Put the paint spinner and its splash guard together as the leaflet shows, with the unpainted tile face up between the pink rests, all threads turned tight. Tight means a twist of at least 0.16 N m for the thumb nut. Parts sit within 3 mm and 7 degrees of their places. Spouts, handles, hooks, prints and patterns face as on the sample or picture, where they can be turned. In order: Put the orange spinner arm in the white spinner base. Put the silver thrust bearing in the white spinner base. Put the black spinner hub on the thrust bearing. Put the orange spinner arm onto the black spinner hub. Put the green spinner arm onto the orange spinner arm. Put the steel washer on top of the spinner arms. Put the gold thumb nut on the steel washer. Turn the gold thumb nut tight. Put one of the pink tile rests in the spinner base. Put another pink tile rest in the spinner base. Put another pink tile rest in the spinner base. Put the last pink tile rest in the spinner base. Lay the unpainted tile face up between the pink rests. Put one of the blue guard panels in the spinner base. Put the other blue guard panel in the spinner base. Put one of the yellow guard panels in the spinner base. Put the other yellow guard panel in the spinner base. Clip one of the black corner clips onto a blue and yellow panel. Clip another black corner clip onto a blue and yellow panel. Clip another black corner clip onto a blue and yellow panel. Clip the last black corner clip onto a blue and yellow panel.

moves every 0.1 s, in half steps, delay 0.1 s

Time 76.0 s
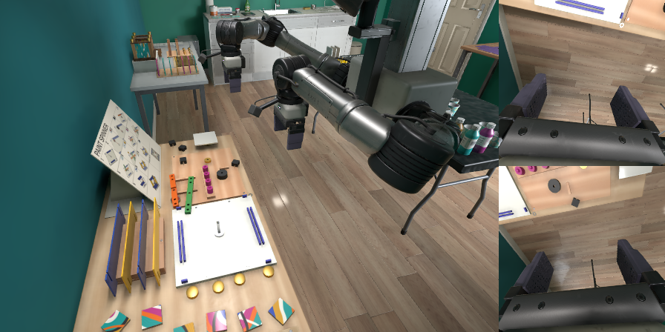C537 R484597502500600500475500597094e521563574 L525603419500600500475500597094e568572351

hold
R500494500 L500494500
R500480500e500482500 L500480500e500482500
R500466500e500464500 L500466500e500464500
R500460500e500456500 L498460500e500456500
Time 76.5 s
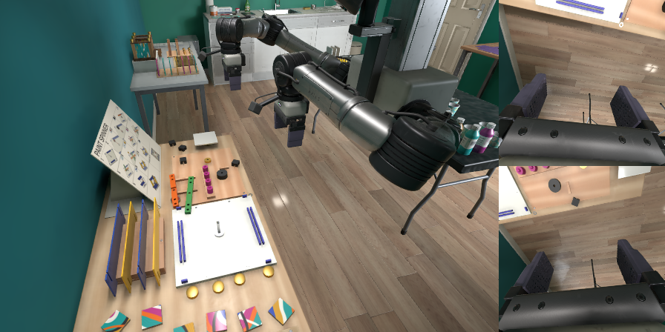C537 R484592502500600500475500597094e521559574 L526599419500600500475500597094e568568351

R500466500e500464500 L500466500e500464500
R500480500e498478500 L500480500e500478500
hold
hold
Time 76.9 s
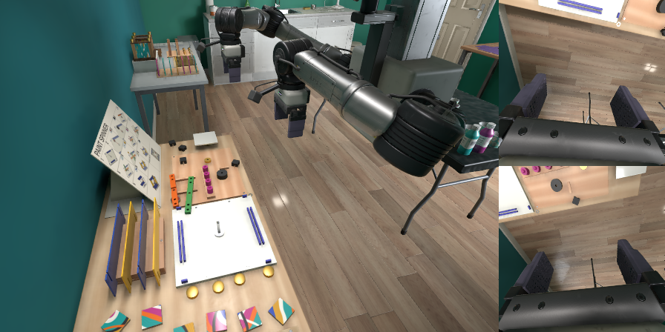C537 R484588502500600500475500597094e521554574 L525594419500600500475500597094e568563351

hold
hold
B501500502
B506500512
B514500529
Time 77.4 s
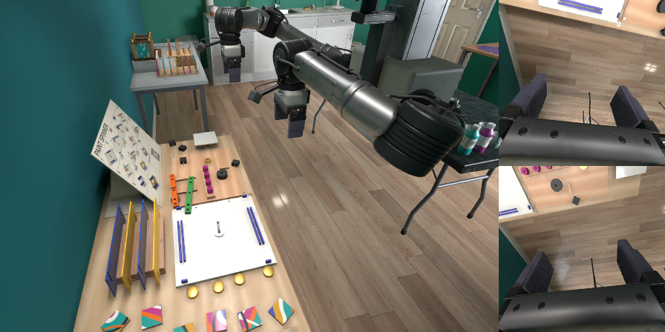C537 R484588502500600500474500597094e519554573 L526594419500600500474500597094e569563350

B522500546
B526499556
B526498556
L502500502 B521497546
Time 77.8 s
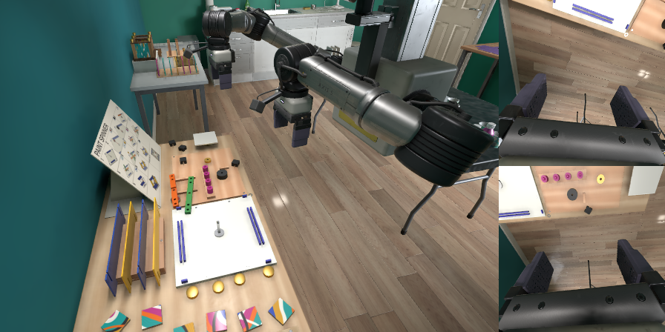C537 R472588480500600500461500592094e496554553 L525594403500600500461500592094e579563342

B513497530
hold
hold
hold
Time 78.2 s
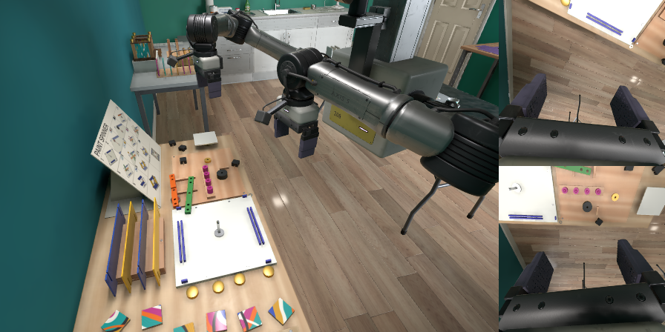C537 R468588468500600500454500589094e488554547 L526594396500600500454500589094e583563339

hold
hold
hold
hold
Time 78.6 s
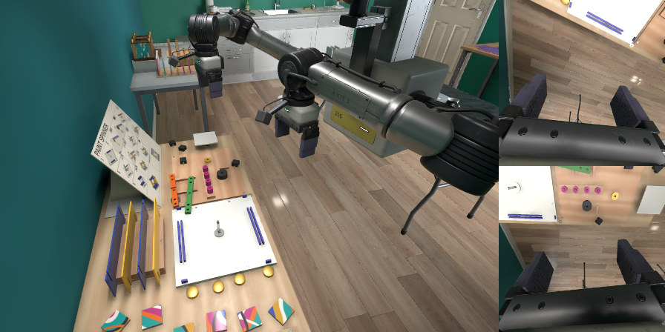C537 R468588469500600500455500589094e489554547 L527594397500600500454500589094e583563340

R498482500
R494470498500498500500
R486488492500488500500
R478522489500476500500
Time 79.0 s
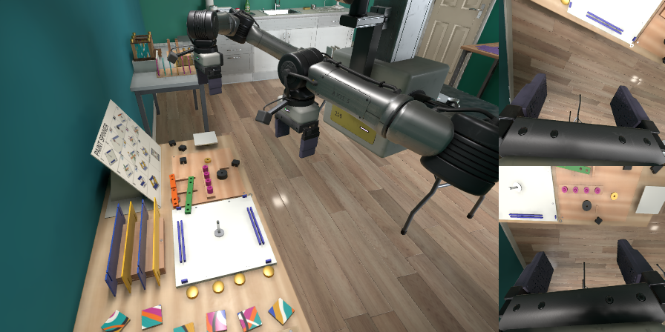C537 R467584469500600500453500588094e489553545 L527594397500600500454500589094e583563340

R470554487500466498500
R464572485498462498460
R462580483498462498460e482538482
R460580483500464500460
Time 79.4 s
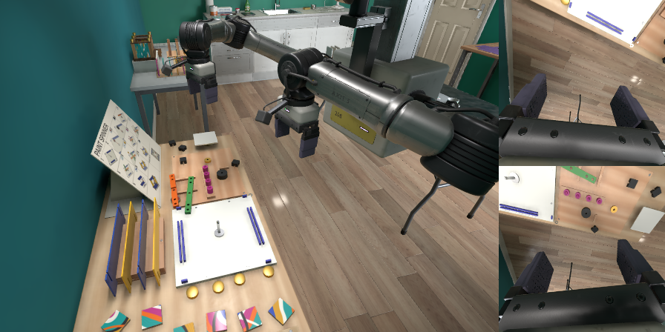C537 R460596465501600499432501574094e485561542 L527594397500600500454500589094e583563340

R460580483500462500500
R462582483498462500460
R462580483498462500460
R462580483500462500460e485538468
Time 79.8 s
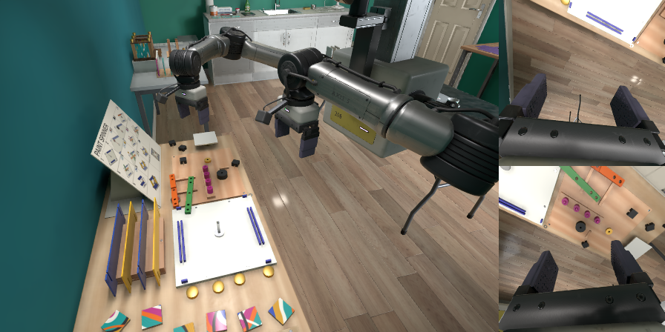C537 R452614462502600499414502552069e481571537 L527594397500600500454500589094e583563340

R460580481500462500500e487538466
R460580483498462498500e489540468
R462580483498462498500
R462580483500462500500
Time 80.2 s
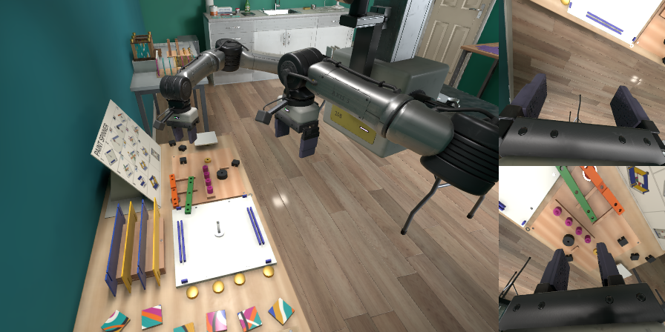C537 R443631458504600500403504525034e478580530 L527594397500600500454500589094e583563340

R462580483500462500500
R462580483498462500500
R462580483498462500500
R462580483500462500500
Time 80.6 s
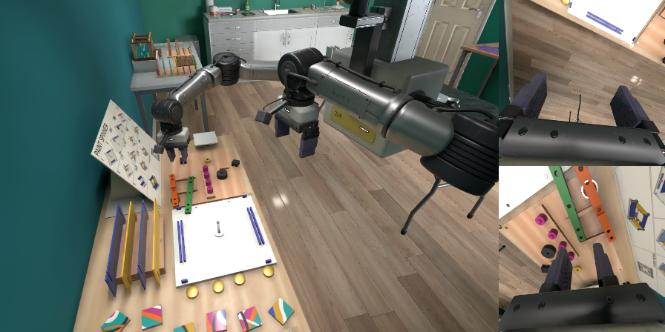C537 R435649454504600500400504497034e477591520 L527594397500600500454500589094e583563340

R462578483498464500500e505544442
R468574485498468500500
R480560490500480500500
R492546496
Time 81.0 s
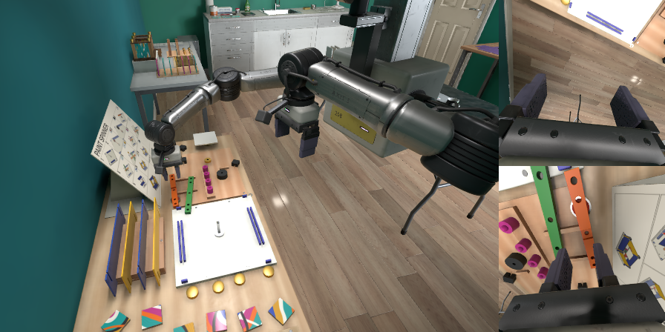C537 R427665451505600501404505472034e479601509 L527594397500600500454500589094e583562340

R496524498
R498508500
hold
hold
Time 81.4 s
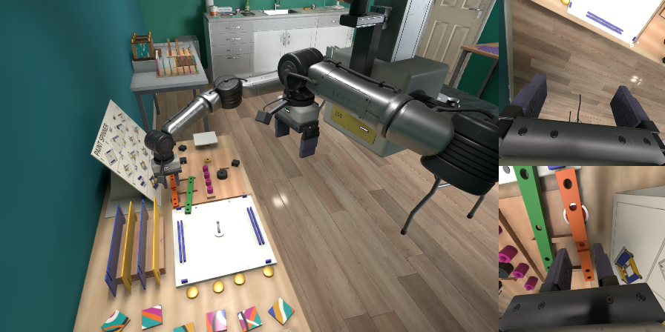C537 R427670451505600501404505471034e479603507 L527594397500600500454500589094e583562340

hold
R502520500500500496500
R504538500500500494500
R504542498
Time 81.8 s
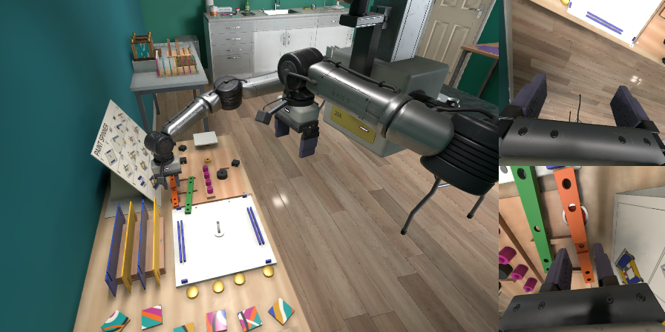C537 R427674451507600501405507471034e480606505 L527594397500600500454500589094e583562340

R502532500
R500518500
hold
hold
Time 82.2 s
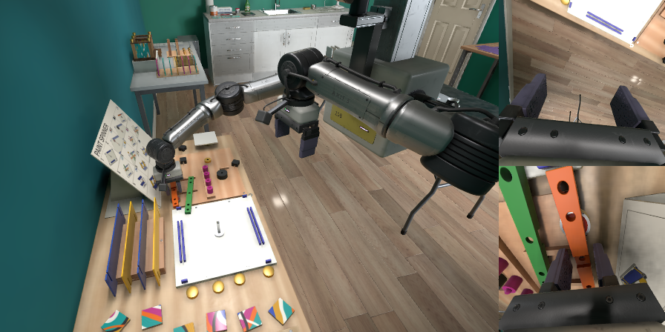C537 R427678451508600501405508471034e481609504 L527594397500600500454500589094e583562340

R500500500500500500476
hold
hold
hold
hold
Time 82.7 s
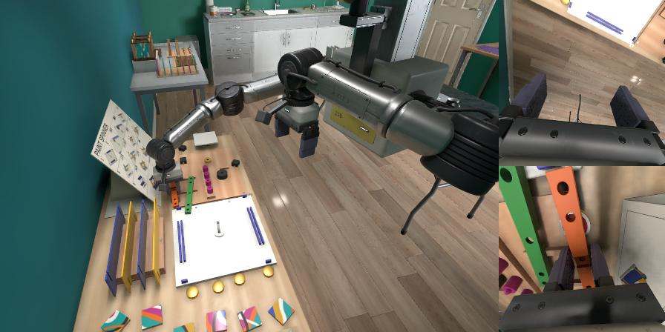C537 R427678451508600501405508471020e481609504 L527594397500600500454500589094e583562340

hold
R500496500
R502478498
R506460490
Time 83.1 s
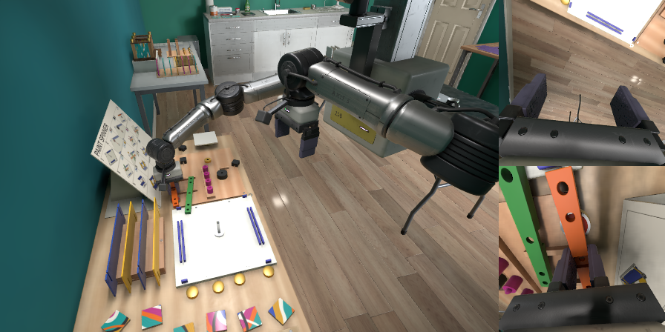C537 R427677451508600501405508471020e480608504 L527594397500600500454500589094e583562340

R517458468
R533468443500502502500e499476476
R546480419e509480460
R554490407500502504500
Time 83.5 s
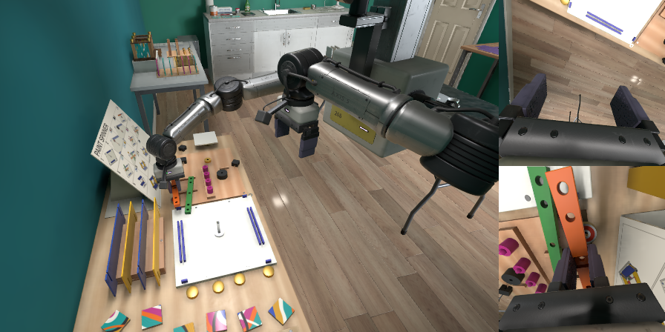C537 R434670439507600501404507472020e481603500 L527594397500600500454500589094e583563340

R556492403498502504500
R558492403498502504500
R556492405498502504500
R556494403500502504500e536496423
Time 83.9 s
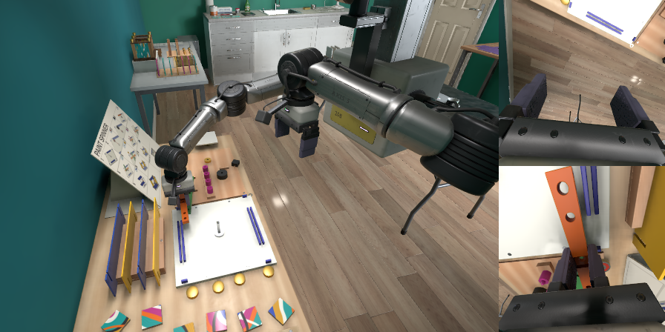C537 R446668418503600500404503473020e485603487 L527594397500600500454500589094e583563340

R556498405500502504500e542498417
R554502409498502504500
R542526429498502504500
R529548451
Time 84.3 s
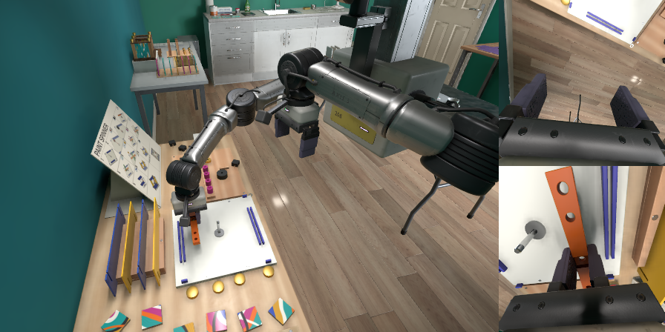C537 R457670400500600500403500475020e495605470 L527594396500600500454500589094e583563340

R515554474
R506546490
R498526498
R498508500
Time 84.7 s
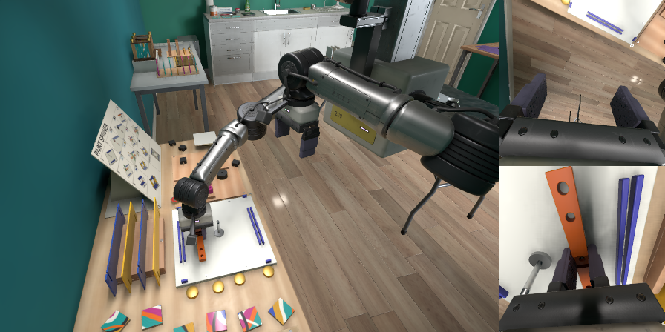C537 R459679396500600500403500475020e503612462 L527594397500600500454500589094e583563340

hold
hold
R498500502500500500510
hold
R500500500
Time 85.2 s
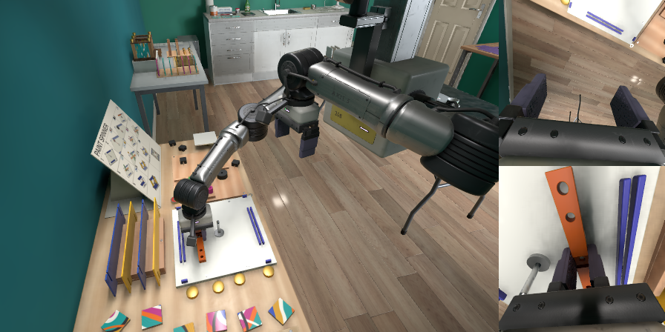C537 R459679396500600500403500475020e502612462 L527594397500600500454500589094e583563340

hold
R500498500
R500484500
R500468500
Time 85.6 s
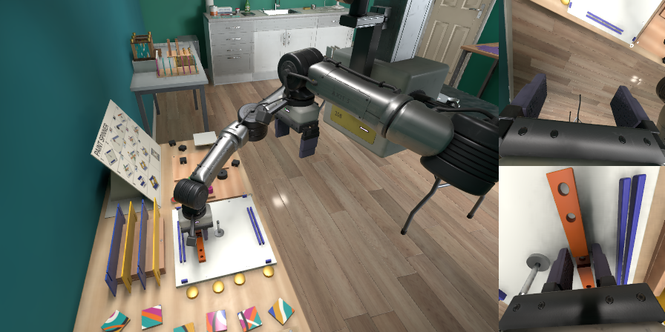C537 R459679396500600500403500475030e502612463 L527594397500600500454500589094e583563340

R500448500
R500440500
R500446500
R500464500e490474504
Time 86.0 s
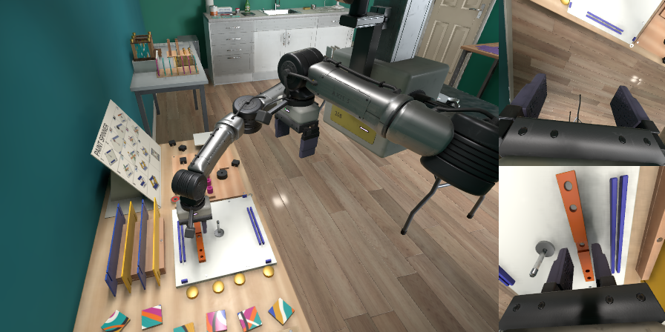C537 R459668396500600500403500475030e497605467 L527594397500600500454500589094e583563340

R500482500e496484500
Re500490500
hold
hold
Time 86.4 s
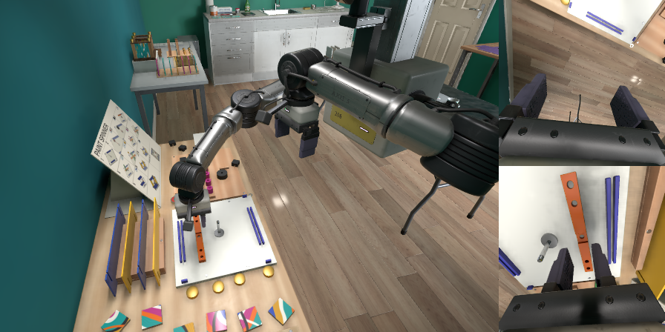C537 R459664396500600500403500475030e496602467 L527594397500600500454500589094e583562340

B500501501
B500501509
B500500521
B500499527
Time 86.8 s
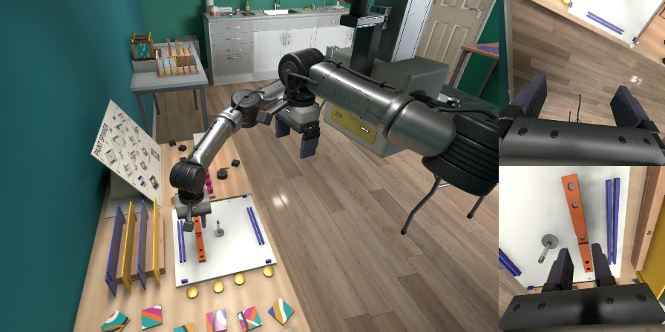C537 R460664393500600499404500473030e497602464 L528594395500600500453500588094e587562339

B500500519
hold
hold
R498500502
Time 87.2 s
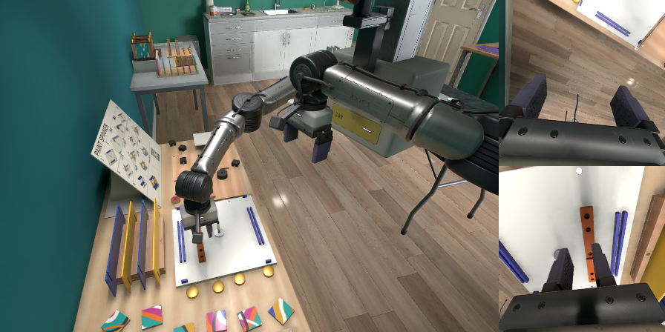C537 R464664386500600500405500469030e497602460 L532594391500600500449500586094e592562338

hold
hold
hold
hold
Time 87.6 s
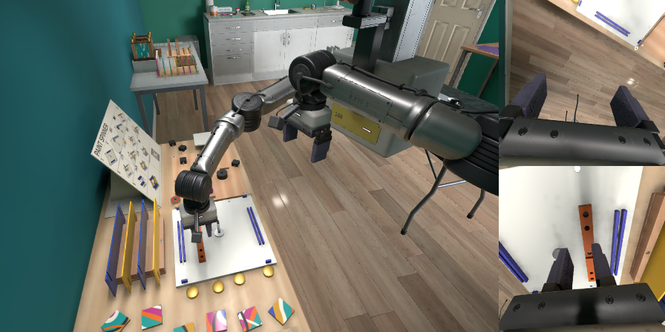C537 R464664387500600500405500469030e497602460 L532594391500600500449500586094e592562338

R500498502
R496486504
R490474512500502500500
R477480535500504500500
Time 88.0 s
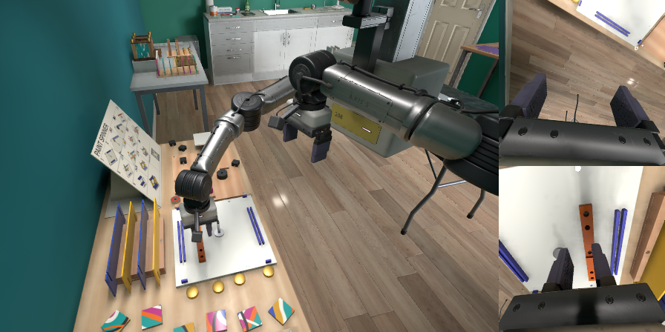C537 R464662387500600500405500469030e496600462 L532594392500600500449500586094e592562338

R463494557500508500500
R452504577500510500500
R444506587500510500514e452490581
R440506593500512500500e456488581
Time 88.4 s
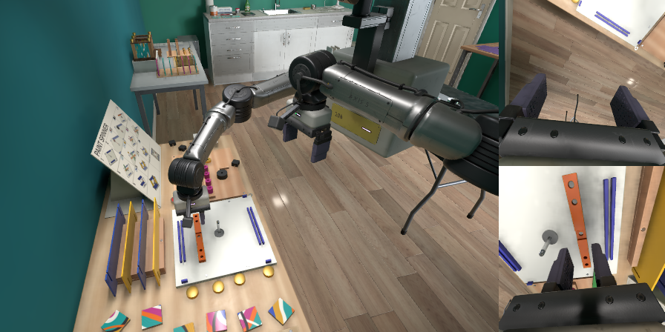C537 R455661401500600499403500475030e486598477 L532594392500600500449500586094e592563338

R440506595500512500500e462492581
R440506595500512500500e468498579
R440508593502512498500e478500573
R442506591502512498500e482498564
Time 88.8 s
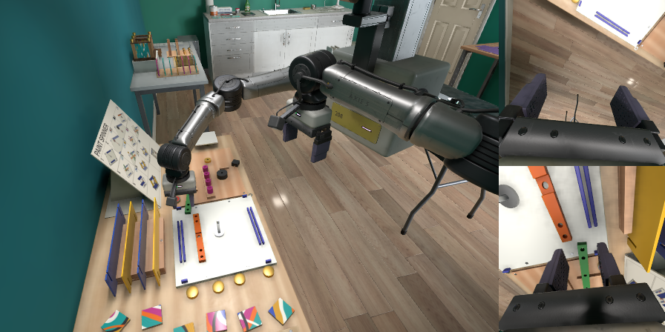C537 R442662421500600499401500484044e479597494 L532594392500600500449500586094e592562338

R444506585500512500500
R454520569500508500500
R469536551500506500500
R485542526
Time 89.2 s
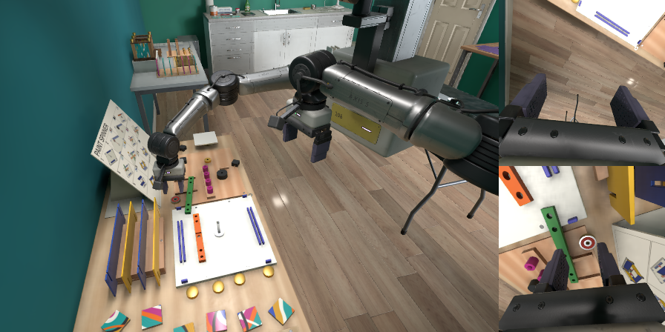C537 R431666438500600500400500491044e476600504 L532594392500600500449500586094e592562338

R494540508
R500524500
hold
R498500500
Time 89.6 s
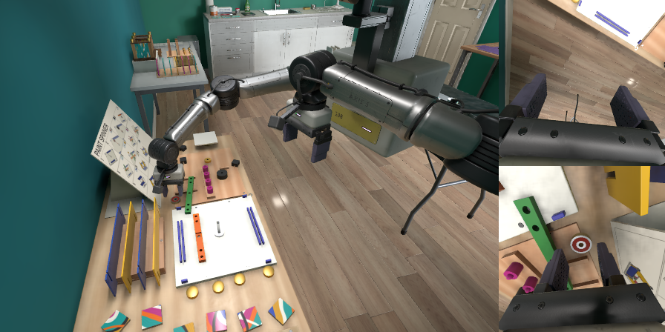C537 R430672440500600500400500492044e477603504 L532594391500600500449500586094e592562338

hold
hold
R502520498
R504538498
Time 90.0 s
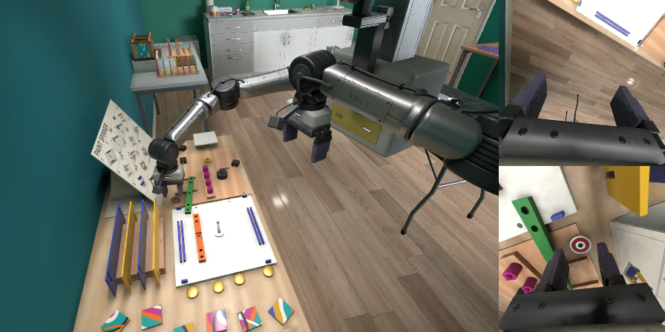C537 R430673440500600500400500492044e477604503 L532594392500600500449500586094e592562338

R504540500
R502532500
R500518500
hold
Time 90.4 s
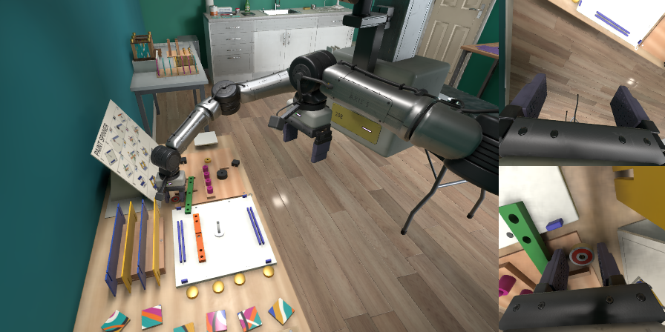C537 R431681440500600500400500492044e478608501 L532594392500600500449500586094e592562338

hold
R500500500502500500481
hold
hold
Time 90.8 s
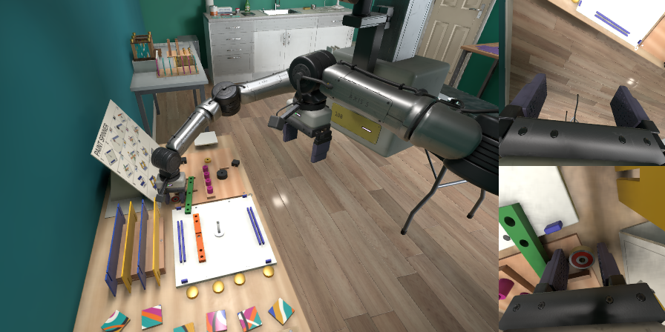C537 R431681440500600500400500492040e478608501 L532594392500600500449500586094e592562338

hold
hold
hold
R500496500
R500480500
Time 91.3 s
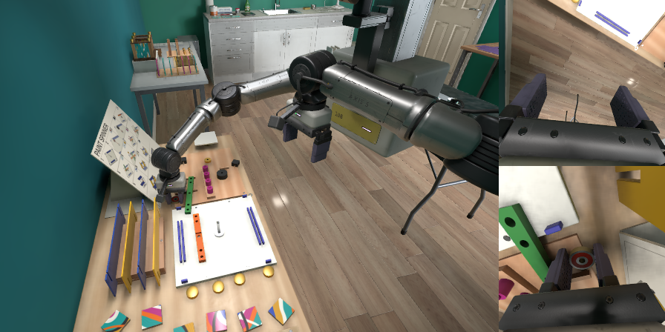C537 R431681440500600500400500492034e478608501 L532594392500600500449500586094e592562338

R502458496e494468508
R514436486e492452508
R529424473500498500500
R549432455500494500500
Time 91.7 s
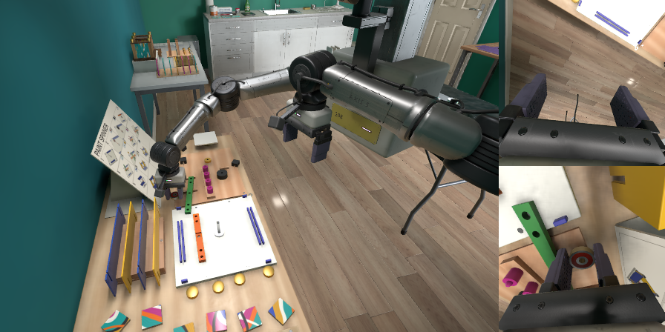C537 R433670438500600500400500492034e476599503 L532594392500600500449500586094e592562338

R565448442500492500500
R572460434500492500500
R574464432500492498500e507474464
R572466432500490498500e511474458
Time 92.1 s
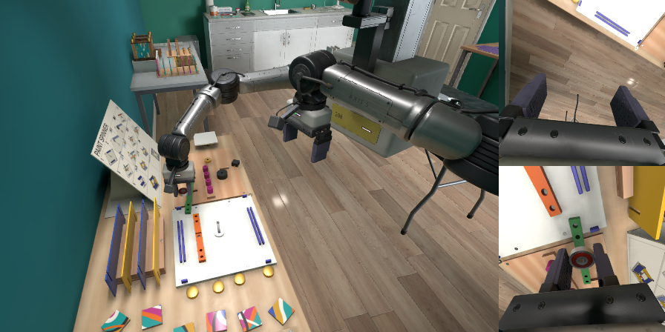C537 R447660426499600500401500486034e477593498 L532594392500600500449500586094e592563338

R572466432500490500500e513480456
R574466432500492500500e515482452
R574470434500492500500e519484452
R571484436498492500500e519492452
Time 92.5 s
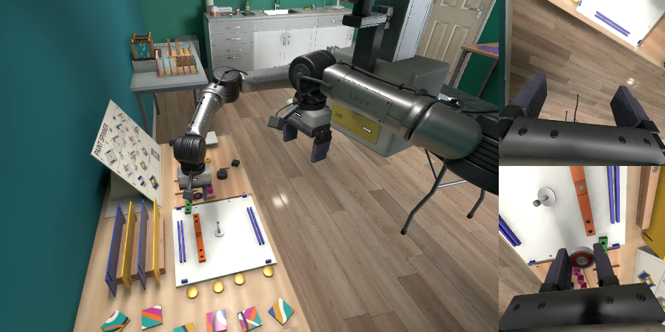C537 R462652411500600500402500480034e481589487 L532594392500600500449500586094e592562338

R563506444500492498500e521504453
R541530461
R522556479500498500500
R510556494
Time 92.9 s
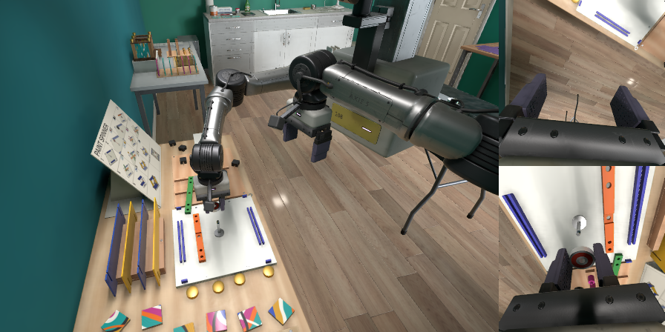C537 R474656400500600500403500475034e484593479 L532594391500600500449500586094e592562338

R504544500
R498524500
hold
hold
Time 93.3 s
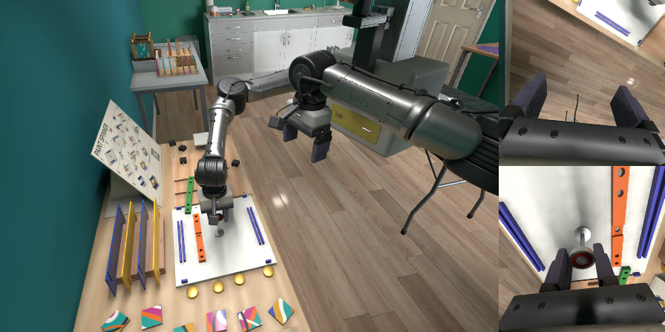C537 R474663400500600500403500475034e485596478 L532594392500600500449500586094e592562338

R500500500
hold
R502504500
R500508500
R500510500
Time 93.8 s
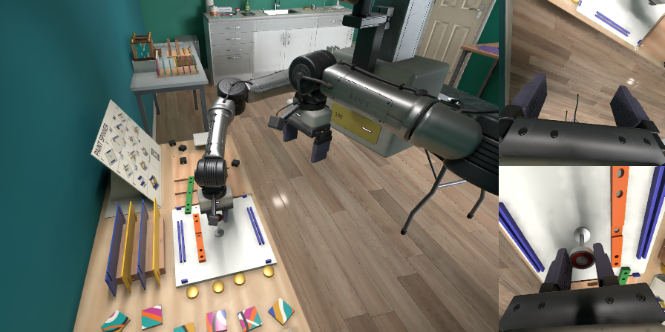C537 R474664400500600500403500475034e485597478 L532594392500600500449500586094e592562338

R500510500
R500510500
R500512500
R500510500
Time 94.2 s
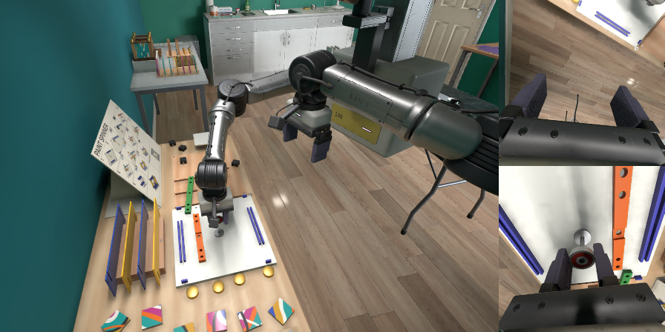C537 R474666400500600500403500475034e485599478 L532594392500600500449500586094e592562338

R500510500
R500512500
R500500500
hold
hold
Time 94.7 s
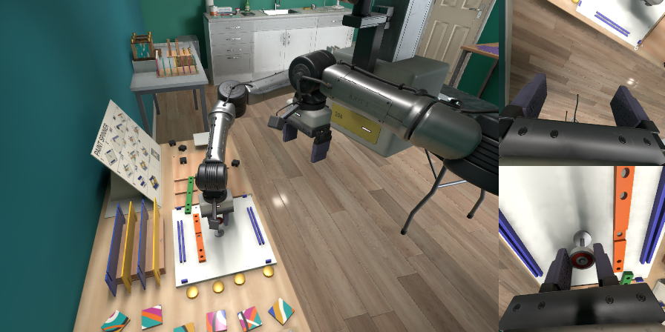C537 R474667400500600500403500475034e485599478 L532594392500600500449500586094e592562338

hold
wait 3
R498500500
R496502500
R500502500
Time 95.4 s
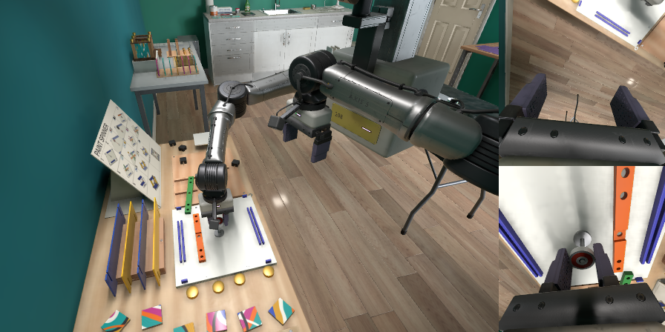C537 R474667400500600500403500475034e485599478 L532594392500600500449500586094e592562338

R504500500
hold
R500500500
R500506500
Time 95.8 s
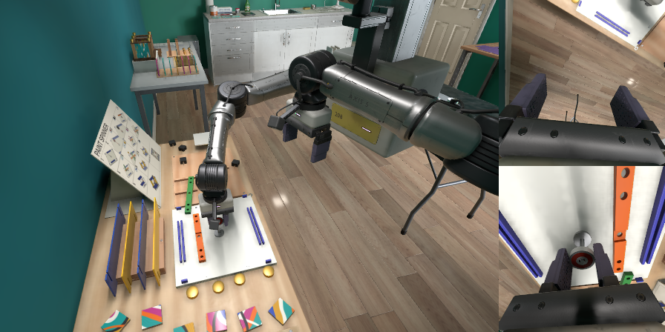C537 R474667400500600500403500475034e485599478 L532594392500600500449500586094e592562338

R500510500
R500510500
R500510500
R500512500
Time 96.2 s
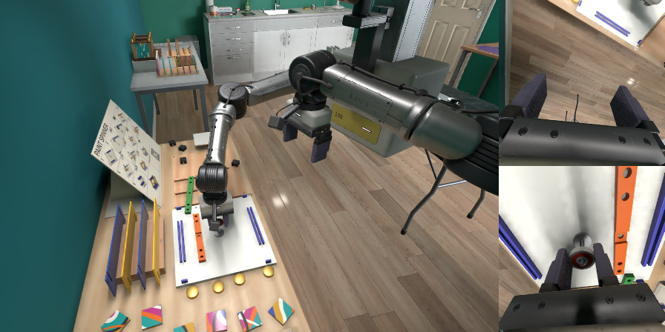C537 R474669400500600500403500475034e485601478 L532594392500600500449500586094e592562338

R500512500
R500510500
R500510500
R500510500
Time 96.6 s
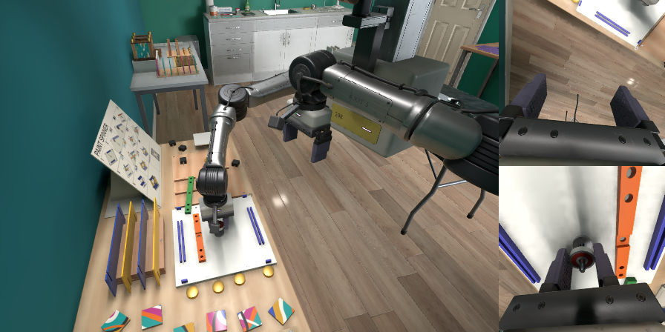C537 R474672400500600500403500475034e486602477 L532594392500600500449500586094e592562338

R500510500
R500512500
R500512500
R500510500
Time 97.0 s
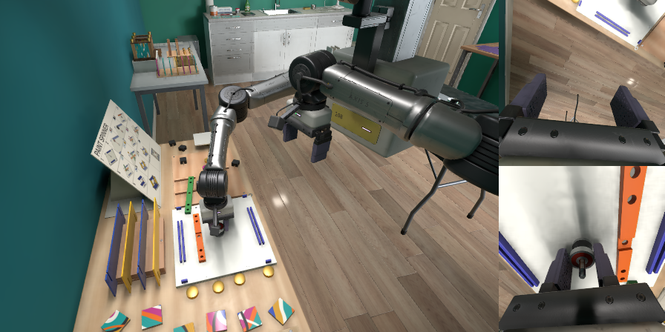C537 R474674400500600500403500475034e486604477 L532594392500600500449500586094e592562338

R500510500
R500512500
R500512500
R500510500
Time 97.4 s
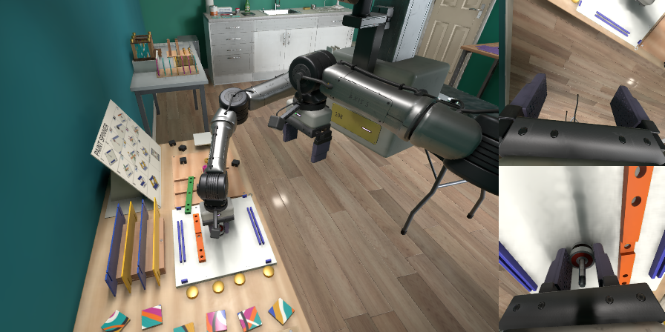C537 R474677400500600500403500475034e486605477 L532594392500600500449500586094e592562338

R500510500
hold
hold
R500502500500500500510
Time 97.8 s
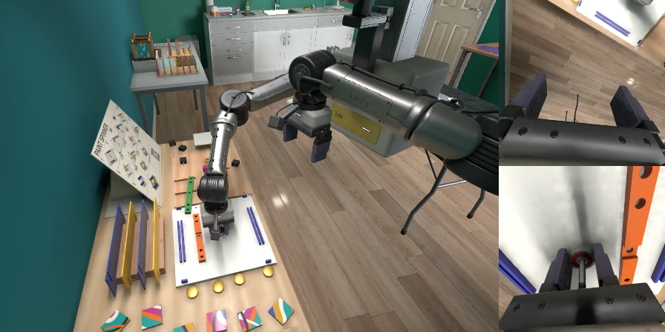C537 R474678400500600500403500475034e487606477 L532594392500600500449500586094e592562338

hold
hold
hold
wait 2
R500498500
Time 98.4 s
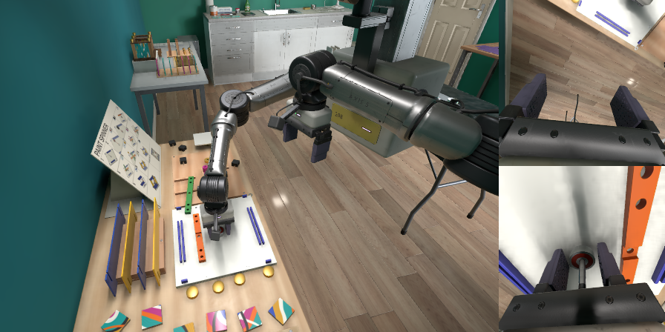C537 R474678400500600500403500475044e487606477 L532594392500600500449500586094e592562338

R500480504
R500462510500500500513e488468514
R497458534
R495466562
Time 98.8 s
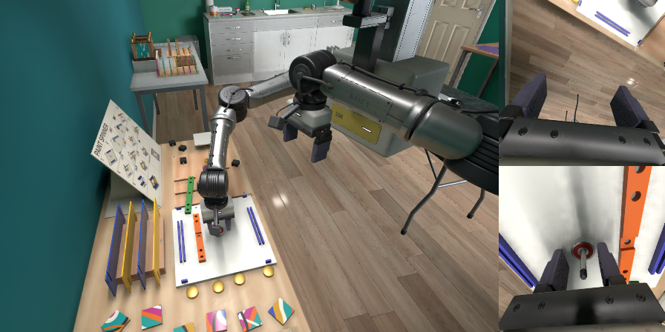C537 R474672403500600500403500475045e484601481 L532594391500600500449500586094e592562338

R494478590
R495484606
R495488612e471472607
R495490612
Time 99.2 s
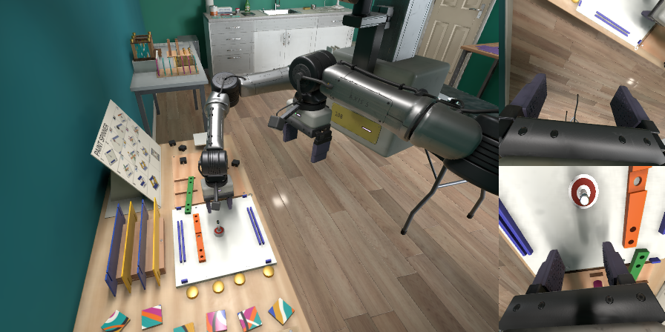C537 R473668424500600500403500475057e476596502 L532594392500600500449500586094e592562338

R495490612
R495490614
R495488614
R495490612
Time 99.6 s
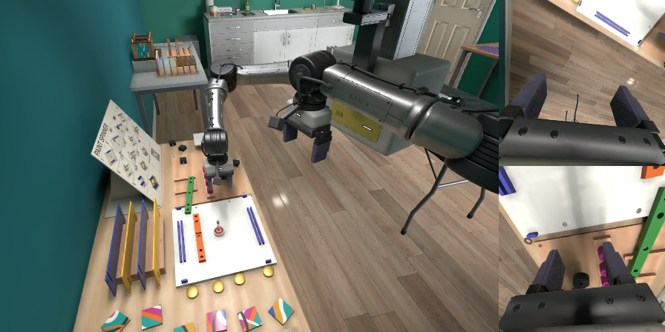C537 R472665449500600500403500475057e475592526 L532594392500600500449500586094e592562338

R495490608
R494492604
R496506588
R498522566e515500556
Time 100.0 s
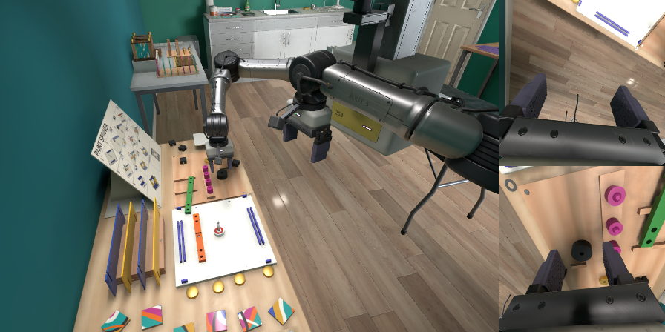C537 R471664471500600500403500475057e479592548 L532594392500600500449500586094e592562338

R499536536e507504524
R498538512
R500526500
hold
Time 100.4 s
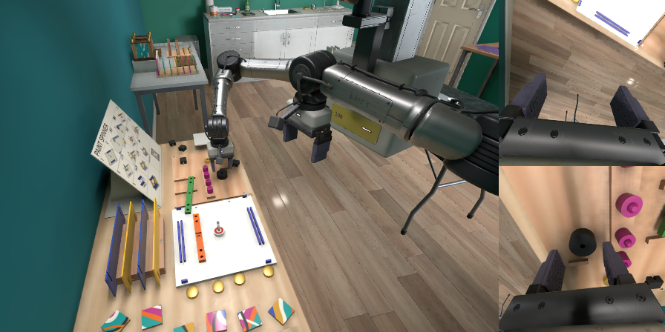C537 R471671476500600500403500475057e479593551 L532594392500600500449500586094e592562338

hold
hold
R498520502
R496540502
R498542500
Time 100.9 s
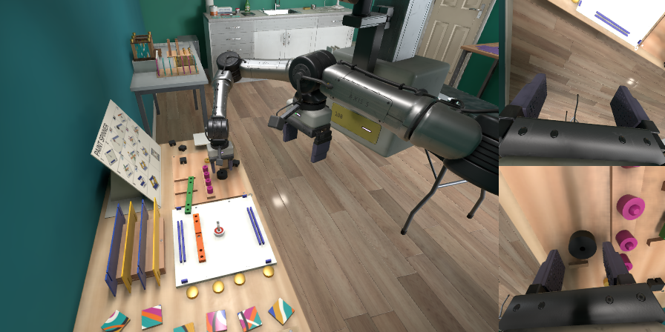C537 R471674476500600500403500475057e479596550 L532594392500600500449500586094e592562338

R500532500
R498518500
hold
hold
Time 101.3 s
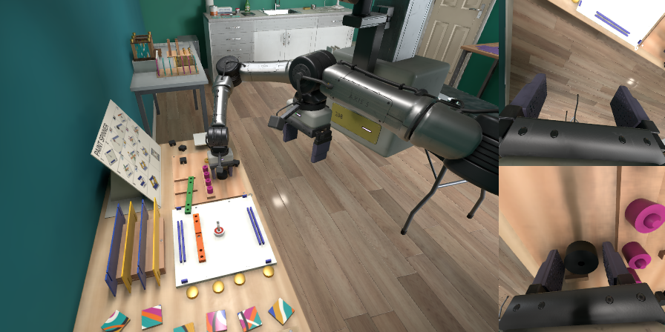C537 R471680476500600500403500475057e479598549 L532594392500600500449500586094e592562338

R502500500500500500477
hold
R500500500
hold
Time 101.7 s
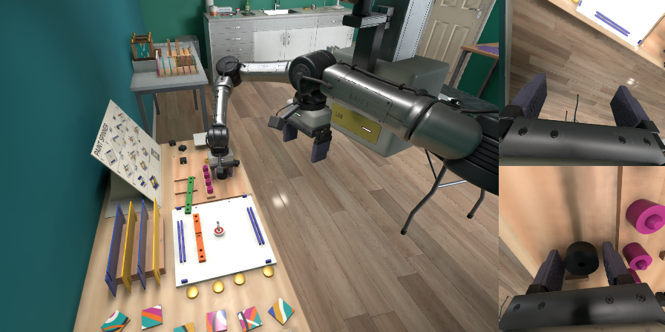C537 R471680476500600500403500475051e479598549 L532594392500600500449500586094e592562338

hold
hold
R500496500
R500478498
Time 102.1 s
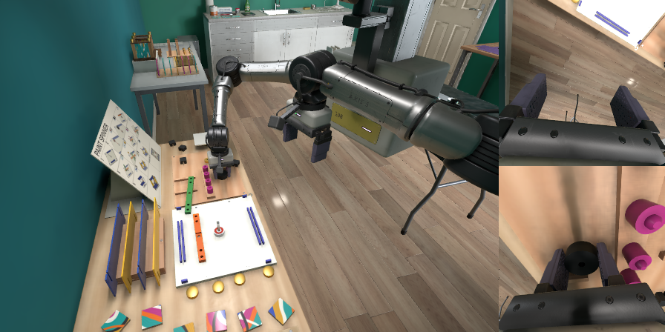C537 R471680476500600500403500475042e479598549 L532594392500600500449500586094e592562338

R500458494
R499436476
R501424454e491462470 Le500500500
R504436426e483468438
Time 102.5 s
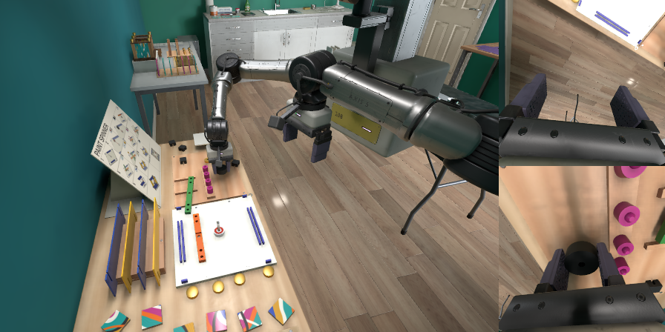C537 R471668471500600500403500475042e478592547 L532594392500600500449500586094e592562338

R506454404e482478418
R505468394e484488402
R506470396e490488402
R506470396
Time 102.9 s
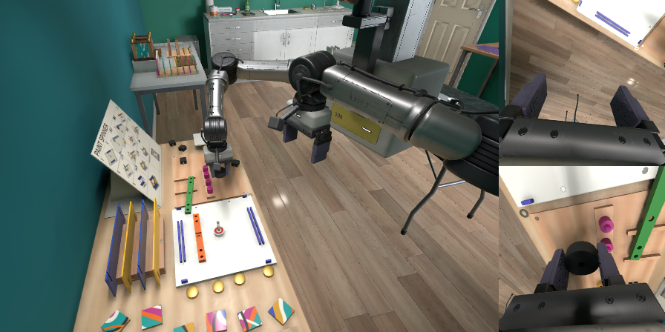C537 R472659449500600500403500475042e475588527 L532594392500600500449500586094e592563338

R503472394
R505472394
R505472394
R506474396e518490402
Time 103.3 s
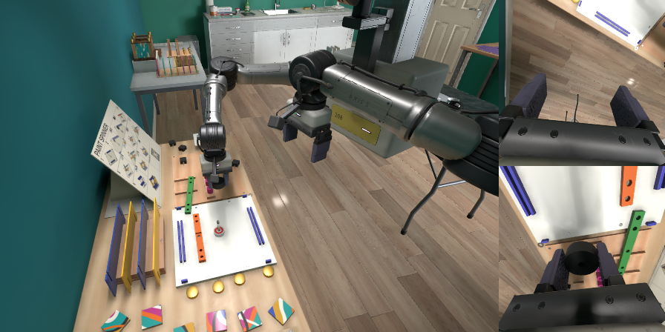C537 R473653426500600500403501475042e476588506 L532594392500600500449500586094e592563338

R506476396
R504486400
R504506412
R505534440
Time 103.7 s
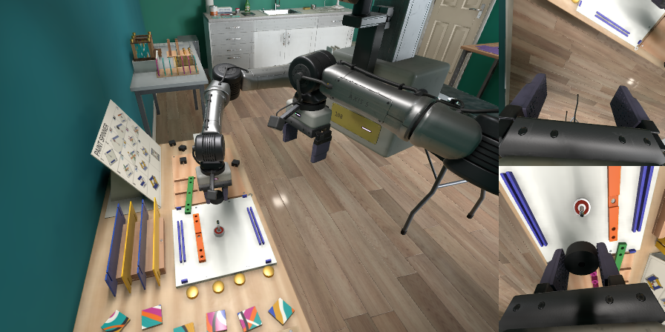C537 R474650405500600500403501475042e482589485 L532594391500600500449500586094e592562338

R501558466
R500560488
R498546498e504522494
R498526500e504506496
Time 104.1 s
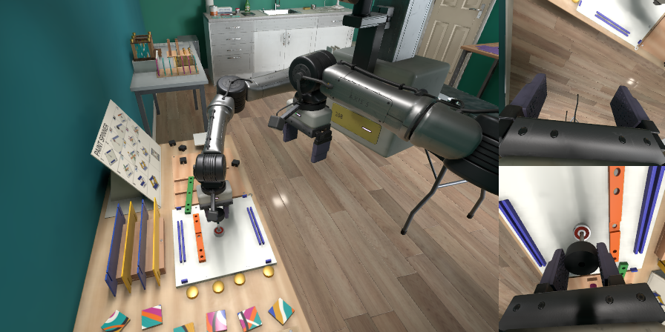C537 R474662400500600500403500475042e484596479 L532594392500600500449500586094e592563338

Re502498498
hold
hold
hold
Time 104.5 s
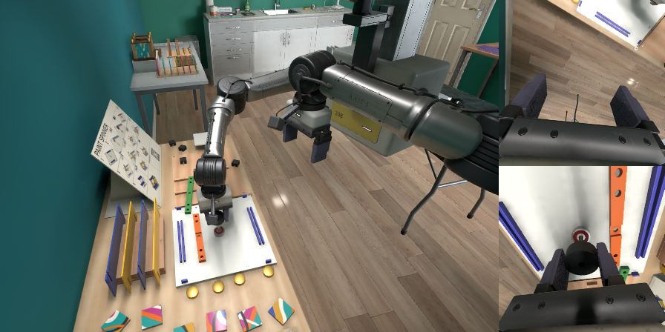C537 R474663400500600500403500475042e485596478 L532594392500600500449500586094e592562338

hold
R500502500
R502506502
R502510504
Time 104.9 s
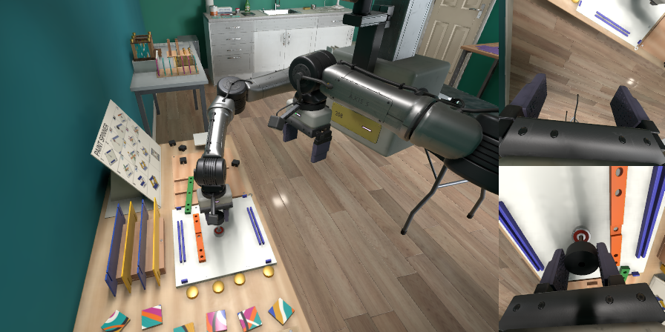C537 R474663400500600500403500475042e484596479 L532594392500600500449500586094e592562338

R502510502
R500510500
R500512500
R500512500
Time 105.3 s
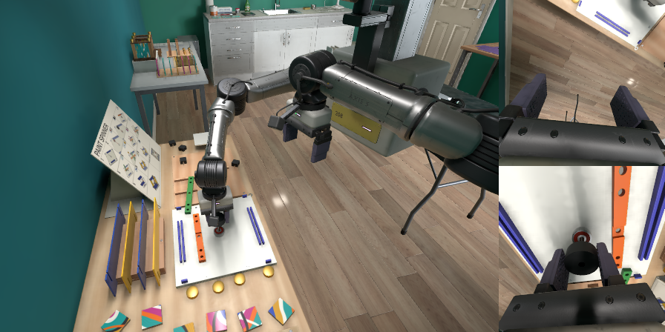C537 R474666401500600500403500475042e485597479 L532594392500600500449500586094e592562338

R500510500
R500510500
R500512500
R500498500
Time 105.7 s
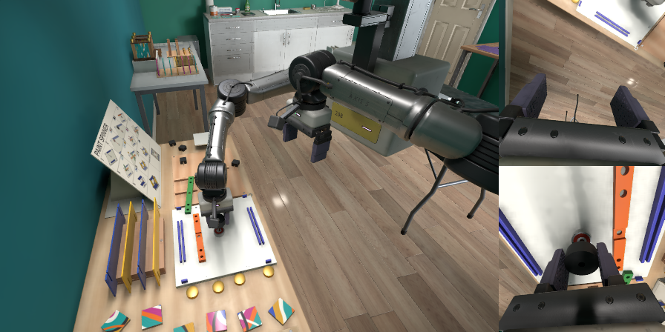C537 R474668401500600500403500475042e485599478 L532594392500600500449500586094e592562338

hold
hold
hold
hold
hold
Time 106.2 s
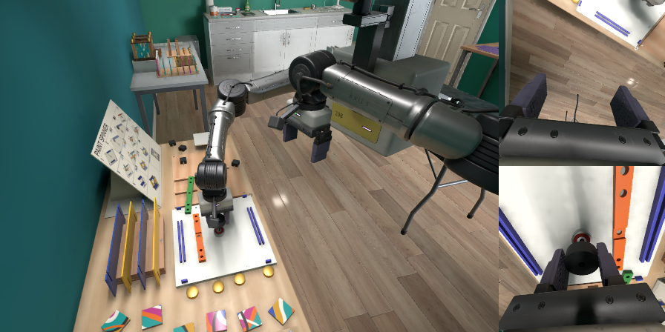C537 R474666401500600500403500475042e485598478 L532594392500600500449500586094e592562338

hold
R498500500
R498502500
R500502500
R504500502
R502500502
R500502500
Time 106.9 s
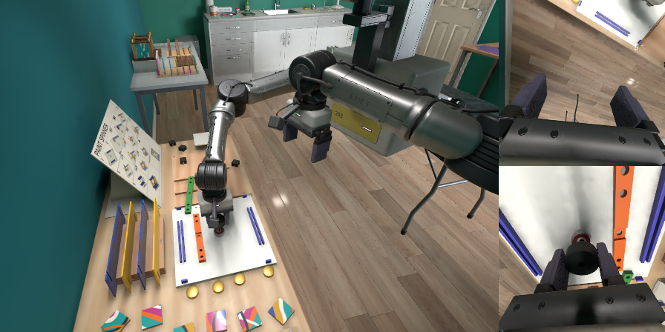C537 R474667401500600500403500475042e485598479 L532594391500600500449500586094e592562338

R500506500
R500510500
R500512500
R500512500
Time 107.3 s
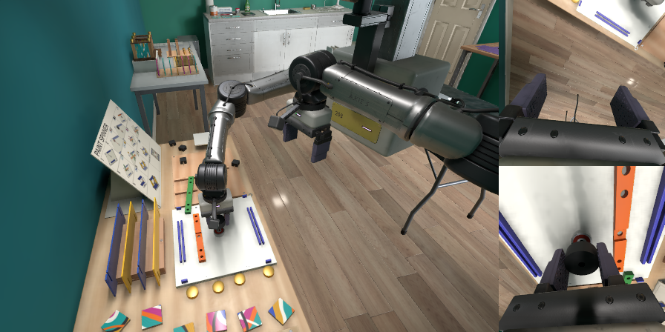C537 R474668401500600500403500475042e485599478 L532594392500600500449500586094e592562338

R500510500
R500510500
R500510500
R500512500
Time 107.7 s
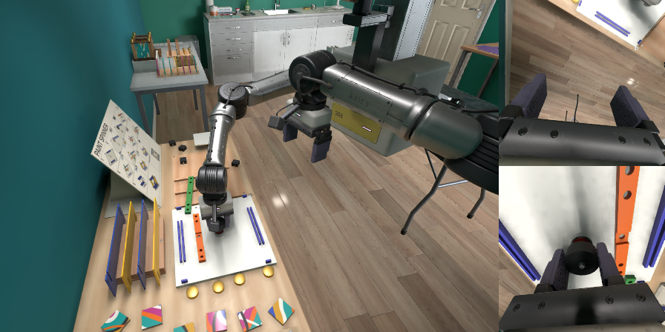C537 R474671401500600500403500475042e485601478 L532594392500600500449500586094e592562338

R500512500
R500510500
R500510500
R500512500
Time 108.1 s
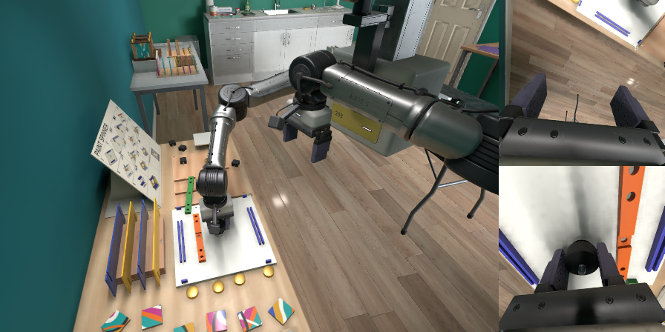C537 R474673401500600500403500475042e486602478 L532594392500600500449500586094e592562338

R500512500
R500510500
R500506500
hold
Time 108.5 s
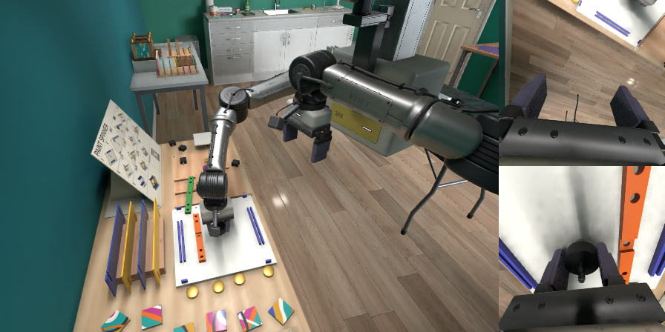C537 R474675400500600500403500475042e486604477 L532594392500600500449500586094e592562338

hold
R500500500
hold
hold
hold
R500500500500500500511
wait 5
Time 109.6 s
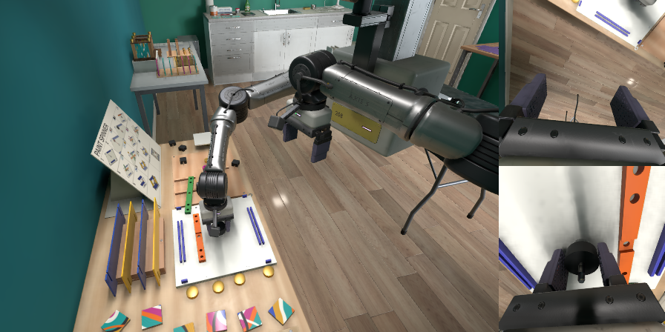C537 R474675400500600500403500475053e486604477 L532594392500600500449500586094e592562338

R500492500
R500474500
R494452500500500500480
R478430495
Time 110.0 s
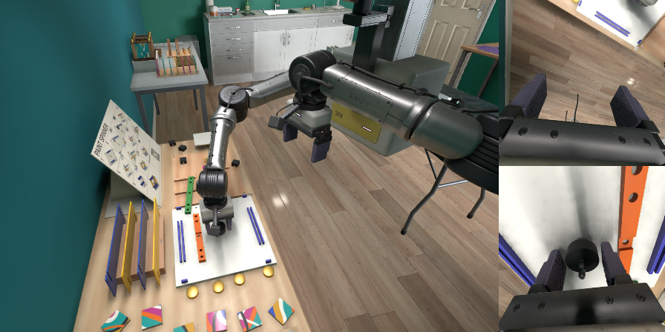C537 R474671400500600500403500475053e485601478 L532594392500600500449500586094e592562338

R458428489
R438450481
R433486480
R452528485
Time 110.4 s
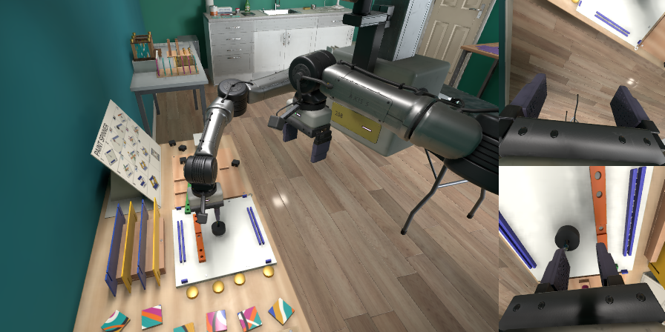C537 R464659398500600500403500475033e487598473 L532594392500600500449500586094e592562338

R474556493e523532469
R492560498500500502500
R498544500
R500522500
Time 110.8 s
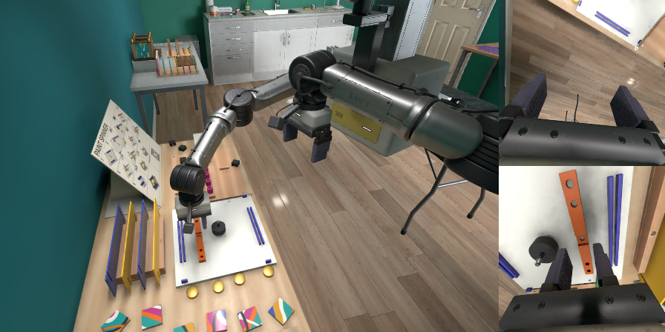C537 R459669396500600500403500475033e491604469 L532594392500600500449500586094e592562338

hold
hold
R500522500
R498542500
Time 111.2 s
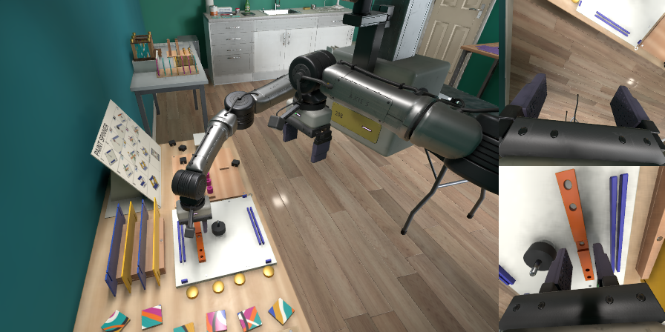C537 R458671396500600500403500475033e492606468 L532594392500600500449500586094e592562338

R500544500
R500532500
R500516500
hold
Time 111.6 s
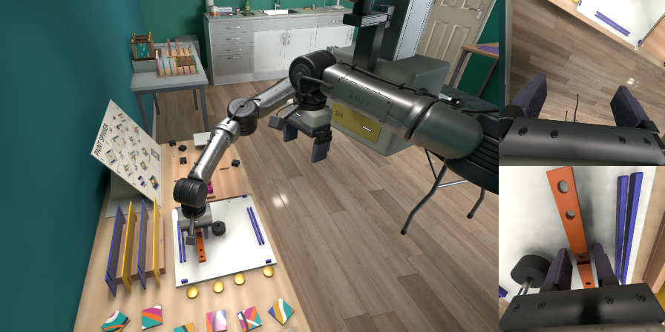C537 R458679396500600500403500475033e494610466 L532594392500600500449500586094e592562338

R500500500
R500500500500500500477
hold
hold
hold
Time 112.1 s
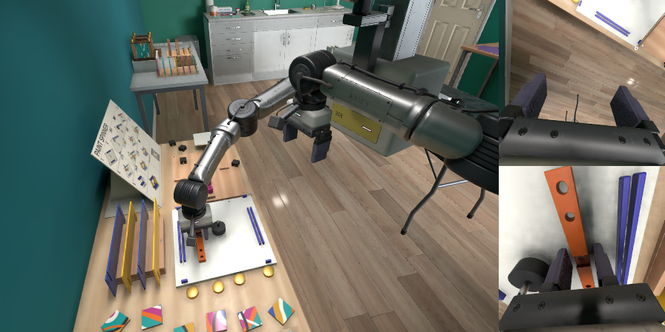C537 R458679396500600500403500475025e494610466 L532594392500600500449500586094e592562338

hold
hold
R500498500
R500478500
R502454502
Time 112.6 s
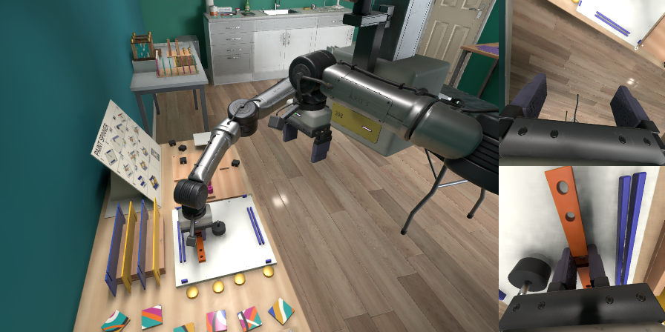C537 R459679396500600500403500475020e493609467 L532594392500600500449500586094e592562338

R514430504e471448529
R534416507e465438539
R554424515e465442547
R566448518e473452543
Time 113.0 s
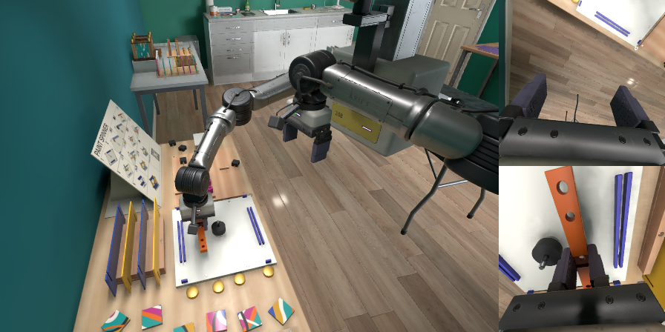C537 R463663397499600500403499475020e486598475 L532594392500600500449500586094e592562338

R558478515e485472528
R540500507e492494514
R520520504
R506526502
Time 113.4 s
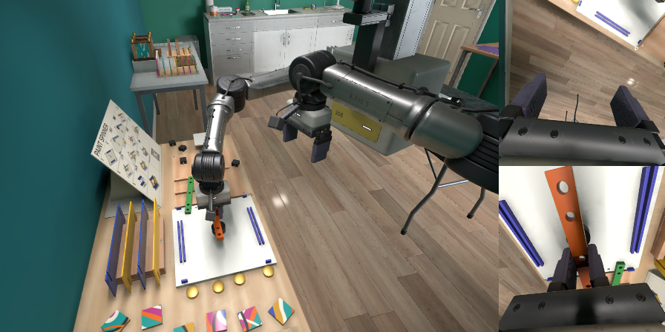C537 R474660400499600500403499475020e484595479 L532595391500600500449500586094e592563338

R500518500
hold
hold
R500500500
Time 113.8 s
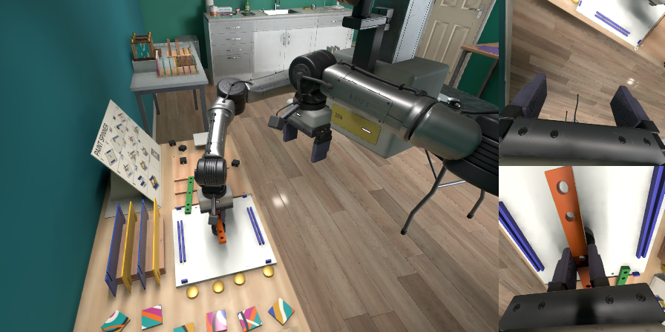C537 R474663400500600500403500475020e484597479 L532594392500600500449500586094e592563338

hold
R500504500
R500508500
R500510500
R500510500
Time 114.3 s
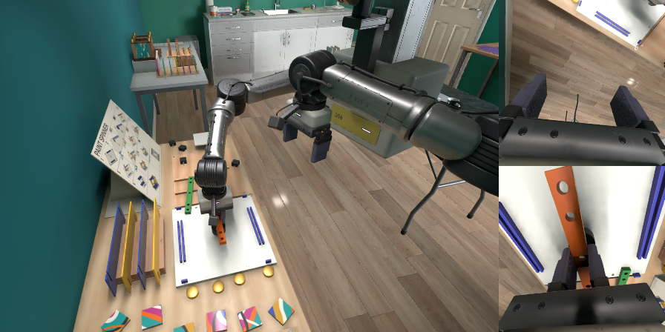C537 R474665400500600500403500475020e484598479 L532594392500600500449500586094e592563338

R500512500
R500512500
R500510500
R500508500
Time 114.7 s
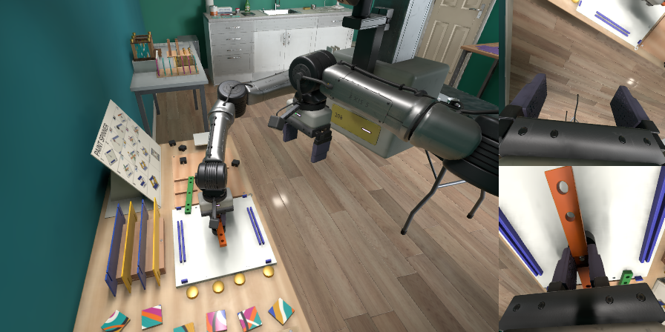C537 R474667400500600500403500475020e485599478 L532594392500600500449500586094e592563338

R498510500
R500514500
R500514500
R500510500
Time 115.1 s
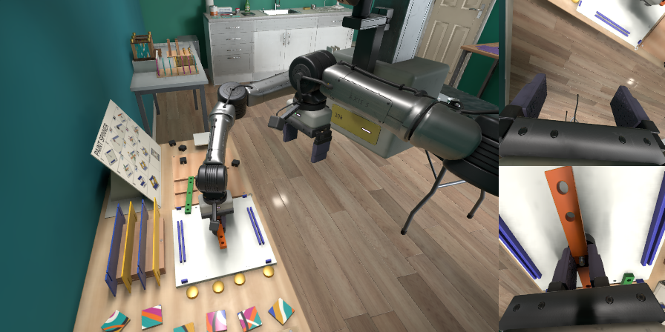C537 R474669400500600500403500475020e485601478 L532594392500600500449500586094e592563338

R500508500
R500508500
R500506500
hold
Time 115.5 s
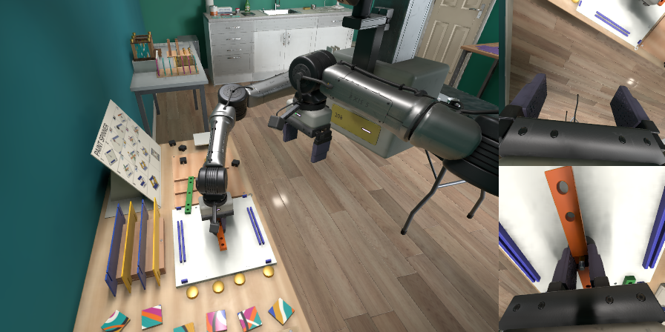C537 R474671400500600500403500475020e485601478 L532594392500600500449500586094e592563338

hold
R500500500
hold
hold
hold
R500500500500500500510
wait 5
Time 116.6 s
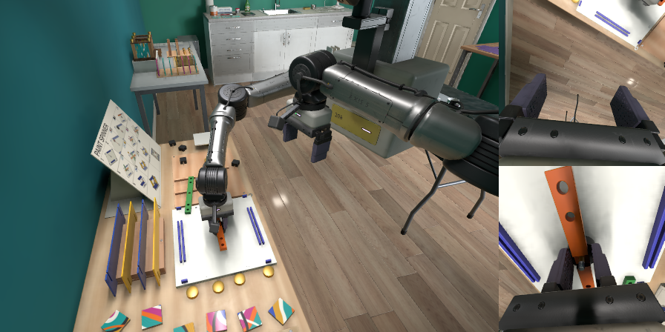C537 R474671400500600500403500475030e485601478 L532594392500600500449500586094e592563338

R500492500
R500474502
R490454512500500500503
R473436531500504500500
R455438553502506500500
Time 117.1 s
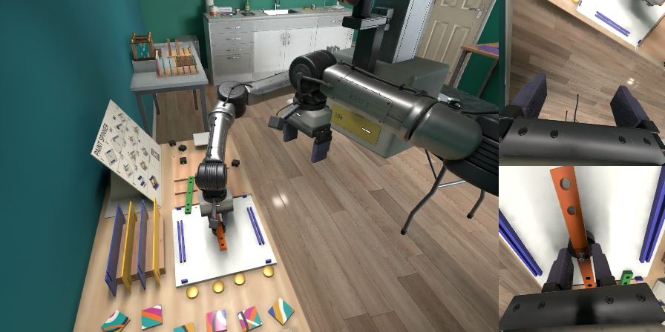C537 R473664402500600500403500475030e483596482 L532594391500600500449500586094e592563338

R438462571502510500500e474472565
R430484582502510500500e478482571
R428494586502510500500e478492569
R428500586502512500500e484496568
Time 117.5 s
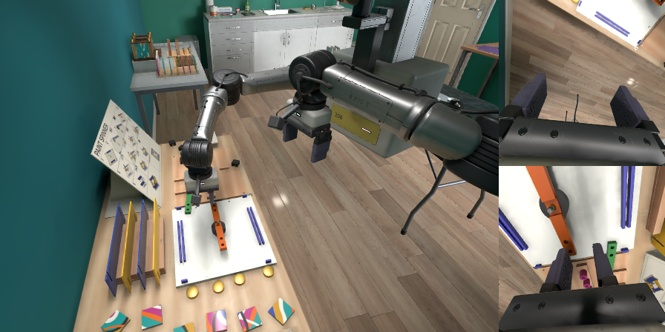C537 R459656418500600501402500482033e478592497 L532594392500600500449500586094e592563338

R430510582502514500500e487500560
R440526571502510500500
R459546549502506500500
R477560527
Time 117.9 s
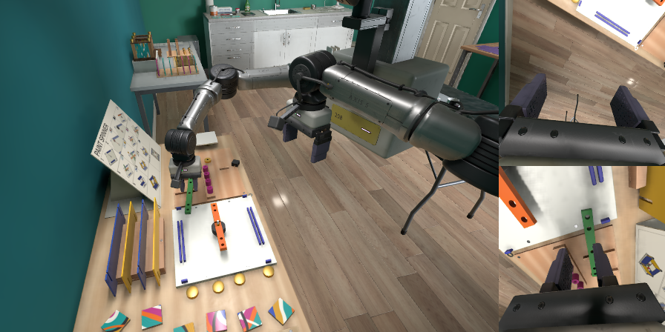C537 R446660434500600502400500490033e476595507 L532594392500600500449500586094e592563338

R492556510
R498540502
R500520500
hold
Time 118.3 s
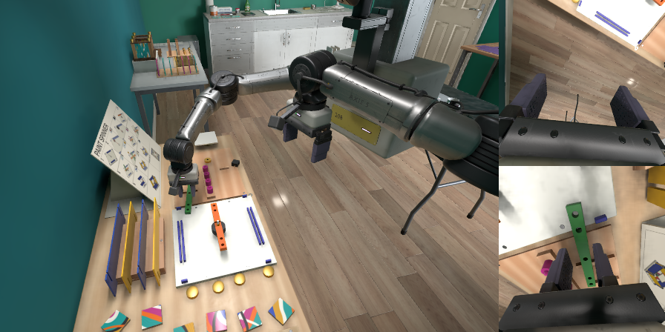C537 R444670436500600503400500491033e476600506 L532594392500600500449500586094e592563338

R500500500
hold
R500508500
R500526502
R500540502
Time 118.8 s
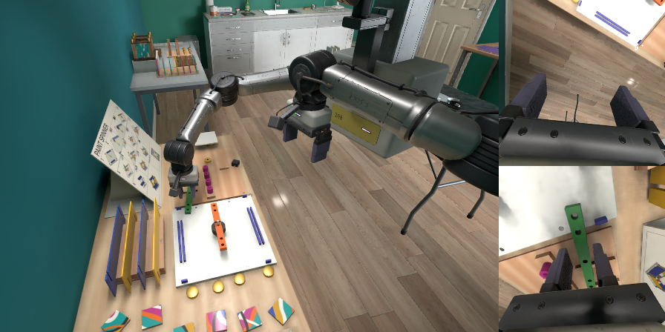C537 R444671436500600503400500491033e476602506 L532594392500600500449500586094e592563338

R500538500
R500528500
R500514500
Re500494496
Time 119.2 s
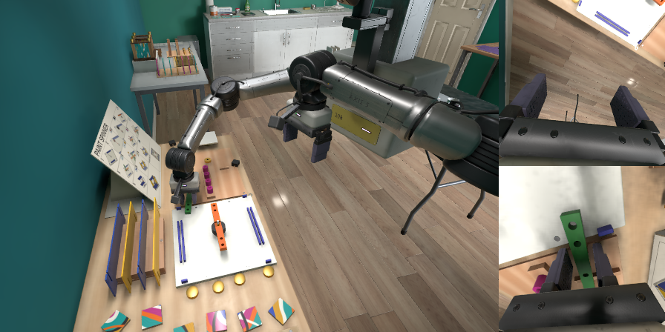C537 R444679437500600503400500491033e477605505 L532594392500600500449500586094e592563338

R500500500502500502477
hold
R500500498500498500500
hold
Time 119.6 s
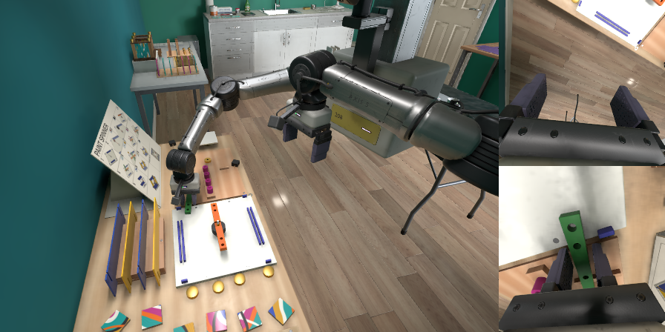C537 R444679437499600504400499491022e477604504 L532594392500600500449500586094e592563338

hold
hold
R500498500
R502486498500502500500
R504470494500506500500
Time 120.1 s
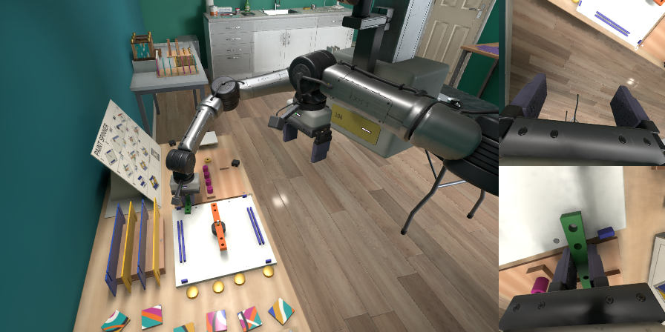C537 R444679436499600503400500490019e477604504 L532594392500600500449500586094e592563338

R510464484500518500500
R515468474500530500500
R519472466498536500500
R521474463498536500500
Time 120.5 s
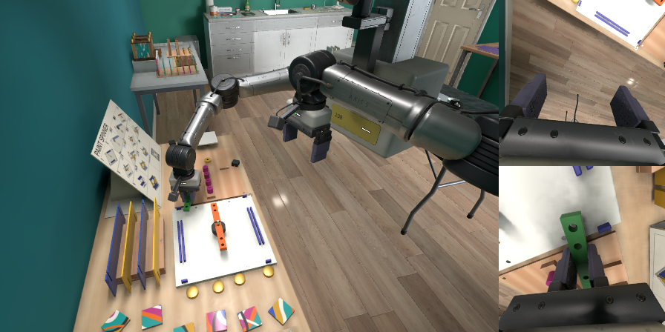C537 R446672432500600503400499506019e477600502 L532594392500600500449500586094e592563338

R521476465500536500500
R521474465500538500500e505480474
R519474466500538500500
R519472464500536500500
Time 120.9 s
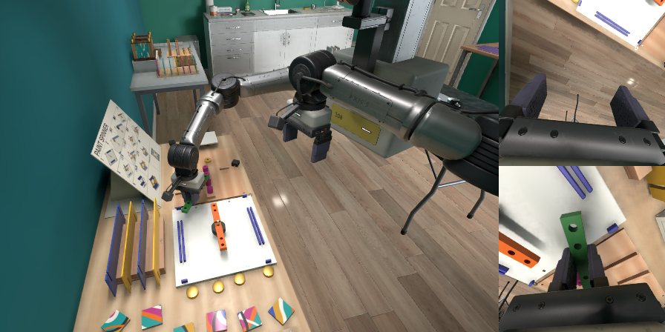C537 R451666425500600502406499534019e478597497 L532594392500600500449500586094e592563338

R519474464498536500500
R519474464498538502500
R519474466500538502500
R521474465500536500500
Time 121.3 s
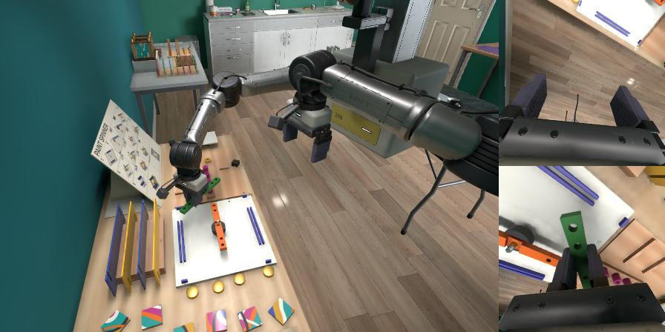C537 R455660417500600502419499559019e479595491 L532594392500600500449500586094e592563338

R521474465498536500500
R521474465498538500500
R519476466500538500500e511482470 Le500502500
R519476466500538500500
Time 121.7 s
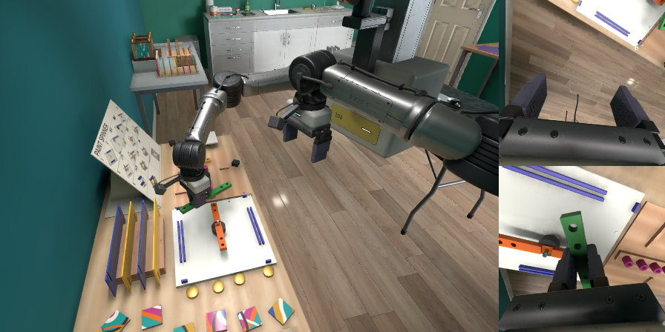C537 R459655409500600501439499579019e481592485 L532594392500600500449500586094e592563338

R517480468498536500500
R517486472498536500500
R515496476500536500500
R513504476500532502500
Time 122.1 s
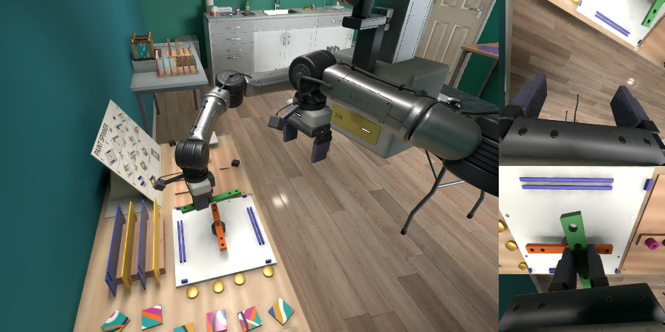C537 R463651403500600500463500593019e484591480 L532594392500600500449500586094e592563338

R512526480500520502500
R510546482500508500500
R508554490e510528484
R504548496e506524488
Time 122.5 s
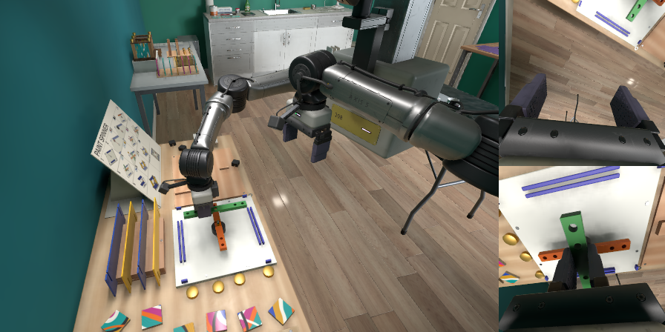C537 R465658398500600501475499597019e486595475 L532594392500600500449500586094e592563338

R500530500e504512498
Re500504500
hold
hold
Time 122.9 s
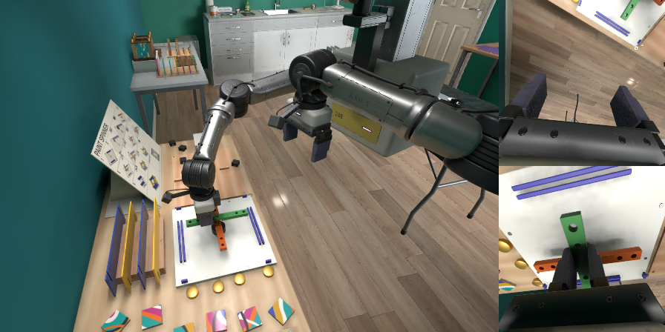C537 R466664398500600500475500597019e487598475 L532595391500600500449500586094e592564338

hold
R498500500
hold
R498500500
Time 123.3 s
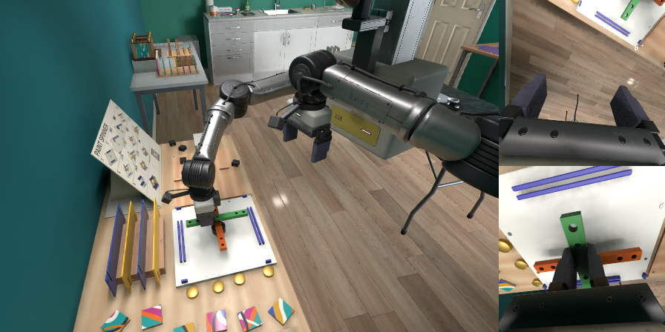C537 R466663398500600500475500597019e487597475 L532594392500600500449500586094e592563338

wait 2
R500500500
hold
R500502500
R502506500
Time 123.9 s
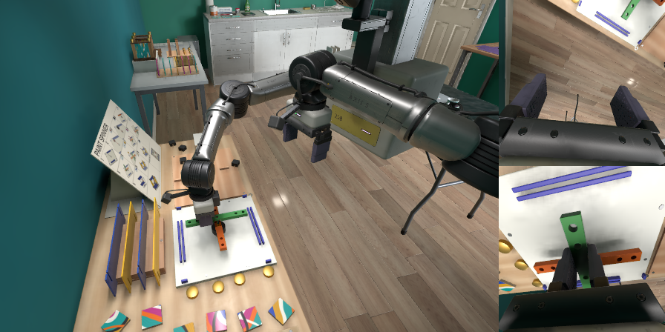C537 R465663398500600500475500597019e487597475 L532594392500600500449500586094e592563338

R504508500
R504510500
R502510500
R500510500
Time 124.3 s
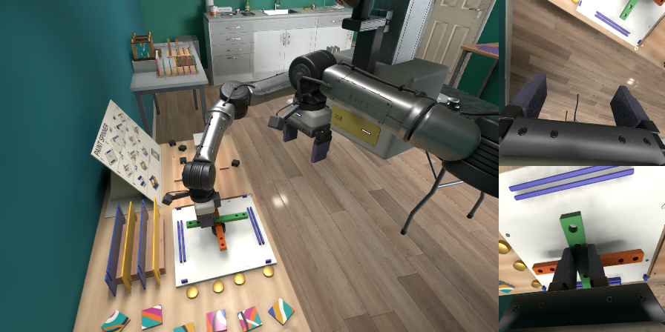C537 R466665398500600500475500597019e487599474 L532594392500600500449500586094e592563338

R500510500
R500510500
R500510500
R500510500
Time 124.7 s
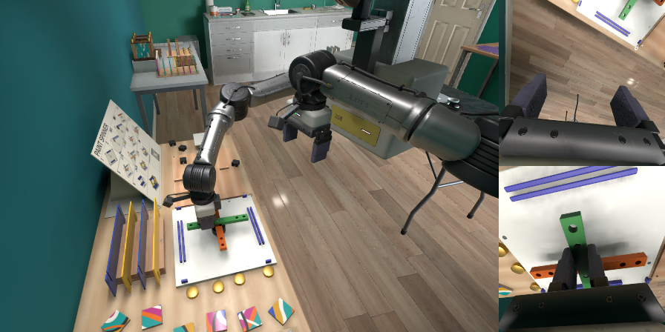C537 R466667398500600500475500597019e487600474 L532594392500600500449500586094e592563338

R500514500
R500500500500500500500
hold
hold
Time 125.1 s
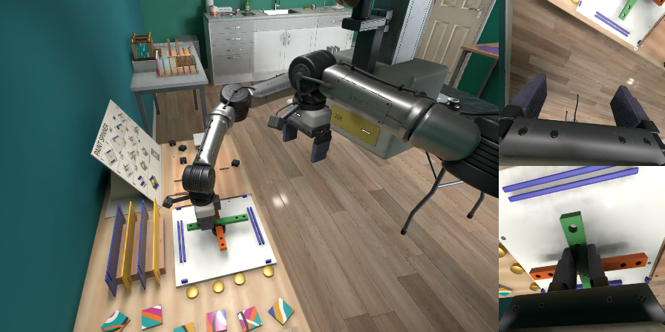C537 R466667398501600501475499597019e487600474 L532594392500600500449500586094e592564338

hold
hold
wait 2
R498500500498500500500
R496500498
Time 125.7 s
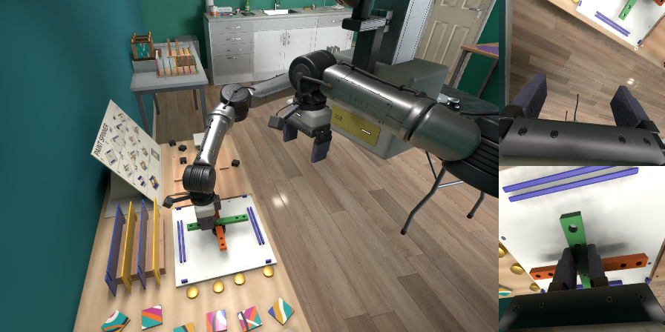C537 R466667398500600501475500597019e487600474 L532594392500600500449500586094e592563338

R500502500
R504502500
hold
R500500500
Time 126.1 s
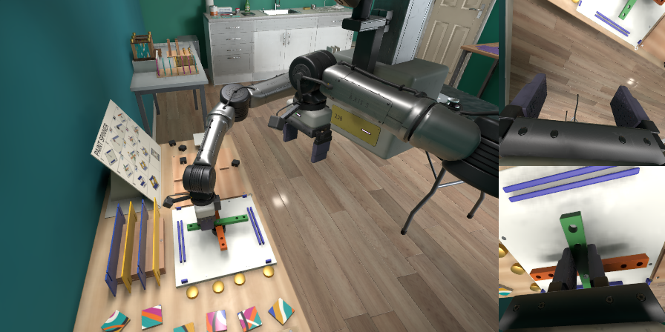C537 R466668398500600500475500597019e487600474 L532594392500600500449500586094e592563338

R500504500
R500508500
R500510500
R500510500
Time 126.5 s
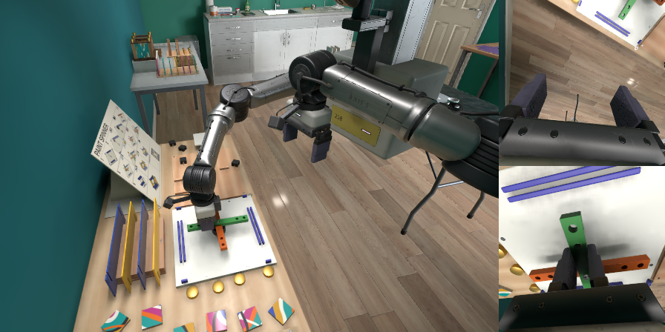C537 R466669398500600500475500597019e487601474 L532594392500600500449500586094e592563338

R500512500
R500512500
R500508500
R500506500500500502500
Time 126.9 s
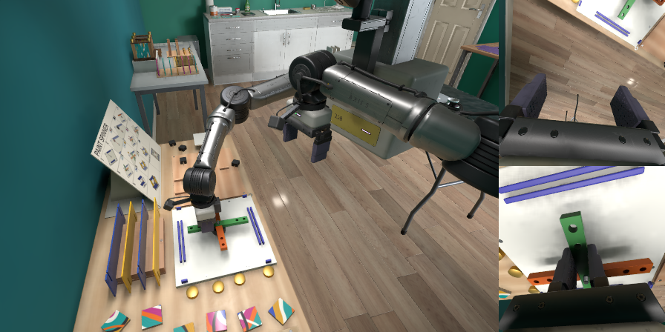C537 R466670398501600500475500597019e487602474 L532594392500600500449500586094e592563338

hold
hold
hold
R500504502
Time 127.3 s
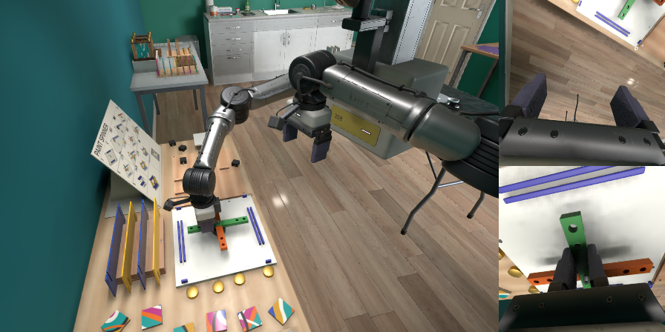C537 R466670398501600500475500597019e487602474 L532594392500600500449500586094e592563338

R500502504
R500502500
R502502496
R502502498
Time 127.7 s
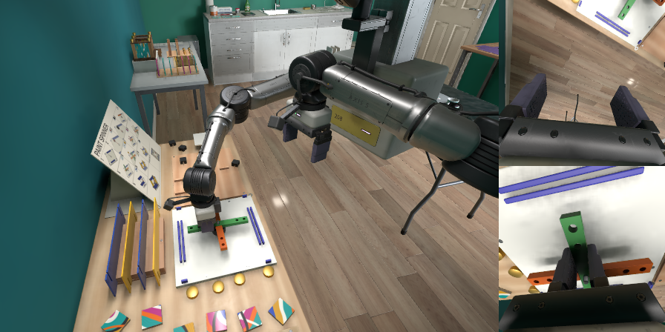C537 R466670398501600500475500597019e487602474 L532594392500600500449500586094e592564338

R500504500
R500506502
R500508502
hold
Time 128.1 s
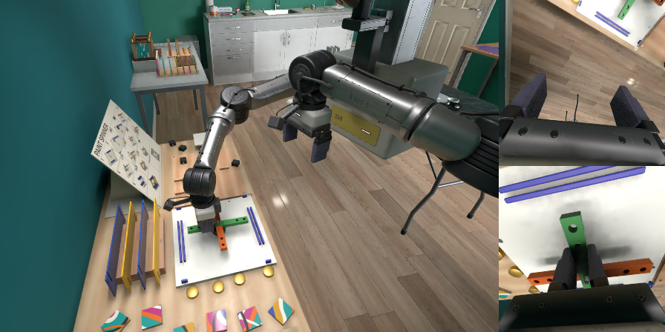C537 R466670398501600500475500597019e487602474 L532594391500600500449500586094e592563338

hold
R498506502
R496504500
R496502500
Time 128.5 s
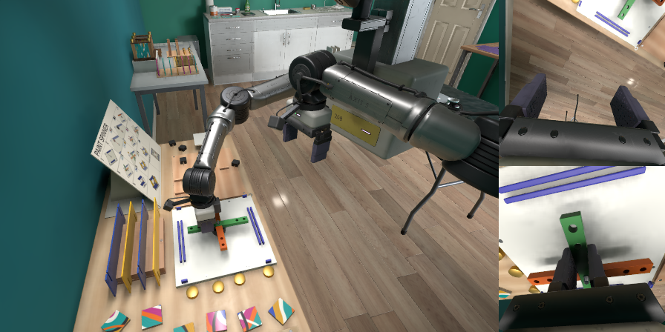C537 R466670398501600500475500597019e487602474 L532594392500600500449500586094e592563338

R502502502
R504502502
R502502502
R500504502
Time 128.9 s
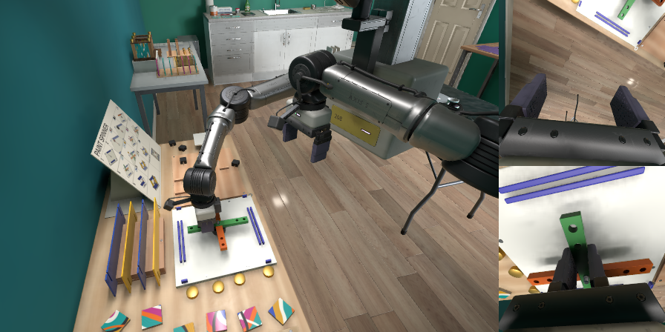C537 R466670398500600500475500597019e487602474 L532594391500600500449500586094e592563338

R500506502
hold
R500508500
hold
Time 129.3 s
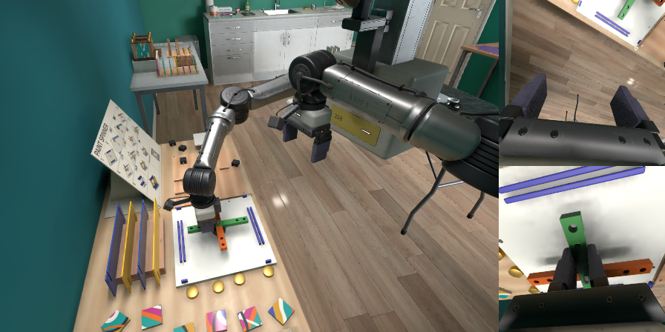C537 R466670398501600500475500597019e487602474 L532594392500600500449500586094e592563338

hold
R500500500500500500500
hold
hold
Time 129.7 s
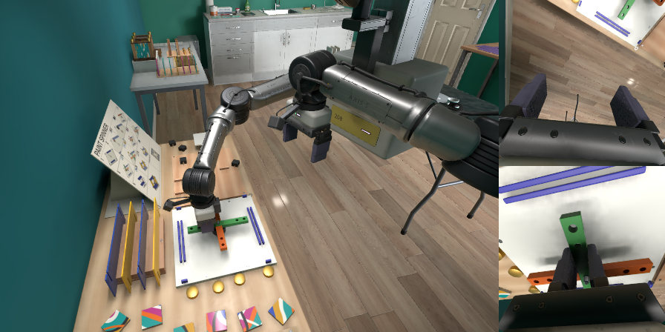C537 R466670398502600500475500597019e487603474 L532594392500600500449500586094e592564338

hold
hold
R500500500500500500510
hold
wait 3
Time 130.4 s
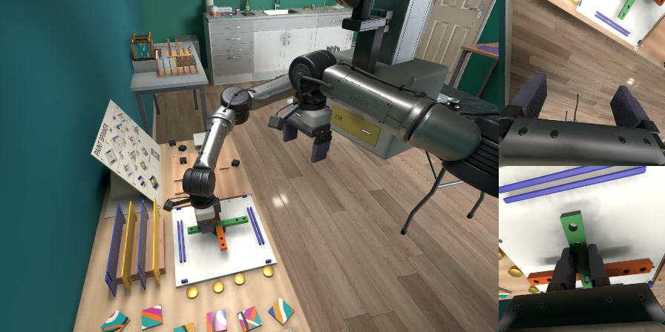C537 R466670398502600500475500597029e487603474 L532594392500600500449500586094e592563338

hold
R500492502500500502500
R500476502500500504500
R508456514500498502500
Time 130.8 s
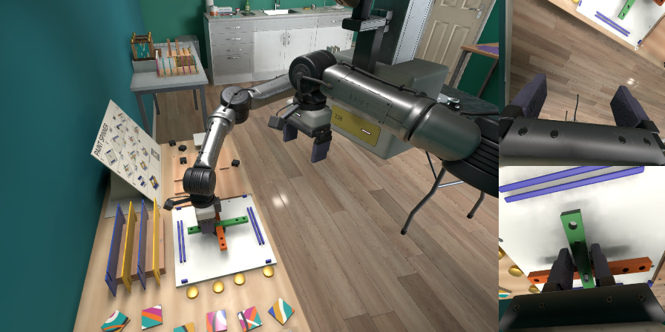C537 R466668398500600500475500597029e487601474 L532594392500600500449500586094e592563338

R521438532500492500500
R533444555500486500500
R548470575500480500500e466458581
R558492585500476500500
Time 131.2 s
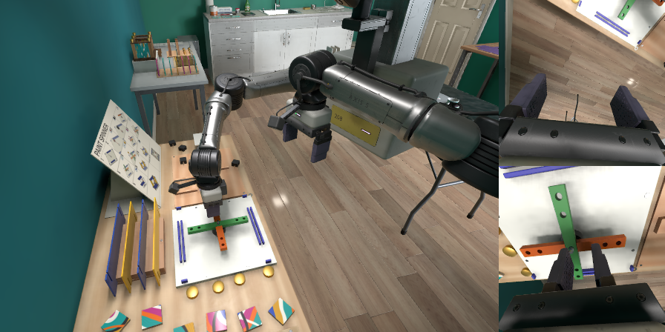C537 R473658409499600500466500594029e480592488 L532594392500600500449500586094e592564338

R562500589500474498500
R562502589500474498500
R560504589502474498500e486484572
R560504589502476498500
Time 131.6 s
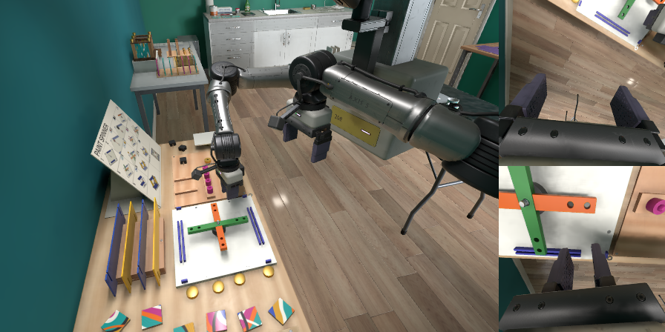C537 R486658428500600500448500586029e476588505 L532594392500600500449500586094e592564338

R560504589500476500500
R558510585500474500500
R554522579502474498500
R544540563502480498500
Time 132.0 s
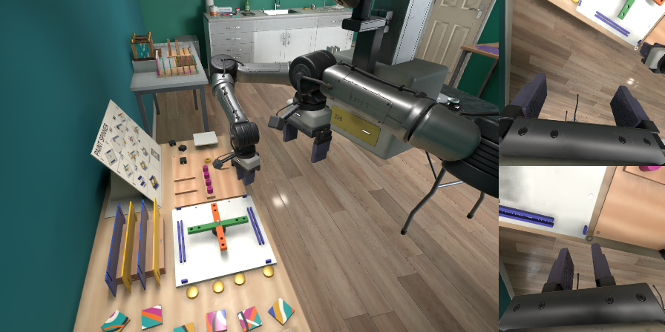C537 R498660446499600500433500575029e475588519 L532594392500600500449500586094e592564338

R527556539500490500500
R515560522e498530506
R506550508e500524496
R500534502e500516494
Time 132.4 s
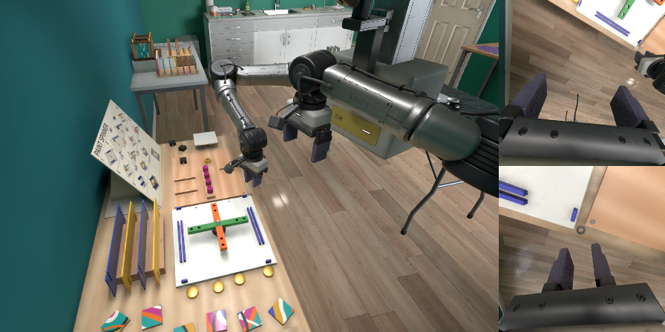C537 R502672451499600500430500572029e475594522 L532594392500600500449500586094e592563338

R500516500
hold
hold
hold
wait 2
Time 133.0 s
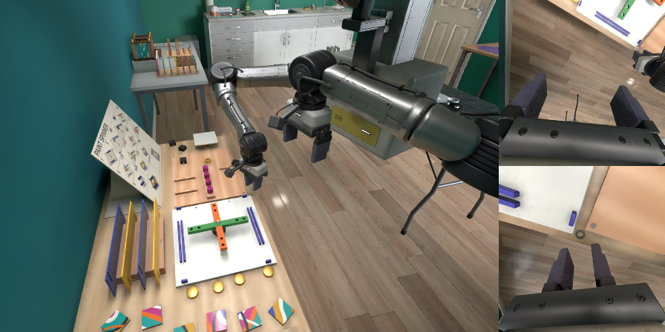C537 R502674451500600500430500572029e474595521 L532594392500600500449500586094e592564338

R502500500
hold
hold
hold
R500500500500500500471
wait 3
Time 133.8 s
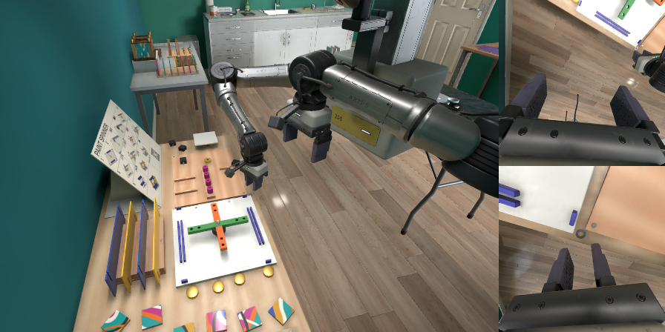C537 R503674451499600500430500572027e474595521 L532594392500600500449500586094e592564338

hold
hold
hold
hold
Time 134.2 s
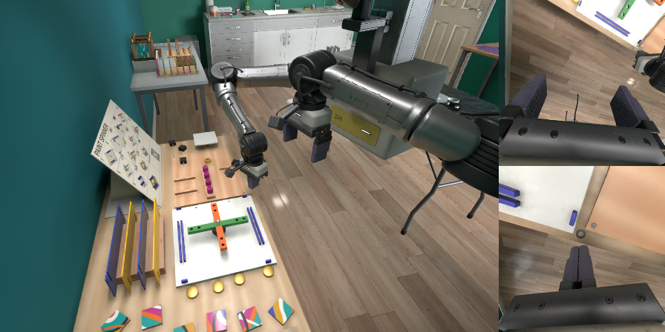C537 R503674451499600500430500572000e474595521 L532594392500600500449500586094e592564338

R500508500
R498522500
R498534500
R498534500
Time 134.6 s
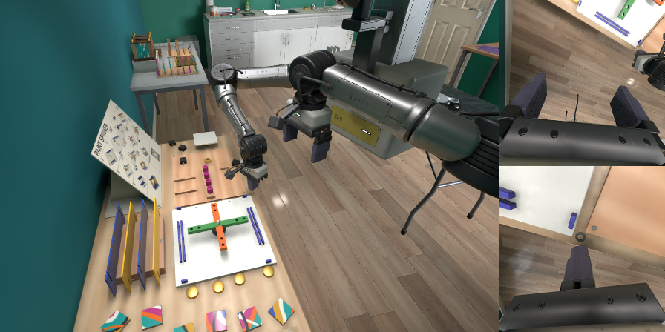C537 R502678451499600500430500572000e475598521 L532594392500600500449500586094e592564338

R500526500
hold
hold
hold
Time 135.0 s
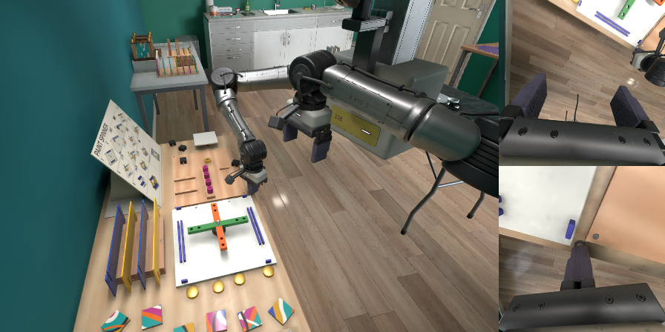C537 R502681451499600500430500572000e475600520 L532594392500600500449500586094e592564338

R500502500
R500506500
R500510500
R500510500
R500508500
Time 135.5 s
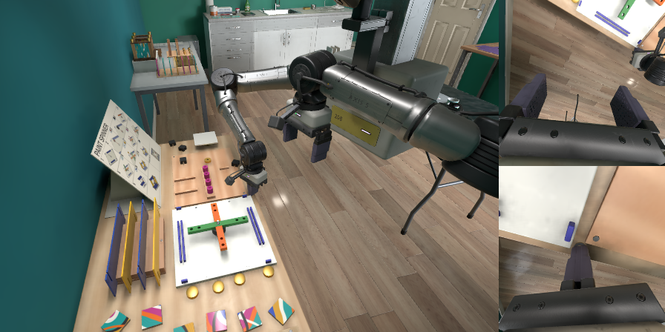C537 R502682451499600500430500572000e475601520 L532594392500600500449500586094e592564338

R500500500
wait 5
R506500502
R512500504
R516502504
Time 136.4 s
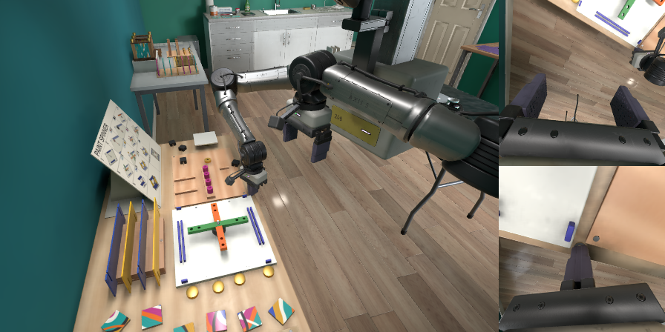C537 R503682452500600500430500572000e475601520 L532594392500600500449500586094e592564338

R516502504
R516502504
R514502504500498498500
R510502504
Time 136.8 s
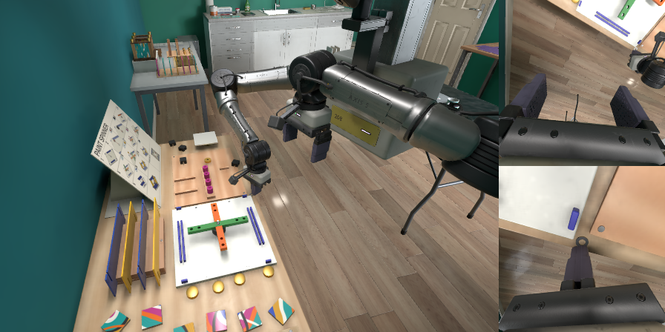C537 R506682452499600500430500571000e475602520 L532594392500600500449500586094e592564338

R504500502500500500529
R502484500
R500464500
R498454500
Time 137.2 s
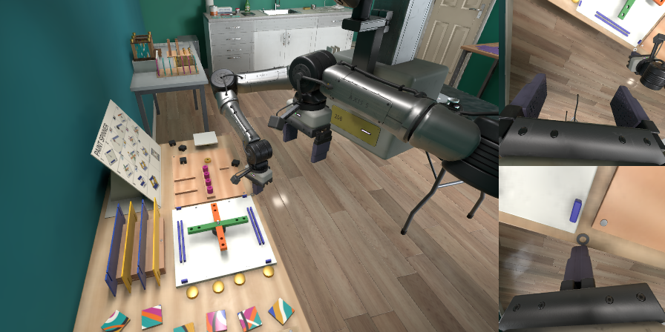C537 R507680453500600500430500571007e475600520 L532594392500600500449500586094e592564338

R498460500
R502476500
hold
R500500500
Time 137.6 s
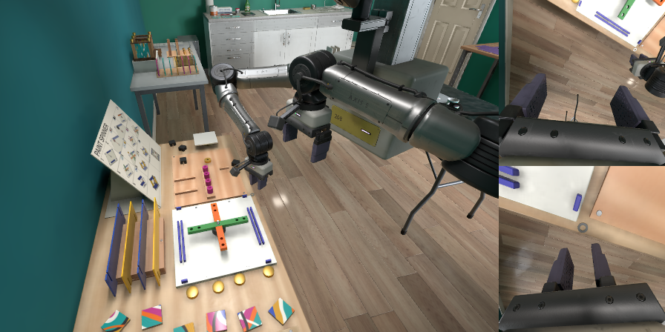C537 R507673453500600499430500571029e475597521 L532594392500600500449500586094e592564338

hold
R498498500
R498486500
R498476498e500480498
R492484492
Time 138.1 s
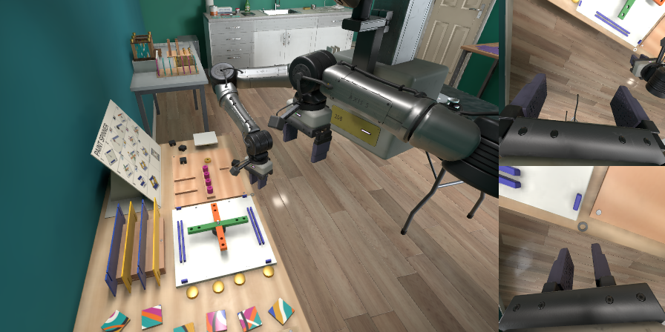C537 R507671453500600500430500571029e475595522 L532594392500600500449500586094e592564338

R488502486502500498500
R490518490
R496526496500500500500
R500520500
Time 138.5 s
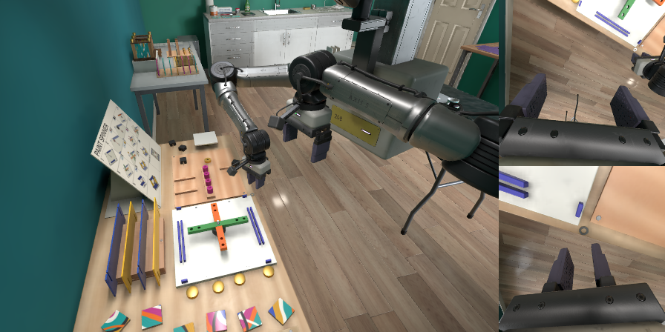C537 R505672451500600500430500571029e474596520 L532594391500600500449500586094e592564338

hold
hold
hold
R498510500500512500500
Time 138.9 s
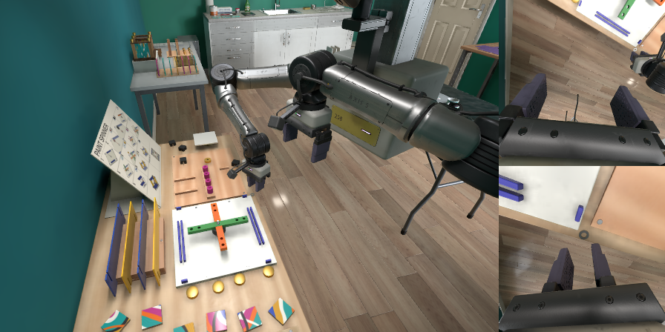C537 R505674451500600500430500571029e475597520 L532594392500600500449500586094e592564338

R498522502500526500500
R496530500500530500500
R494530500500530500500
R496528500500522500500
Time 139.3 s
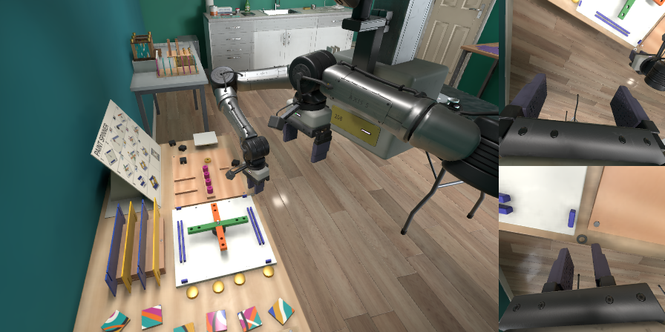C537 R504679451500600500443500582029e475602520 L532594392500600500449500586094e592564338

R498522500500512500500
R500514500
hold
R500502500500500500471
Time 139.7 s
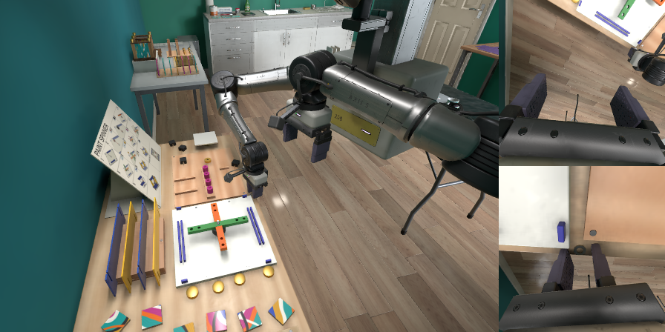C537 R504683451500600500451500587029e475604520 L532594392500600500449500586094e592564338

hold
hold
hold
hold
hold
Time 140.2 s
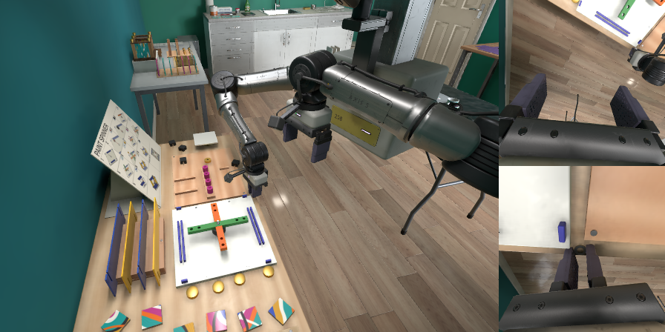C537 R504683451500600500451500587014e475604520 L532594392500600500449500586094e592564338

R500498500e500494496
R500480498500500500500e498482500
R496462494500498500500e498474500
R490458484500488500500e498470494
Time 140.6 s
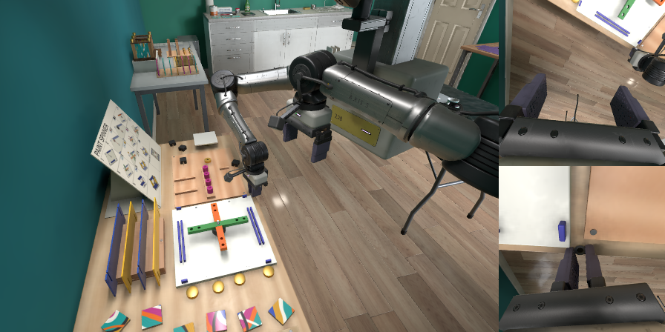C537 R504680450500600500451500587014e475601520 L532594392500600500449500586094e592564338

R481462472500476500500
R477470461500468500500
R473478455500466500500
R471482453500464500500
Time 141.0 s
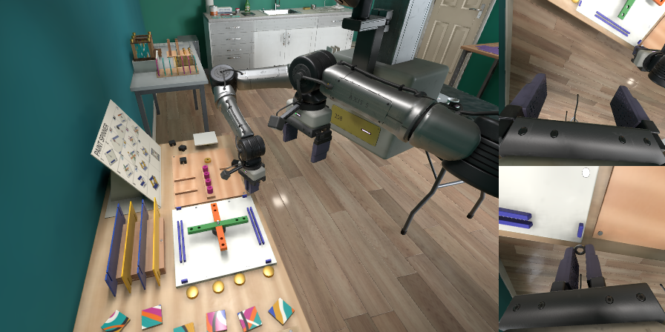C537 R500673444500600500435500576014e475596515 L532594392500600500449500586094e592563338

R469482453498462500500
R469482453498462500500
R469482453500462502500
R469480453500462502500
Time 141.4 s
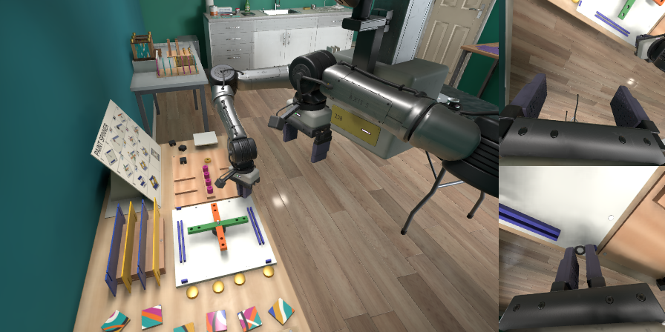C537 R493669434501600500417500555014e475594507 L532594392500600500449500586094e592563338

R469482453500462500500
R469482453500462500500e507492464
R471482453500462500500e509488460
R471482451500462500500
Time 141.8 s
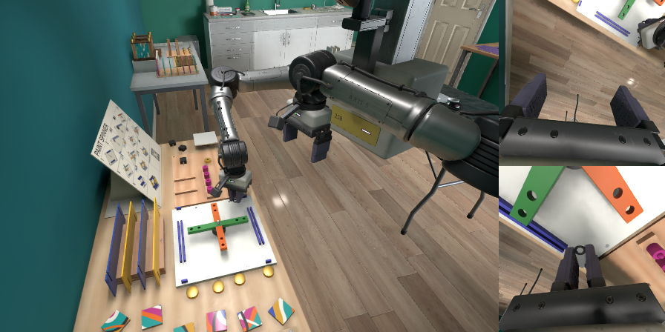C537 R486665423500600500404500530014e477593499 L532594392500600500449500586094e592563338

R471482453500462500500
R471482453498462502500
R469484453498464502500
R469482453500464500500
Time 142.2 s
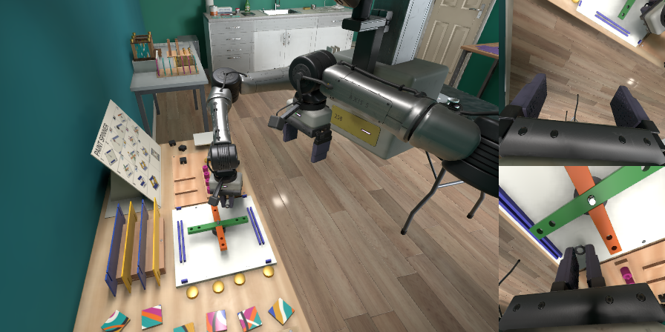C537 R480661413500600500400500502014e479593491 L532594392500600500449500586094e592564338

R471484455500464500500
R477498463500470500500
R485512474500478500500
R492524488
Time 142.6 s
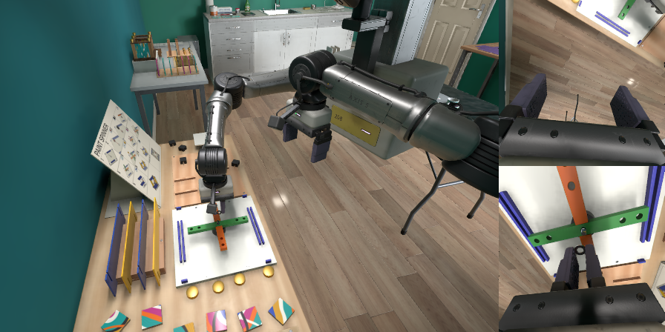C537 R474659404501600500402501478014e482595483 L532594391500600500449500586094e592564338

R496528498
R500520502
R500508500
hold
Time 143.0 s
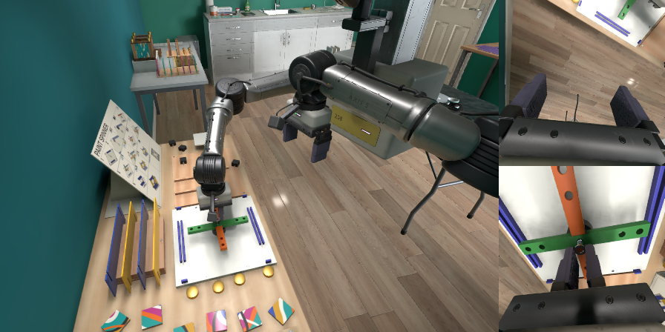C537 R473664403500600500403501475014e483598482 L532594392500600500449500586094e592564338

hold
hold
R502504500
R502508500
R500510500
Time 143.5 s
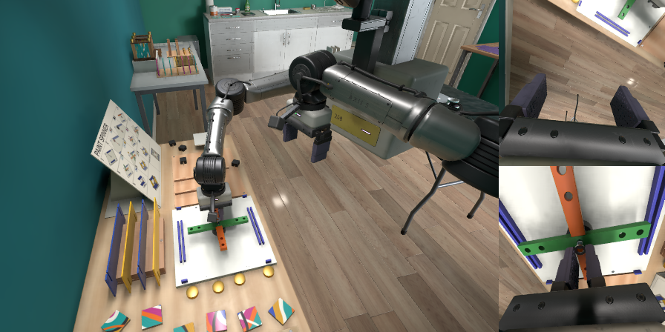C537 R473664403500600500403500475014e483598482 L532594392500600500449500586094e592564338

R500512502
R500512502e500500500
R500512500e502498496
R500510500
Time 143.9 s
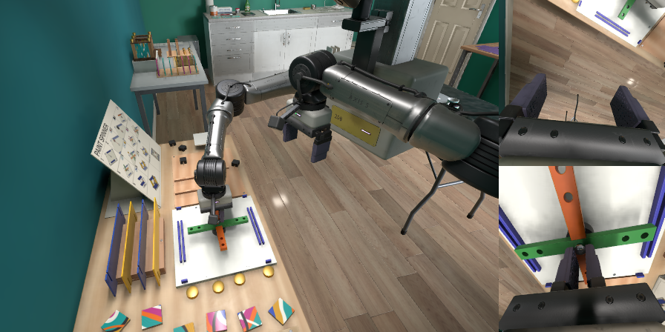C537 R473667403500600500403500475014e483599481 L532595391500600500449500586094e592564339

R500508500
hold
R500502500
hold
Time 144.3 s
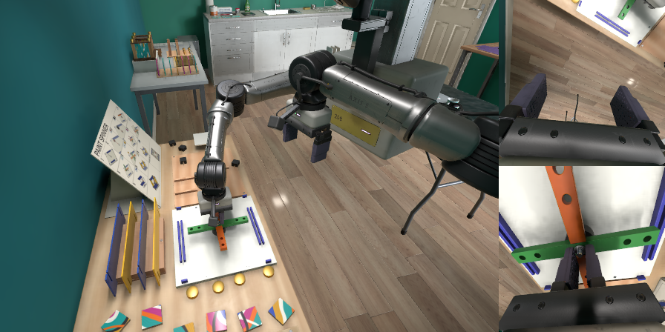C537 R473668403500600500403500475014e483599481 L532594392500600500449500586094e592564338

hold
hold
R500502500500500500511
hold
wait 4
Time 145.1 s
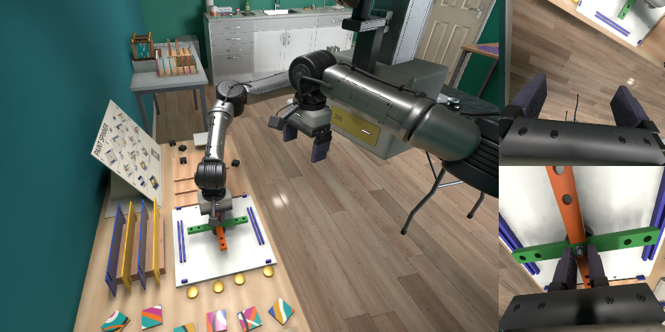C537 R474668403500600500403500475025e483599481 L532594392500600500449500586094e592564338

R500498502
R498480504
R496462512500500500517
R491462536
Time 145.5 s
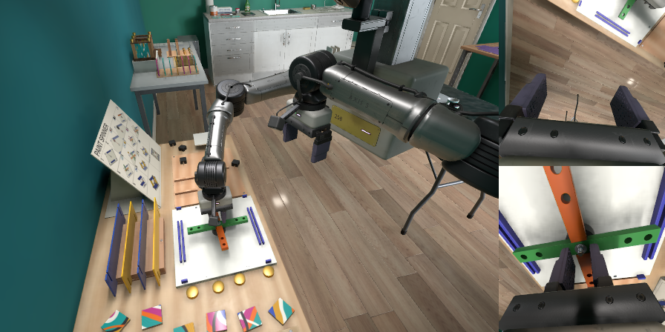C537 R473665404500600500403500475025e482597483 L532594392500600500449500586094e592564338

R486476564
R480490590
R478500605e472484601 Le500500500
R477502611e478482605
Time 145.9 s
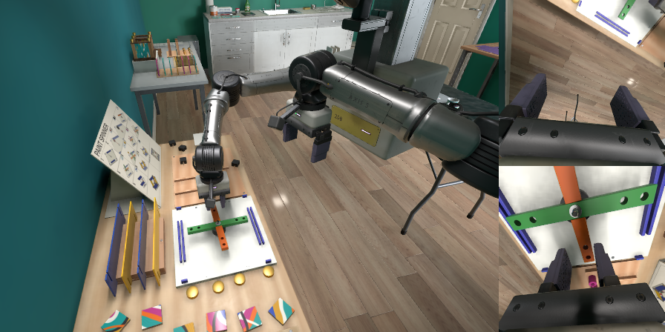C537 R470661419500600500403500475042e477593501 L532594392500600500449500586094e592564338

R477504611
R477504611
R477504611
R477504611e504490604
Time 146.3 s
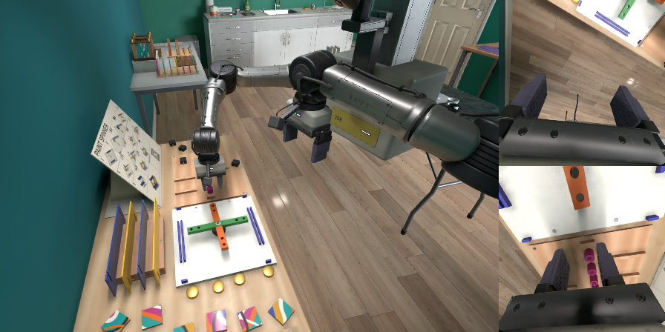C537 R465662443500600500403500475042e475592524 L532594392500600500449500586094e592564339

R477504611
R477502609
R477504611
R477502611
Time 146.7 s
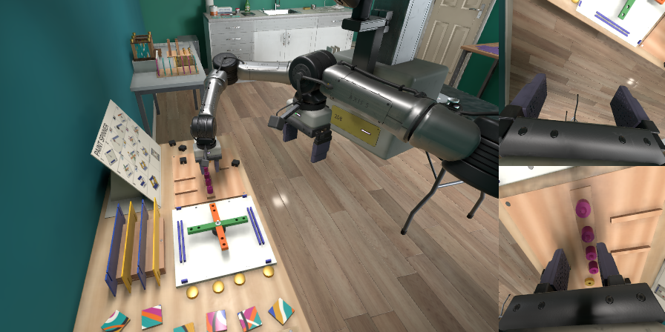C537 R461662464500600500403500475042e477591540 L532594392500600500449500586094e592564338

R477502609e532496591
R477502607
R478506601
R484518582
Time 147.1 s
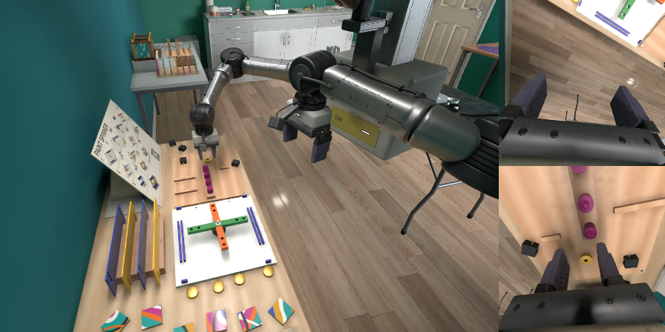C537 R455663491500600500403500475042e486592565 L532594392500600500449500586094e592564339

R487532558
R493540530
R498542512
R500526502
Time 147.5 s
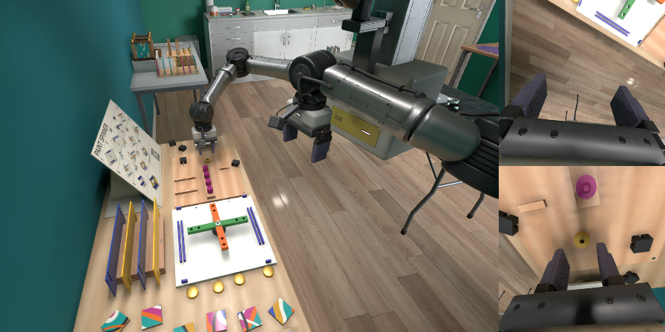C537 R453670502500600500403500475042e488595569 L532594392500600500449500586094e592564339

hold
hold
R498520498
R498538496e492504486
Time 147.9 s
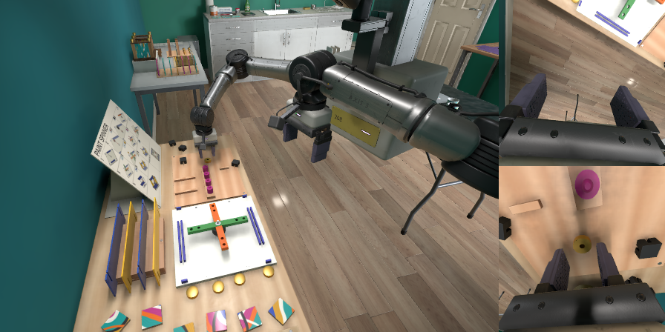C537 R453672502500600500403500475042e488596569 L532594392500600500449500586094e592564339

R500542498
R498530500
R500518502
hold
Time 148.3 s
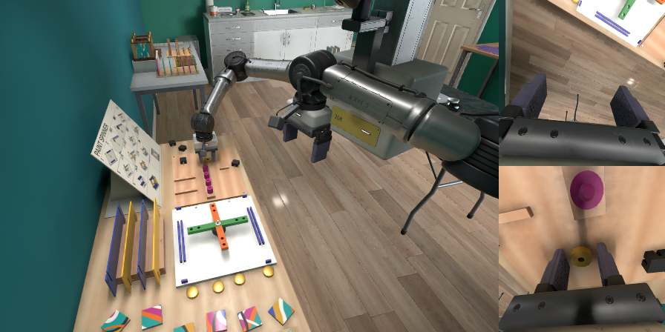C537 R453680501500600500403500475042e486598566 L532594392500600500449500586094e592564339

hold
R500500500500500502477
hold
hold
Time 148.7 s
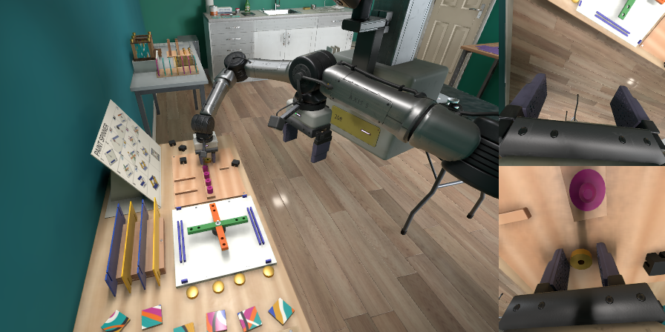C537 R453681501499600500403500475042e487598566 L532594392500600500449500586094e592564339

hold
hold
hold
R500496498
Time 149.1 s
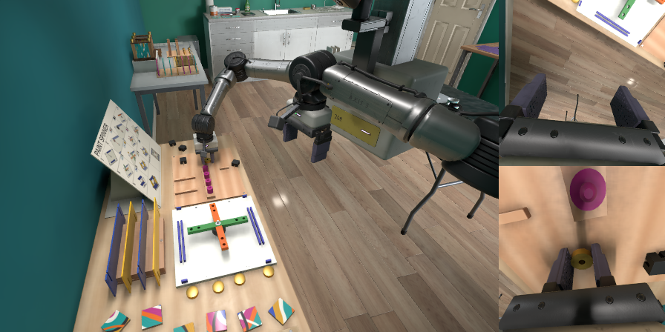C537 R453681501499600500403499475029e487598566 L532594392500600500449500586094e592564339

R500478498
R502454494500498500500
R505434474500492498500
R509426448500486498500
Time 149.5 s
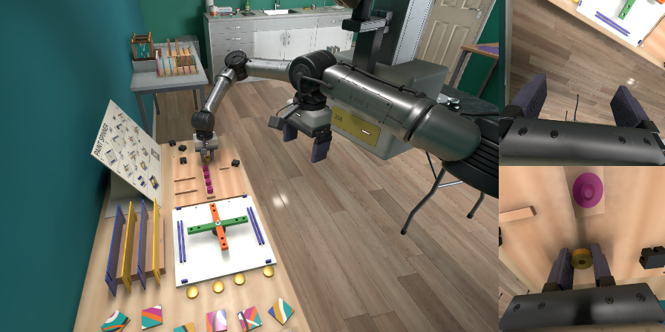C537 R453674500499600500403500474029e487595567 L532594392500600500449500586094e592564338

R514442420500476500500
R522462401500470500500e468478433
R523474393500468500500
R523478391500468500500
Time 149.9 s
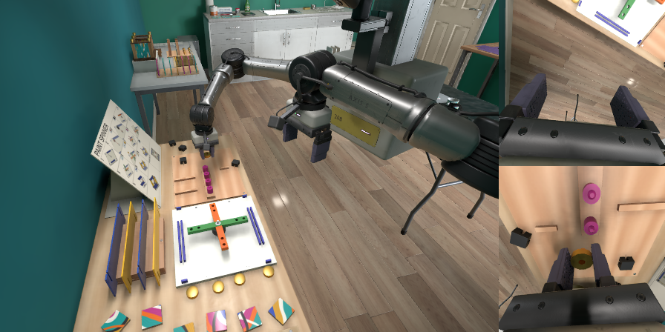C537 R457663482500600500410500457029e481591554 L532594392500600500449500586094e592564339

R523478391498468500500
R523478393498468500500e478490408
R523478393500468500500e482490402
R521478391500468500500e488490400
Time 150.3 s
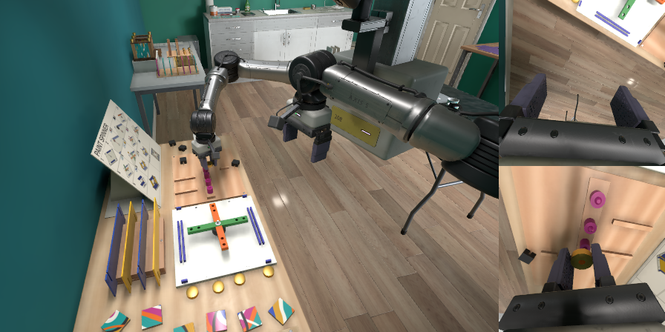C537 R462658459500600500423500436029e476589534 L532594392500600500449500586094e592563338

R523480391500468500500e494492400
R523480393500468500500e500492398
R523478393498468500500
R521478391498468500500
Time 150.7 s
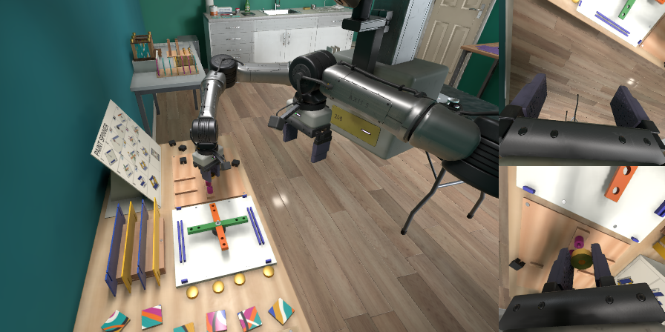C537 R467654436500600500441501420029e475588512 L532594392500600500449500586094e592564338

R523478391500468500500
R523482393500468502500
R522492399498468502500e528504401
R520508412498468500500e530510413
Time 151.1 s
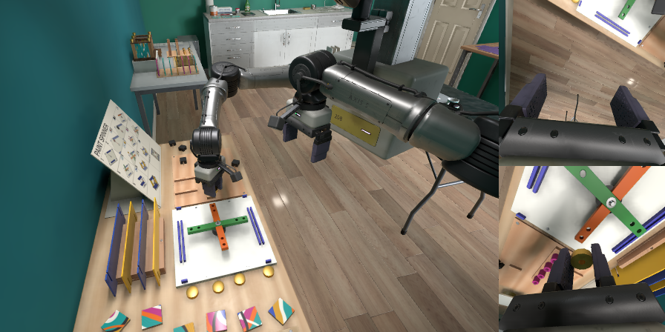C537 R472649412500600500462500408029e480589490 L532594392500600500449500586094e592564338

R513536438500480500500e526524433
R507558464
R504560486
R500546496
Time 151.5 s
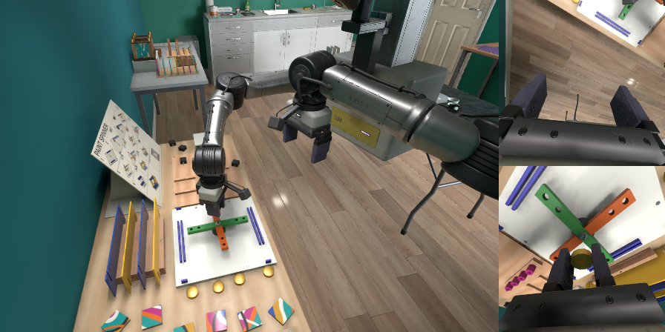C537 R474658400500600500473500404029e484595479 L532594391500600500449500586094e592564339

R498528500
hold
hold
hold
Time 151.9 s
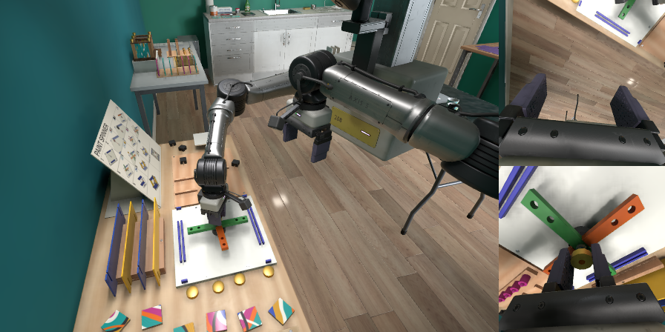C537 R474663400500600500473500404029e484597479 L532594392500600500449500586094e592564339

R500502500
R500506502
R500510502
R500510502
R500510500
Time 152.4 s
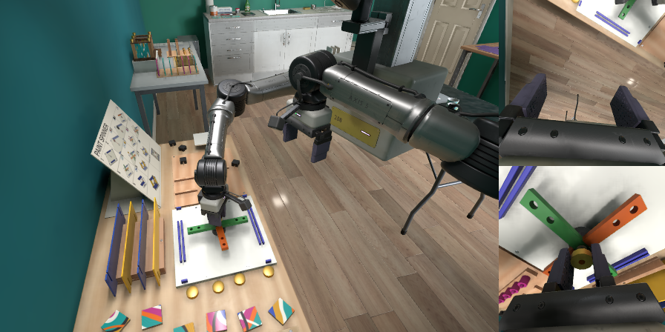C537 R474664400500600500473500404029e484599479 L532594392500600500449500586094e592564339

R500510500
R500508500
R500500500
hold
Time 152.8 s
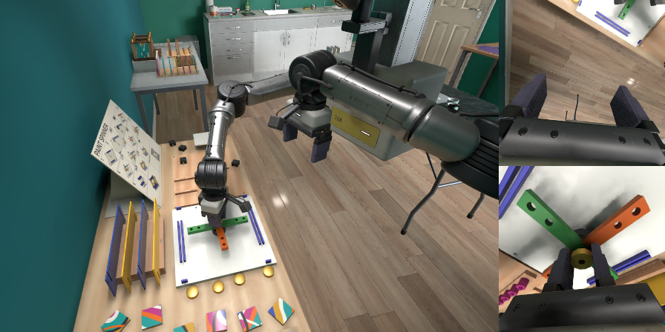C537 R474665400500600500473500404029e484599479 L532594392500600500449500586094e592564339

hold
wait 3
R500500500500546500500
R500500500500592500500
R500500500500610500500e500496502
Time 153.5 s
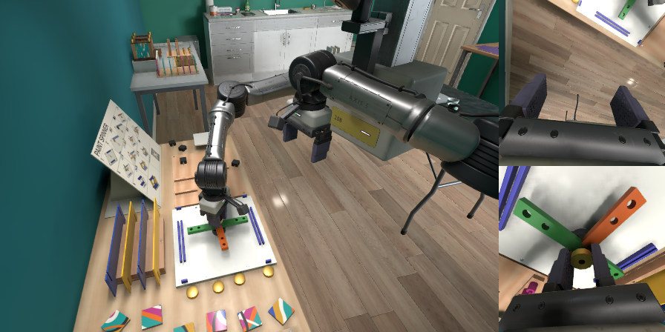C537 R474665400500600500443500418029e484599479 L532594392500600500449500586094e592564339

R500500500500612500500
R500500500500612500500e502492498
R500500500500612500500
R500500500500612500500e500490498
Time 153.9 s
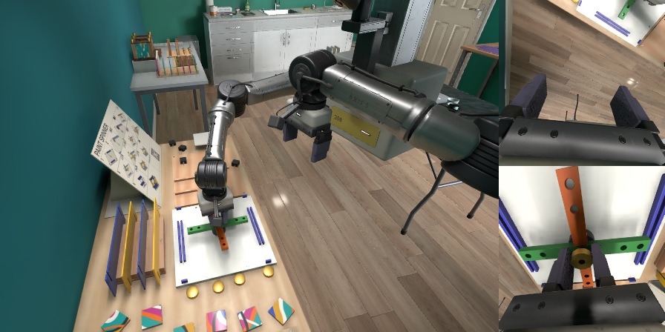C537 R474665400500600500401500487029e485598479 L532594392500600500449500586094e592563338

R500500500500612500500
R500500500500612500500
R500500500500612500500e500490498
R500500500500612500500
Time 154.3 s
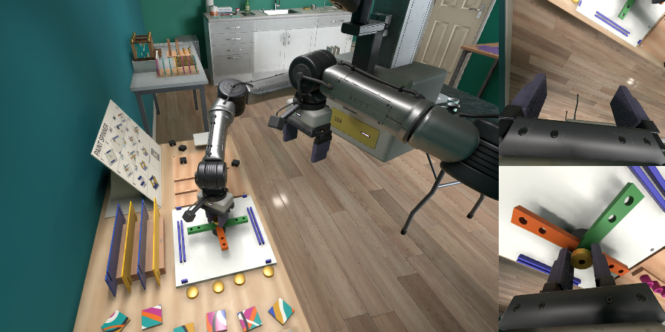C537 R474666400500600500424500565029e485597478 L532594392500600500449500586094e592565339

R500500500500612500500
R500500500498612500500e498494500
R498500500500612500500
R498500500500612500500e500490498
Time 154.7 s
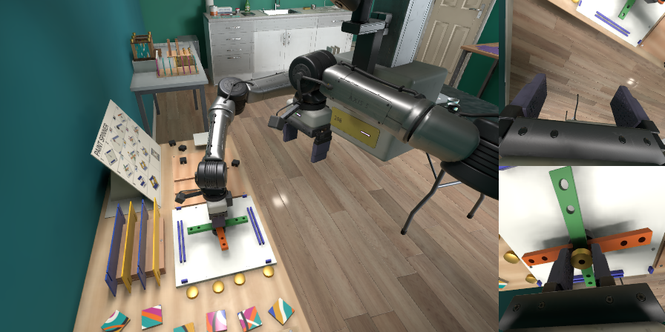C537 R474666400500600500497500600029e485596478 L532594392500600500449500586094e592564339

R500500500500612500500
R500500502500612500500e502488498 Le500498502
R500500502500612500500
R500500502500612500500
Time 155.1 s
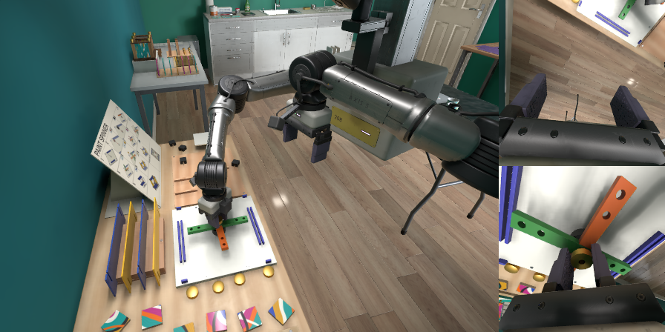C537 R474666400500600500572500569029e485594477 L532594391500600500449500586094e592564339

R500500500500606500510e504486496
R500500500500576500508
R500500500500536500500
R500500500500472500500
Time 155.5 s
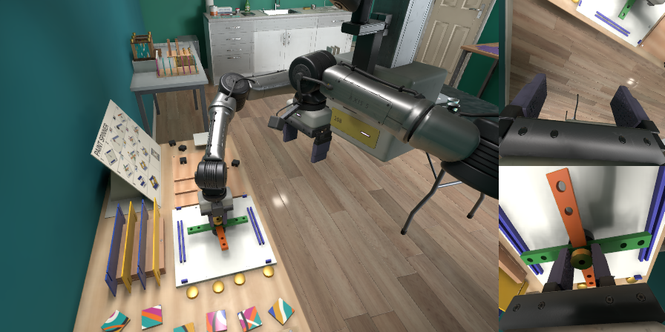C537 R474666400500600500598500521028e486592477 L532594392500600500449500586094e592564339

R500500500500418500500
R500502500500392500500e498510502
R500502500500388502500
R500500500500388502500
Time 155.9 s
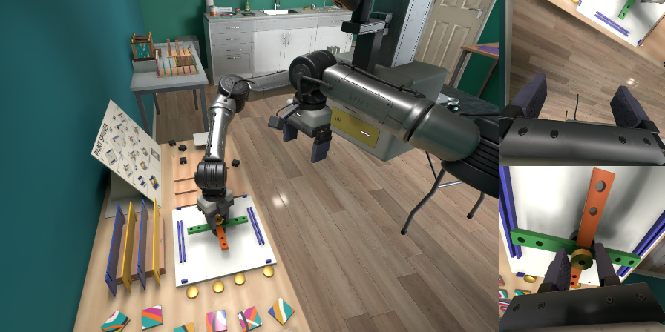C537 R474666400500600500561500579037e485594477 L532594392500600500449500586094e592564339

R500500500500388500500e498510504
R500500502500388500500
R500500500500388500500e498502502
R500500500502388500500
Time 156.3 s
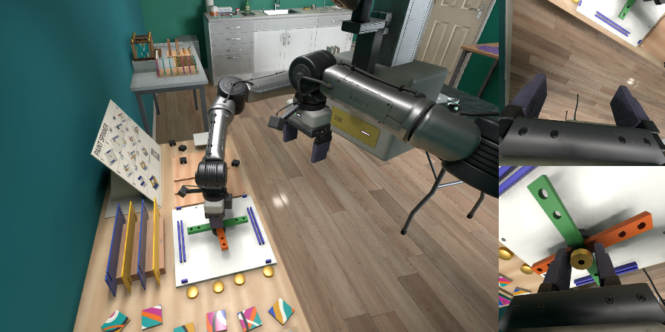C537 R474666400500600500482500598037e485596478 L532594392500600500449500586094e592564339

R498500500502388500500
R500500500500388500500e498504502
R500500500500388500500
R500500500500388500500
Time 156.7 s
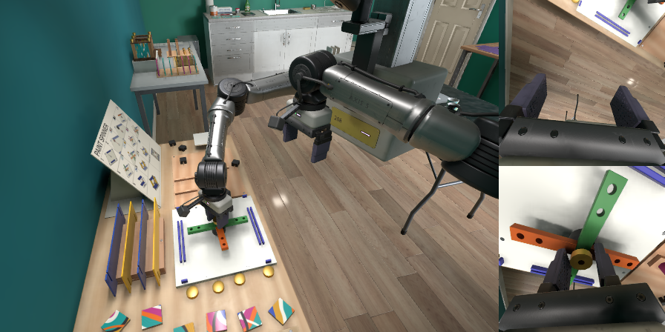C537 R474666400500600500415500552037e485597478 L532594392500600500449500586094e592564339

R500500500500388500500e500504502
R500500500500388500500 Le498500498
R500500498500388500500
R500504500500388500500e500504502
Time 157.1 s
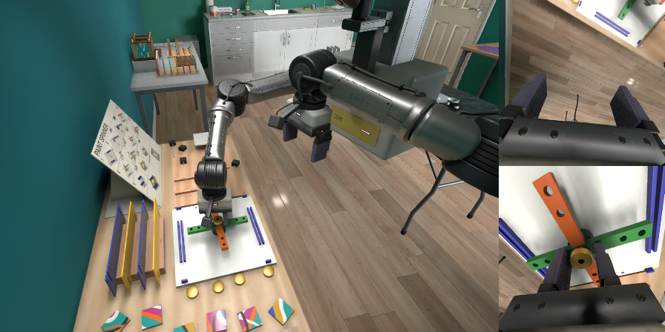C537 R474666400500600500404500472037e484599479 L532595391500600500449500586094e592565339

R500496500500388500500
R500498500500388500500
R500500500500388500500e500502502
R500502500500388500500
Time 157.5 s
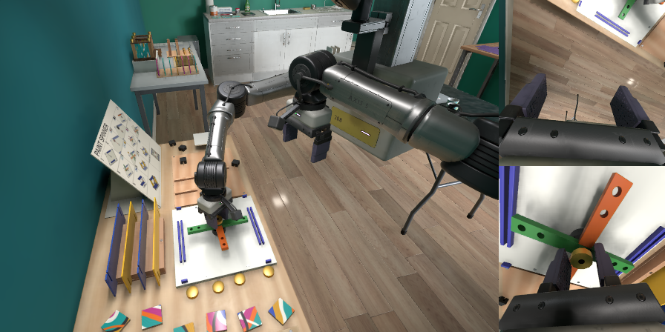C537 R474666400500600500457500410037e484599479 L532594392500600500449500586094e592564339

R500502500500388500500
R502502500500388500500
R500498500498388500500e498498502
R500500500500388500500
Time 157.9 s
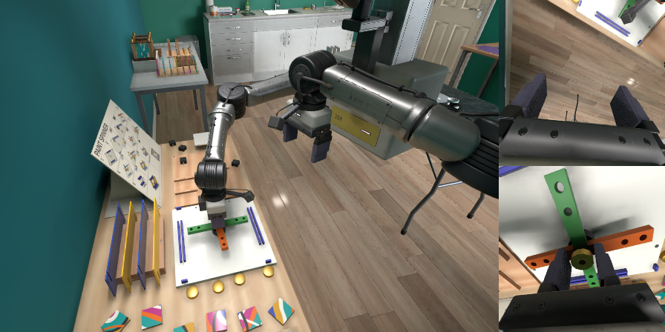C537 R474666400500600500538500407037e484600479 L532594392500600500449500586094e592564339

R500498500500388502500
R500500500500388500500e500500502
R500500500500396500480
R500500500500430500500
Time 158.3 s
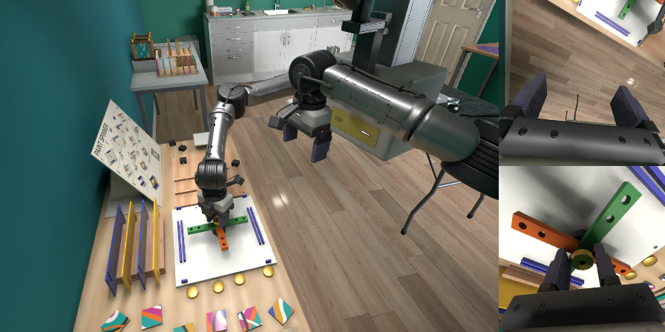C537 R474666400500600500593500464037e484601479 L532594392500600500449500586094e592564339

R500500500500466500500
hold
R500500500500498500500
hold
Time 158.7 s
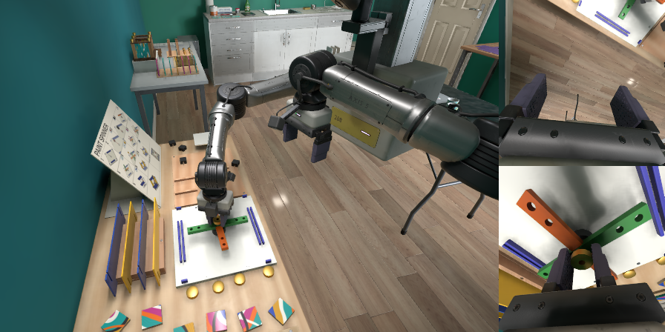C537 R474666400500600500598500479029e484601479 L532594392500600500449500586094e592564339

hold
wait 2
R500500500500546500500
R500500500500594500500e500496500
R500500500500612500500
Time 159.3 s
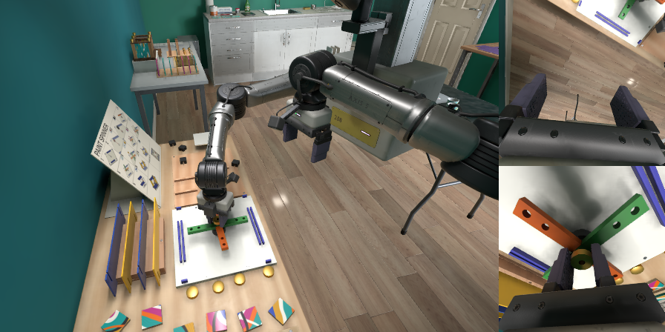C537 R474666400500600500585500447029e484601479 L532594392500600500449500586094e592565339

R498500500500612500500e502492498
R498500500500612500500
R498500500500612500500
R498500500500612500500e500496500
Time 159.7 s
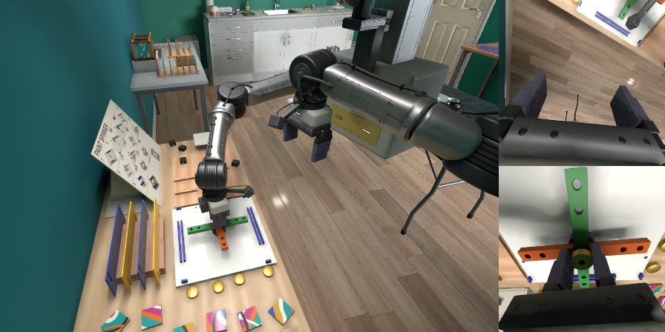C537 R474666400500600500518500402029e484600479 L532594392500600500449500586094e592563338

R498500500500612500500
R498500502500612500500
R498500502500612500500e500492498
R498500502500612500500
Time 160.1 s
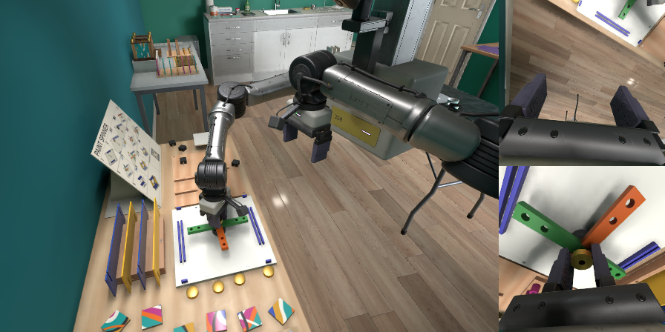C537 R474666400500600500439500420029e484599479 L532594391500600500449500586094e592564339

R498500502500612500500
R498500502500612500500e498496500
R498500502500612500500
R500500502500612500500
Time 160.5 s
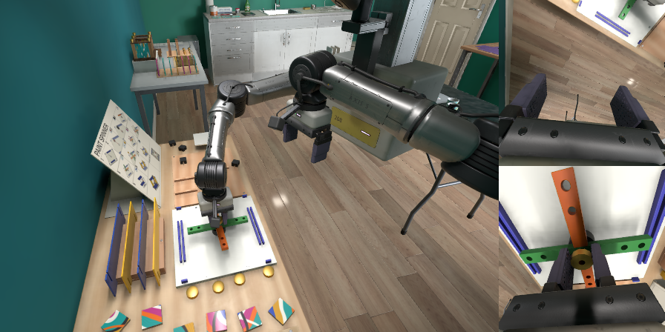C537 R474666400500600500400500491029e484599479 L532595391500600500449500586094e592565339

R500500502500612500500e500492500
R500500502500612500500
R500500502500612500500e500488498
R500500502500612500500
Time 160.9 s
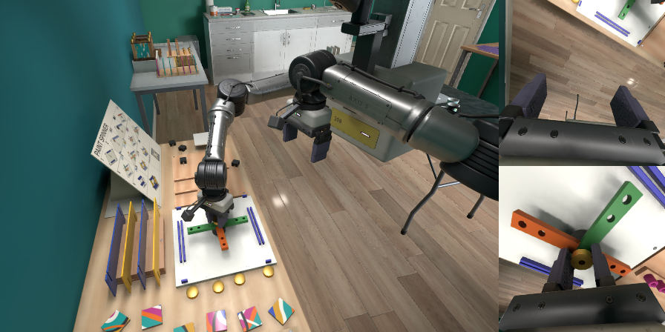C537 R474666400500600500427500568029e484597478 L532594391500600500449500586094e592565339

R500500502500614500500
R500500502500612500500e500490498
R500500502500612500500
R500500502500612500500
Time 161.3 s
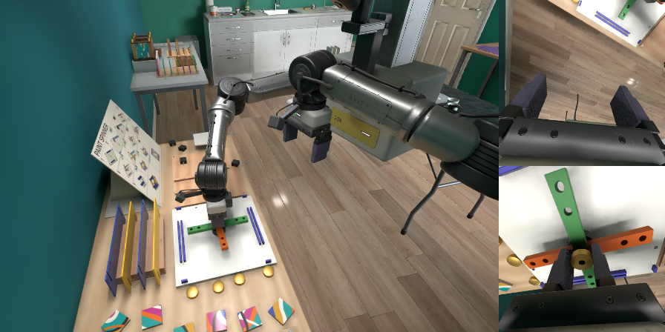C537 R474666400500600500502500600029e485595478 L532594391500600500449500586094e592564339

R500500502500612500500e502492498 Le500502500
R500500502500612498500
R500500500500612500500e502492498
R500500500500612500500e504486496
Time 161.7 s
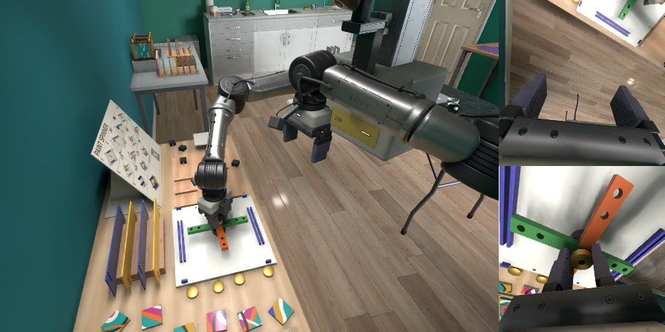C537 R474666400500600500575500566029e485594477 L532594392500600500449500586094e592564339

R500500500500606500510
R500500500500572500507
R500500500500526500500
R500500500500464500500
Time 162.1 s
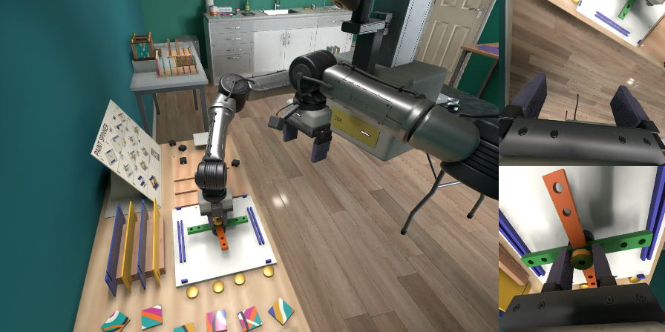C537 R474666400500600500598500519039e485593477 L532594392500600500449500586094e592564339

R500500500500414500500e498508504
R500500500500392500500
R500500500500388500500e498506504
R500500500500388500500
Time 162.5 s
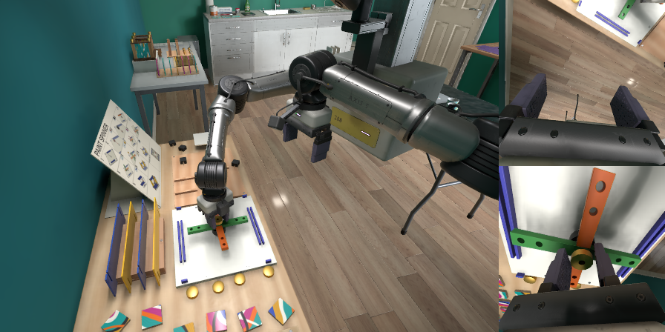C537 R474666400500600500561500579036e485595477 L532594392500600500449500586094e592564339

R500500500500388500500
R500502500500388500500e498506502
R500500500500388500500
R500500500500388500500
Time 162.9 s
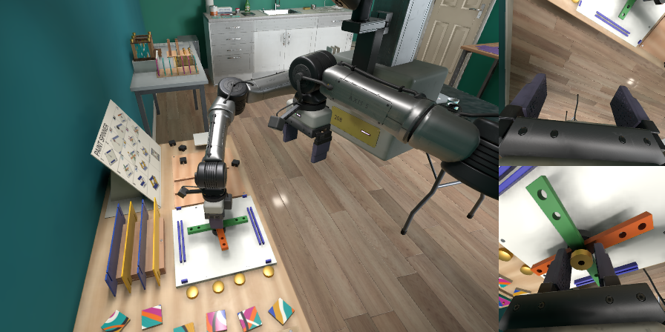C537 R474666400500600500482500598036e485596478 L532594392500600500449500586094e592565339

R500498500500388500500e498500500
R500500500500388500500
R500500500500388500500
R500500500500388500500e500504502
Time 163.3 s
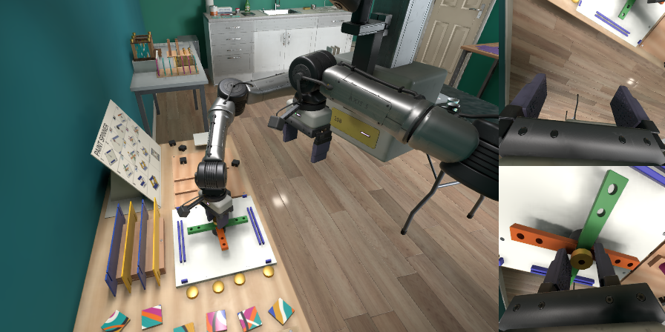C537 R474666400500600500415500553036e484598479 L532594392500600500449500586094e592565339

R500500500500388502500
R500500498500388500500
R500504500500388500500
R500500502500388500500e498502504
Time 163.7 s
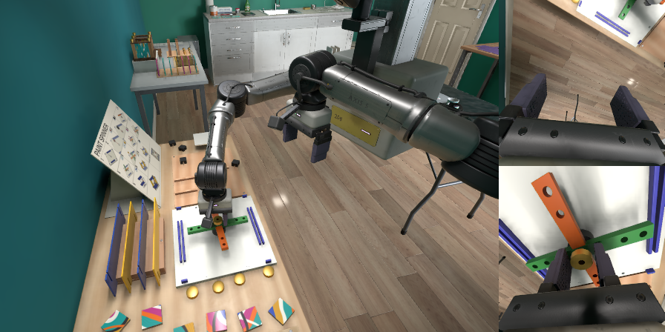C537 R474666400500600500404500472036e484599479 L532594392500600500449500586094e592564338

R500500502500388500500
R500498500500388500500e500500498
R500498498500388500500
R500500498500388500500
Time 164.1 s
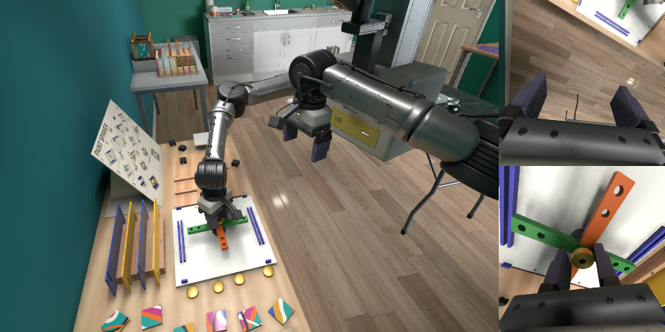C537 R474666400500600500456500410036e484599479 L532594392500600500449500586094e592564339

R502502500500388500500e500502502
R500500502500388502500
R500500500500388502500
R500500500500388500500e500504502
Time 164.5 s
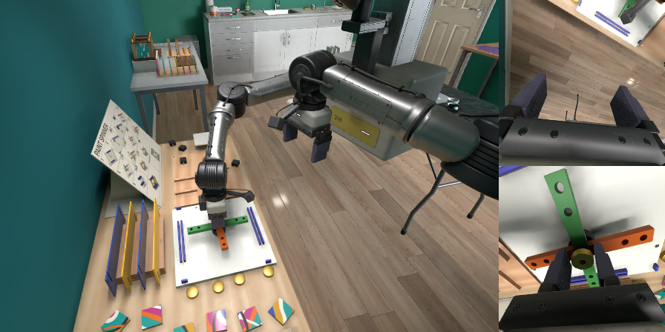C537 R474666400499600500538500407036e484601479 L532594392500600500449500586094e592564339

R500500500500388498500
R498500500500388500500
R500502500500394500481e500498498
R502500500500430500500
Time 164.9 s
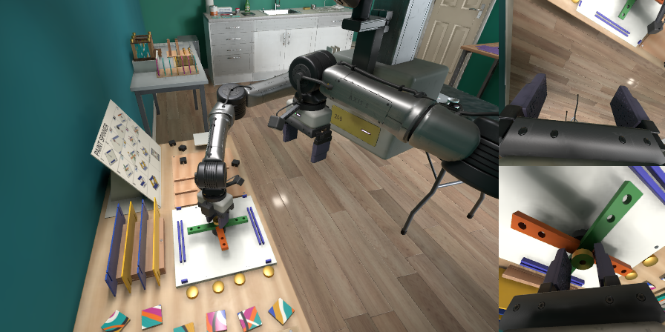C537 R474666401500600500593500464036e484601479 L532594392500600500449500586094e592564338

R500498500500468500500
R500498500500490500500
hold
hold
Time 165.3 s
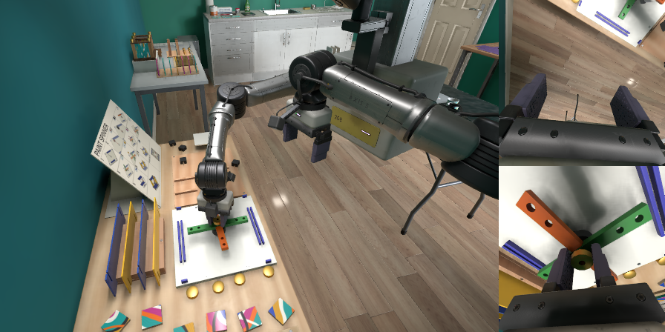C537 R474666400500600500598500478029e484601479 L532594392500600500449500586094e592564339

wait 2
R500500500500546500500
R500500500500592500500
R498500500500610500500e500498500
R498500500500612500500
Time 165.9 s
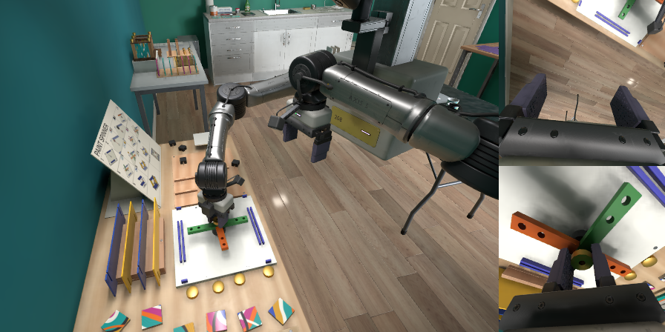C537 R474666400500600500573500431029e484601479 L532594392500600500449500586094e592564339

R498500500500612500500e500496502
R498500500500612500500
R498500500500612500500e500496502
R498500500500612500500
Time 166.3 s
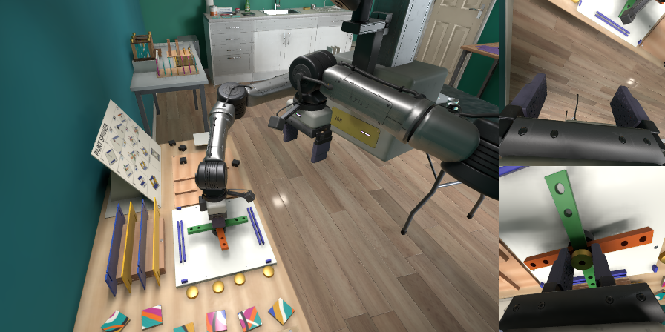C537 R474666400500600500508500400029e484601479 L532594392500600500449500586094e592565339

R498500502500612500500e500492500
R498500502500612500500
R498500502500614500500
R498500502500614500500e500494500
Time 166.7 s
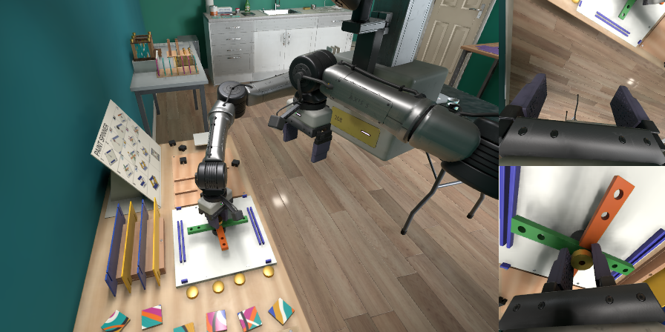C537 R474666400500600500424500435029e484600479 L532594391500600500449500586094e592564339

R498500502500612500500
R498500502500612500500
R498500504500612500500e500490498
R500500504500612500500
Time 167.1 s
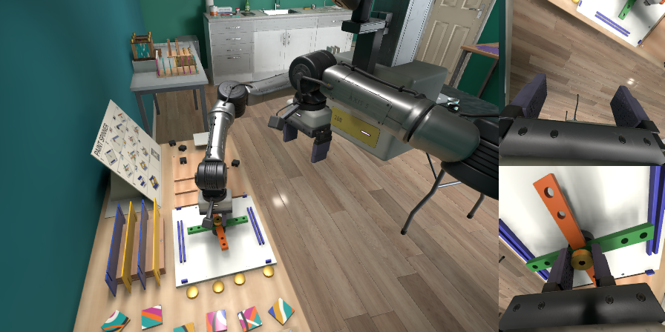C537 R474666400500600499401500513029e484598479 L532594391500600500449500586094e592564339

R500500504502612500500
R500500504500612500500e498496498
R500500502500612500500
R500500502500612500500e500490498
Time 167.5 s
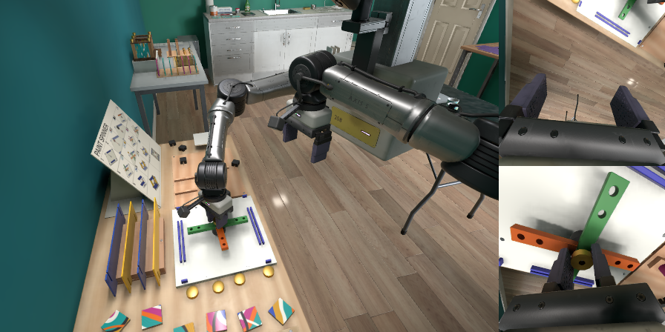C537 R474666400500600500442500582029e484597478 L532595391500600500449500586094e592565339

R502500502500614498500
R502500502500614498500
R502500502500612500500e500494498
R502500502500612500500
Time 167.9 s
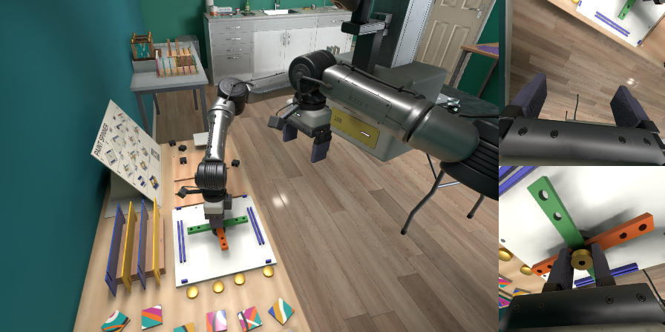C537 R474666400499600500523500597029e485596478 L532594392500600500449500586094e592565339

R502500500500612498500e502488496 Le500498500
R502500500500612500500
R500500500500612500500
R500500500500604500510e502492498
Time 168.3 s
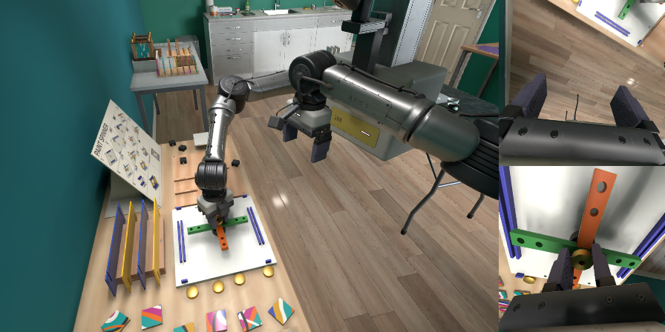C537 R474666400500600500587500549029e485594477 L532594392500600500449500586094e592564339

R500500500500570500507
R500500500500526500500
R500500500500466500500
R500500500500414500500e498506504
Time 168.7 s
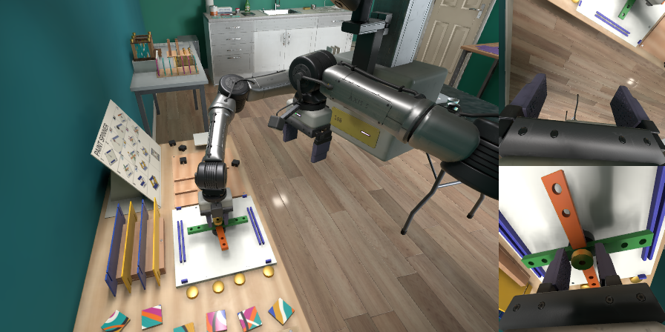C537 R474666400500600500595500530038e485594477 L532594392500600500449500586094e592564339

R500500500500392500500
R500500498500388500500e498506504
R500502500500388500500
R500500500500388500500e498504502
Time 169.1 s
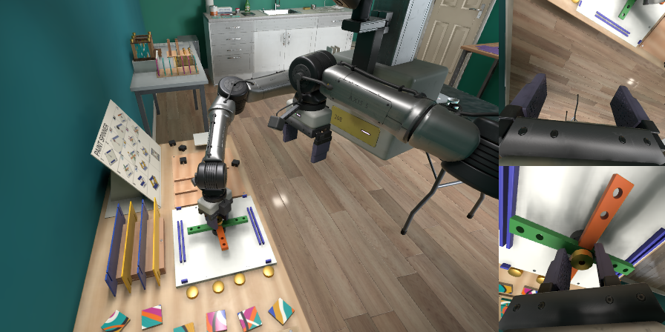C537 R474666400500600500543500590036e485596478 L532594391500600500449500586094e592564339

R500500500500388500500
R500498500500388500500
R500500500500388500500e498502500
R500502500500388500500
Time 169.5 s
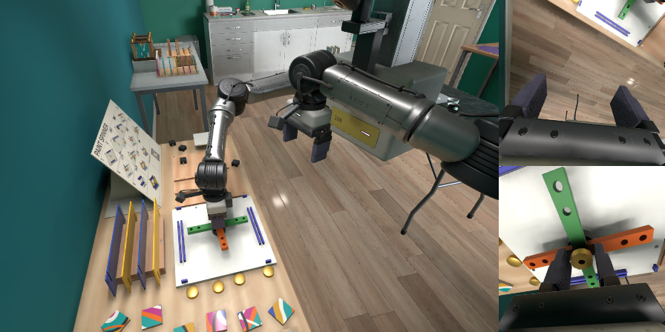C537 R474666400500600500462500592036e485597478 L532594392500600500449500586094e592565339

R500500500500388500500
R500500500500388500500e500504502
R500500500500388500500
R500500500500388500500
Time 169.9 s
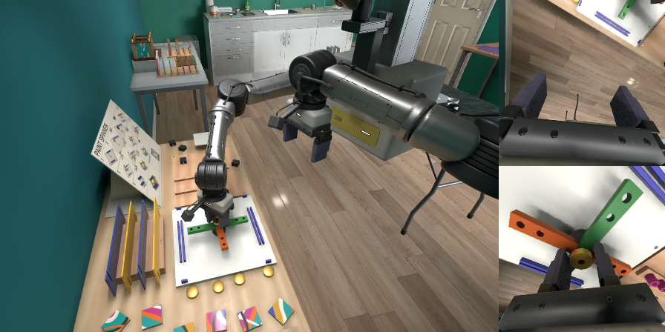C537 R474666400500600500406500534036e485598478 L532594392500600500449500586094e592563338

R500502502500388502500
R500500500500388502500e498502500
R500500500500388500500
R500498498500388500500e500502500
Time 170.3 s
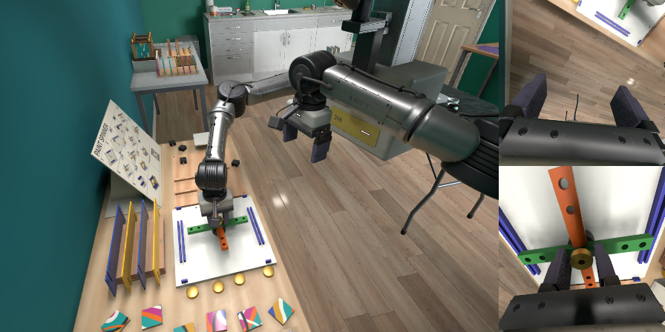C537 R474667400500600500412500453036e484600479 L532595392500600500449500586094e592565339

R498496500500388500500
R500502500500388500500
R502502500500388500500e500502498
R502500500500388500500
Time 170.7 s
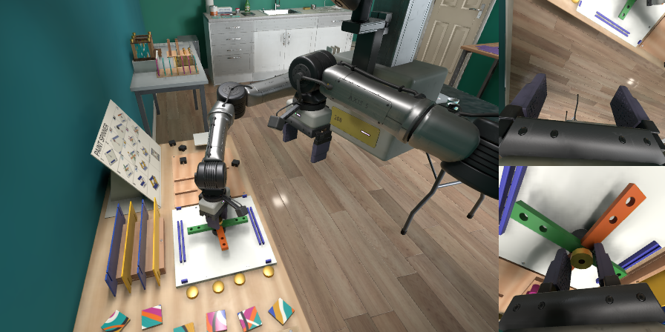C537 R474666400500600500476500403036e484600479 L532594392500600500449500586094e592564339

R500500500500388502500
R498502500500388502500e500500498
R500500500500388500500
R500498500500388500500
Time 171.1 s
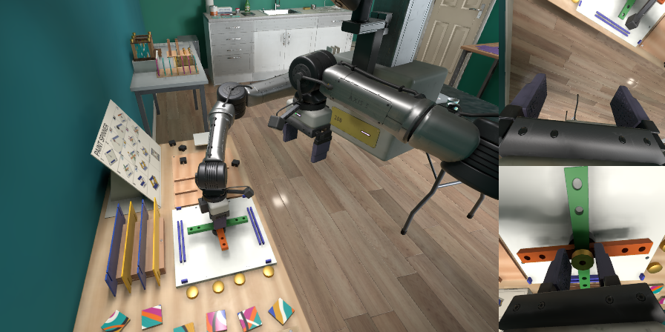C537 R474666400500600500556500417036e484600479 L532594392500600500449500586094e592564339

R500500500500388500500
R500500500500394500480e500500500
R500500500500430500500
R500500500500468500500
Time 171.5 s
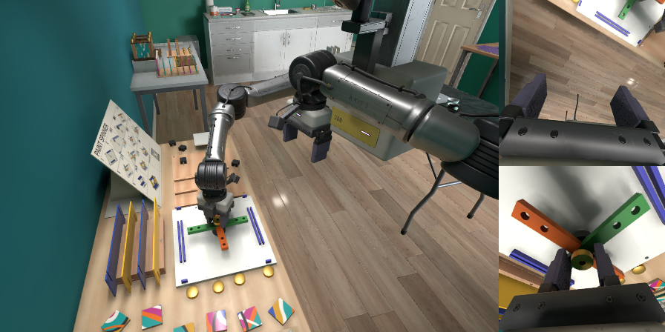C537 R474666400500600500596500474036e484601479 L532594392500600500449500586094e592564339

R500500500500488500500
hold
hold
hold
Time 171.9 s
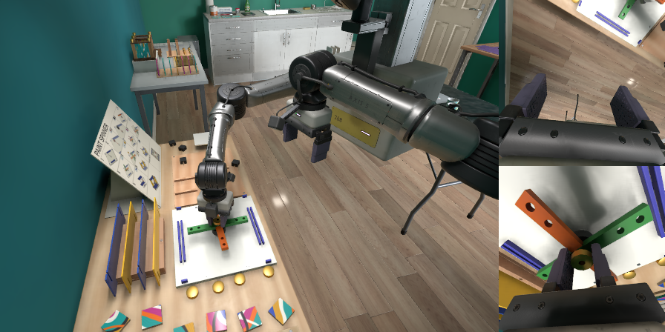C537 R474666400500600500598500479029e484601479 L532594392500600500449500586094e592564339

hold
R500500500500548500500
R500500500500594500500e500498500
R500500500500610500500
R498500500500612500500e500496500
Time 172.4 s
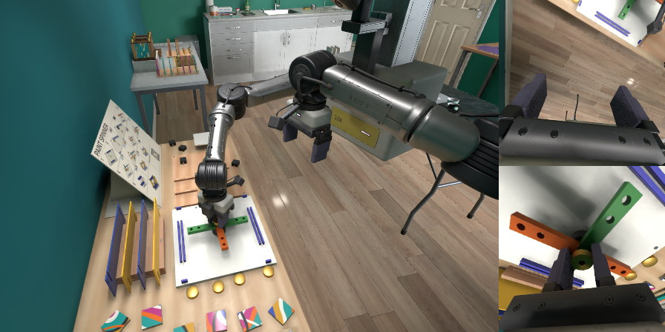C537 R474666400500600500573500431029e484601479 L532594391500600500449500586094e592564339

R498500500500612500500
R498500500500612500500e502492498
R498500500500612500500
R498500500500612500500
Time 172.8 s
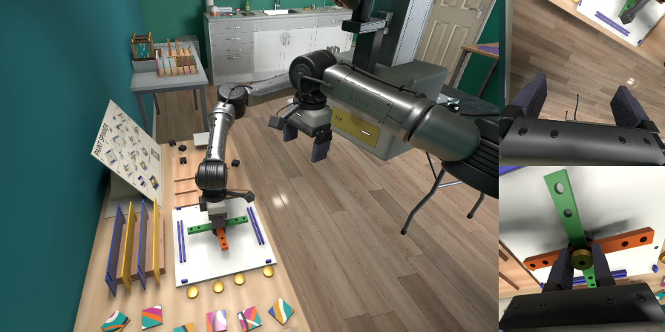C537 R474666400500600500498500400029e484600479 L532594392500600500449500586094e592563338

R498500502500612500500e498496500
R498500502500612500500
R498500502500614500500
R498500502500614500500e500496500
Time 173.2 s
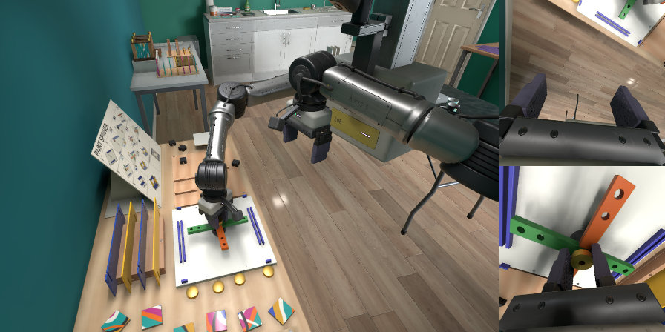C537 R474667400500600500424500435029e484600479 L532594391500600500449500586094e592565339

R498500502500612500500
R498500502500612500500e500492500
R500500502500612500500 Le500498500
R500500502500612500500
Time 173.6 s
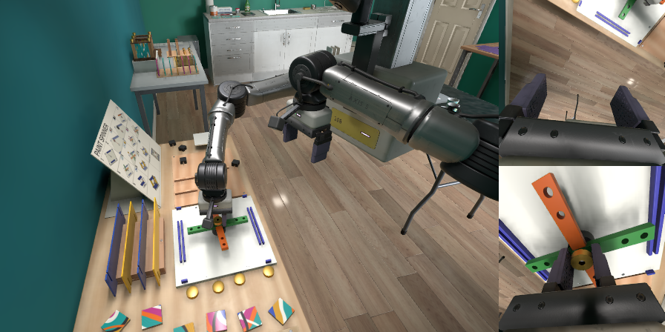C537 R474667400500600500401500512029e484598478 L532594391500600500449500586094e592565339

R500500502500612500500
R500500502500612500500
R500500502500612500500e500496500
R500500502500612500500
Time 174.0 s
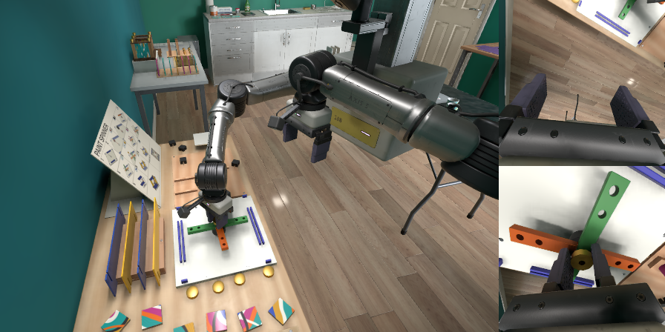C537 R474667400500600500443500582029e485598478 L532594391500600500449500586094e592564339

R500500502500612500500e500488498
R500500502500612500500
R500500502500612500500
R500500502500612500500e500490498
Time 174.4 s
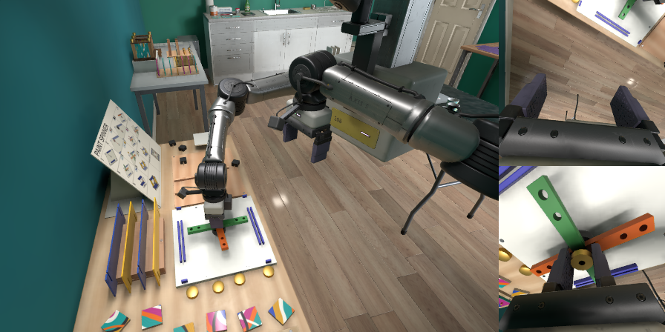C537 R474667400500600500522500598029e485597478 L532594391500600500449500586094e592565339

R500500500500612500500
R500500500500612500500
R500500500500614500500e502490498 Le500502500
R500500500500606500510
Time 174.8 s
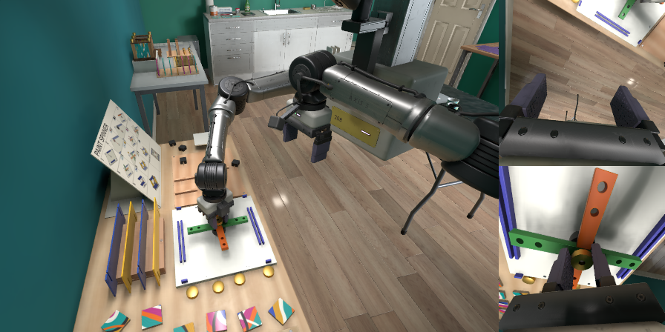C537 R474667400500600500587500548029e485595477 L532594392500600500449500586094e592564339

R500500500500570500507
hold
R500500500500464500500
R500500500500414500500e500502500
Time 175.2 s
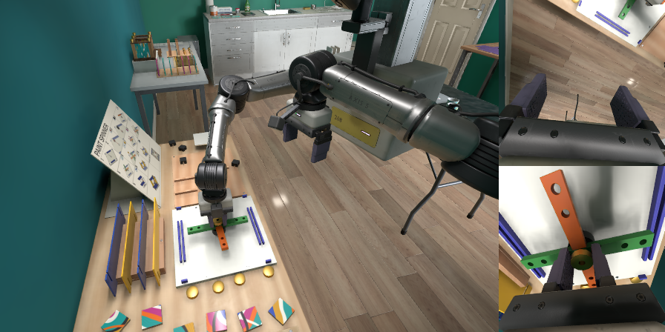C537 R474667400500600500595500530036e485594477 L532594392500600500449500586094e592564339

R500500500500392500500
R500498500498388500500
R500500500500388500500e498508504
R500502500500388500500
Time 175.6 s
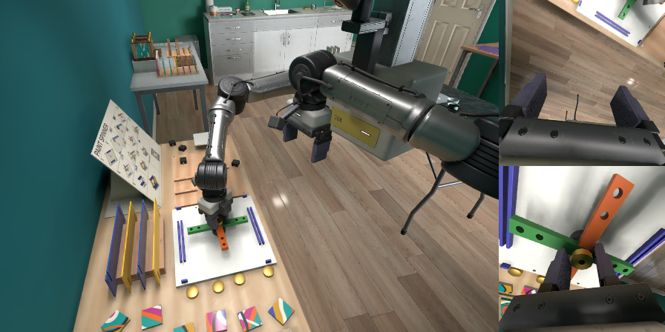C537 R474667401500600500543500590036e485596478 L532594392500600500449500586094e592564339

R500500498500388500500e500504500
R500500500500388500500
R500498500500388500500
R500500502500388500500e498506504
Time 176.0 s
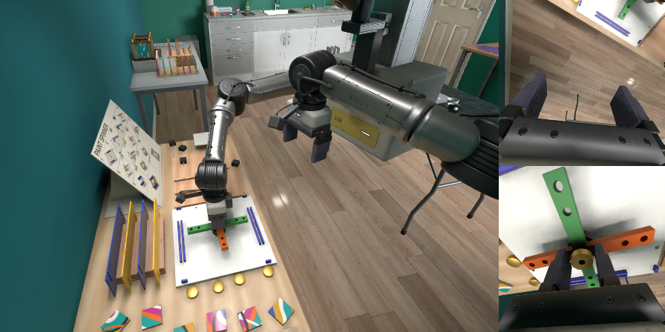C537 R474667400500600500462500592036e485598478 L532594392500600500449500586094e592564339

R500500500500388500500
R500500500500388500500e500502500
R500502500500388500500
R500500500500388502500
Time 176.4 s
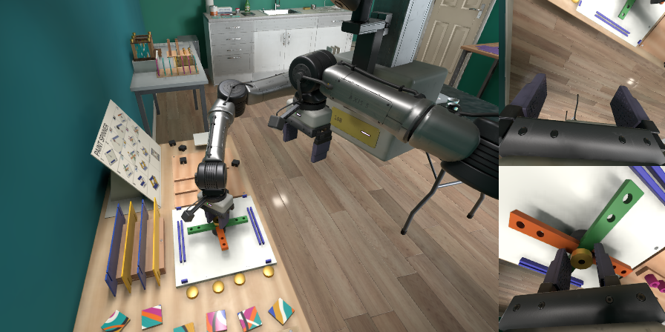C537 R474667400500600500406500533036e484598479 L532594392500600500449500586094e592564339

R500500500500388502500e500502498
R500500500500388500500
R500500500500388500500
R500502500500388500500e500502502
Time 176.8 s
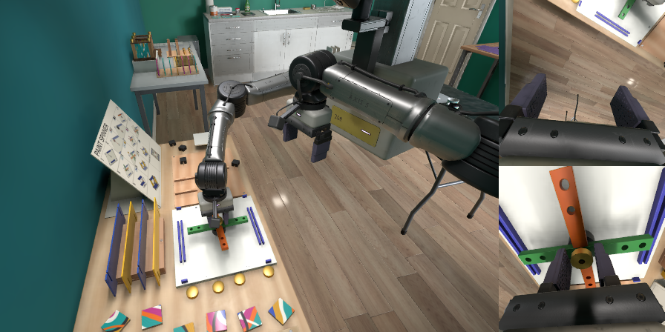C537 R474667400500600500412500452036e484600479 L532594391500600500449500586094e592564339

R500500500500388500500
R500500498500388500500
R500500500500388500500
R500500502500388502500e498502500
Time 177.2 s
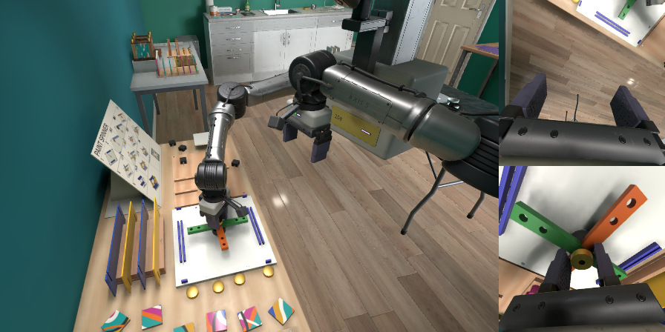C537 R474667400500600500476500403036e484601479 L532594392500600500449500586094e592564338

R500500500500388502500
R500498500500388500500e500498500
R500498500500390500500
R500500500500390500500
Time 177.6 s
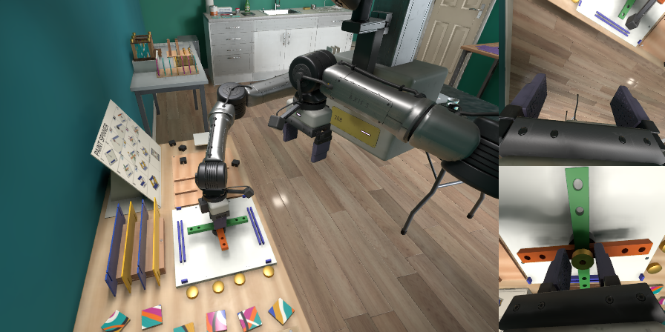C537 R474666400500600500556500417036e484601479 L532594392500600500449500586094e592564339

R500502500500388500500e500502498
R500500500500394500480
R500500500500428500500
R500500500500466500500
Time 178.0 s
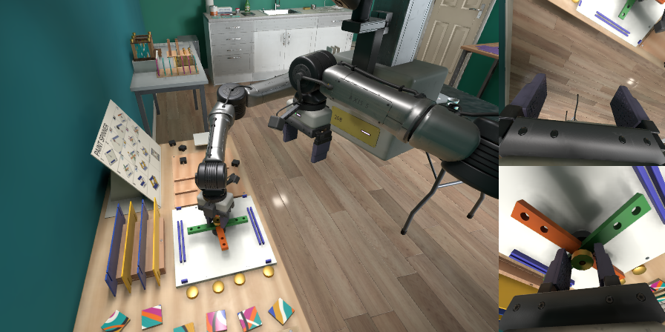C537 R474667400500600500597500474036e484602479 L532594392500600500449500586094e592564339

hold
hold
hold
hold
R500500500500546500500
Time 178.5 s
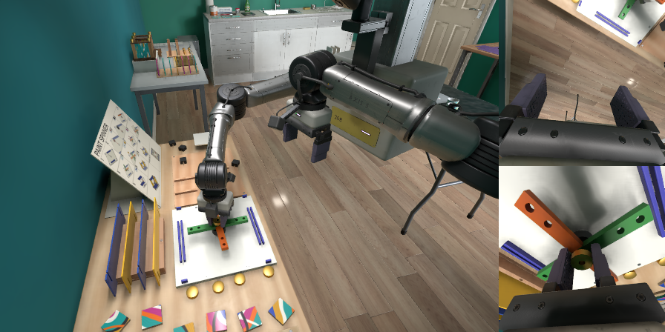C537 R474667400500600500598500478029e484602480 L532594392500600500449500586094e592564339

R500500500500592500500e500498498
R498500500500610500500
R498500500500612500500e500496500
R498500500500612500500
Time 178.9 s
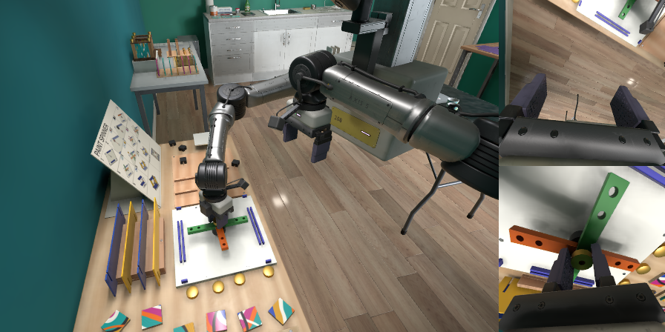C537 R474667400500600500557500418029e484601479 L532594392500600500449500586094e592564339

R498500500500612500500e502492498
R498500500500614500500
R498500500500614500500
R498500502500612500500e498496500
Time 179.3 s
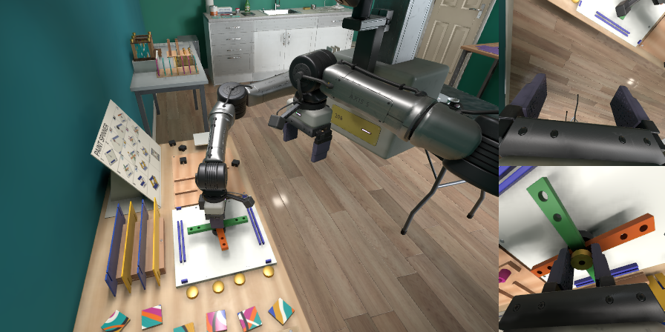C537 R474667400500600500476500403029e484601479 L532594392500600500449500586094e592563338

R498500502500612500500
R498500502500612500500
R498500502500612500500e502492498
R498500502500612500500
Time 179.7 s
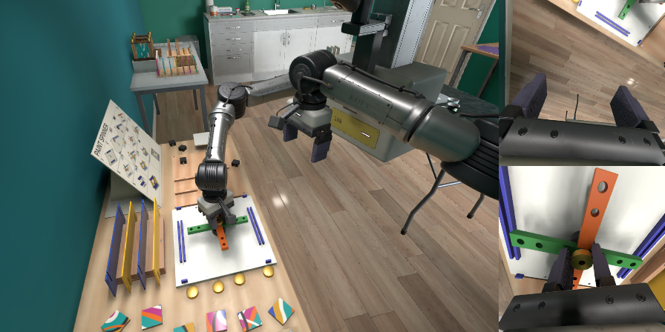C537 R474667400500600500412500452029e484600479 L532594391500600500449500586094e592564339

R498500502500612500500
R498500502500612500500e498494500
R500500502500612500500
R500500502500612500500
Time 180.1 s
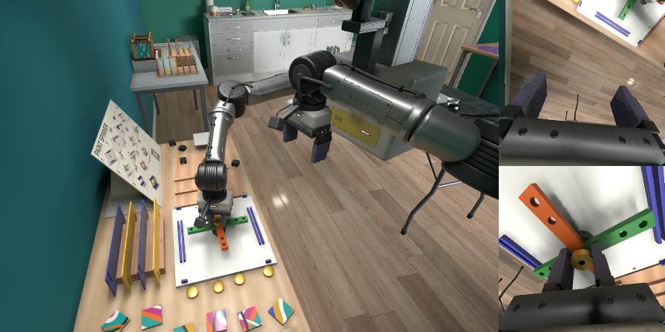C537 R474667400500600500405500532029e485599478 L532595391500600500449500586094e592565339

R500500502500614500500e500494502
R500500500500500500500 L500500500
hold
hold
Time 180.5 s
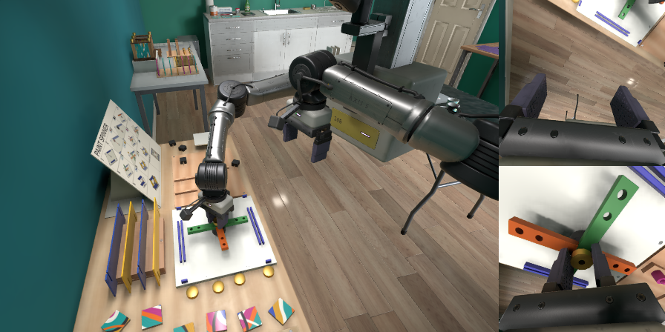C537 R474667400500600500414500551029e484599479 L532594392500600500449500586094e592565339

hold
hold
R500500500500506500500
R500500500500544500500
R500500500500584500500e500492498
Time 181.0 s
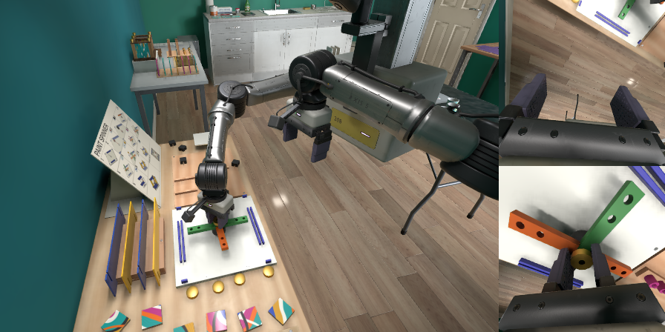C537 R474667400500600500417500556029e484599479 L532594392500600500449500586094e592565339

R500500500500586500500
R500500500500566500500
R500500500500538500500
hold
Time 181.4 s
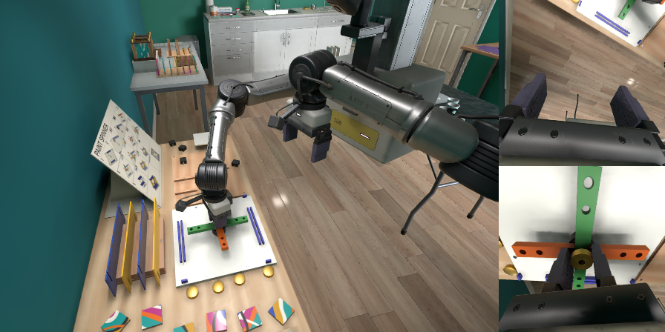C537 R474667400500600500457500590030e485598478 L532594392500600500449500586094e592565339

hold
R500500500500502500510
hold
hold
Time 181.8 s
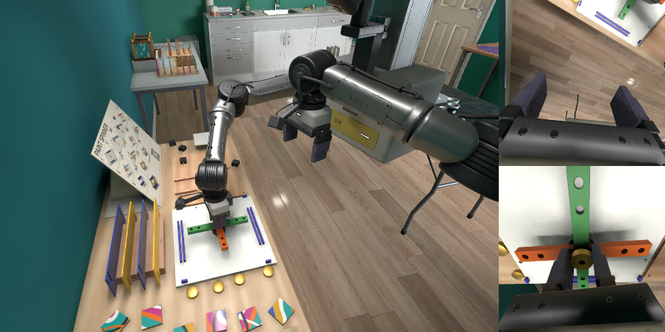C537 R474667400500600500460500592032e485598478 L532594392500600500449500586094e592565339

hold
R500496500
R498480502
R496462508500498500500
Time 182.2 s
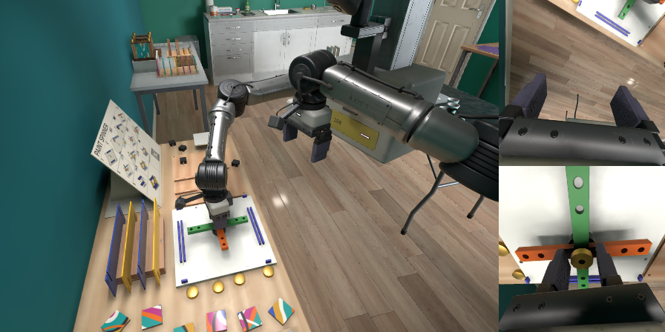C537 R474665400500600500460500592039e484597479 L532594392500600500449500586094e592565339

R493462526500488500500
R489472542500476500496
R483486558500468500500
R484496566500464500500e478488565
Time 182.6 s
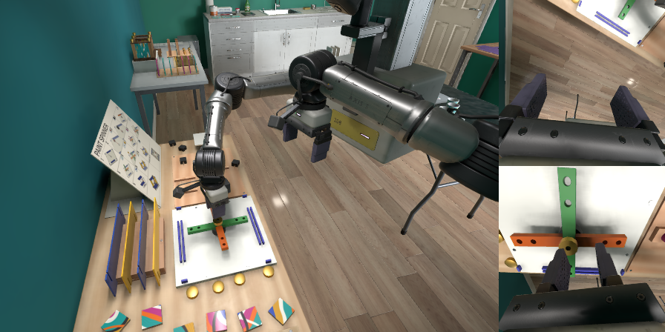C537 R472659407499600500449500586039e482594484 L532594391500600500449500586094e592565339

R482498570500462500500e480488567
R482498570502462498500e482492566
R480498571502462498500e484496566
R480500569500462500500e488496568
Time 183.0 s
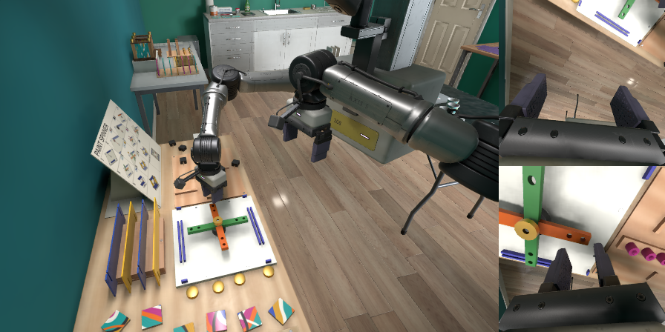C537 R468658424500600500425500566035e476591503 L532594392500600500449500586094e592565339

R482502570500462500500e490498568
R482498570500464500500e494494570
R480498569500464500500
R482504566502464500500
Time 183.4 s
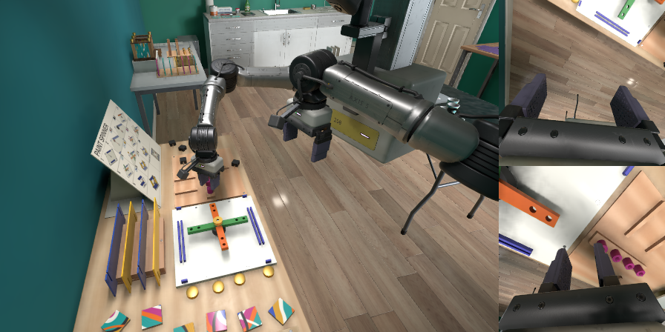C537 R464659439500600500409500542035e475591517 L532594391500600500449500586094e592566339

R485512556502470500500
R489530542500478500500
R495540522500488500500
R498540508
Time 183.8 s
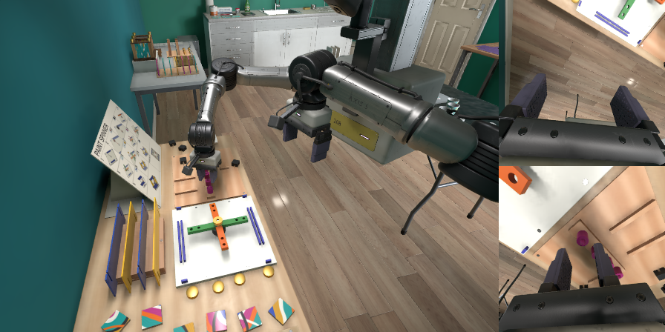C537 R461664449500600500403500526035e475594526 L532594392500600500449500586094e592566339

R500524500
hold
hold
R500514500
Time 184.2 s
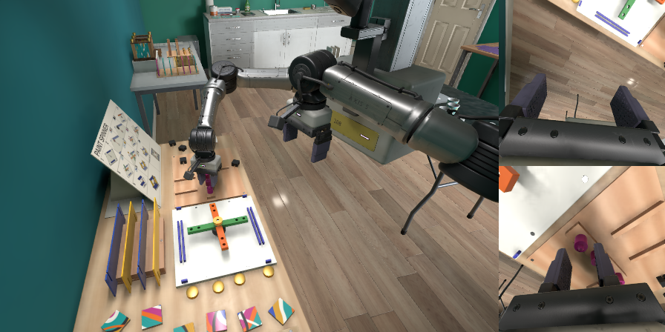C537 R461667449500600500403500526035e475596525 L532594392500600500449500586094e592566339

R502530500
R504540500e500514492
R502540500 Le500496498
R500532500
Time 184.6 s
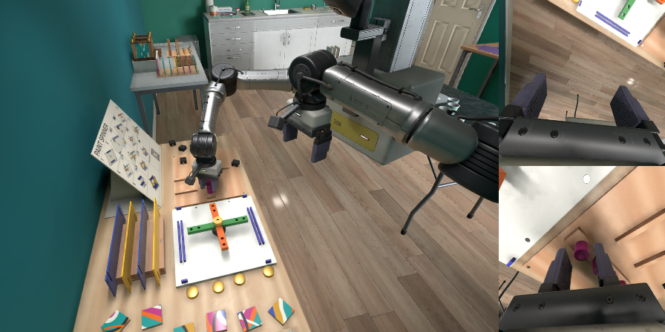C537 R462674449500600500403500526035e475598524 L532594392500600500449500586094e592566339

R498522500
R500514500
R500502500
hold
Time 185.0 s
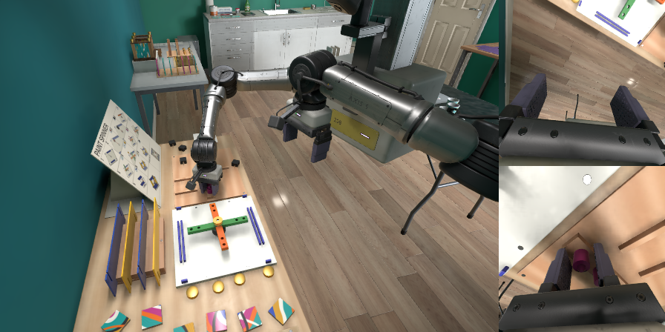C537 R462677449500600500404500526035e475599523 L532594392500600500449500586094e592565339

R500500500500500500477
hold
hold
hold
hold
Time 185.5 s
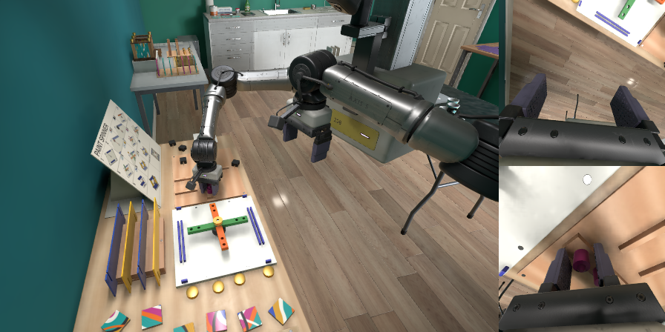C537 R462677449500600500404500526033e475600523 L532594392500600500449500586094e592565339

hold
hold
hold
R500496500
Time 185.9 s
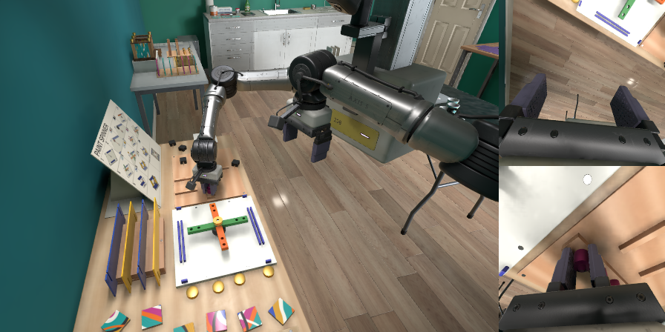C537 R462677449500600500404500526021e475600523 L532594392500600500449500586094e592565339

R500478498
R500456494
R497434476
R497424454
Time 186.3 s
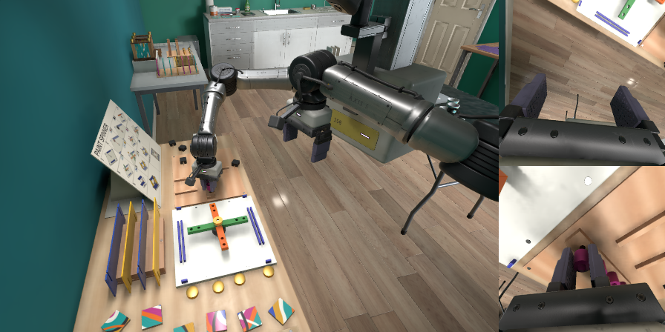C537 R462669447500600500404500526021e475596522 L532594392500600500449500586094e592565339

R498432426
R498450406
R498462398
R498468396
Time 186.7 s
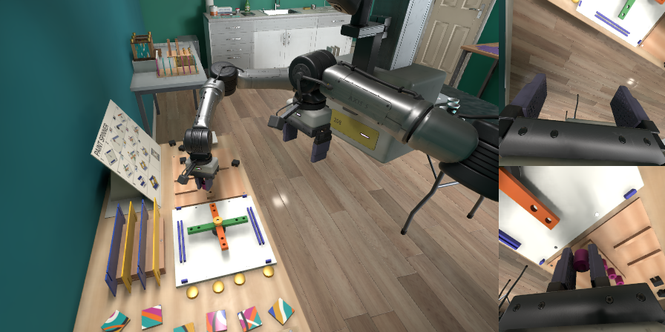C537 R461657428500600500403500526021e476592506 L532594391500600500449500586094e592565339

R498468396e526492395
R498470396e532494395
R498480400e538508397
R498500410e542518401
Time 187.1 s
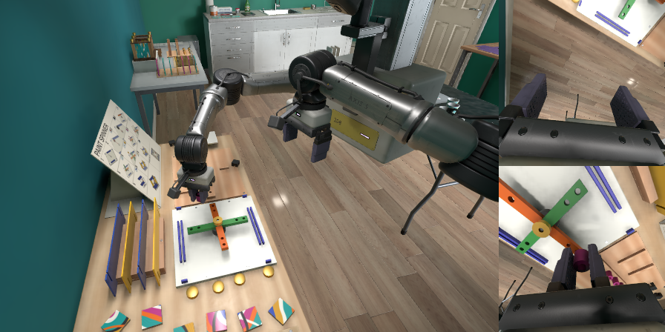C537 R460650406500600500404500526021e482592483 L532594392500600500449500586094e592565339

R499536438
R499554466
R498562488
R498548498
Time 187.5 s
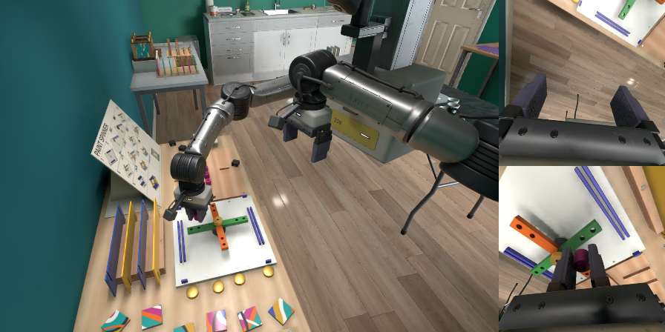C537 R460660396500600500404500526021e488600472 L532594392500600500449500586094e592565339

R498526500
hold
hold
hold
R500504500
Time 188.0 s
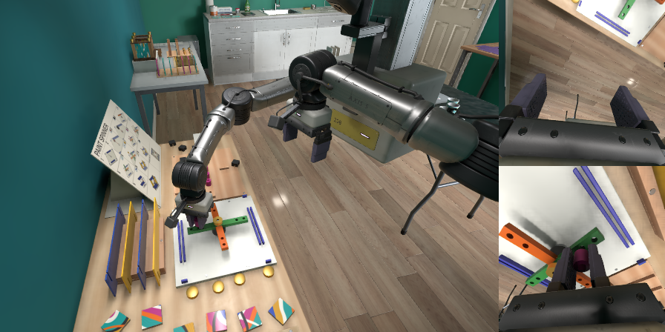C537 R460663396500600500404500526021e488602471 L532594392500600500449500586094e592565339

R500508500
R500510500
R498512500
R498512500500500496500
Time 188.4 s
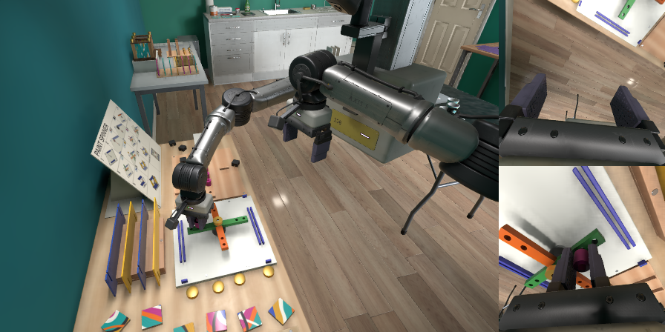C537 R460665396500600500403500526021e489603471 L532594392500600500449500586094e592565339

R500512500502500494500
R500512500502500492500
R502514500502500492500
R502516500502500494500
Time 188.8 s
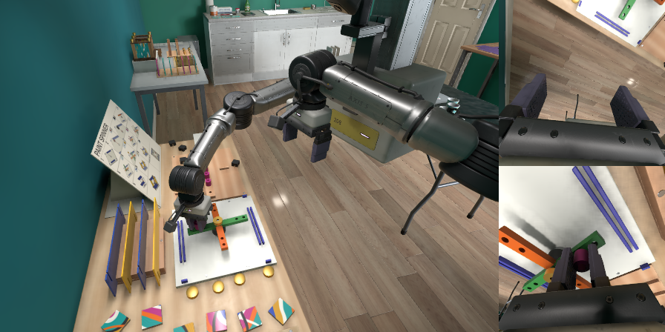C537 R460667396505600501404505526021e490605469 L532594392500600500449500586094e592565339

R500518500
R500520500
R500520502500500498500
R500500500500500500500
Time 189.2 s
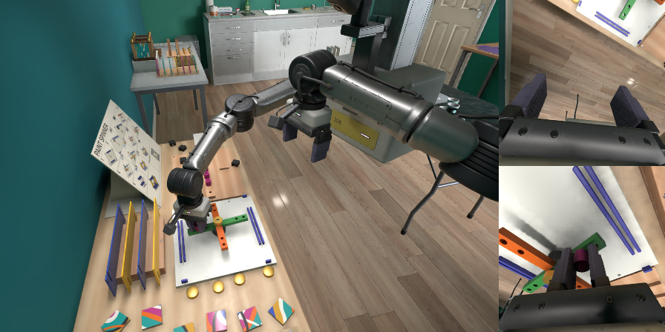C537 R460668396507600502404506526021e491607467 L532594392500600500449500586094e592565339

hold
hold
hold
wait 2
R500500502498500508500
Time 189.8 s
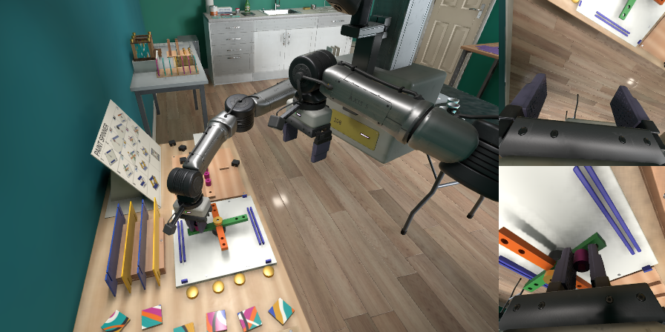C537 R460668396507600502404506526021e491607468 L532594391500600500449500586094e592565339

R500498502496500514510
R500498502496500510500
hold
hold
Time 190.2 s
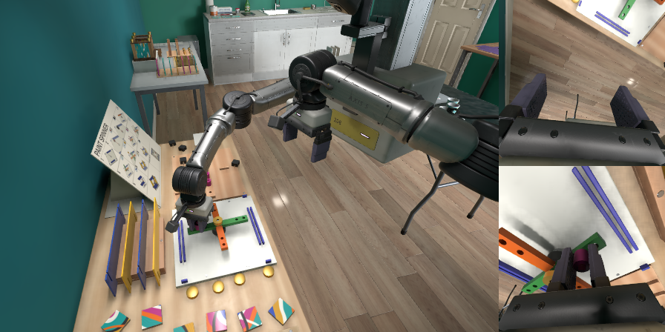C537 R460667396500600500403500526028e489605471 L532594392500600500449500586094e592565339

R502496500
R500480504
R498462512
R497460536500498500500
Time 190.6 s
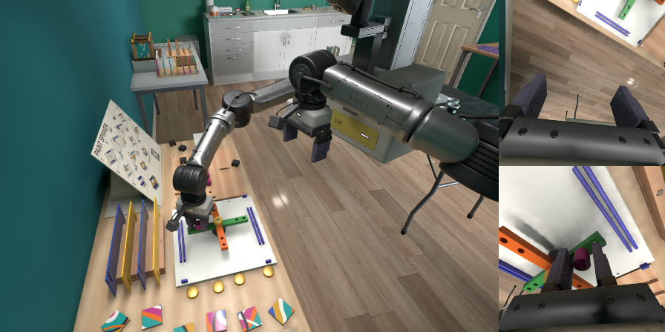C537 R460665397500600500403500526031e488602473 L532594392500600500449500586094e592565339

R498472566500494500504
R498486594500492500500e454470601
R499494608500492500500e459474611 Le500498500
R497498612500492500500e467482613
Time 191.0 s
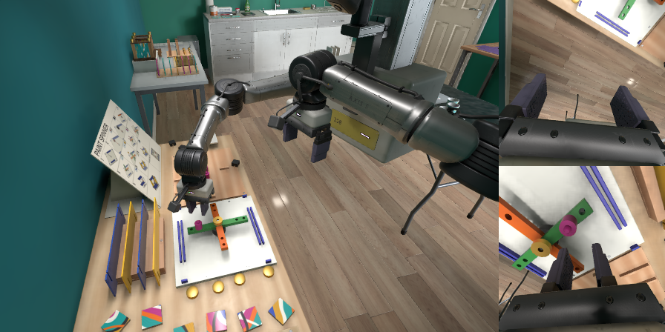C537 R459659412499600500402499522034e479596493 L532594392500600500449500586094e592564339

R499502614502492498500e475490613 Le500508502
R499496614502490498500e483486612
R495496612500490500500e491486612
R497502608500492500500
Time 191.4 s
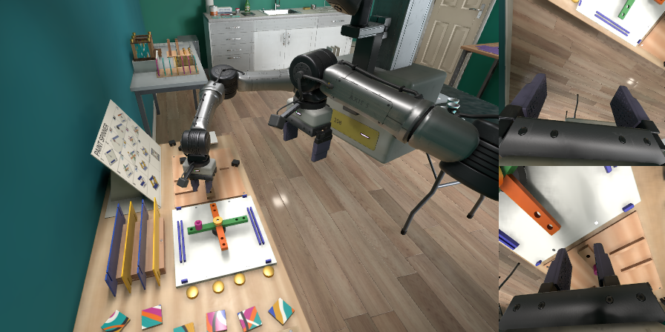C537 R459658437499600500401500515035e475593518 L532594392500600500449500586094e592565339

R500502604502492498500
R498512584
R497530560500496500500
R499540532500496500500
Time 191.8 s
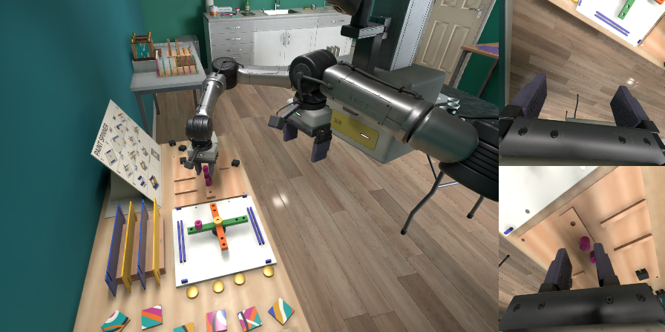C537 R458661457500600500401500511035e476595535 L532594392500600500449500586094e592566339

R500540512
R500526502
hold
hold
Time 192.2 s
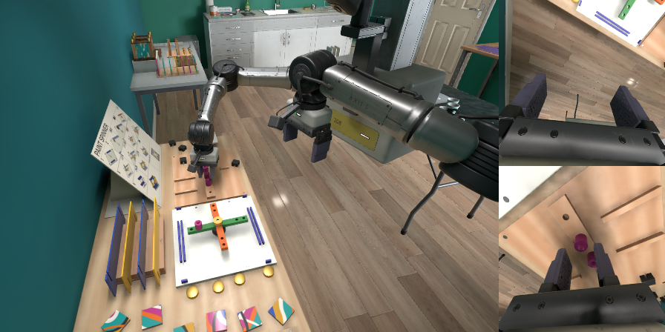C537 R459667460500600500400500509035e476598536 L532594391500600500449500586094e592566339

R500500500
R500502498
R502514498e500500494
R502526500e498504492
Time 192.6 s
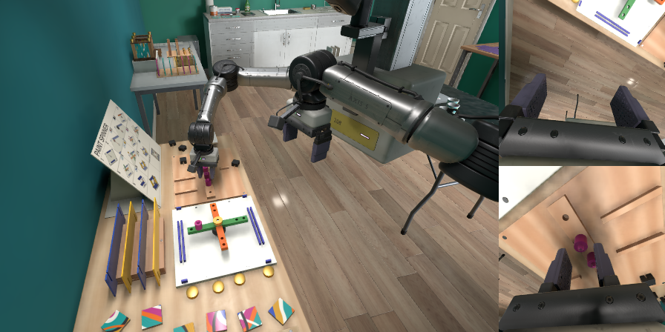C537 R458668459500600500400500509035e476598536 L532594392500600500449500586094e592566339

R502536500
R500540500
R500534500
R500522500
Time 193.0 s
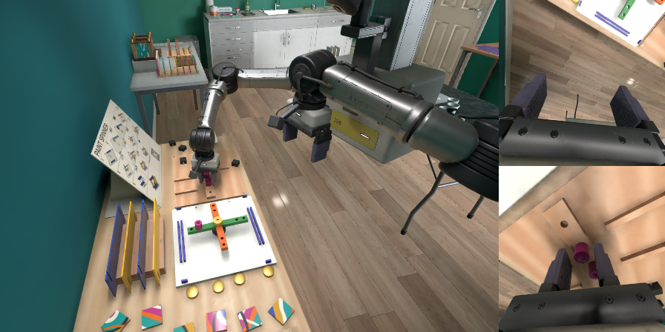C537 R459675459500600500400500509035e476601534 L532594392500600500449500586094e592566339

hold
hold
R500500500500500500477
R500500500
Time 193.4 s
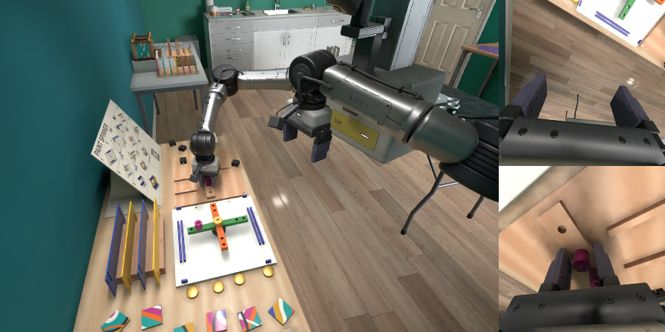C537 R459678460500600500400500509035e476602534 L532594392500600500449500586094e592566339

hold
hold
hold
hold
R500496500
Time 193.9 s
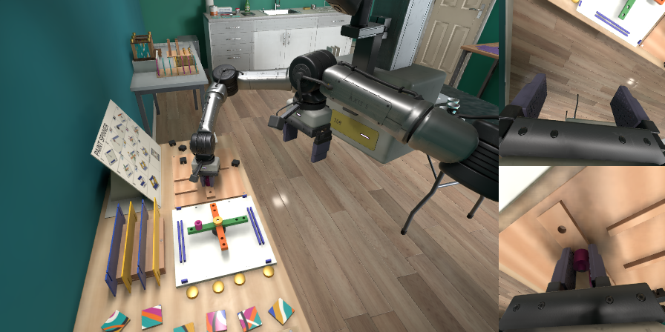C537 R459677460500600500400500509021e476602534 L532594392500600500449500586094e592566339

R500480498
R502460496
R506440482
R509428464
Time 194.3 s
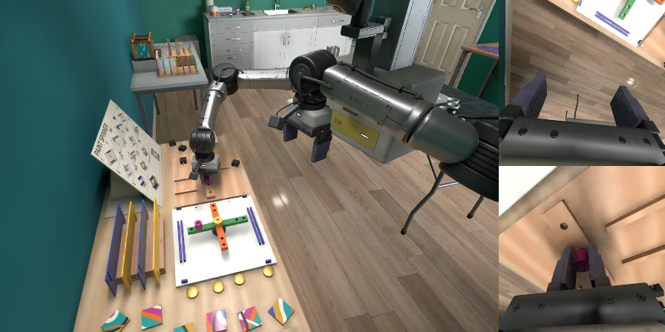C537 R459672459500600500400500509021e475599534 L532594392500600500449500586094e592566339

R515432440e495464454
R520446422e496470432 Le500498500
R524458407e498478420
R526466407e502488416
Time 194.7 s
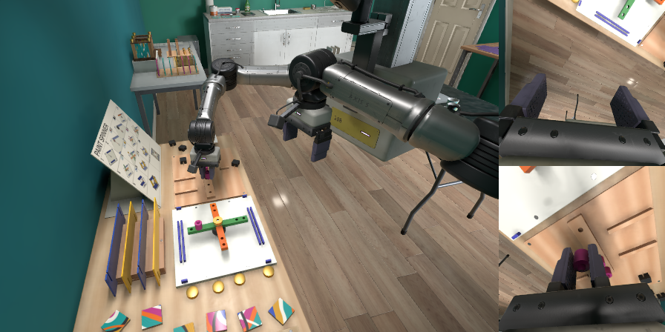C537 R462658445500600500400500509021e475593521 L532594391500600500449500586094e592566339

R526462407e506484414
R524470407e510490414
R522484411e512496418
R520506423e514508426 Le498500500
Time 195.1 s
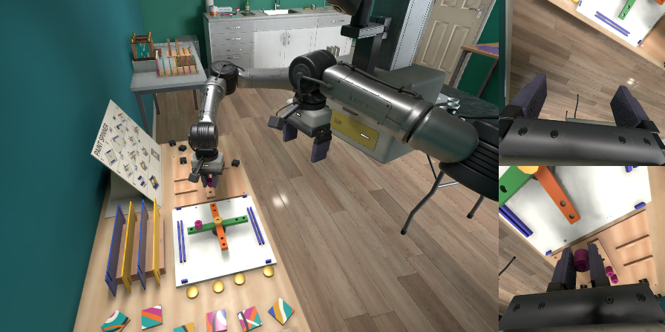C537 R468651425500600500400500509021e477590502 L532594392500600500449500586094e592565339

R515536448
R509556474
R502552490
R500544498
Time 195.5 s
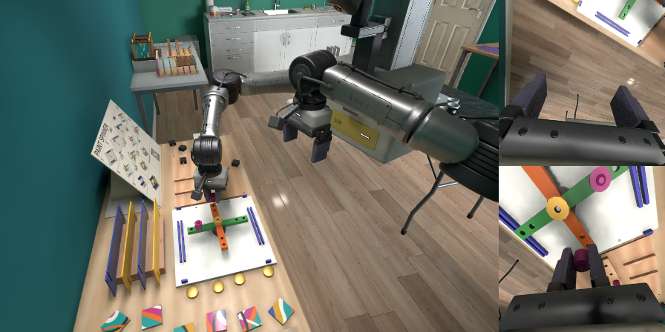C537 R471659415500600500400500509021e478596494 L532594392500600500449500586094e592565339

R498524500
hold
hold
hold
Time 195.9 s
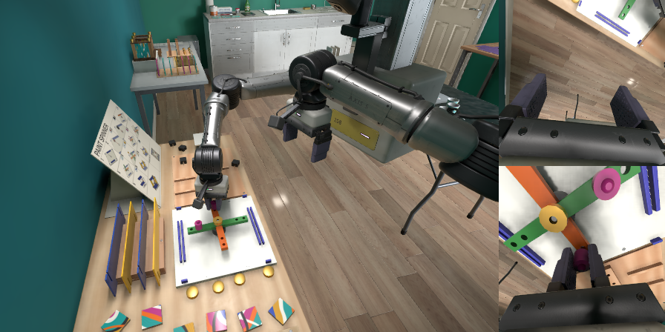C537 R470664415500600500400500509021e478598494 L532594392500600500449500586094e592565339

R500502500
R498506500
R498510500
R498510498
R500510500496500500500
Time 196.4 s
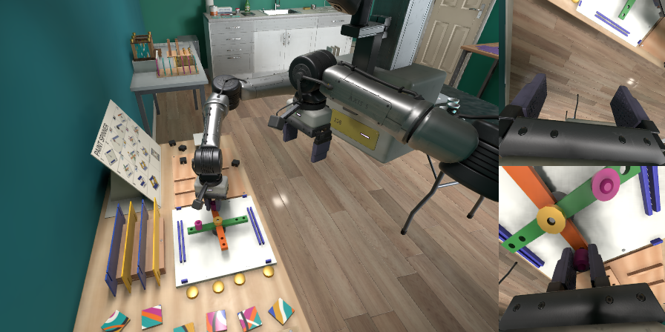C537 R470665415500600500400500509021e479599493 L532594392500600500449500586094e592565339

R500512500492500498500
R500512500492500496500
R500514500492500496500
R502514500494500498500
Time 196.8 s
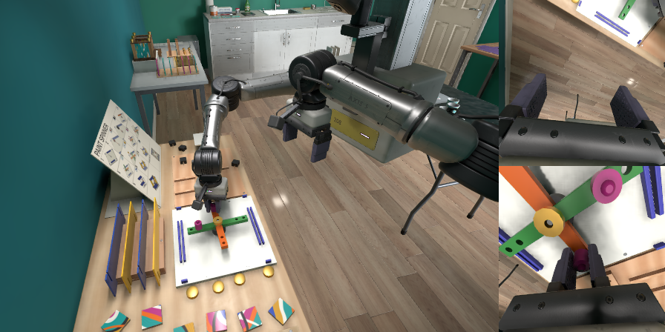C537 R470667415501600495400502509021e478601496 L532594392500600500449500586094e592565339

R502516500e500502502
R502518500
R502518500
R502500500500500500500
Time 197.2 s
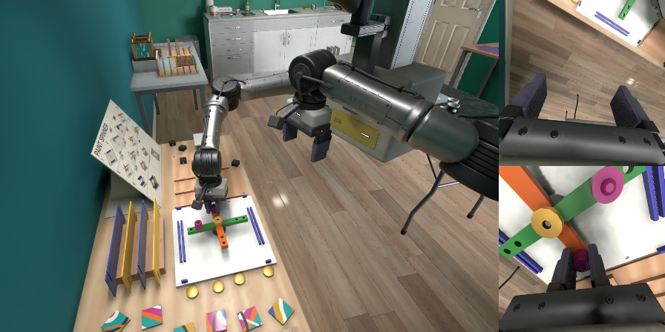C537 R470668415502600493400503509021e478601496 L532594392500600500449500586094e592565339

hold
hold
hold
hold
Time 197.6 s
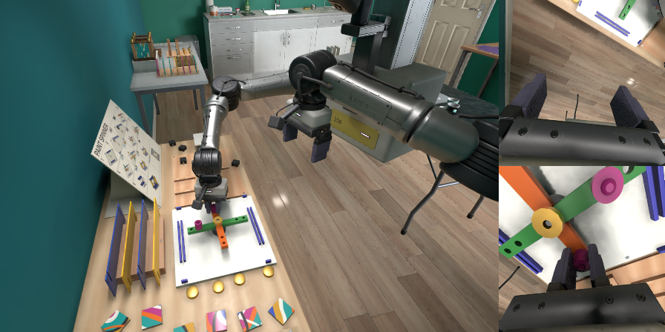C537 R470668415502600493400503509021e478601496 L532594392500600500449500586094e592565339

hold
R502500500508500502500
R504498500514500504510
R502498498512500504500
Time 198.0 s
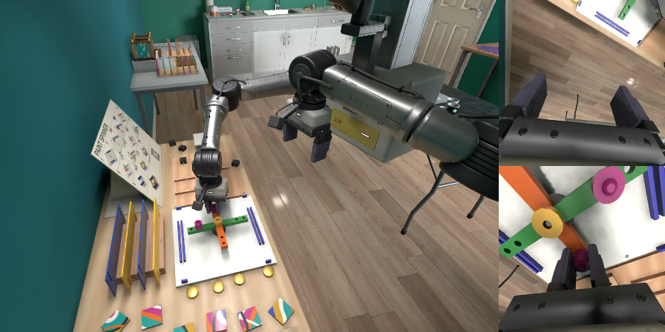C537 R470668415501600498400501509021e478600494 L532594392500600500449500586094e592565339

hold
hold
R500500500
hold
R500496500
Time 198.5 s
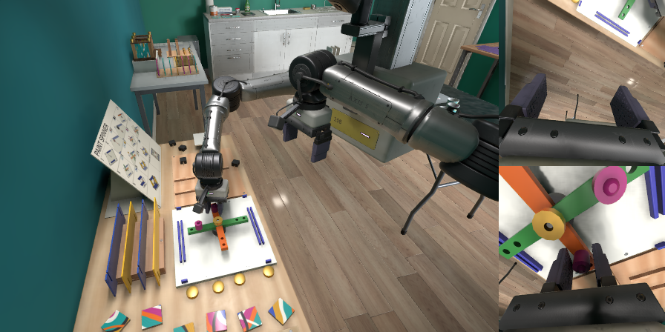C537 R470668415500600501400500509031e479600493 L532594392500600500449500586094e592565339

R500478502
R498458508500500500504
R493440528
R485434554e485458560
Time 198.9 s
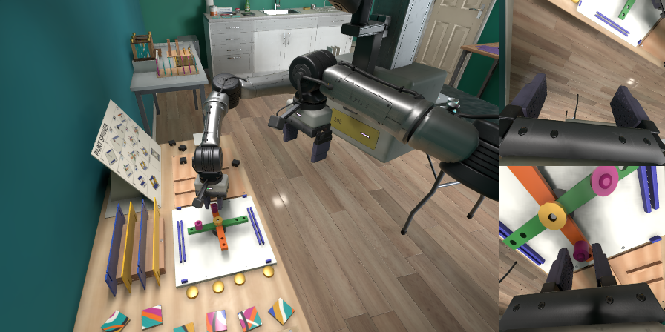C537 R470660417500600500400500509031e478596497 L532594391500600500449500586094e592565339

R478452583e484466584
R472480599e486480596
R473498609e490494602
R473494607e496492602
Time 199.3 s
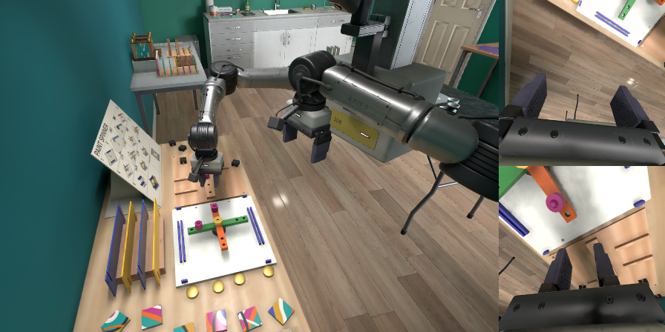C537 R465653437500600500400500509035e475591516 L532594392500600500449500586094e592565339

R473498607e502496602
R472500605e508498600
R472508603e512500592
R476522593
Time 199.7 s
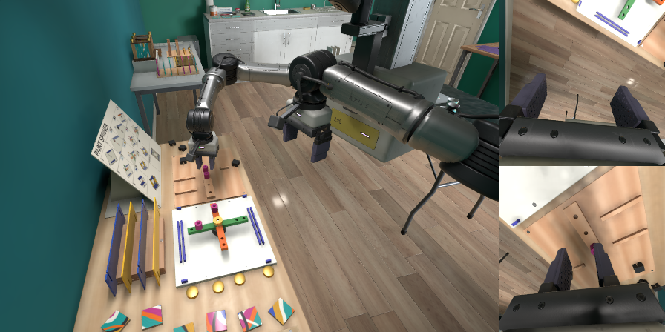C537 R459653460500600500400500509035e476590538 L532594392500600500449500586094e592565339

R484542566
R489558540
R494556518
R498546506
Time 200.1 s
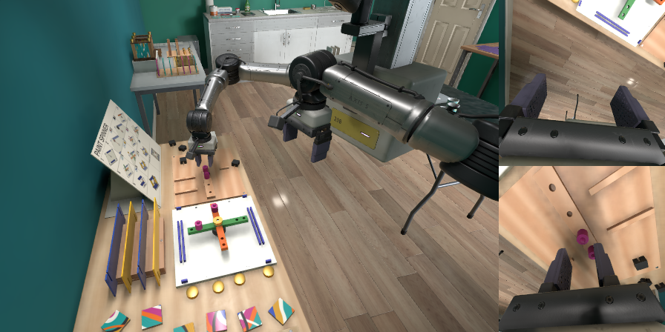C537 R456664470500600500400500509035e478595546 L532594392500600500449500586094e592565339

R500526500
R500508500
R500500500
hold
R500502500
R500514500
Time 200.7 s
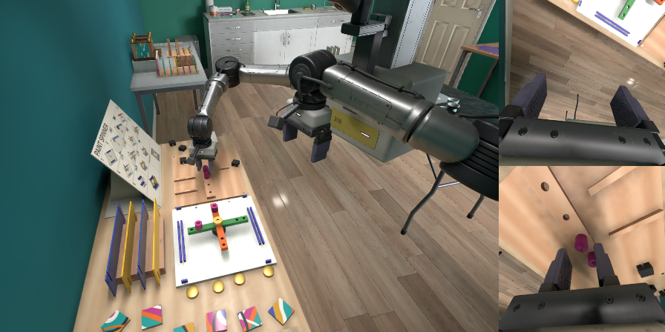C537 R456667470500600500400500509035e478597545 L532594392500600500449500586094e592565339

R502528500
R502538500
R500540498
R498532500
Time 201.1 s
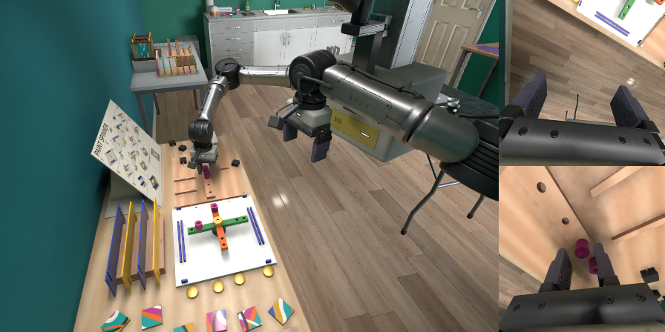C537 R456673470500600501400500509035e478601544 L532594392500600500449500586094e592565339

R500522500e500506498
R500512500e500496500
L500500500
hold
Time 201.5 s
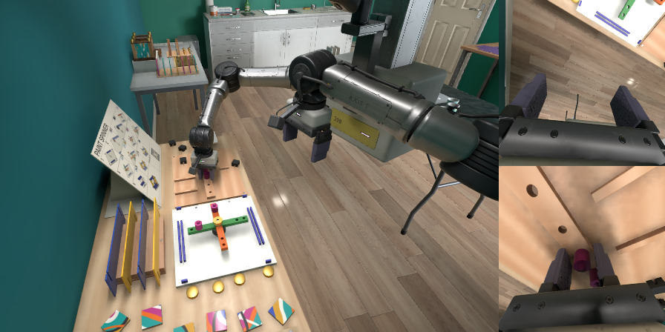C537 R456678470500600500400500509035e477601543 L532594392500600500449500586094e592565339

R500498500498500500477
hold
R500500500500500500500
hold
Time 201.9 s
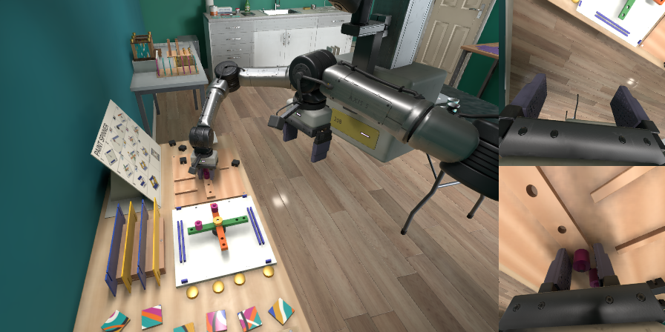C537 R456677470500600500400500509030e477601543 L532594392500600500449500586094e592565339

hold
hold
R500496500
R500480500
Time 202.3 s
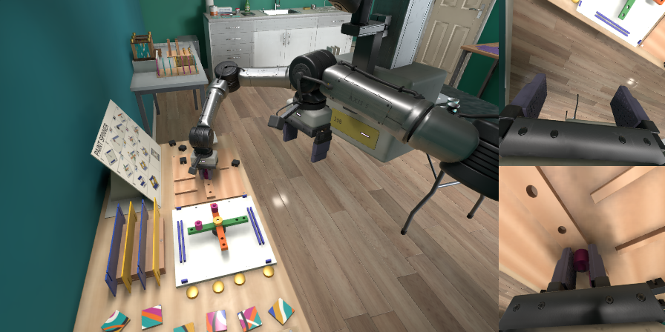C537 R456677470500600500400500509021e477601543 L532594392500600500449500586094e592565339

R502458494
R505436476
R511428454
R520440425
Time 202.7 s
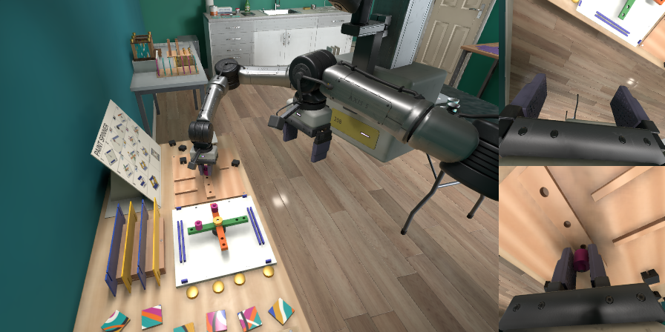C537 R457667467500600500400500509021e477596541 L532594392500600500449500586094e592565339

R526462405e488480422
R528474397e490484406 Le500500500
R528478397e494490406
R526480397e500490406
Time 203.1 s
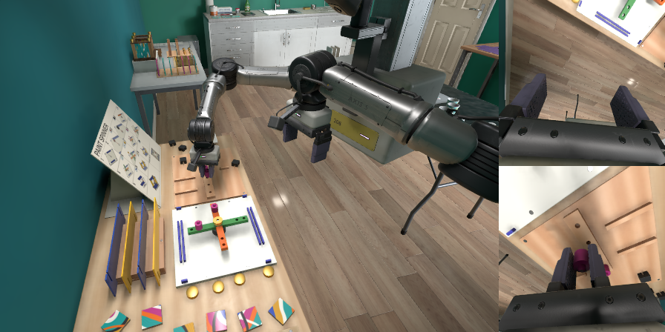C537 R462658447500600500400500509021e475593523 L532594392500600500449500586094e592565339

R528484397
R528480397
R528480397
R528482397
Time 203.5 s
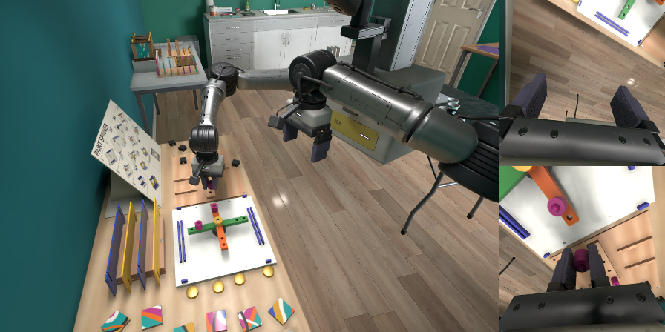C537 R468655425500600500400500509021e477593502 L532594392500600500449500586094e592566339

R528480397e528494401
R528480397e536490397
R526482397
R526498405
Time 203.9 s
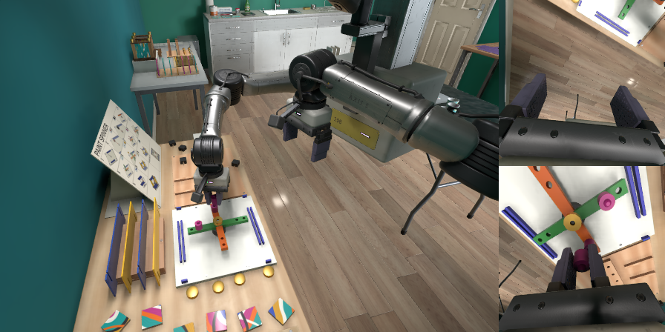C537 R474650402500600500400500509021e484592480 L532594391500600500449500586094e592566339

R524514417
R517540442
R507558468
R502560488
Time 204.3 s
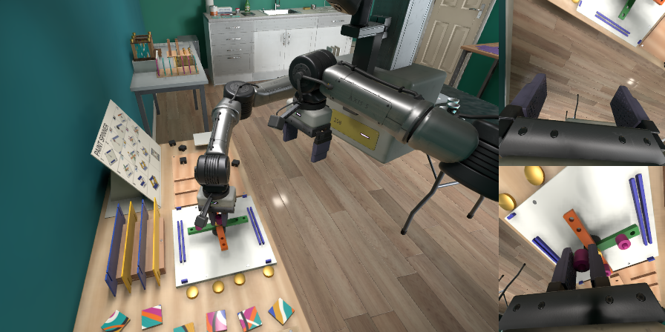C537 R478655386500600500400500509021e492599466 L532594391500600500449500586094e592565339

R500546498e508522492
R498524500e502510498
R498508500
hold
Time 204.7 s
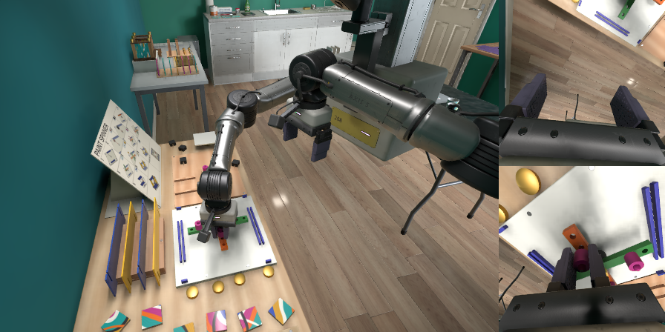C537 R478664385500600500400500509021e493602465 L532594391500600500449500586094e592566339

hold
hold
R500506500
R502510500
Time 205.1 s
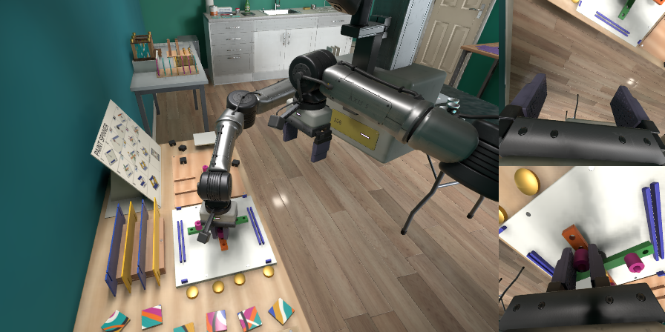C537 R478664386500600500400500509021e493602465 L532594391500600500449500586094e592565339

R502512500502500500500
R500510500
R500510500506500502500
R500510500508500504500
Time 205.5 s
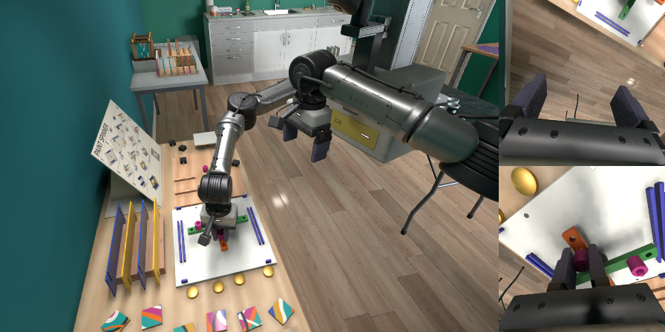C537 R478666386500600501400500509021e494604463 L532594391500600500449500586094e592565339

R500512500508500504500
R500514500506500502500
R500514502
R500516502502500500500
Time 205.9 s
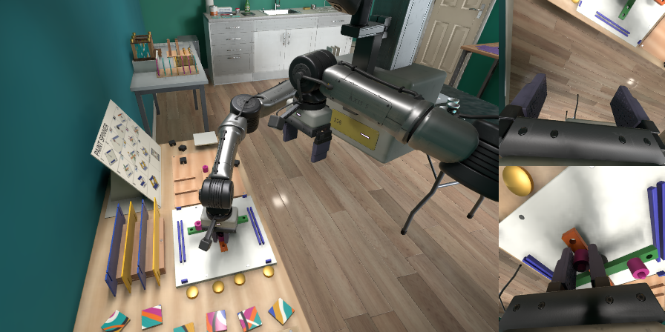C537 R478667386498600507400497509021e496605461 L532594391500600500449500586094e592565339

R500518502
R500518502
hold
R502518502
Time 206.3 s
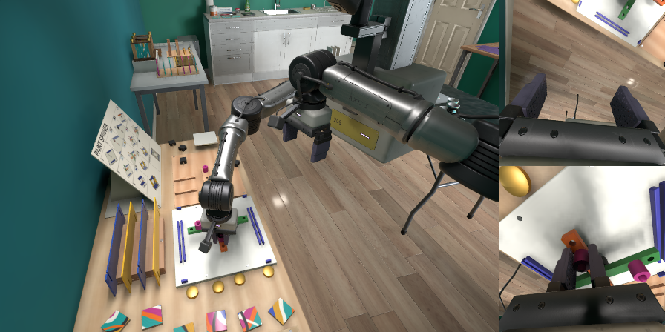C537 R478668385498600507400497509021e497605460 L532594391500600500449500586094e592565339

hold
hold
R502504502492500498500
R502492502486500496510
R502492502488500496500
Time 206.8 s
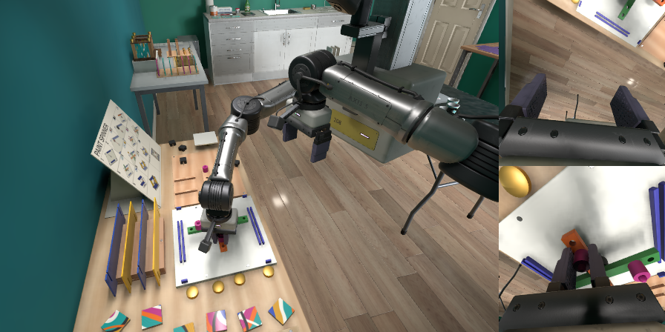C537 R478668385498600505400498509021e496605461 L532594391500600500449500586094e592566339

hold
hold
hold
hold
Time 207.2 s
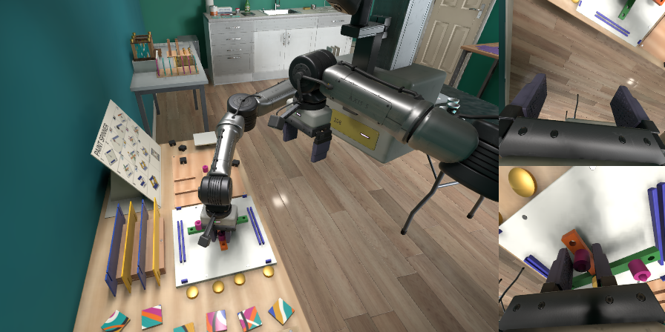C537 R478667386500600500400500509031e493605464 L532594391500600500449500586094e592565339

R500496502
R500478502e496480502
R496458508500500500504e490466510
R489440530
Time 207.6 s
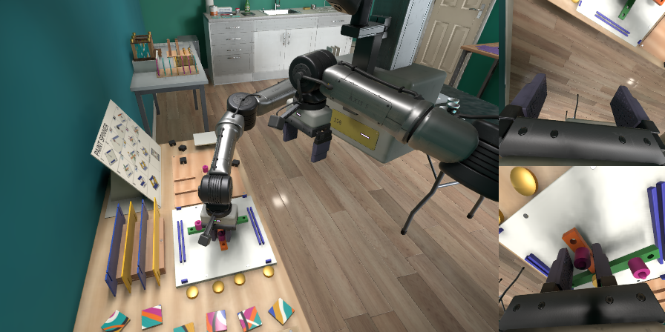C537 R478664386500600500400500509031e492601466 L532594392500600500449500586094e592565339

R483438560
R476462589
R472488603e450476599
R471504609
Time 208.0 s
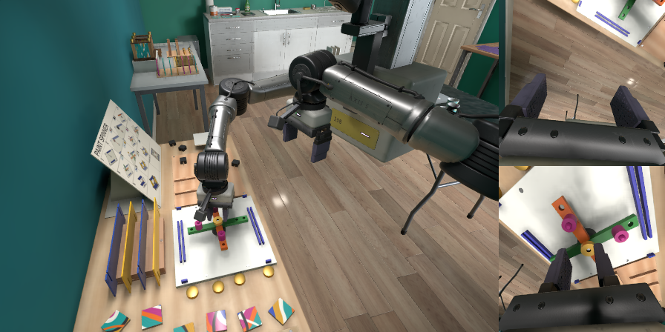C537 R474654400500600500400500509035e482593483 L532594392500600500449500586094e592565339

R471506609
R471506611
R471506611e478494605
R471508609e484492604
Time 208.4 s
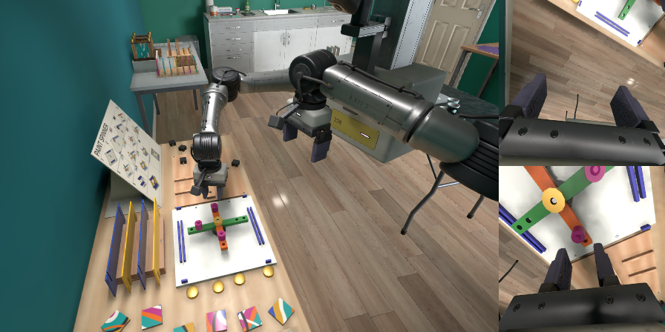C537 R468655424500600500400500509035e476592507 L532594392500600500449500586094e592566339

R471506609e492496602
R471506609e498498602
R473508611e504504602
R471502609e508500598
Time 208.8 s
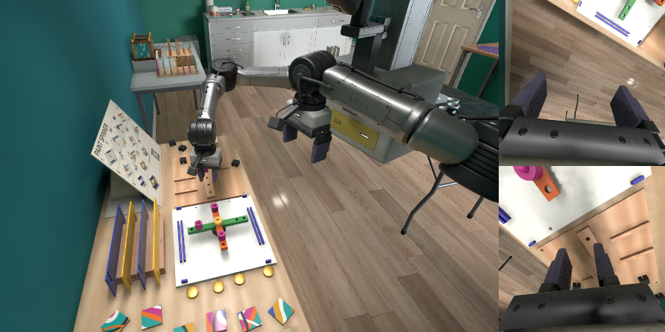C537 R462656448500600500400500509035e475592529 L532594391500600500449500586094e592566339

R471506607e514502598
R470506603e518500588
R474512599
R480520580
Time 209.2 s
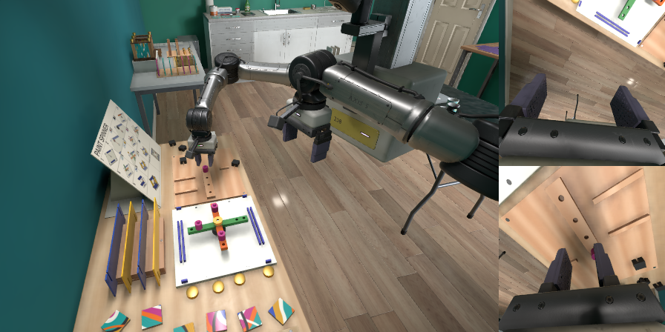C537 R456657471500600500400500509035e479592549 L532594391500600500449500586094e592565339

R485534558
R491540530
R496540510
R500526500
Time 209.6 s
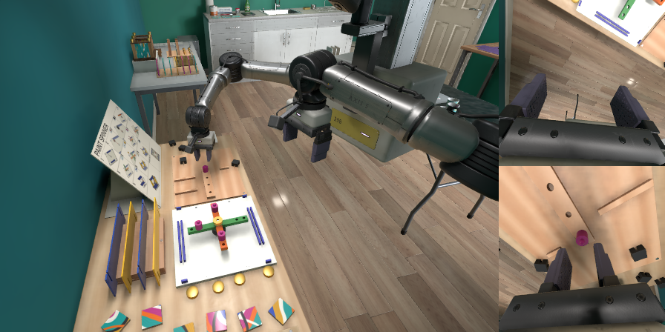C537 R453665481500600500400500509035e481596555 L532594392500600500449500586094e592565339

hold
hold
hold
R500512500
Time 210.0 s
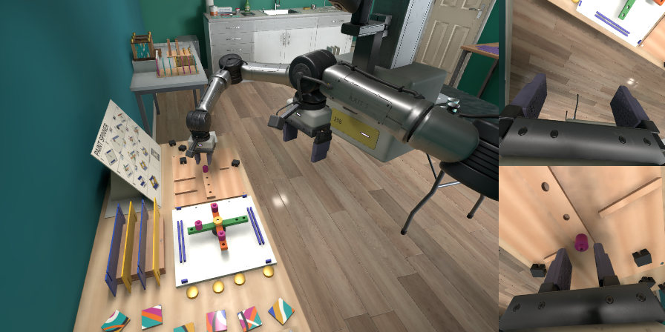C537 R453667481500600500400500509035e481597554 L532594392500600500449500586094e592565339

R500528500
R500540500
R500540500
R500532500
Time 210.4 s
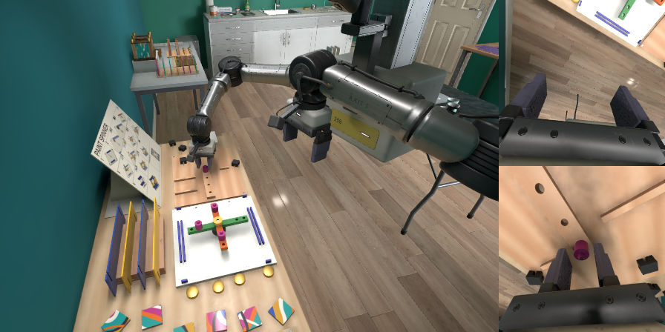C537 R453674481500600500400500509035e480600553 L532594392500600500449500586094e592565339

R500524500e498502494
hold
hold
R500500500
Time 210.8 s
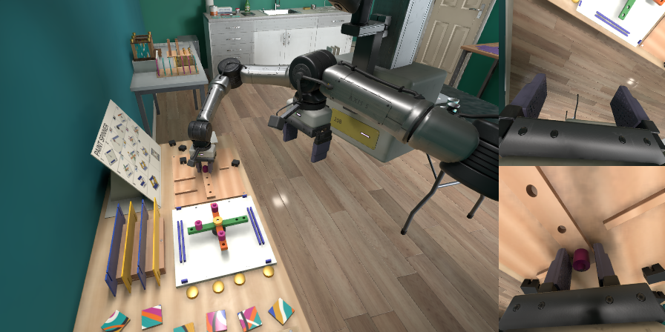C537 R453677481500600500400500509035e480600552 L532594392500600500449500586094e592565339

R500500500500500500477
hold
R500500500
hold
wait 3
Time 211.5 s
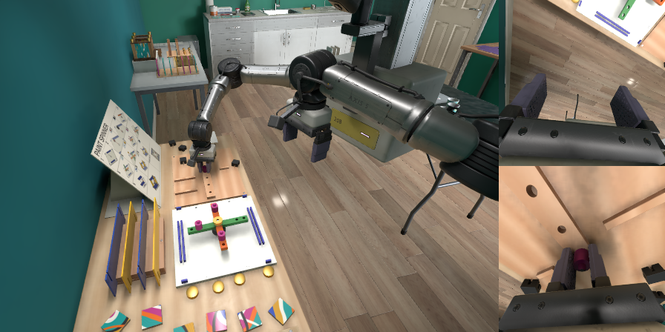C537 R453677481500600500400500509021e480600552 L532594392500600500449500586094e592565339

hold
R500490500
R500470498
R506448488
R513430470
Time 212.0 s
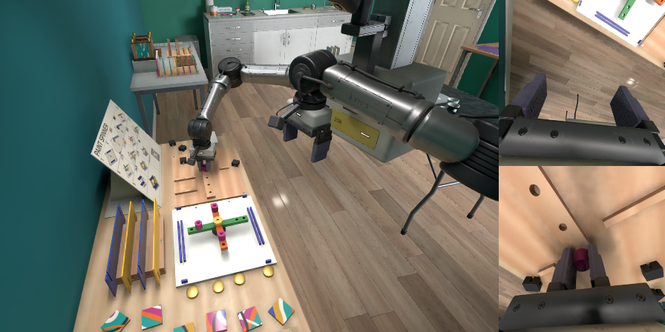C537 R453673481500600500400500509021e480598553 L532594392500600500449500586094e592565339

R525432443
R536450421
R542468409e480482426
R544478405e482482418
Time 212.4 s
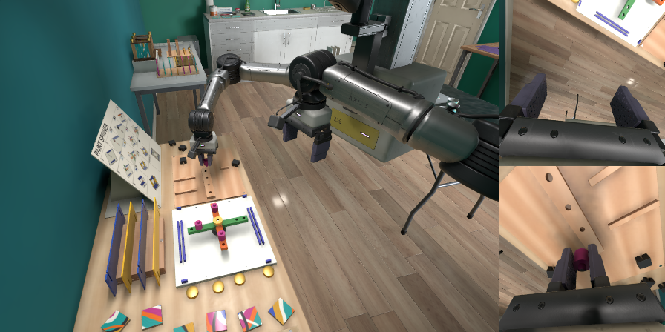C537 R459660468500600500400500509021e477594543 L532594392500600500449500586094e592565339

R544480405e486484416
R544482405
R544478405
R544480405
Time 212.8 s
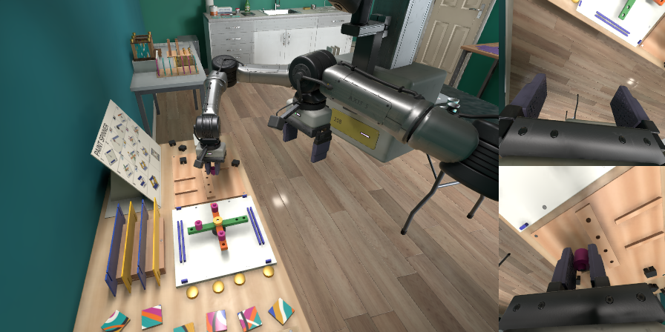C537 R469656447500600500400500509021e475591524 L532594392500600500449500586094e592565339

R544480405
R544480405e508490408
R544482405e514486406
R544480405
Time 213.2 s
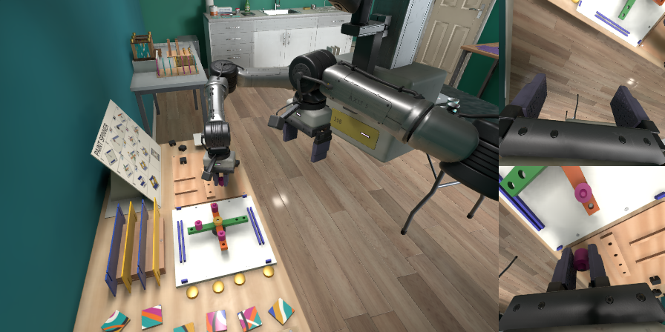C537 R478652426500600500400500509021e476589504 L532594392500600500449500586094e592565339

R542488411
R540504417
R530530435
R519552460e515530458
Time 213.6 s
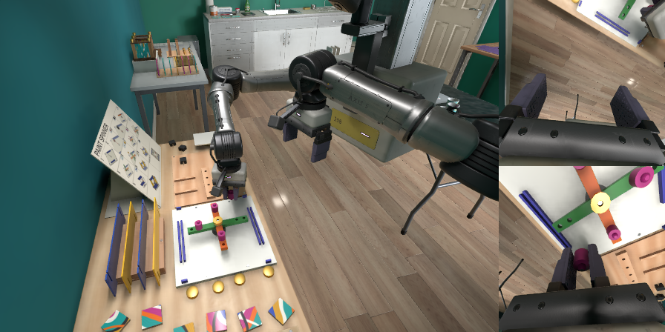C537 R487651408500600500400500509021e481592486 L532594392500600500449500586094e592565339

R508560482e509526474
R502554496e504528488
R500534500e500520496
R500516500
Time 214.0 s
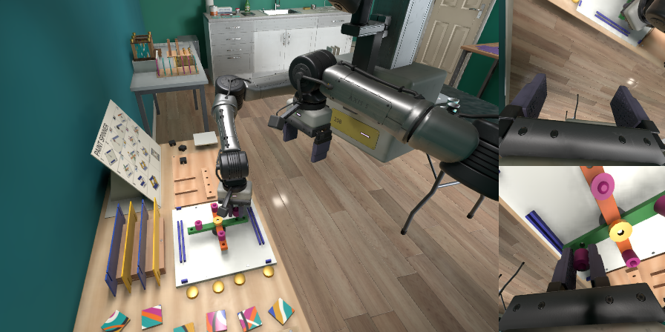C537 R489662404500600500400500509021e482597483 L532594392500600500449500586094e592565339

hold
hold
hold
R500500502
R500506504
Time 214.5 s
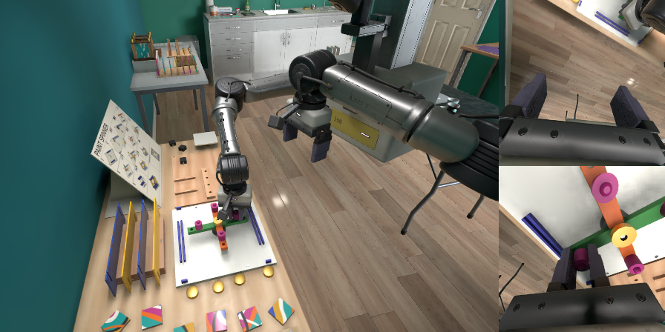C537 R489663404500600500400500509021e482597483 L532594392500600500449500586094e592565339

R500510504
R500512502
R500510500500500502500
R500510500498500506500
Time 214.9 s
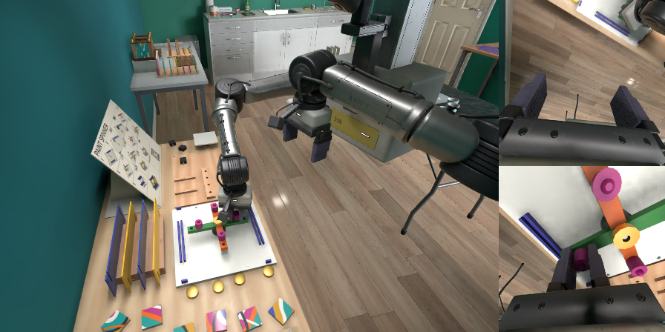C537 R489665404499600500400499509021e482598483 L532594392500600500449500586094e592565339

R500512500496500510500
R500514500498500508500
R500516500498500506500
R498518500
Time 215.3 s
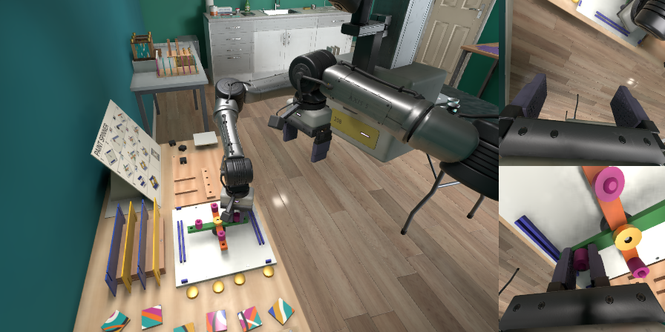C537 R489667404494600498401494509021e482598483 L532594392500600500449500586094e592565339

R498518500500500502500
R498520500
R498522500
R500500500
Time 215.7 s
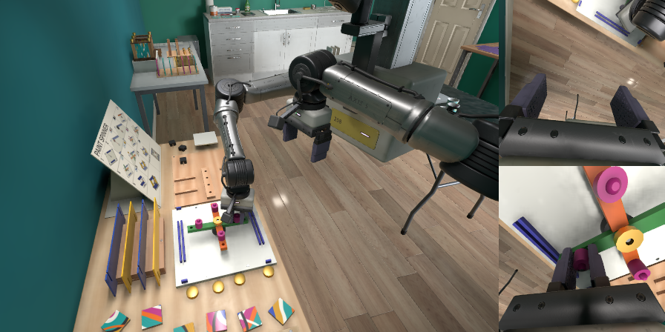C537 R489668404493600498401493510021e482599483 L532594392500600500449500586094e592565339

hold
hold
hold
hold
hold
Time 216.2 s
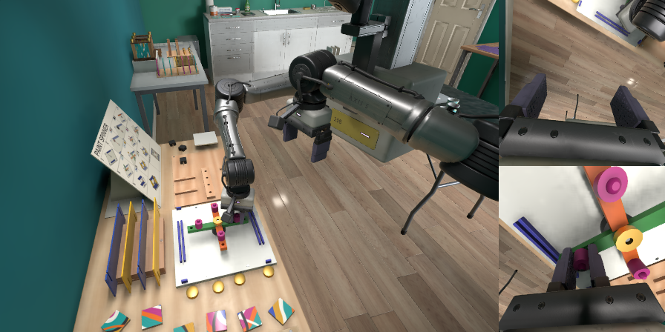C537 R489667404493600498401493509021e482599483 L532594392500600500449500586094e592565339

R498502500502500492500
R498500500504500486510
R500500500504500488500
hold
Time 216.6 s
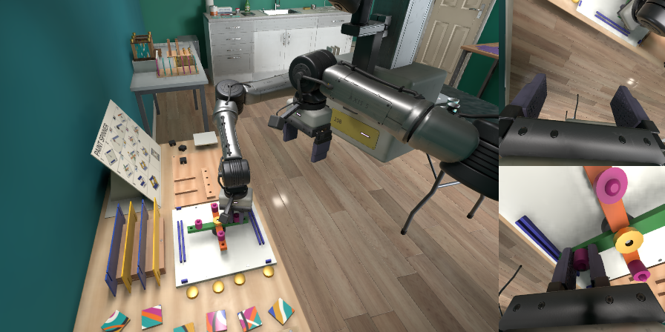C537 R489667404500600500400500509021e482600483 L532594391500600500449500586094e592565339

hold
hold
hold
R500496498
R500482500
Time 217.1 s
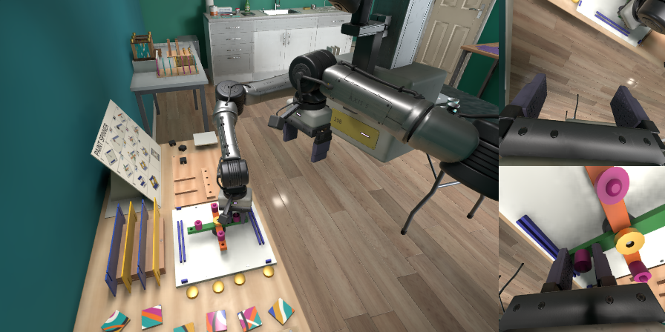C537 R489667404500600500400500509031e483600483 L532594392500600500449500586094e592565339

R498464502
R492448512
R489440524
R487448526e489466532
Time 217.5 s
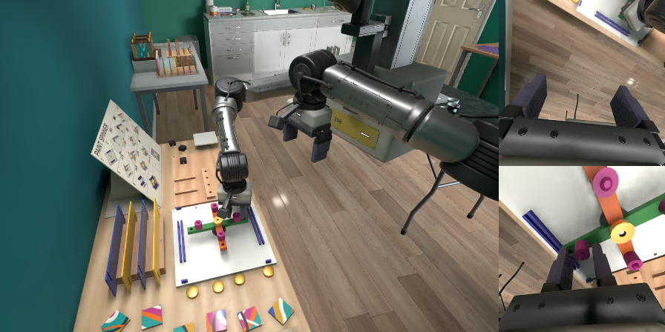C537 R488659406500600500400500509031e481595486 L532594391500600500449500586094e592565339

R491466522e493476522
R496484512e496484514
Re498498506
hold
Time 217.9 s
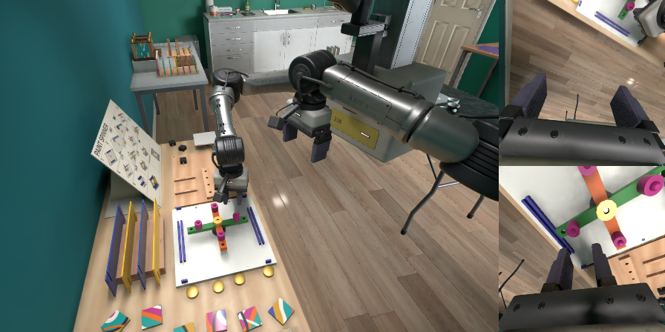C537 R486652410500600500400500509031e480591490 L532594391500600500449500586094e592565339

hold
hold
hold
B500500495
B500500481
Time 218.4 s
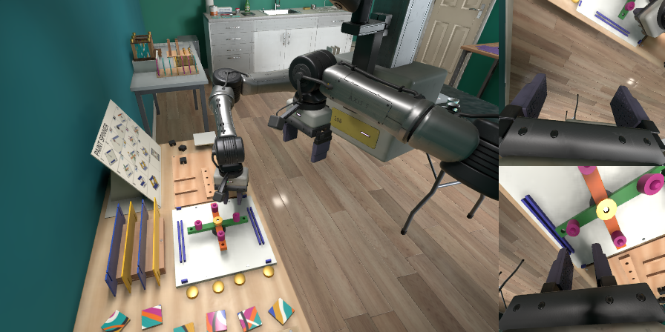C537 R486652410500600500400500509031e480591490 L532594392500600500449500586094e591565339

B500500463
B500500451
B500500449
B500500457
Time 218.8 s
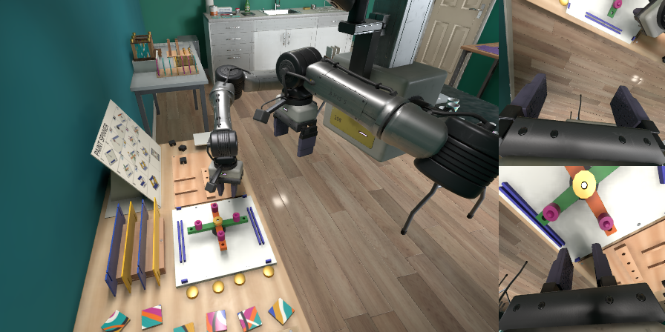C537 R479652424500600500402500521031e483591506 L522594401500600500459500591094e574565342

B500500474
hold
hold
hold
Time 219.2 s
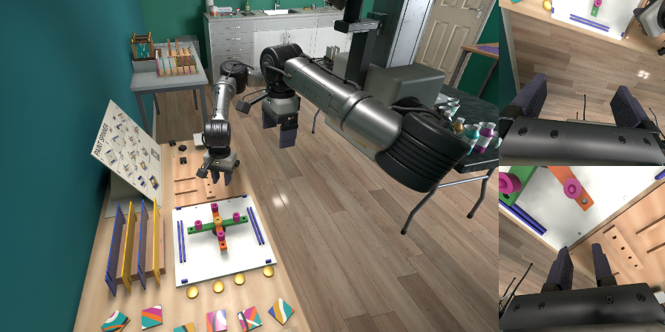C537 R476652432500600500404500527031e485591512 L518594407500600500465500594094e567565344

hold
hold
hold
hold
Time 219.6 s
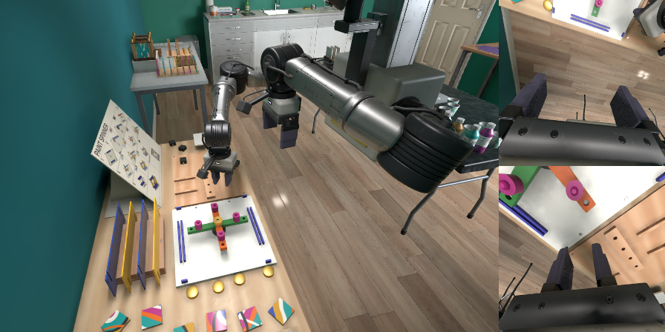C537 R476652432500600500404500527031e484591512 L518594406500600500465500594094e568565344

R500480500
R498458504500500500486
R486450520494506496500
R473458543490512494500
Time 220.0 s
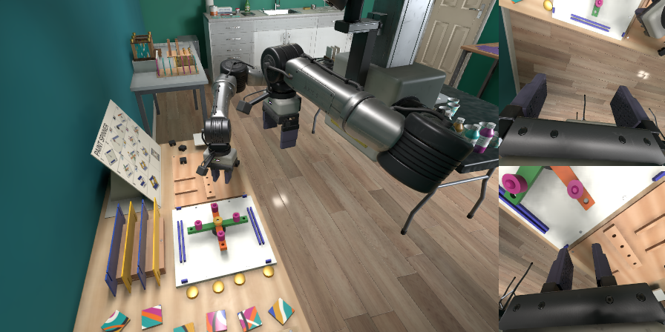C537 R476647433501600500404501527031e484588515 L518594406500600500465500594094e568565344

R461480563486518490500
R454502575482520488500e496516594
R450514583480522486500e502520604
R446514585480524486500
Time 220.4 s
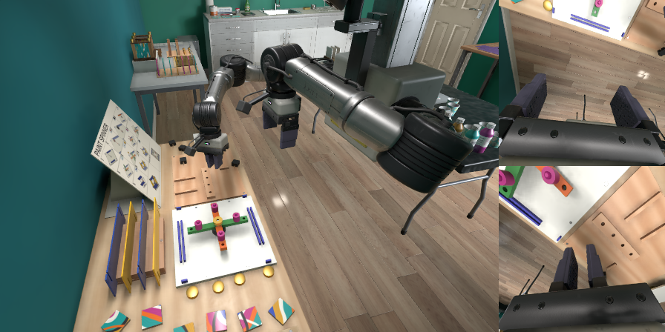C537 R467644447507599487409512539017e484591535 L518594406500600500465500594094e568565344

R446514587480524486500
R446514587480524486500
R446514587480524486500
R446514587480524488500e524520577
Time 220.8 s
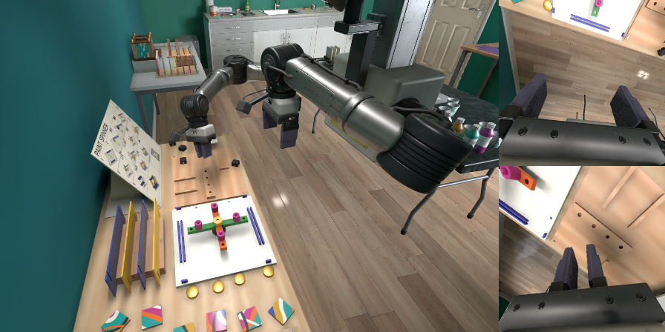C537 R456647466513595470419528552017e487598554 L518594406500600500465500594094e568565344

R450514589478526489500
R456514593478526487500
R464514595478526485500
R470514595478526487500
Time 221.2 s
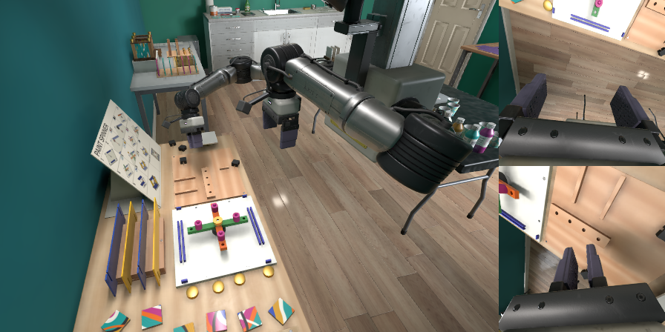C537 R446649485515587452434544560017e494603570 L518594406500600500465500594094e568565344

R478514593478526487500e540516565
R486512592478526487500e544512563
R494512590478524487500e543512559
R500514590478524487500
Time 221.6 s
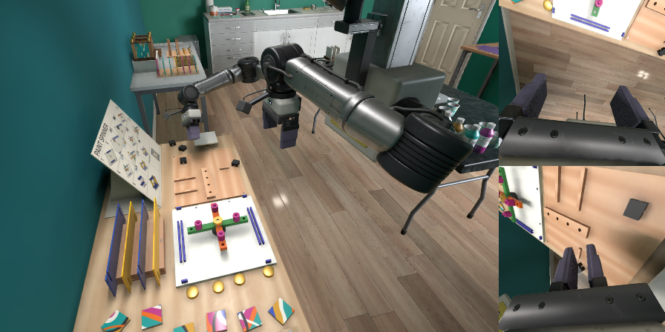C537 R442652506512576436451561562017e503606584 L518594406500600500465500594094e568564344

R506514590478526487500
R510512592478526487500
R518512594478526487500
R522512593478526487500
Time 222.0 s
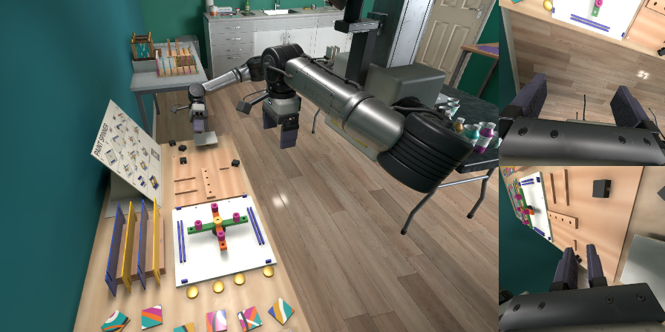C537 R443655525505563422470575558017e515608596 L518594406500600500465500594094e568565344

R526512593478526485500
R526512589478524487500
R520508570484518490500
R513506546490512494500
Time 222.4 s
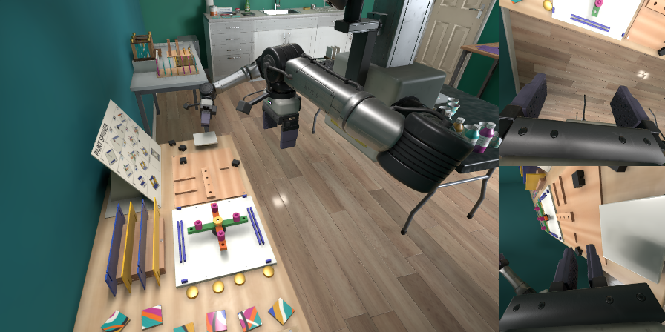C537 R449657545495549413488586549017e526607605 L518594406500600500465500594094e568565344

R509504532492508494500
R509504532492508494500
R509506534492508494500
R509506532492508496500
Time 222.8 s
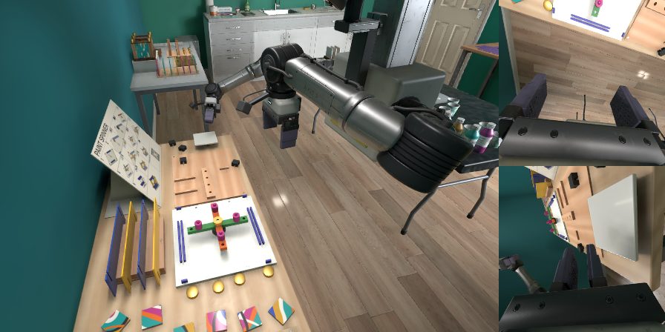C537 R451658553491543410495590544017e529606607 L518594406500600500465500594094e568565344

R509508524494508496500
R506510520494508496500
R504510518494508496500e522528507
R506510520494508496500e522528507
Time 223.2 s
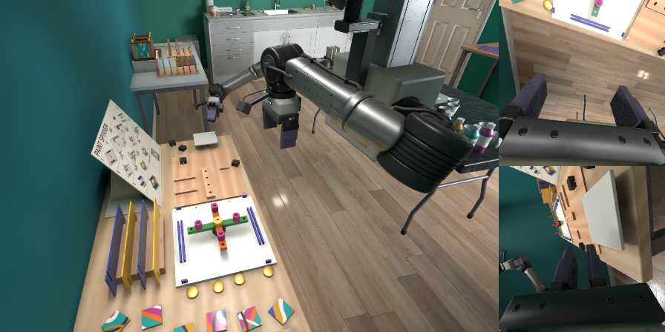C537 R452660558487539409500592539017e533610609 L518594406500600500465500594094e568565344

R507510522494508494500e518522506
R505508522492508496500e516522504
R502514516484506498500e516546498
R506526514474504501500e516572490
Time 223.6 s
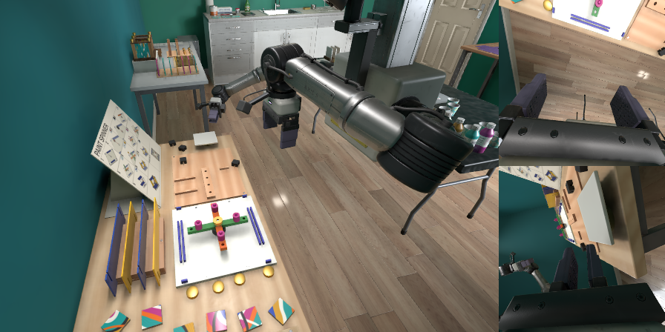C537 R453662563483534408505594534017e537616609 L518594406500600500465500594094e568565344

R506534510468502505500e512586480
R502538502464502507500e505596466
R498538496466500507500e501596456
R498534490472500505500e497584454
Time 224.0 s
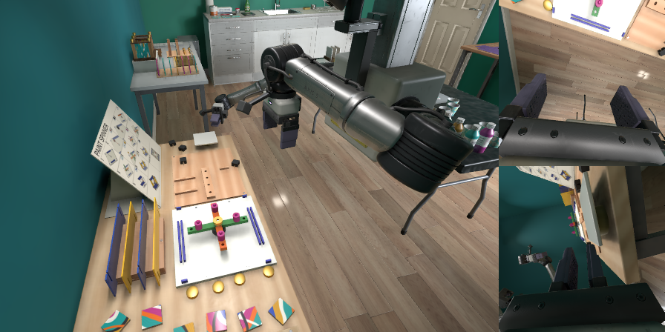C537 R454669564481510402502599510017e539636603 L518594406500600500465500594094e568565344

R500522492484500502500e497552470
R500508496494500502500
hold
hold
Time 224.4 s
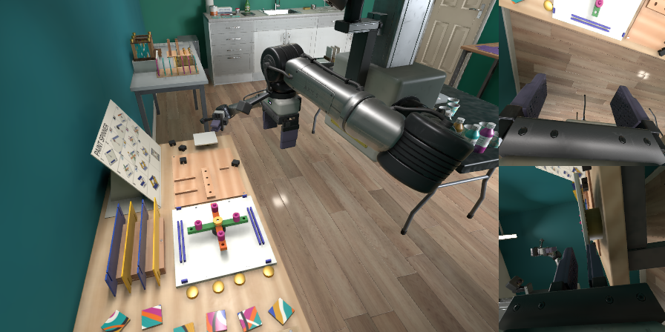C537 R454673563481500402500600500017e538643599 L518594406500600500465500594094e568565344

R496508488
R493518474e500528480
R493514466e503536476
R493506462e506530480
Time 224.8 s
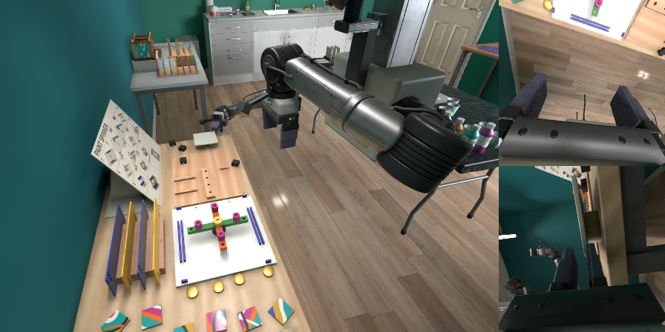C537 R453675560481500402500600500017e538647595 L518594406500600500465500594094e568565344

R493500464e504526482
R493500470e504524482
R496500482e502516488
hold
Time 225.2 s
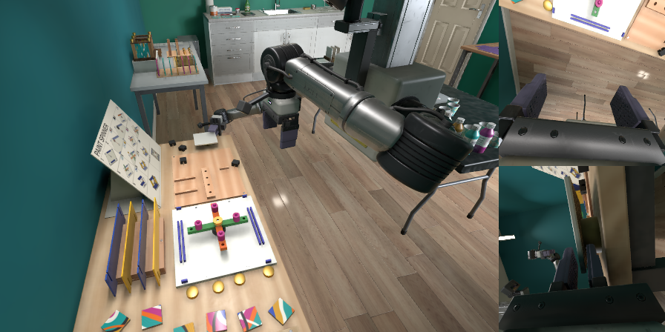C537 R452675553481500402500600500017e539652592 L518594406500600500465500594094e568565344

hold
R500498502500500500483
hold
hold
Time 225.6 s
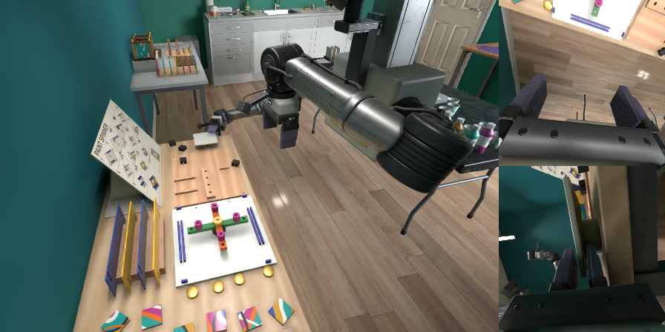C537 R452675552481500402500600500017e539652592 L518594406500600500465500594094e568565344

hold
hold
hold
R500496500
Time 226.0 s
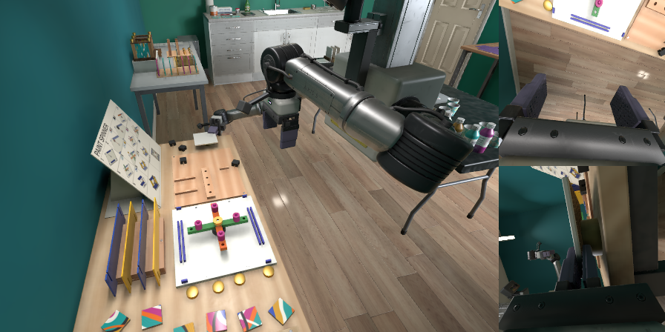C537 R452675552481500402500600500007e539652592 L518594406500600500465500594094e568565344

R500478500e508500504
R502454494e514502506
R505434474e522510503
R509426448e524508505
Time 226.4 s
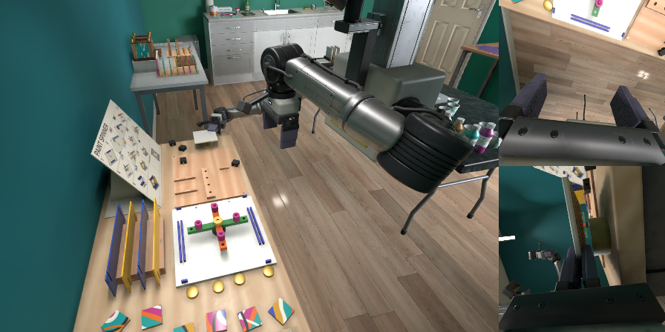C537 R452669551481501402500600500007e542653593 L518594406500600500465500594094e568565344

R516446420e520510504
R520472400e516516494
R523488391e510522484
R523492387e504522480
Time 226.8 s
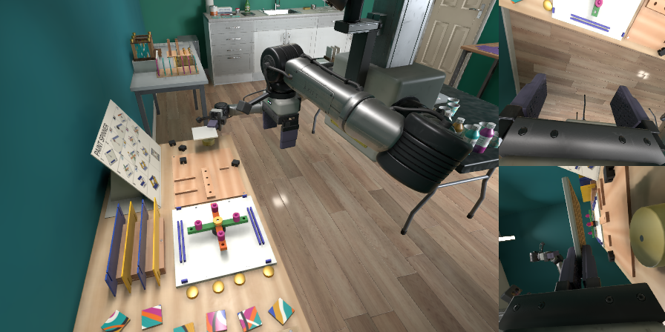C537 R455659533481501402500600501007e545656592 L518594406500600500465500594094e568565344

R523494389e497522478
R521494389e491522476
R521494389e485520472
R523494387e481520468
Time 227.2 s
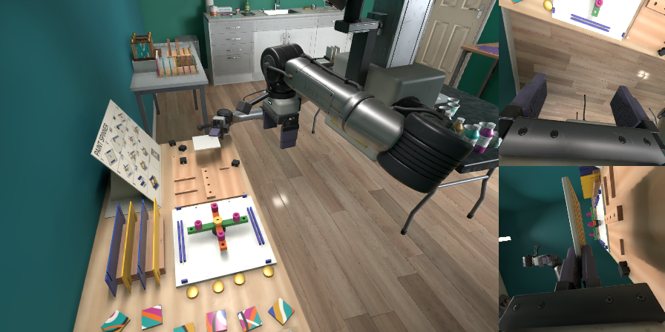C537 R460658509481500402500600500007e543660587 L518594406500600500465500594094e568565344

R523494387e477518465
R521496387e471518461
R521494389e467514459
R521494389e463512455
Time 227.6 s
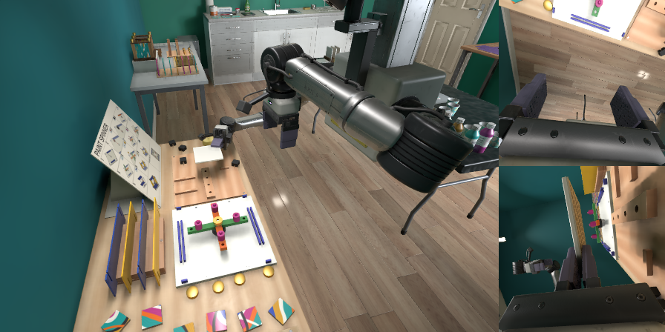C537 R465656485481500402500600500007e537664579 L518594406500600500465500594094e568565344

R523494389e459510451
R523494387e455508447
R521494387500498500500e451502443
R521494387e449496439
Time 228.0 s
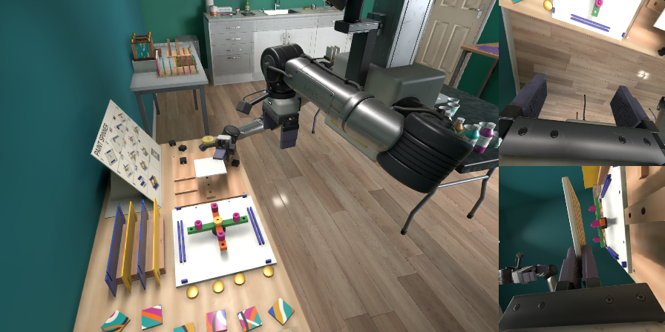C537 R470655461481500402500600500007e528665568 L518594406500600500465500594094e568565344

R521496387e446492437
R523496387e444490431
R523496387e454496421
R521494387e476516405
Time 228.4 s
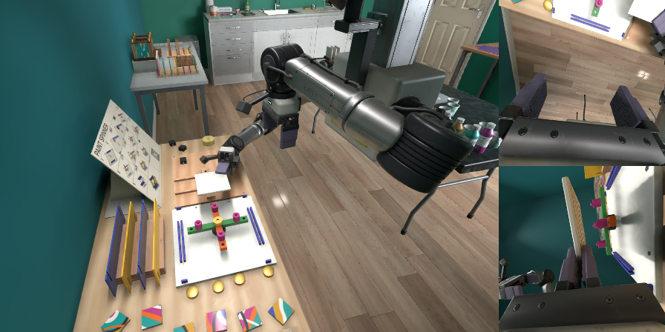C537 R475653437481500402500600500007e517664554 L518594406500600500465500594094e568565344

R521494389e499532394
R522498397
R516504420
R511512446
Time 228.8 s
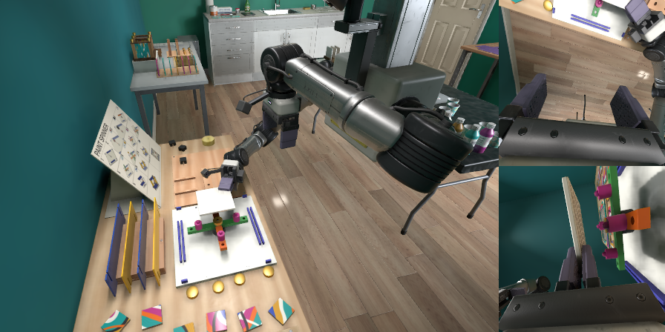C537 R479652415482500402500600500007e518670533 L518594406500600500465500594094e568565344

R503524474
R500530492
R500522500
hold
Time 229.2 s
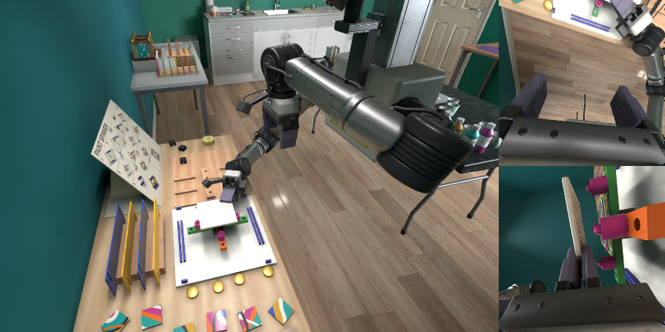C537 R480657410481500402500600500007e518670530 L518594406500600500465500594094e568565344

hold
R500498500
hold
R500504500
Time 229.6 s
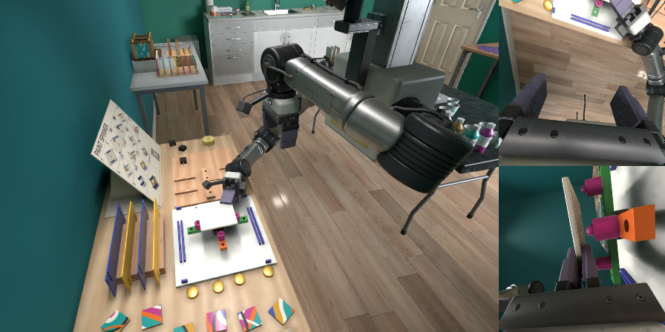C537 R480657410482500402500600500007e518670530 L518594406500600500465500594094e568565344

R502508498
R502510498
R500510500
R500510502
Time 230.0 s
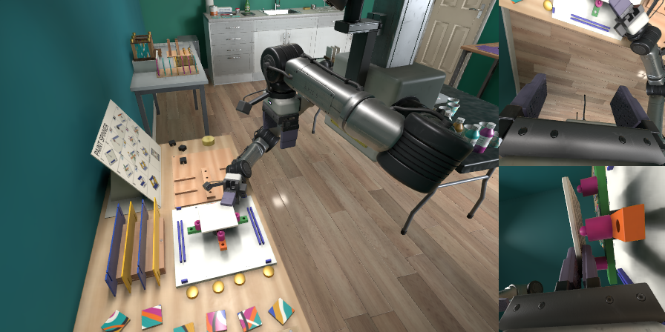C537 R481660409482500402500600500007e518670531 L518594406500600500465500594094e568565344

R500510502
R500510500
R498508500
R500504500
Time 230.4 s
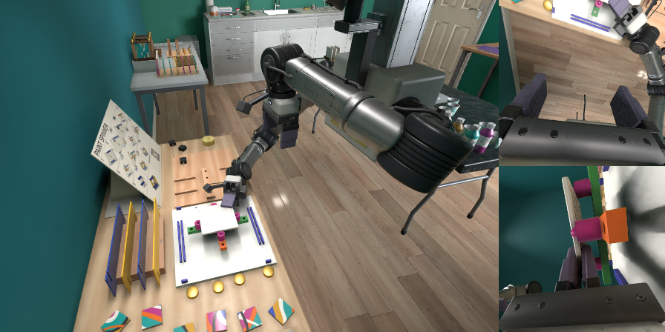C537 R481662410482500402500600500007e517669532 L518594406500600500465500594094e568565344

R500504500
hold
hold
R500500500500500500500
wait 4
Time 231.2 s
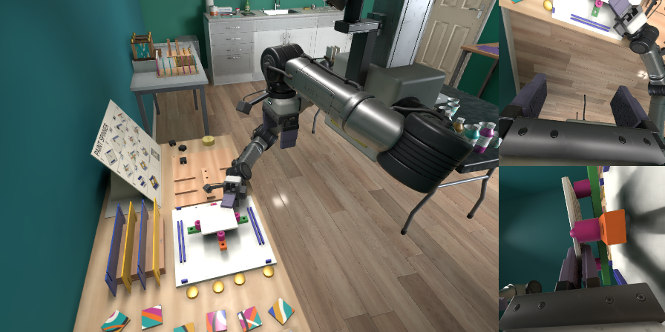C537 R480662410482500402500600500007e517668532 L518594406500600500465500594094e568565344

hold
hold
R500500500500500500510
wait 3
R502500502
R504498516
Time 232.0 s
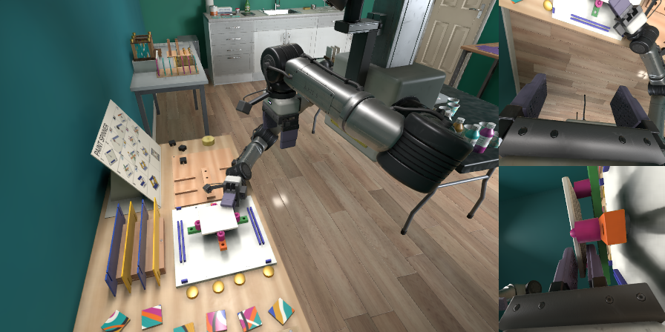C537 R480662410482500402500600500017e517669532 L518594406500600500465500594094e568565344

R507500534
R509500548
R509496552
R507488540
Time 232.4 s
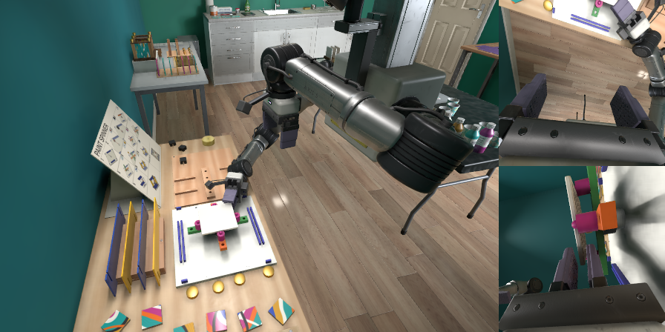C537 R482661417482500402500600500017e519669540 L518594406500600500465500594094e568565344

R503478522
R502470508
R500462502
R500448500
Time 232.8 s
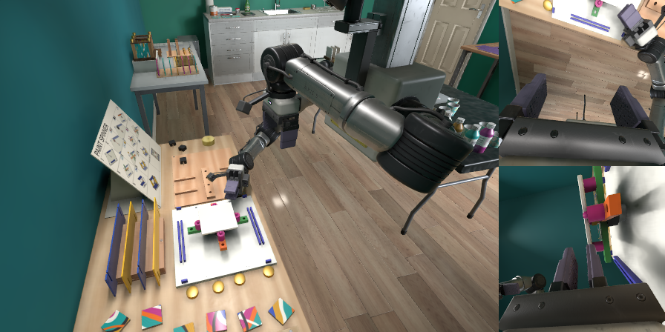C537 R483656422482500402500600500017e521671542 L518594406500600500465500594094e568565344

R500440500
R500448498
R500462498
R500480500
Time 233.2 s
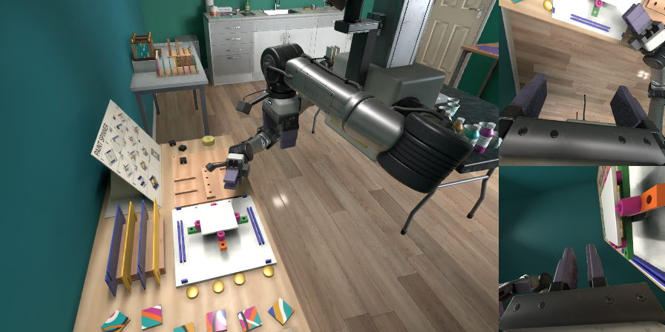C537 R483645422482500402500600500017e521671538 L518594406500600500465500594094e568565344

hold
R500500500
hold
B500500501
B500500509
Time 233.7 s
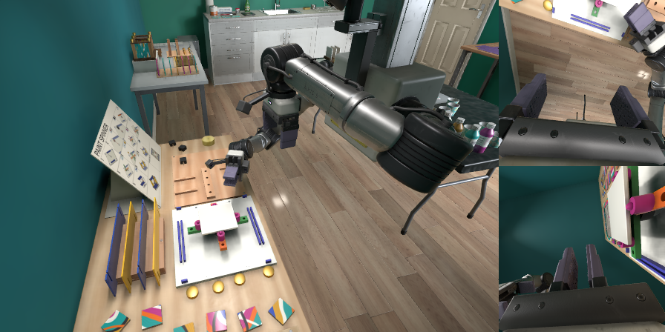C537 R483644422482500402500600500017e521671538 L518594406500600500465500594094e568565344

B501500519
B501499522
B501499514
hold
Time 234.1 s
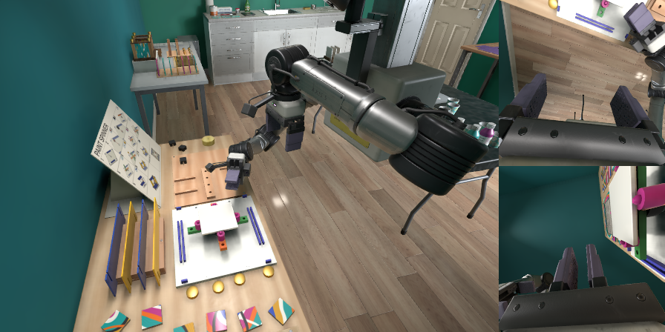C537 R485643415486499401500600499017e518671534 L521594402500600500461500592094e574565342

B500501501
B500500503
B500499506
B501500508
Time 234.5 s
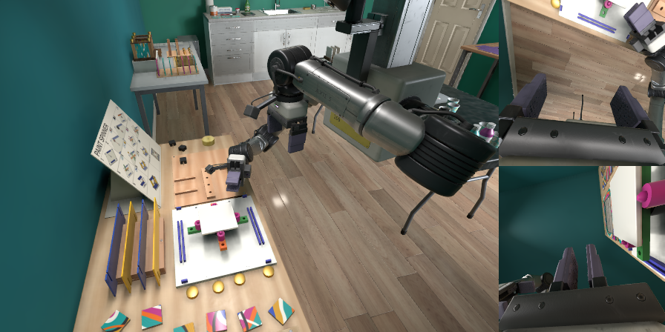C537 R486644414487499401500600500017e517671533 L522594401500600500460500592094e575565342

B501501509
B500500510
B500499511
B501500513
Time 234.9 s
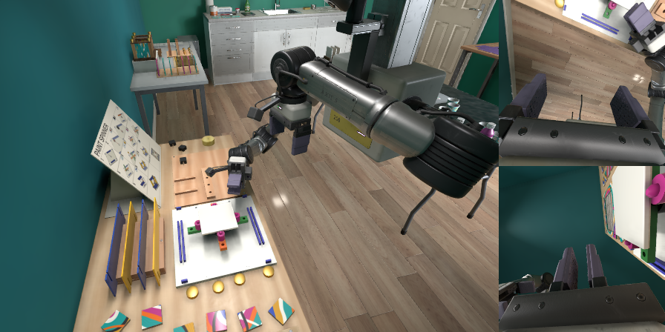C537 R487643411490499400500600499017e515671530 L524594398500600500457500590094e579565341

B501500514
B501500515
B501500516
B501500517
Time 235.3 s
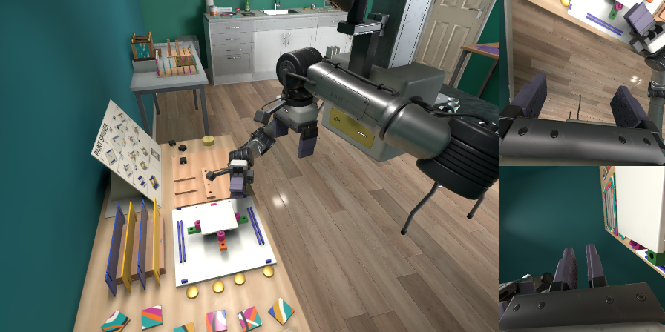C537 R490644406494499400500600499017e513671526 L527594395500600500453500588094e585565339

B500500517
B500499517
B501500518
B501500518
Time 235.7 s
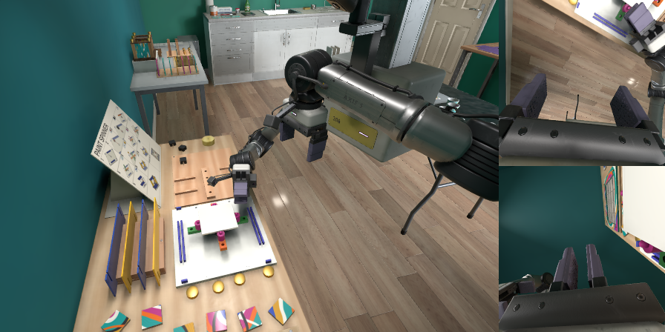C537 R493644400500500400500600500017e510671521 L531594391500600500449500586094e592565338

B501499517
B501500517
B501500517
B501500516
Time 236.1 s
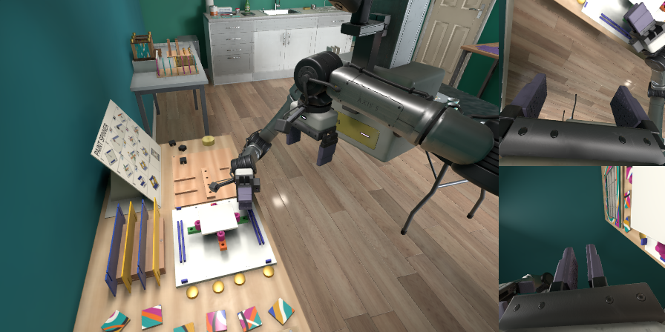C537 R497644394505500400500600500017e507671515 L535594387500600500444500583094e599565338

B501500515
B500499514
B500499513
B501500512
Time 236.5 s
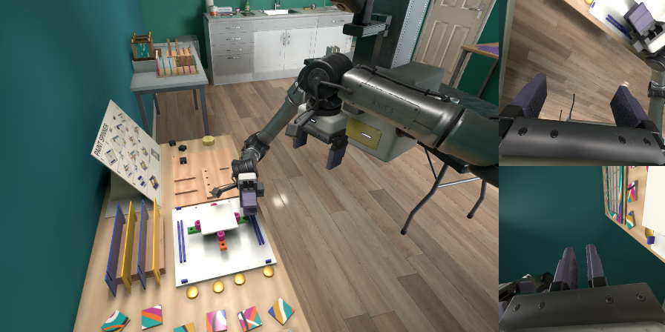C537 R500644389509500400500600499017e505671511 L538594384500600500441500580094e604565338

B501500511
B500500509
B500500507
B500500506
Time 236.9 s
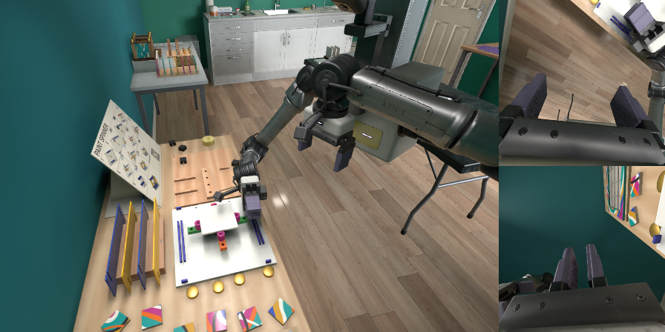C537 R503643386512499401500600499017e504671508 L541594382500600500438500579094e608565338

B500500505
hold
hold
hold
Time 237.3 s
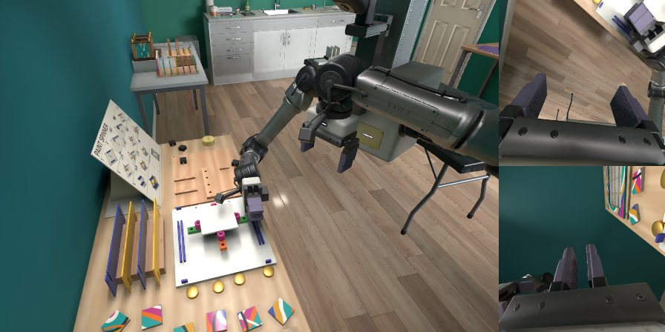C537 R504644385514499401500600499017e504671507 L542594381500600500437500578094e609565338

B500500501
B501500502
B501500503
B500500503
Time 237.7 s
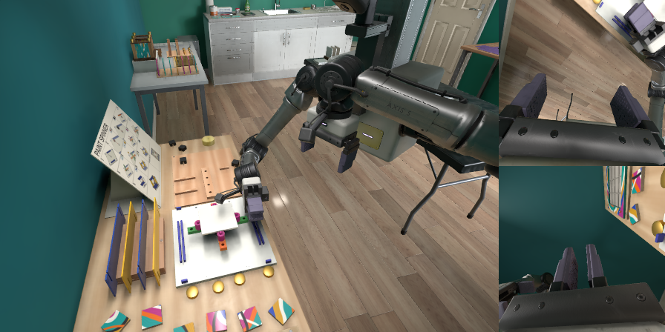C537 R504644384514500401500600500017e503671507 L542594381500600500437500578094e610565338

B500500503
B500500504
B500500504
B500500505
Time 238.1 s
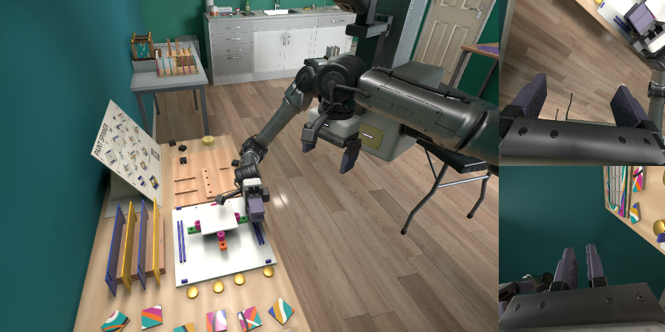C537 R505644383515500401500600500017e503671506 L543594380500600500436500577094e611565338

B500500505
B500500506
B500500507
B501499507
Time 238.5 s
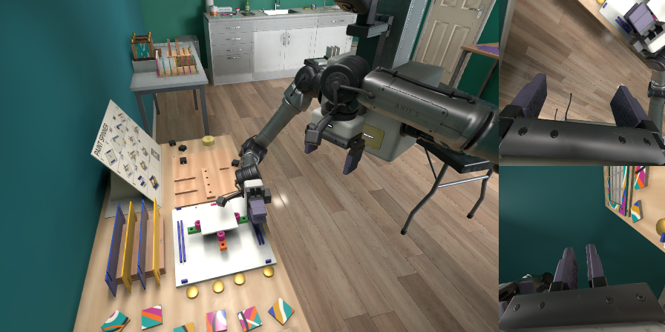C537 R507644382517500401500600500017e502671504 L545594379500600500435500576094e614565338

B501499507
B500500507
B500500508
B500500508
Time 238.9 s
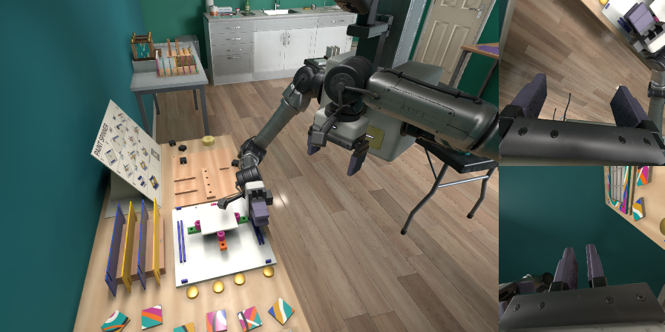C537 R508644380519500402500600499017e502671502 L547594378500600500433500574094e616565338

B500500508
B500500509
B501500509
B501500509
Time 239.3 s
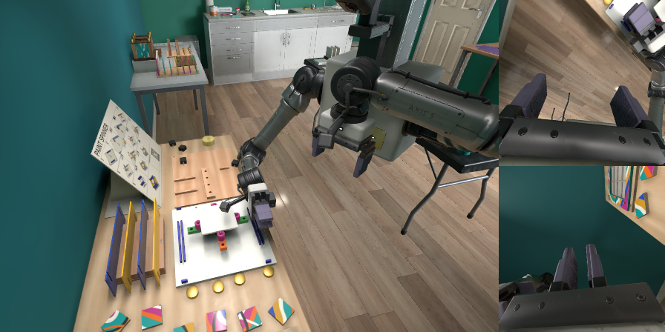C537 R511644377521500402500600500017e501671499 L549594377500600500431500573094e620565338

B500499509
B500499509
B501500509
B501500509
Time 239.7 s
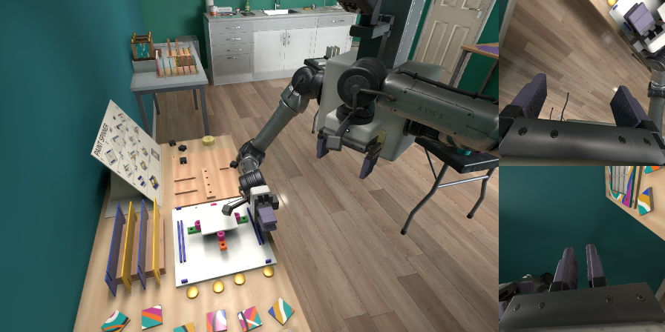C537 R513644375524500403500600500017e500671496 L552594375500600500429500571094e623565339

B500500509
B500500509
B500500508
B501500508
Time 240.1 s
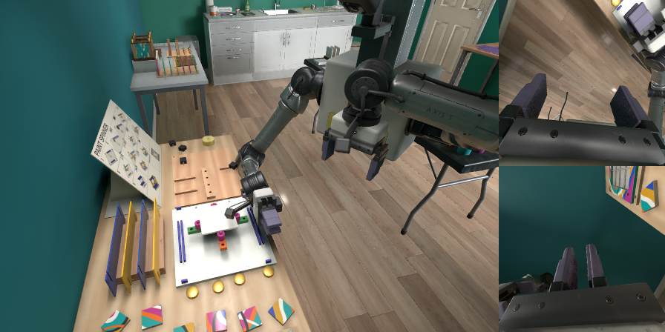C537 R516644373527500404500600500017e499671493 L555594374500600500428500569094e627565339

R498496494500500500500 B501500508
R496496492 B499500490
B499500477
B500501480
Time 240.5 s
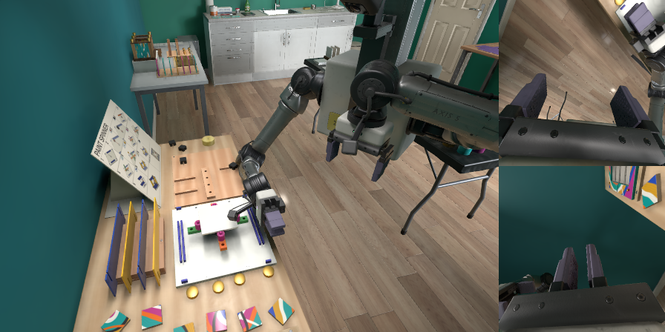C537 R515643372526499403500600499017e500672496 L554594374500600500428500570094e624565339

hold
hold
hold
hold
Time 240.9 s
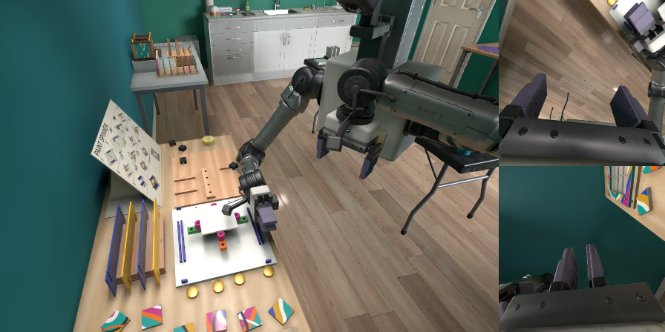C537 R513644375524500403500600500017e500671497 L551594375500600500430500571094e622565339

hold
hold
hold
hold
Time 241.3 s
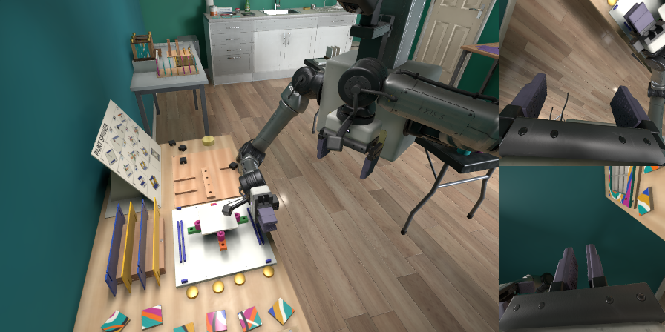C537 R513644375523500403500600500017e500671497 L551594375500600500430500571094e622565339

hold
hold
hold
hold
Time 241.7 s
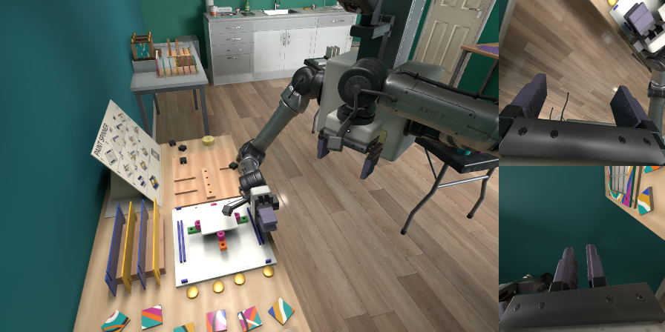C537 R513644375523500403500600500017e500671497 L551594375500600500430500571094e622565339

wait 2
R500496500 L500496500
R500484500e500484500 L500484500e500484500
R500468500e500466500 L500468500e500468500
R500456500e500456500 L500458500e500458500
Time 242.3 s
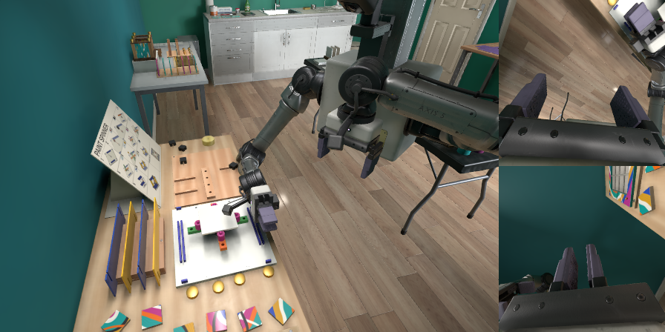C537 R513641375523500403500600500017e500668497 L551591375500600500430500571094e622561339

R500458500e500458500 L500458500e500458500
R500464500e500460502 L500464500e500462500
R500480500e500474502 L500478500e500476500
R500494500
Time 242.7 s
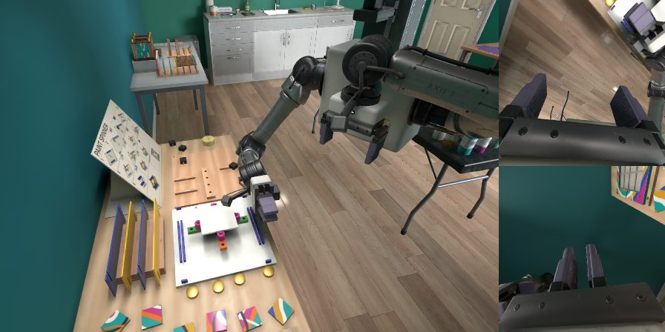C537 R513632375523500403500600500017e500660497 L551583375500600500430500571094e622553339

hold
hold
hold
R498498500
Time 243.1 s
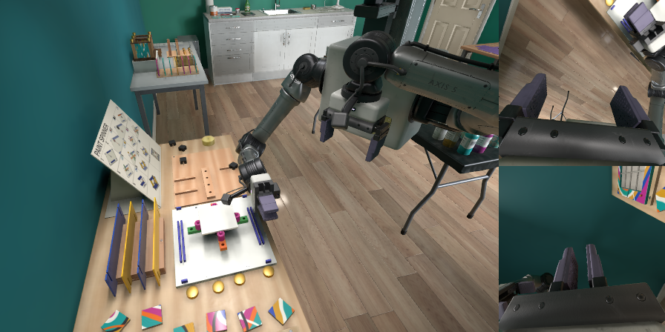C537 R513632375523500403500600500017e500660497 L551583375500600500430500571094e622554339

R490490502502498504500
R476484507506494508500
R452490513514490514500
R432500518520486520503
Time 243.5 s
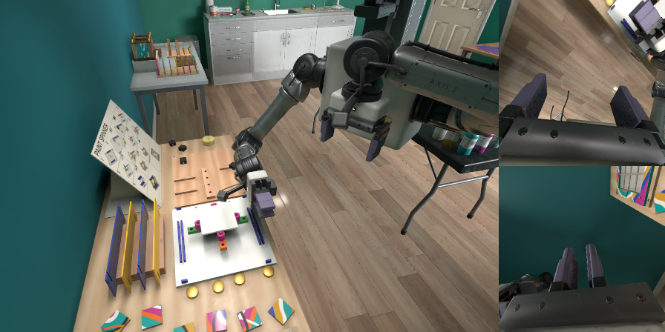C537 R508630376527506404494600505017e492654498 L552583375500600500430500571094e622554339

R420504522523484521500
R417504524523482523500
R419506524525482523500
R419506524525482523500
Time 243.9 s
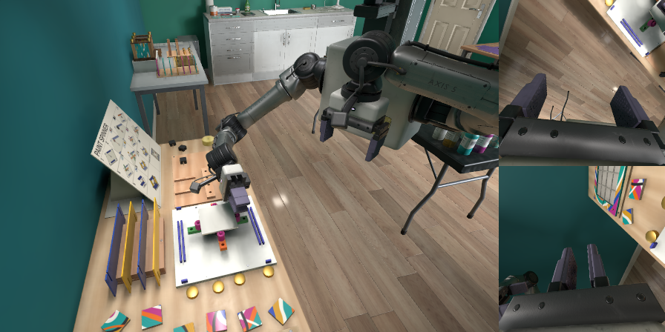C537 R490632381536528411476595520020e479639502 L551583375500600500430500571094e622554339

R419506526525482525500
R419504528525482525500
R425504532525482523500
R429506538525484523500
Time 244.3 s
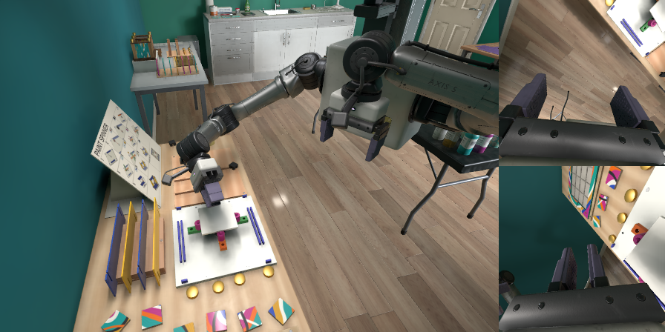C537 R473633387540550423456584532020e472628500 L551583375500600500430500571094e622554339

R435506544525484525500
R441506549525482525500
R449506553525482523500
R457504555525482523500
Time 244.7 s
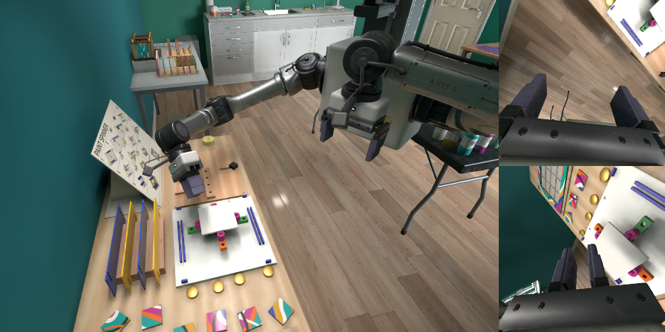C537 R460634398539570440437568538020e468619502 L551583375500600500430500571094e622554339

R463504559525482525500
R468504565525484525500
R472504569525484523500
R476504575525482523500
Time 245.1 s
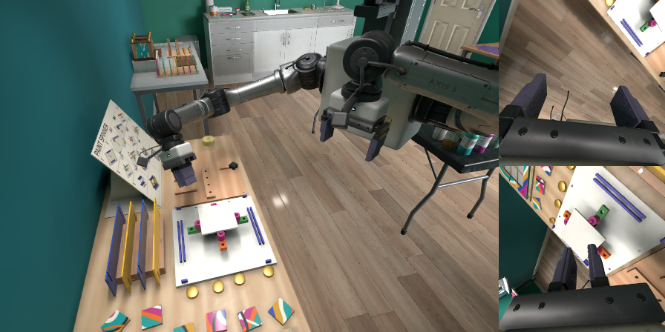C537 R453635412531585458422548540020e466612506 L551583375500600500430500571094e622554339

R482502576525482523500
R486502580525482523500
R486502582525482523500
R486502582525482525500e497472550
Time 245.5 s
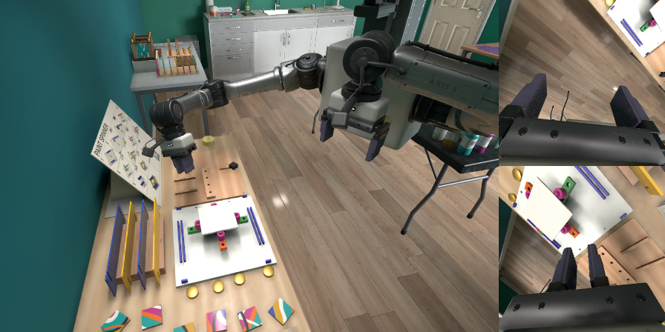C537 R449635429519596478410526535020e465608516 L551583375500600500430500571094e622554339

R486502582525482525500
R486502580523482523500
R490500568520486518500
R491500550516490514500
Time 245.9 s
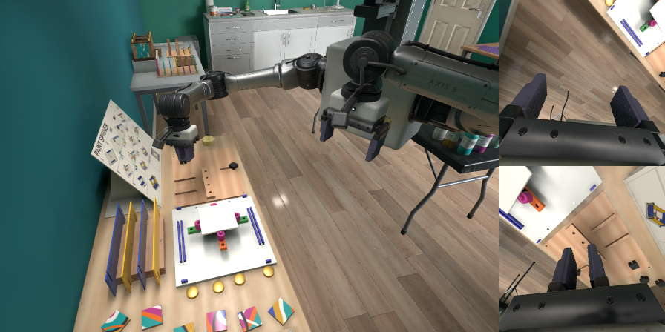C537 R446635446504600496404505526020e465603526 L551583375500600500430500571094e622554339

R495500526508494508500
hold
hold
hold
hold
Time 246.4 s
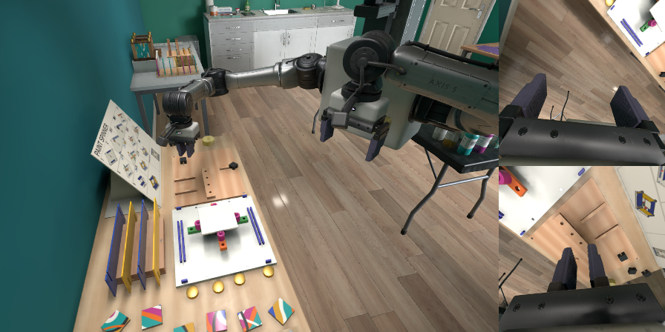C537 R446635450500600500403500523020e465602528 L551583375500600500430500571094e622554339

B500500501
B500499508
B501499521
B502499537
R502500496 B502499550
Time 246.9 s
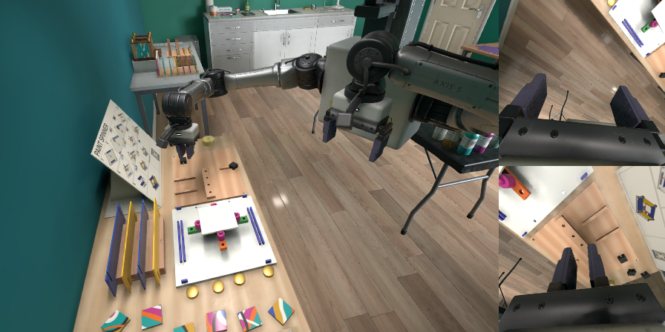C537 R446635443500600500402500519020e462602520 L555583373500600500427500568094e630554340

B502498561
B503498568
B503498571
B503497571
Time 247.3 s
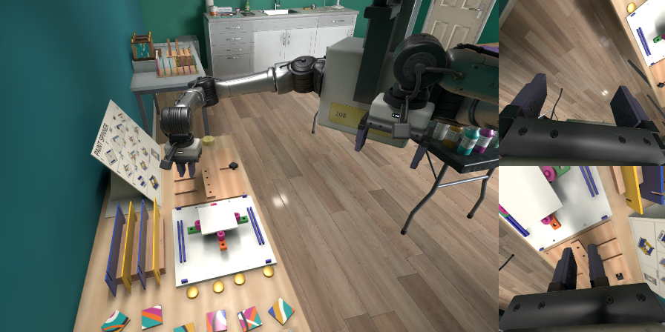C537 R454636414500600500400500501020e454602491 L574583366500600500415500553094e654554347

B503497568
B502498561
B501499550
B501499537
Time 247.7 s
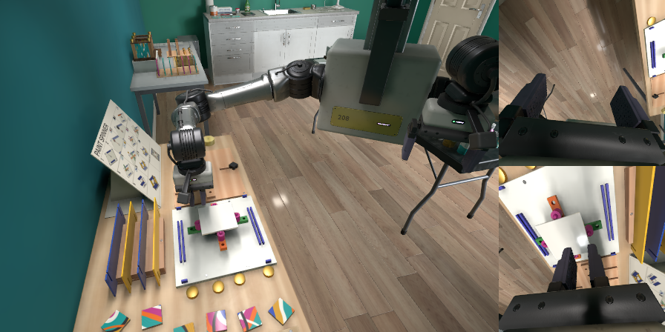C537 R467635386500600500402500481020e452602463 L594583362500600500407500536094e675554359

B500499522
hold
hold
hold
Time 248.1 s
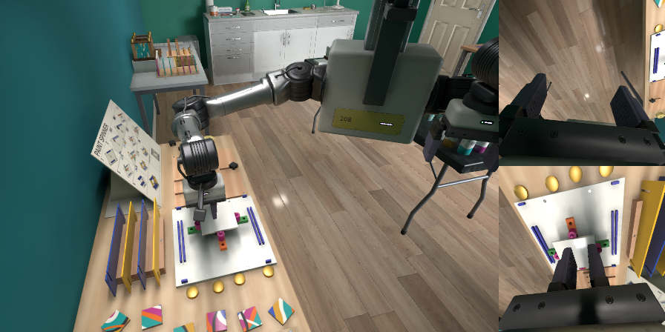C537 R472635379500600500403500476020e453602457 L600583362500600500405500531094e680554362

hold
hold
hold
R500498500 L500504500
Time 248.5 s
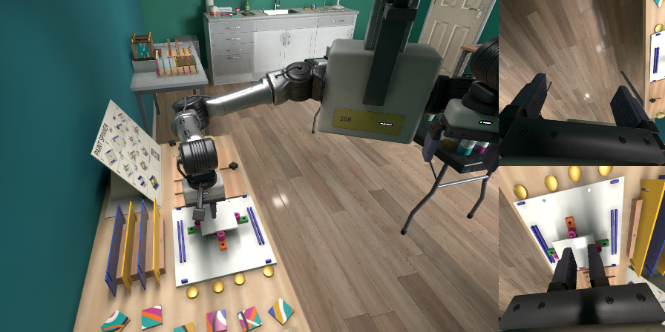C537 R472635379500600500403500476020e453602457 L600583361500600500405500531094e679554362

Re500508498 L500512500e500512500
Re500516496 L500522500e500524500
Re500520496 L500528500e500528500
R500500500e500516496 L500524500e500526500
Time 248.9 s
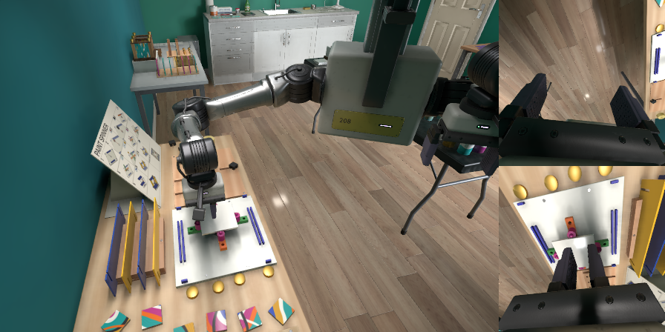C537 R472635379500600500403500476020e453605457 L600586361500600500405500531094e679558362

Re500512498 L500518500e500520500
L500510500e498512500
Le500504500
hold
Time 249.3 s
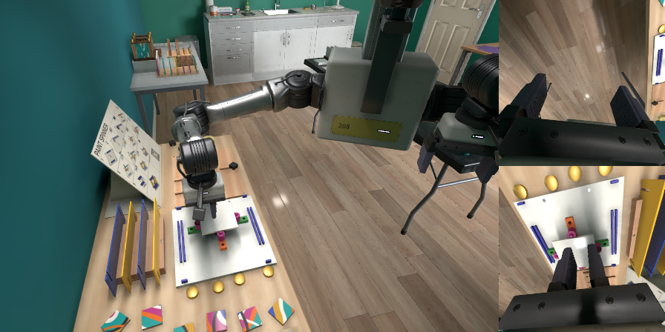C537 R472635379500600500403500476020e453607456 L600590361500600500405500531094e679561362

hold
hold
R498480500
R492458502
R466450505
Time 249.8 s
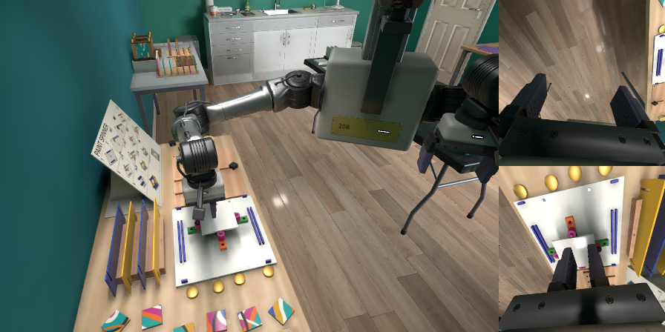C537 R472633379500600500403500476020e453605456 L600589362500600500405500531094e679561362

R438458509
R414488514
R404520516
R400538516
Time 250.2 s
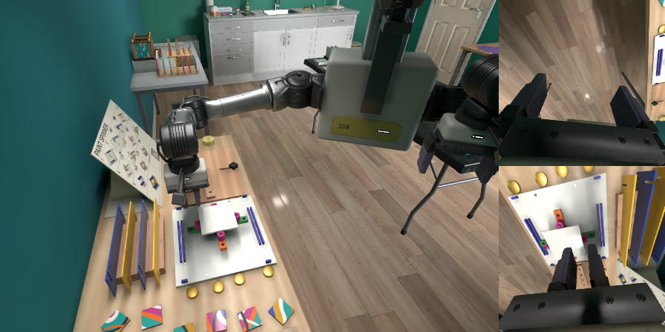C537 R457627381501600500403501476020e451603461 L600589361500600500405500531094e679561362

R398540516500498502500
R396540516
R398542516
R408550514
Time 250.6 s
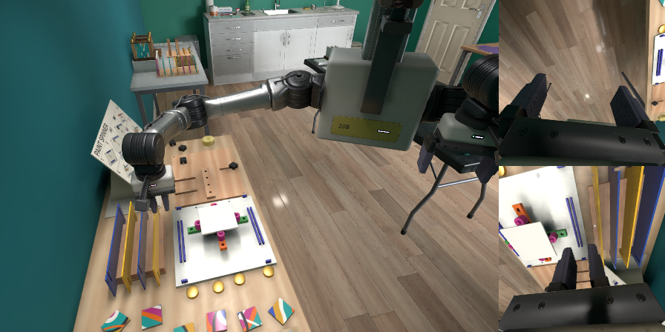C537 R435635385500600500403500475020e450604464 L600589361500600500405500531094e679561362

R420560512e502506498
R444568509
R468568505
R486562500
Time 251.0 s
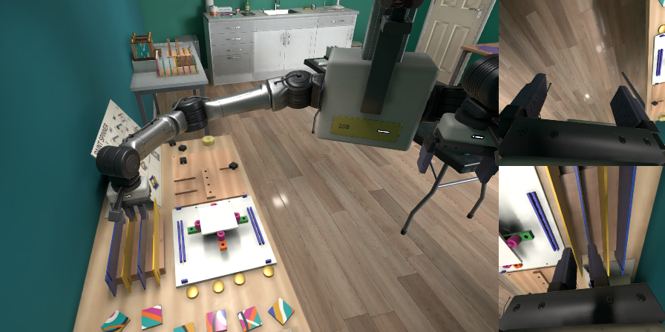C537 R420648387500600500403500475020e451607463 L600589361500600500405500531094e679561362

R496548498
R500526500
R500510500
hold
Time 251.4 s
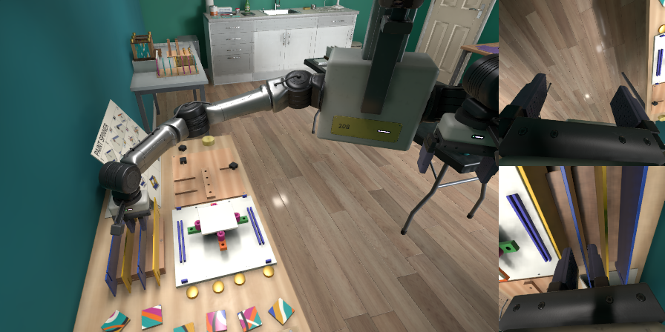C537 R419657387500600500403500475020e452609462 L600589361500600500405500531094e679561362

hold
R502512500
R502528500
R502540500
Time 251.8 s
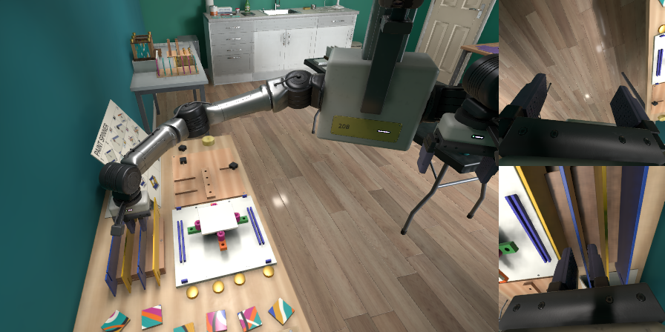C537 R419659387500600500403500475020e452610462 L600589361500600500405500531094e679561362

R500542500
R500532500
R500522500
R500512500
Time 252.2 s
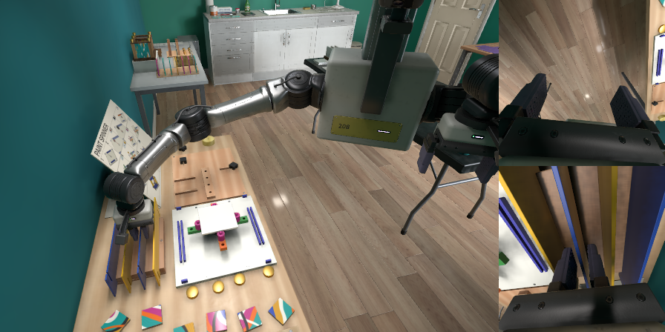C537 R419666387500600500403500475020e453613462 L600589361500600500405500531094e679561362

hold
hold
R500498500500500500480
hold
R500500500
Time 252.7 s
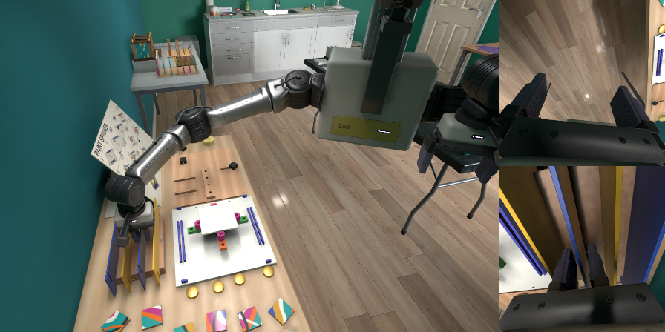C537 R419667387500600500403500475020e453613462 L600589361500600500405500531094e679561362

hold
hold
hold
R500496500
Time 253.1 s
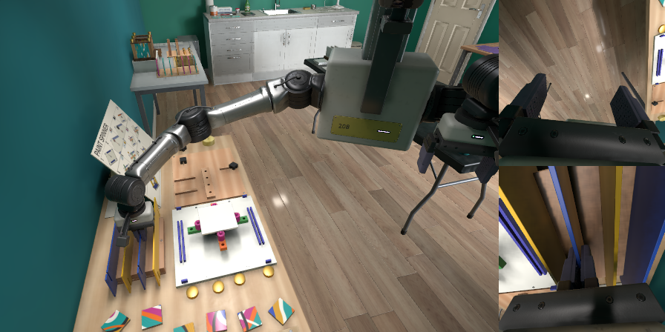C537 R419667387500600500403500475004e453613462 L600589361500600500405500531094e679561362

R500480500
R500458500
R504432500
R512412502
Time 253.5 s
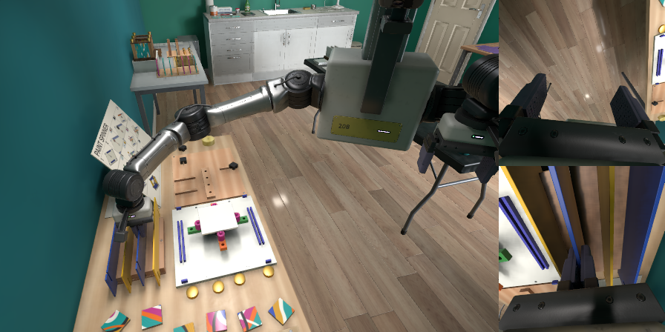C537 R420659387500600500403500475004e452611463 L600589361500600500405500531094e679561362

R532412507
R556426515
R580454520e489476540
R597480524e491484544
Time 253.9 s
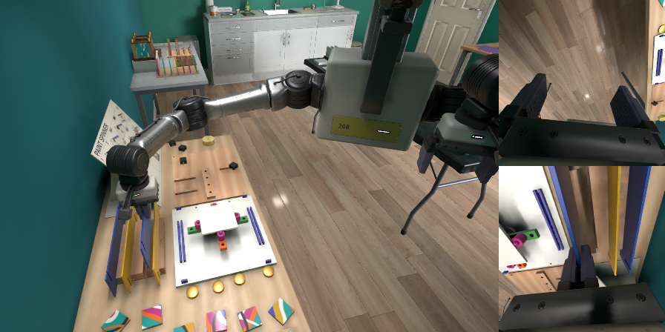C537 R431643390499600500403499475004e450605469 L600590361500600500405500531094e679561362

R603496526
R605504526
R603506526
R603506526
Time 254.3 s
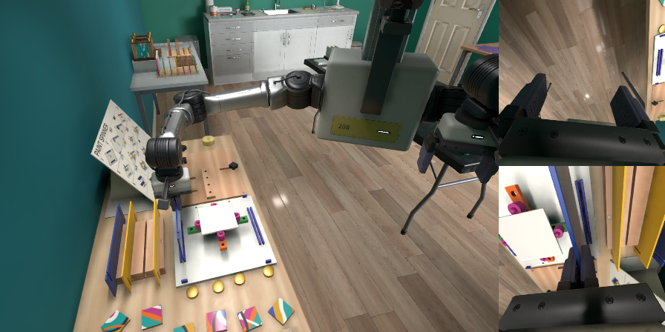C537 R453643395499600500403499475004e449604477 L600589361500600500405500531094e679561362

R603506526
R605506524
R605506524
R603506524
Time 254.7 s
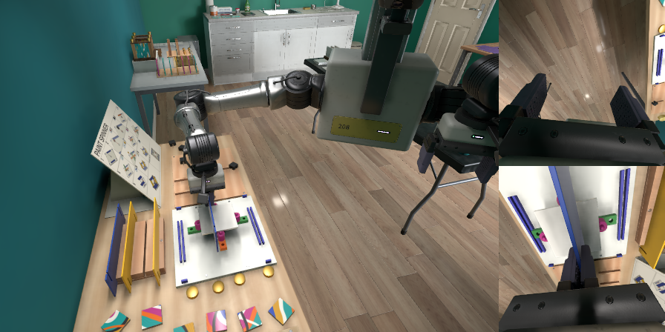C537 R475644401499600500403499475004e449605478 L600589361500600500405500531094e679561362

R603508526
R603510524
R591524522
R576540518
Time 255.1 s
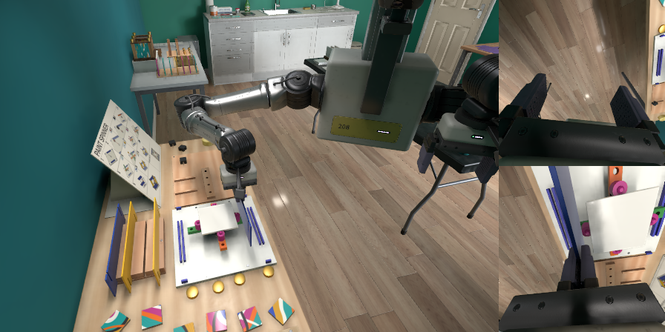C537 R496647406499600500403499475004e450609473 L600589361500600500405500531094e679561362

R550556513e508526484
R528562507e506522494
R512556502
R502544500
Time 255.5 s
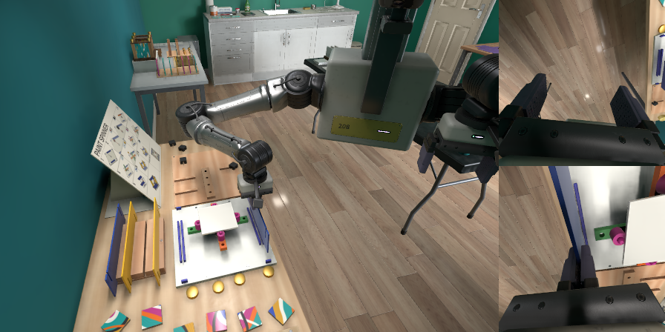C537 R503659408500600500403500475004e451614471 L600589362500600500405500531094e679561362

R500524500
hold
hold
hold
R498502500
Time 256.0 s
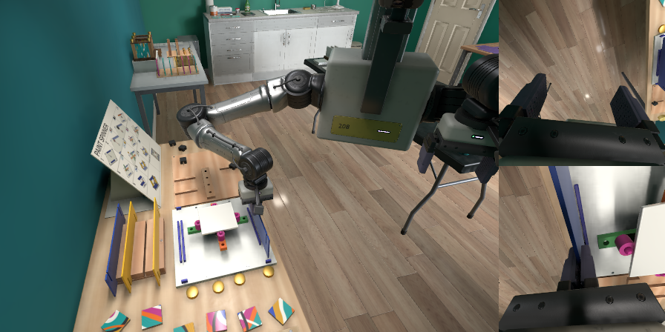C537 R504662408500600500403500475004e451616471 L600590361500600500405500531094e679561362

R498506498
R498508498
R500510500
R500510500
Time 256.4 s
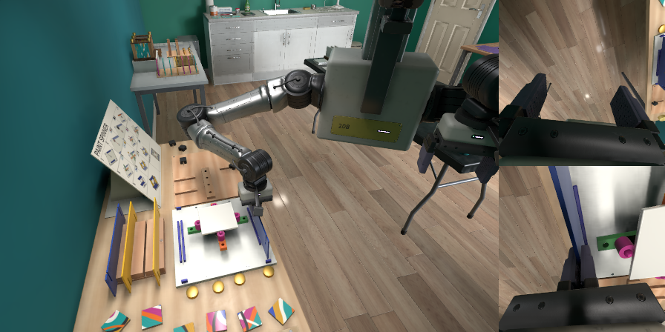C537 R503664408500600500403500475004e452616471 L600589361500600500405500531094e679561362

R500510500
R500498500
hold
hold
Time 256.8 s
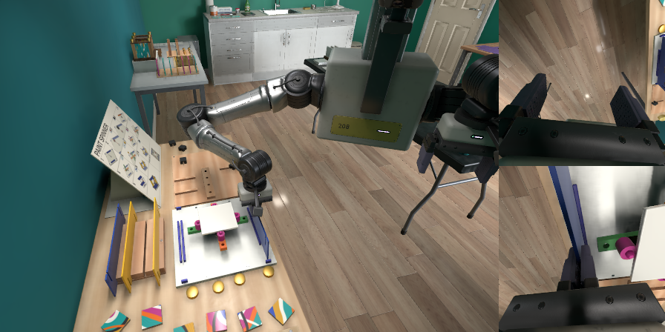C537 R503664408500600500403500475004e452616471 L600590361500600500405500531094e679561362

hold
hold
hold
R500500502
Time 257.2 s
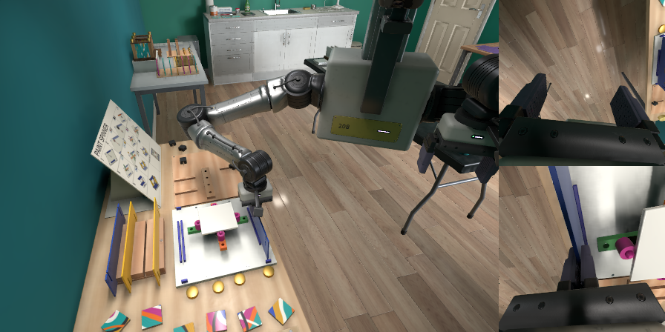C537 R503664408500600500403500475004e452616471 L600589361500600500405500531094e679561362

R498502504
R498506504
R498508502
R500510500
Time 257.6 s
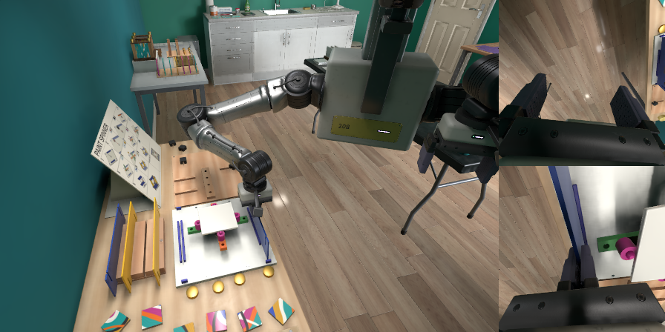C537 R503665408500600500403500475004e452616472 L600589361500600500405500531094e679561362

R500512500
R500510500
hold
hold
R500502502
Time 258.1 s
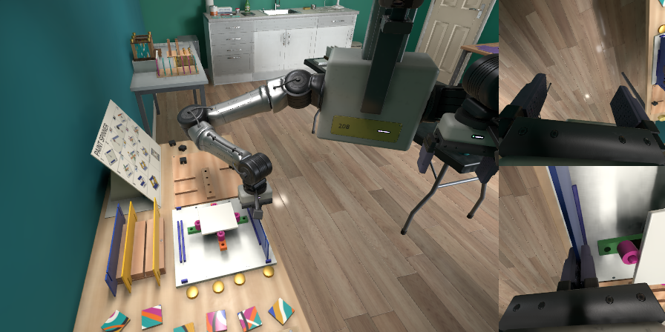C537 R503666408500600500403500475004e452617471 L600590361500600500405500531094e679561362

R500500502500500500512
hold
hold
hold
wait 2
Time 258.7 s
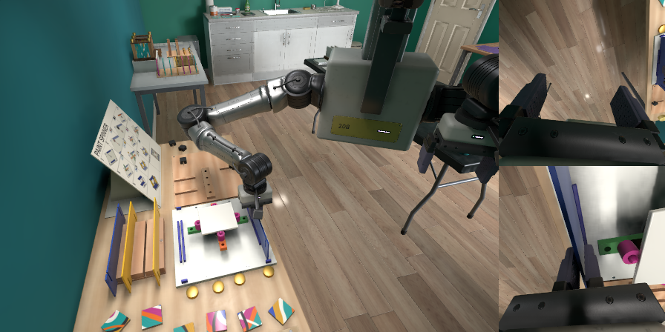C537 R503666408500600500403500475016e452617471 L600590362500600500405500531094e679561362

R500496498
R500478498
R496454498
R484428496
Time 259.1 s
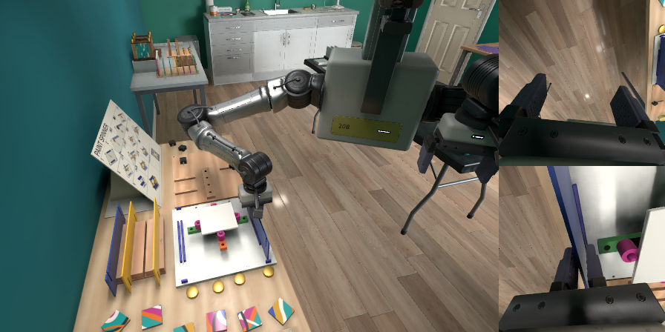C537 R503663408500600500403500475016e451615471 L600589361500600500405500531094e679561362

R468414493500500500504
R440426485
R413450478
R397476474
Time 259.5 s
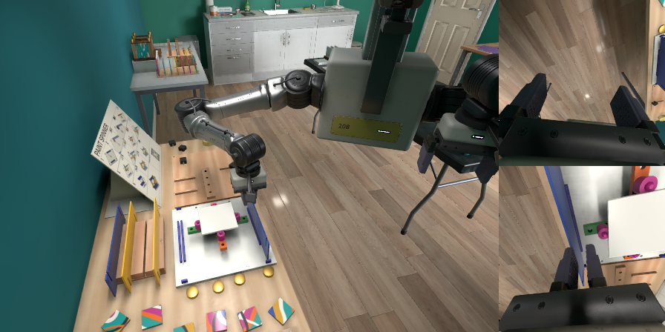C537 R493647405500600500403500475020e449608475 L600589361500600500405500531094e679561362

R391494473
R391504473
R391506473
R391506473
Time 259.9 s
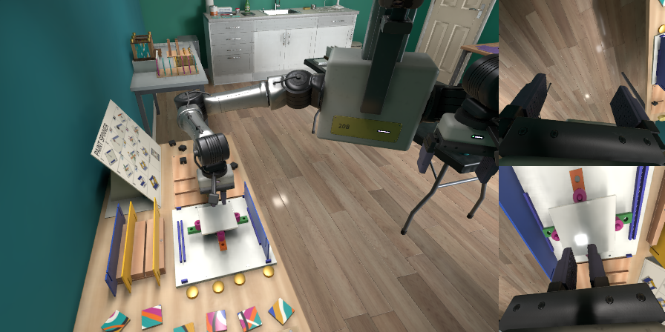C537 R470646400501600500403501475020e449606478 L600589361500600500405500531094e679561362

R389504471
R389504471
R391506471e501496472
R391506473e503498464
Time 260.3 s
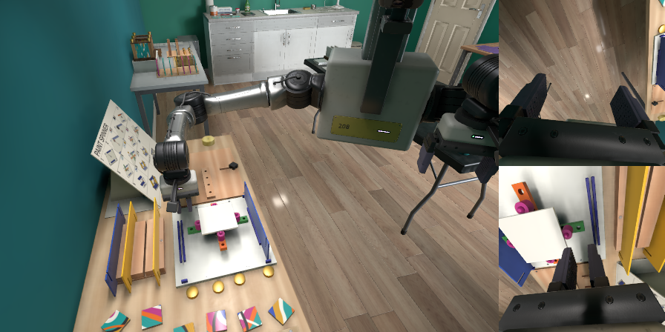C537 R446646394501600500403501475020e449606474 L600590361500600500405500531094e679561362

R389504473
R391506471
R393506469
R397504472
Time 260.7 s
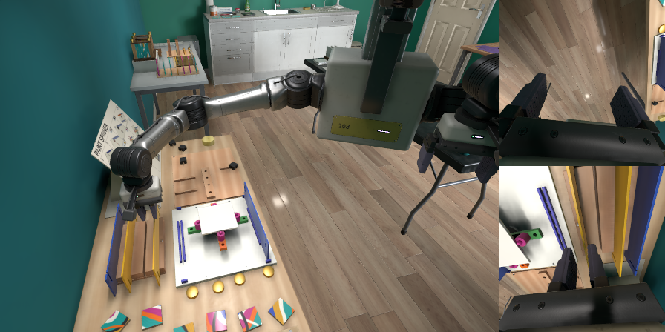C537 R423647388501600500403501475020e451606462 L600590361500600500405500531094e679561362

R403506474
R421518478
R440532481
R464540489
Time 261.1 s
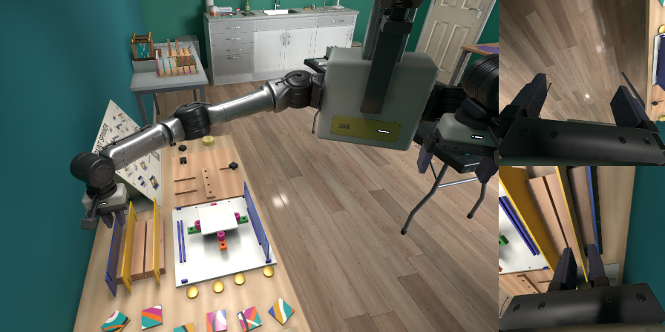C537 R404650383501600500403501475020e457604443 L600589361500600500405500531094e679561362

R486542494
R496532500 L500500502
hold
hold
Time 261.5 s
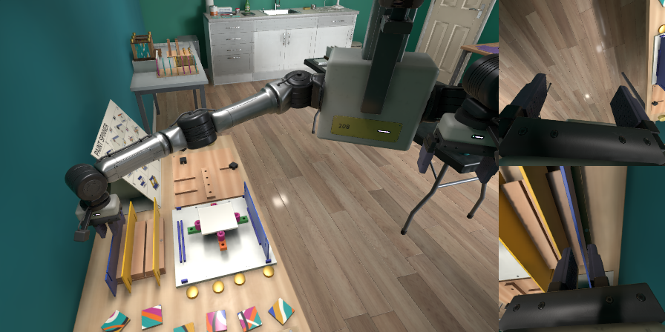C537 R401657383501600500403501475020e460606438 L600589362500600500405500531094e679561362

hold
hold
hold
R502514500
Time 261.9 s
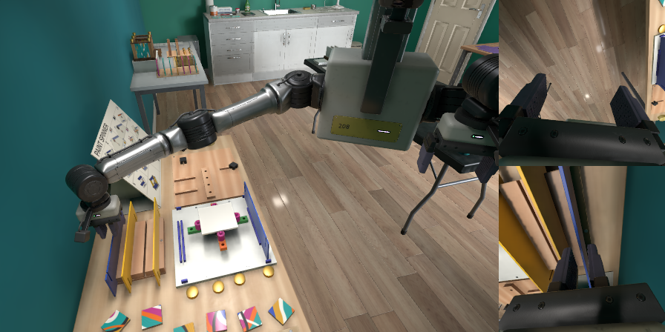C537 R400657382500600500403500475020e460606438 L600589362500600500405500531094e679561362

R504530498
R504540498
R502542500
R500536500
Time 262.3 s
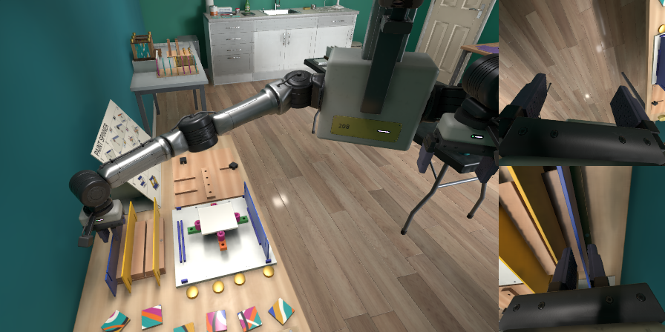C537 R401663382500600500403500475020e462609436 L600589362500600500405500531094e679561362

R500524500
R500510500
hold
hold
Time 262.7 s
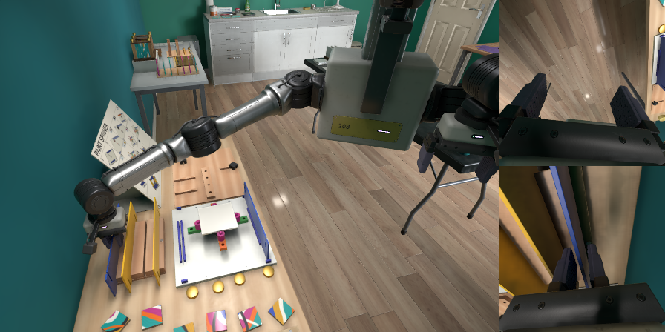C537 R401668382500600500403500475020e463610435 L600589362500600500405500531094e679561362

R500500500500500500480
hold
hold
hold
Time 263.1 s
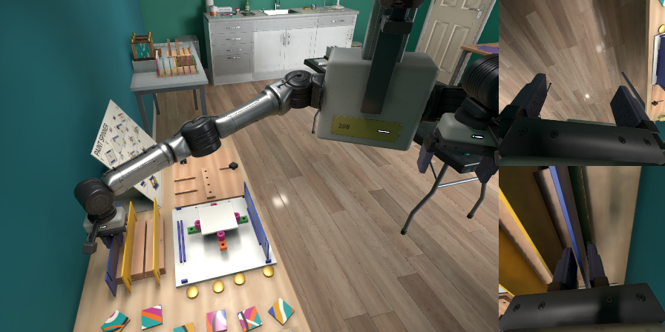C537 R401668382500600500403500475010e463610435 L600589362500600500405500531094e679561362

hold
hold
R500496500
R500480500
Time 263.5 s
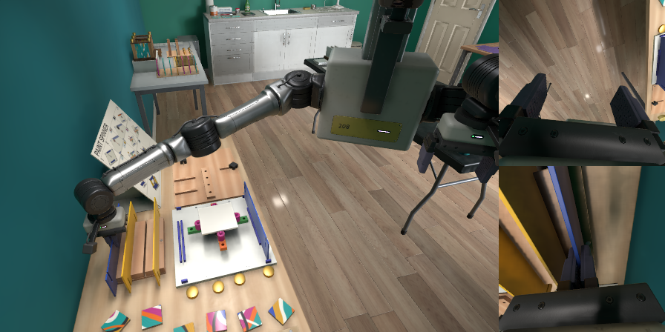C537 R401667382500600500403500475004e463610435 L600589362500600500405500531094e679561362

R500456500
R506426500
R514408502e469470553
R534418507e464474567
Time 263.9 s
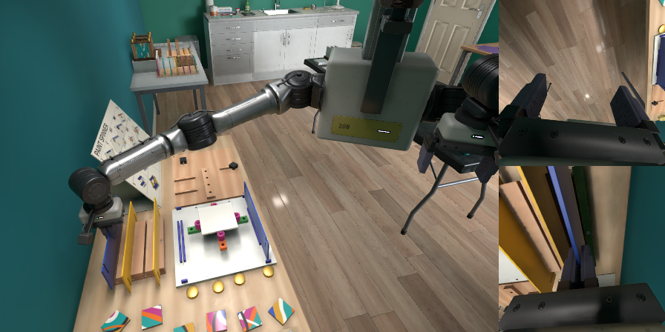C537 R403653382500600500403500475004e458606443 L600589362500600500405500531094e679561362

R552438515
R575460520
R593482522
R605500524
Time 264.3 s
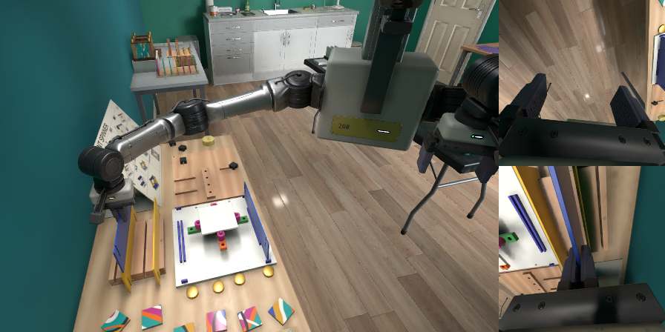C537 R417644386499600500403499475004e451605460 L600589362500600500405500531094e679561362

R609508525
R603518524
R593532522
R570548514
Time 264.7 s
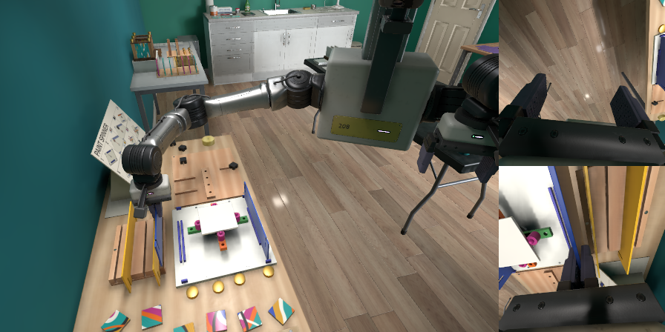C537 R439647391499600500403499475004e449607472 L600589362500600500405500531094e679561362

R544564509
R522566503
R508556502
R500536500
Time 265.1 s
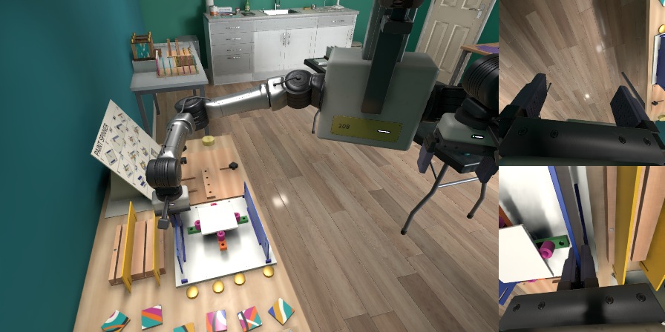C537 R445660393500600500403500475004e450610474 L600589362500600500405500531094e679561362

R500516500
hold
hold
R498498500
R498500500
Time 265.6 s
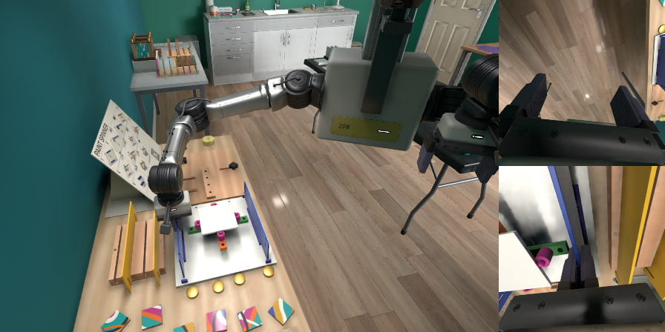C537 R445663393500600500403500475004e450611474 L600589362500600500405500531094e679561362

R498504500
R498508500
R500510500
R500510500
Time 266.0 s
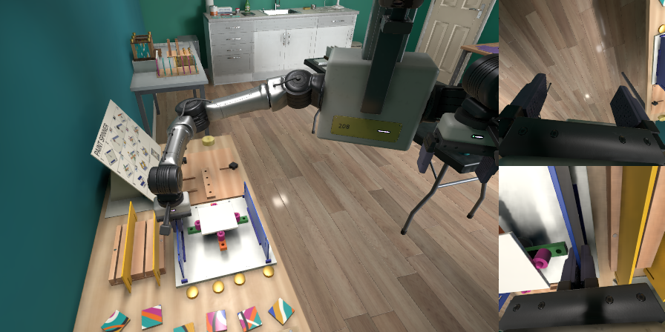C537 R445664393500600500403500475004e450612474 L600589362500600500405500531094e679561362

R500510500
R500510500
R500510500
R500508500
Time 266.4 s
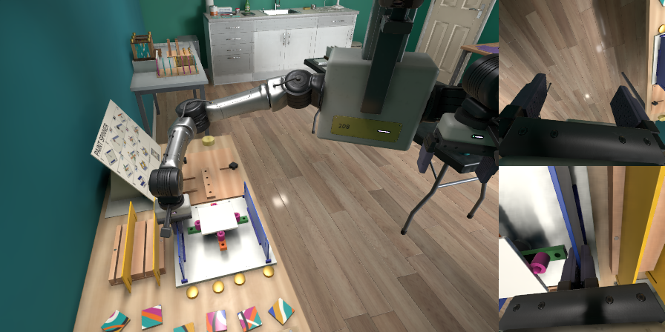C537 R445666393500600500403500475004e450612474 L600589362500600500405500531094e679561362

hold
hold
R500500500
R500498500500500500512
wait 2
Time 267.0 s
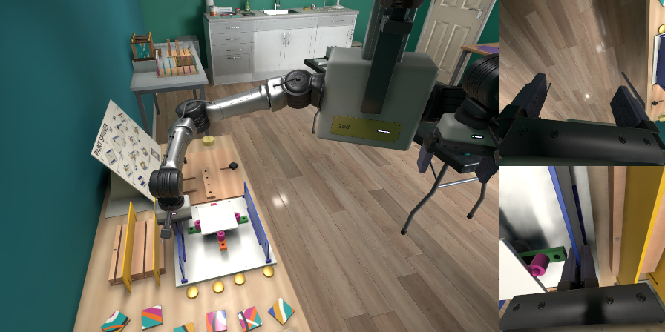C537 R445667393500600500403500475004e450612474 L600589362500600500405500531094e679561362

hold
R500496500
R500478500
R496456500500500500504e496480504
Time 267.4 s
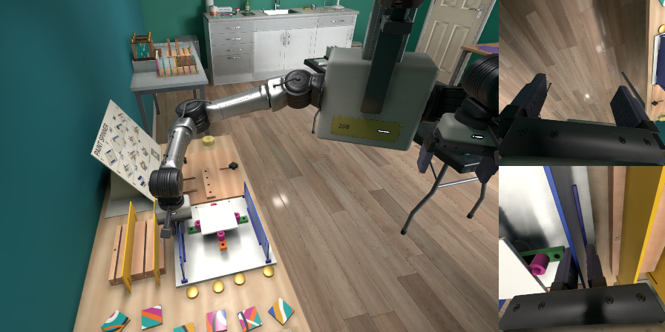C537 R445666393500600500403500475016e450612474 L600589362500600500405500531094e679561362

R482430496e494470498
R464416493
R442424489
R432450486
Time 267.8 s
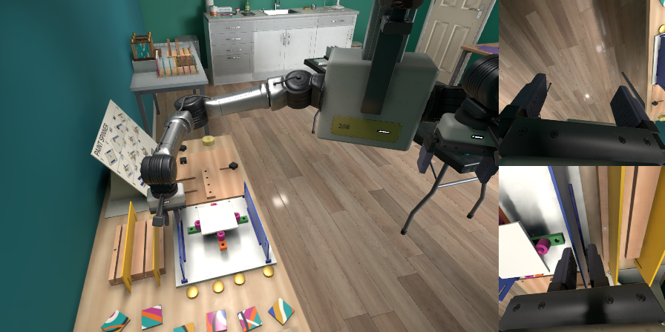C537 R440650392500600500403500475020e449606472 L600589362500600500405500531094e679561362

R442496487
R460538491
R480556496
R494550500
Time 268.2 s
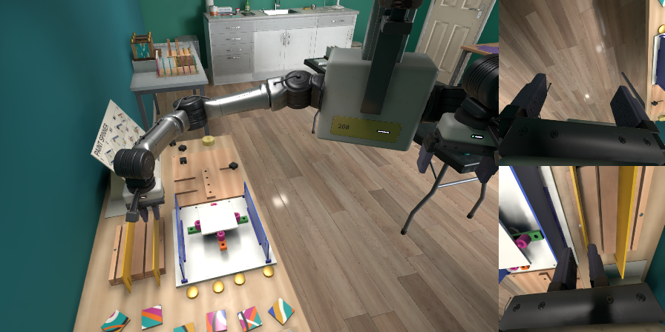C537 R428652389501600500403501475020e450608468 L600589362500600500405500531094e679561362

R500528500
R500508500
hold
hold
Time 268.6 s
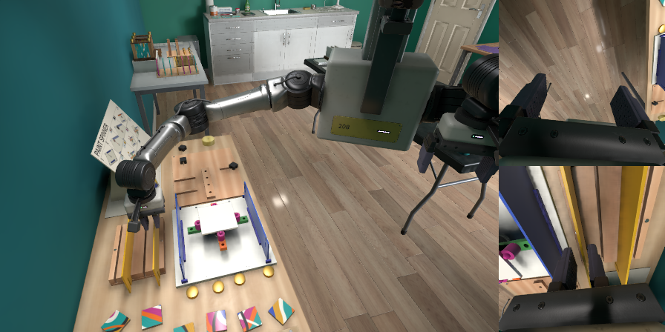C537 R428657389500600500403500475020e450609468 L600589362500600500405500531094e679561362

hold
hold
hold
R500514500
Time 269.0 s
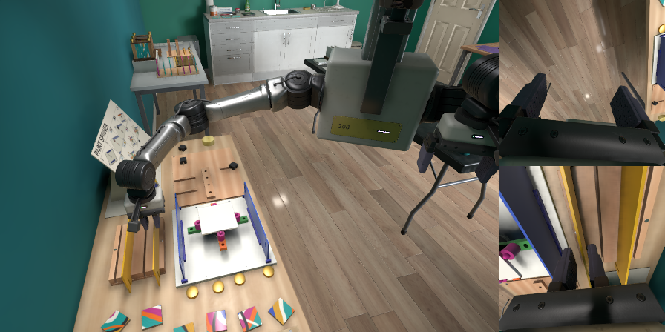C537 R428657389500600500403500475020e450609468 L600589362500600500405500531094e679561362

R502530500
R502542500
R500542500
R500534500
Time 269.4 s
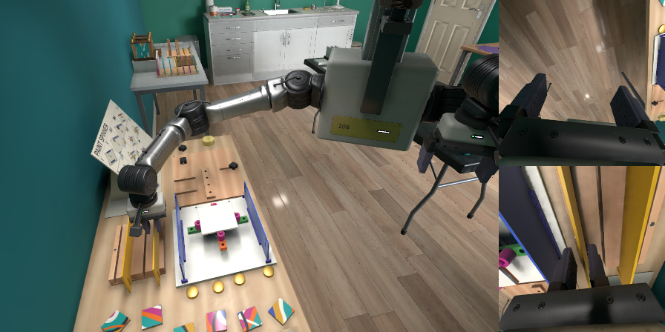C537 R428663389500600500403500475020e451612468 L600589362500600500405500531094e679561362

R500524500
R500512500
hold
hold
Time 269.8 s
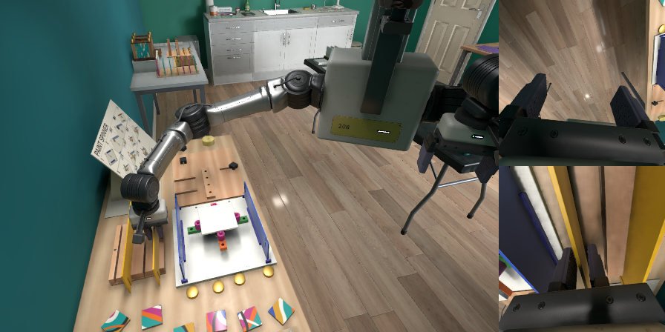C537 R428668390500600500403500475020e451613468 L600589362500600500405500531094e679561362

R500500500500500500480
hold
hold
hold
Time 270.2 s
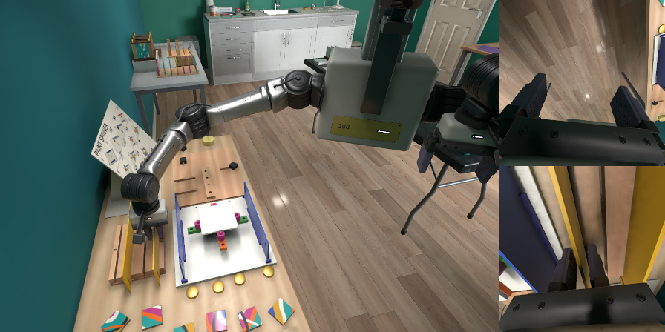C537 R428668390500600500403500475011e451613468 L600589362500600500405500531094e679561362

hold
hold
R500488500
R500468500
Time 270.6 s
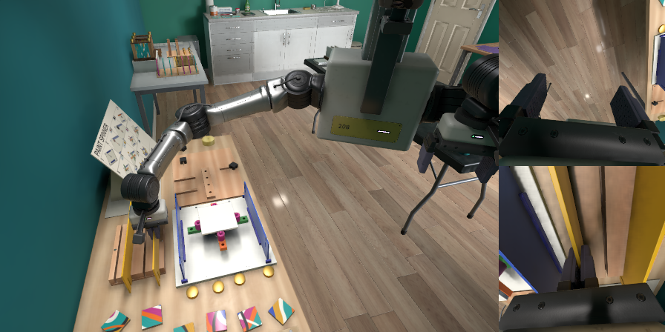C537 R429667390500600500403500475004e451613468 L600589362500600500405500531094e679561362

R502440500
R506414498
R514412494500502500500
R524432491500504500500
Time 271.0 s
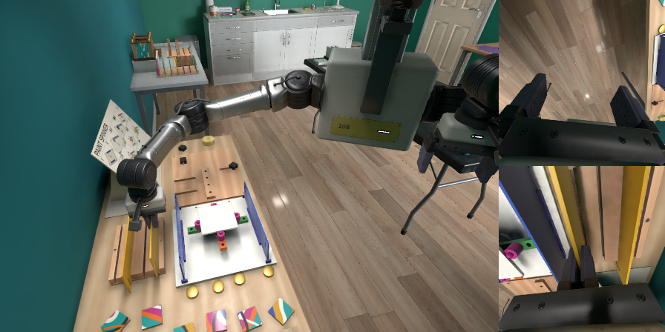C537 R430651389500600500403500475004e450608468 L600589362500600500405500531094e679561362

R530454489500512500500
R528470491500526500500e500490496
R528480489500536500500e500490494
R530484489500538500500
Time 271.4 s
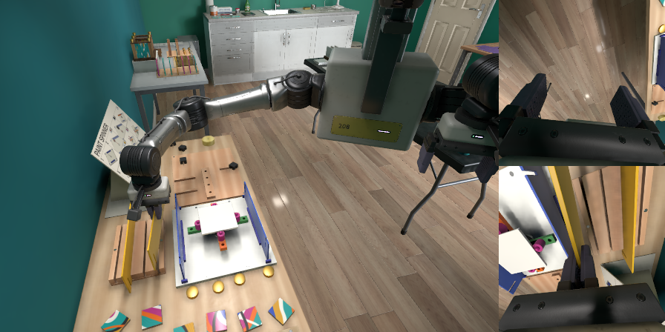C537 R436643387499600500400499492004e450606467 L600589362500600500405500531094e679560362

R536488487500538498500
R538490487500538498500
R540494485500538500500
R544498485500536500500
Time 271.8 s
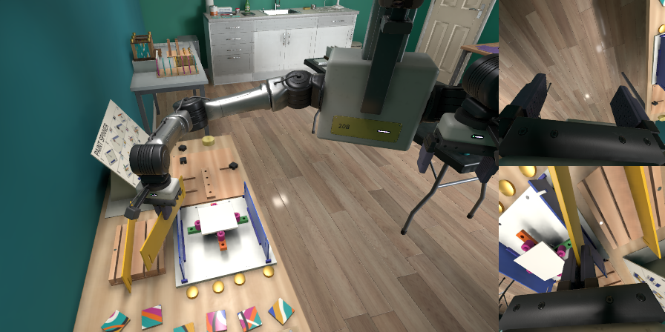C537 R444641384500600500402500521004e451607465 L600589362500600500405500531094e679561362

R546498485500536500500
R546498485500538500500
R544498485500538500500
R544498485500538500500
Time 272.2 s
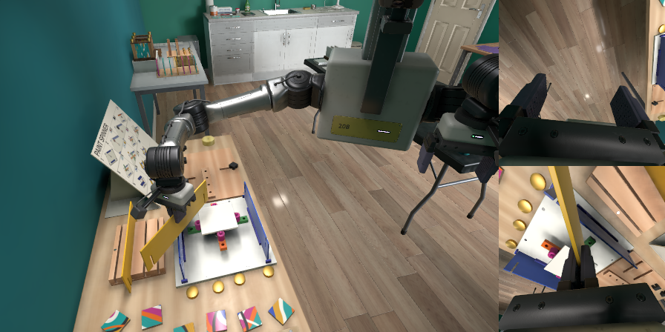C537 R454641381500600500412500547004e452608461 L600589362500600500405500531094e679561362

R546498485500538500500
R546498483500538498500
R544498483500538498500
R544498485500538500500
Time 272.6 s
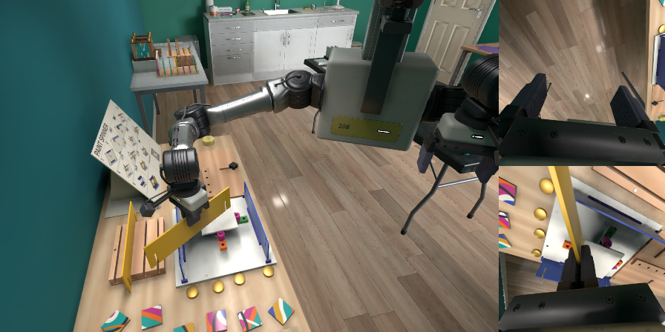C537 R464641377500600500429500571004e453610457 L600589362500600500405500531094e679561362

R546498485500536500500
R546498485500536500500e507502478
R544498485500538500500
R544498485500538500500
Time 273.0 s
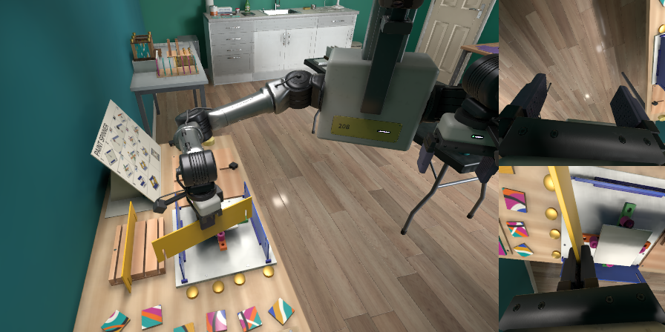C537 R473641374500600500452500588004e455611452 L600589362500600500405500531094e679561362

R542502485500536500500
R538506487500534500500
R528514491500524500500
R514524496
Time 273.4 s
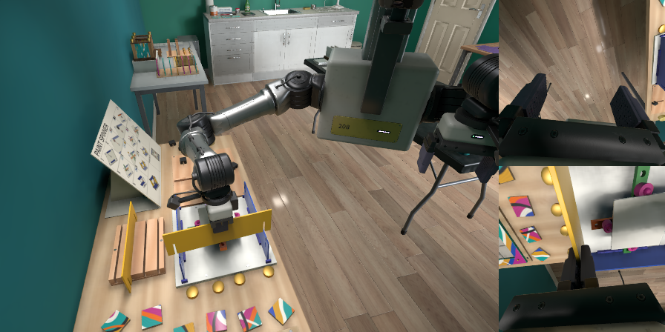C537 R481642371500600500474500596004e457614447 L600589362500600500405500531094e679561362

R504524498500502498500
R500512500
hold
hold
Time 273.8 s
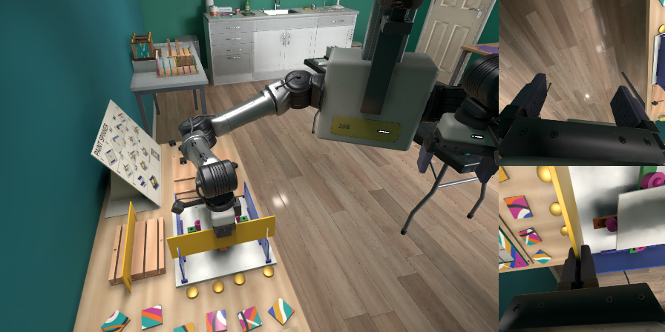C537 R482645371500600500475500597004e458615448 L600589362500600500405500531094e679561362

R498502500
R498506498
R498510498500502502500
R500510500
R500510500500500500500
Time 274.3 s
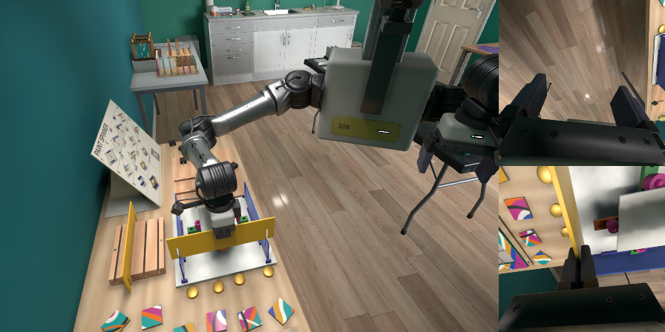C537 R482647371500600500475500597004e458616448 L600589362500600500405500531094e679561362

R500510500
R500510500
R500510500
R500512500
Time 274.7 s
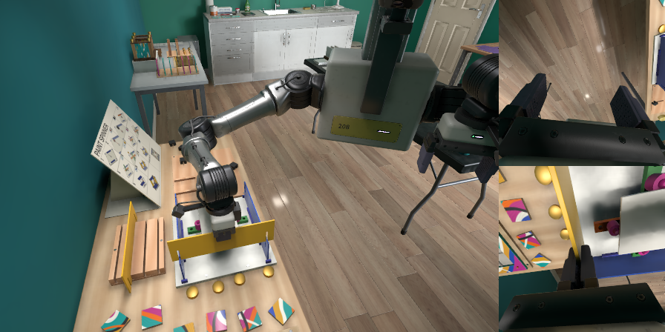C537 R482649371500600500475500597004e458617448 L600589362500600500405500531094e679561362

R500512500
R500510500
R500510500
R500510500
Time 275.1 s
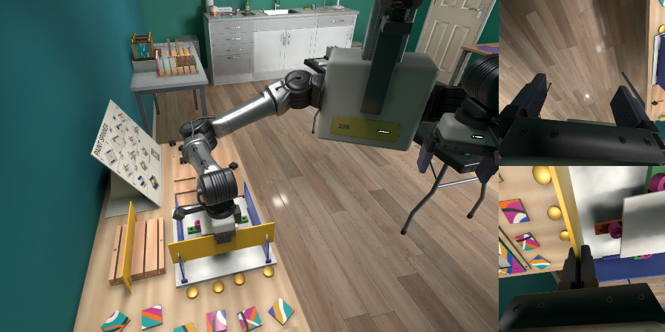C537 R482652371500600500475500597004e458618448 L600589362500600500405500531094e679561362

R500510500
R500510500
R500510500
R500510500
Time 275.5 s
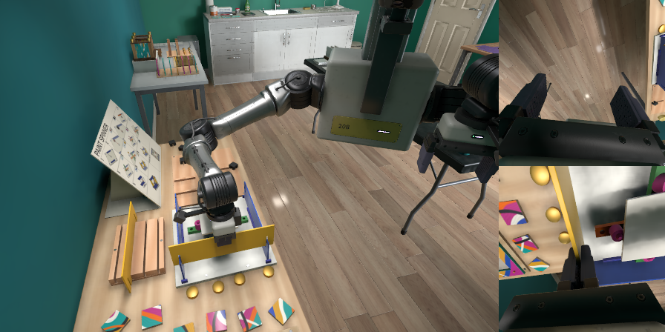C537 R482654371500600500475500597004e458619449 L600589362500600500405500531094e679561362

R500510500
R500510500
R500510500
R500510500
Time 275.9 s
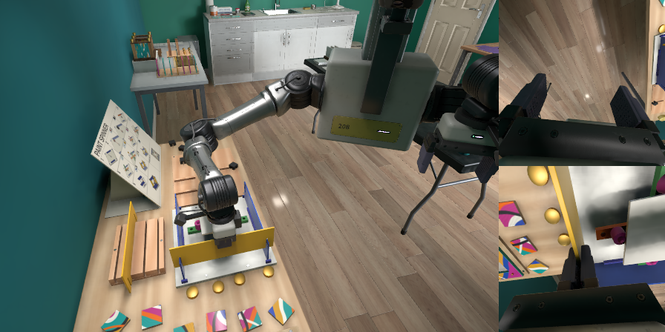C537 R482656371500600500475500597004e458620449 L600589362500600500405500531094e679561362

R498512500
R498514500
R500516500
R502518502
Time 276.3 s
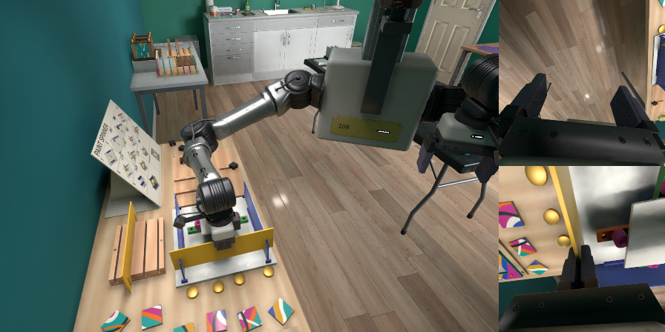C537 R481658371502600500475500597004e459620449 L599589361500600500405500531094e679561362

R504498502500500502500
R506496502
L502500502
hold
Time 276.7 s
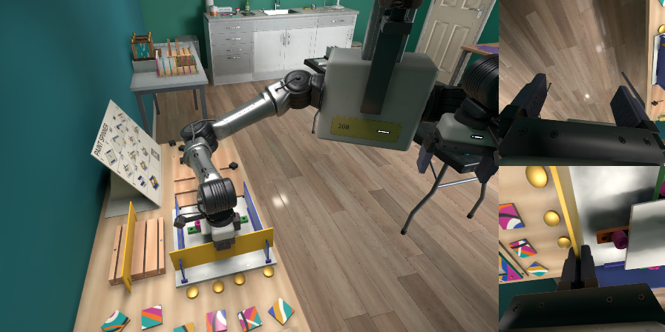C537 R481658371500600500475500597004e459620449 L600590362500600500405500531094e679561362

hold
hold
R504492502500500500500
R504486502
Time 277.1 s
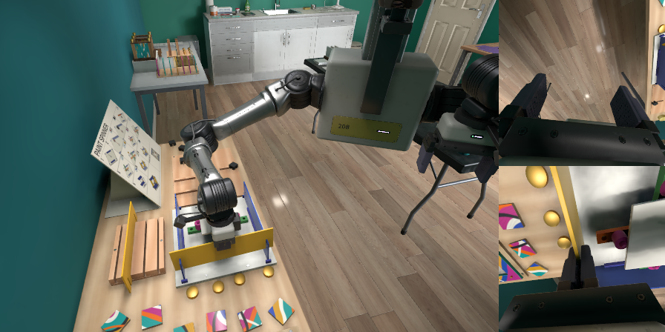C537 R481658371499600500475500597004e459620449 L600589362500600500405500531094e679561362

R502488500
hold
R502498500
L500500500
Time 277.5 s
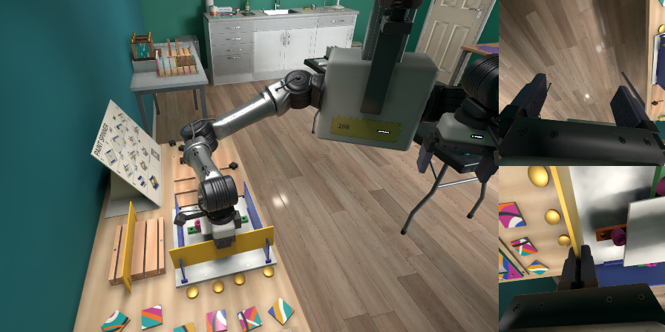C537 R481656371499600500475500597004e458620449 L600589362500600500405500531094e679561362

R502500500
R502504498
R502508498
R502512498
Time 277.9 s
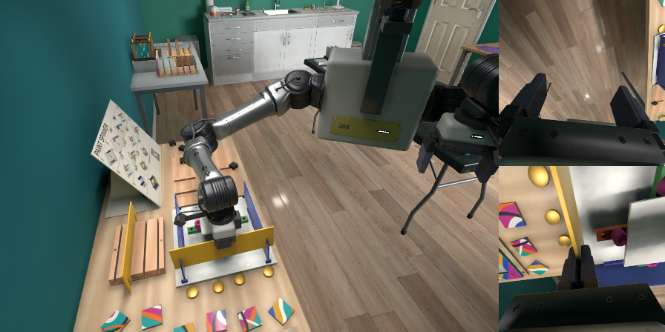C537 R481657371500600500475500597004e459620449 L599589362500600500405500531094e679561362

R504514500
R504512500
R504514500
R504498500
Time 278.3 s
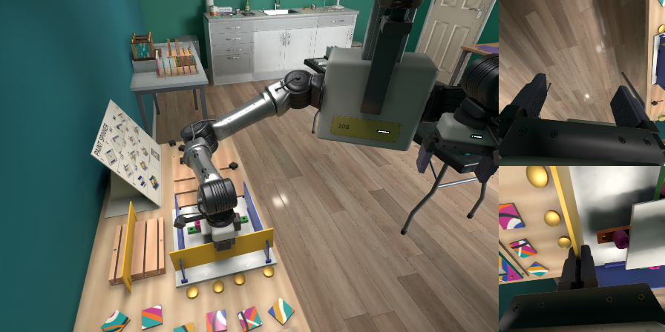C537 R481658371501600500475500597004e459621449 L599589362500600500405500531094e679561362

hold
R504498500
hold
hold
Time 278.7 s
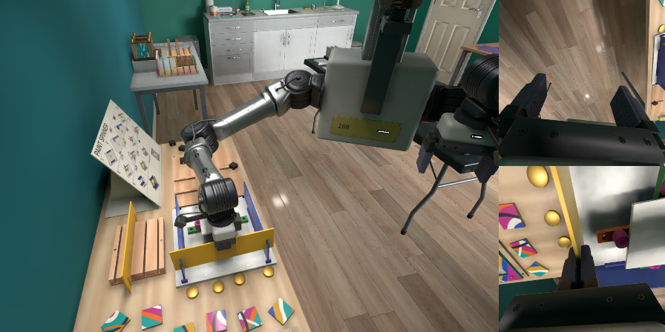C537 R481658371499600500475500597004e459621449 L599589362500600500405500531094e679561362

R502500500
R502496500
R502488500
R502486500
hold
R502498500
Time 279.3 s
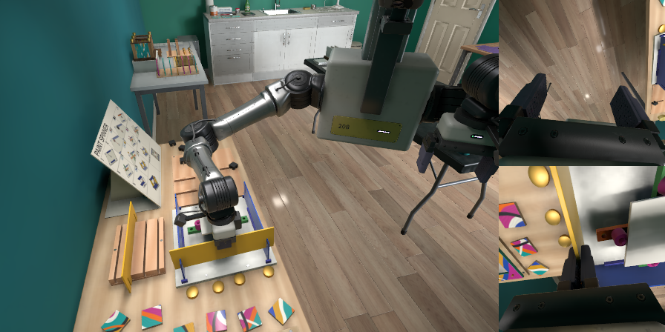C537 R482656371499600500475500597004e459620448 L600589362500600500405500531094e679561362

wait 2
R502502502
R500504504
R500508504
R500510504 L500500502
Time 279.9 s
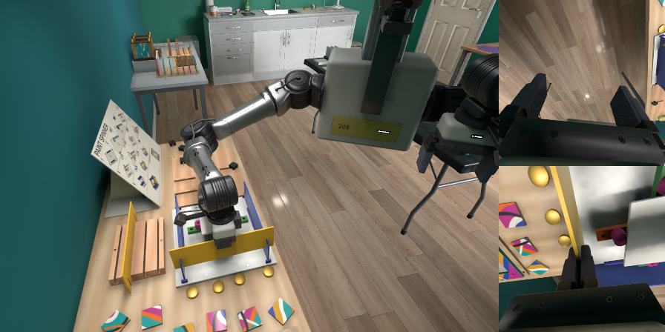C537 R481656371500600500475500597004e458620449 L599589362500600500405500531094e679561362

R502514504
R502514502
R502512500
R504514502
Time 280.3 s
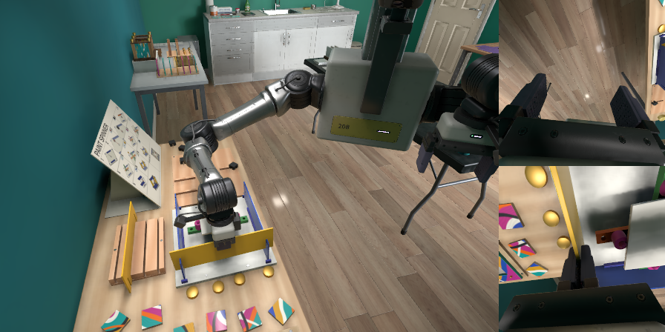C537 R481658371501600500475500597004e459621449 L599589362500600500405500531094e679561362

R504498502
R504498502
hold
hold
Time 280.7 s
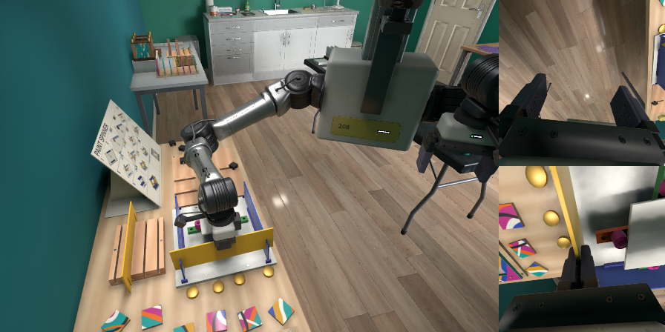C537 R481658371499600500475500597004e459621449 L599589362500600500405500531094e679561362

hold
hold
R502494502
R502486502
R502488500
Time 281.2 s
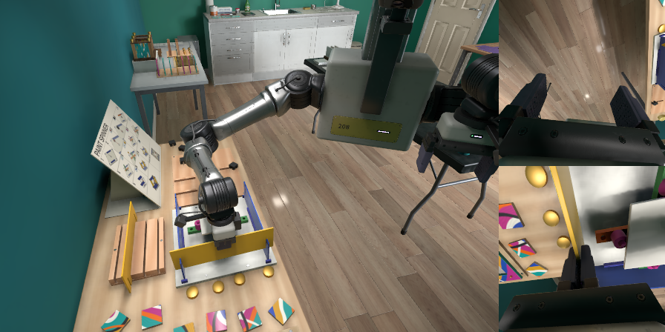C537 R482657371500600500475500597004e458620449 L600589362500600500405500531094e679561362

hold
hold
hold
hold
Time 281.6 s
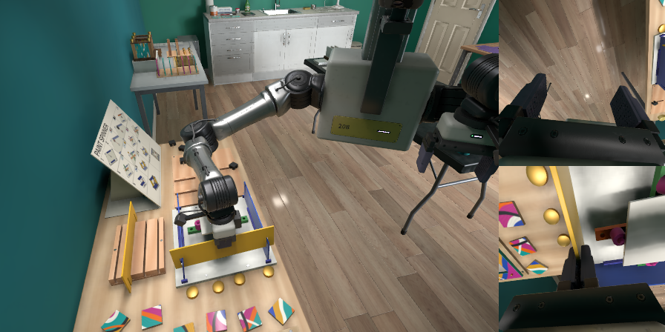C537 R482656371500600500475500597004e458620449 L600589362500600500405500531094e679561362

R498502498
R496506498
R498510498
R500512498
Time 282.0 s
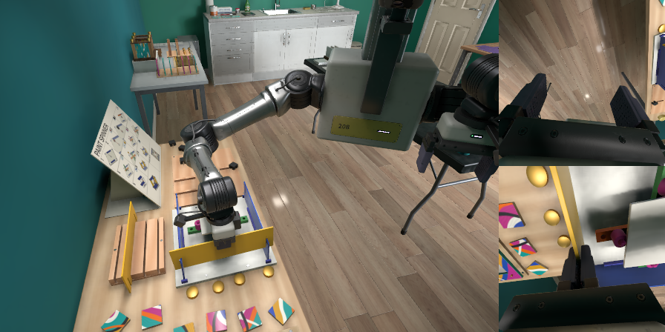C537 R481658371500600500475500597004e459621449 L600589362500600500405500531094e679561362

R500512500
R500512500
R502516500
R502514502
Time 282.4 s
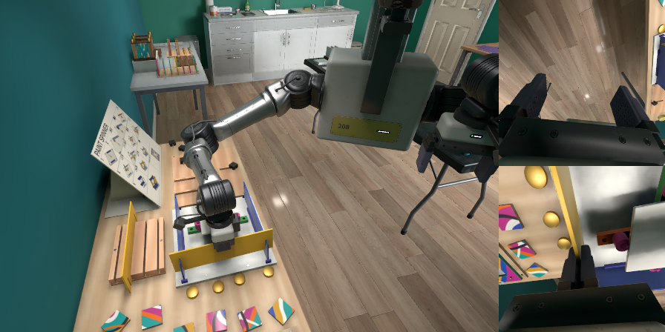C537 R481660371500600500475500597004e459622449 L599589362500600500405500531094e679561362

R500510500
R500510500
R500510500
R500510500
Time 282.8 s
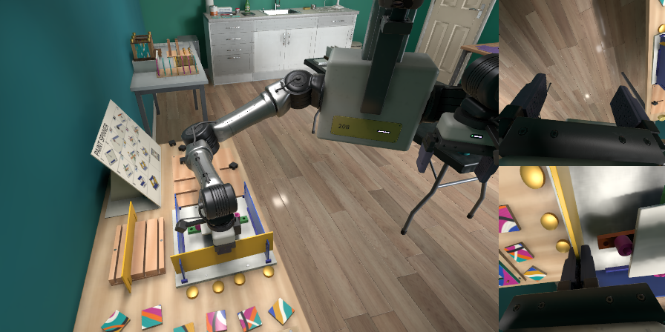C537 R481663371500600500475500597004e459623449 L600589362500600500405500531094e679561362

R500510500
R500510500
R500512500
R500512500
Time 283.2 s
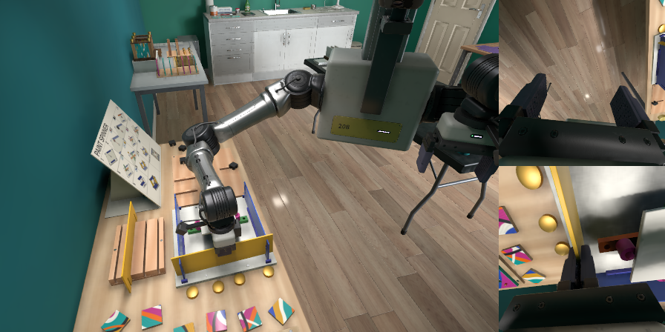C537 R481665371500600500475500597004e459624450 L600589362500600500405500531094e679561362

R500510500
R500512500
hold
R500498500500500498500
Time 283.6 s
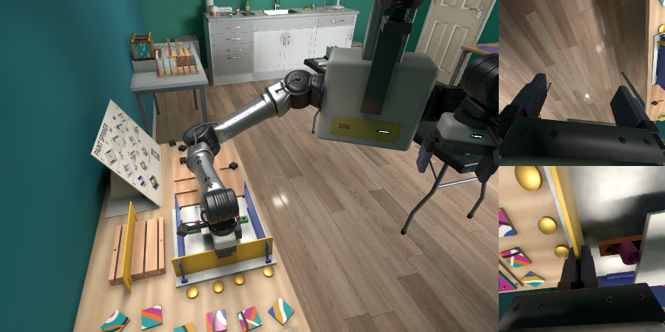C537 R481667371498600499475500597004e460624450 L600589362500600500405500531094e679561362

hold
hold
hold
R500498500
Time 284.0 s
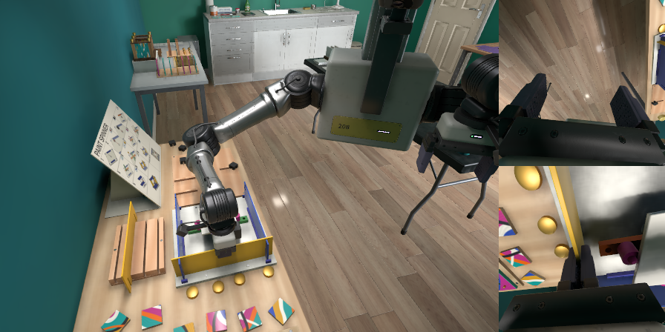C537 R481666371499600499475500597004e460624450 L600589362500600500405500531094e679561362

hold
R500498500500500498512
hold
R500500500
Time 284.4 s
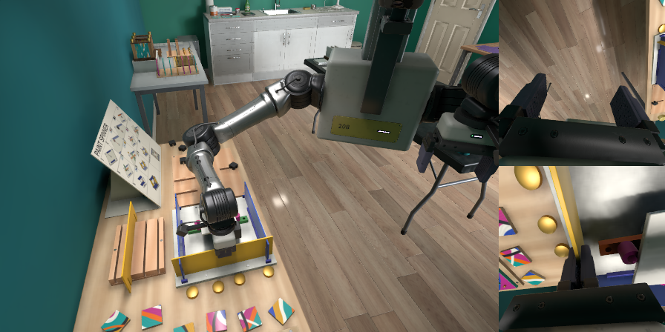C537 R481666371500600499475500597004e460624450 L600589362500600500405500531094e679561362

hold
hold
hold
R500494500
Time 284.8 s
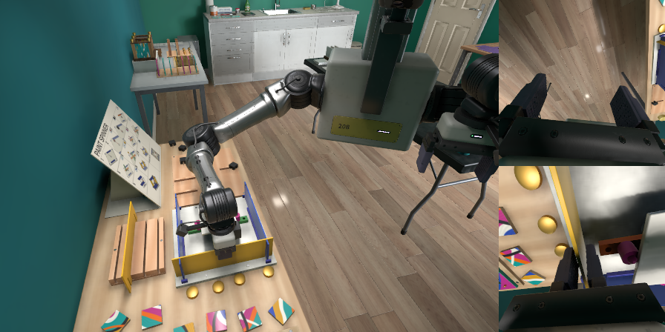C537 R481666371500600499475500597016e460624450 L600589362500600500405500531094e679561362

R500476500
R496452500
R486430502
R476424505502502500504
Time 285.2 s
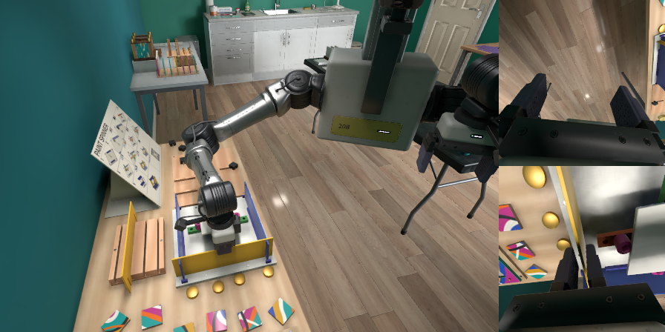C537 R480656371500600499475501597016e458621450 L600589362500600500405500531094e679561362

R470440507502510500500
R468462507500520500500
R464476507500530500500
R458484507500536500500
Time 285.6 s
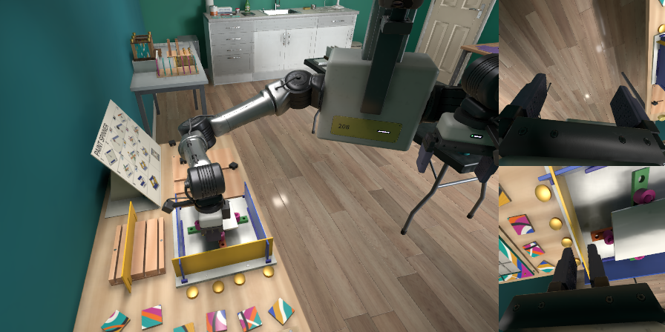C537 R473647373500600500489500599020e456616451 L600589362500600500405500531094e679561362

R452490509500538500500
R446496509500538500500
R444500511500538500500
R442502511500538500500
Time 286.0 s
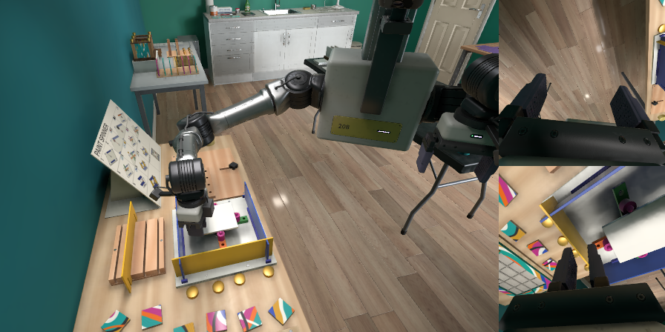C537 R462645375500600500517500598020e455615455 L600589362500600500405500531094e679561362

R440502511500536500500
R440502511500536502500e492488514
R440504511500538502500
R440502511500538500500
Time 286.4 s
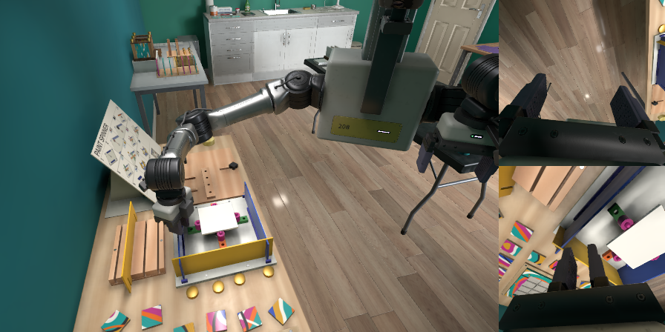C537 R449646377500600500544500590020e454613458 L600589362500600500405500531094e679561362

R442502511500536500500
R442502511500536500500
R440504511500538500500
R440504511500538502500
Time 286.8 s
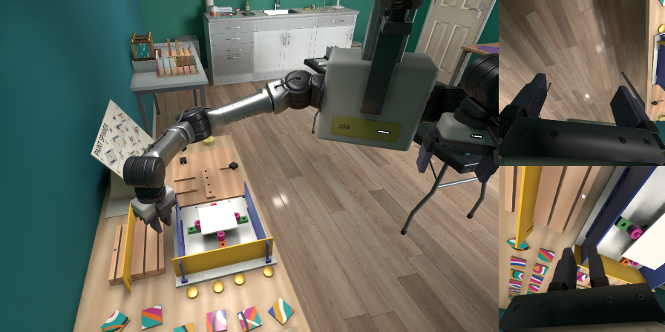C537 R436647380501600500567500574020e453613459 L600589362500600500405500531094e679561362

R440502511500538502500
R442502511500538500500
R442502511500536500500
R442504509500536502500
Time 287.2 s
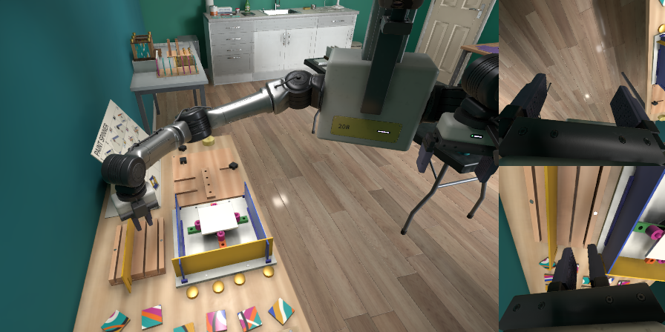C537 R423647382500600500585499552020e453612457 L600589362500600500405500531094e679561362

R442504509500538502500
R446508509498534500500
R456522509498528500500
R470534507500520502500
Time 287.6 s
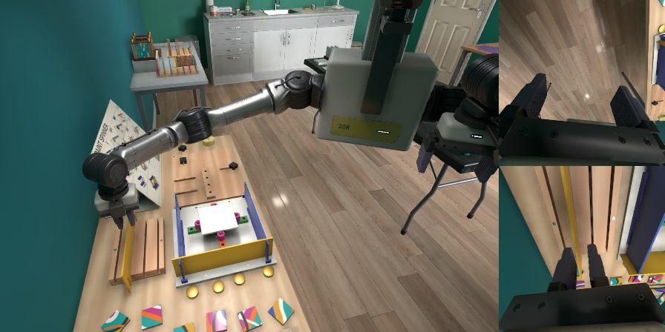C537 R412649384500600499596500529020e454611454 L599589362500600500405500531094e679561362

R484540502
R496536500
R500522500500500500500
hold
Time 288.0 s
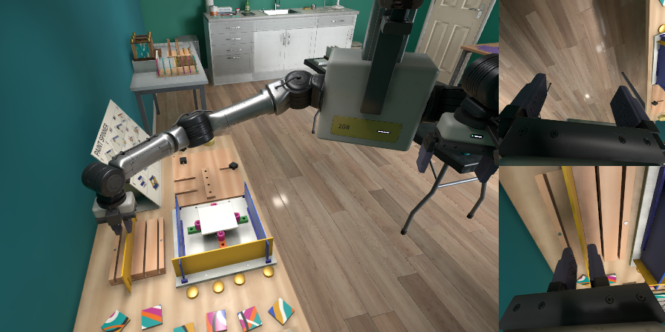C537 R410657385500600500597500525020e455614453 L600589362500600500405500531094e679561362

hold
R500512500
R500528500e502504500
R500540500
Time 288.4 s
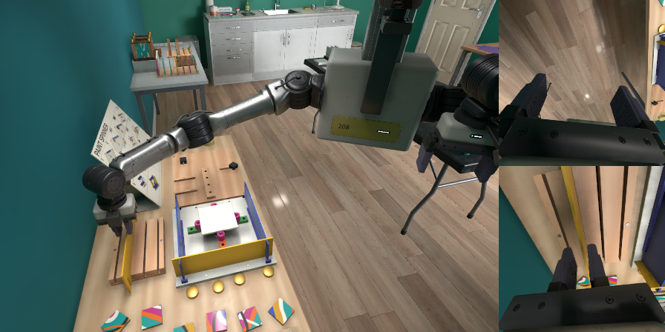C537 R410659385500600500597500525020e455615453 L599589362500600500405500531094e679561362

R500542500
R500536500
R500524500
R500512500
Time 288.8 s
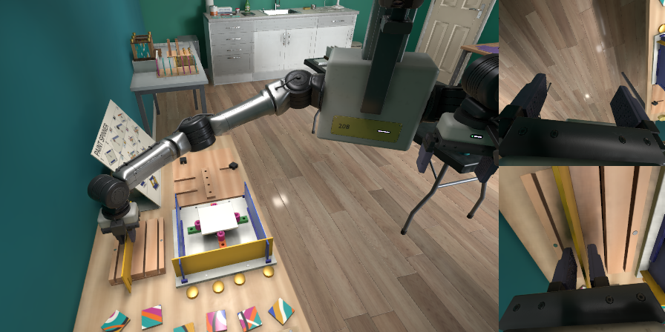C537 R410667385500600500597500525020e456617452 L600589362500600500405500531094e679560362

hold
hold
R500500500500500500480
hold
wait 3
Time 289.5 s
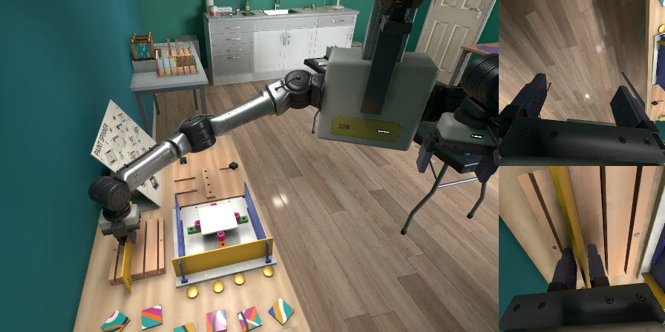C537 R410667385500600500597500525017e456617452 L600589362500600500405500531094e679560362

hold
hold
hold
R500496500
R500478500
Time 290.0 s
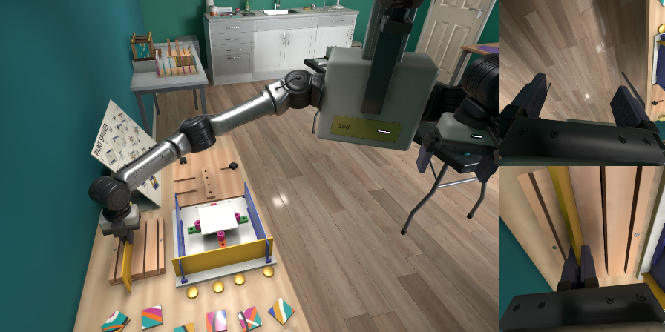C537 R410667385500600500597500525004e456617452 L600589362500600500405500531094e679560362

R500454502
R504432506
R514422512500498500500
R522434517500486500500
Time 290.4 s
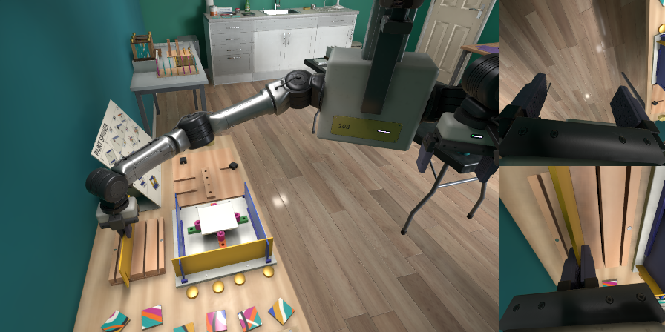C537 R411657386499600500597501525004e454613456 L600589362500600500405500531094e679560362

R529456521500474498500
R535470527502466498500
R539474531500462500500e485486554
R543480535500462500500e485482558
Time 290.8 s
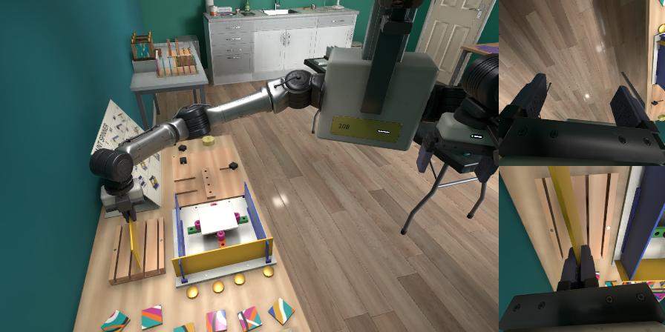C537 R418647391499600500590501544004e451611466 L600589362500600500405500531094e679561362

R547484539500462498500
R549484539500462498500
R549484537500462498500
R549484537502462498500
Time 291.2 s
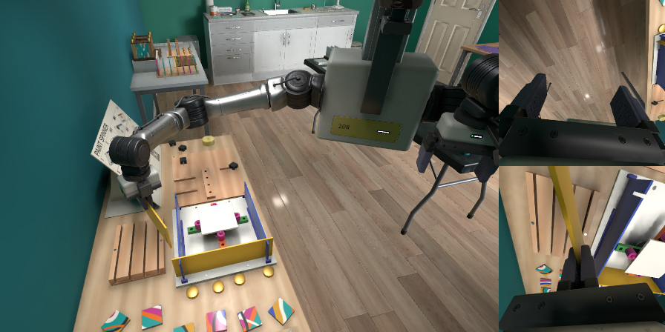C537 R428643399499600499574501568004e449607479 L600589362500600500405500531094e679561362

R547484539502462500500
R547484539500460500500
R547484537500460498500
R549484537500462498500
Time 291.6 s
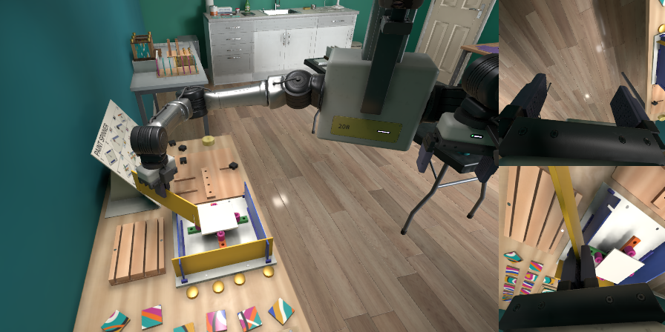C537 R438640407499600500551500586004e449602489 L600589362500600500405500531094e679561362

R549484537500462500500
R547484539500462500500
R547482537500462498500
R547482537500462498500
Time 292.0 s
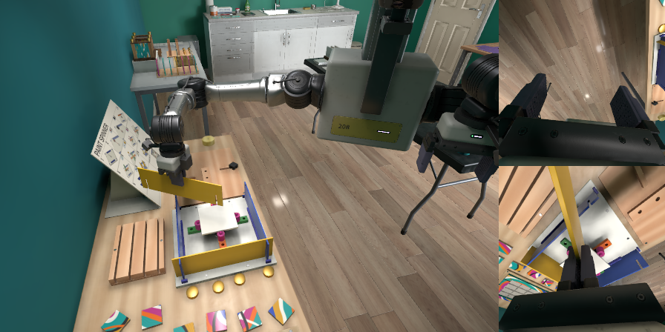C537 R449636415499600500524500597004e449597498 L600589362500600500405500531094e679561362

R547484537500462500500
R547486537500462500500
R545490535500462498500
R537500529502462500500
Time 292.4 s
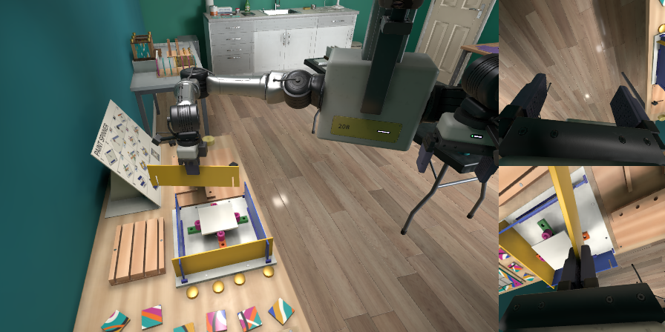C537 R459633423499600499496501600004e451591505 L600589362500600500405500531094e679561362

R531512525502464500500
R526530519500478500500
R522546517
R512550512
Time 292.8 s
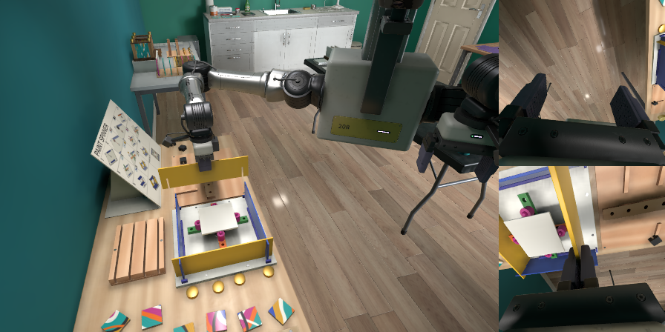C537 R466637428499600500475500597004e452588509 L600589362500600500405500531094e679561362

R504544504500500498500
R500526500
hold
hold
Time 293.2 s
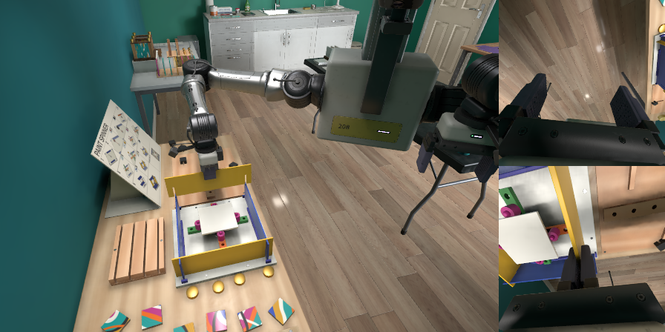C537 R467645429500600500475500597004e452588509 L600589362500600500405500531094e679561362

hold
R500500498
R498506498
R498510500
R498510500
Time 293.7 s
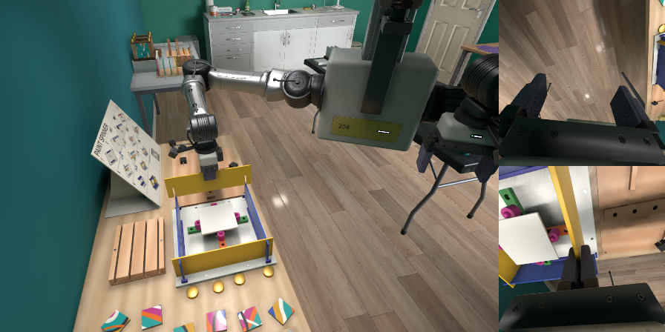C537 R466646429500600500475500597004e452589509 L600589362500600500405500531094e679561362

R500510500
R500510500
R500510500
R500512500
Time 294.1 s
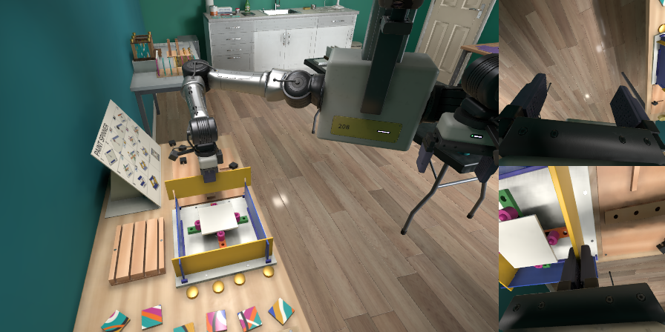C537 R466648429500600500475500597004e452589508 L600589362500600500405500531094e679561362

R500512500
R500510500
R500510500
R500510500
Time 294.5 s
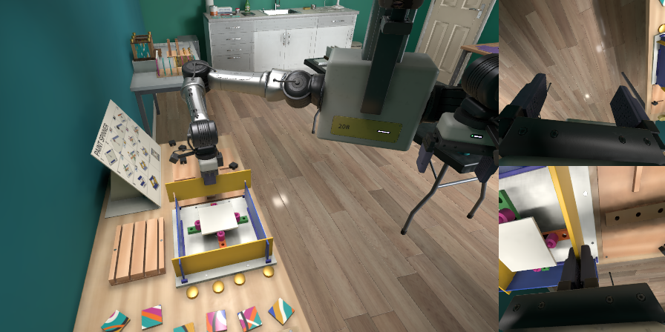C537 R466651429500600500475500597004e451590508 L600589362500600500405500531094e679561362

R500510500
R500510500
R500510500
R500510500
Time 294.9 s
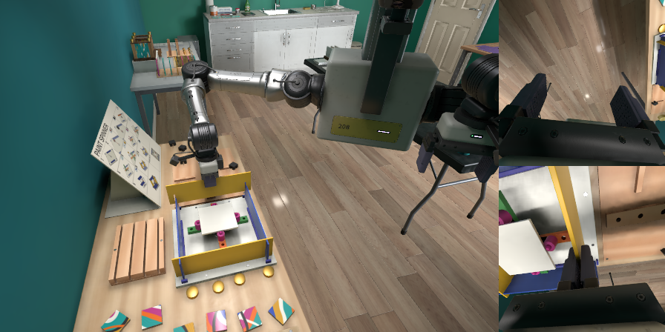C537 R466653429500600500475500597004e451590508 L600589362500600500405500531094e679561362

R500510500
R500510500
R500510500
R500510500
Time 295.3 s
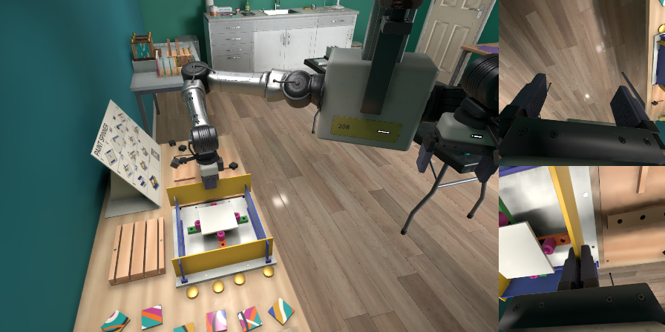C537 R466656429500600500475500597004e451591507 L600589362500600500405500531094e679561362

R500510500
R500512500
R500500500
R502500500
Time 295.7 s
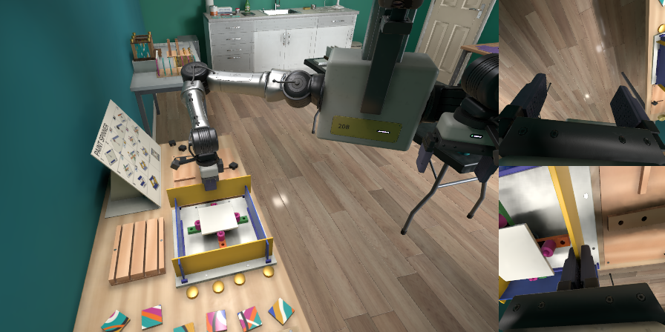C537 R466656429500600500475500597004e451591507 L599589362500600500405500531094e679561362

hold
hold
hold
hold
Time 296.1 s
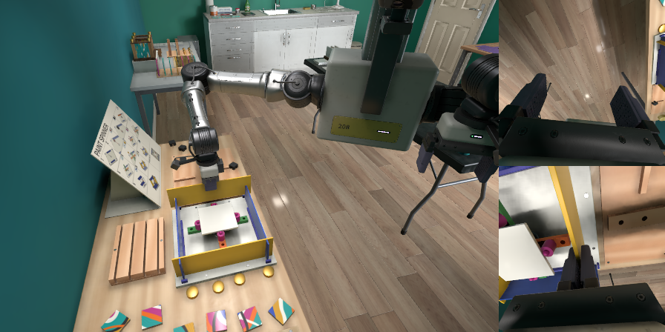C537 R466657429500600500475500597004e451591507 L599589362500600500405500531094e679561362

R500492500
R500486500
R498488500
hold
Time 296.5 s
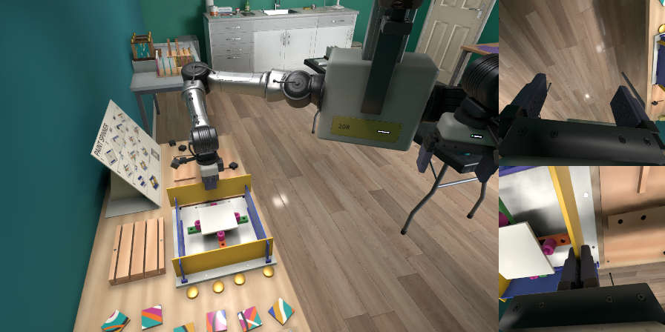C537 R466655429500600500475500597004e451591507 L600589362500600500405500531094e679561362

R500498500
hold
hold
hold
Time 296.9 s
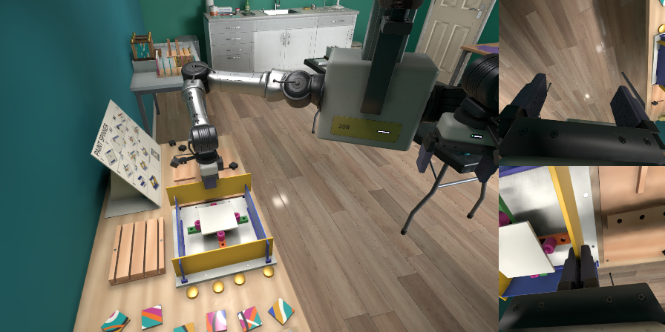C537 R466655429500600500475500597004e451590508 L600589362500600500405500531094e679561362

R500502498
R500506498
R500508498
R500510498
R500510500
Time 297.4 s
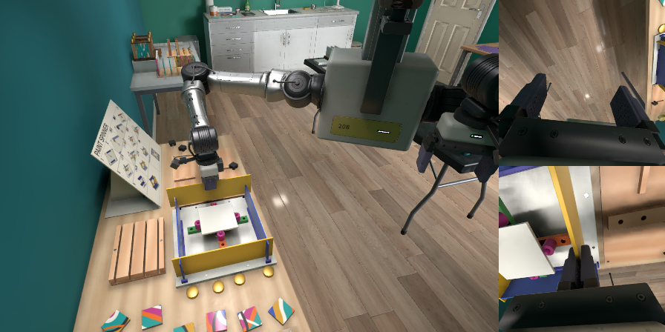C537 R466656429500600500475500597004e451591507 L599589362500600500405500531094e679561362

R500510500
R502512500 L500500500
R502500500
hold
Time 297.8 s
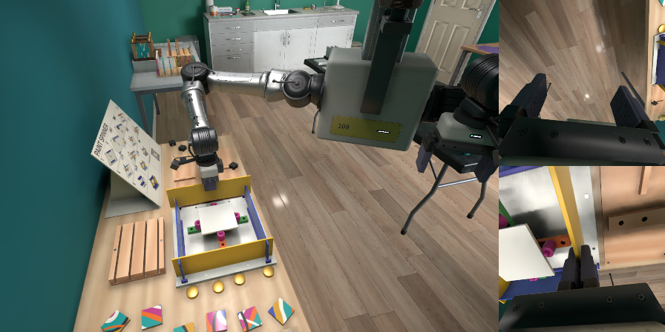C537 R466656429500600500475500597004e451591507 L599590362500600500405500531094e679561362

hold
hold
hold
hold
R500492498
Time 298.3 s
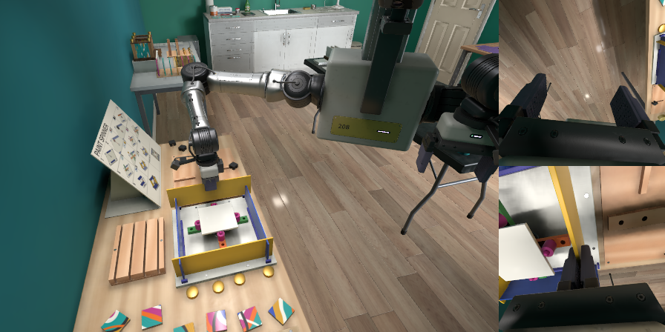C537 R466657429500600500475500597004e451591507 L599589362500600500405500531094e679561362

R500486498
R500488498
hold
hold
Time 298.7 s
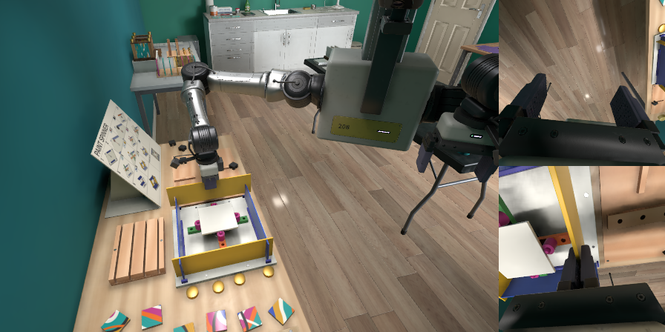C537 R466655429500600500475500597004e451591507 L599589362500600500405500531094e679561362

hold
R500500500
R500504502
R498508504
R498510502
R500510502
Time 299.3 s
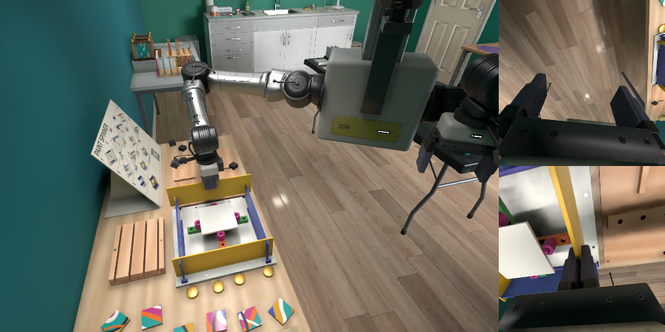C537 R466656429500600500475500597004e451591507 L600589362500600500405500531094e679561362

R500510500
R500512500
R502500500
hold
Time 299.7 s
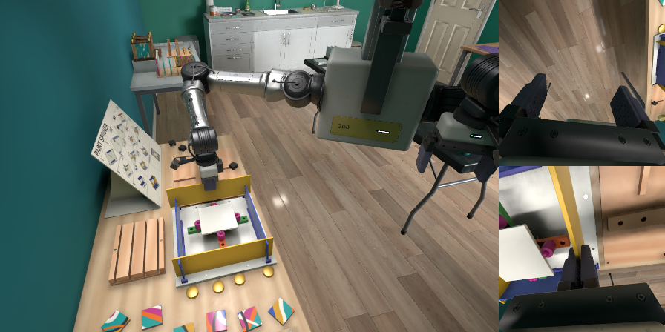C537 R466657429500600500475500597004e451591507 L599589362500600500405500531094e679561362

hold
R498500502
hold
hold
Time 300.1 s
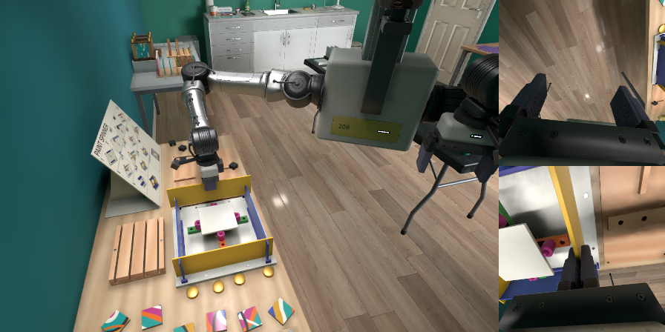C537 R466657429500600500475500597004e451591507 L599589362500600500405500531094e679561362

R502492500
R500486500
R500488500
hold
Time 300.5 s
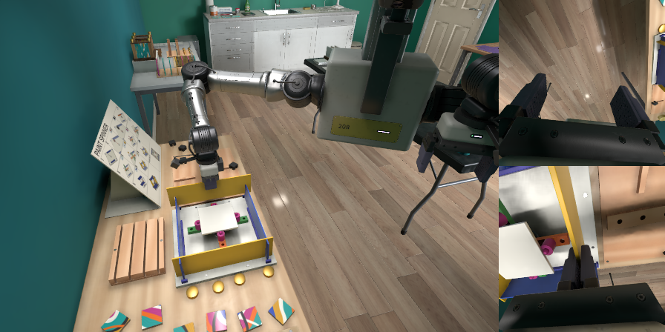C537 R466655429500600500475500597004e451590508 L600589362500600500405500531094e679561362

R500498500
hold
hold
R498504498
R498508496
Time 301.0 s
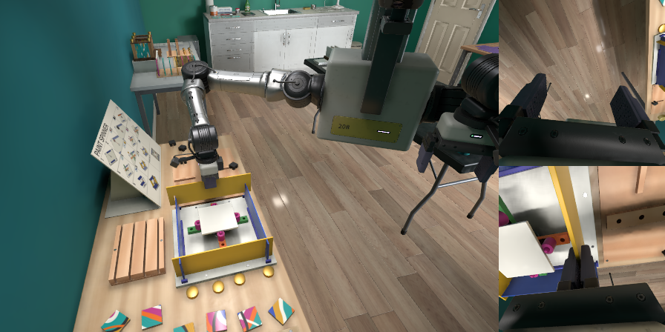C537 R466655429500600500475500597004e451590508 L599589362500600500405500531094e679561362

R498510498
R498510500
R500510500
R500510500
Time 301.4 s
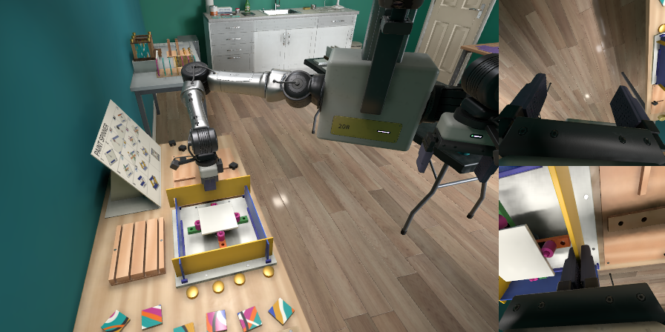C537 R466657429500600500475500597004e451591507 L599589362500600500405500531094e679561362

R500514500 L500500500
R502500500
hold
hold
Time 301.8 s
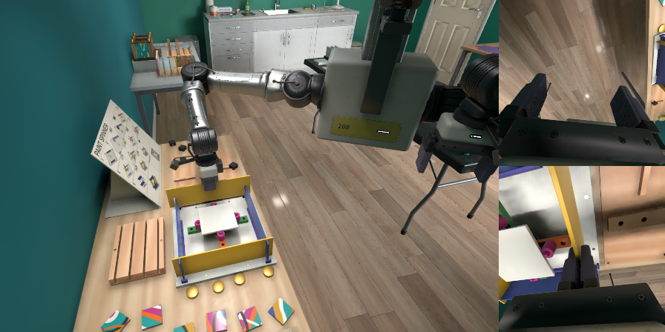C537 R466657429500600500475500597004e451591507 L599590362500600500405500531094e679561362

hold
hold
hold
R500492500
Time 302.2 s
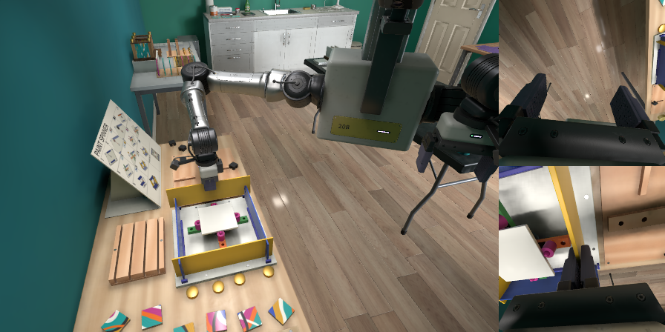C537 R466657429500600500475500597004e451591507 L599589362500600500405500531094e679561362

R500486500
R500488500
hold
hold
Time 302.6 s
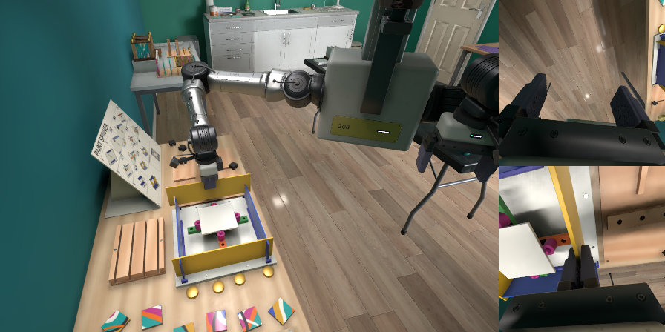C537 R466655429500600500475500597004e451590507 L599589362500600500405500531094e679561362

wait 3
R502502502
R504506502
R504508502
R504510500
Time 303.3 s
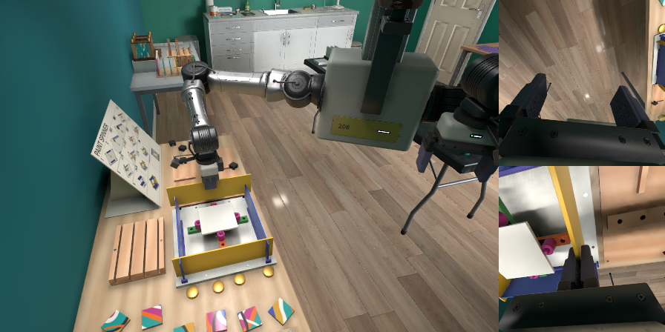C537 R467656429500600500475500597004e451591507 L599589362500600500405500531094e679561362

R502510500
R500510500
R498510500
R500510500
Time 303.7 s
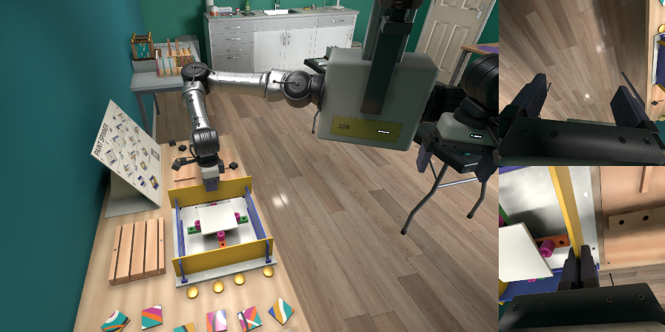C537 R467658429500600500475500597004e451591507 L599589362500600500405500531094e679561362

R500510500
R500510500
R500510500
R500510500
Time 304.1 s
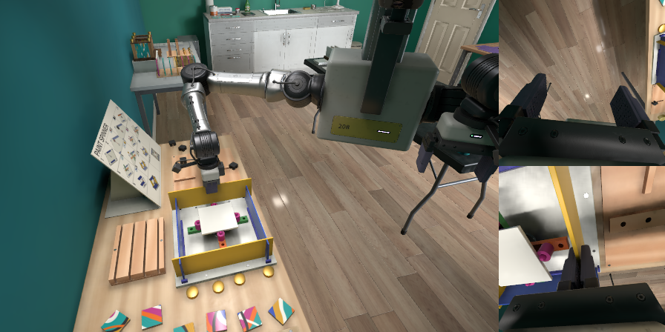C537 R467660429500600500475500597004e451592506 L599589362500600500405500531094e679561362

R500510500
R500510500
R500510500
R498510498
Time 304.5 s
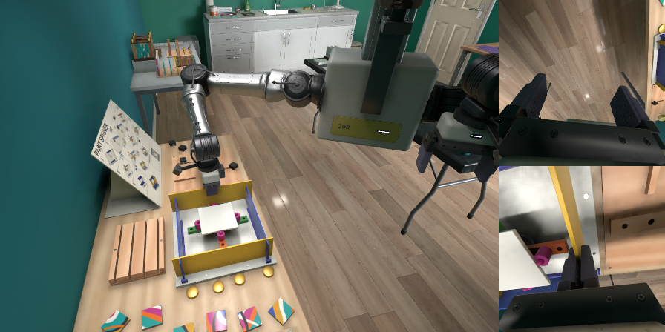C537 R467663429500600500475500597004e451593506 L599589362500600500405500531094e679561362

R498510498
R500510500
R500510502
R500510502
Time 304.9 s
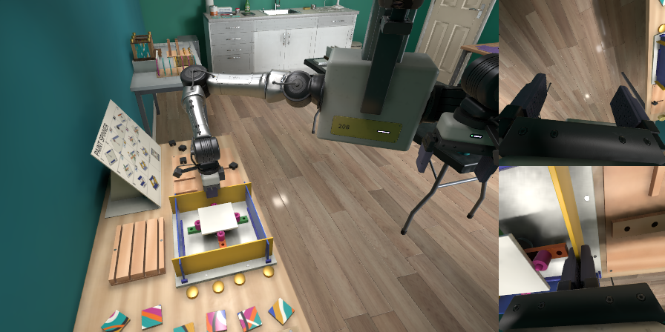C537 R467665429500600500475500597004e451594505 L599589362500600500405500531094e679561362

R500510500
R500510500
hold
R500504500
R500500500
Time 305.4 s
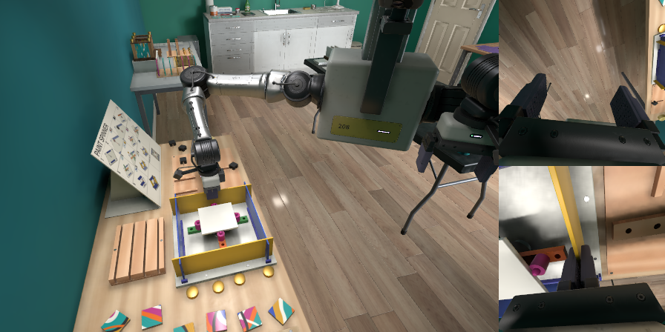C537 R467666429500600500475500597004e451594505 L599589362500600500405500531094e679561362

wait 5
R500500500500500502512
hold
hold
hold
hold
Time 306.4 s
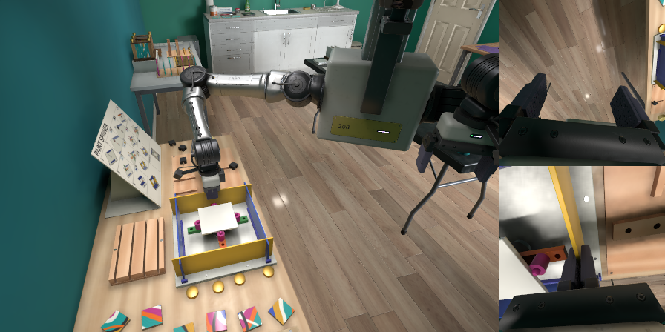C537 R467666429500600500475500597010e451594505 L599589362500600500405500531094e679561362

hold
hold
hold
R500488500
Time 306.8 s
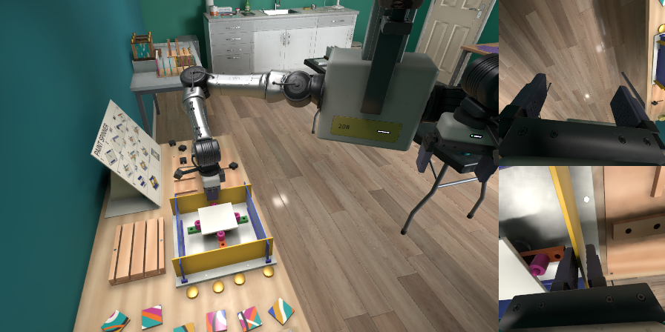C537 R467667429500600500475500597016e451594505 L599589362500600500405500531094e679561362

R500466500
R502444500
R508428502
R510438502
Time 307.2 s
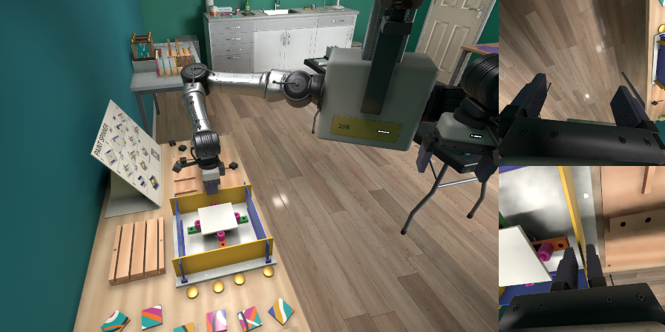C537 R468656429499600500475500597016e451591507 L599589362500600500405500531094e679561362

R508468502
hold
hold
hold
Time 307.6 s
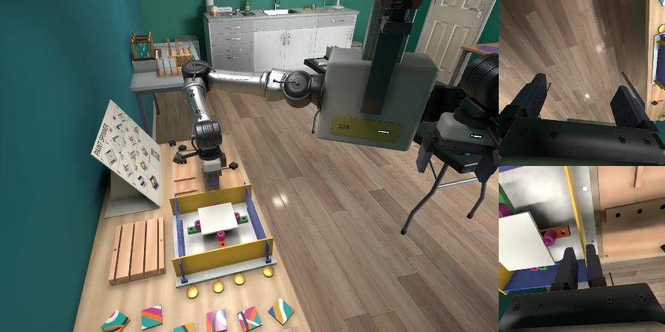C537 R469651430499600500475500597016e451590508 L599589362500600500405500531094e679561362

hold
R502500500 B500501499
B500502490
B498503474
B496504457
B496506444
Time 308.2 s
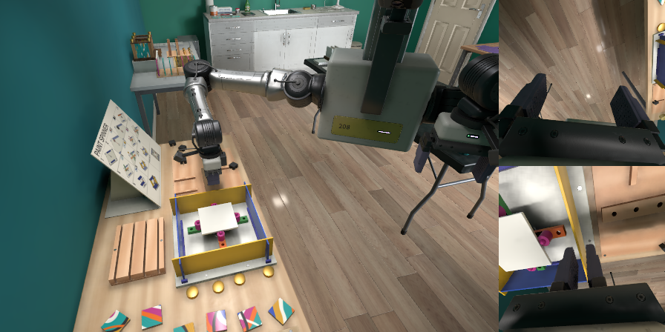C537 R468651436499600500480500598016e455590519 L595589362500600500406500535094e672561357

B495508437
B494507438
B495506444
B496504456
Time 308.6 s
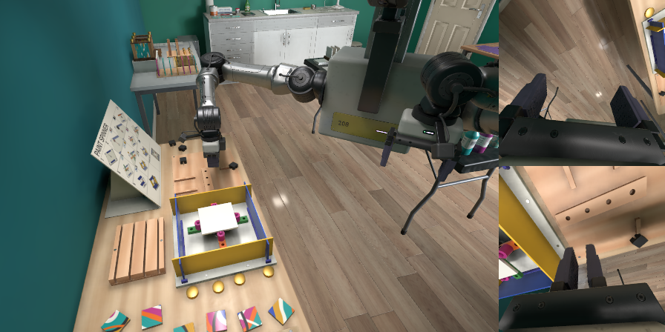C537 R467652462500600500498500600016e470590545 L578589366500600500415500552094e654561347

B497502472
hold
hold
hold
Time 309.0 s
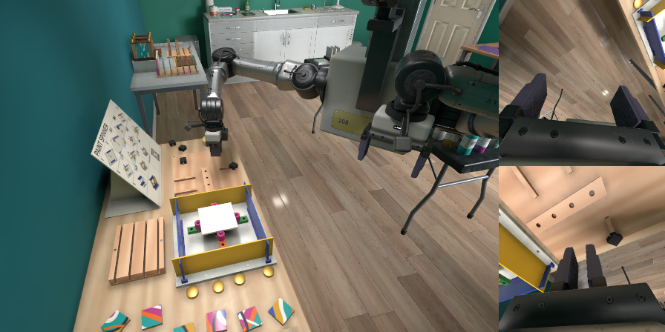C537 R468651473500600500505500600016e474590552 L572589369500600500418500558094e648561345

hold
hold
hold
hold
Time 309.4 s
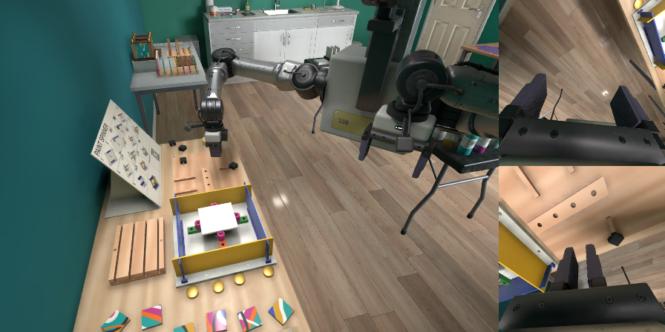C537 R467651472499600500505500600016e474590552 L572589369500600500418500558094e648561345

R502488504500502500500
R506480510500508500500
R517498522500518500500
R525522533500528500500
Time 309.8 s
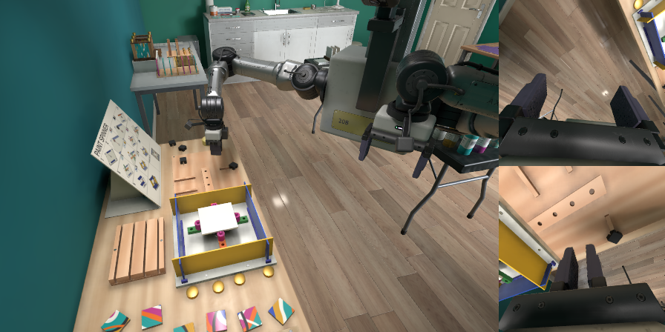C537 R468649474499600500509500600016e476587554 L572589369500600500418500558094e648561345

R531536539500534500500
R533538543500536500525
R533538543500538500500
R531538543500538498500
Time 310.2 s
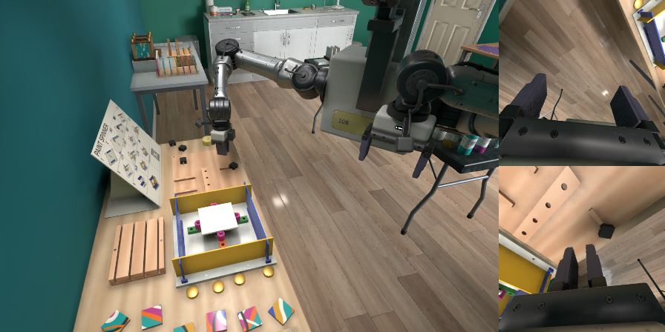C537 R475657482499600500534500594016e480580559 L572589369500600500418500558094e648561345

R531540541500536498500
R529540535500532500500
R519542522500520500500
R506538510
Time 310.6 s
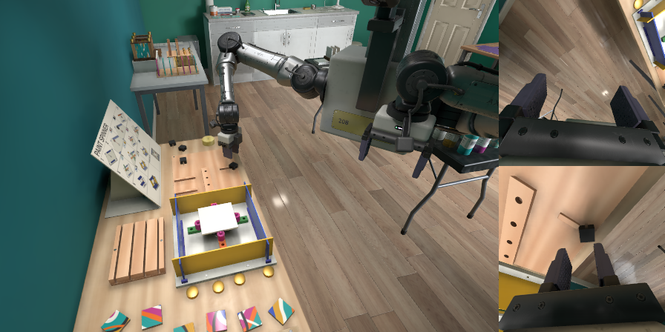C537 R482665490500600500557500582041e481577560 L572589369500600500418500558094e648561345

R500524502
hold
hold
hold
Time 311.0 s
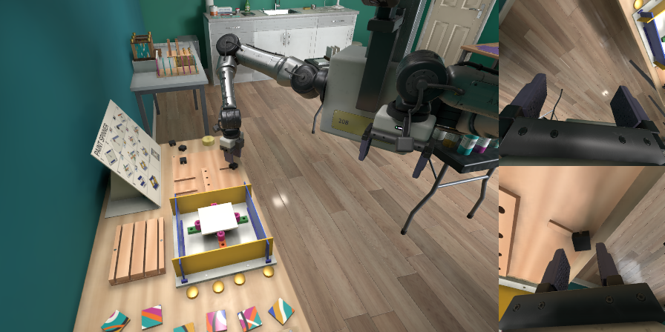C537 R482670491500600500557500582041e480579559 L572589369500600500418500558094e648561345

R500520500500504500500
R498538500500506500500
R498540500500504500500
R500530500
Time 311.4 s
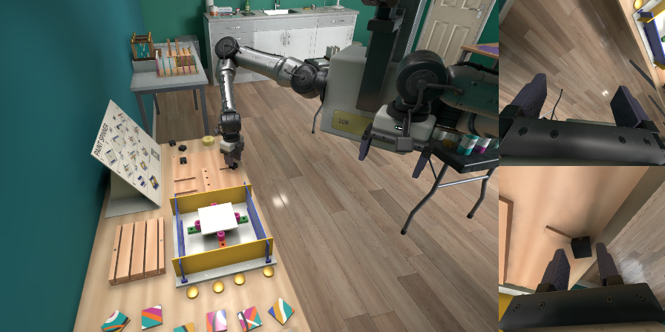C537 R482676491500600500560500580041e479582558 L572589369500600500418500558094e648561345

R500518500
R500506500
hold
R500498500500502500477
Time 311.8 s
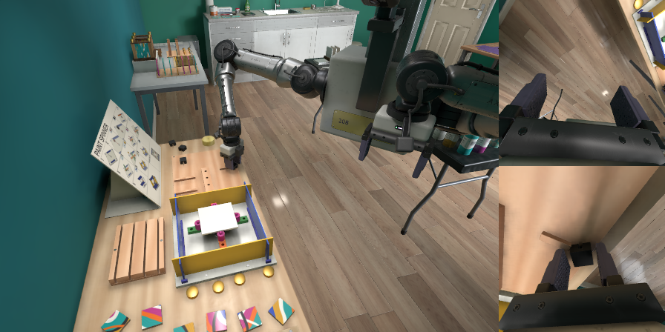C537 R482678491500600500560500580041e478584557 L572589369500600500418500558094e648561345

hold
R500500500
hold
hold
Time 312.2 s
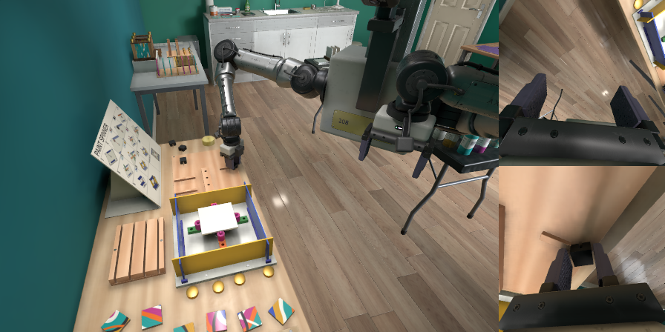C537 R482678491500600500561500580028e478584557 L572589369500600500418500558094e648561345

hold
R500496500
R500478498
R502456494500498500500
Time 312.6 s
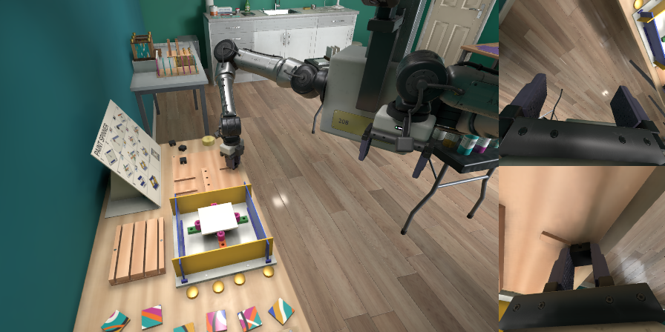C537 R482676491500600500561500580027e478583557 L572589369500600500418500558094e648561345

R507434474500494500500
R513426448500488500500
R520440422500482500500
R526460401500476500500
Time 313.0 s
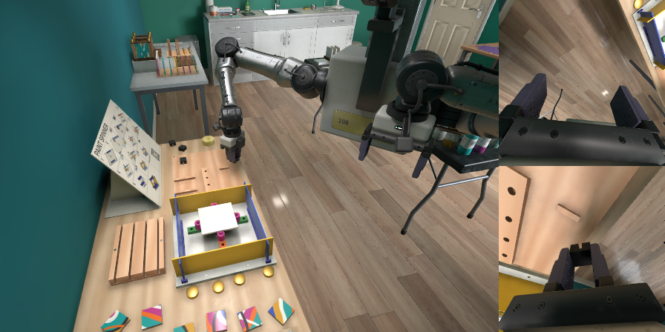C537 R484662481500600500554500584027e477585556 L572589369500600500418500558094e648561345

R529472391500474500500
R529476391500476500500
R527478393500476500500e459598391
R527478393498476500500
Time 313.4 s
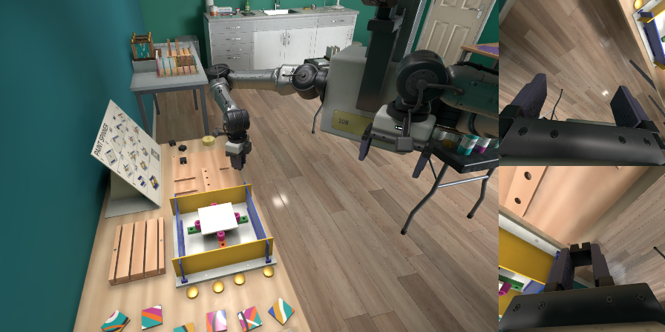C537 R490656458500600500537500593027e467608536 L572589369500600500418500558094e648561345

R527476391498476500500
R529476393500476500500
R529476393500476500500
R529478393500474500500e495510372
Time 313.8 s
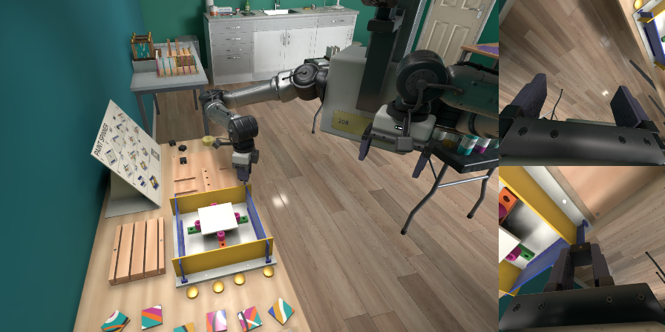C537 R496651434500600500520500598027e463621508 L572589369500600500418500558094e648561345

R527478393500474500500e497484378
R527474393498476500500e501468384
R528476395498476500500e507460390
R528476395500476500500e515464392
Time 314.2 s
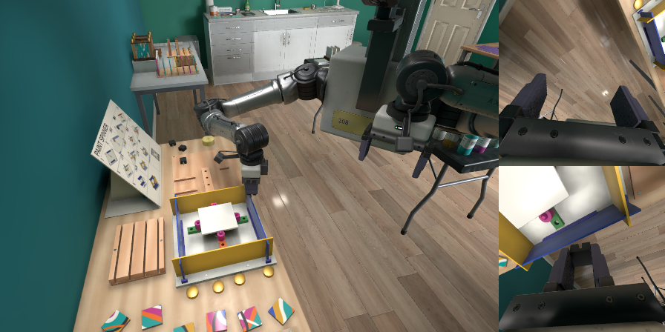C537 R502646411500600500501500600027e464615482 L572589369500600500418500558094e648560345

R527476393500476500500
R530478395498476500500e532474399
R528490399498474500500e532466411
R524506409498474500500e536480421
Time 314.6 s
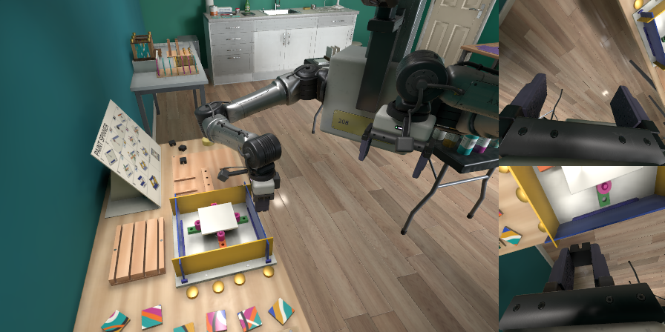C537 R508642389500600500482500598027e470609459 L572589369500600500418500558094e648561345

R516534436498484500500e531508447
R509558462e521526473
R504564486
R500552498
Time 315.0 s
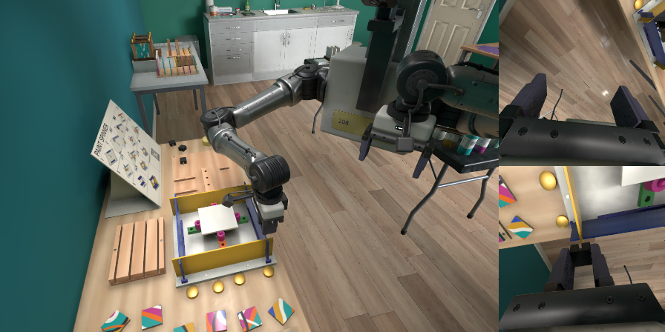C537 R511652379500600500475500597027e475612452 L572589369500600500418500558094e648561345

R498528500
hold
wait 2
R500502502
R500506502
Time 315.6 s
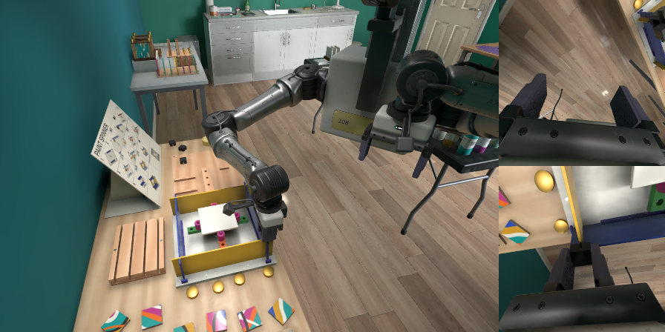C537 R511655379500600499475500597027e475614452 L572589369500600500418500558094e648561345

R500510500
R500512500
R500512500
R500512500
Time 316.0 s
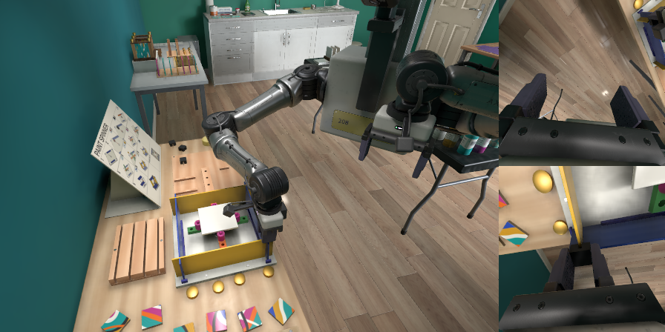C537 R511657379500600499475500597027e476615453 L572589369500600500418500558094e648561345

R500516502
R502520502
R502520502
R502520502
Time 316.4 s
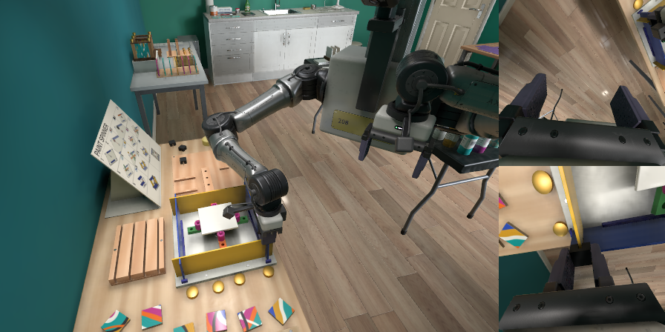C537 R511659378500600499475501597027e476616453 L572589369500600500418500558094e648561345

R502518502
R502522502
R502528502
R502532502
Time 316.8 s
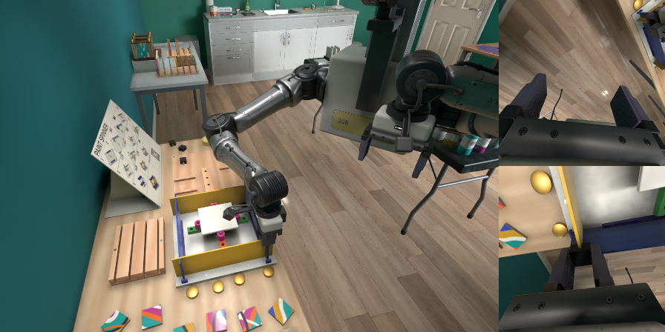C537 R510660378500600499475500597027e476617453 L572589369500600500418500558094e648561345

R502500502
hold
R502500500
hold
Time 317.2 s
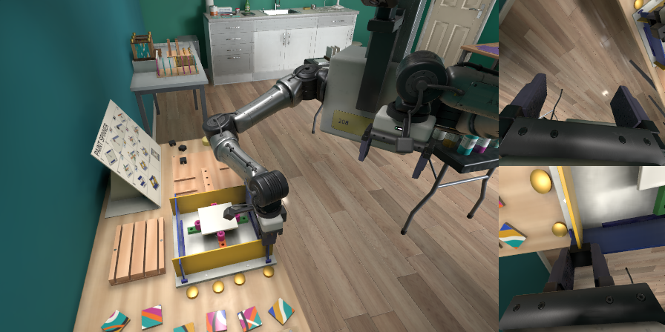C537 R511660379500600500475500597027e476617453 L572590369500600500418500558094e648561345

hold
hold
R500500502500500500510
hold
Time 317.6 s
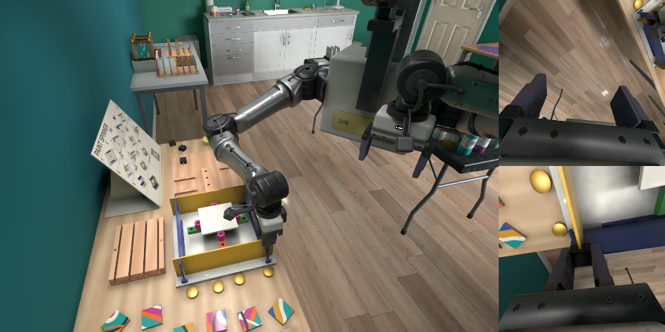C537 R511660379500600500475500597027e476617453 L572589369500600500418500558094e648561345

hold
hold
R500496500
R498478500
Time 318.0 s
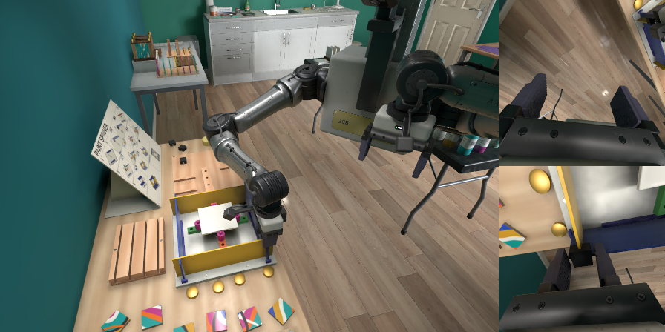C537 R511659379500600500475500597037e476617453 L572589369500600500418500558094e648561345

R496458504
R483442524
R467440547502500500504
R452462569
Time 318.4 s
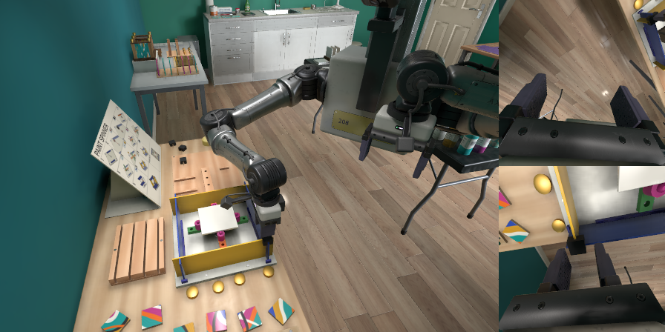C537 R507648384500600500475500597037e472612457 L572589369500600500418500558094e648561345

R444488581
R440504589e458492601
R438506589
R438506587
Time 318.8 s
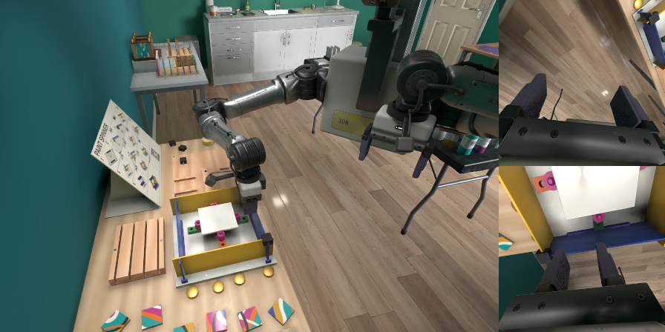C537 R494647402500600500475500597041e464610477 L572589369500600500418500558094e648560345

R438506587
R438506589
R438508589
R438508589
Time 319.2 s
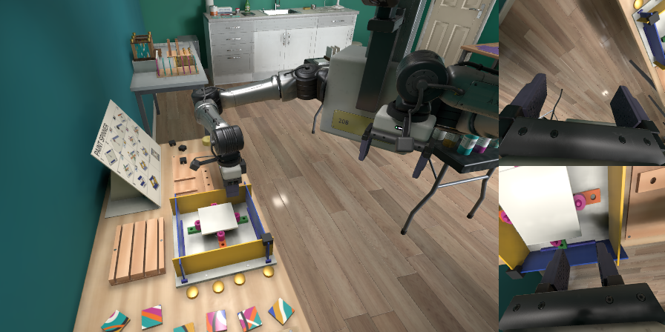C537 R481649422500600500475500597041e460608500 L572589369500600500418500558094e648561345

R438506587
R440506587
R438508589
R438506589
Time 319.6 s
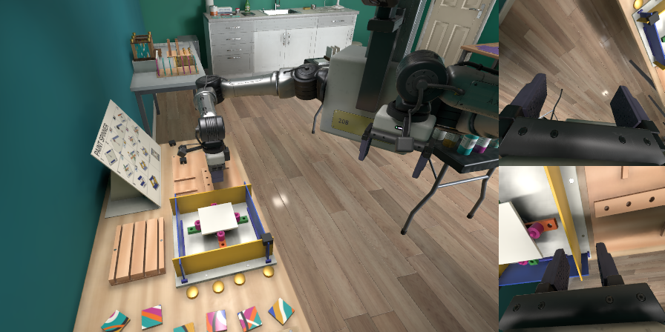C537 R468650441500600500475500597041e462604523 L572589369500600500418500558094e648561345

R438506587500502500500
R438506587
R438506587
R438506589
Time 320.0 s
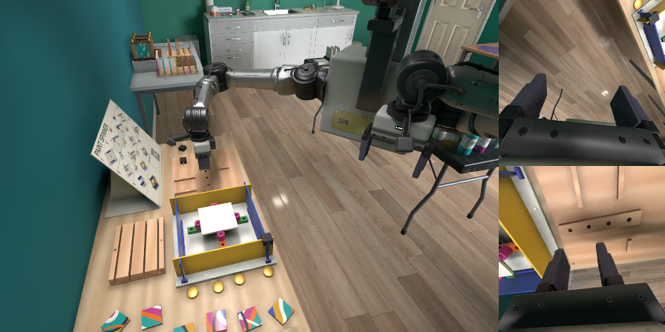C537 R454652460500600500476500597041e468598541 L572589369500600500418500558094e648561345

R438506589
R438508589
R440508587
R440506587
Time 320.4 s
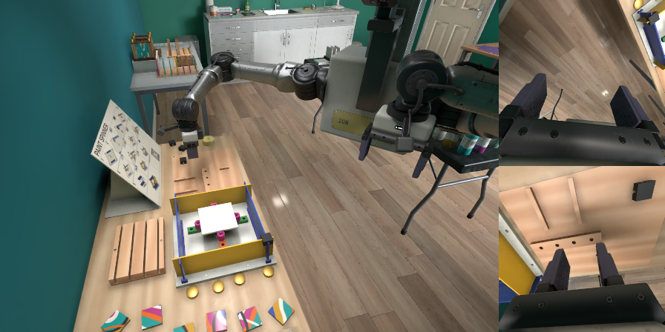C537 R441653480500600500476500597041e474591553 L572589369500600500418500558094e648561345

R438506587e523484535
R442518583e519492526
R450532573
R463548553
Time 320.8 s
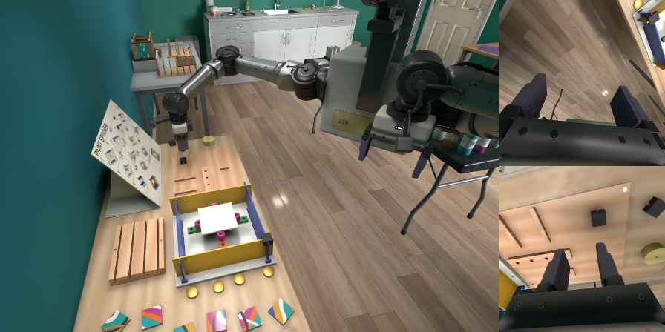C537 R429657497500600500476500597041e479589558 L572589369500600500418500558094e648561345

R477560533
R490558512
R498544502
R502524500
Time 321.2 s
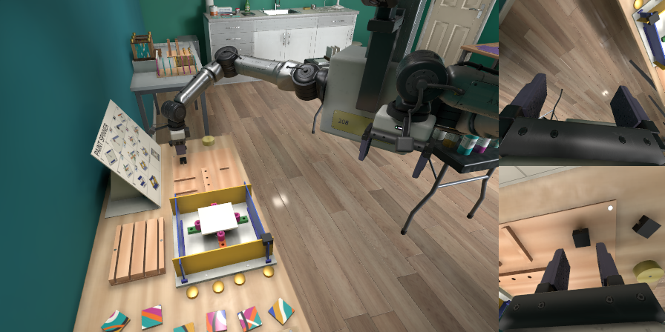C537 R426669502500600500476500597041e477590557 L572589369500600500418500558094e648561345

R500508500
hold
hold
R500520500500502500500
R500538500
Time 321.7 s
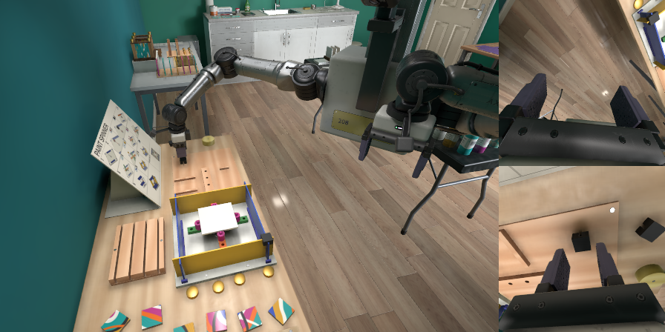C537 R426670502500600500476500597041e477591556 L572589369500600500418500558094e648561345

R502540498
R502532498
R500518500
hold
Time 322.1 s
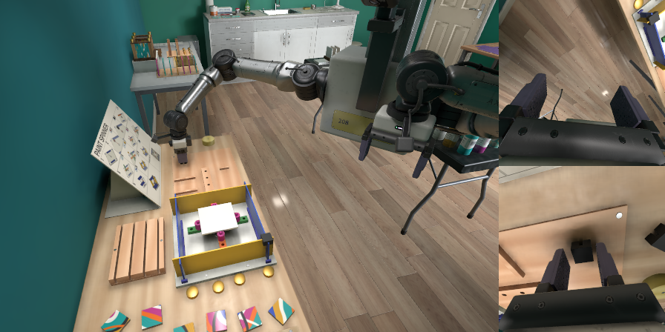C537 R426678502500600500477500597041e475593554 L572589369500600500418500558094e648561345

hold
R500500500500500500477
hold
hold
hold
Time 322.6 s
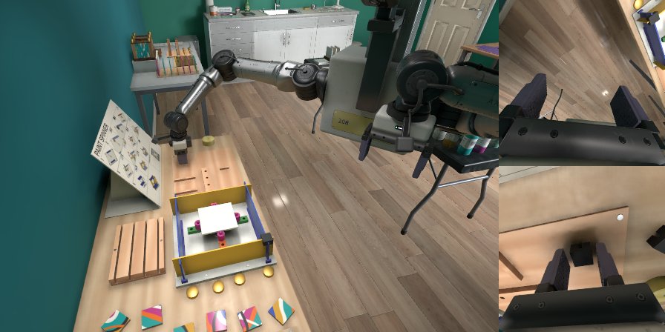C537 R426678502500600500477500597033e475593554 L572589369500600500418500558094e648561345

hold
hold
R500496500
R500478500
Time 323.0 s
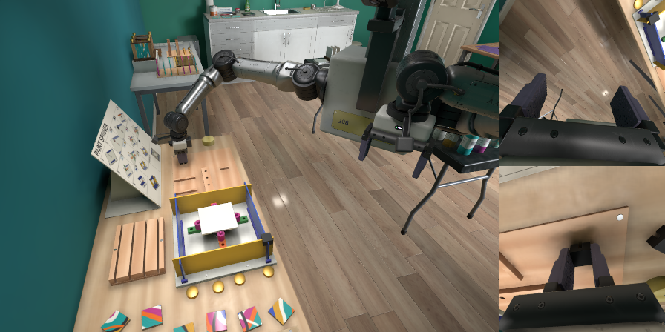C537 R426678502500600500477500597027e475593554 L572589369500600500418500558094e648561345

R504458496
R516438486
R531426469
R551436451
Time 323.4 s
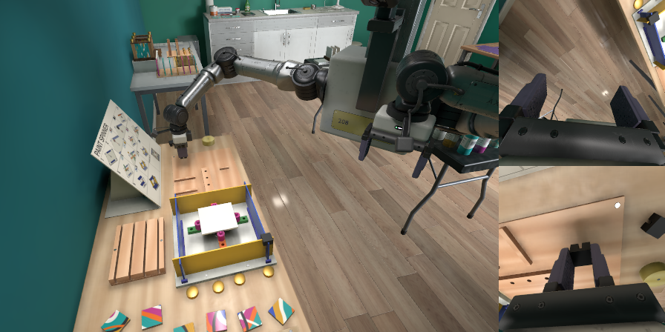C537 R430665498500600500477500597027e478589557 L572589369500600500418500558094e648561345

R567454438
R574468430
R576472428500498498500
R576474428
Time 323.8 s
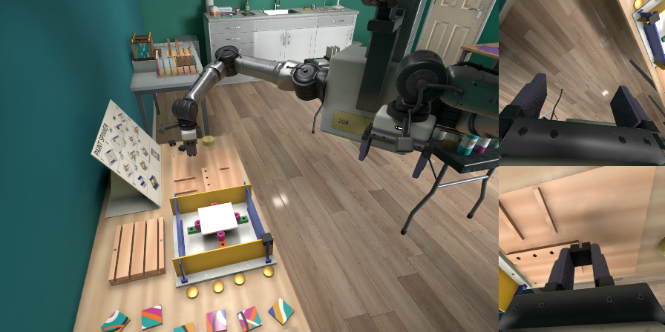C537 R445657484500600500476500597027e477590556 L572589369500600500418500558094e648561345

R574474430
R576474430
R576474430
R574474430
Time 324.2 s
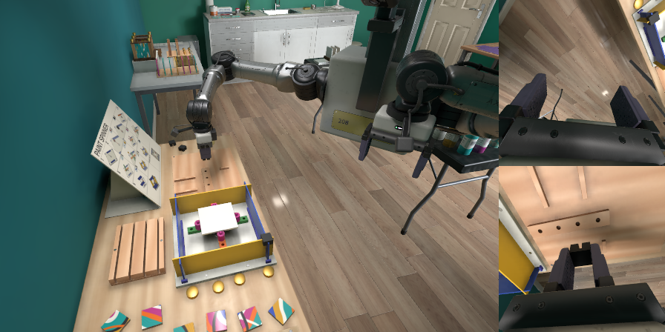C537 R461651469500600500476500597027e472594549 L572589369500600500418500558094e648561345

R574472430e467522441
R576472430
R576472428500498500500
R576474430
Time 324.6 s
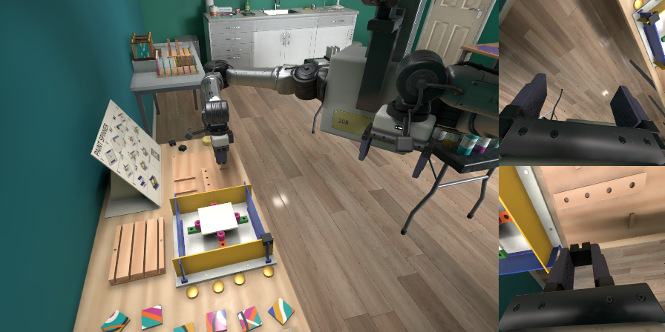C537 R477645454500600500476500597027e465599534 L572589369500600500418500558094e648561345

R574476430
R570490434
R563510440
R543538459e493522444
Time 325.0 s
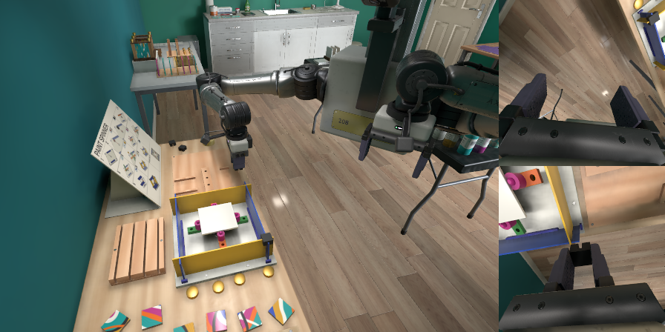C537 R492643439500600500475499597027e461605514 L572589369500600500418500558094e648561345

R524558479
R510556494
R504544498
R500524500
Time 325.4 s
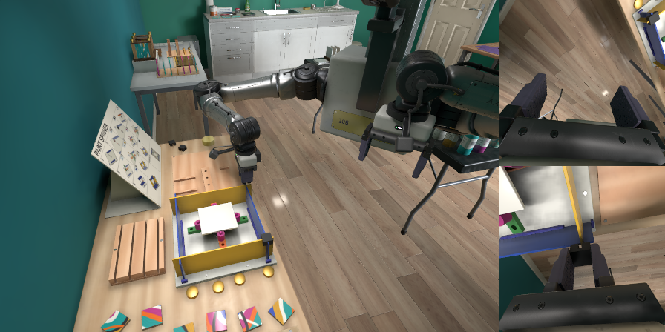C537 R496654437500600500475500597027e461609510 L572589369500600500418500558094e648561345

hold
hold
R498500500
hold
R500504500
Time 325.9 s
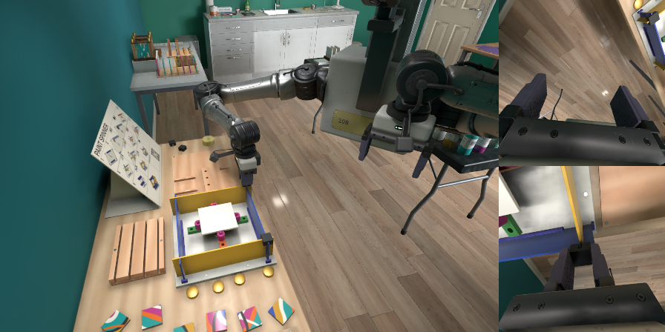C537 R496655437500600500475500597027e461610510 L572589369500600500418500558094e648561345

R500510502500498500500
R500512502
R500512500
R500510500
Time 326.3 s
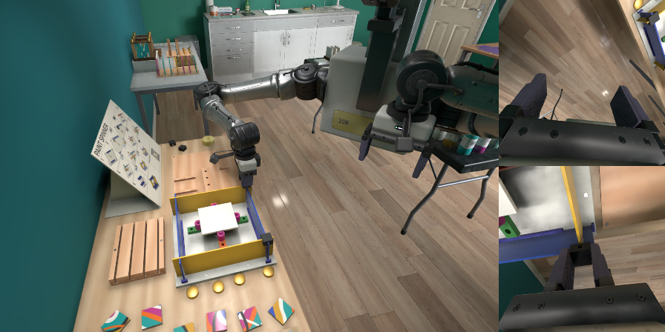C537 R496657437500600500474500597027e461610511 L572589369500600500418500558094e648561345

R500512500
R500516500
R502518500
R502518500
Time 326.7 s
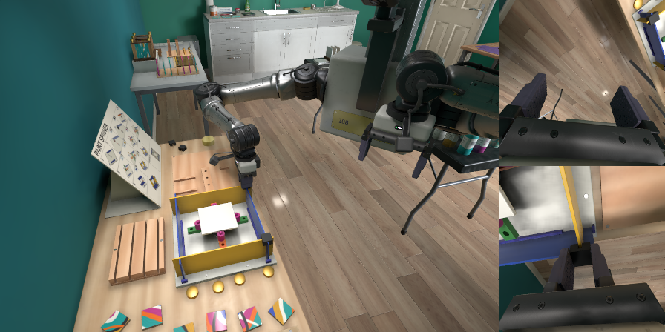C537 R495659437500600500474500597027e461611511 L572589369500600500418500558094e648561345

R502518500
R502520502
R502524502
R502530502
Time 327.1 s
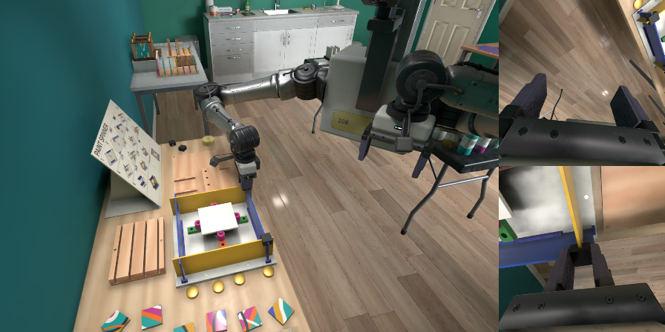C537 R495660437500600500474500597027e461611511 L572589369500600500418500558094e648561345

R502534502
R502500502
R502500502
hold
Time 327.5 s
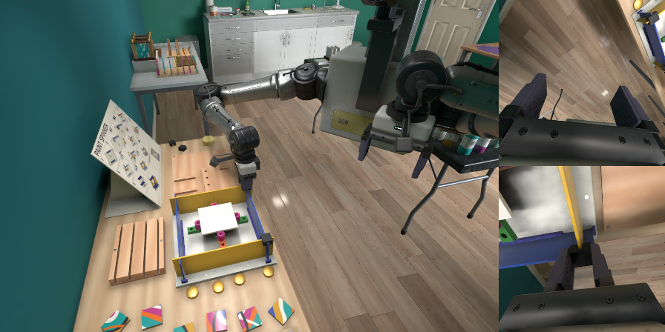C537 R496659437500600500474500597027e461612511 L572590369500600500418500558094e648561345

hold
hold
hold
R500500500500500500510
hold
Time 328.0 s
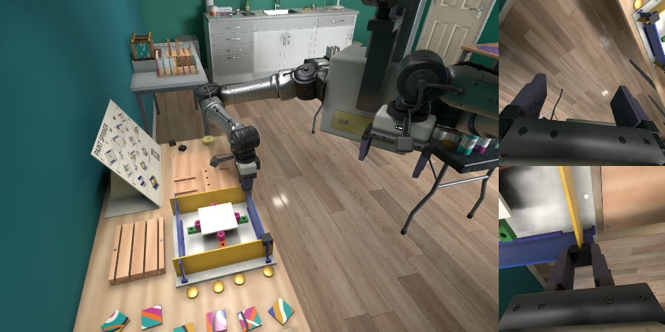C537 R496660437500600500474500597027e461612511 L572589369500600500418500558094e648561345

hold
hold
hold
hold
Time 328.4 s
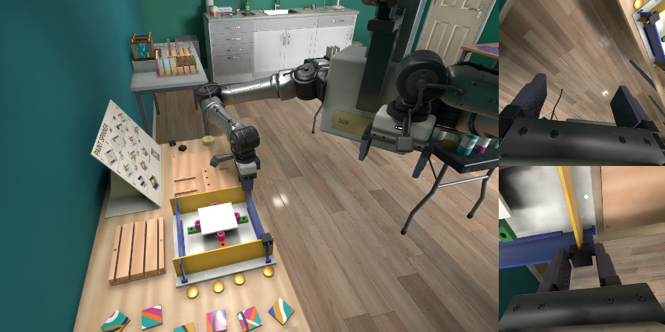C537 R496660437500600500474500597037e461612511 L572589369500600500418500558094e648561345

R500492502
R500472502
R490452510500502500504
R471440533500506500500
R453446555500512500500
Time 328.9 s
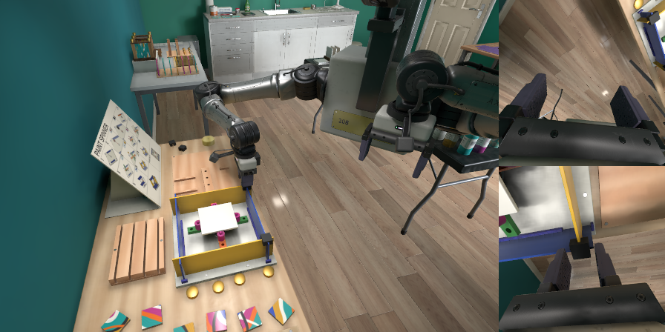C537 R494653438500600500475500597037e461607515 L572589369500600500418500558094e648561345

R440474575500516500500
R432500584500518500500
R430510586500518500500
R428510586500518500500
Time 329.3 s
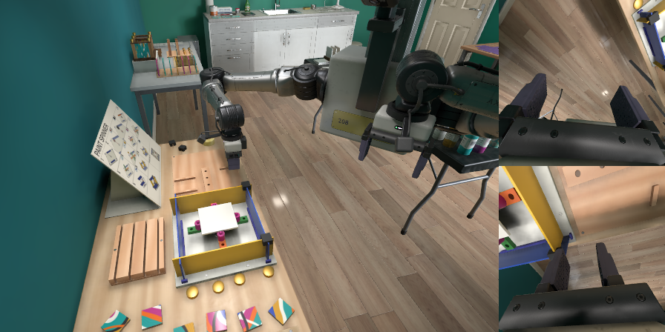C537 R481648455500600500487500599041e467599538 L572589369500600500418500558094e648561345

R428508586500518500500
R428510586500518500500
R430510586500518500500
R428510586502516502500
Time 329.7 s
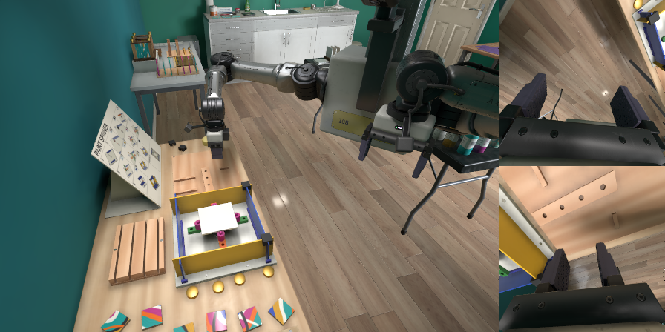C537 R465650473501600500501500600041e476590555 L572589369500600500418500558094e648561345

R428510588502516502500e539474549
R430510586500518500500
R430508586500518500500
R428510586500518500500
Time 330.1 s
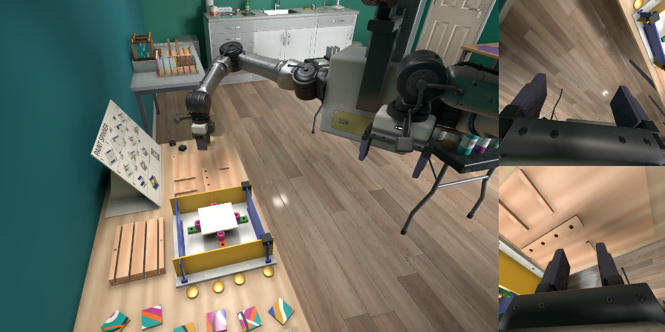C537 R450652492500600500514500599041e484584565 L572589369500600500418500558094e648561345

R428510586500518500500
R428510586500518500500
R428508586500518502500e510498510
R430512584502518502500e504508506
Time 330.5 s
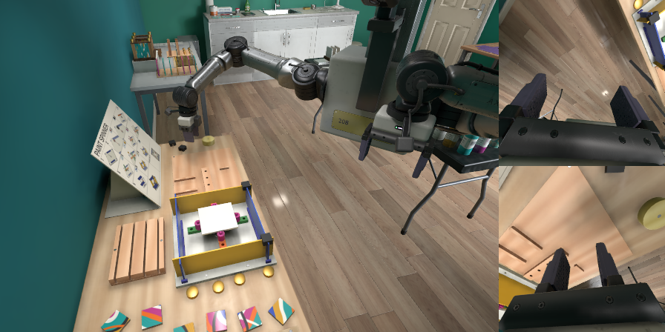C537 R435654511501600499527500596041e488582568 L572589369500600500418500558094e648561345

R434522582502518502500
R444536567500516500500
R461554547500510500500
R479564525
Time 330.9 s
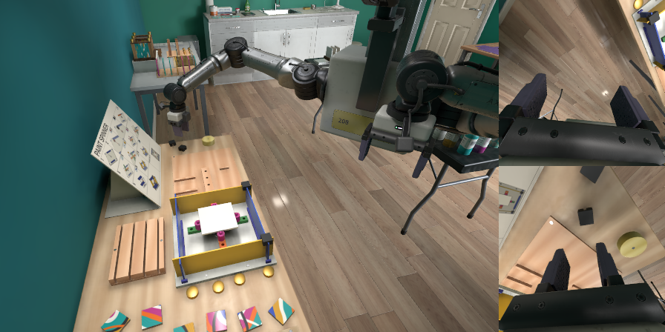C537 R421660527501600500539500592041e486584566 L572589369500600500418500558094e648560345

R492560508
R498544500
R500520500
hold
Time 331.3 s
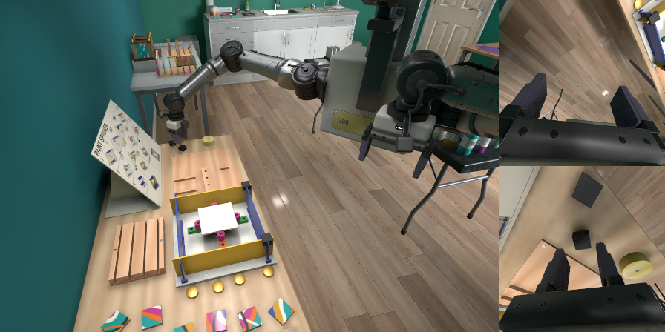C537 R420671529500600500539500592041e483586563 L572589369500600500418500558094e648560345

hold
R500518498
R502538498
R502540498
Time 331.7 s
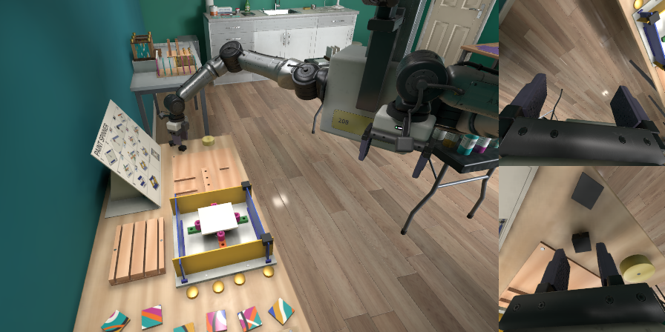C537 R419674529500600500539500592041e482587562 L572589369500600500418500558094e648560345

R502532500
R500518500
hold
hold
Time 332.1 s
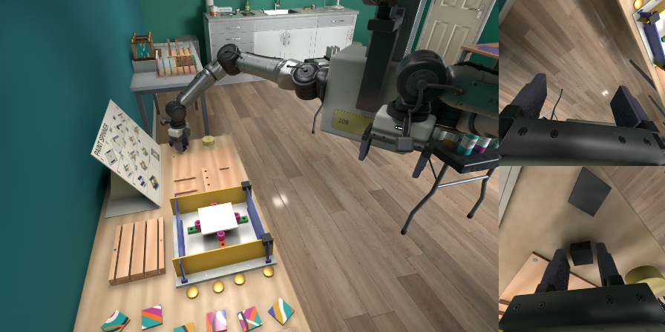C537 R420680529500600500539500592041e480589561 L572589369500600500418500558094e648560345

R500498500500500500477
hold
R500500500
hold
hold
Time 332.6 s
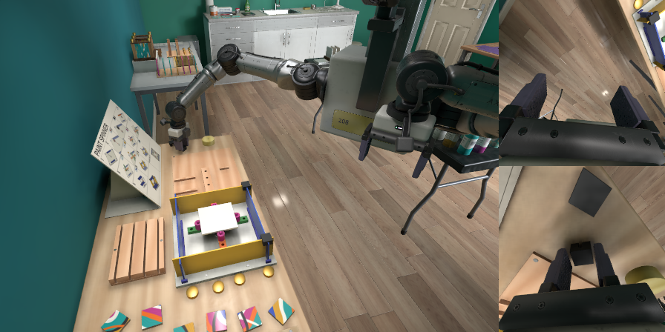C537 R420679529500600500539500592028e481589561 L572589369500600500418500558094e648560345

hold
R500496500
R500480500
R500458494
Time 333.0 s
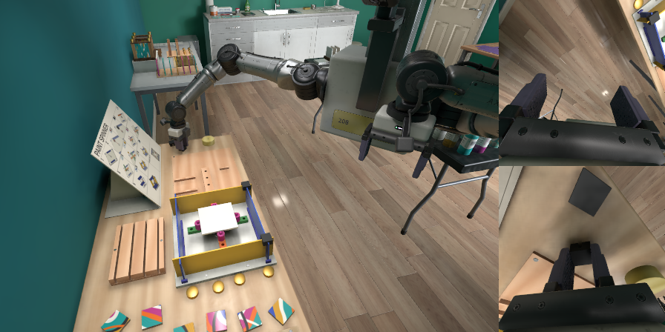C537 R420678529500600500539500592027e481588561 L572589369500600500418500558094e648560345

R505438476500498500500
R511430450500494500500
R516444424500492500500
R518466406500490500500
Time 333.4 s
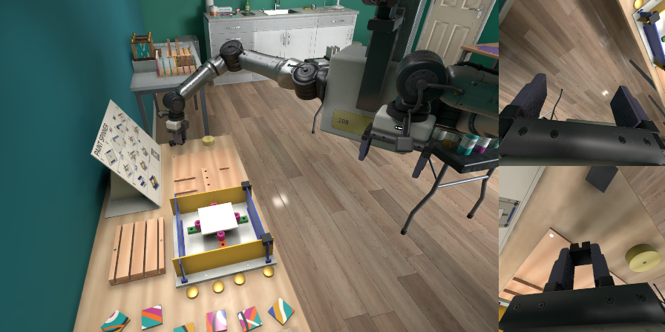C537 R422664519500600500536500593027e483586563 L572589369500600500418500558094e648560345

R520478396500488500500
R521482393500488500500
R521484393500488500500
R522484395500488500500
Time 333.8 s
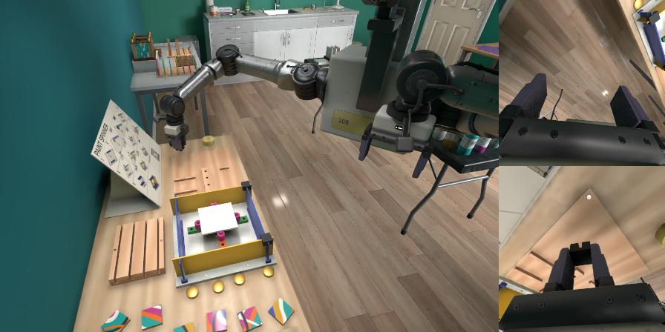C537 R426660497500600500527500596027e477590556 L572589369500600500418500558094e648560345

R522484395500488500500
R522484395498488498500
R520484396498488498500
R520482396500488500500
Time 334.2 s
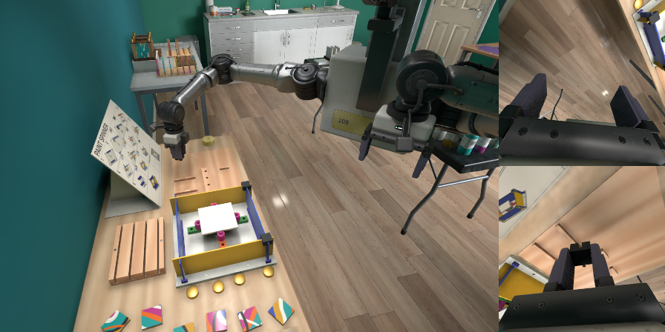C537 R431656474500600500518500598027e470596544 L572589369500600500418500558094e648560345

R522484395500488500500e468522429
R521484393500488500500
R520482396500488500500
R522484395500488500500
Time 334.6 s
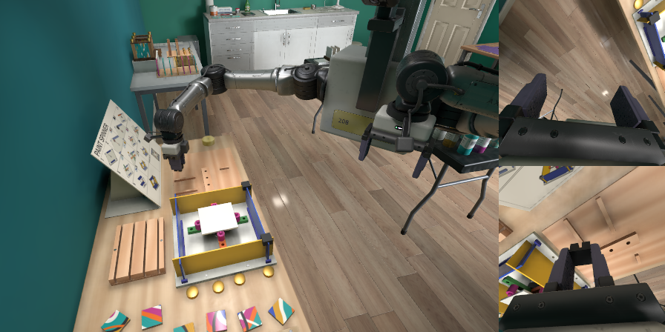C537 R435653451500600500509500600027e463601528 L572589369500600500418500558094e648560345

R522484395498488500500
R522484395500488500500
R522484395500488500500
R522484395500488500500e494500402
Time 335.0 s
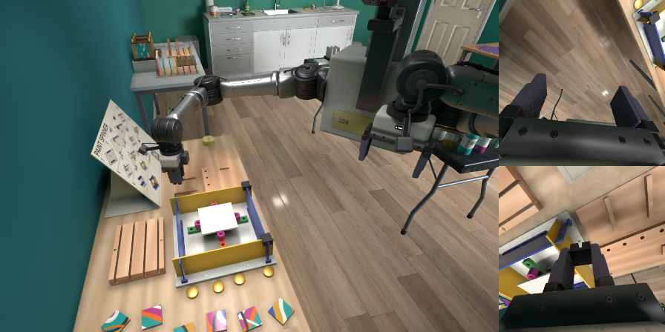C537 R440649428500600500500500600027e460604507 L572589369500600500418500558094e648560345

R522482395498488502500
R522482395498488502500
R522484395500488500500 L500500500
R522484395500488500500
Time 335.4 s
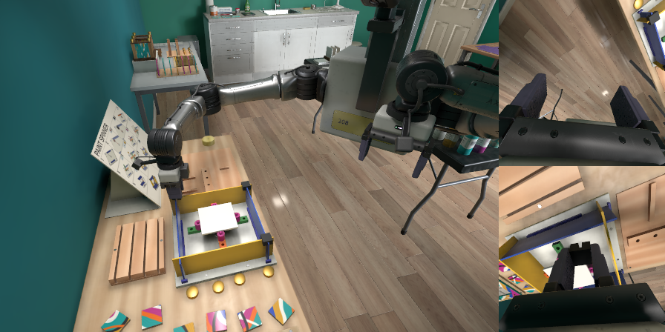C537 R444646406500600500491500600027e461604486 L572589369500600500418500558094e648561345

R522482395500488500500
R520484396500488500500
R522484395500488500500
R522486397498488502500
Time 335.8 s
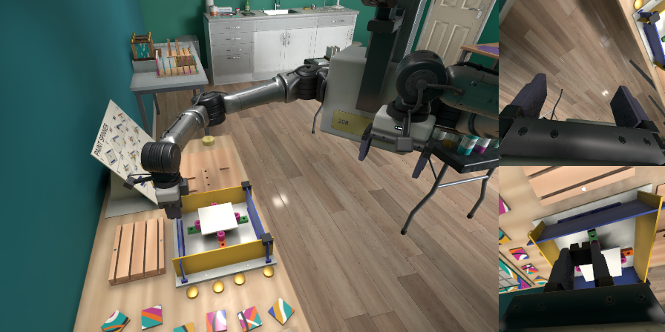C537 R449642383501600501482500598027e468602462 L572589369500600500418500558094e648561345

R520500404498488502500
R516518416500490502500
R513542442500494500500
R505560468
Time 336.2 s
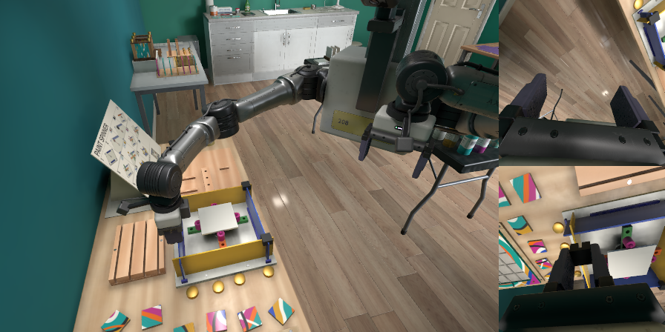C537 R453645365500600500475500597027e480601442 L572589369500600500418500558094e648561345

R500562490
R500548498e508516494
R498524498
hold
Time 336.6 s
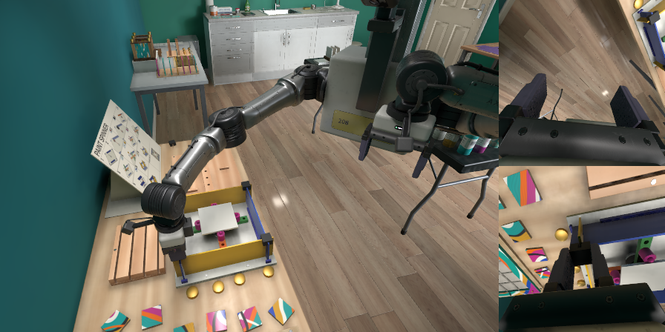C537 R453655363500600500475500597027e483605439 L572589369500600500418500558094e648561345

R500500500
hold
hold
hold
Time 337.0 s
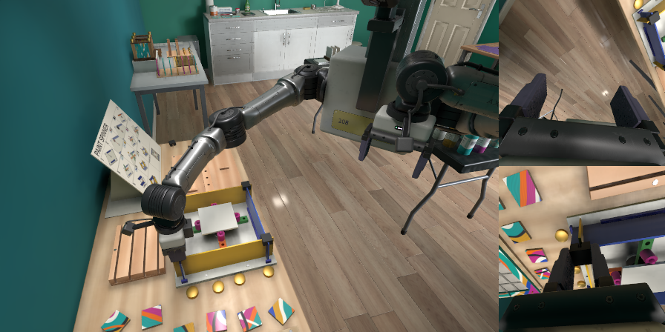C537 R453655363500600500475500597027e483605439 L572590369500600500418500558094e648561345

R500504500500498500500
R500508502
R500512502
R500510502
R500510500
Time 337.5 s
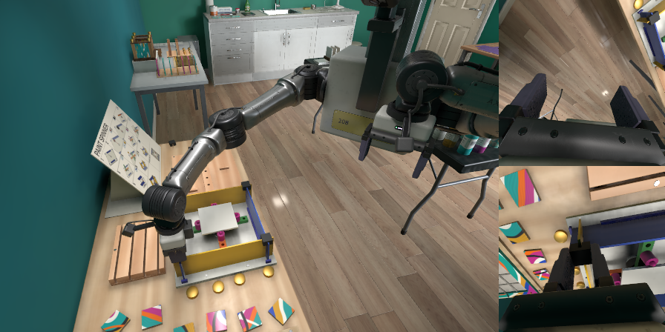C537 R453657364500600500475500597027e483606439 L572589369500600500418500558094e648561345

R500512500
R502514500
R502516502
R502518502
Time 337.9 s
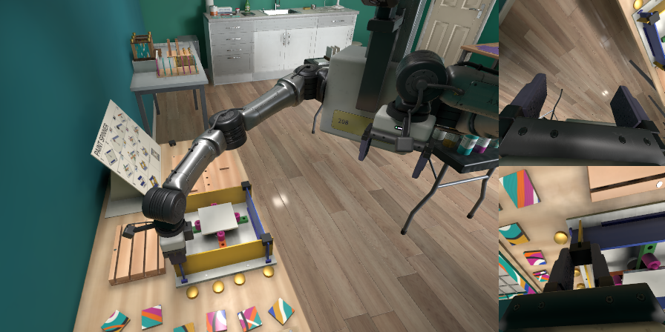C537 R452658363500600500475500597027e484607439 L572589369500600500418500558094e648561345

R502518502
R502518502
R502520502
R502524502
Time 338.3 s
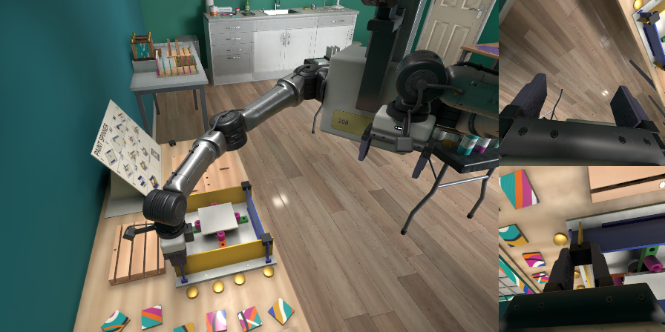C537 R452659363500600500475500597027e484607439 L572589369500600500418500558094e648561345

R504528502
R504532502
R504536504
R504502500
R504500502
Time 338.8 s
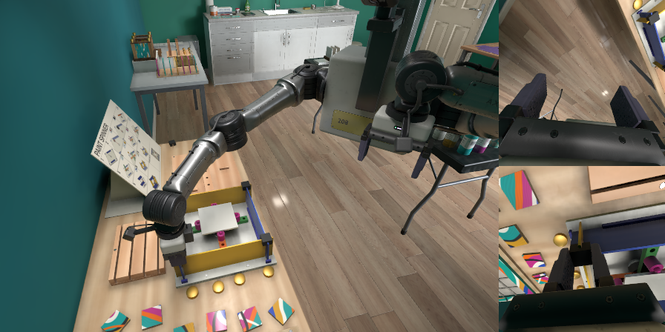C537 R452660363500600500475500597027e484608439 L572590369500600500418500558094e648561345

hold
hold
hold
hold
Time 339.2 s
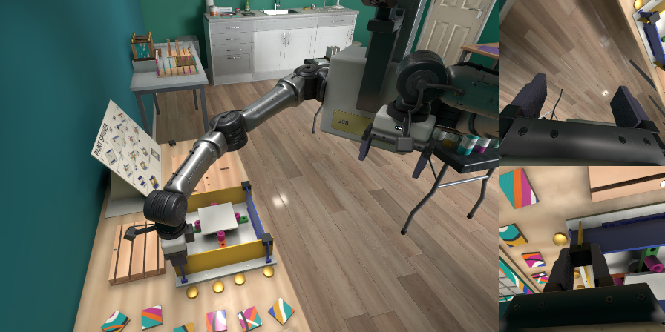C537 R453660364500600500475500597027e484608439 L572589369500600500418500558094e648561345

R500500500500500500510
R500500502
hold
hold
hold
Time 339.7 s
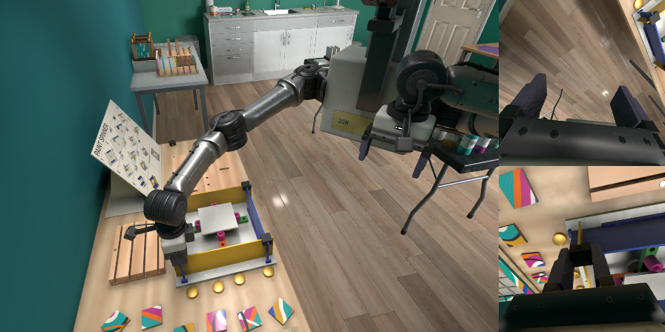C537 R453660364500600500475500597037e484608439 L572589369500600500418500558094e648561345

hold
hold
R500484500
R500462502500498500504
R493444522
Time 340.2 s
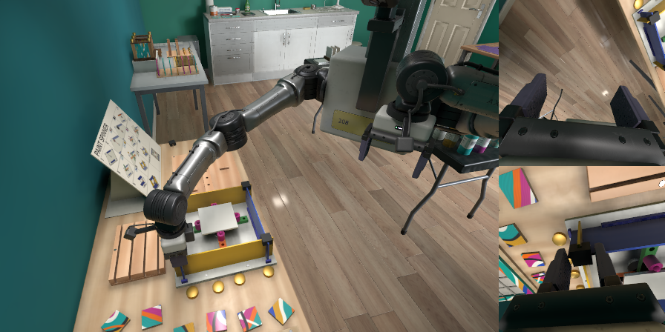C537 R453657364500600500474500597037e483606440 L572589369500600500418500558094e648561345

R485438552
R476456583500498500500
R472486601500496500500e435500608
R471508609
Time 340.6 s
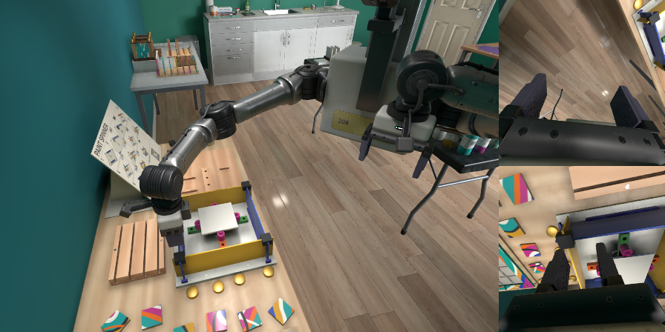C537 R449647376500600500473500596041e470604458 L572589369500600500418500558094e648561345

R471512611502496500500
R471512609
R471512609500496498500
R471510609500496498500
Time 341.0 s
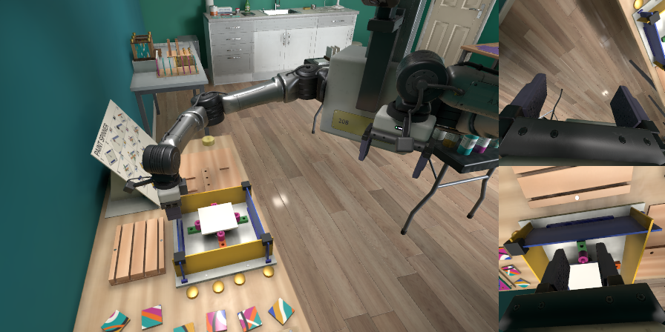C537 R443649400499600500470500596041e462606482 L572589369500600500418500558094e648561345

R469510611500496500500
R471510609500496500500e490490600
R471512607e496486596
R471510607502496498500
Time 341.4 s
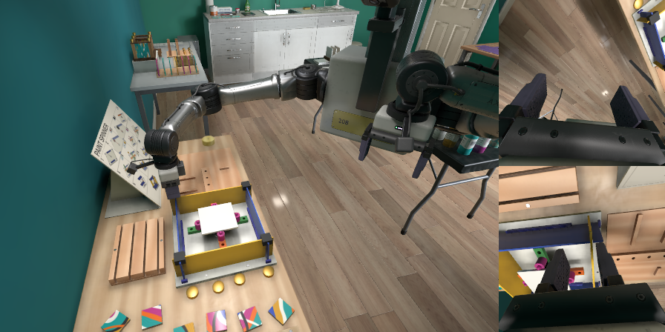C537 R437651424500600500467500595041e460604505 L572590369500600500418500558094e648561345

R471510609
R471510609500496500500
R471510609
R471510607500496500500
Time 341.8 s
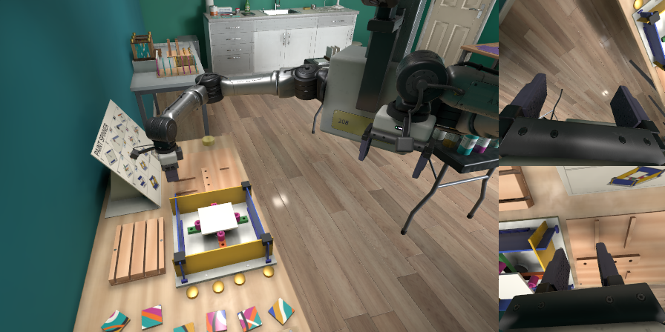C537 R430653447500600500465500594041e462602525 L572589369500600500418500558094e648561345

R471510607500496500500
R469510607500496500500
R471510609
R471510609500496500500
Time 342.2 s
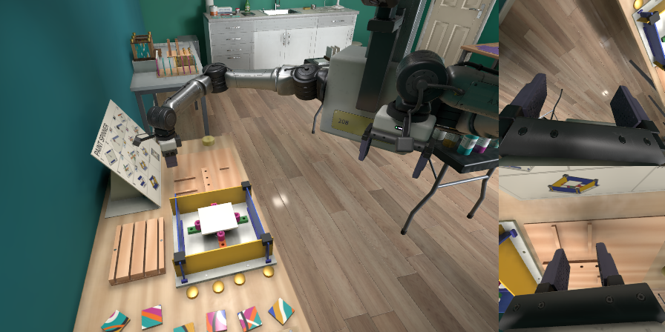C537 R424656470500600499462500593041e468598541 L572589369500600500418500558094e648561345

R471510609
R471510607502496500500
R471510607
R471510607500498500500
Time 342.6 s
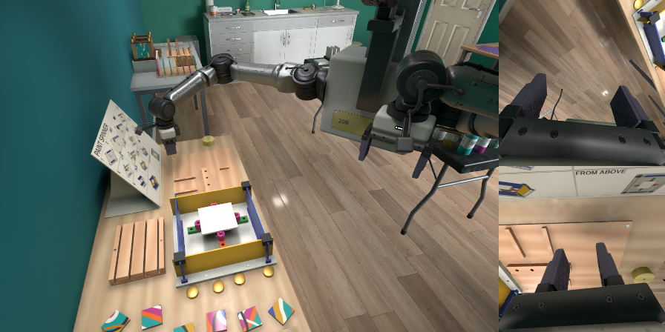C537 R418658494500600500460500591041e474592552 L572589369500600500418500558094e648561345

R471510609500496500500
R471510609
R471510607500496500500
R470510605
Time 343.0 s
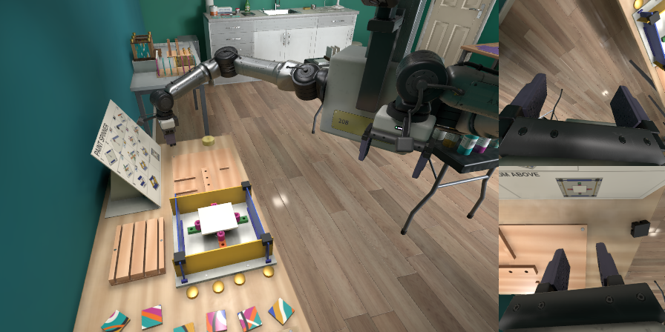C537 R411660518500600500458500591041e478589558 L572589369500600500418500558094e648561345

R470510601500496500500e510502514
R476518587
R484532564
R491542536502498502500
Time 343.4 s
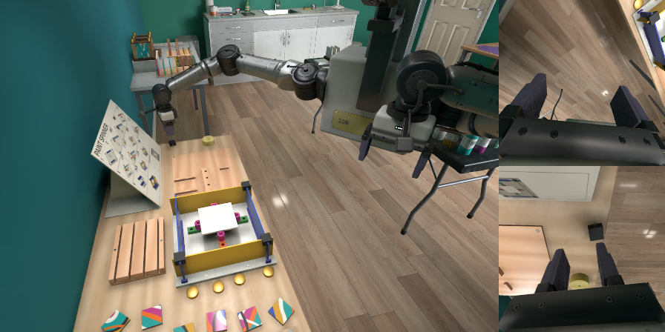C537 R406663538500600499455501590041e479590559 L572589369500600500418500558094e648561345

R494544514
R498530504
R500512500
hold
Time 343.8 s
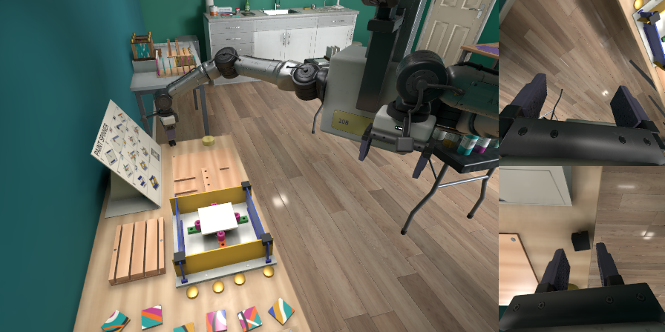C537 R405671541500600500455500589041e478591557 L572589369500600500418500558094e648561345

hold
R502520498
R502540498
R502542498
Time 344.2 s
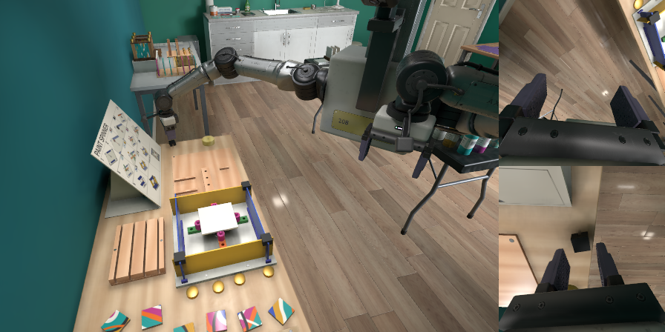C537 R405674541499600500455500589041e477592556 L572590369500600500418500558094e648561345

R500532498
R500516500
hold
R500500500
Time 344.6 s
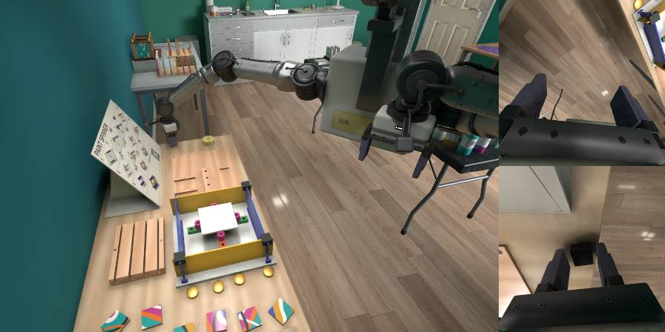C537 R405679541499600500455500589041e476594555 L572589369500600500418500558094e648561345

R500500500500500498477
hold
R500500498
hold
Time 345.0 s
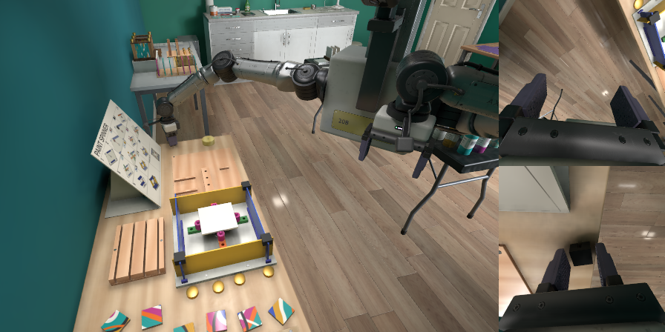C537 R405679541500600500455500589031e475594554 L572589369500600500418500558094e648561345

hold
hold
R500498500
R500480498
R502456494
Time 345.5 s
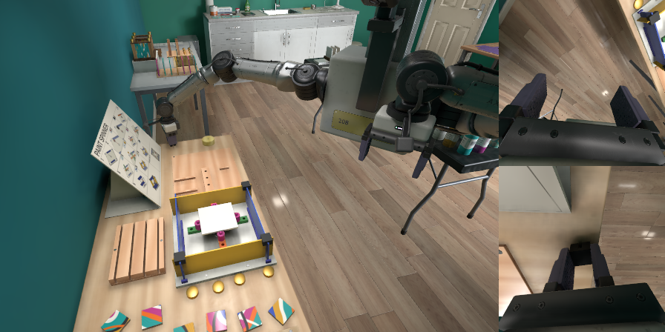C537 R405679541500600500455500589027e476593555 L572589369500600500418500558094e648561345

R507436478
R513426454500502500500
R518440426500504500500
R526460407500506500500
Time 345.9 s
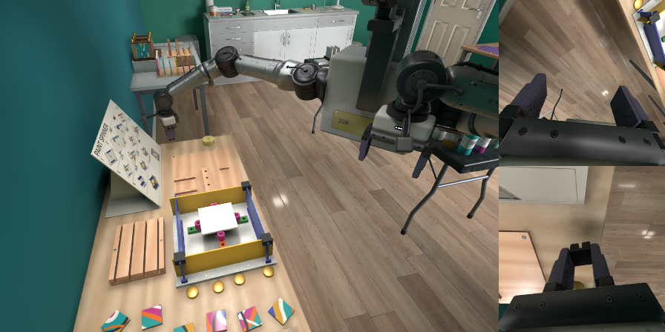C537 R407665533500600500456500590027e479589559 L572590369500600500418500558094e648561345

R530472397500506500500
R530476395498506500500
R528478395498506498500
R528478397500504498500
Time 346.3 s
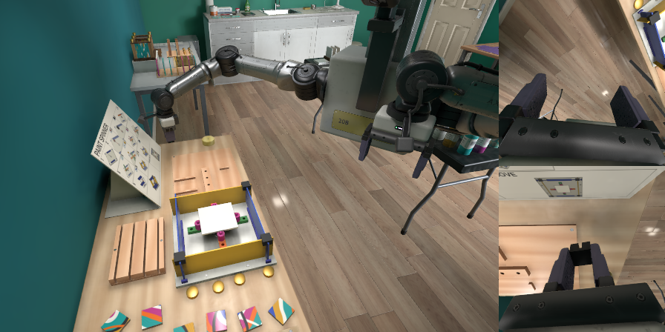C537 R413659512499600500460500592027e477590556 L572589369500600500418500558094e648561345

R528478397500504500500
R530478395500506500500
R530478395500506500500
R528478397500504500500
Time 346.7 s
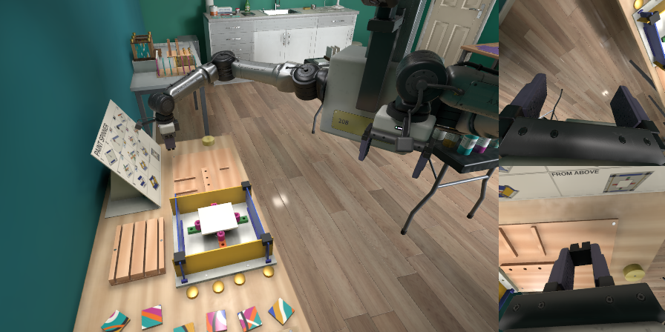C537 R419654489500600501464499593027e472594548 L572589369500600500418500558094e648561345

R528476397498504500500
R528476395498506500500e471518439
R530478395500506498500e472512435
R530478397500506498500
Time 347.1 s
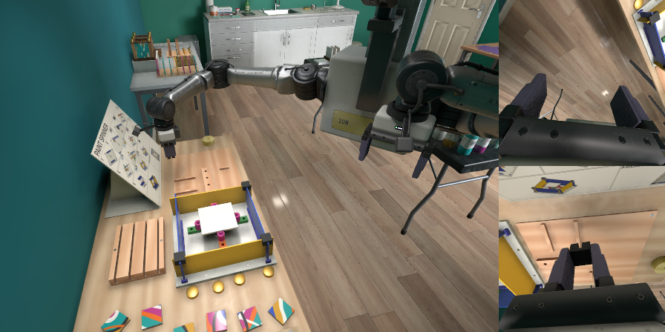C537 R425649467500600500467500594027e466598535 L572589369500600500418500558094e648560345

R528478397500506500500
R528478397
R530476395500504500500
R528478397500506500500
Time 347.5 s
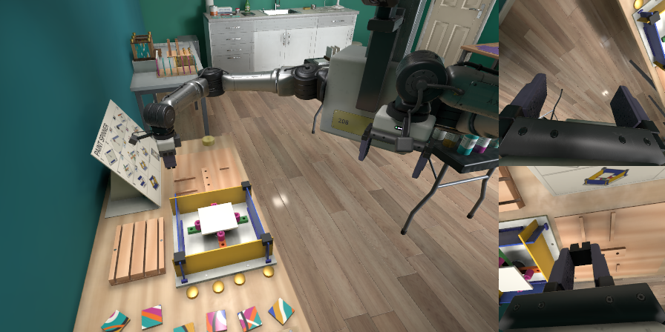C537 R431644444500600500471500596027e461601518 L572590369500600500418500558094e648561345

R526494403500506500500
R524510413498506500500
R519538440
R511558468
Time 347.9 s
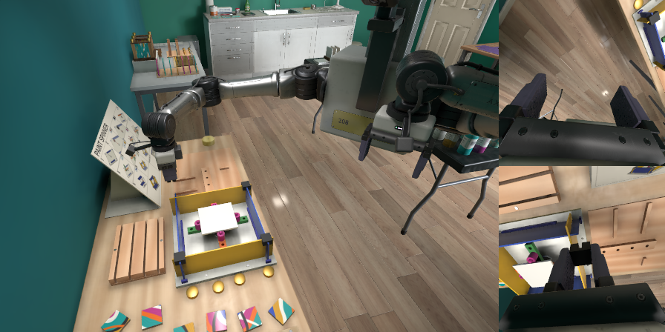C537 R437644424500600500475500597027e460604502 L572589369500600500418500558094e648560345

R504560488
R500548498e502512498
R500526500e500502500
hold
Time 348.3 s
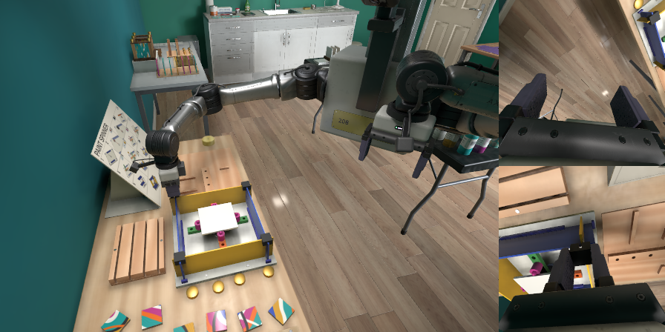C537 R438655421500600500475500597027e460607500 L572589369500600500418500558094e648561345

hold
hold
R500502502
R498506502
R498510502
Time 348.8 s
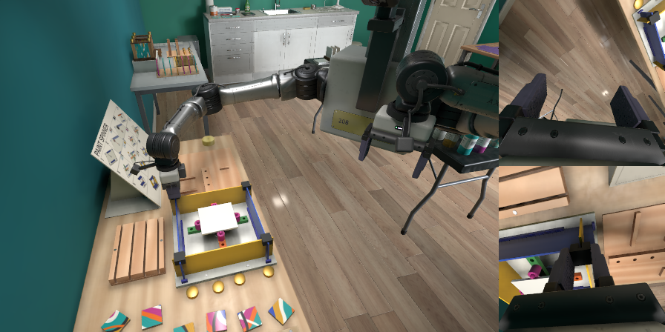C537 R438656422500600499475501597027e460607501 L572589369500600500418500558094e648561345

R500512500
R500512500
R500512500
R500514502
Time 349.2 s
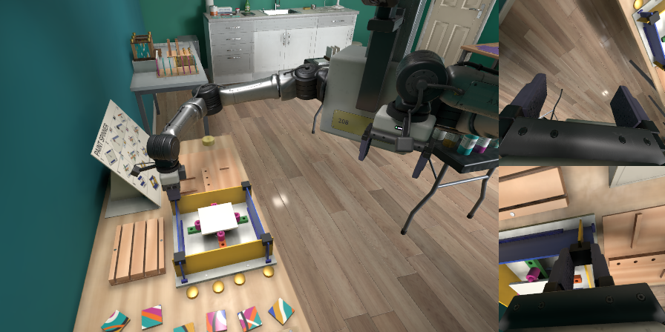C537 R437658422500600499475501597027e460608500 L572589369500600500418500558094e648561345

R500516502
R500518502
R500518500
R500518500
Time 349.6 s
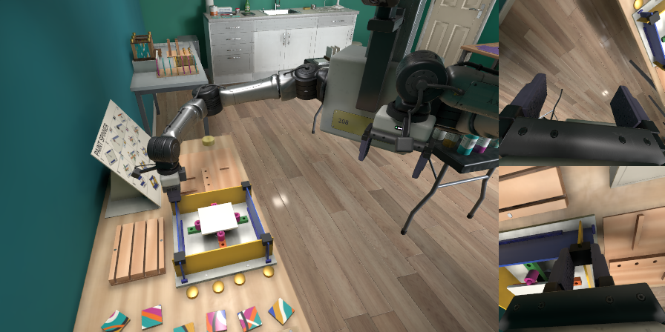C537 R437659422500600499475501597027e460609500 L572589369500600500418500558094e648561345

R502524502
R504528502
R504532502
R504502500500500500500
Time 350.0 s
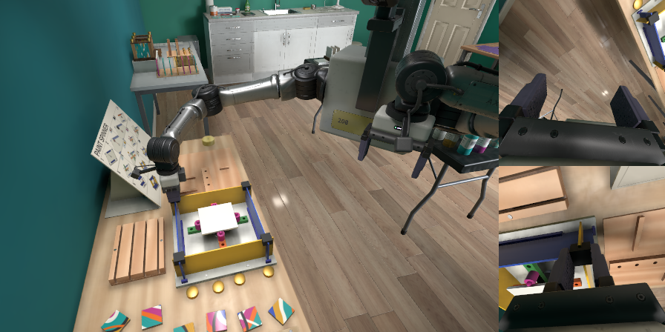C537 R437660422500600499475501597027e460609500 L572590369500600500418500558094e648561345

R504500502
hold
hold
hold
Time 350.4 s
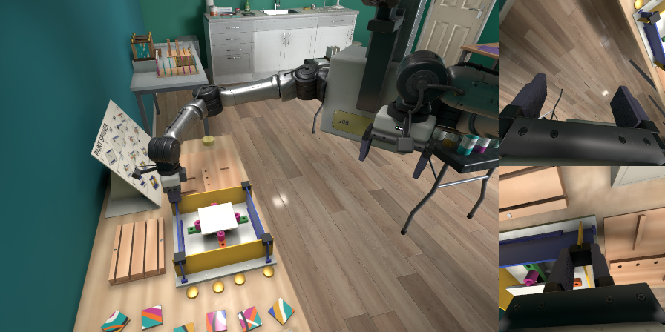C537 R438660422500600499475501597027e460609501 L572589369500600500418500558094e648561345

hold
R500500500502500500510
hold
hold
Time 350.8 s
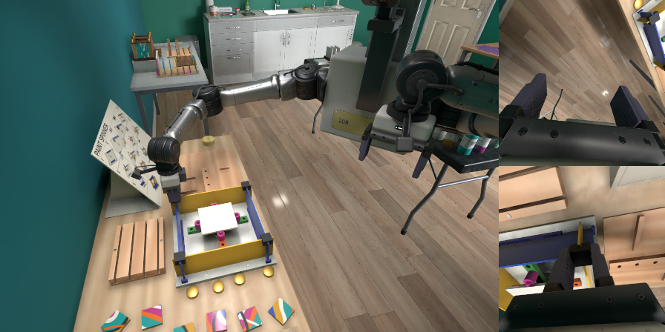C537 R437660422500600500475500597027e460609500 L572589369500600500418500558094e648561345

R502500500
hold
hold
hold
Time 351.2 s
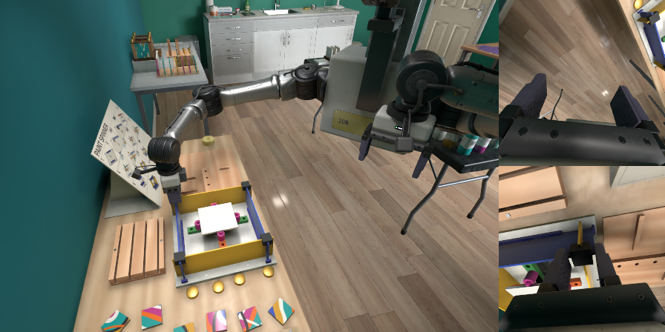C537 R438660422500600500475500597037e460609500 L572589369500600500418500558094e648561345

R500486500
R500466500500500500540
R510442494500500500540
R530424481500500500540
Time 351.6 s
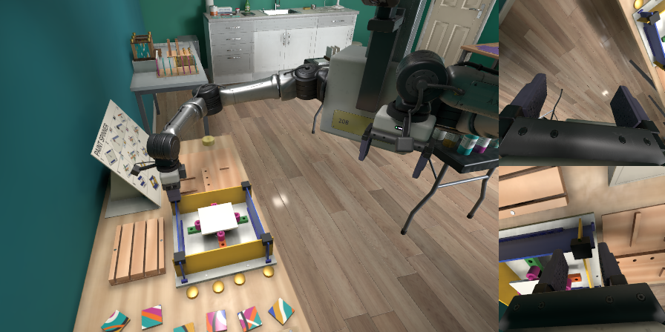C537 R438653421500600500475500597055e460607500 L572589369500600500418500558094e648561345

R549424469500500500539
R565434460
R563450464
R547466473e499482476
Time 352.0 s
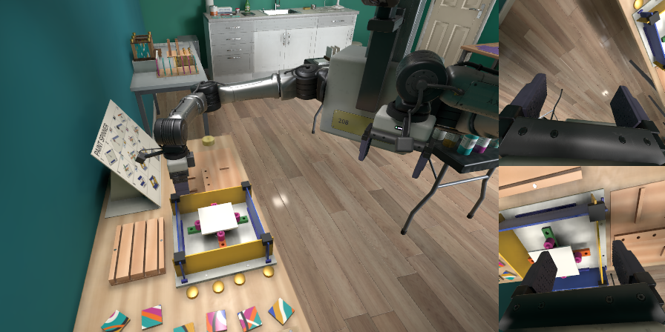C537 R451638414500600500475500597091e460603495 L572589369500600500418500558094e648561345

R526482485e500486484
R510492494e500494494
Re500500498
hold
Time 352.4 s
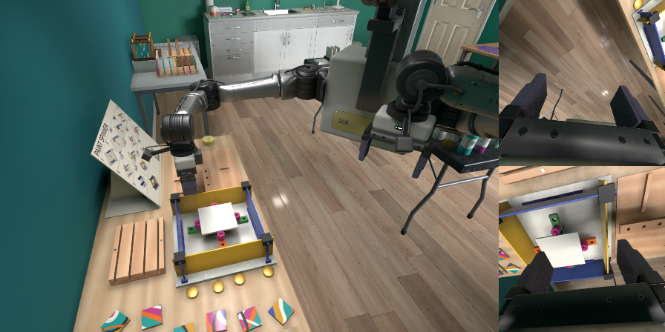C537 R454636412500600500475500597094e460601493 L572590369500600500418500558094e648561345

hold
hold
hold
hold
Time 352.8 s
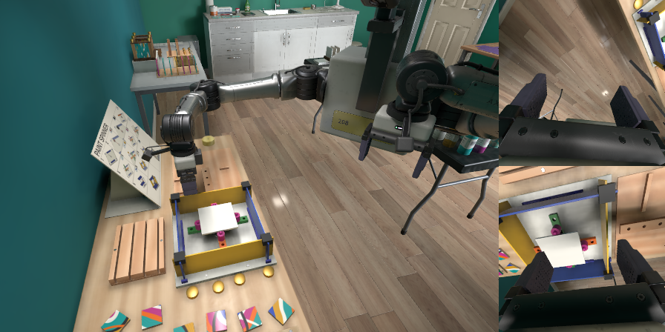C537 R454636412500600500475500597094e460601493 L572589369500600500418500558094e648561345

hold
hold
hold
hold
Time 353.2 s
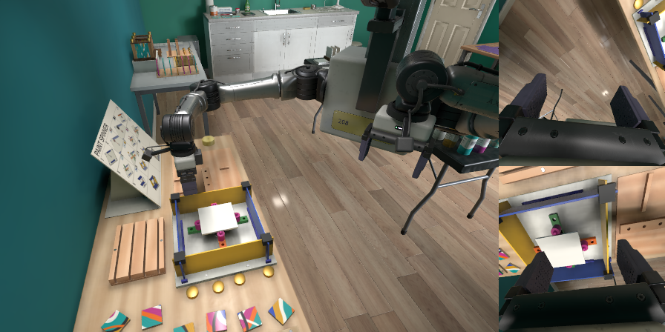C537 R454636412500600500475500597094e460601493 L572589369500600500418500558094e648561345

done
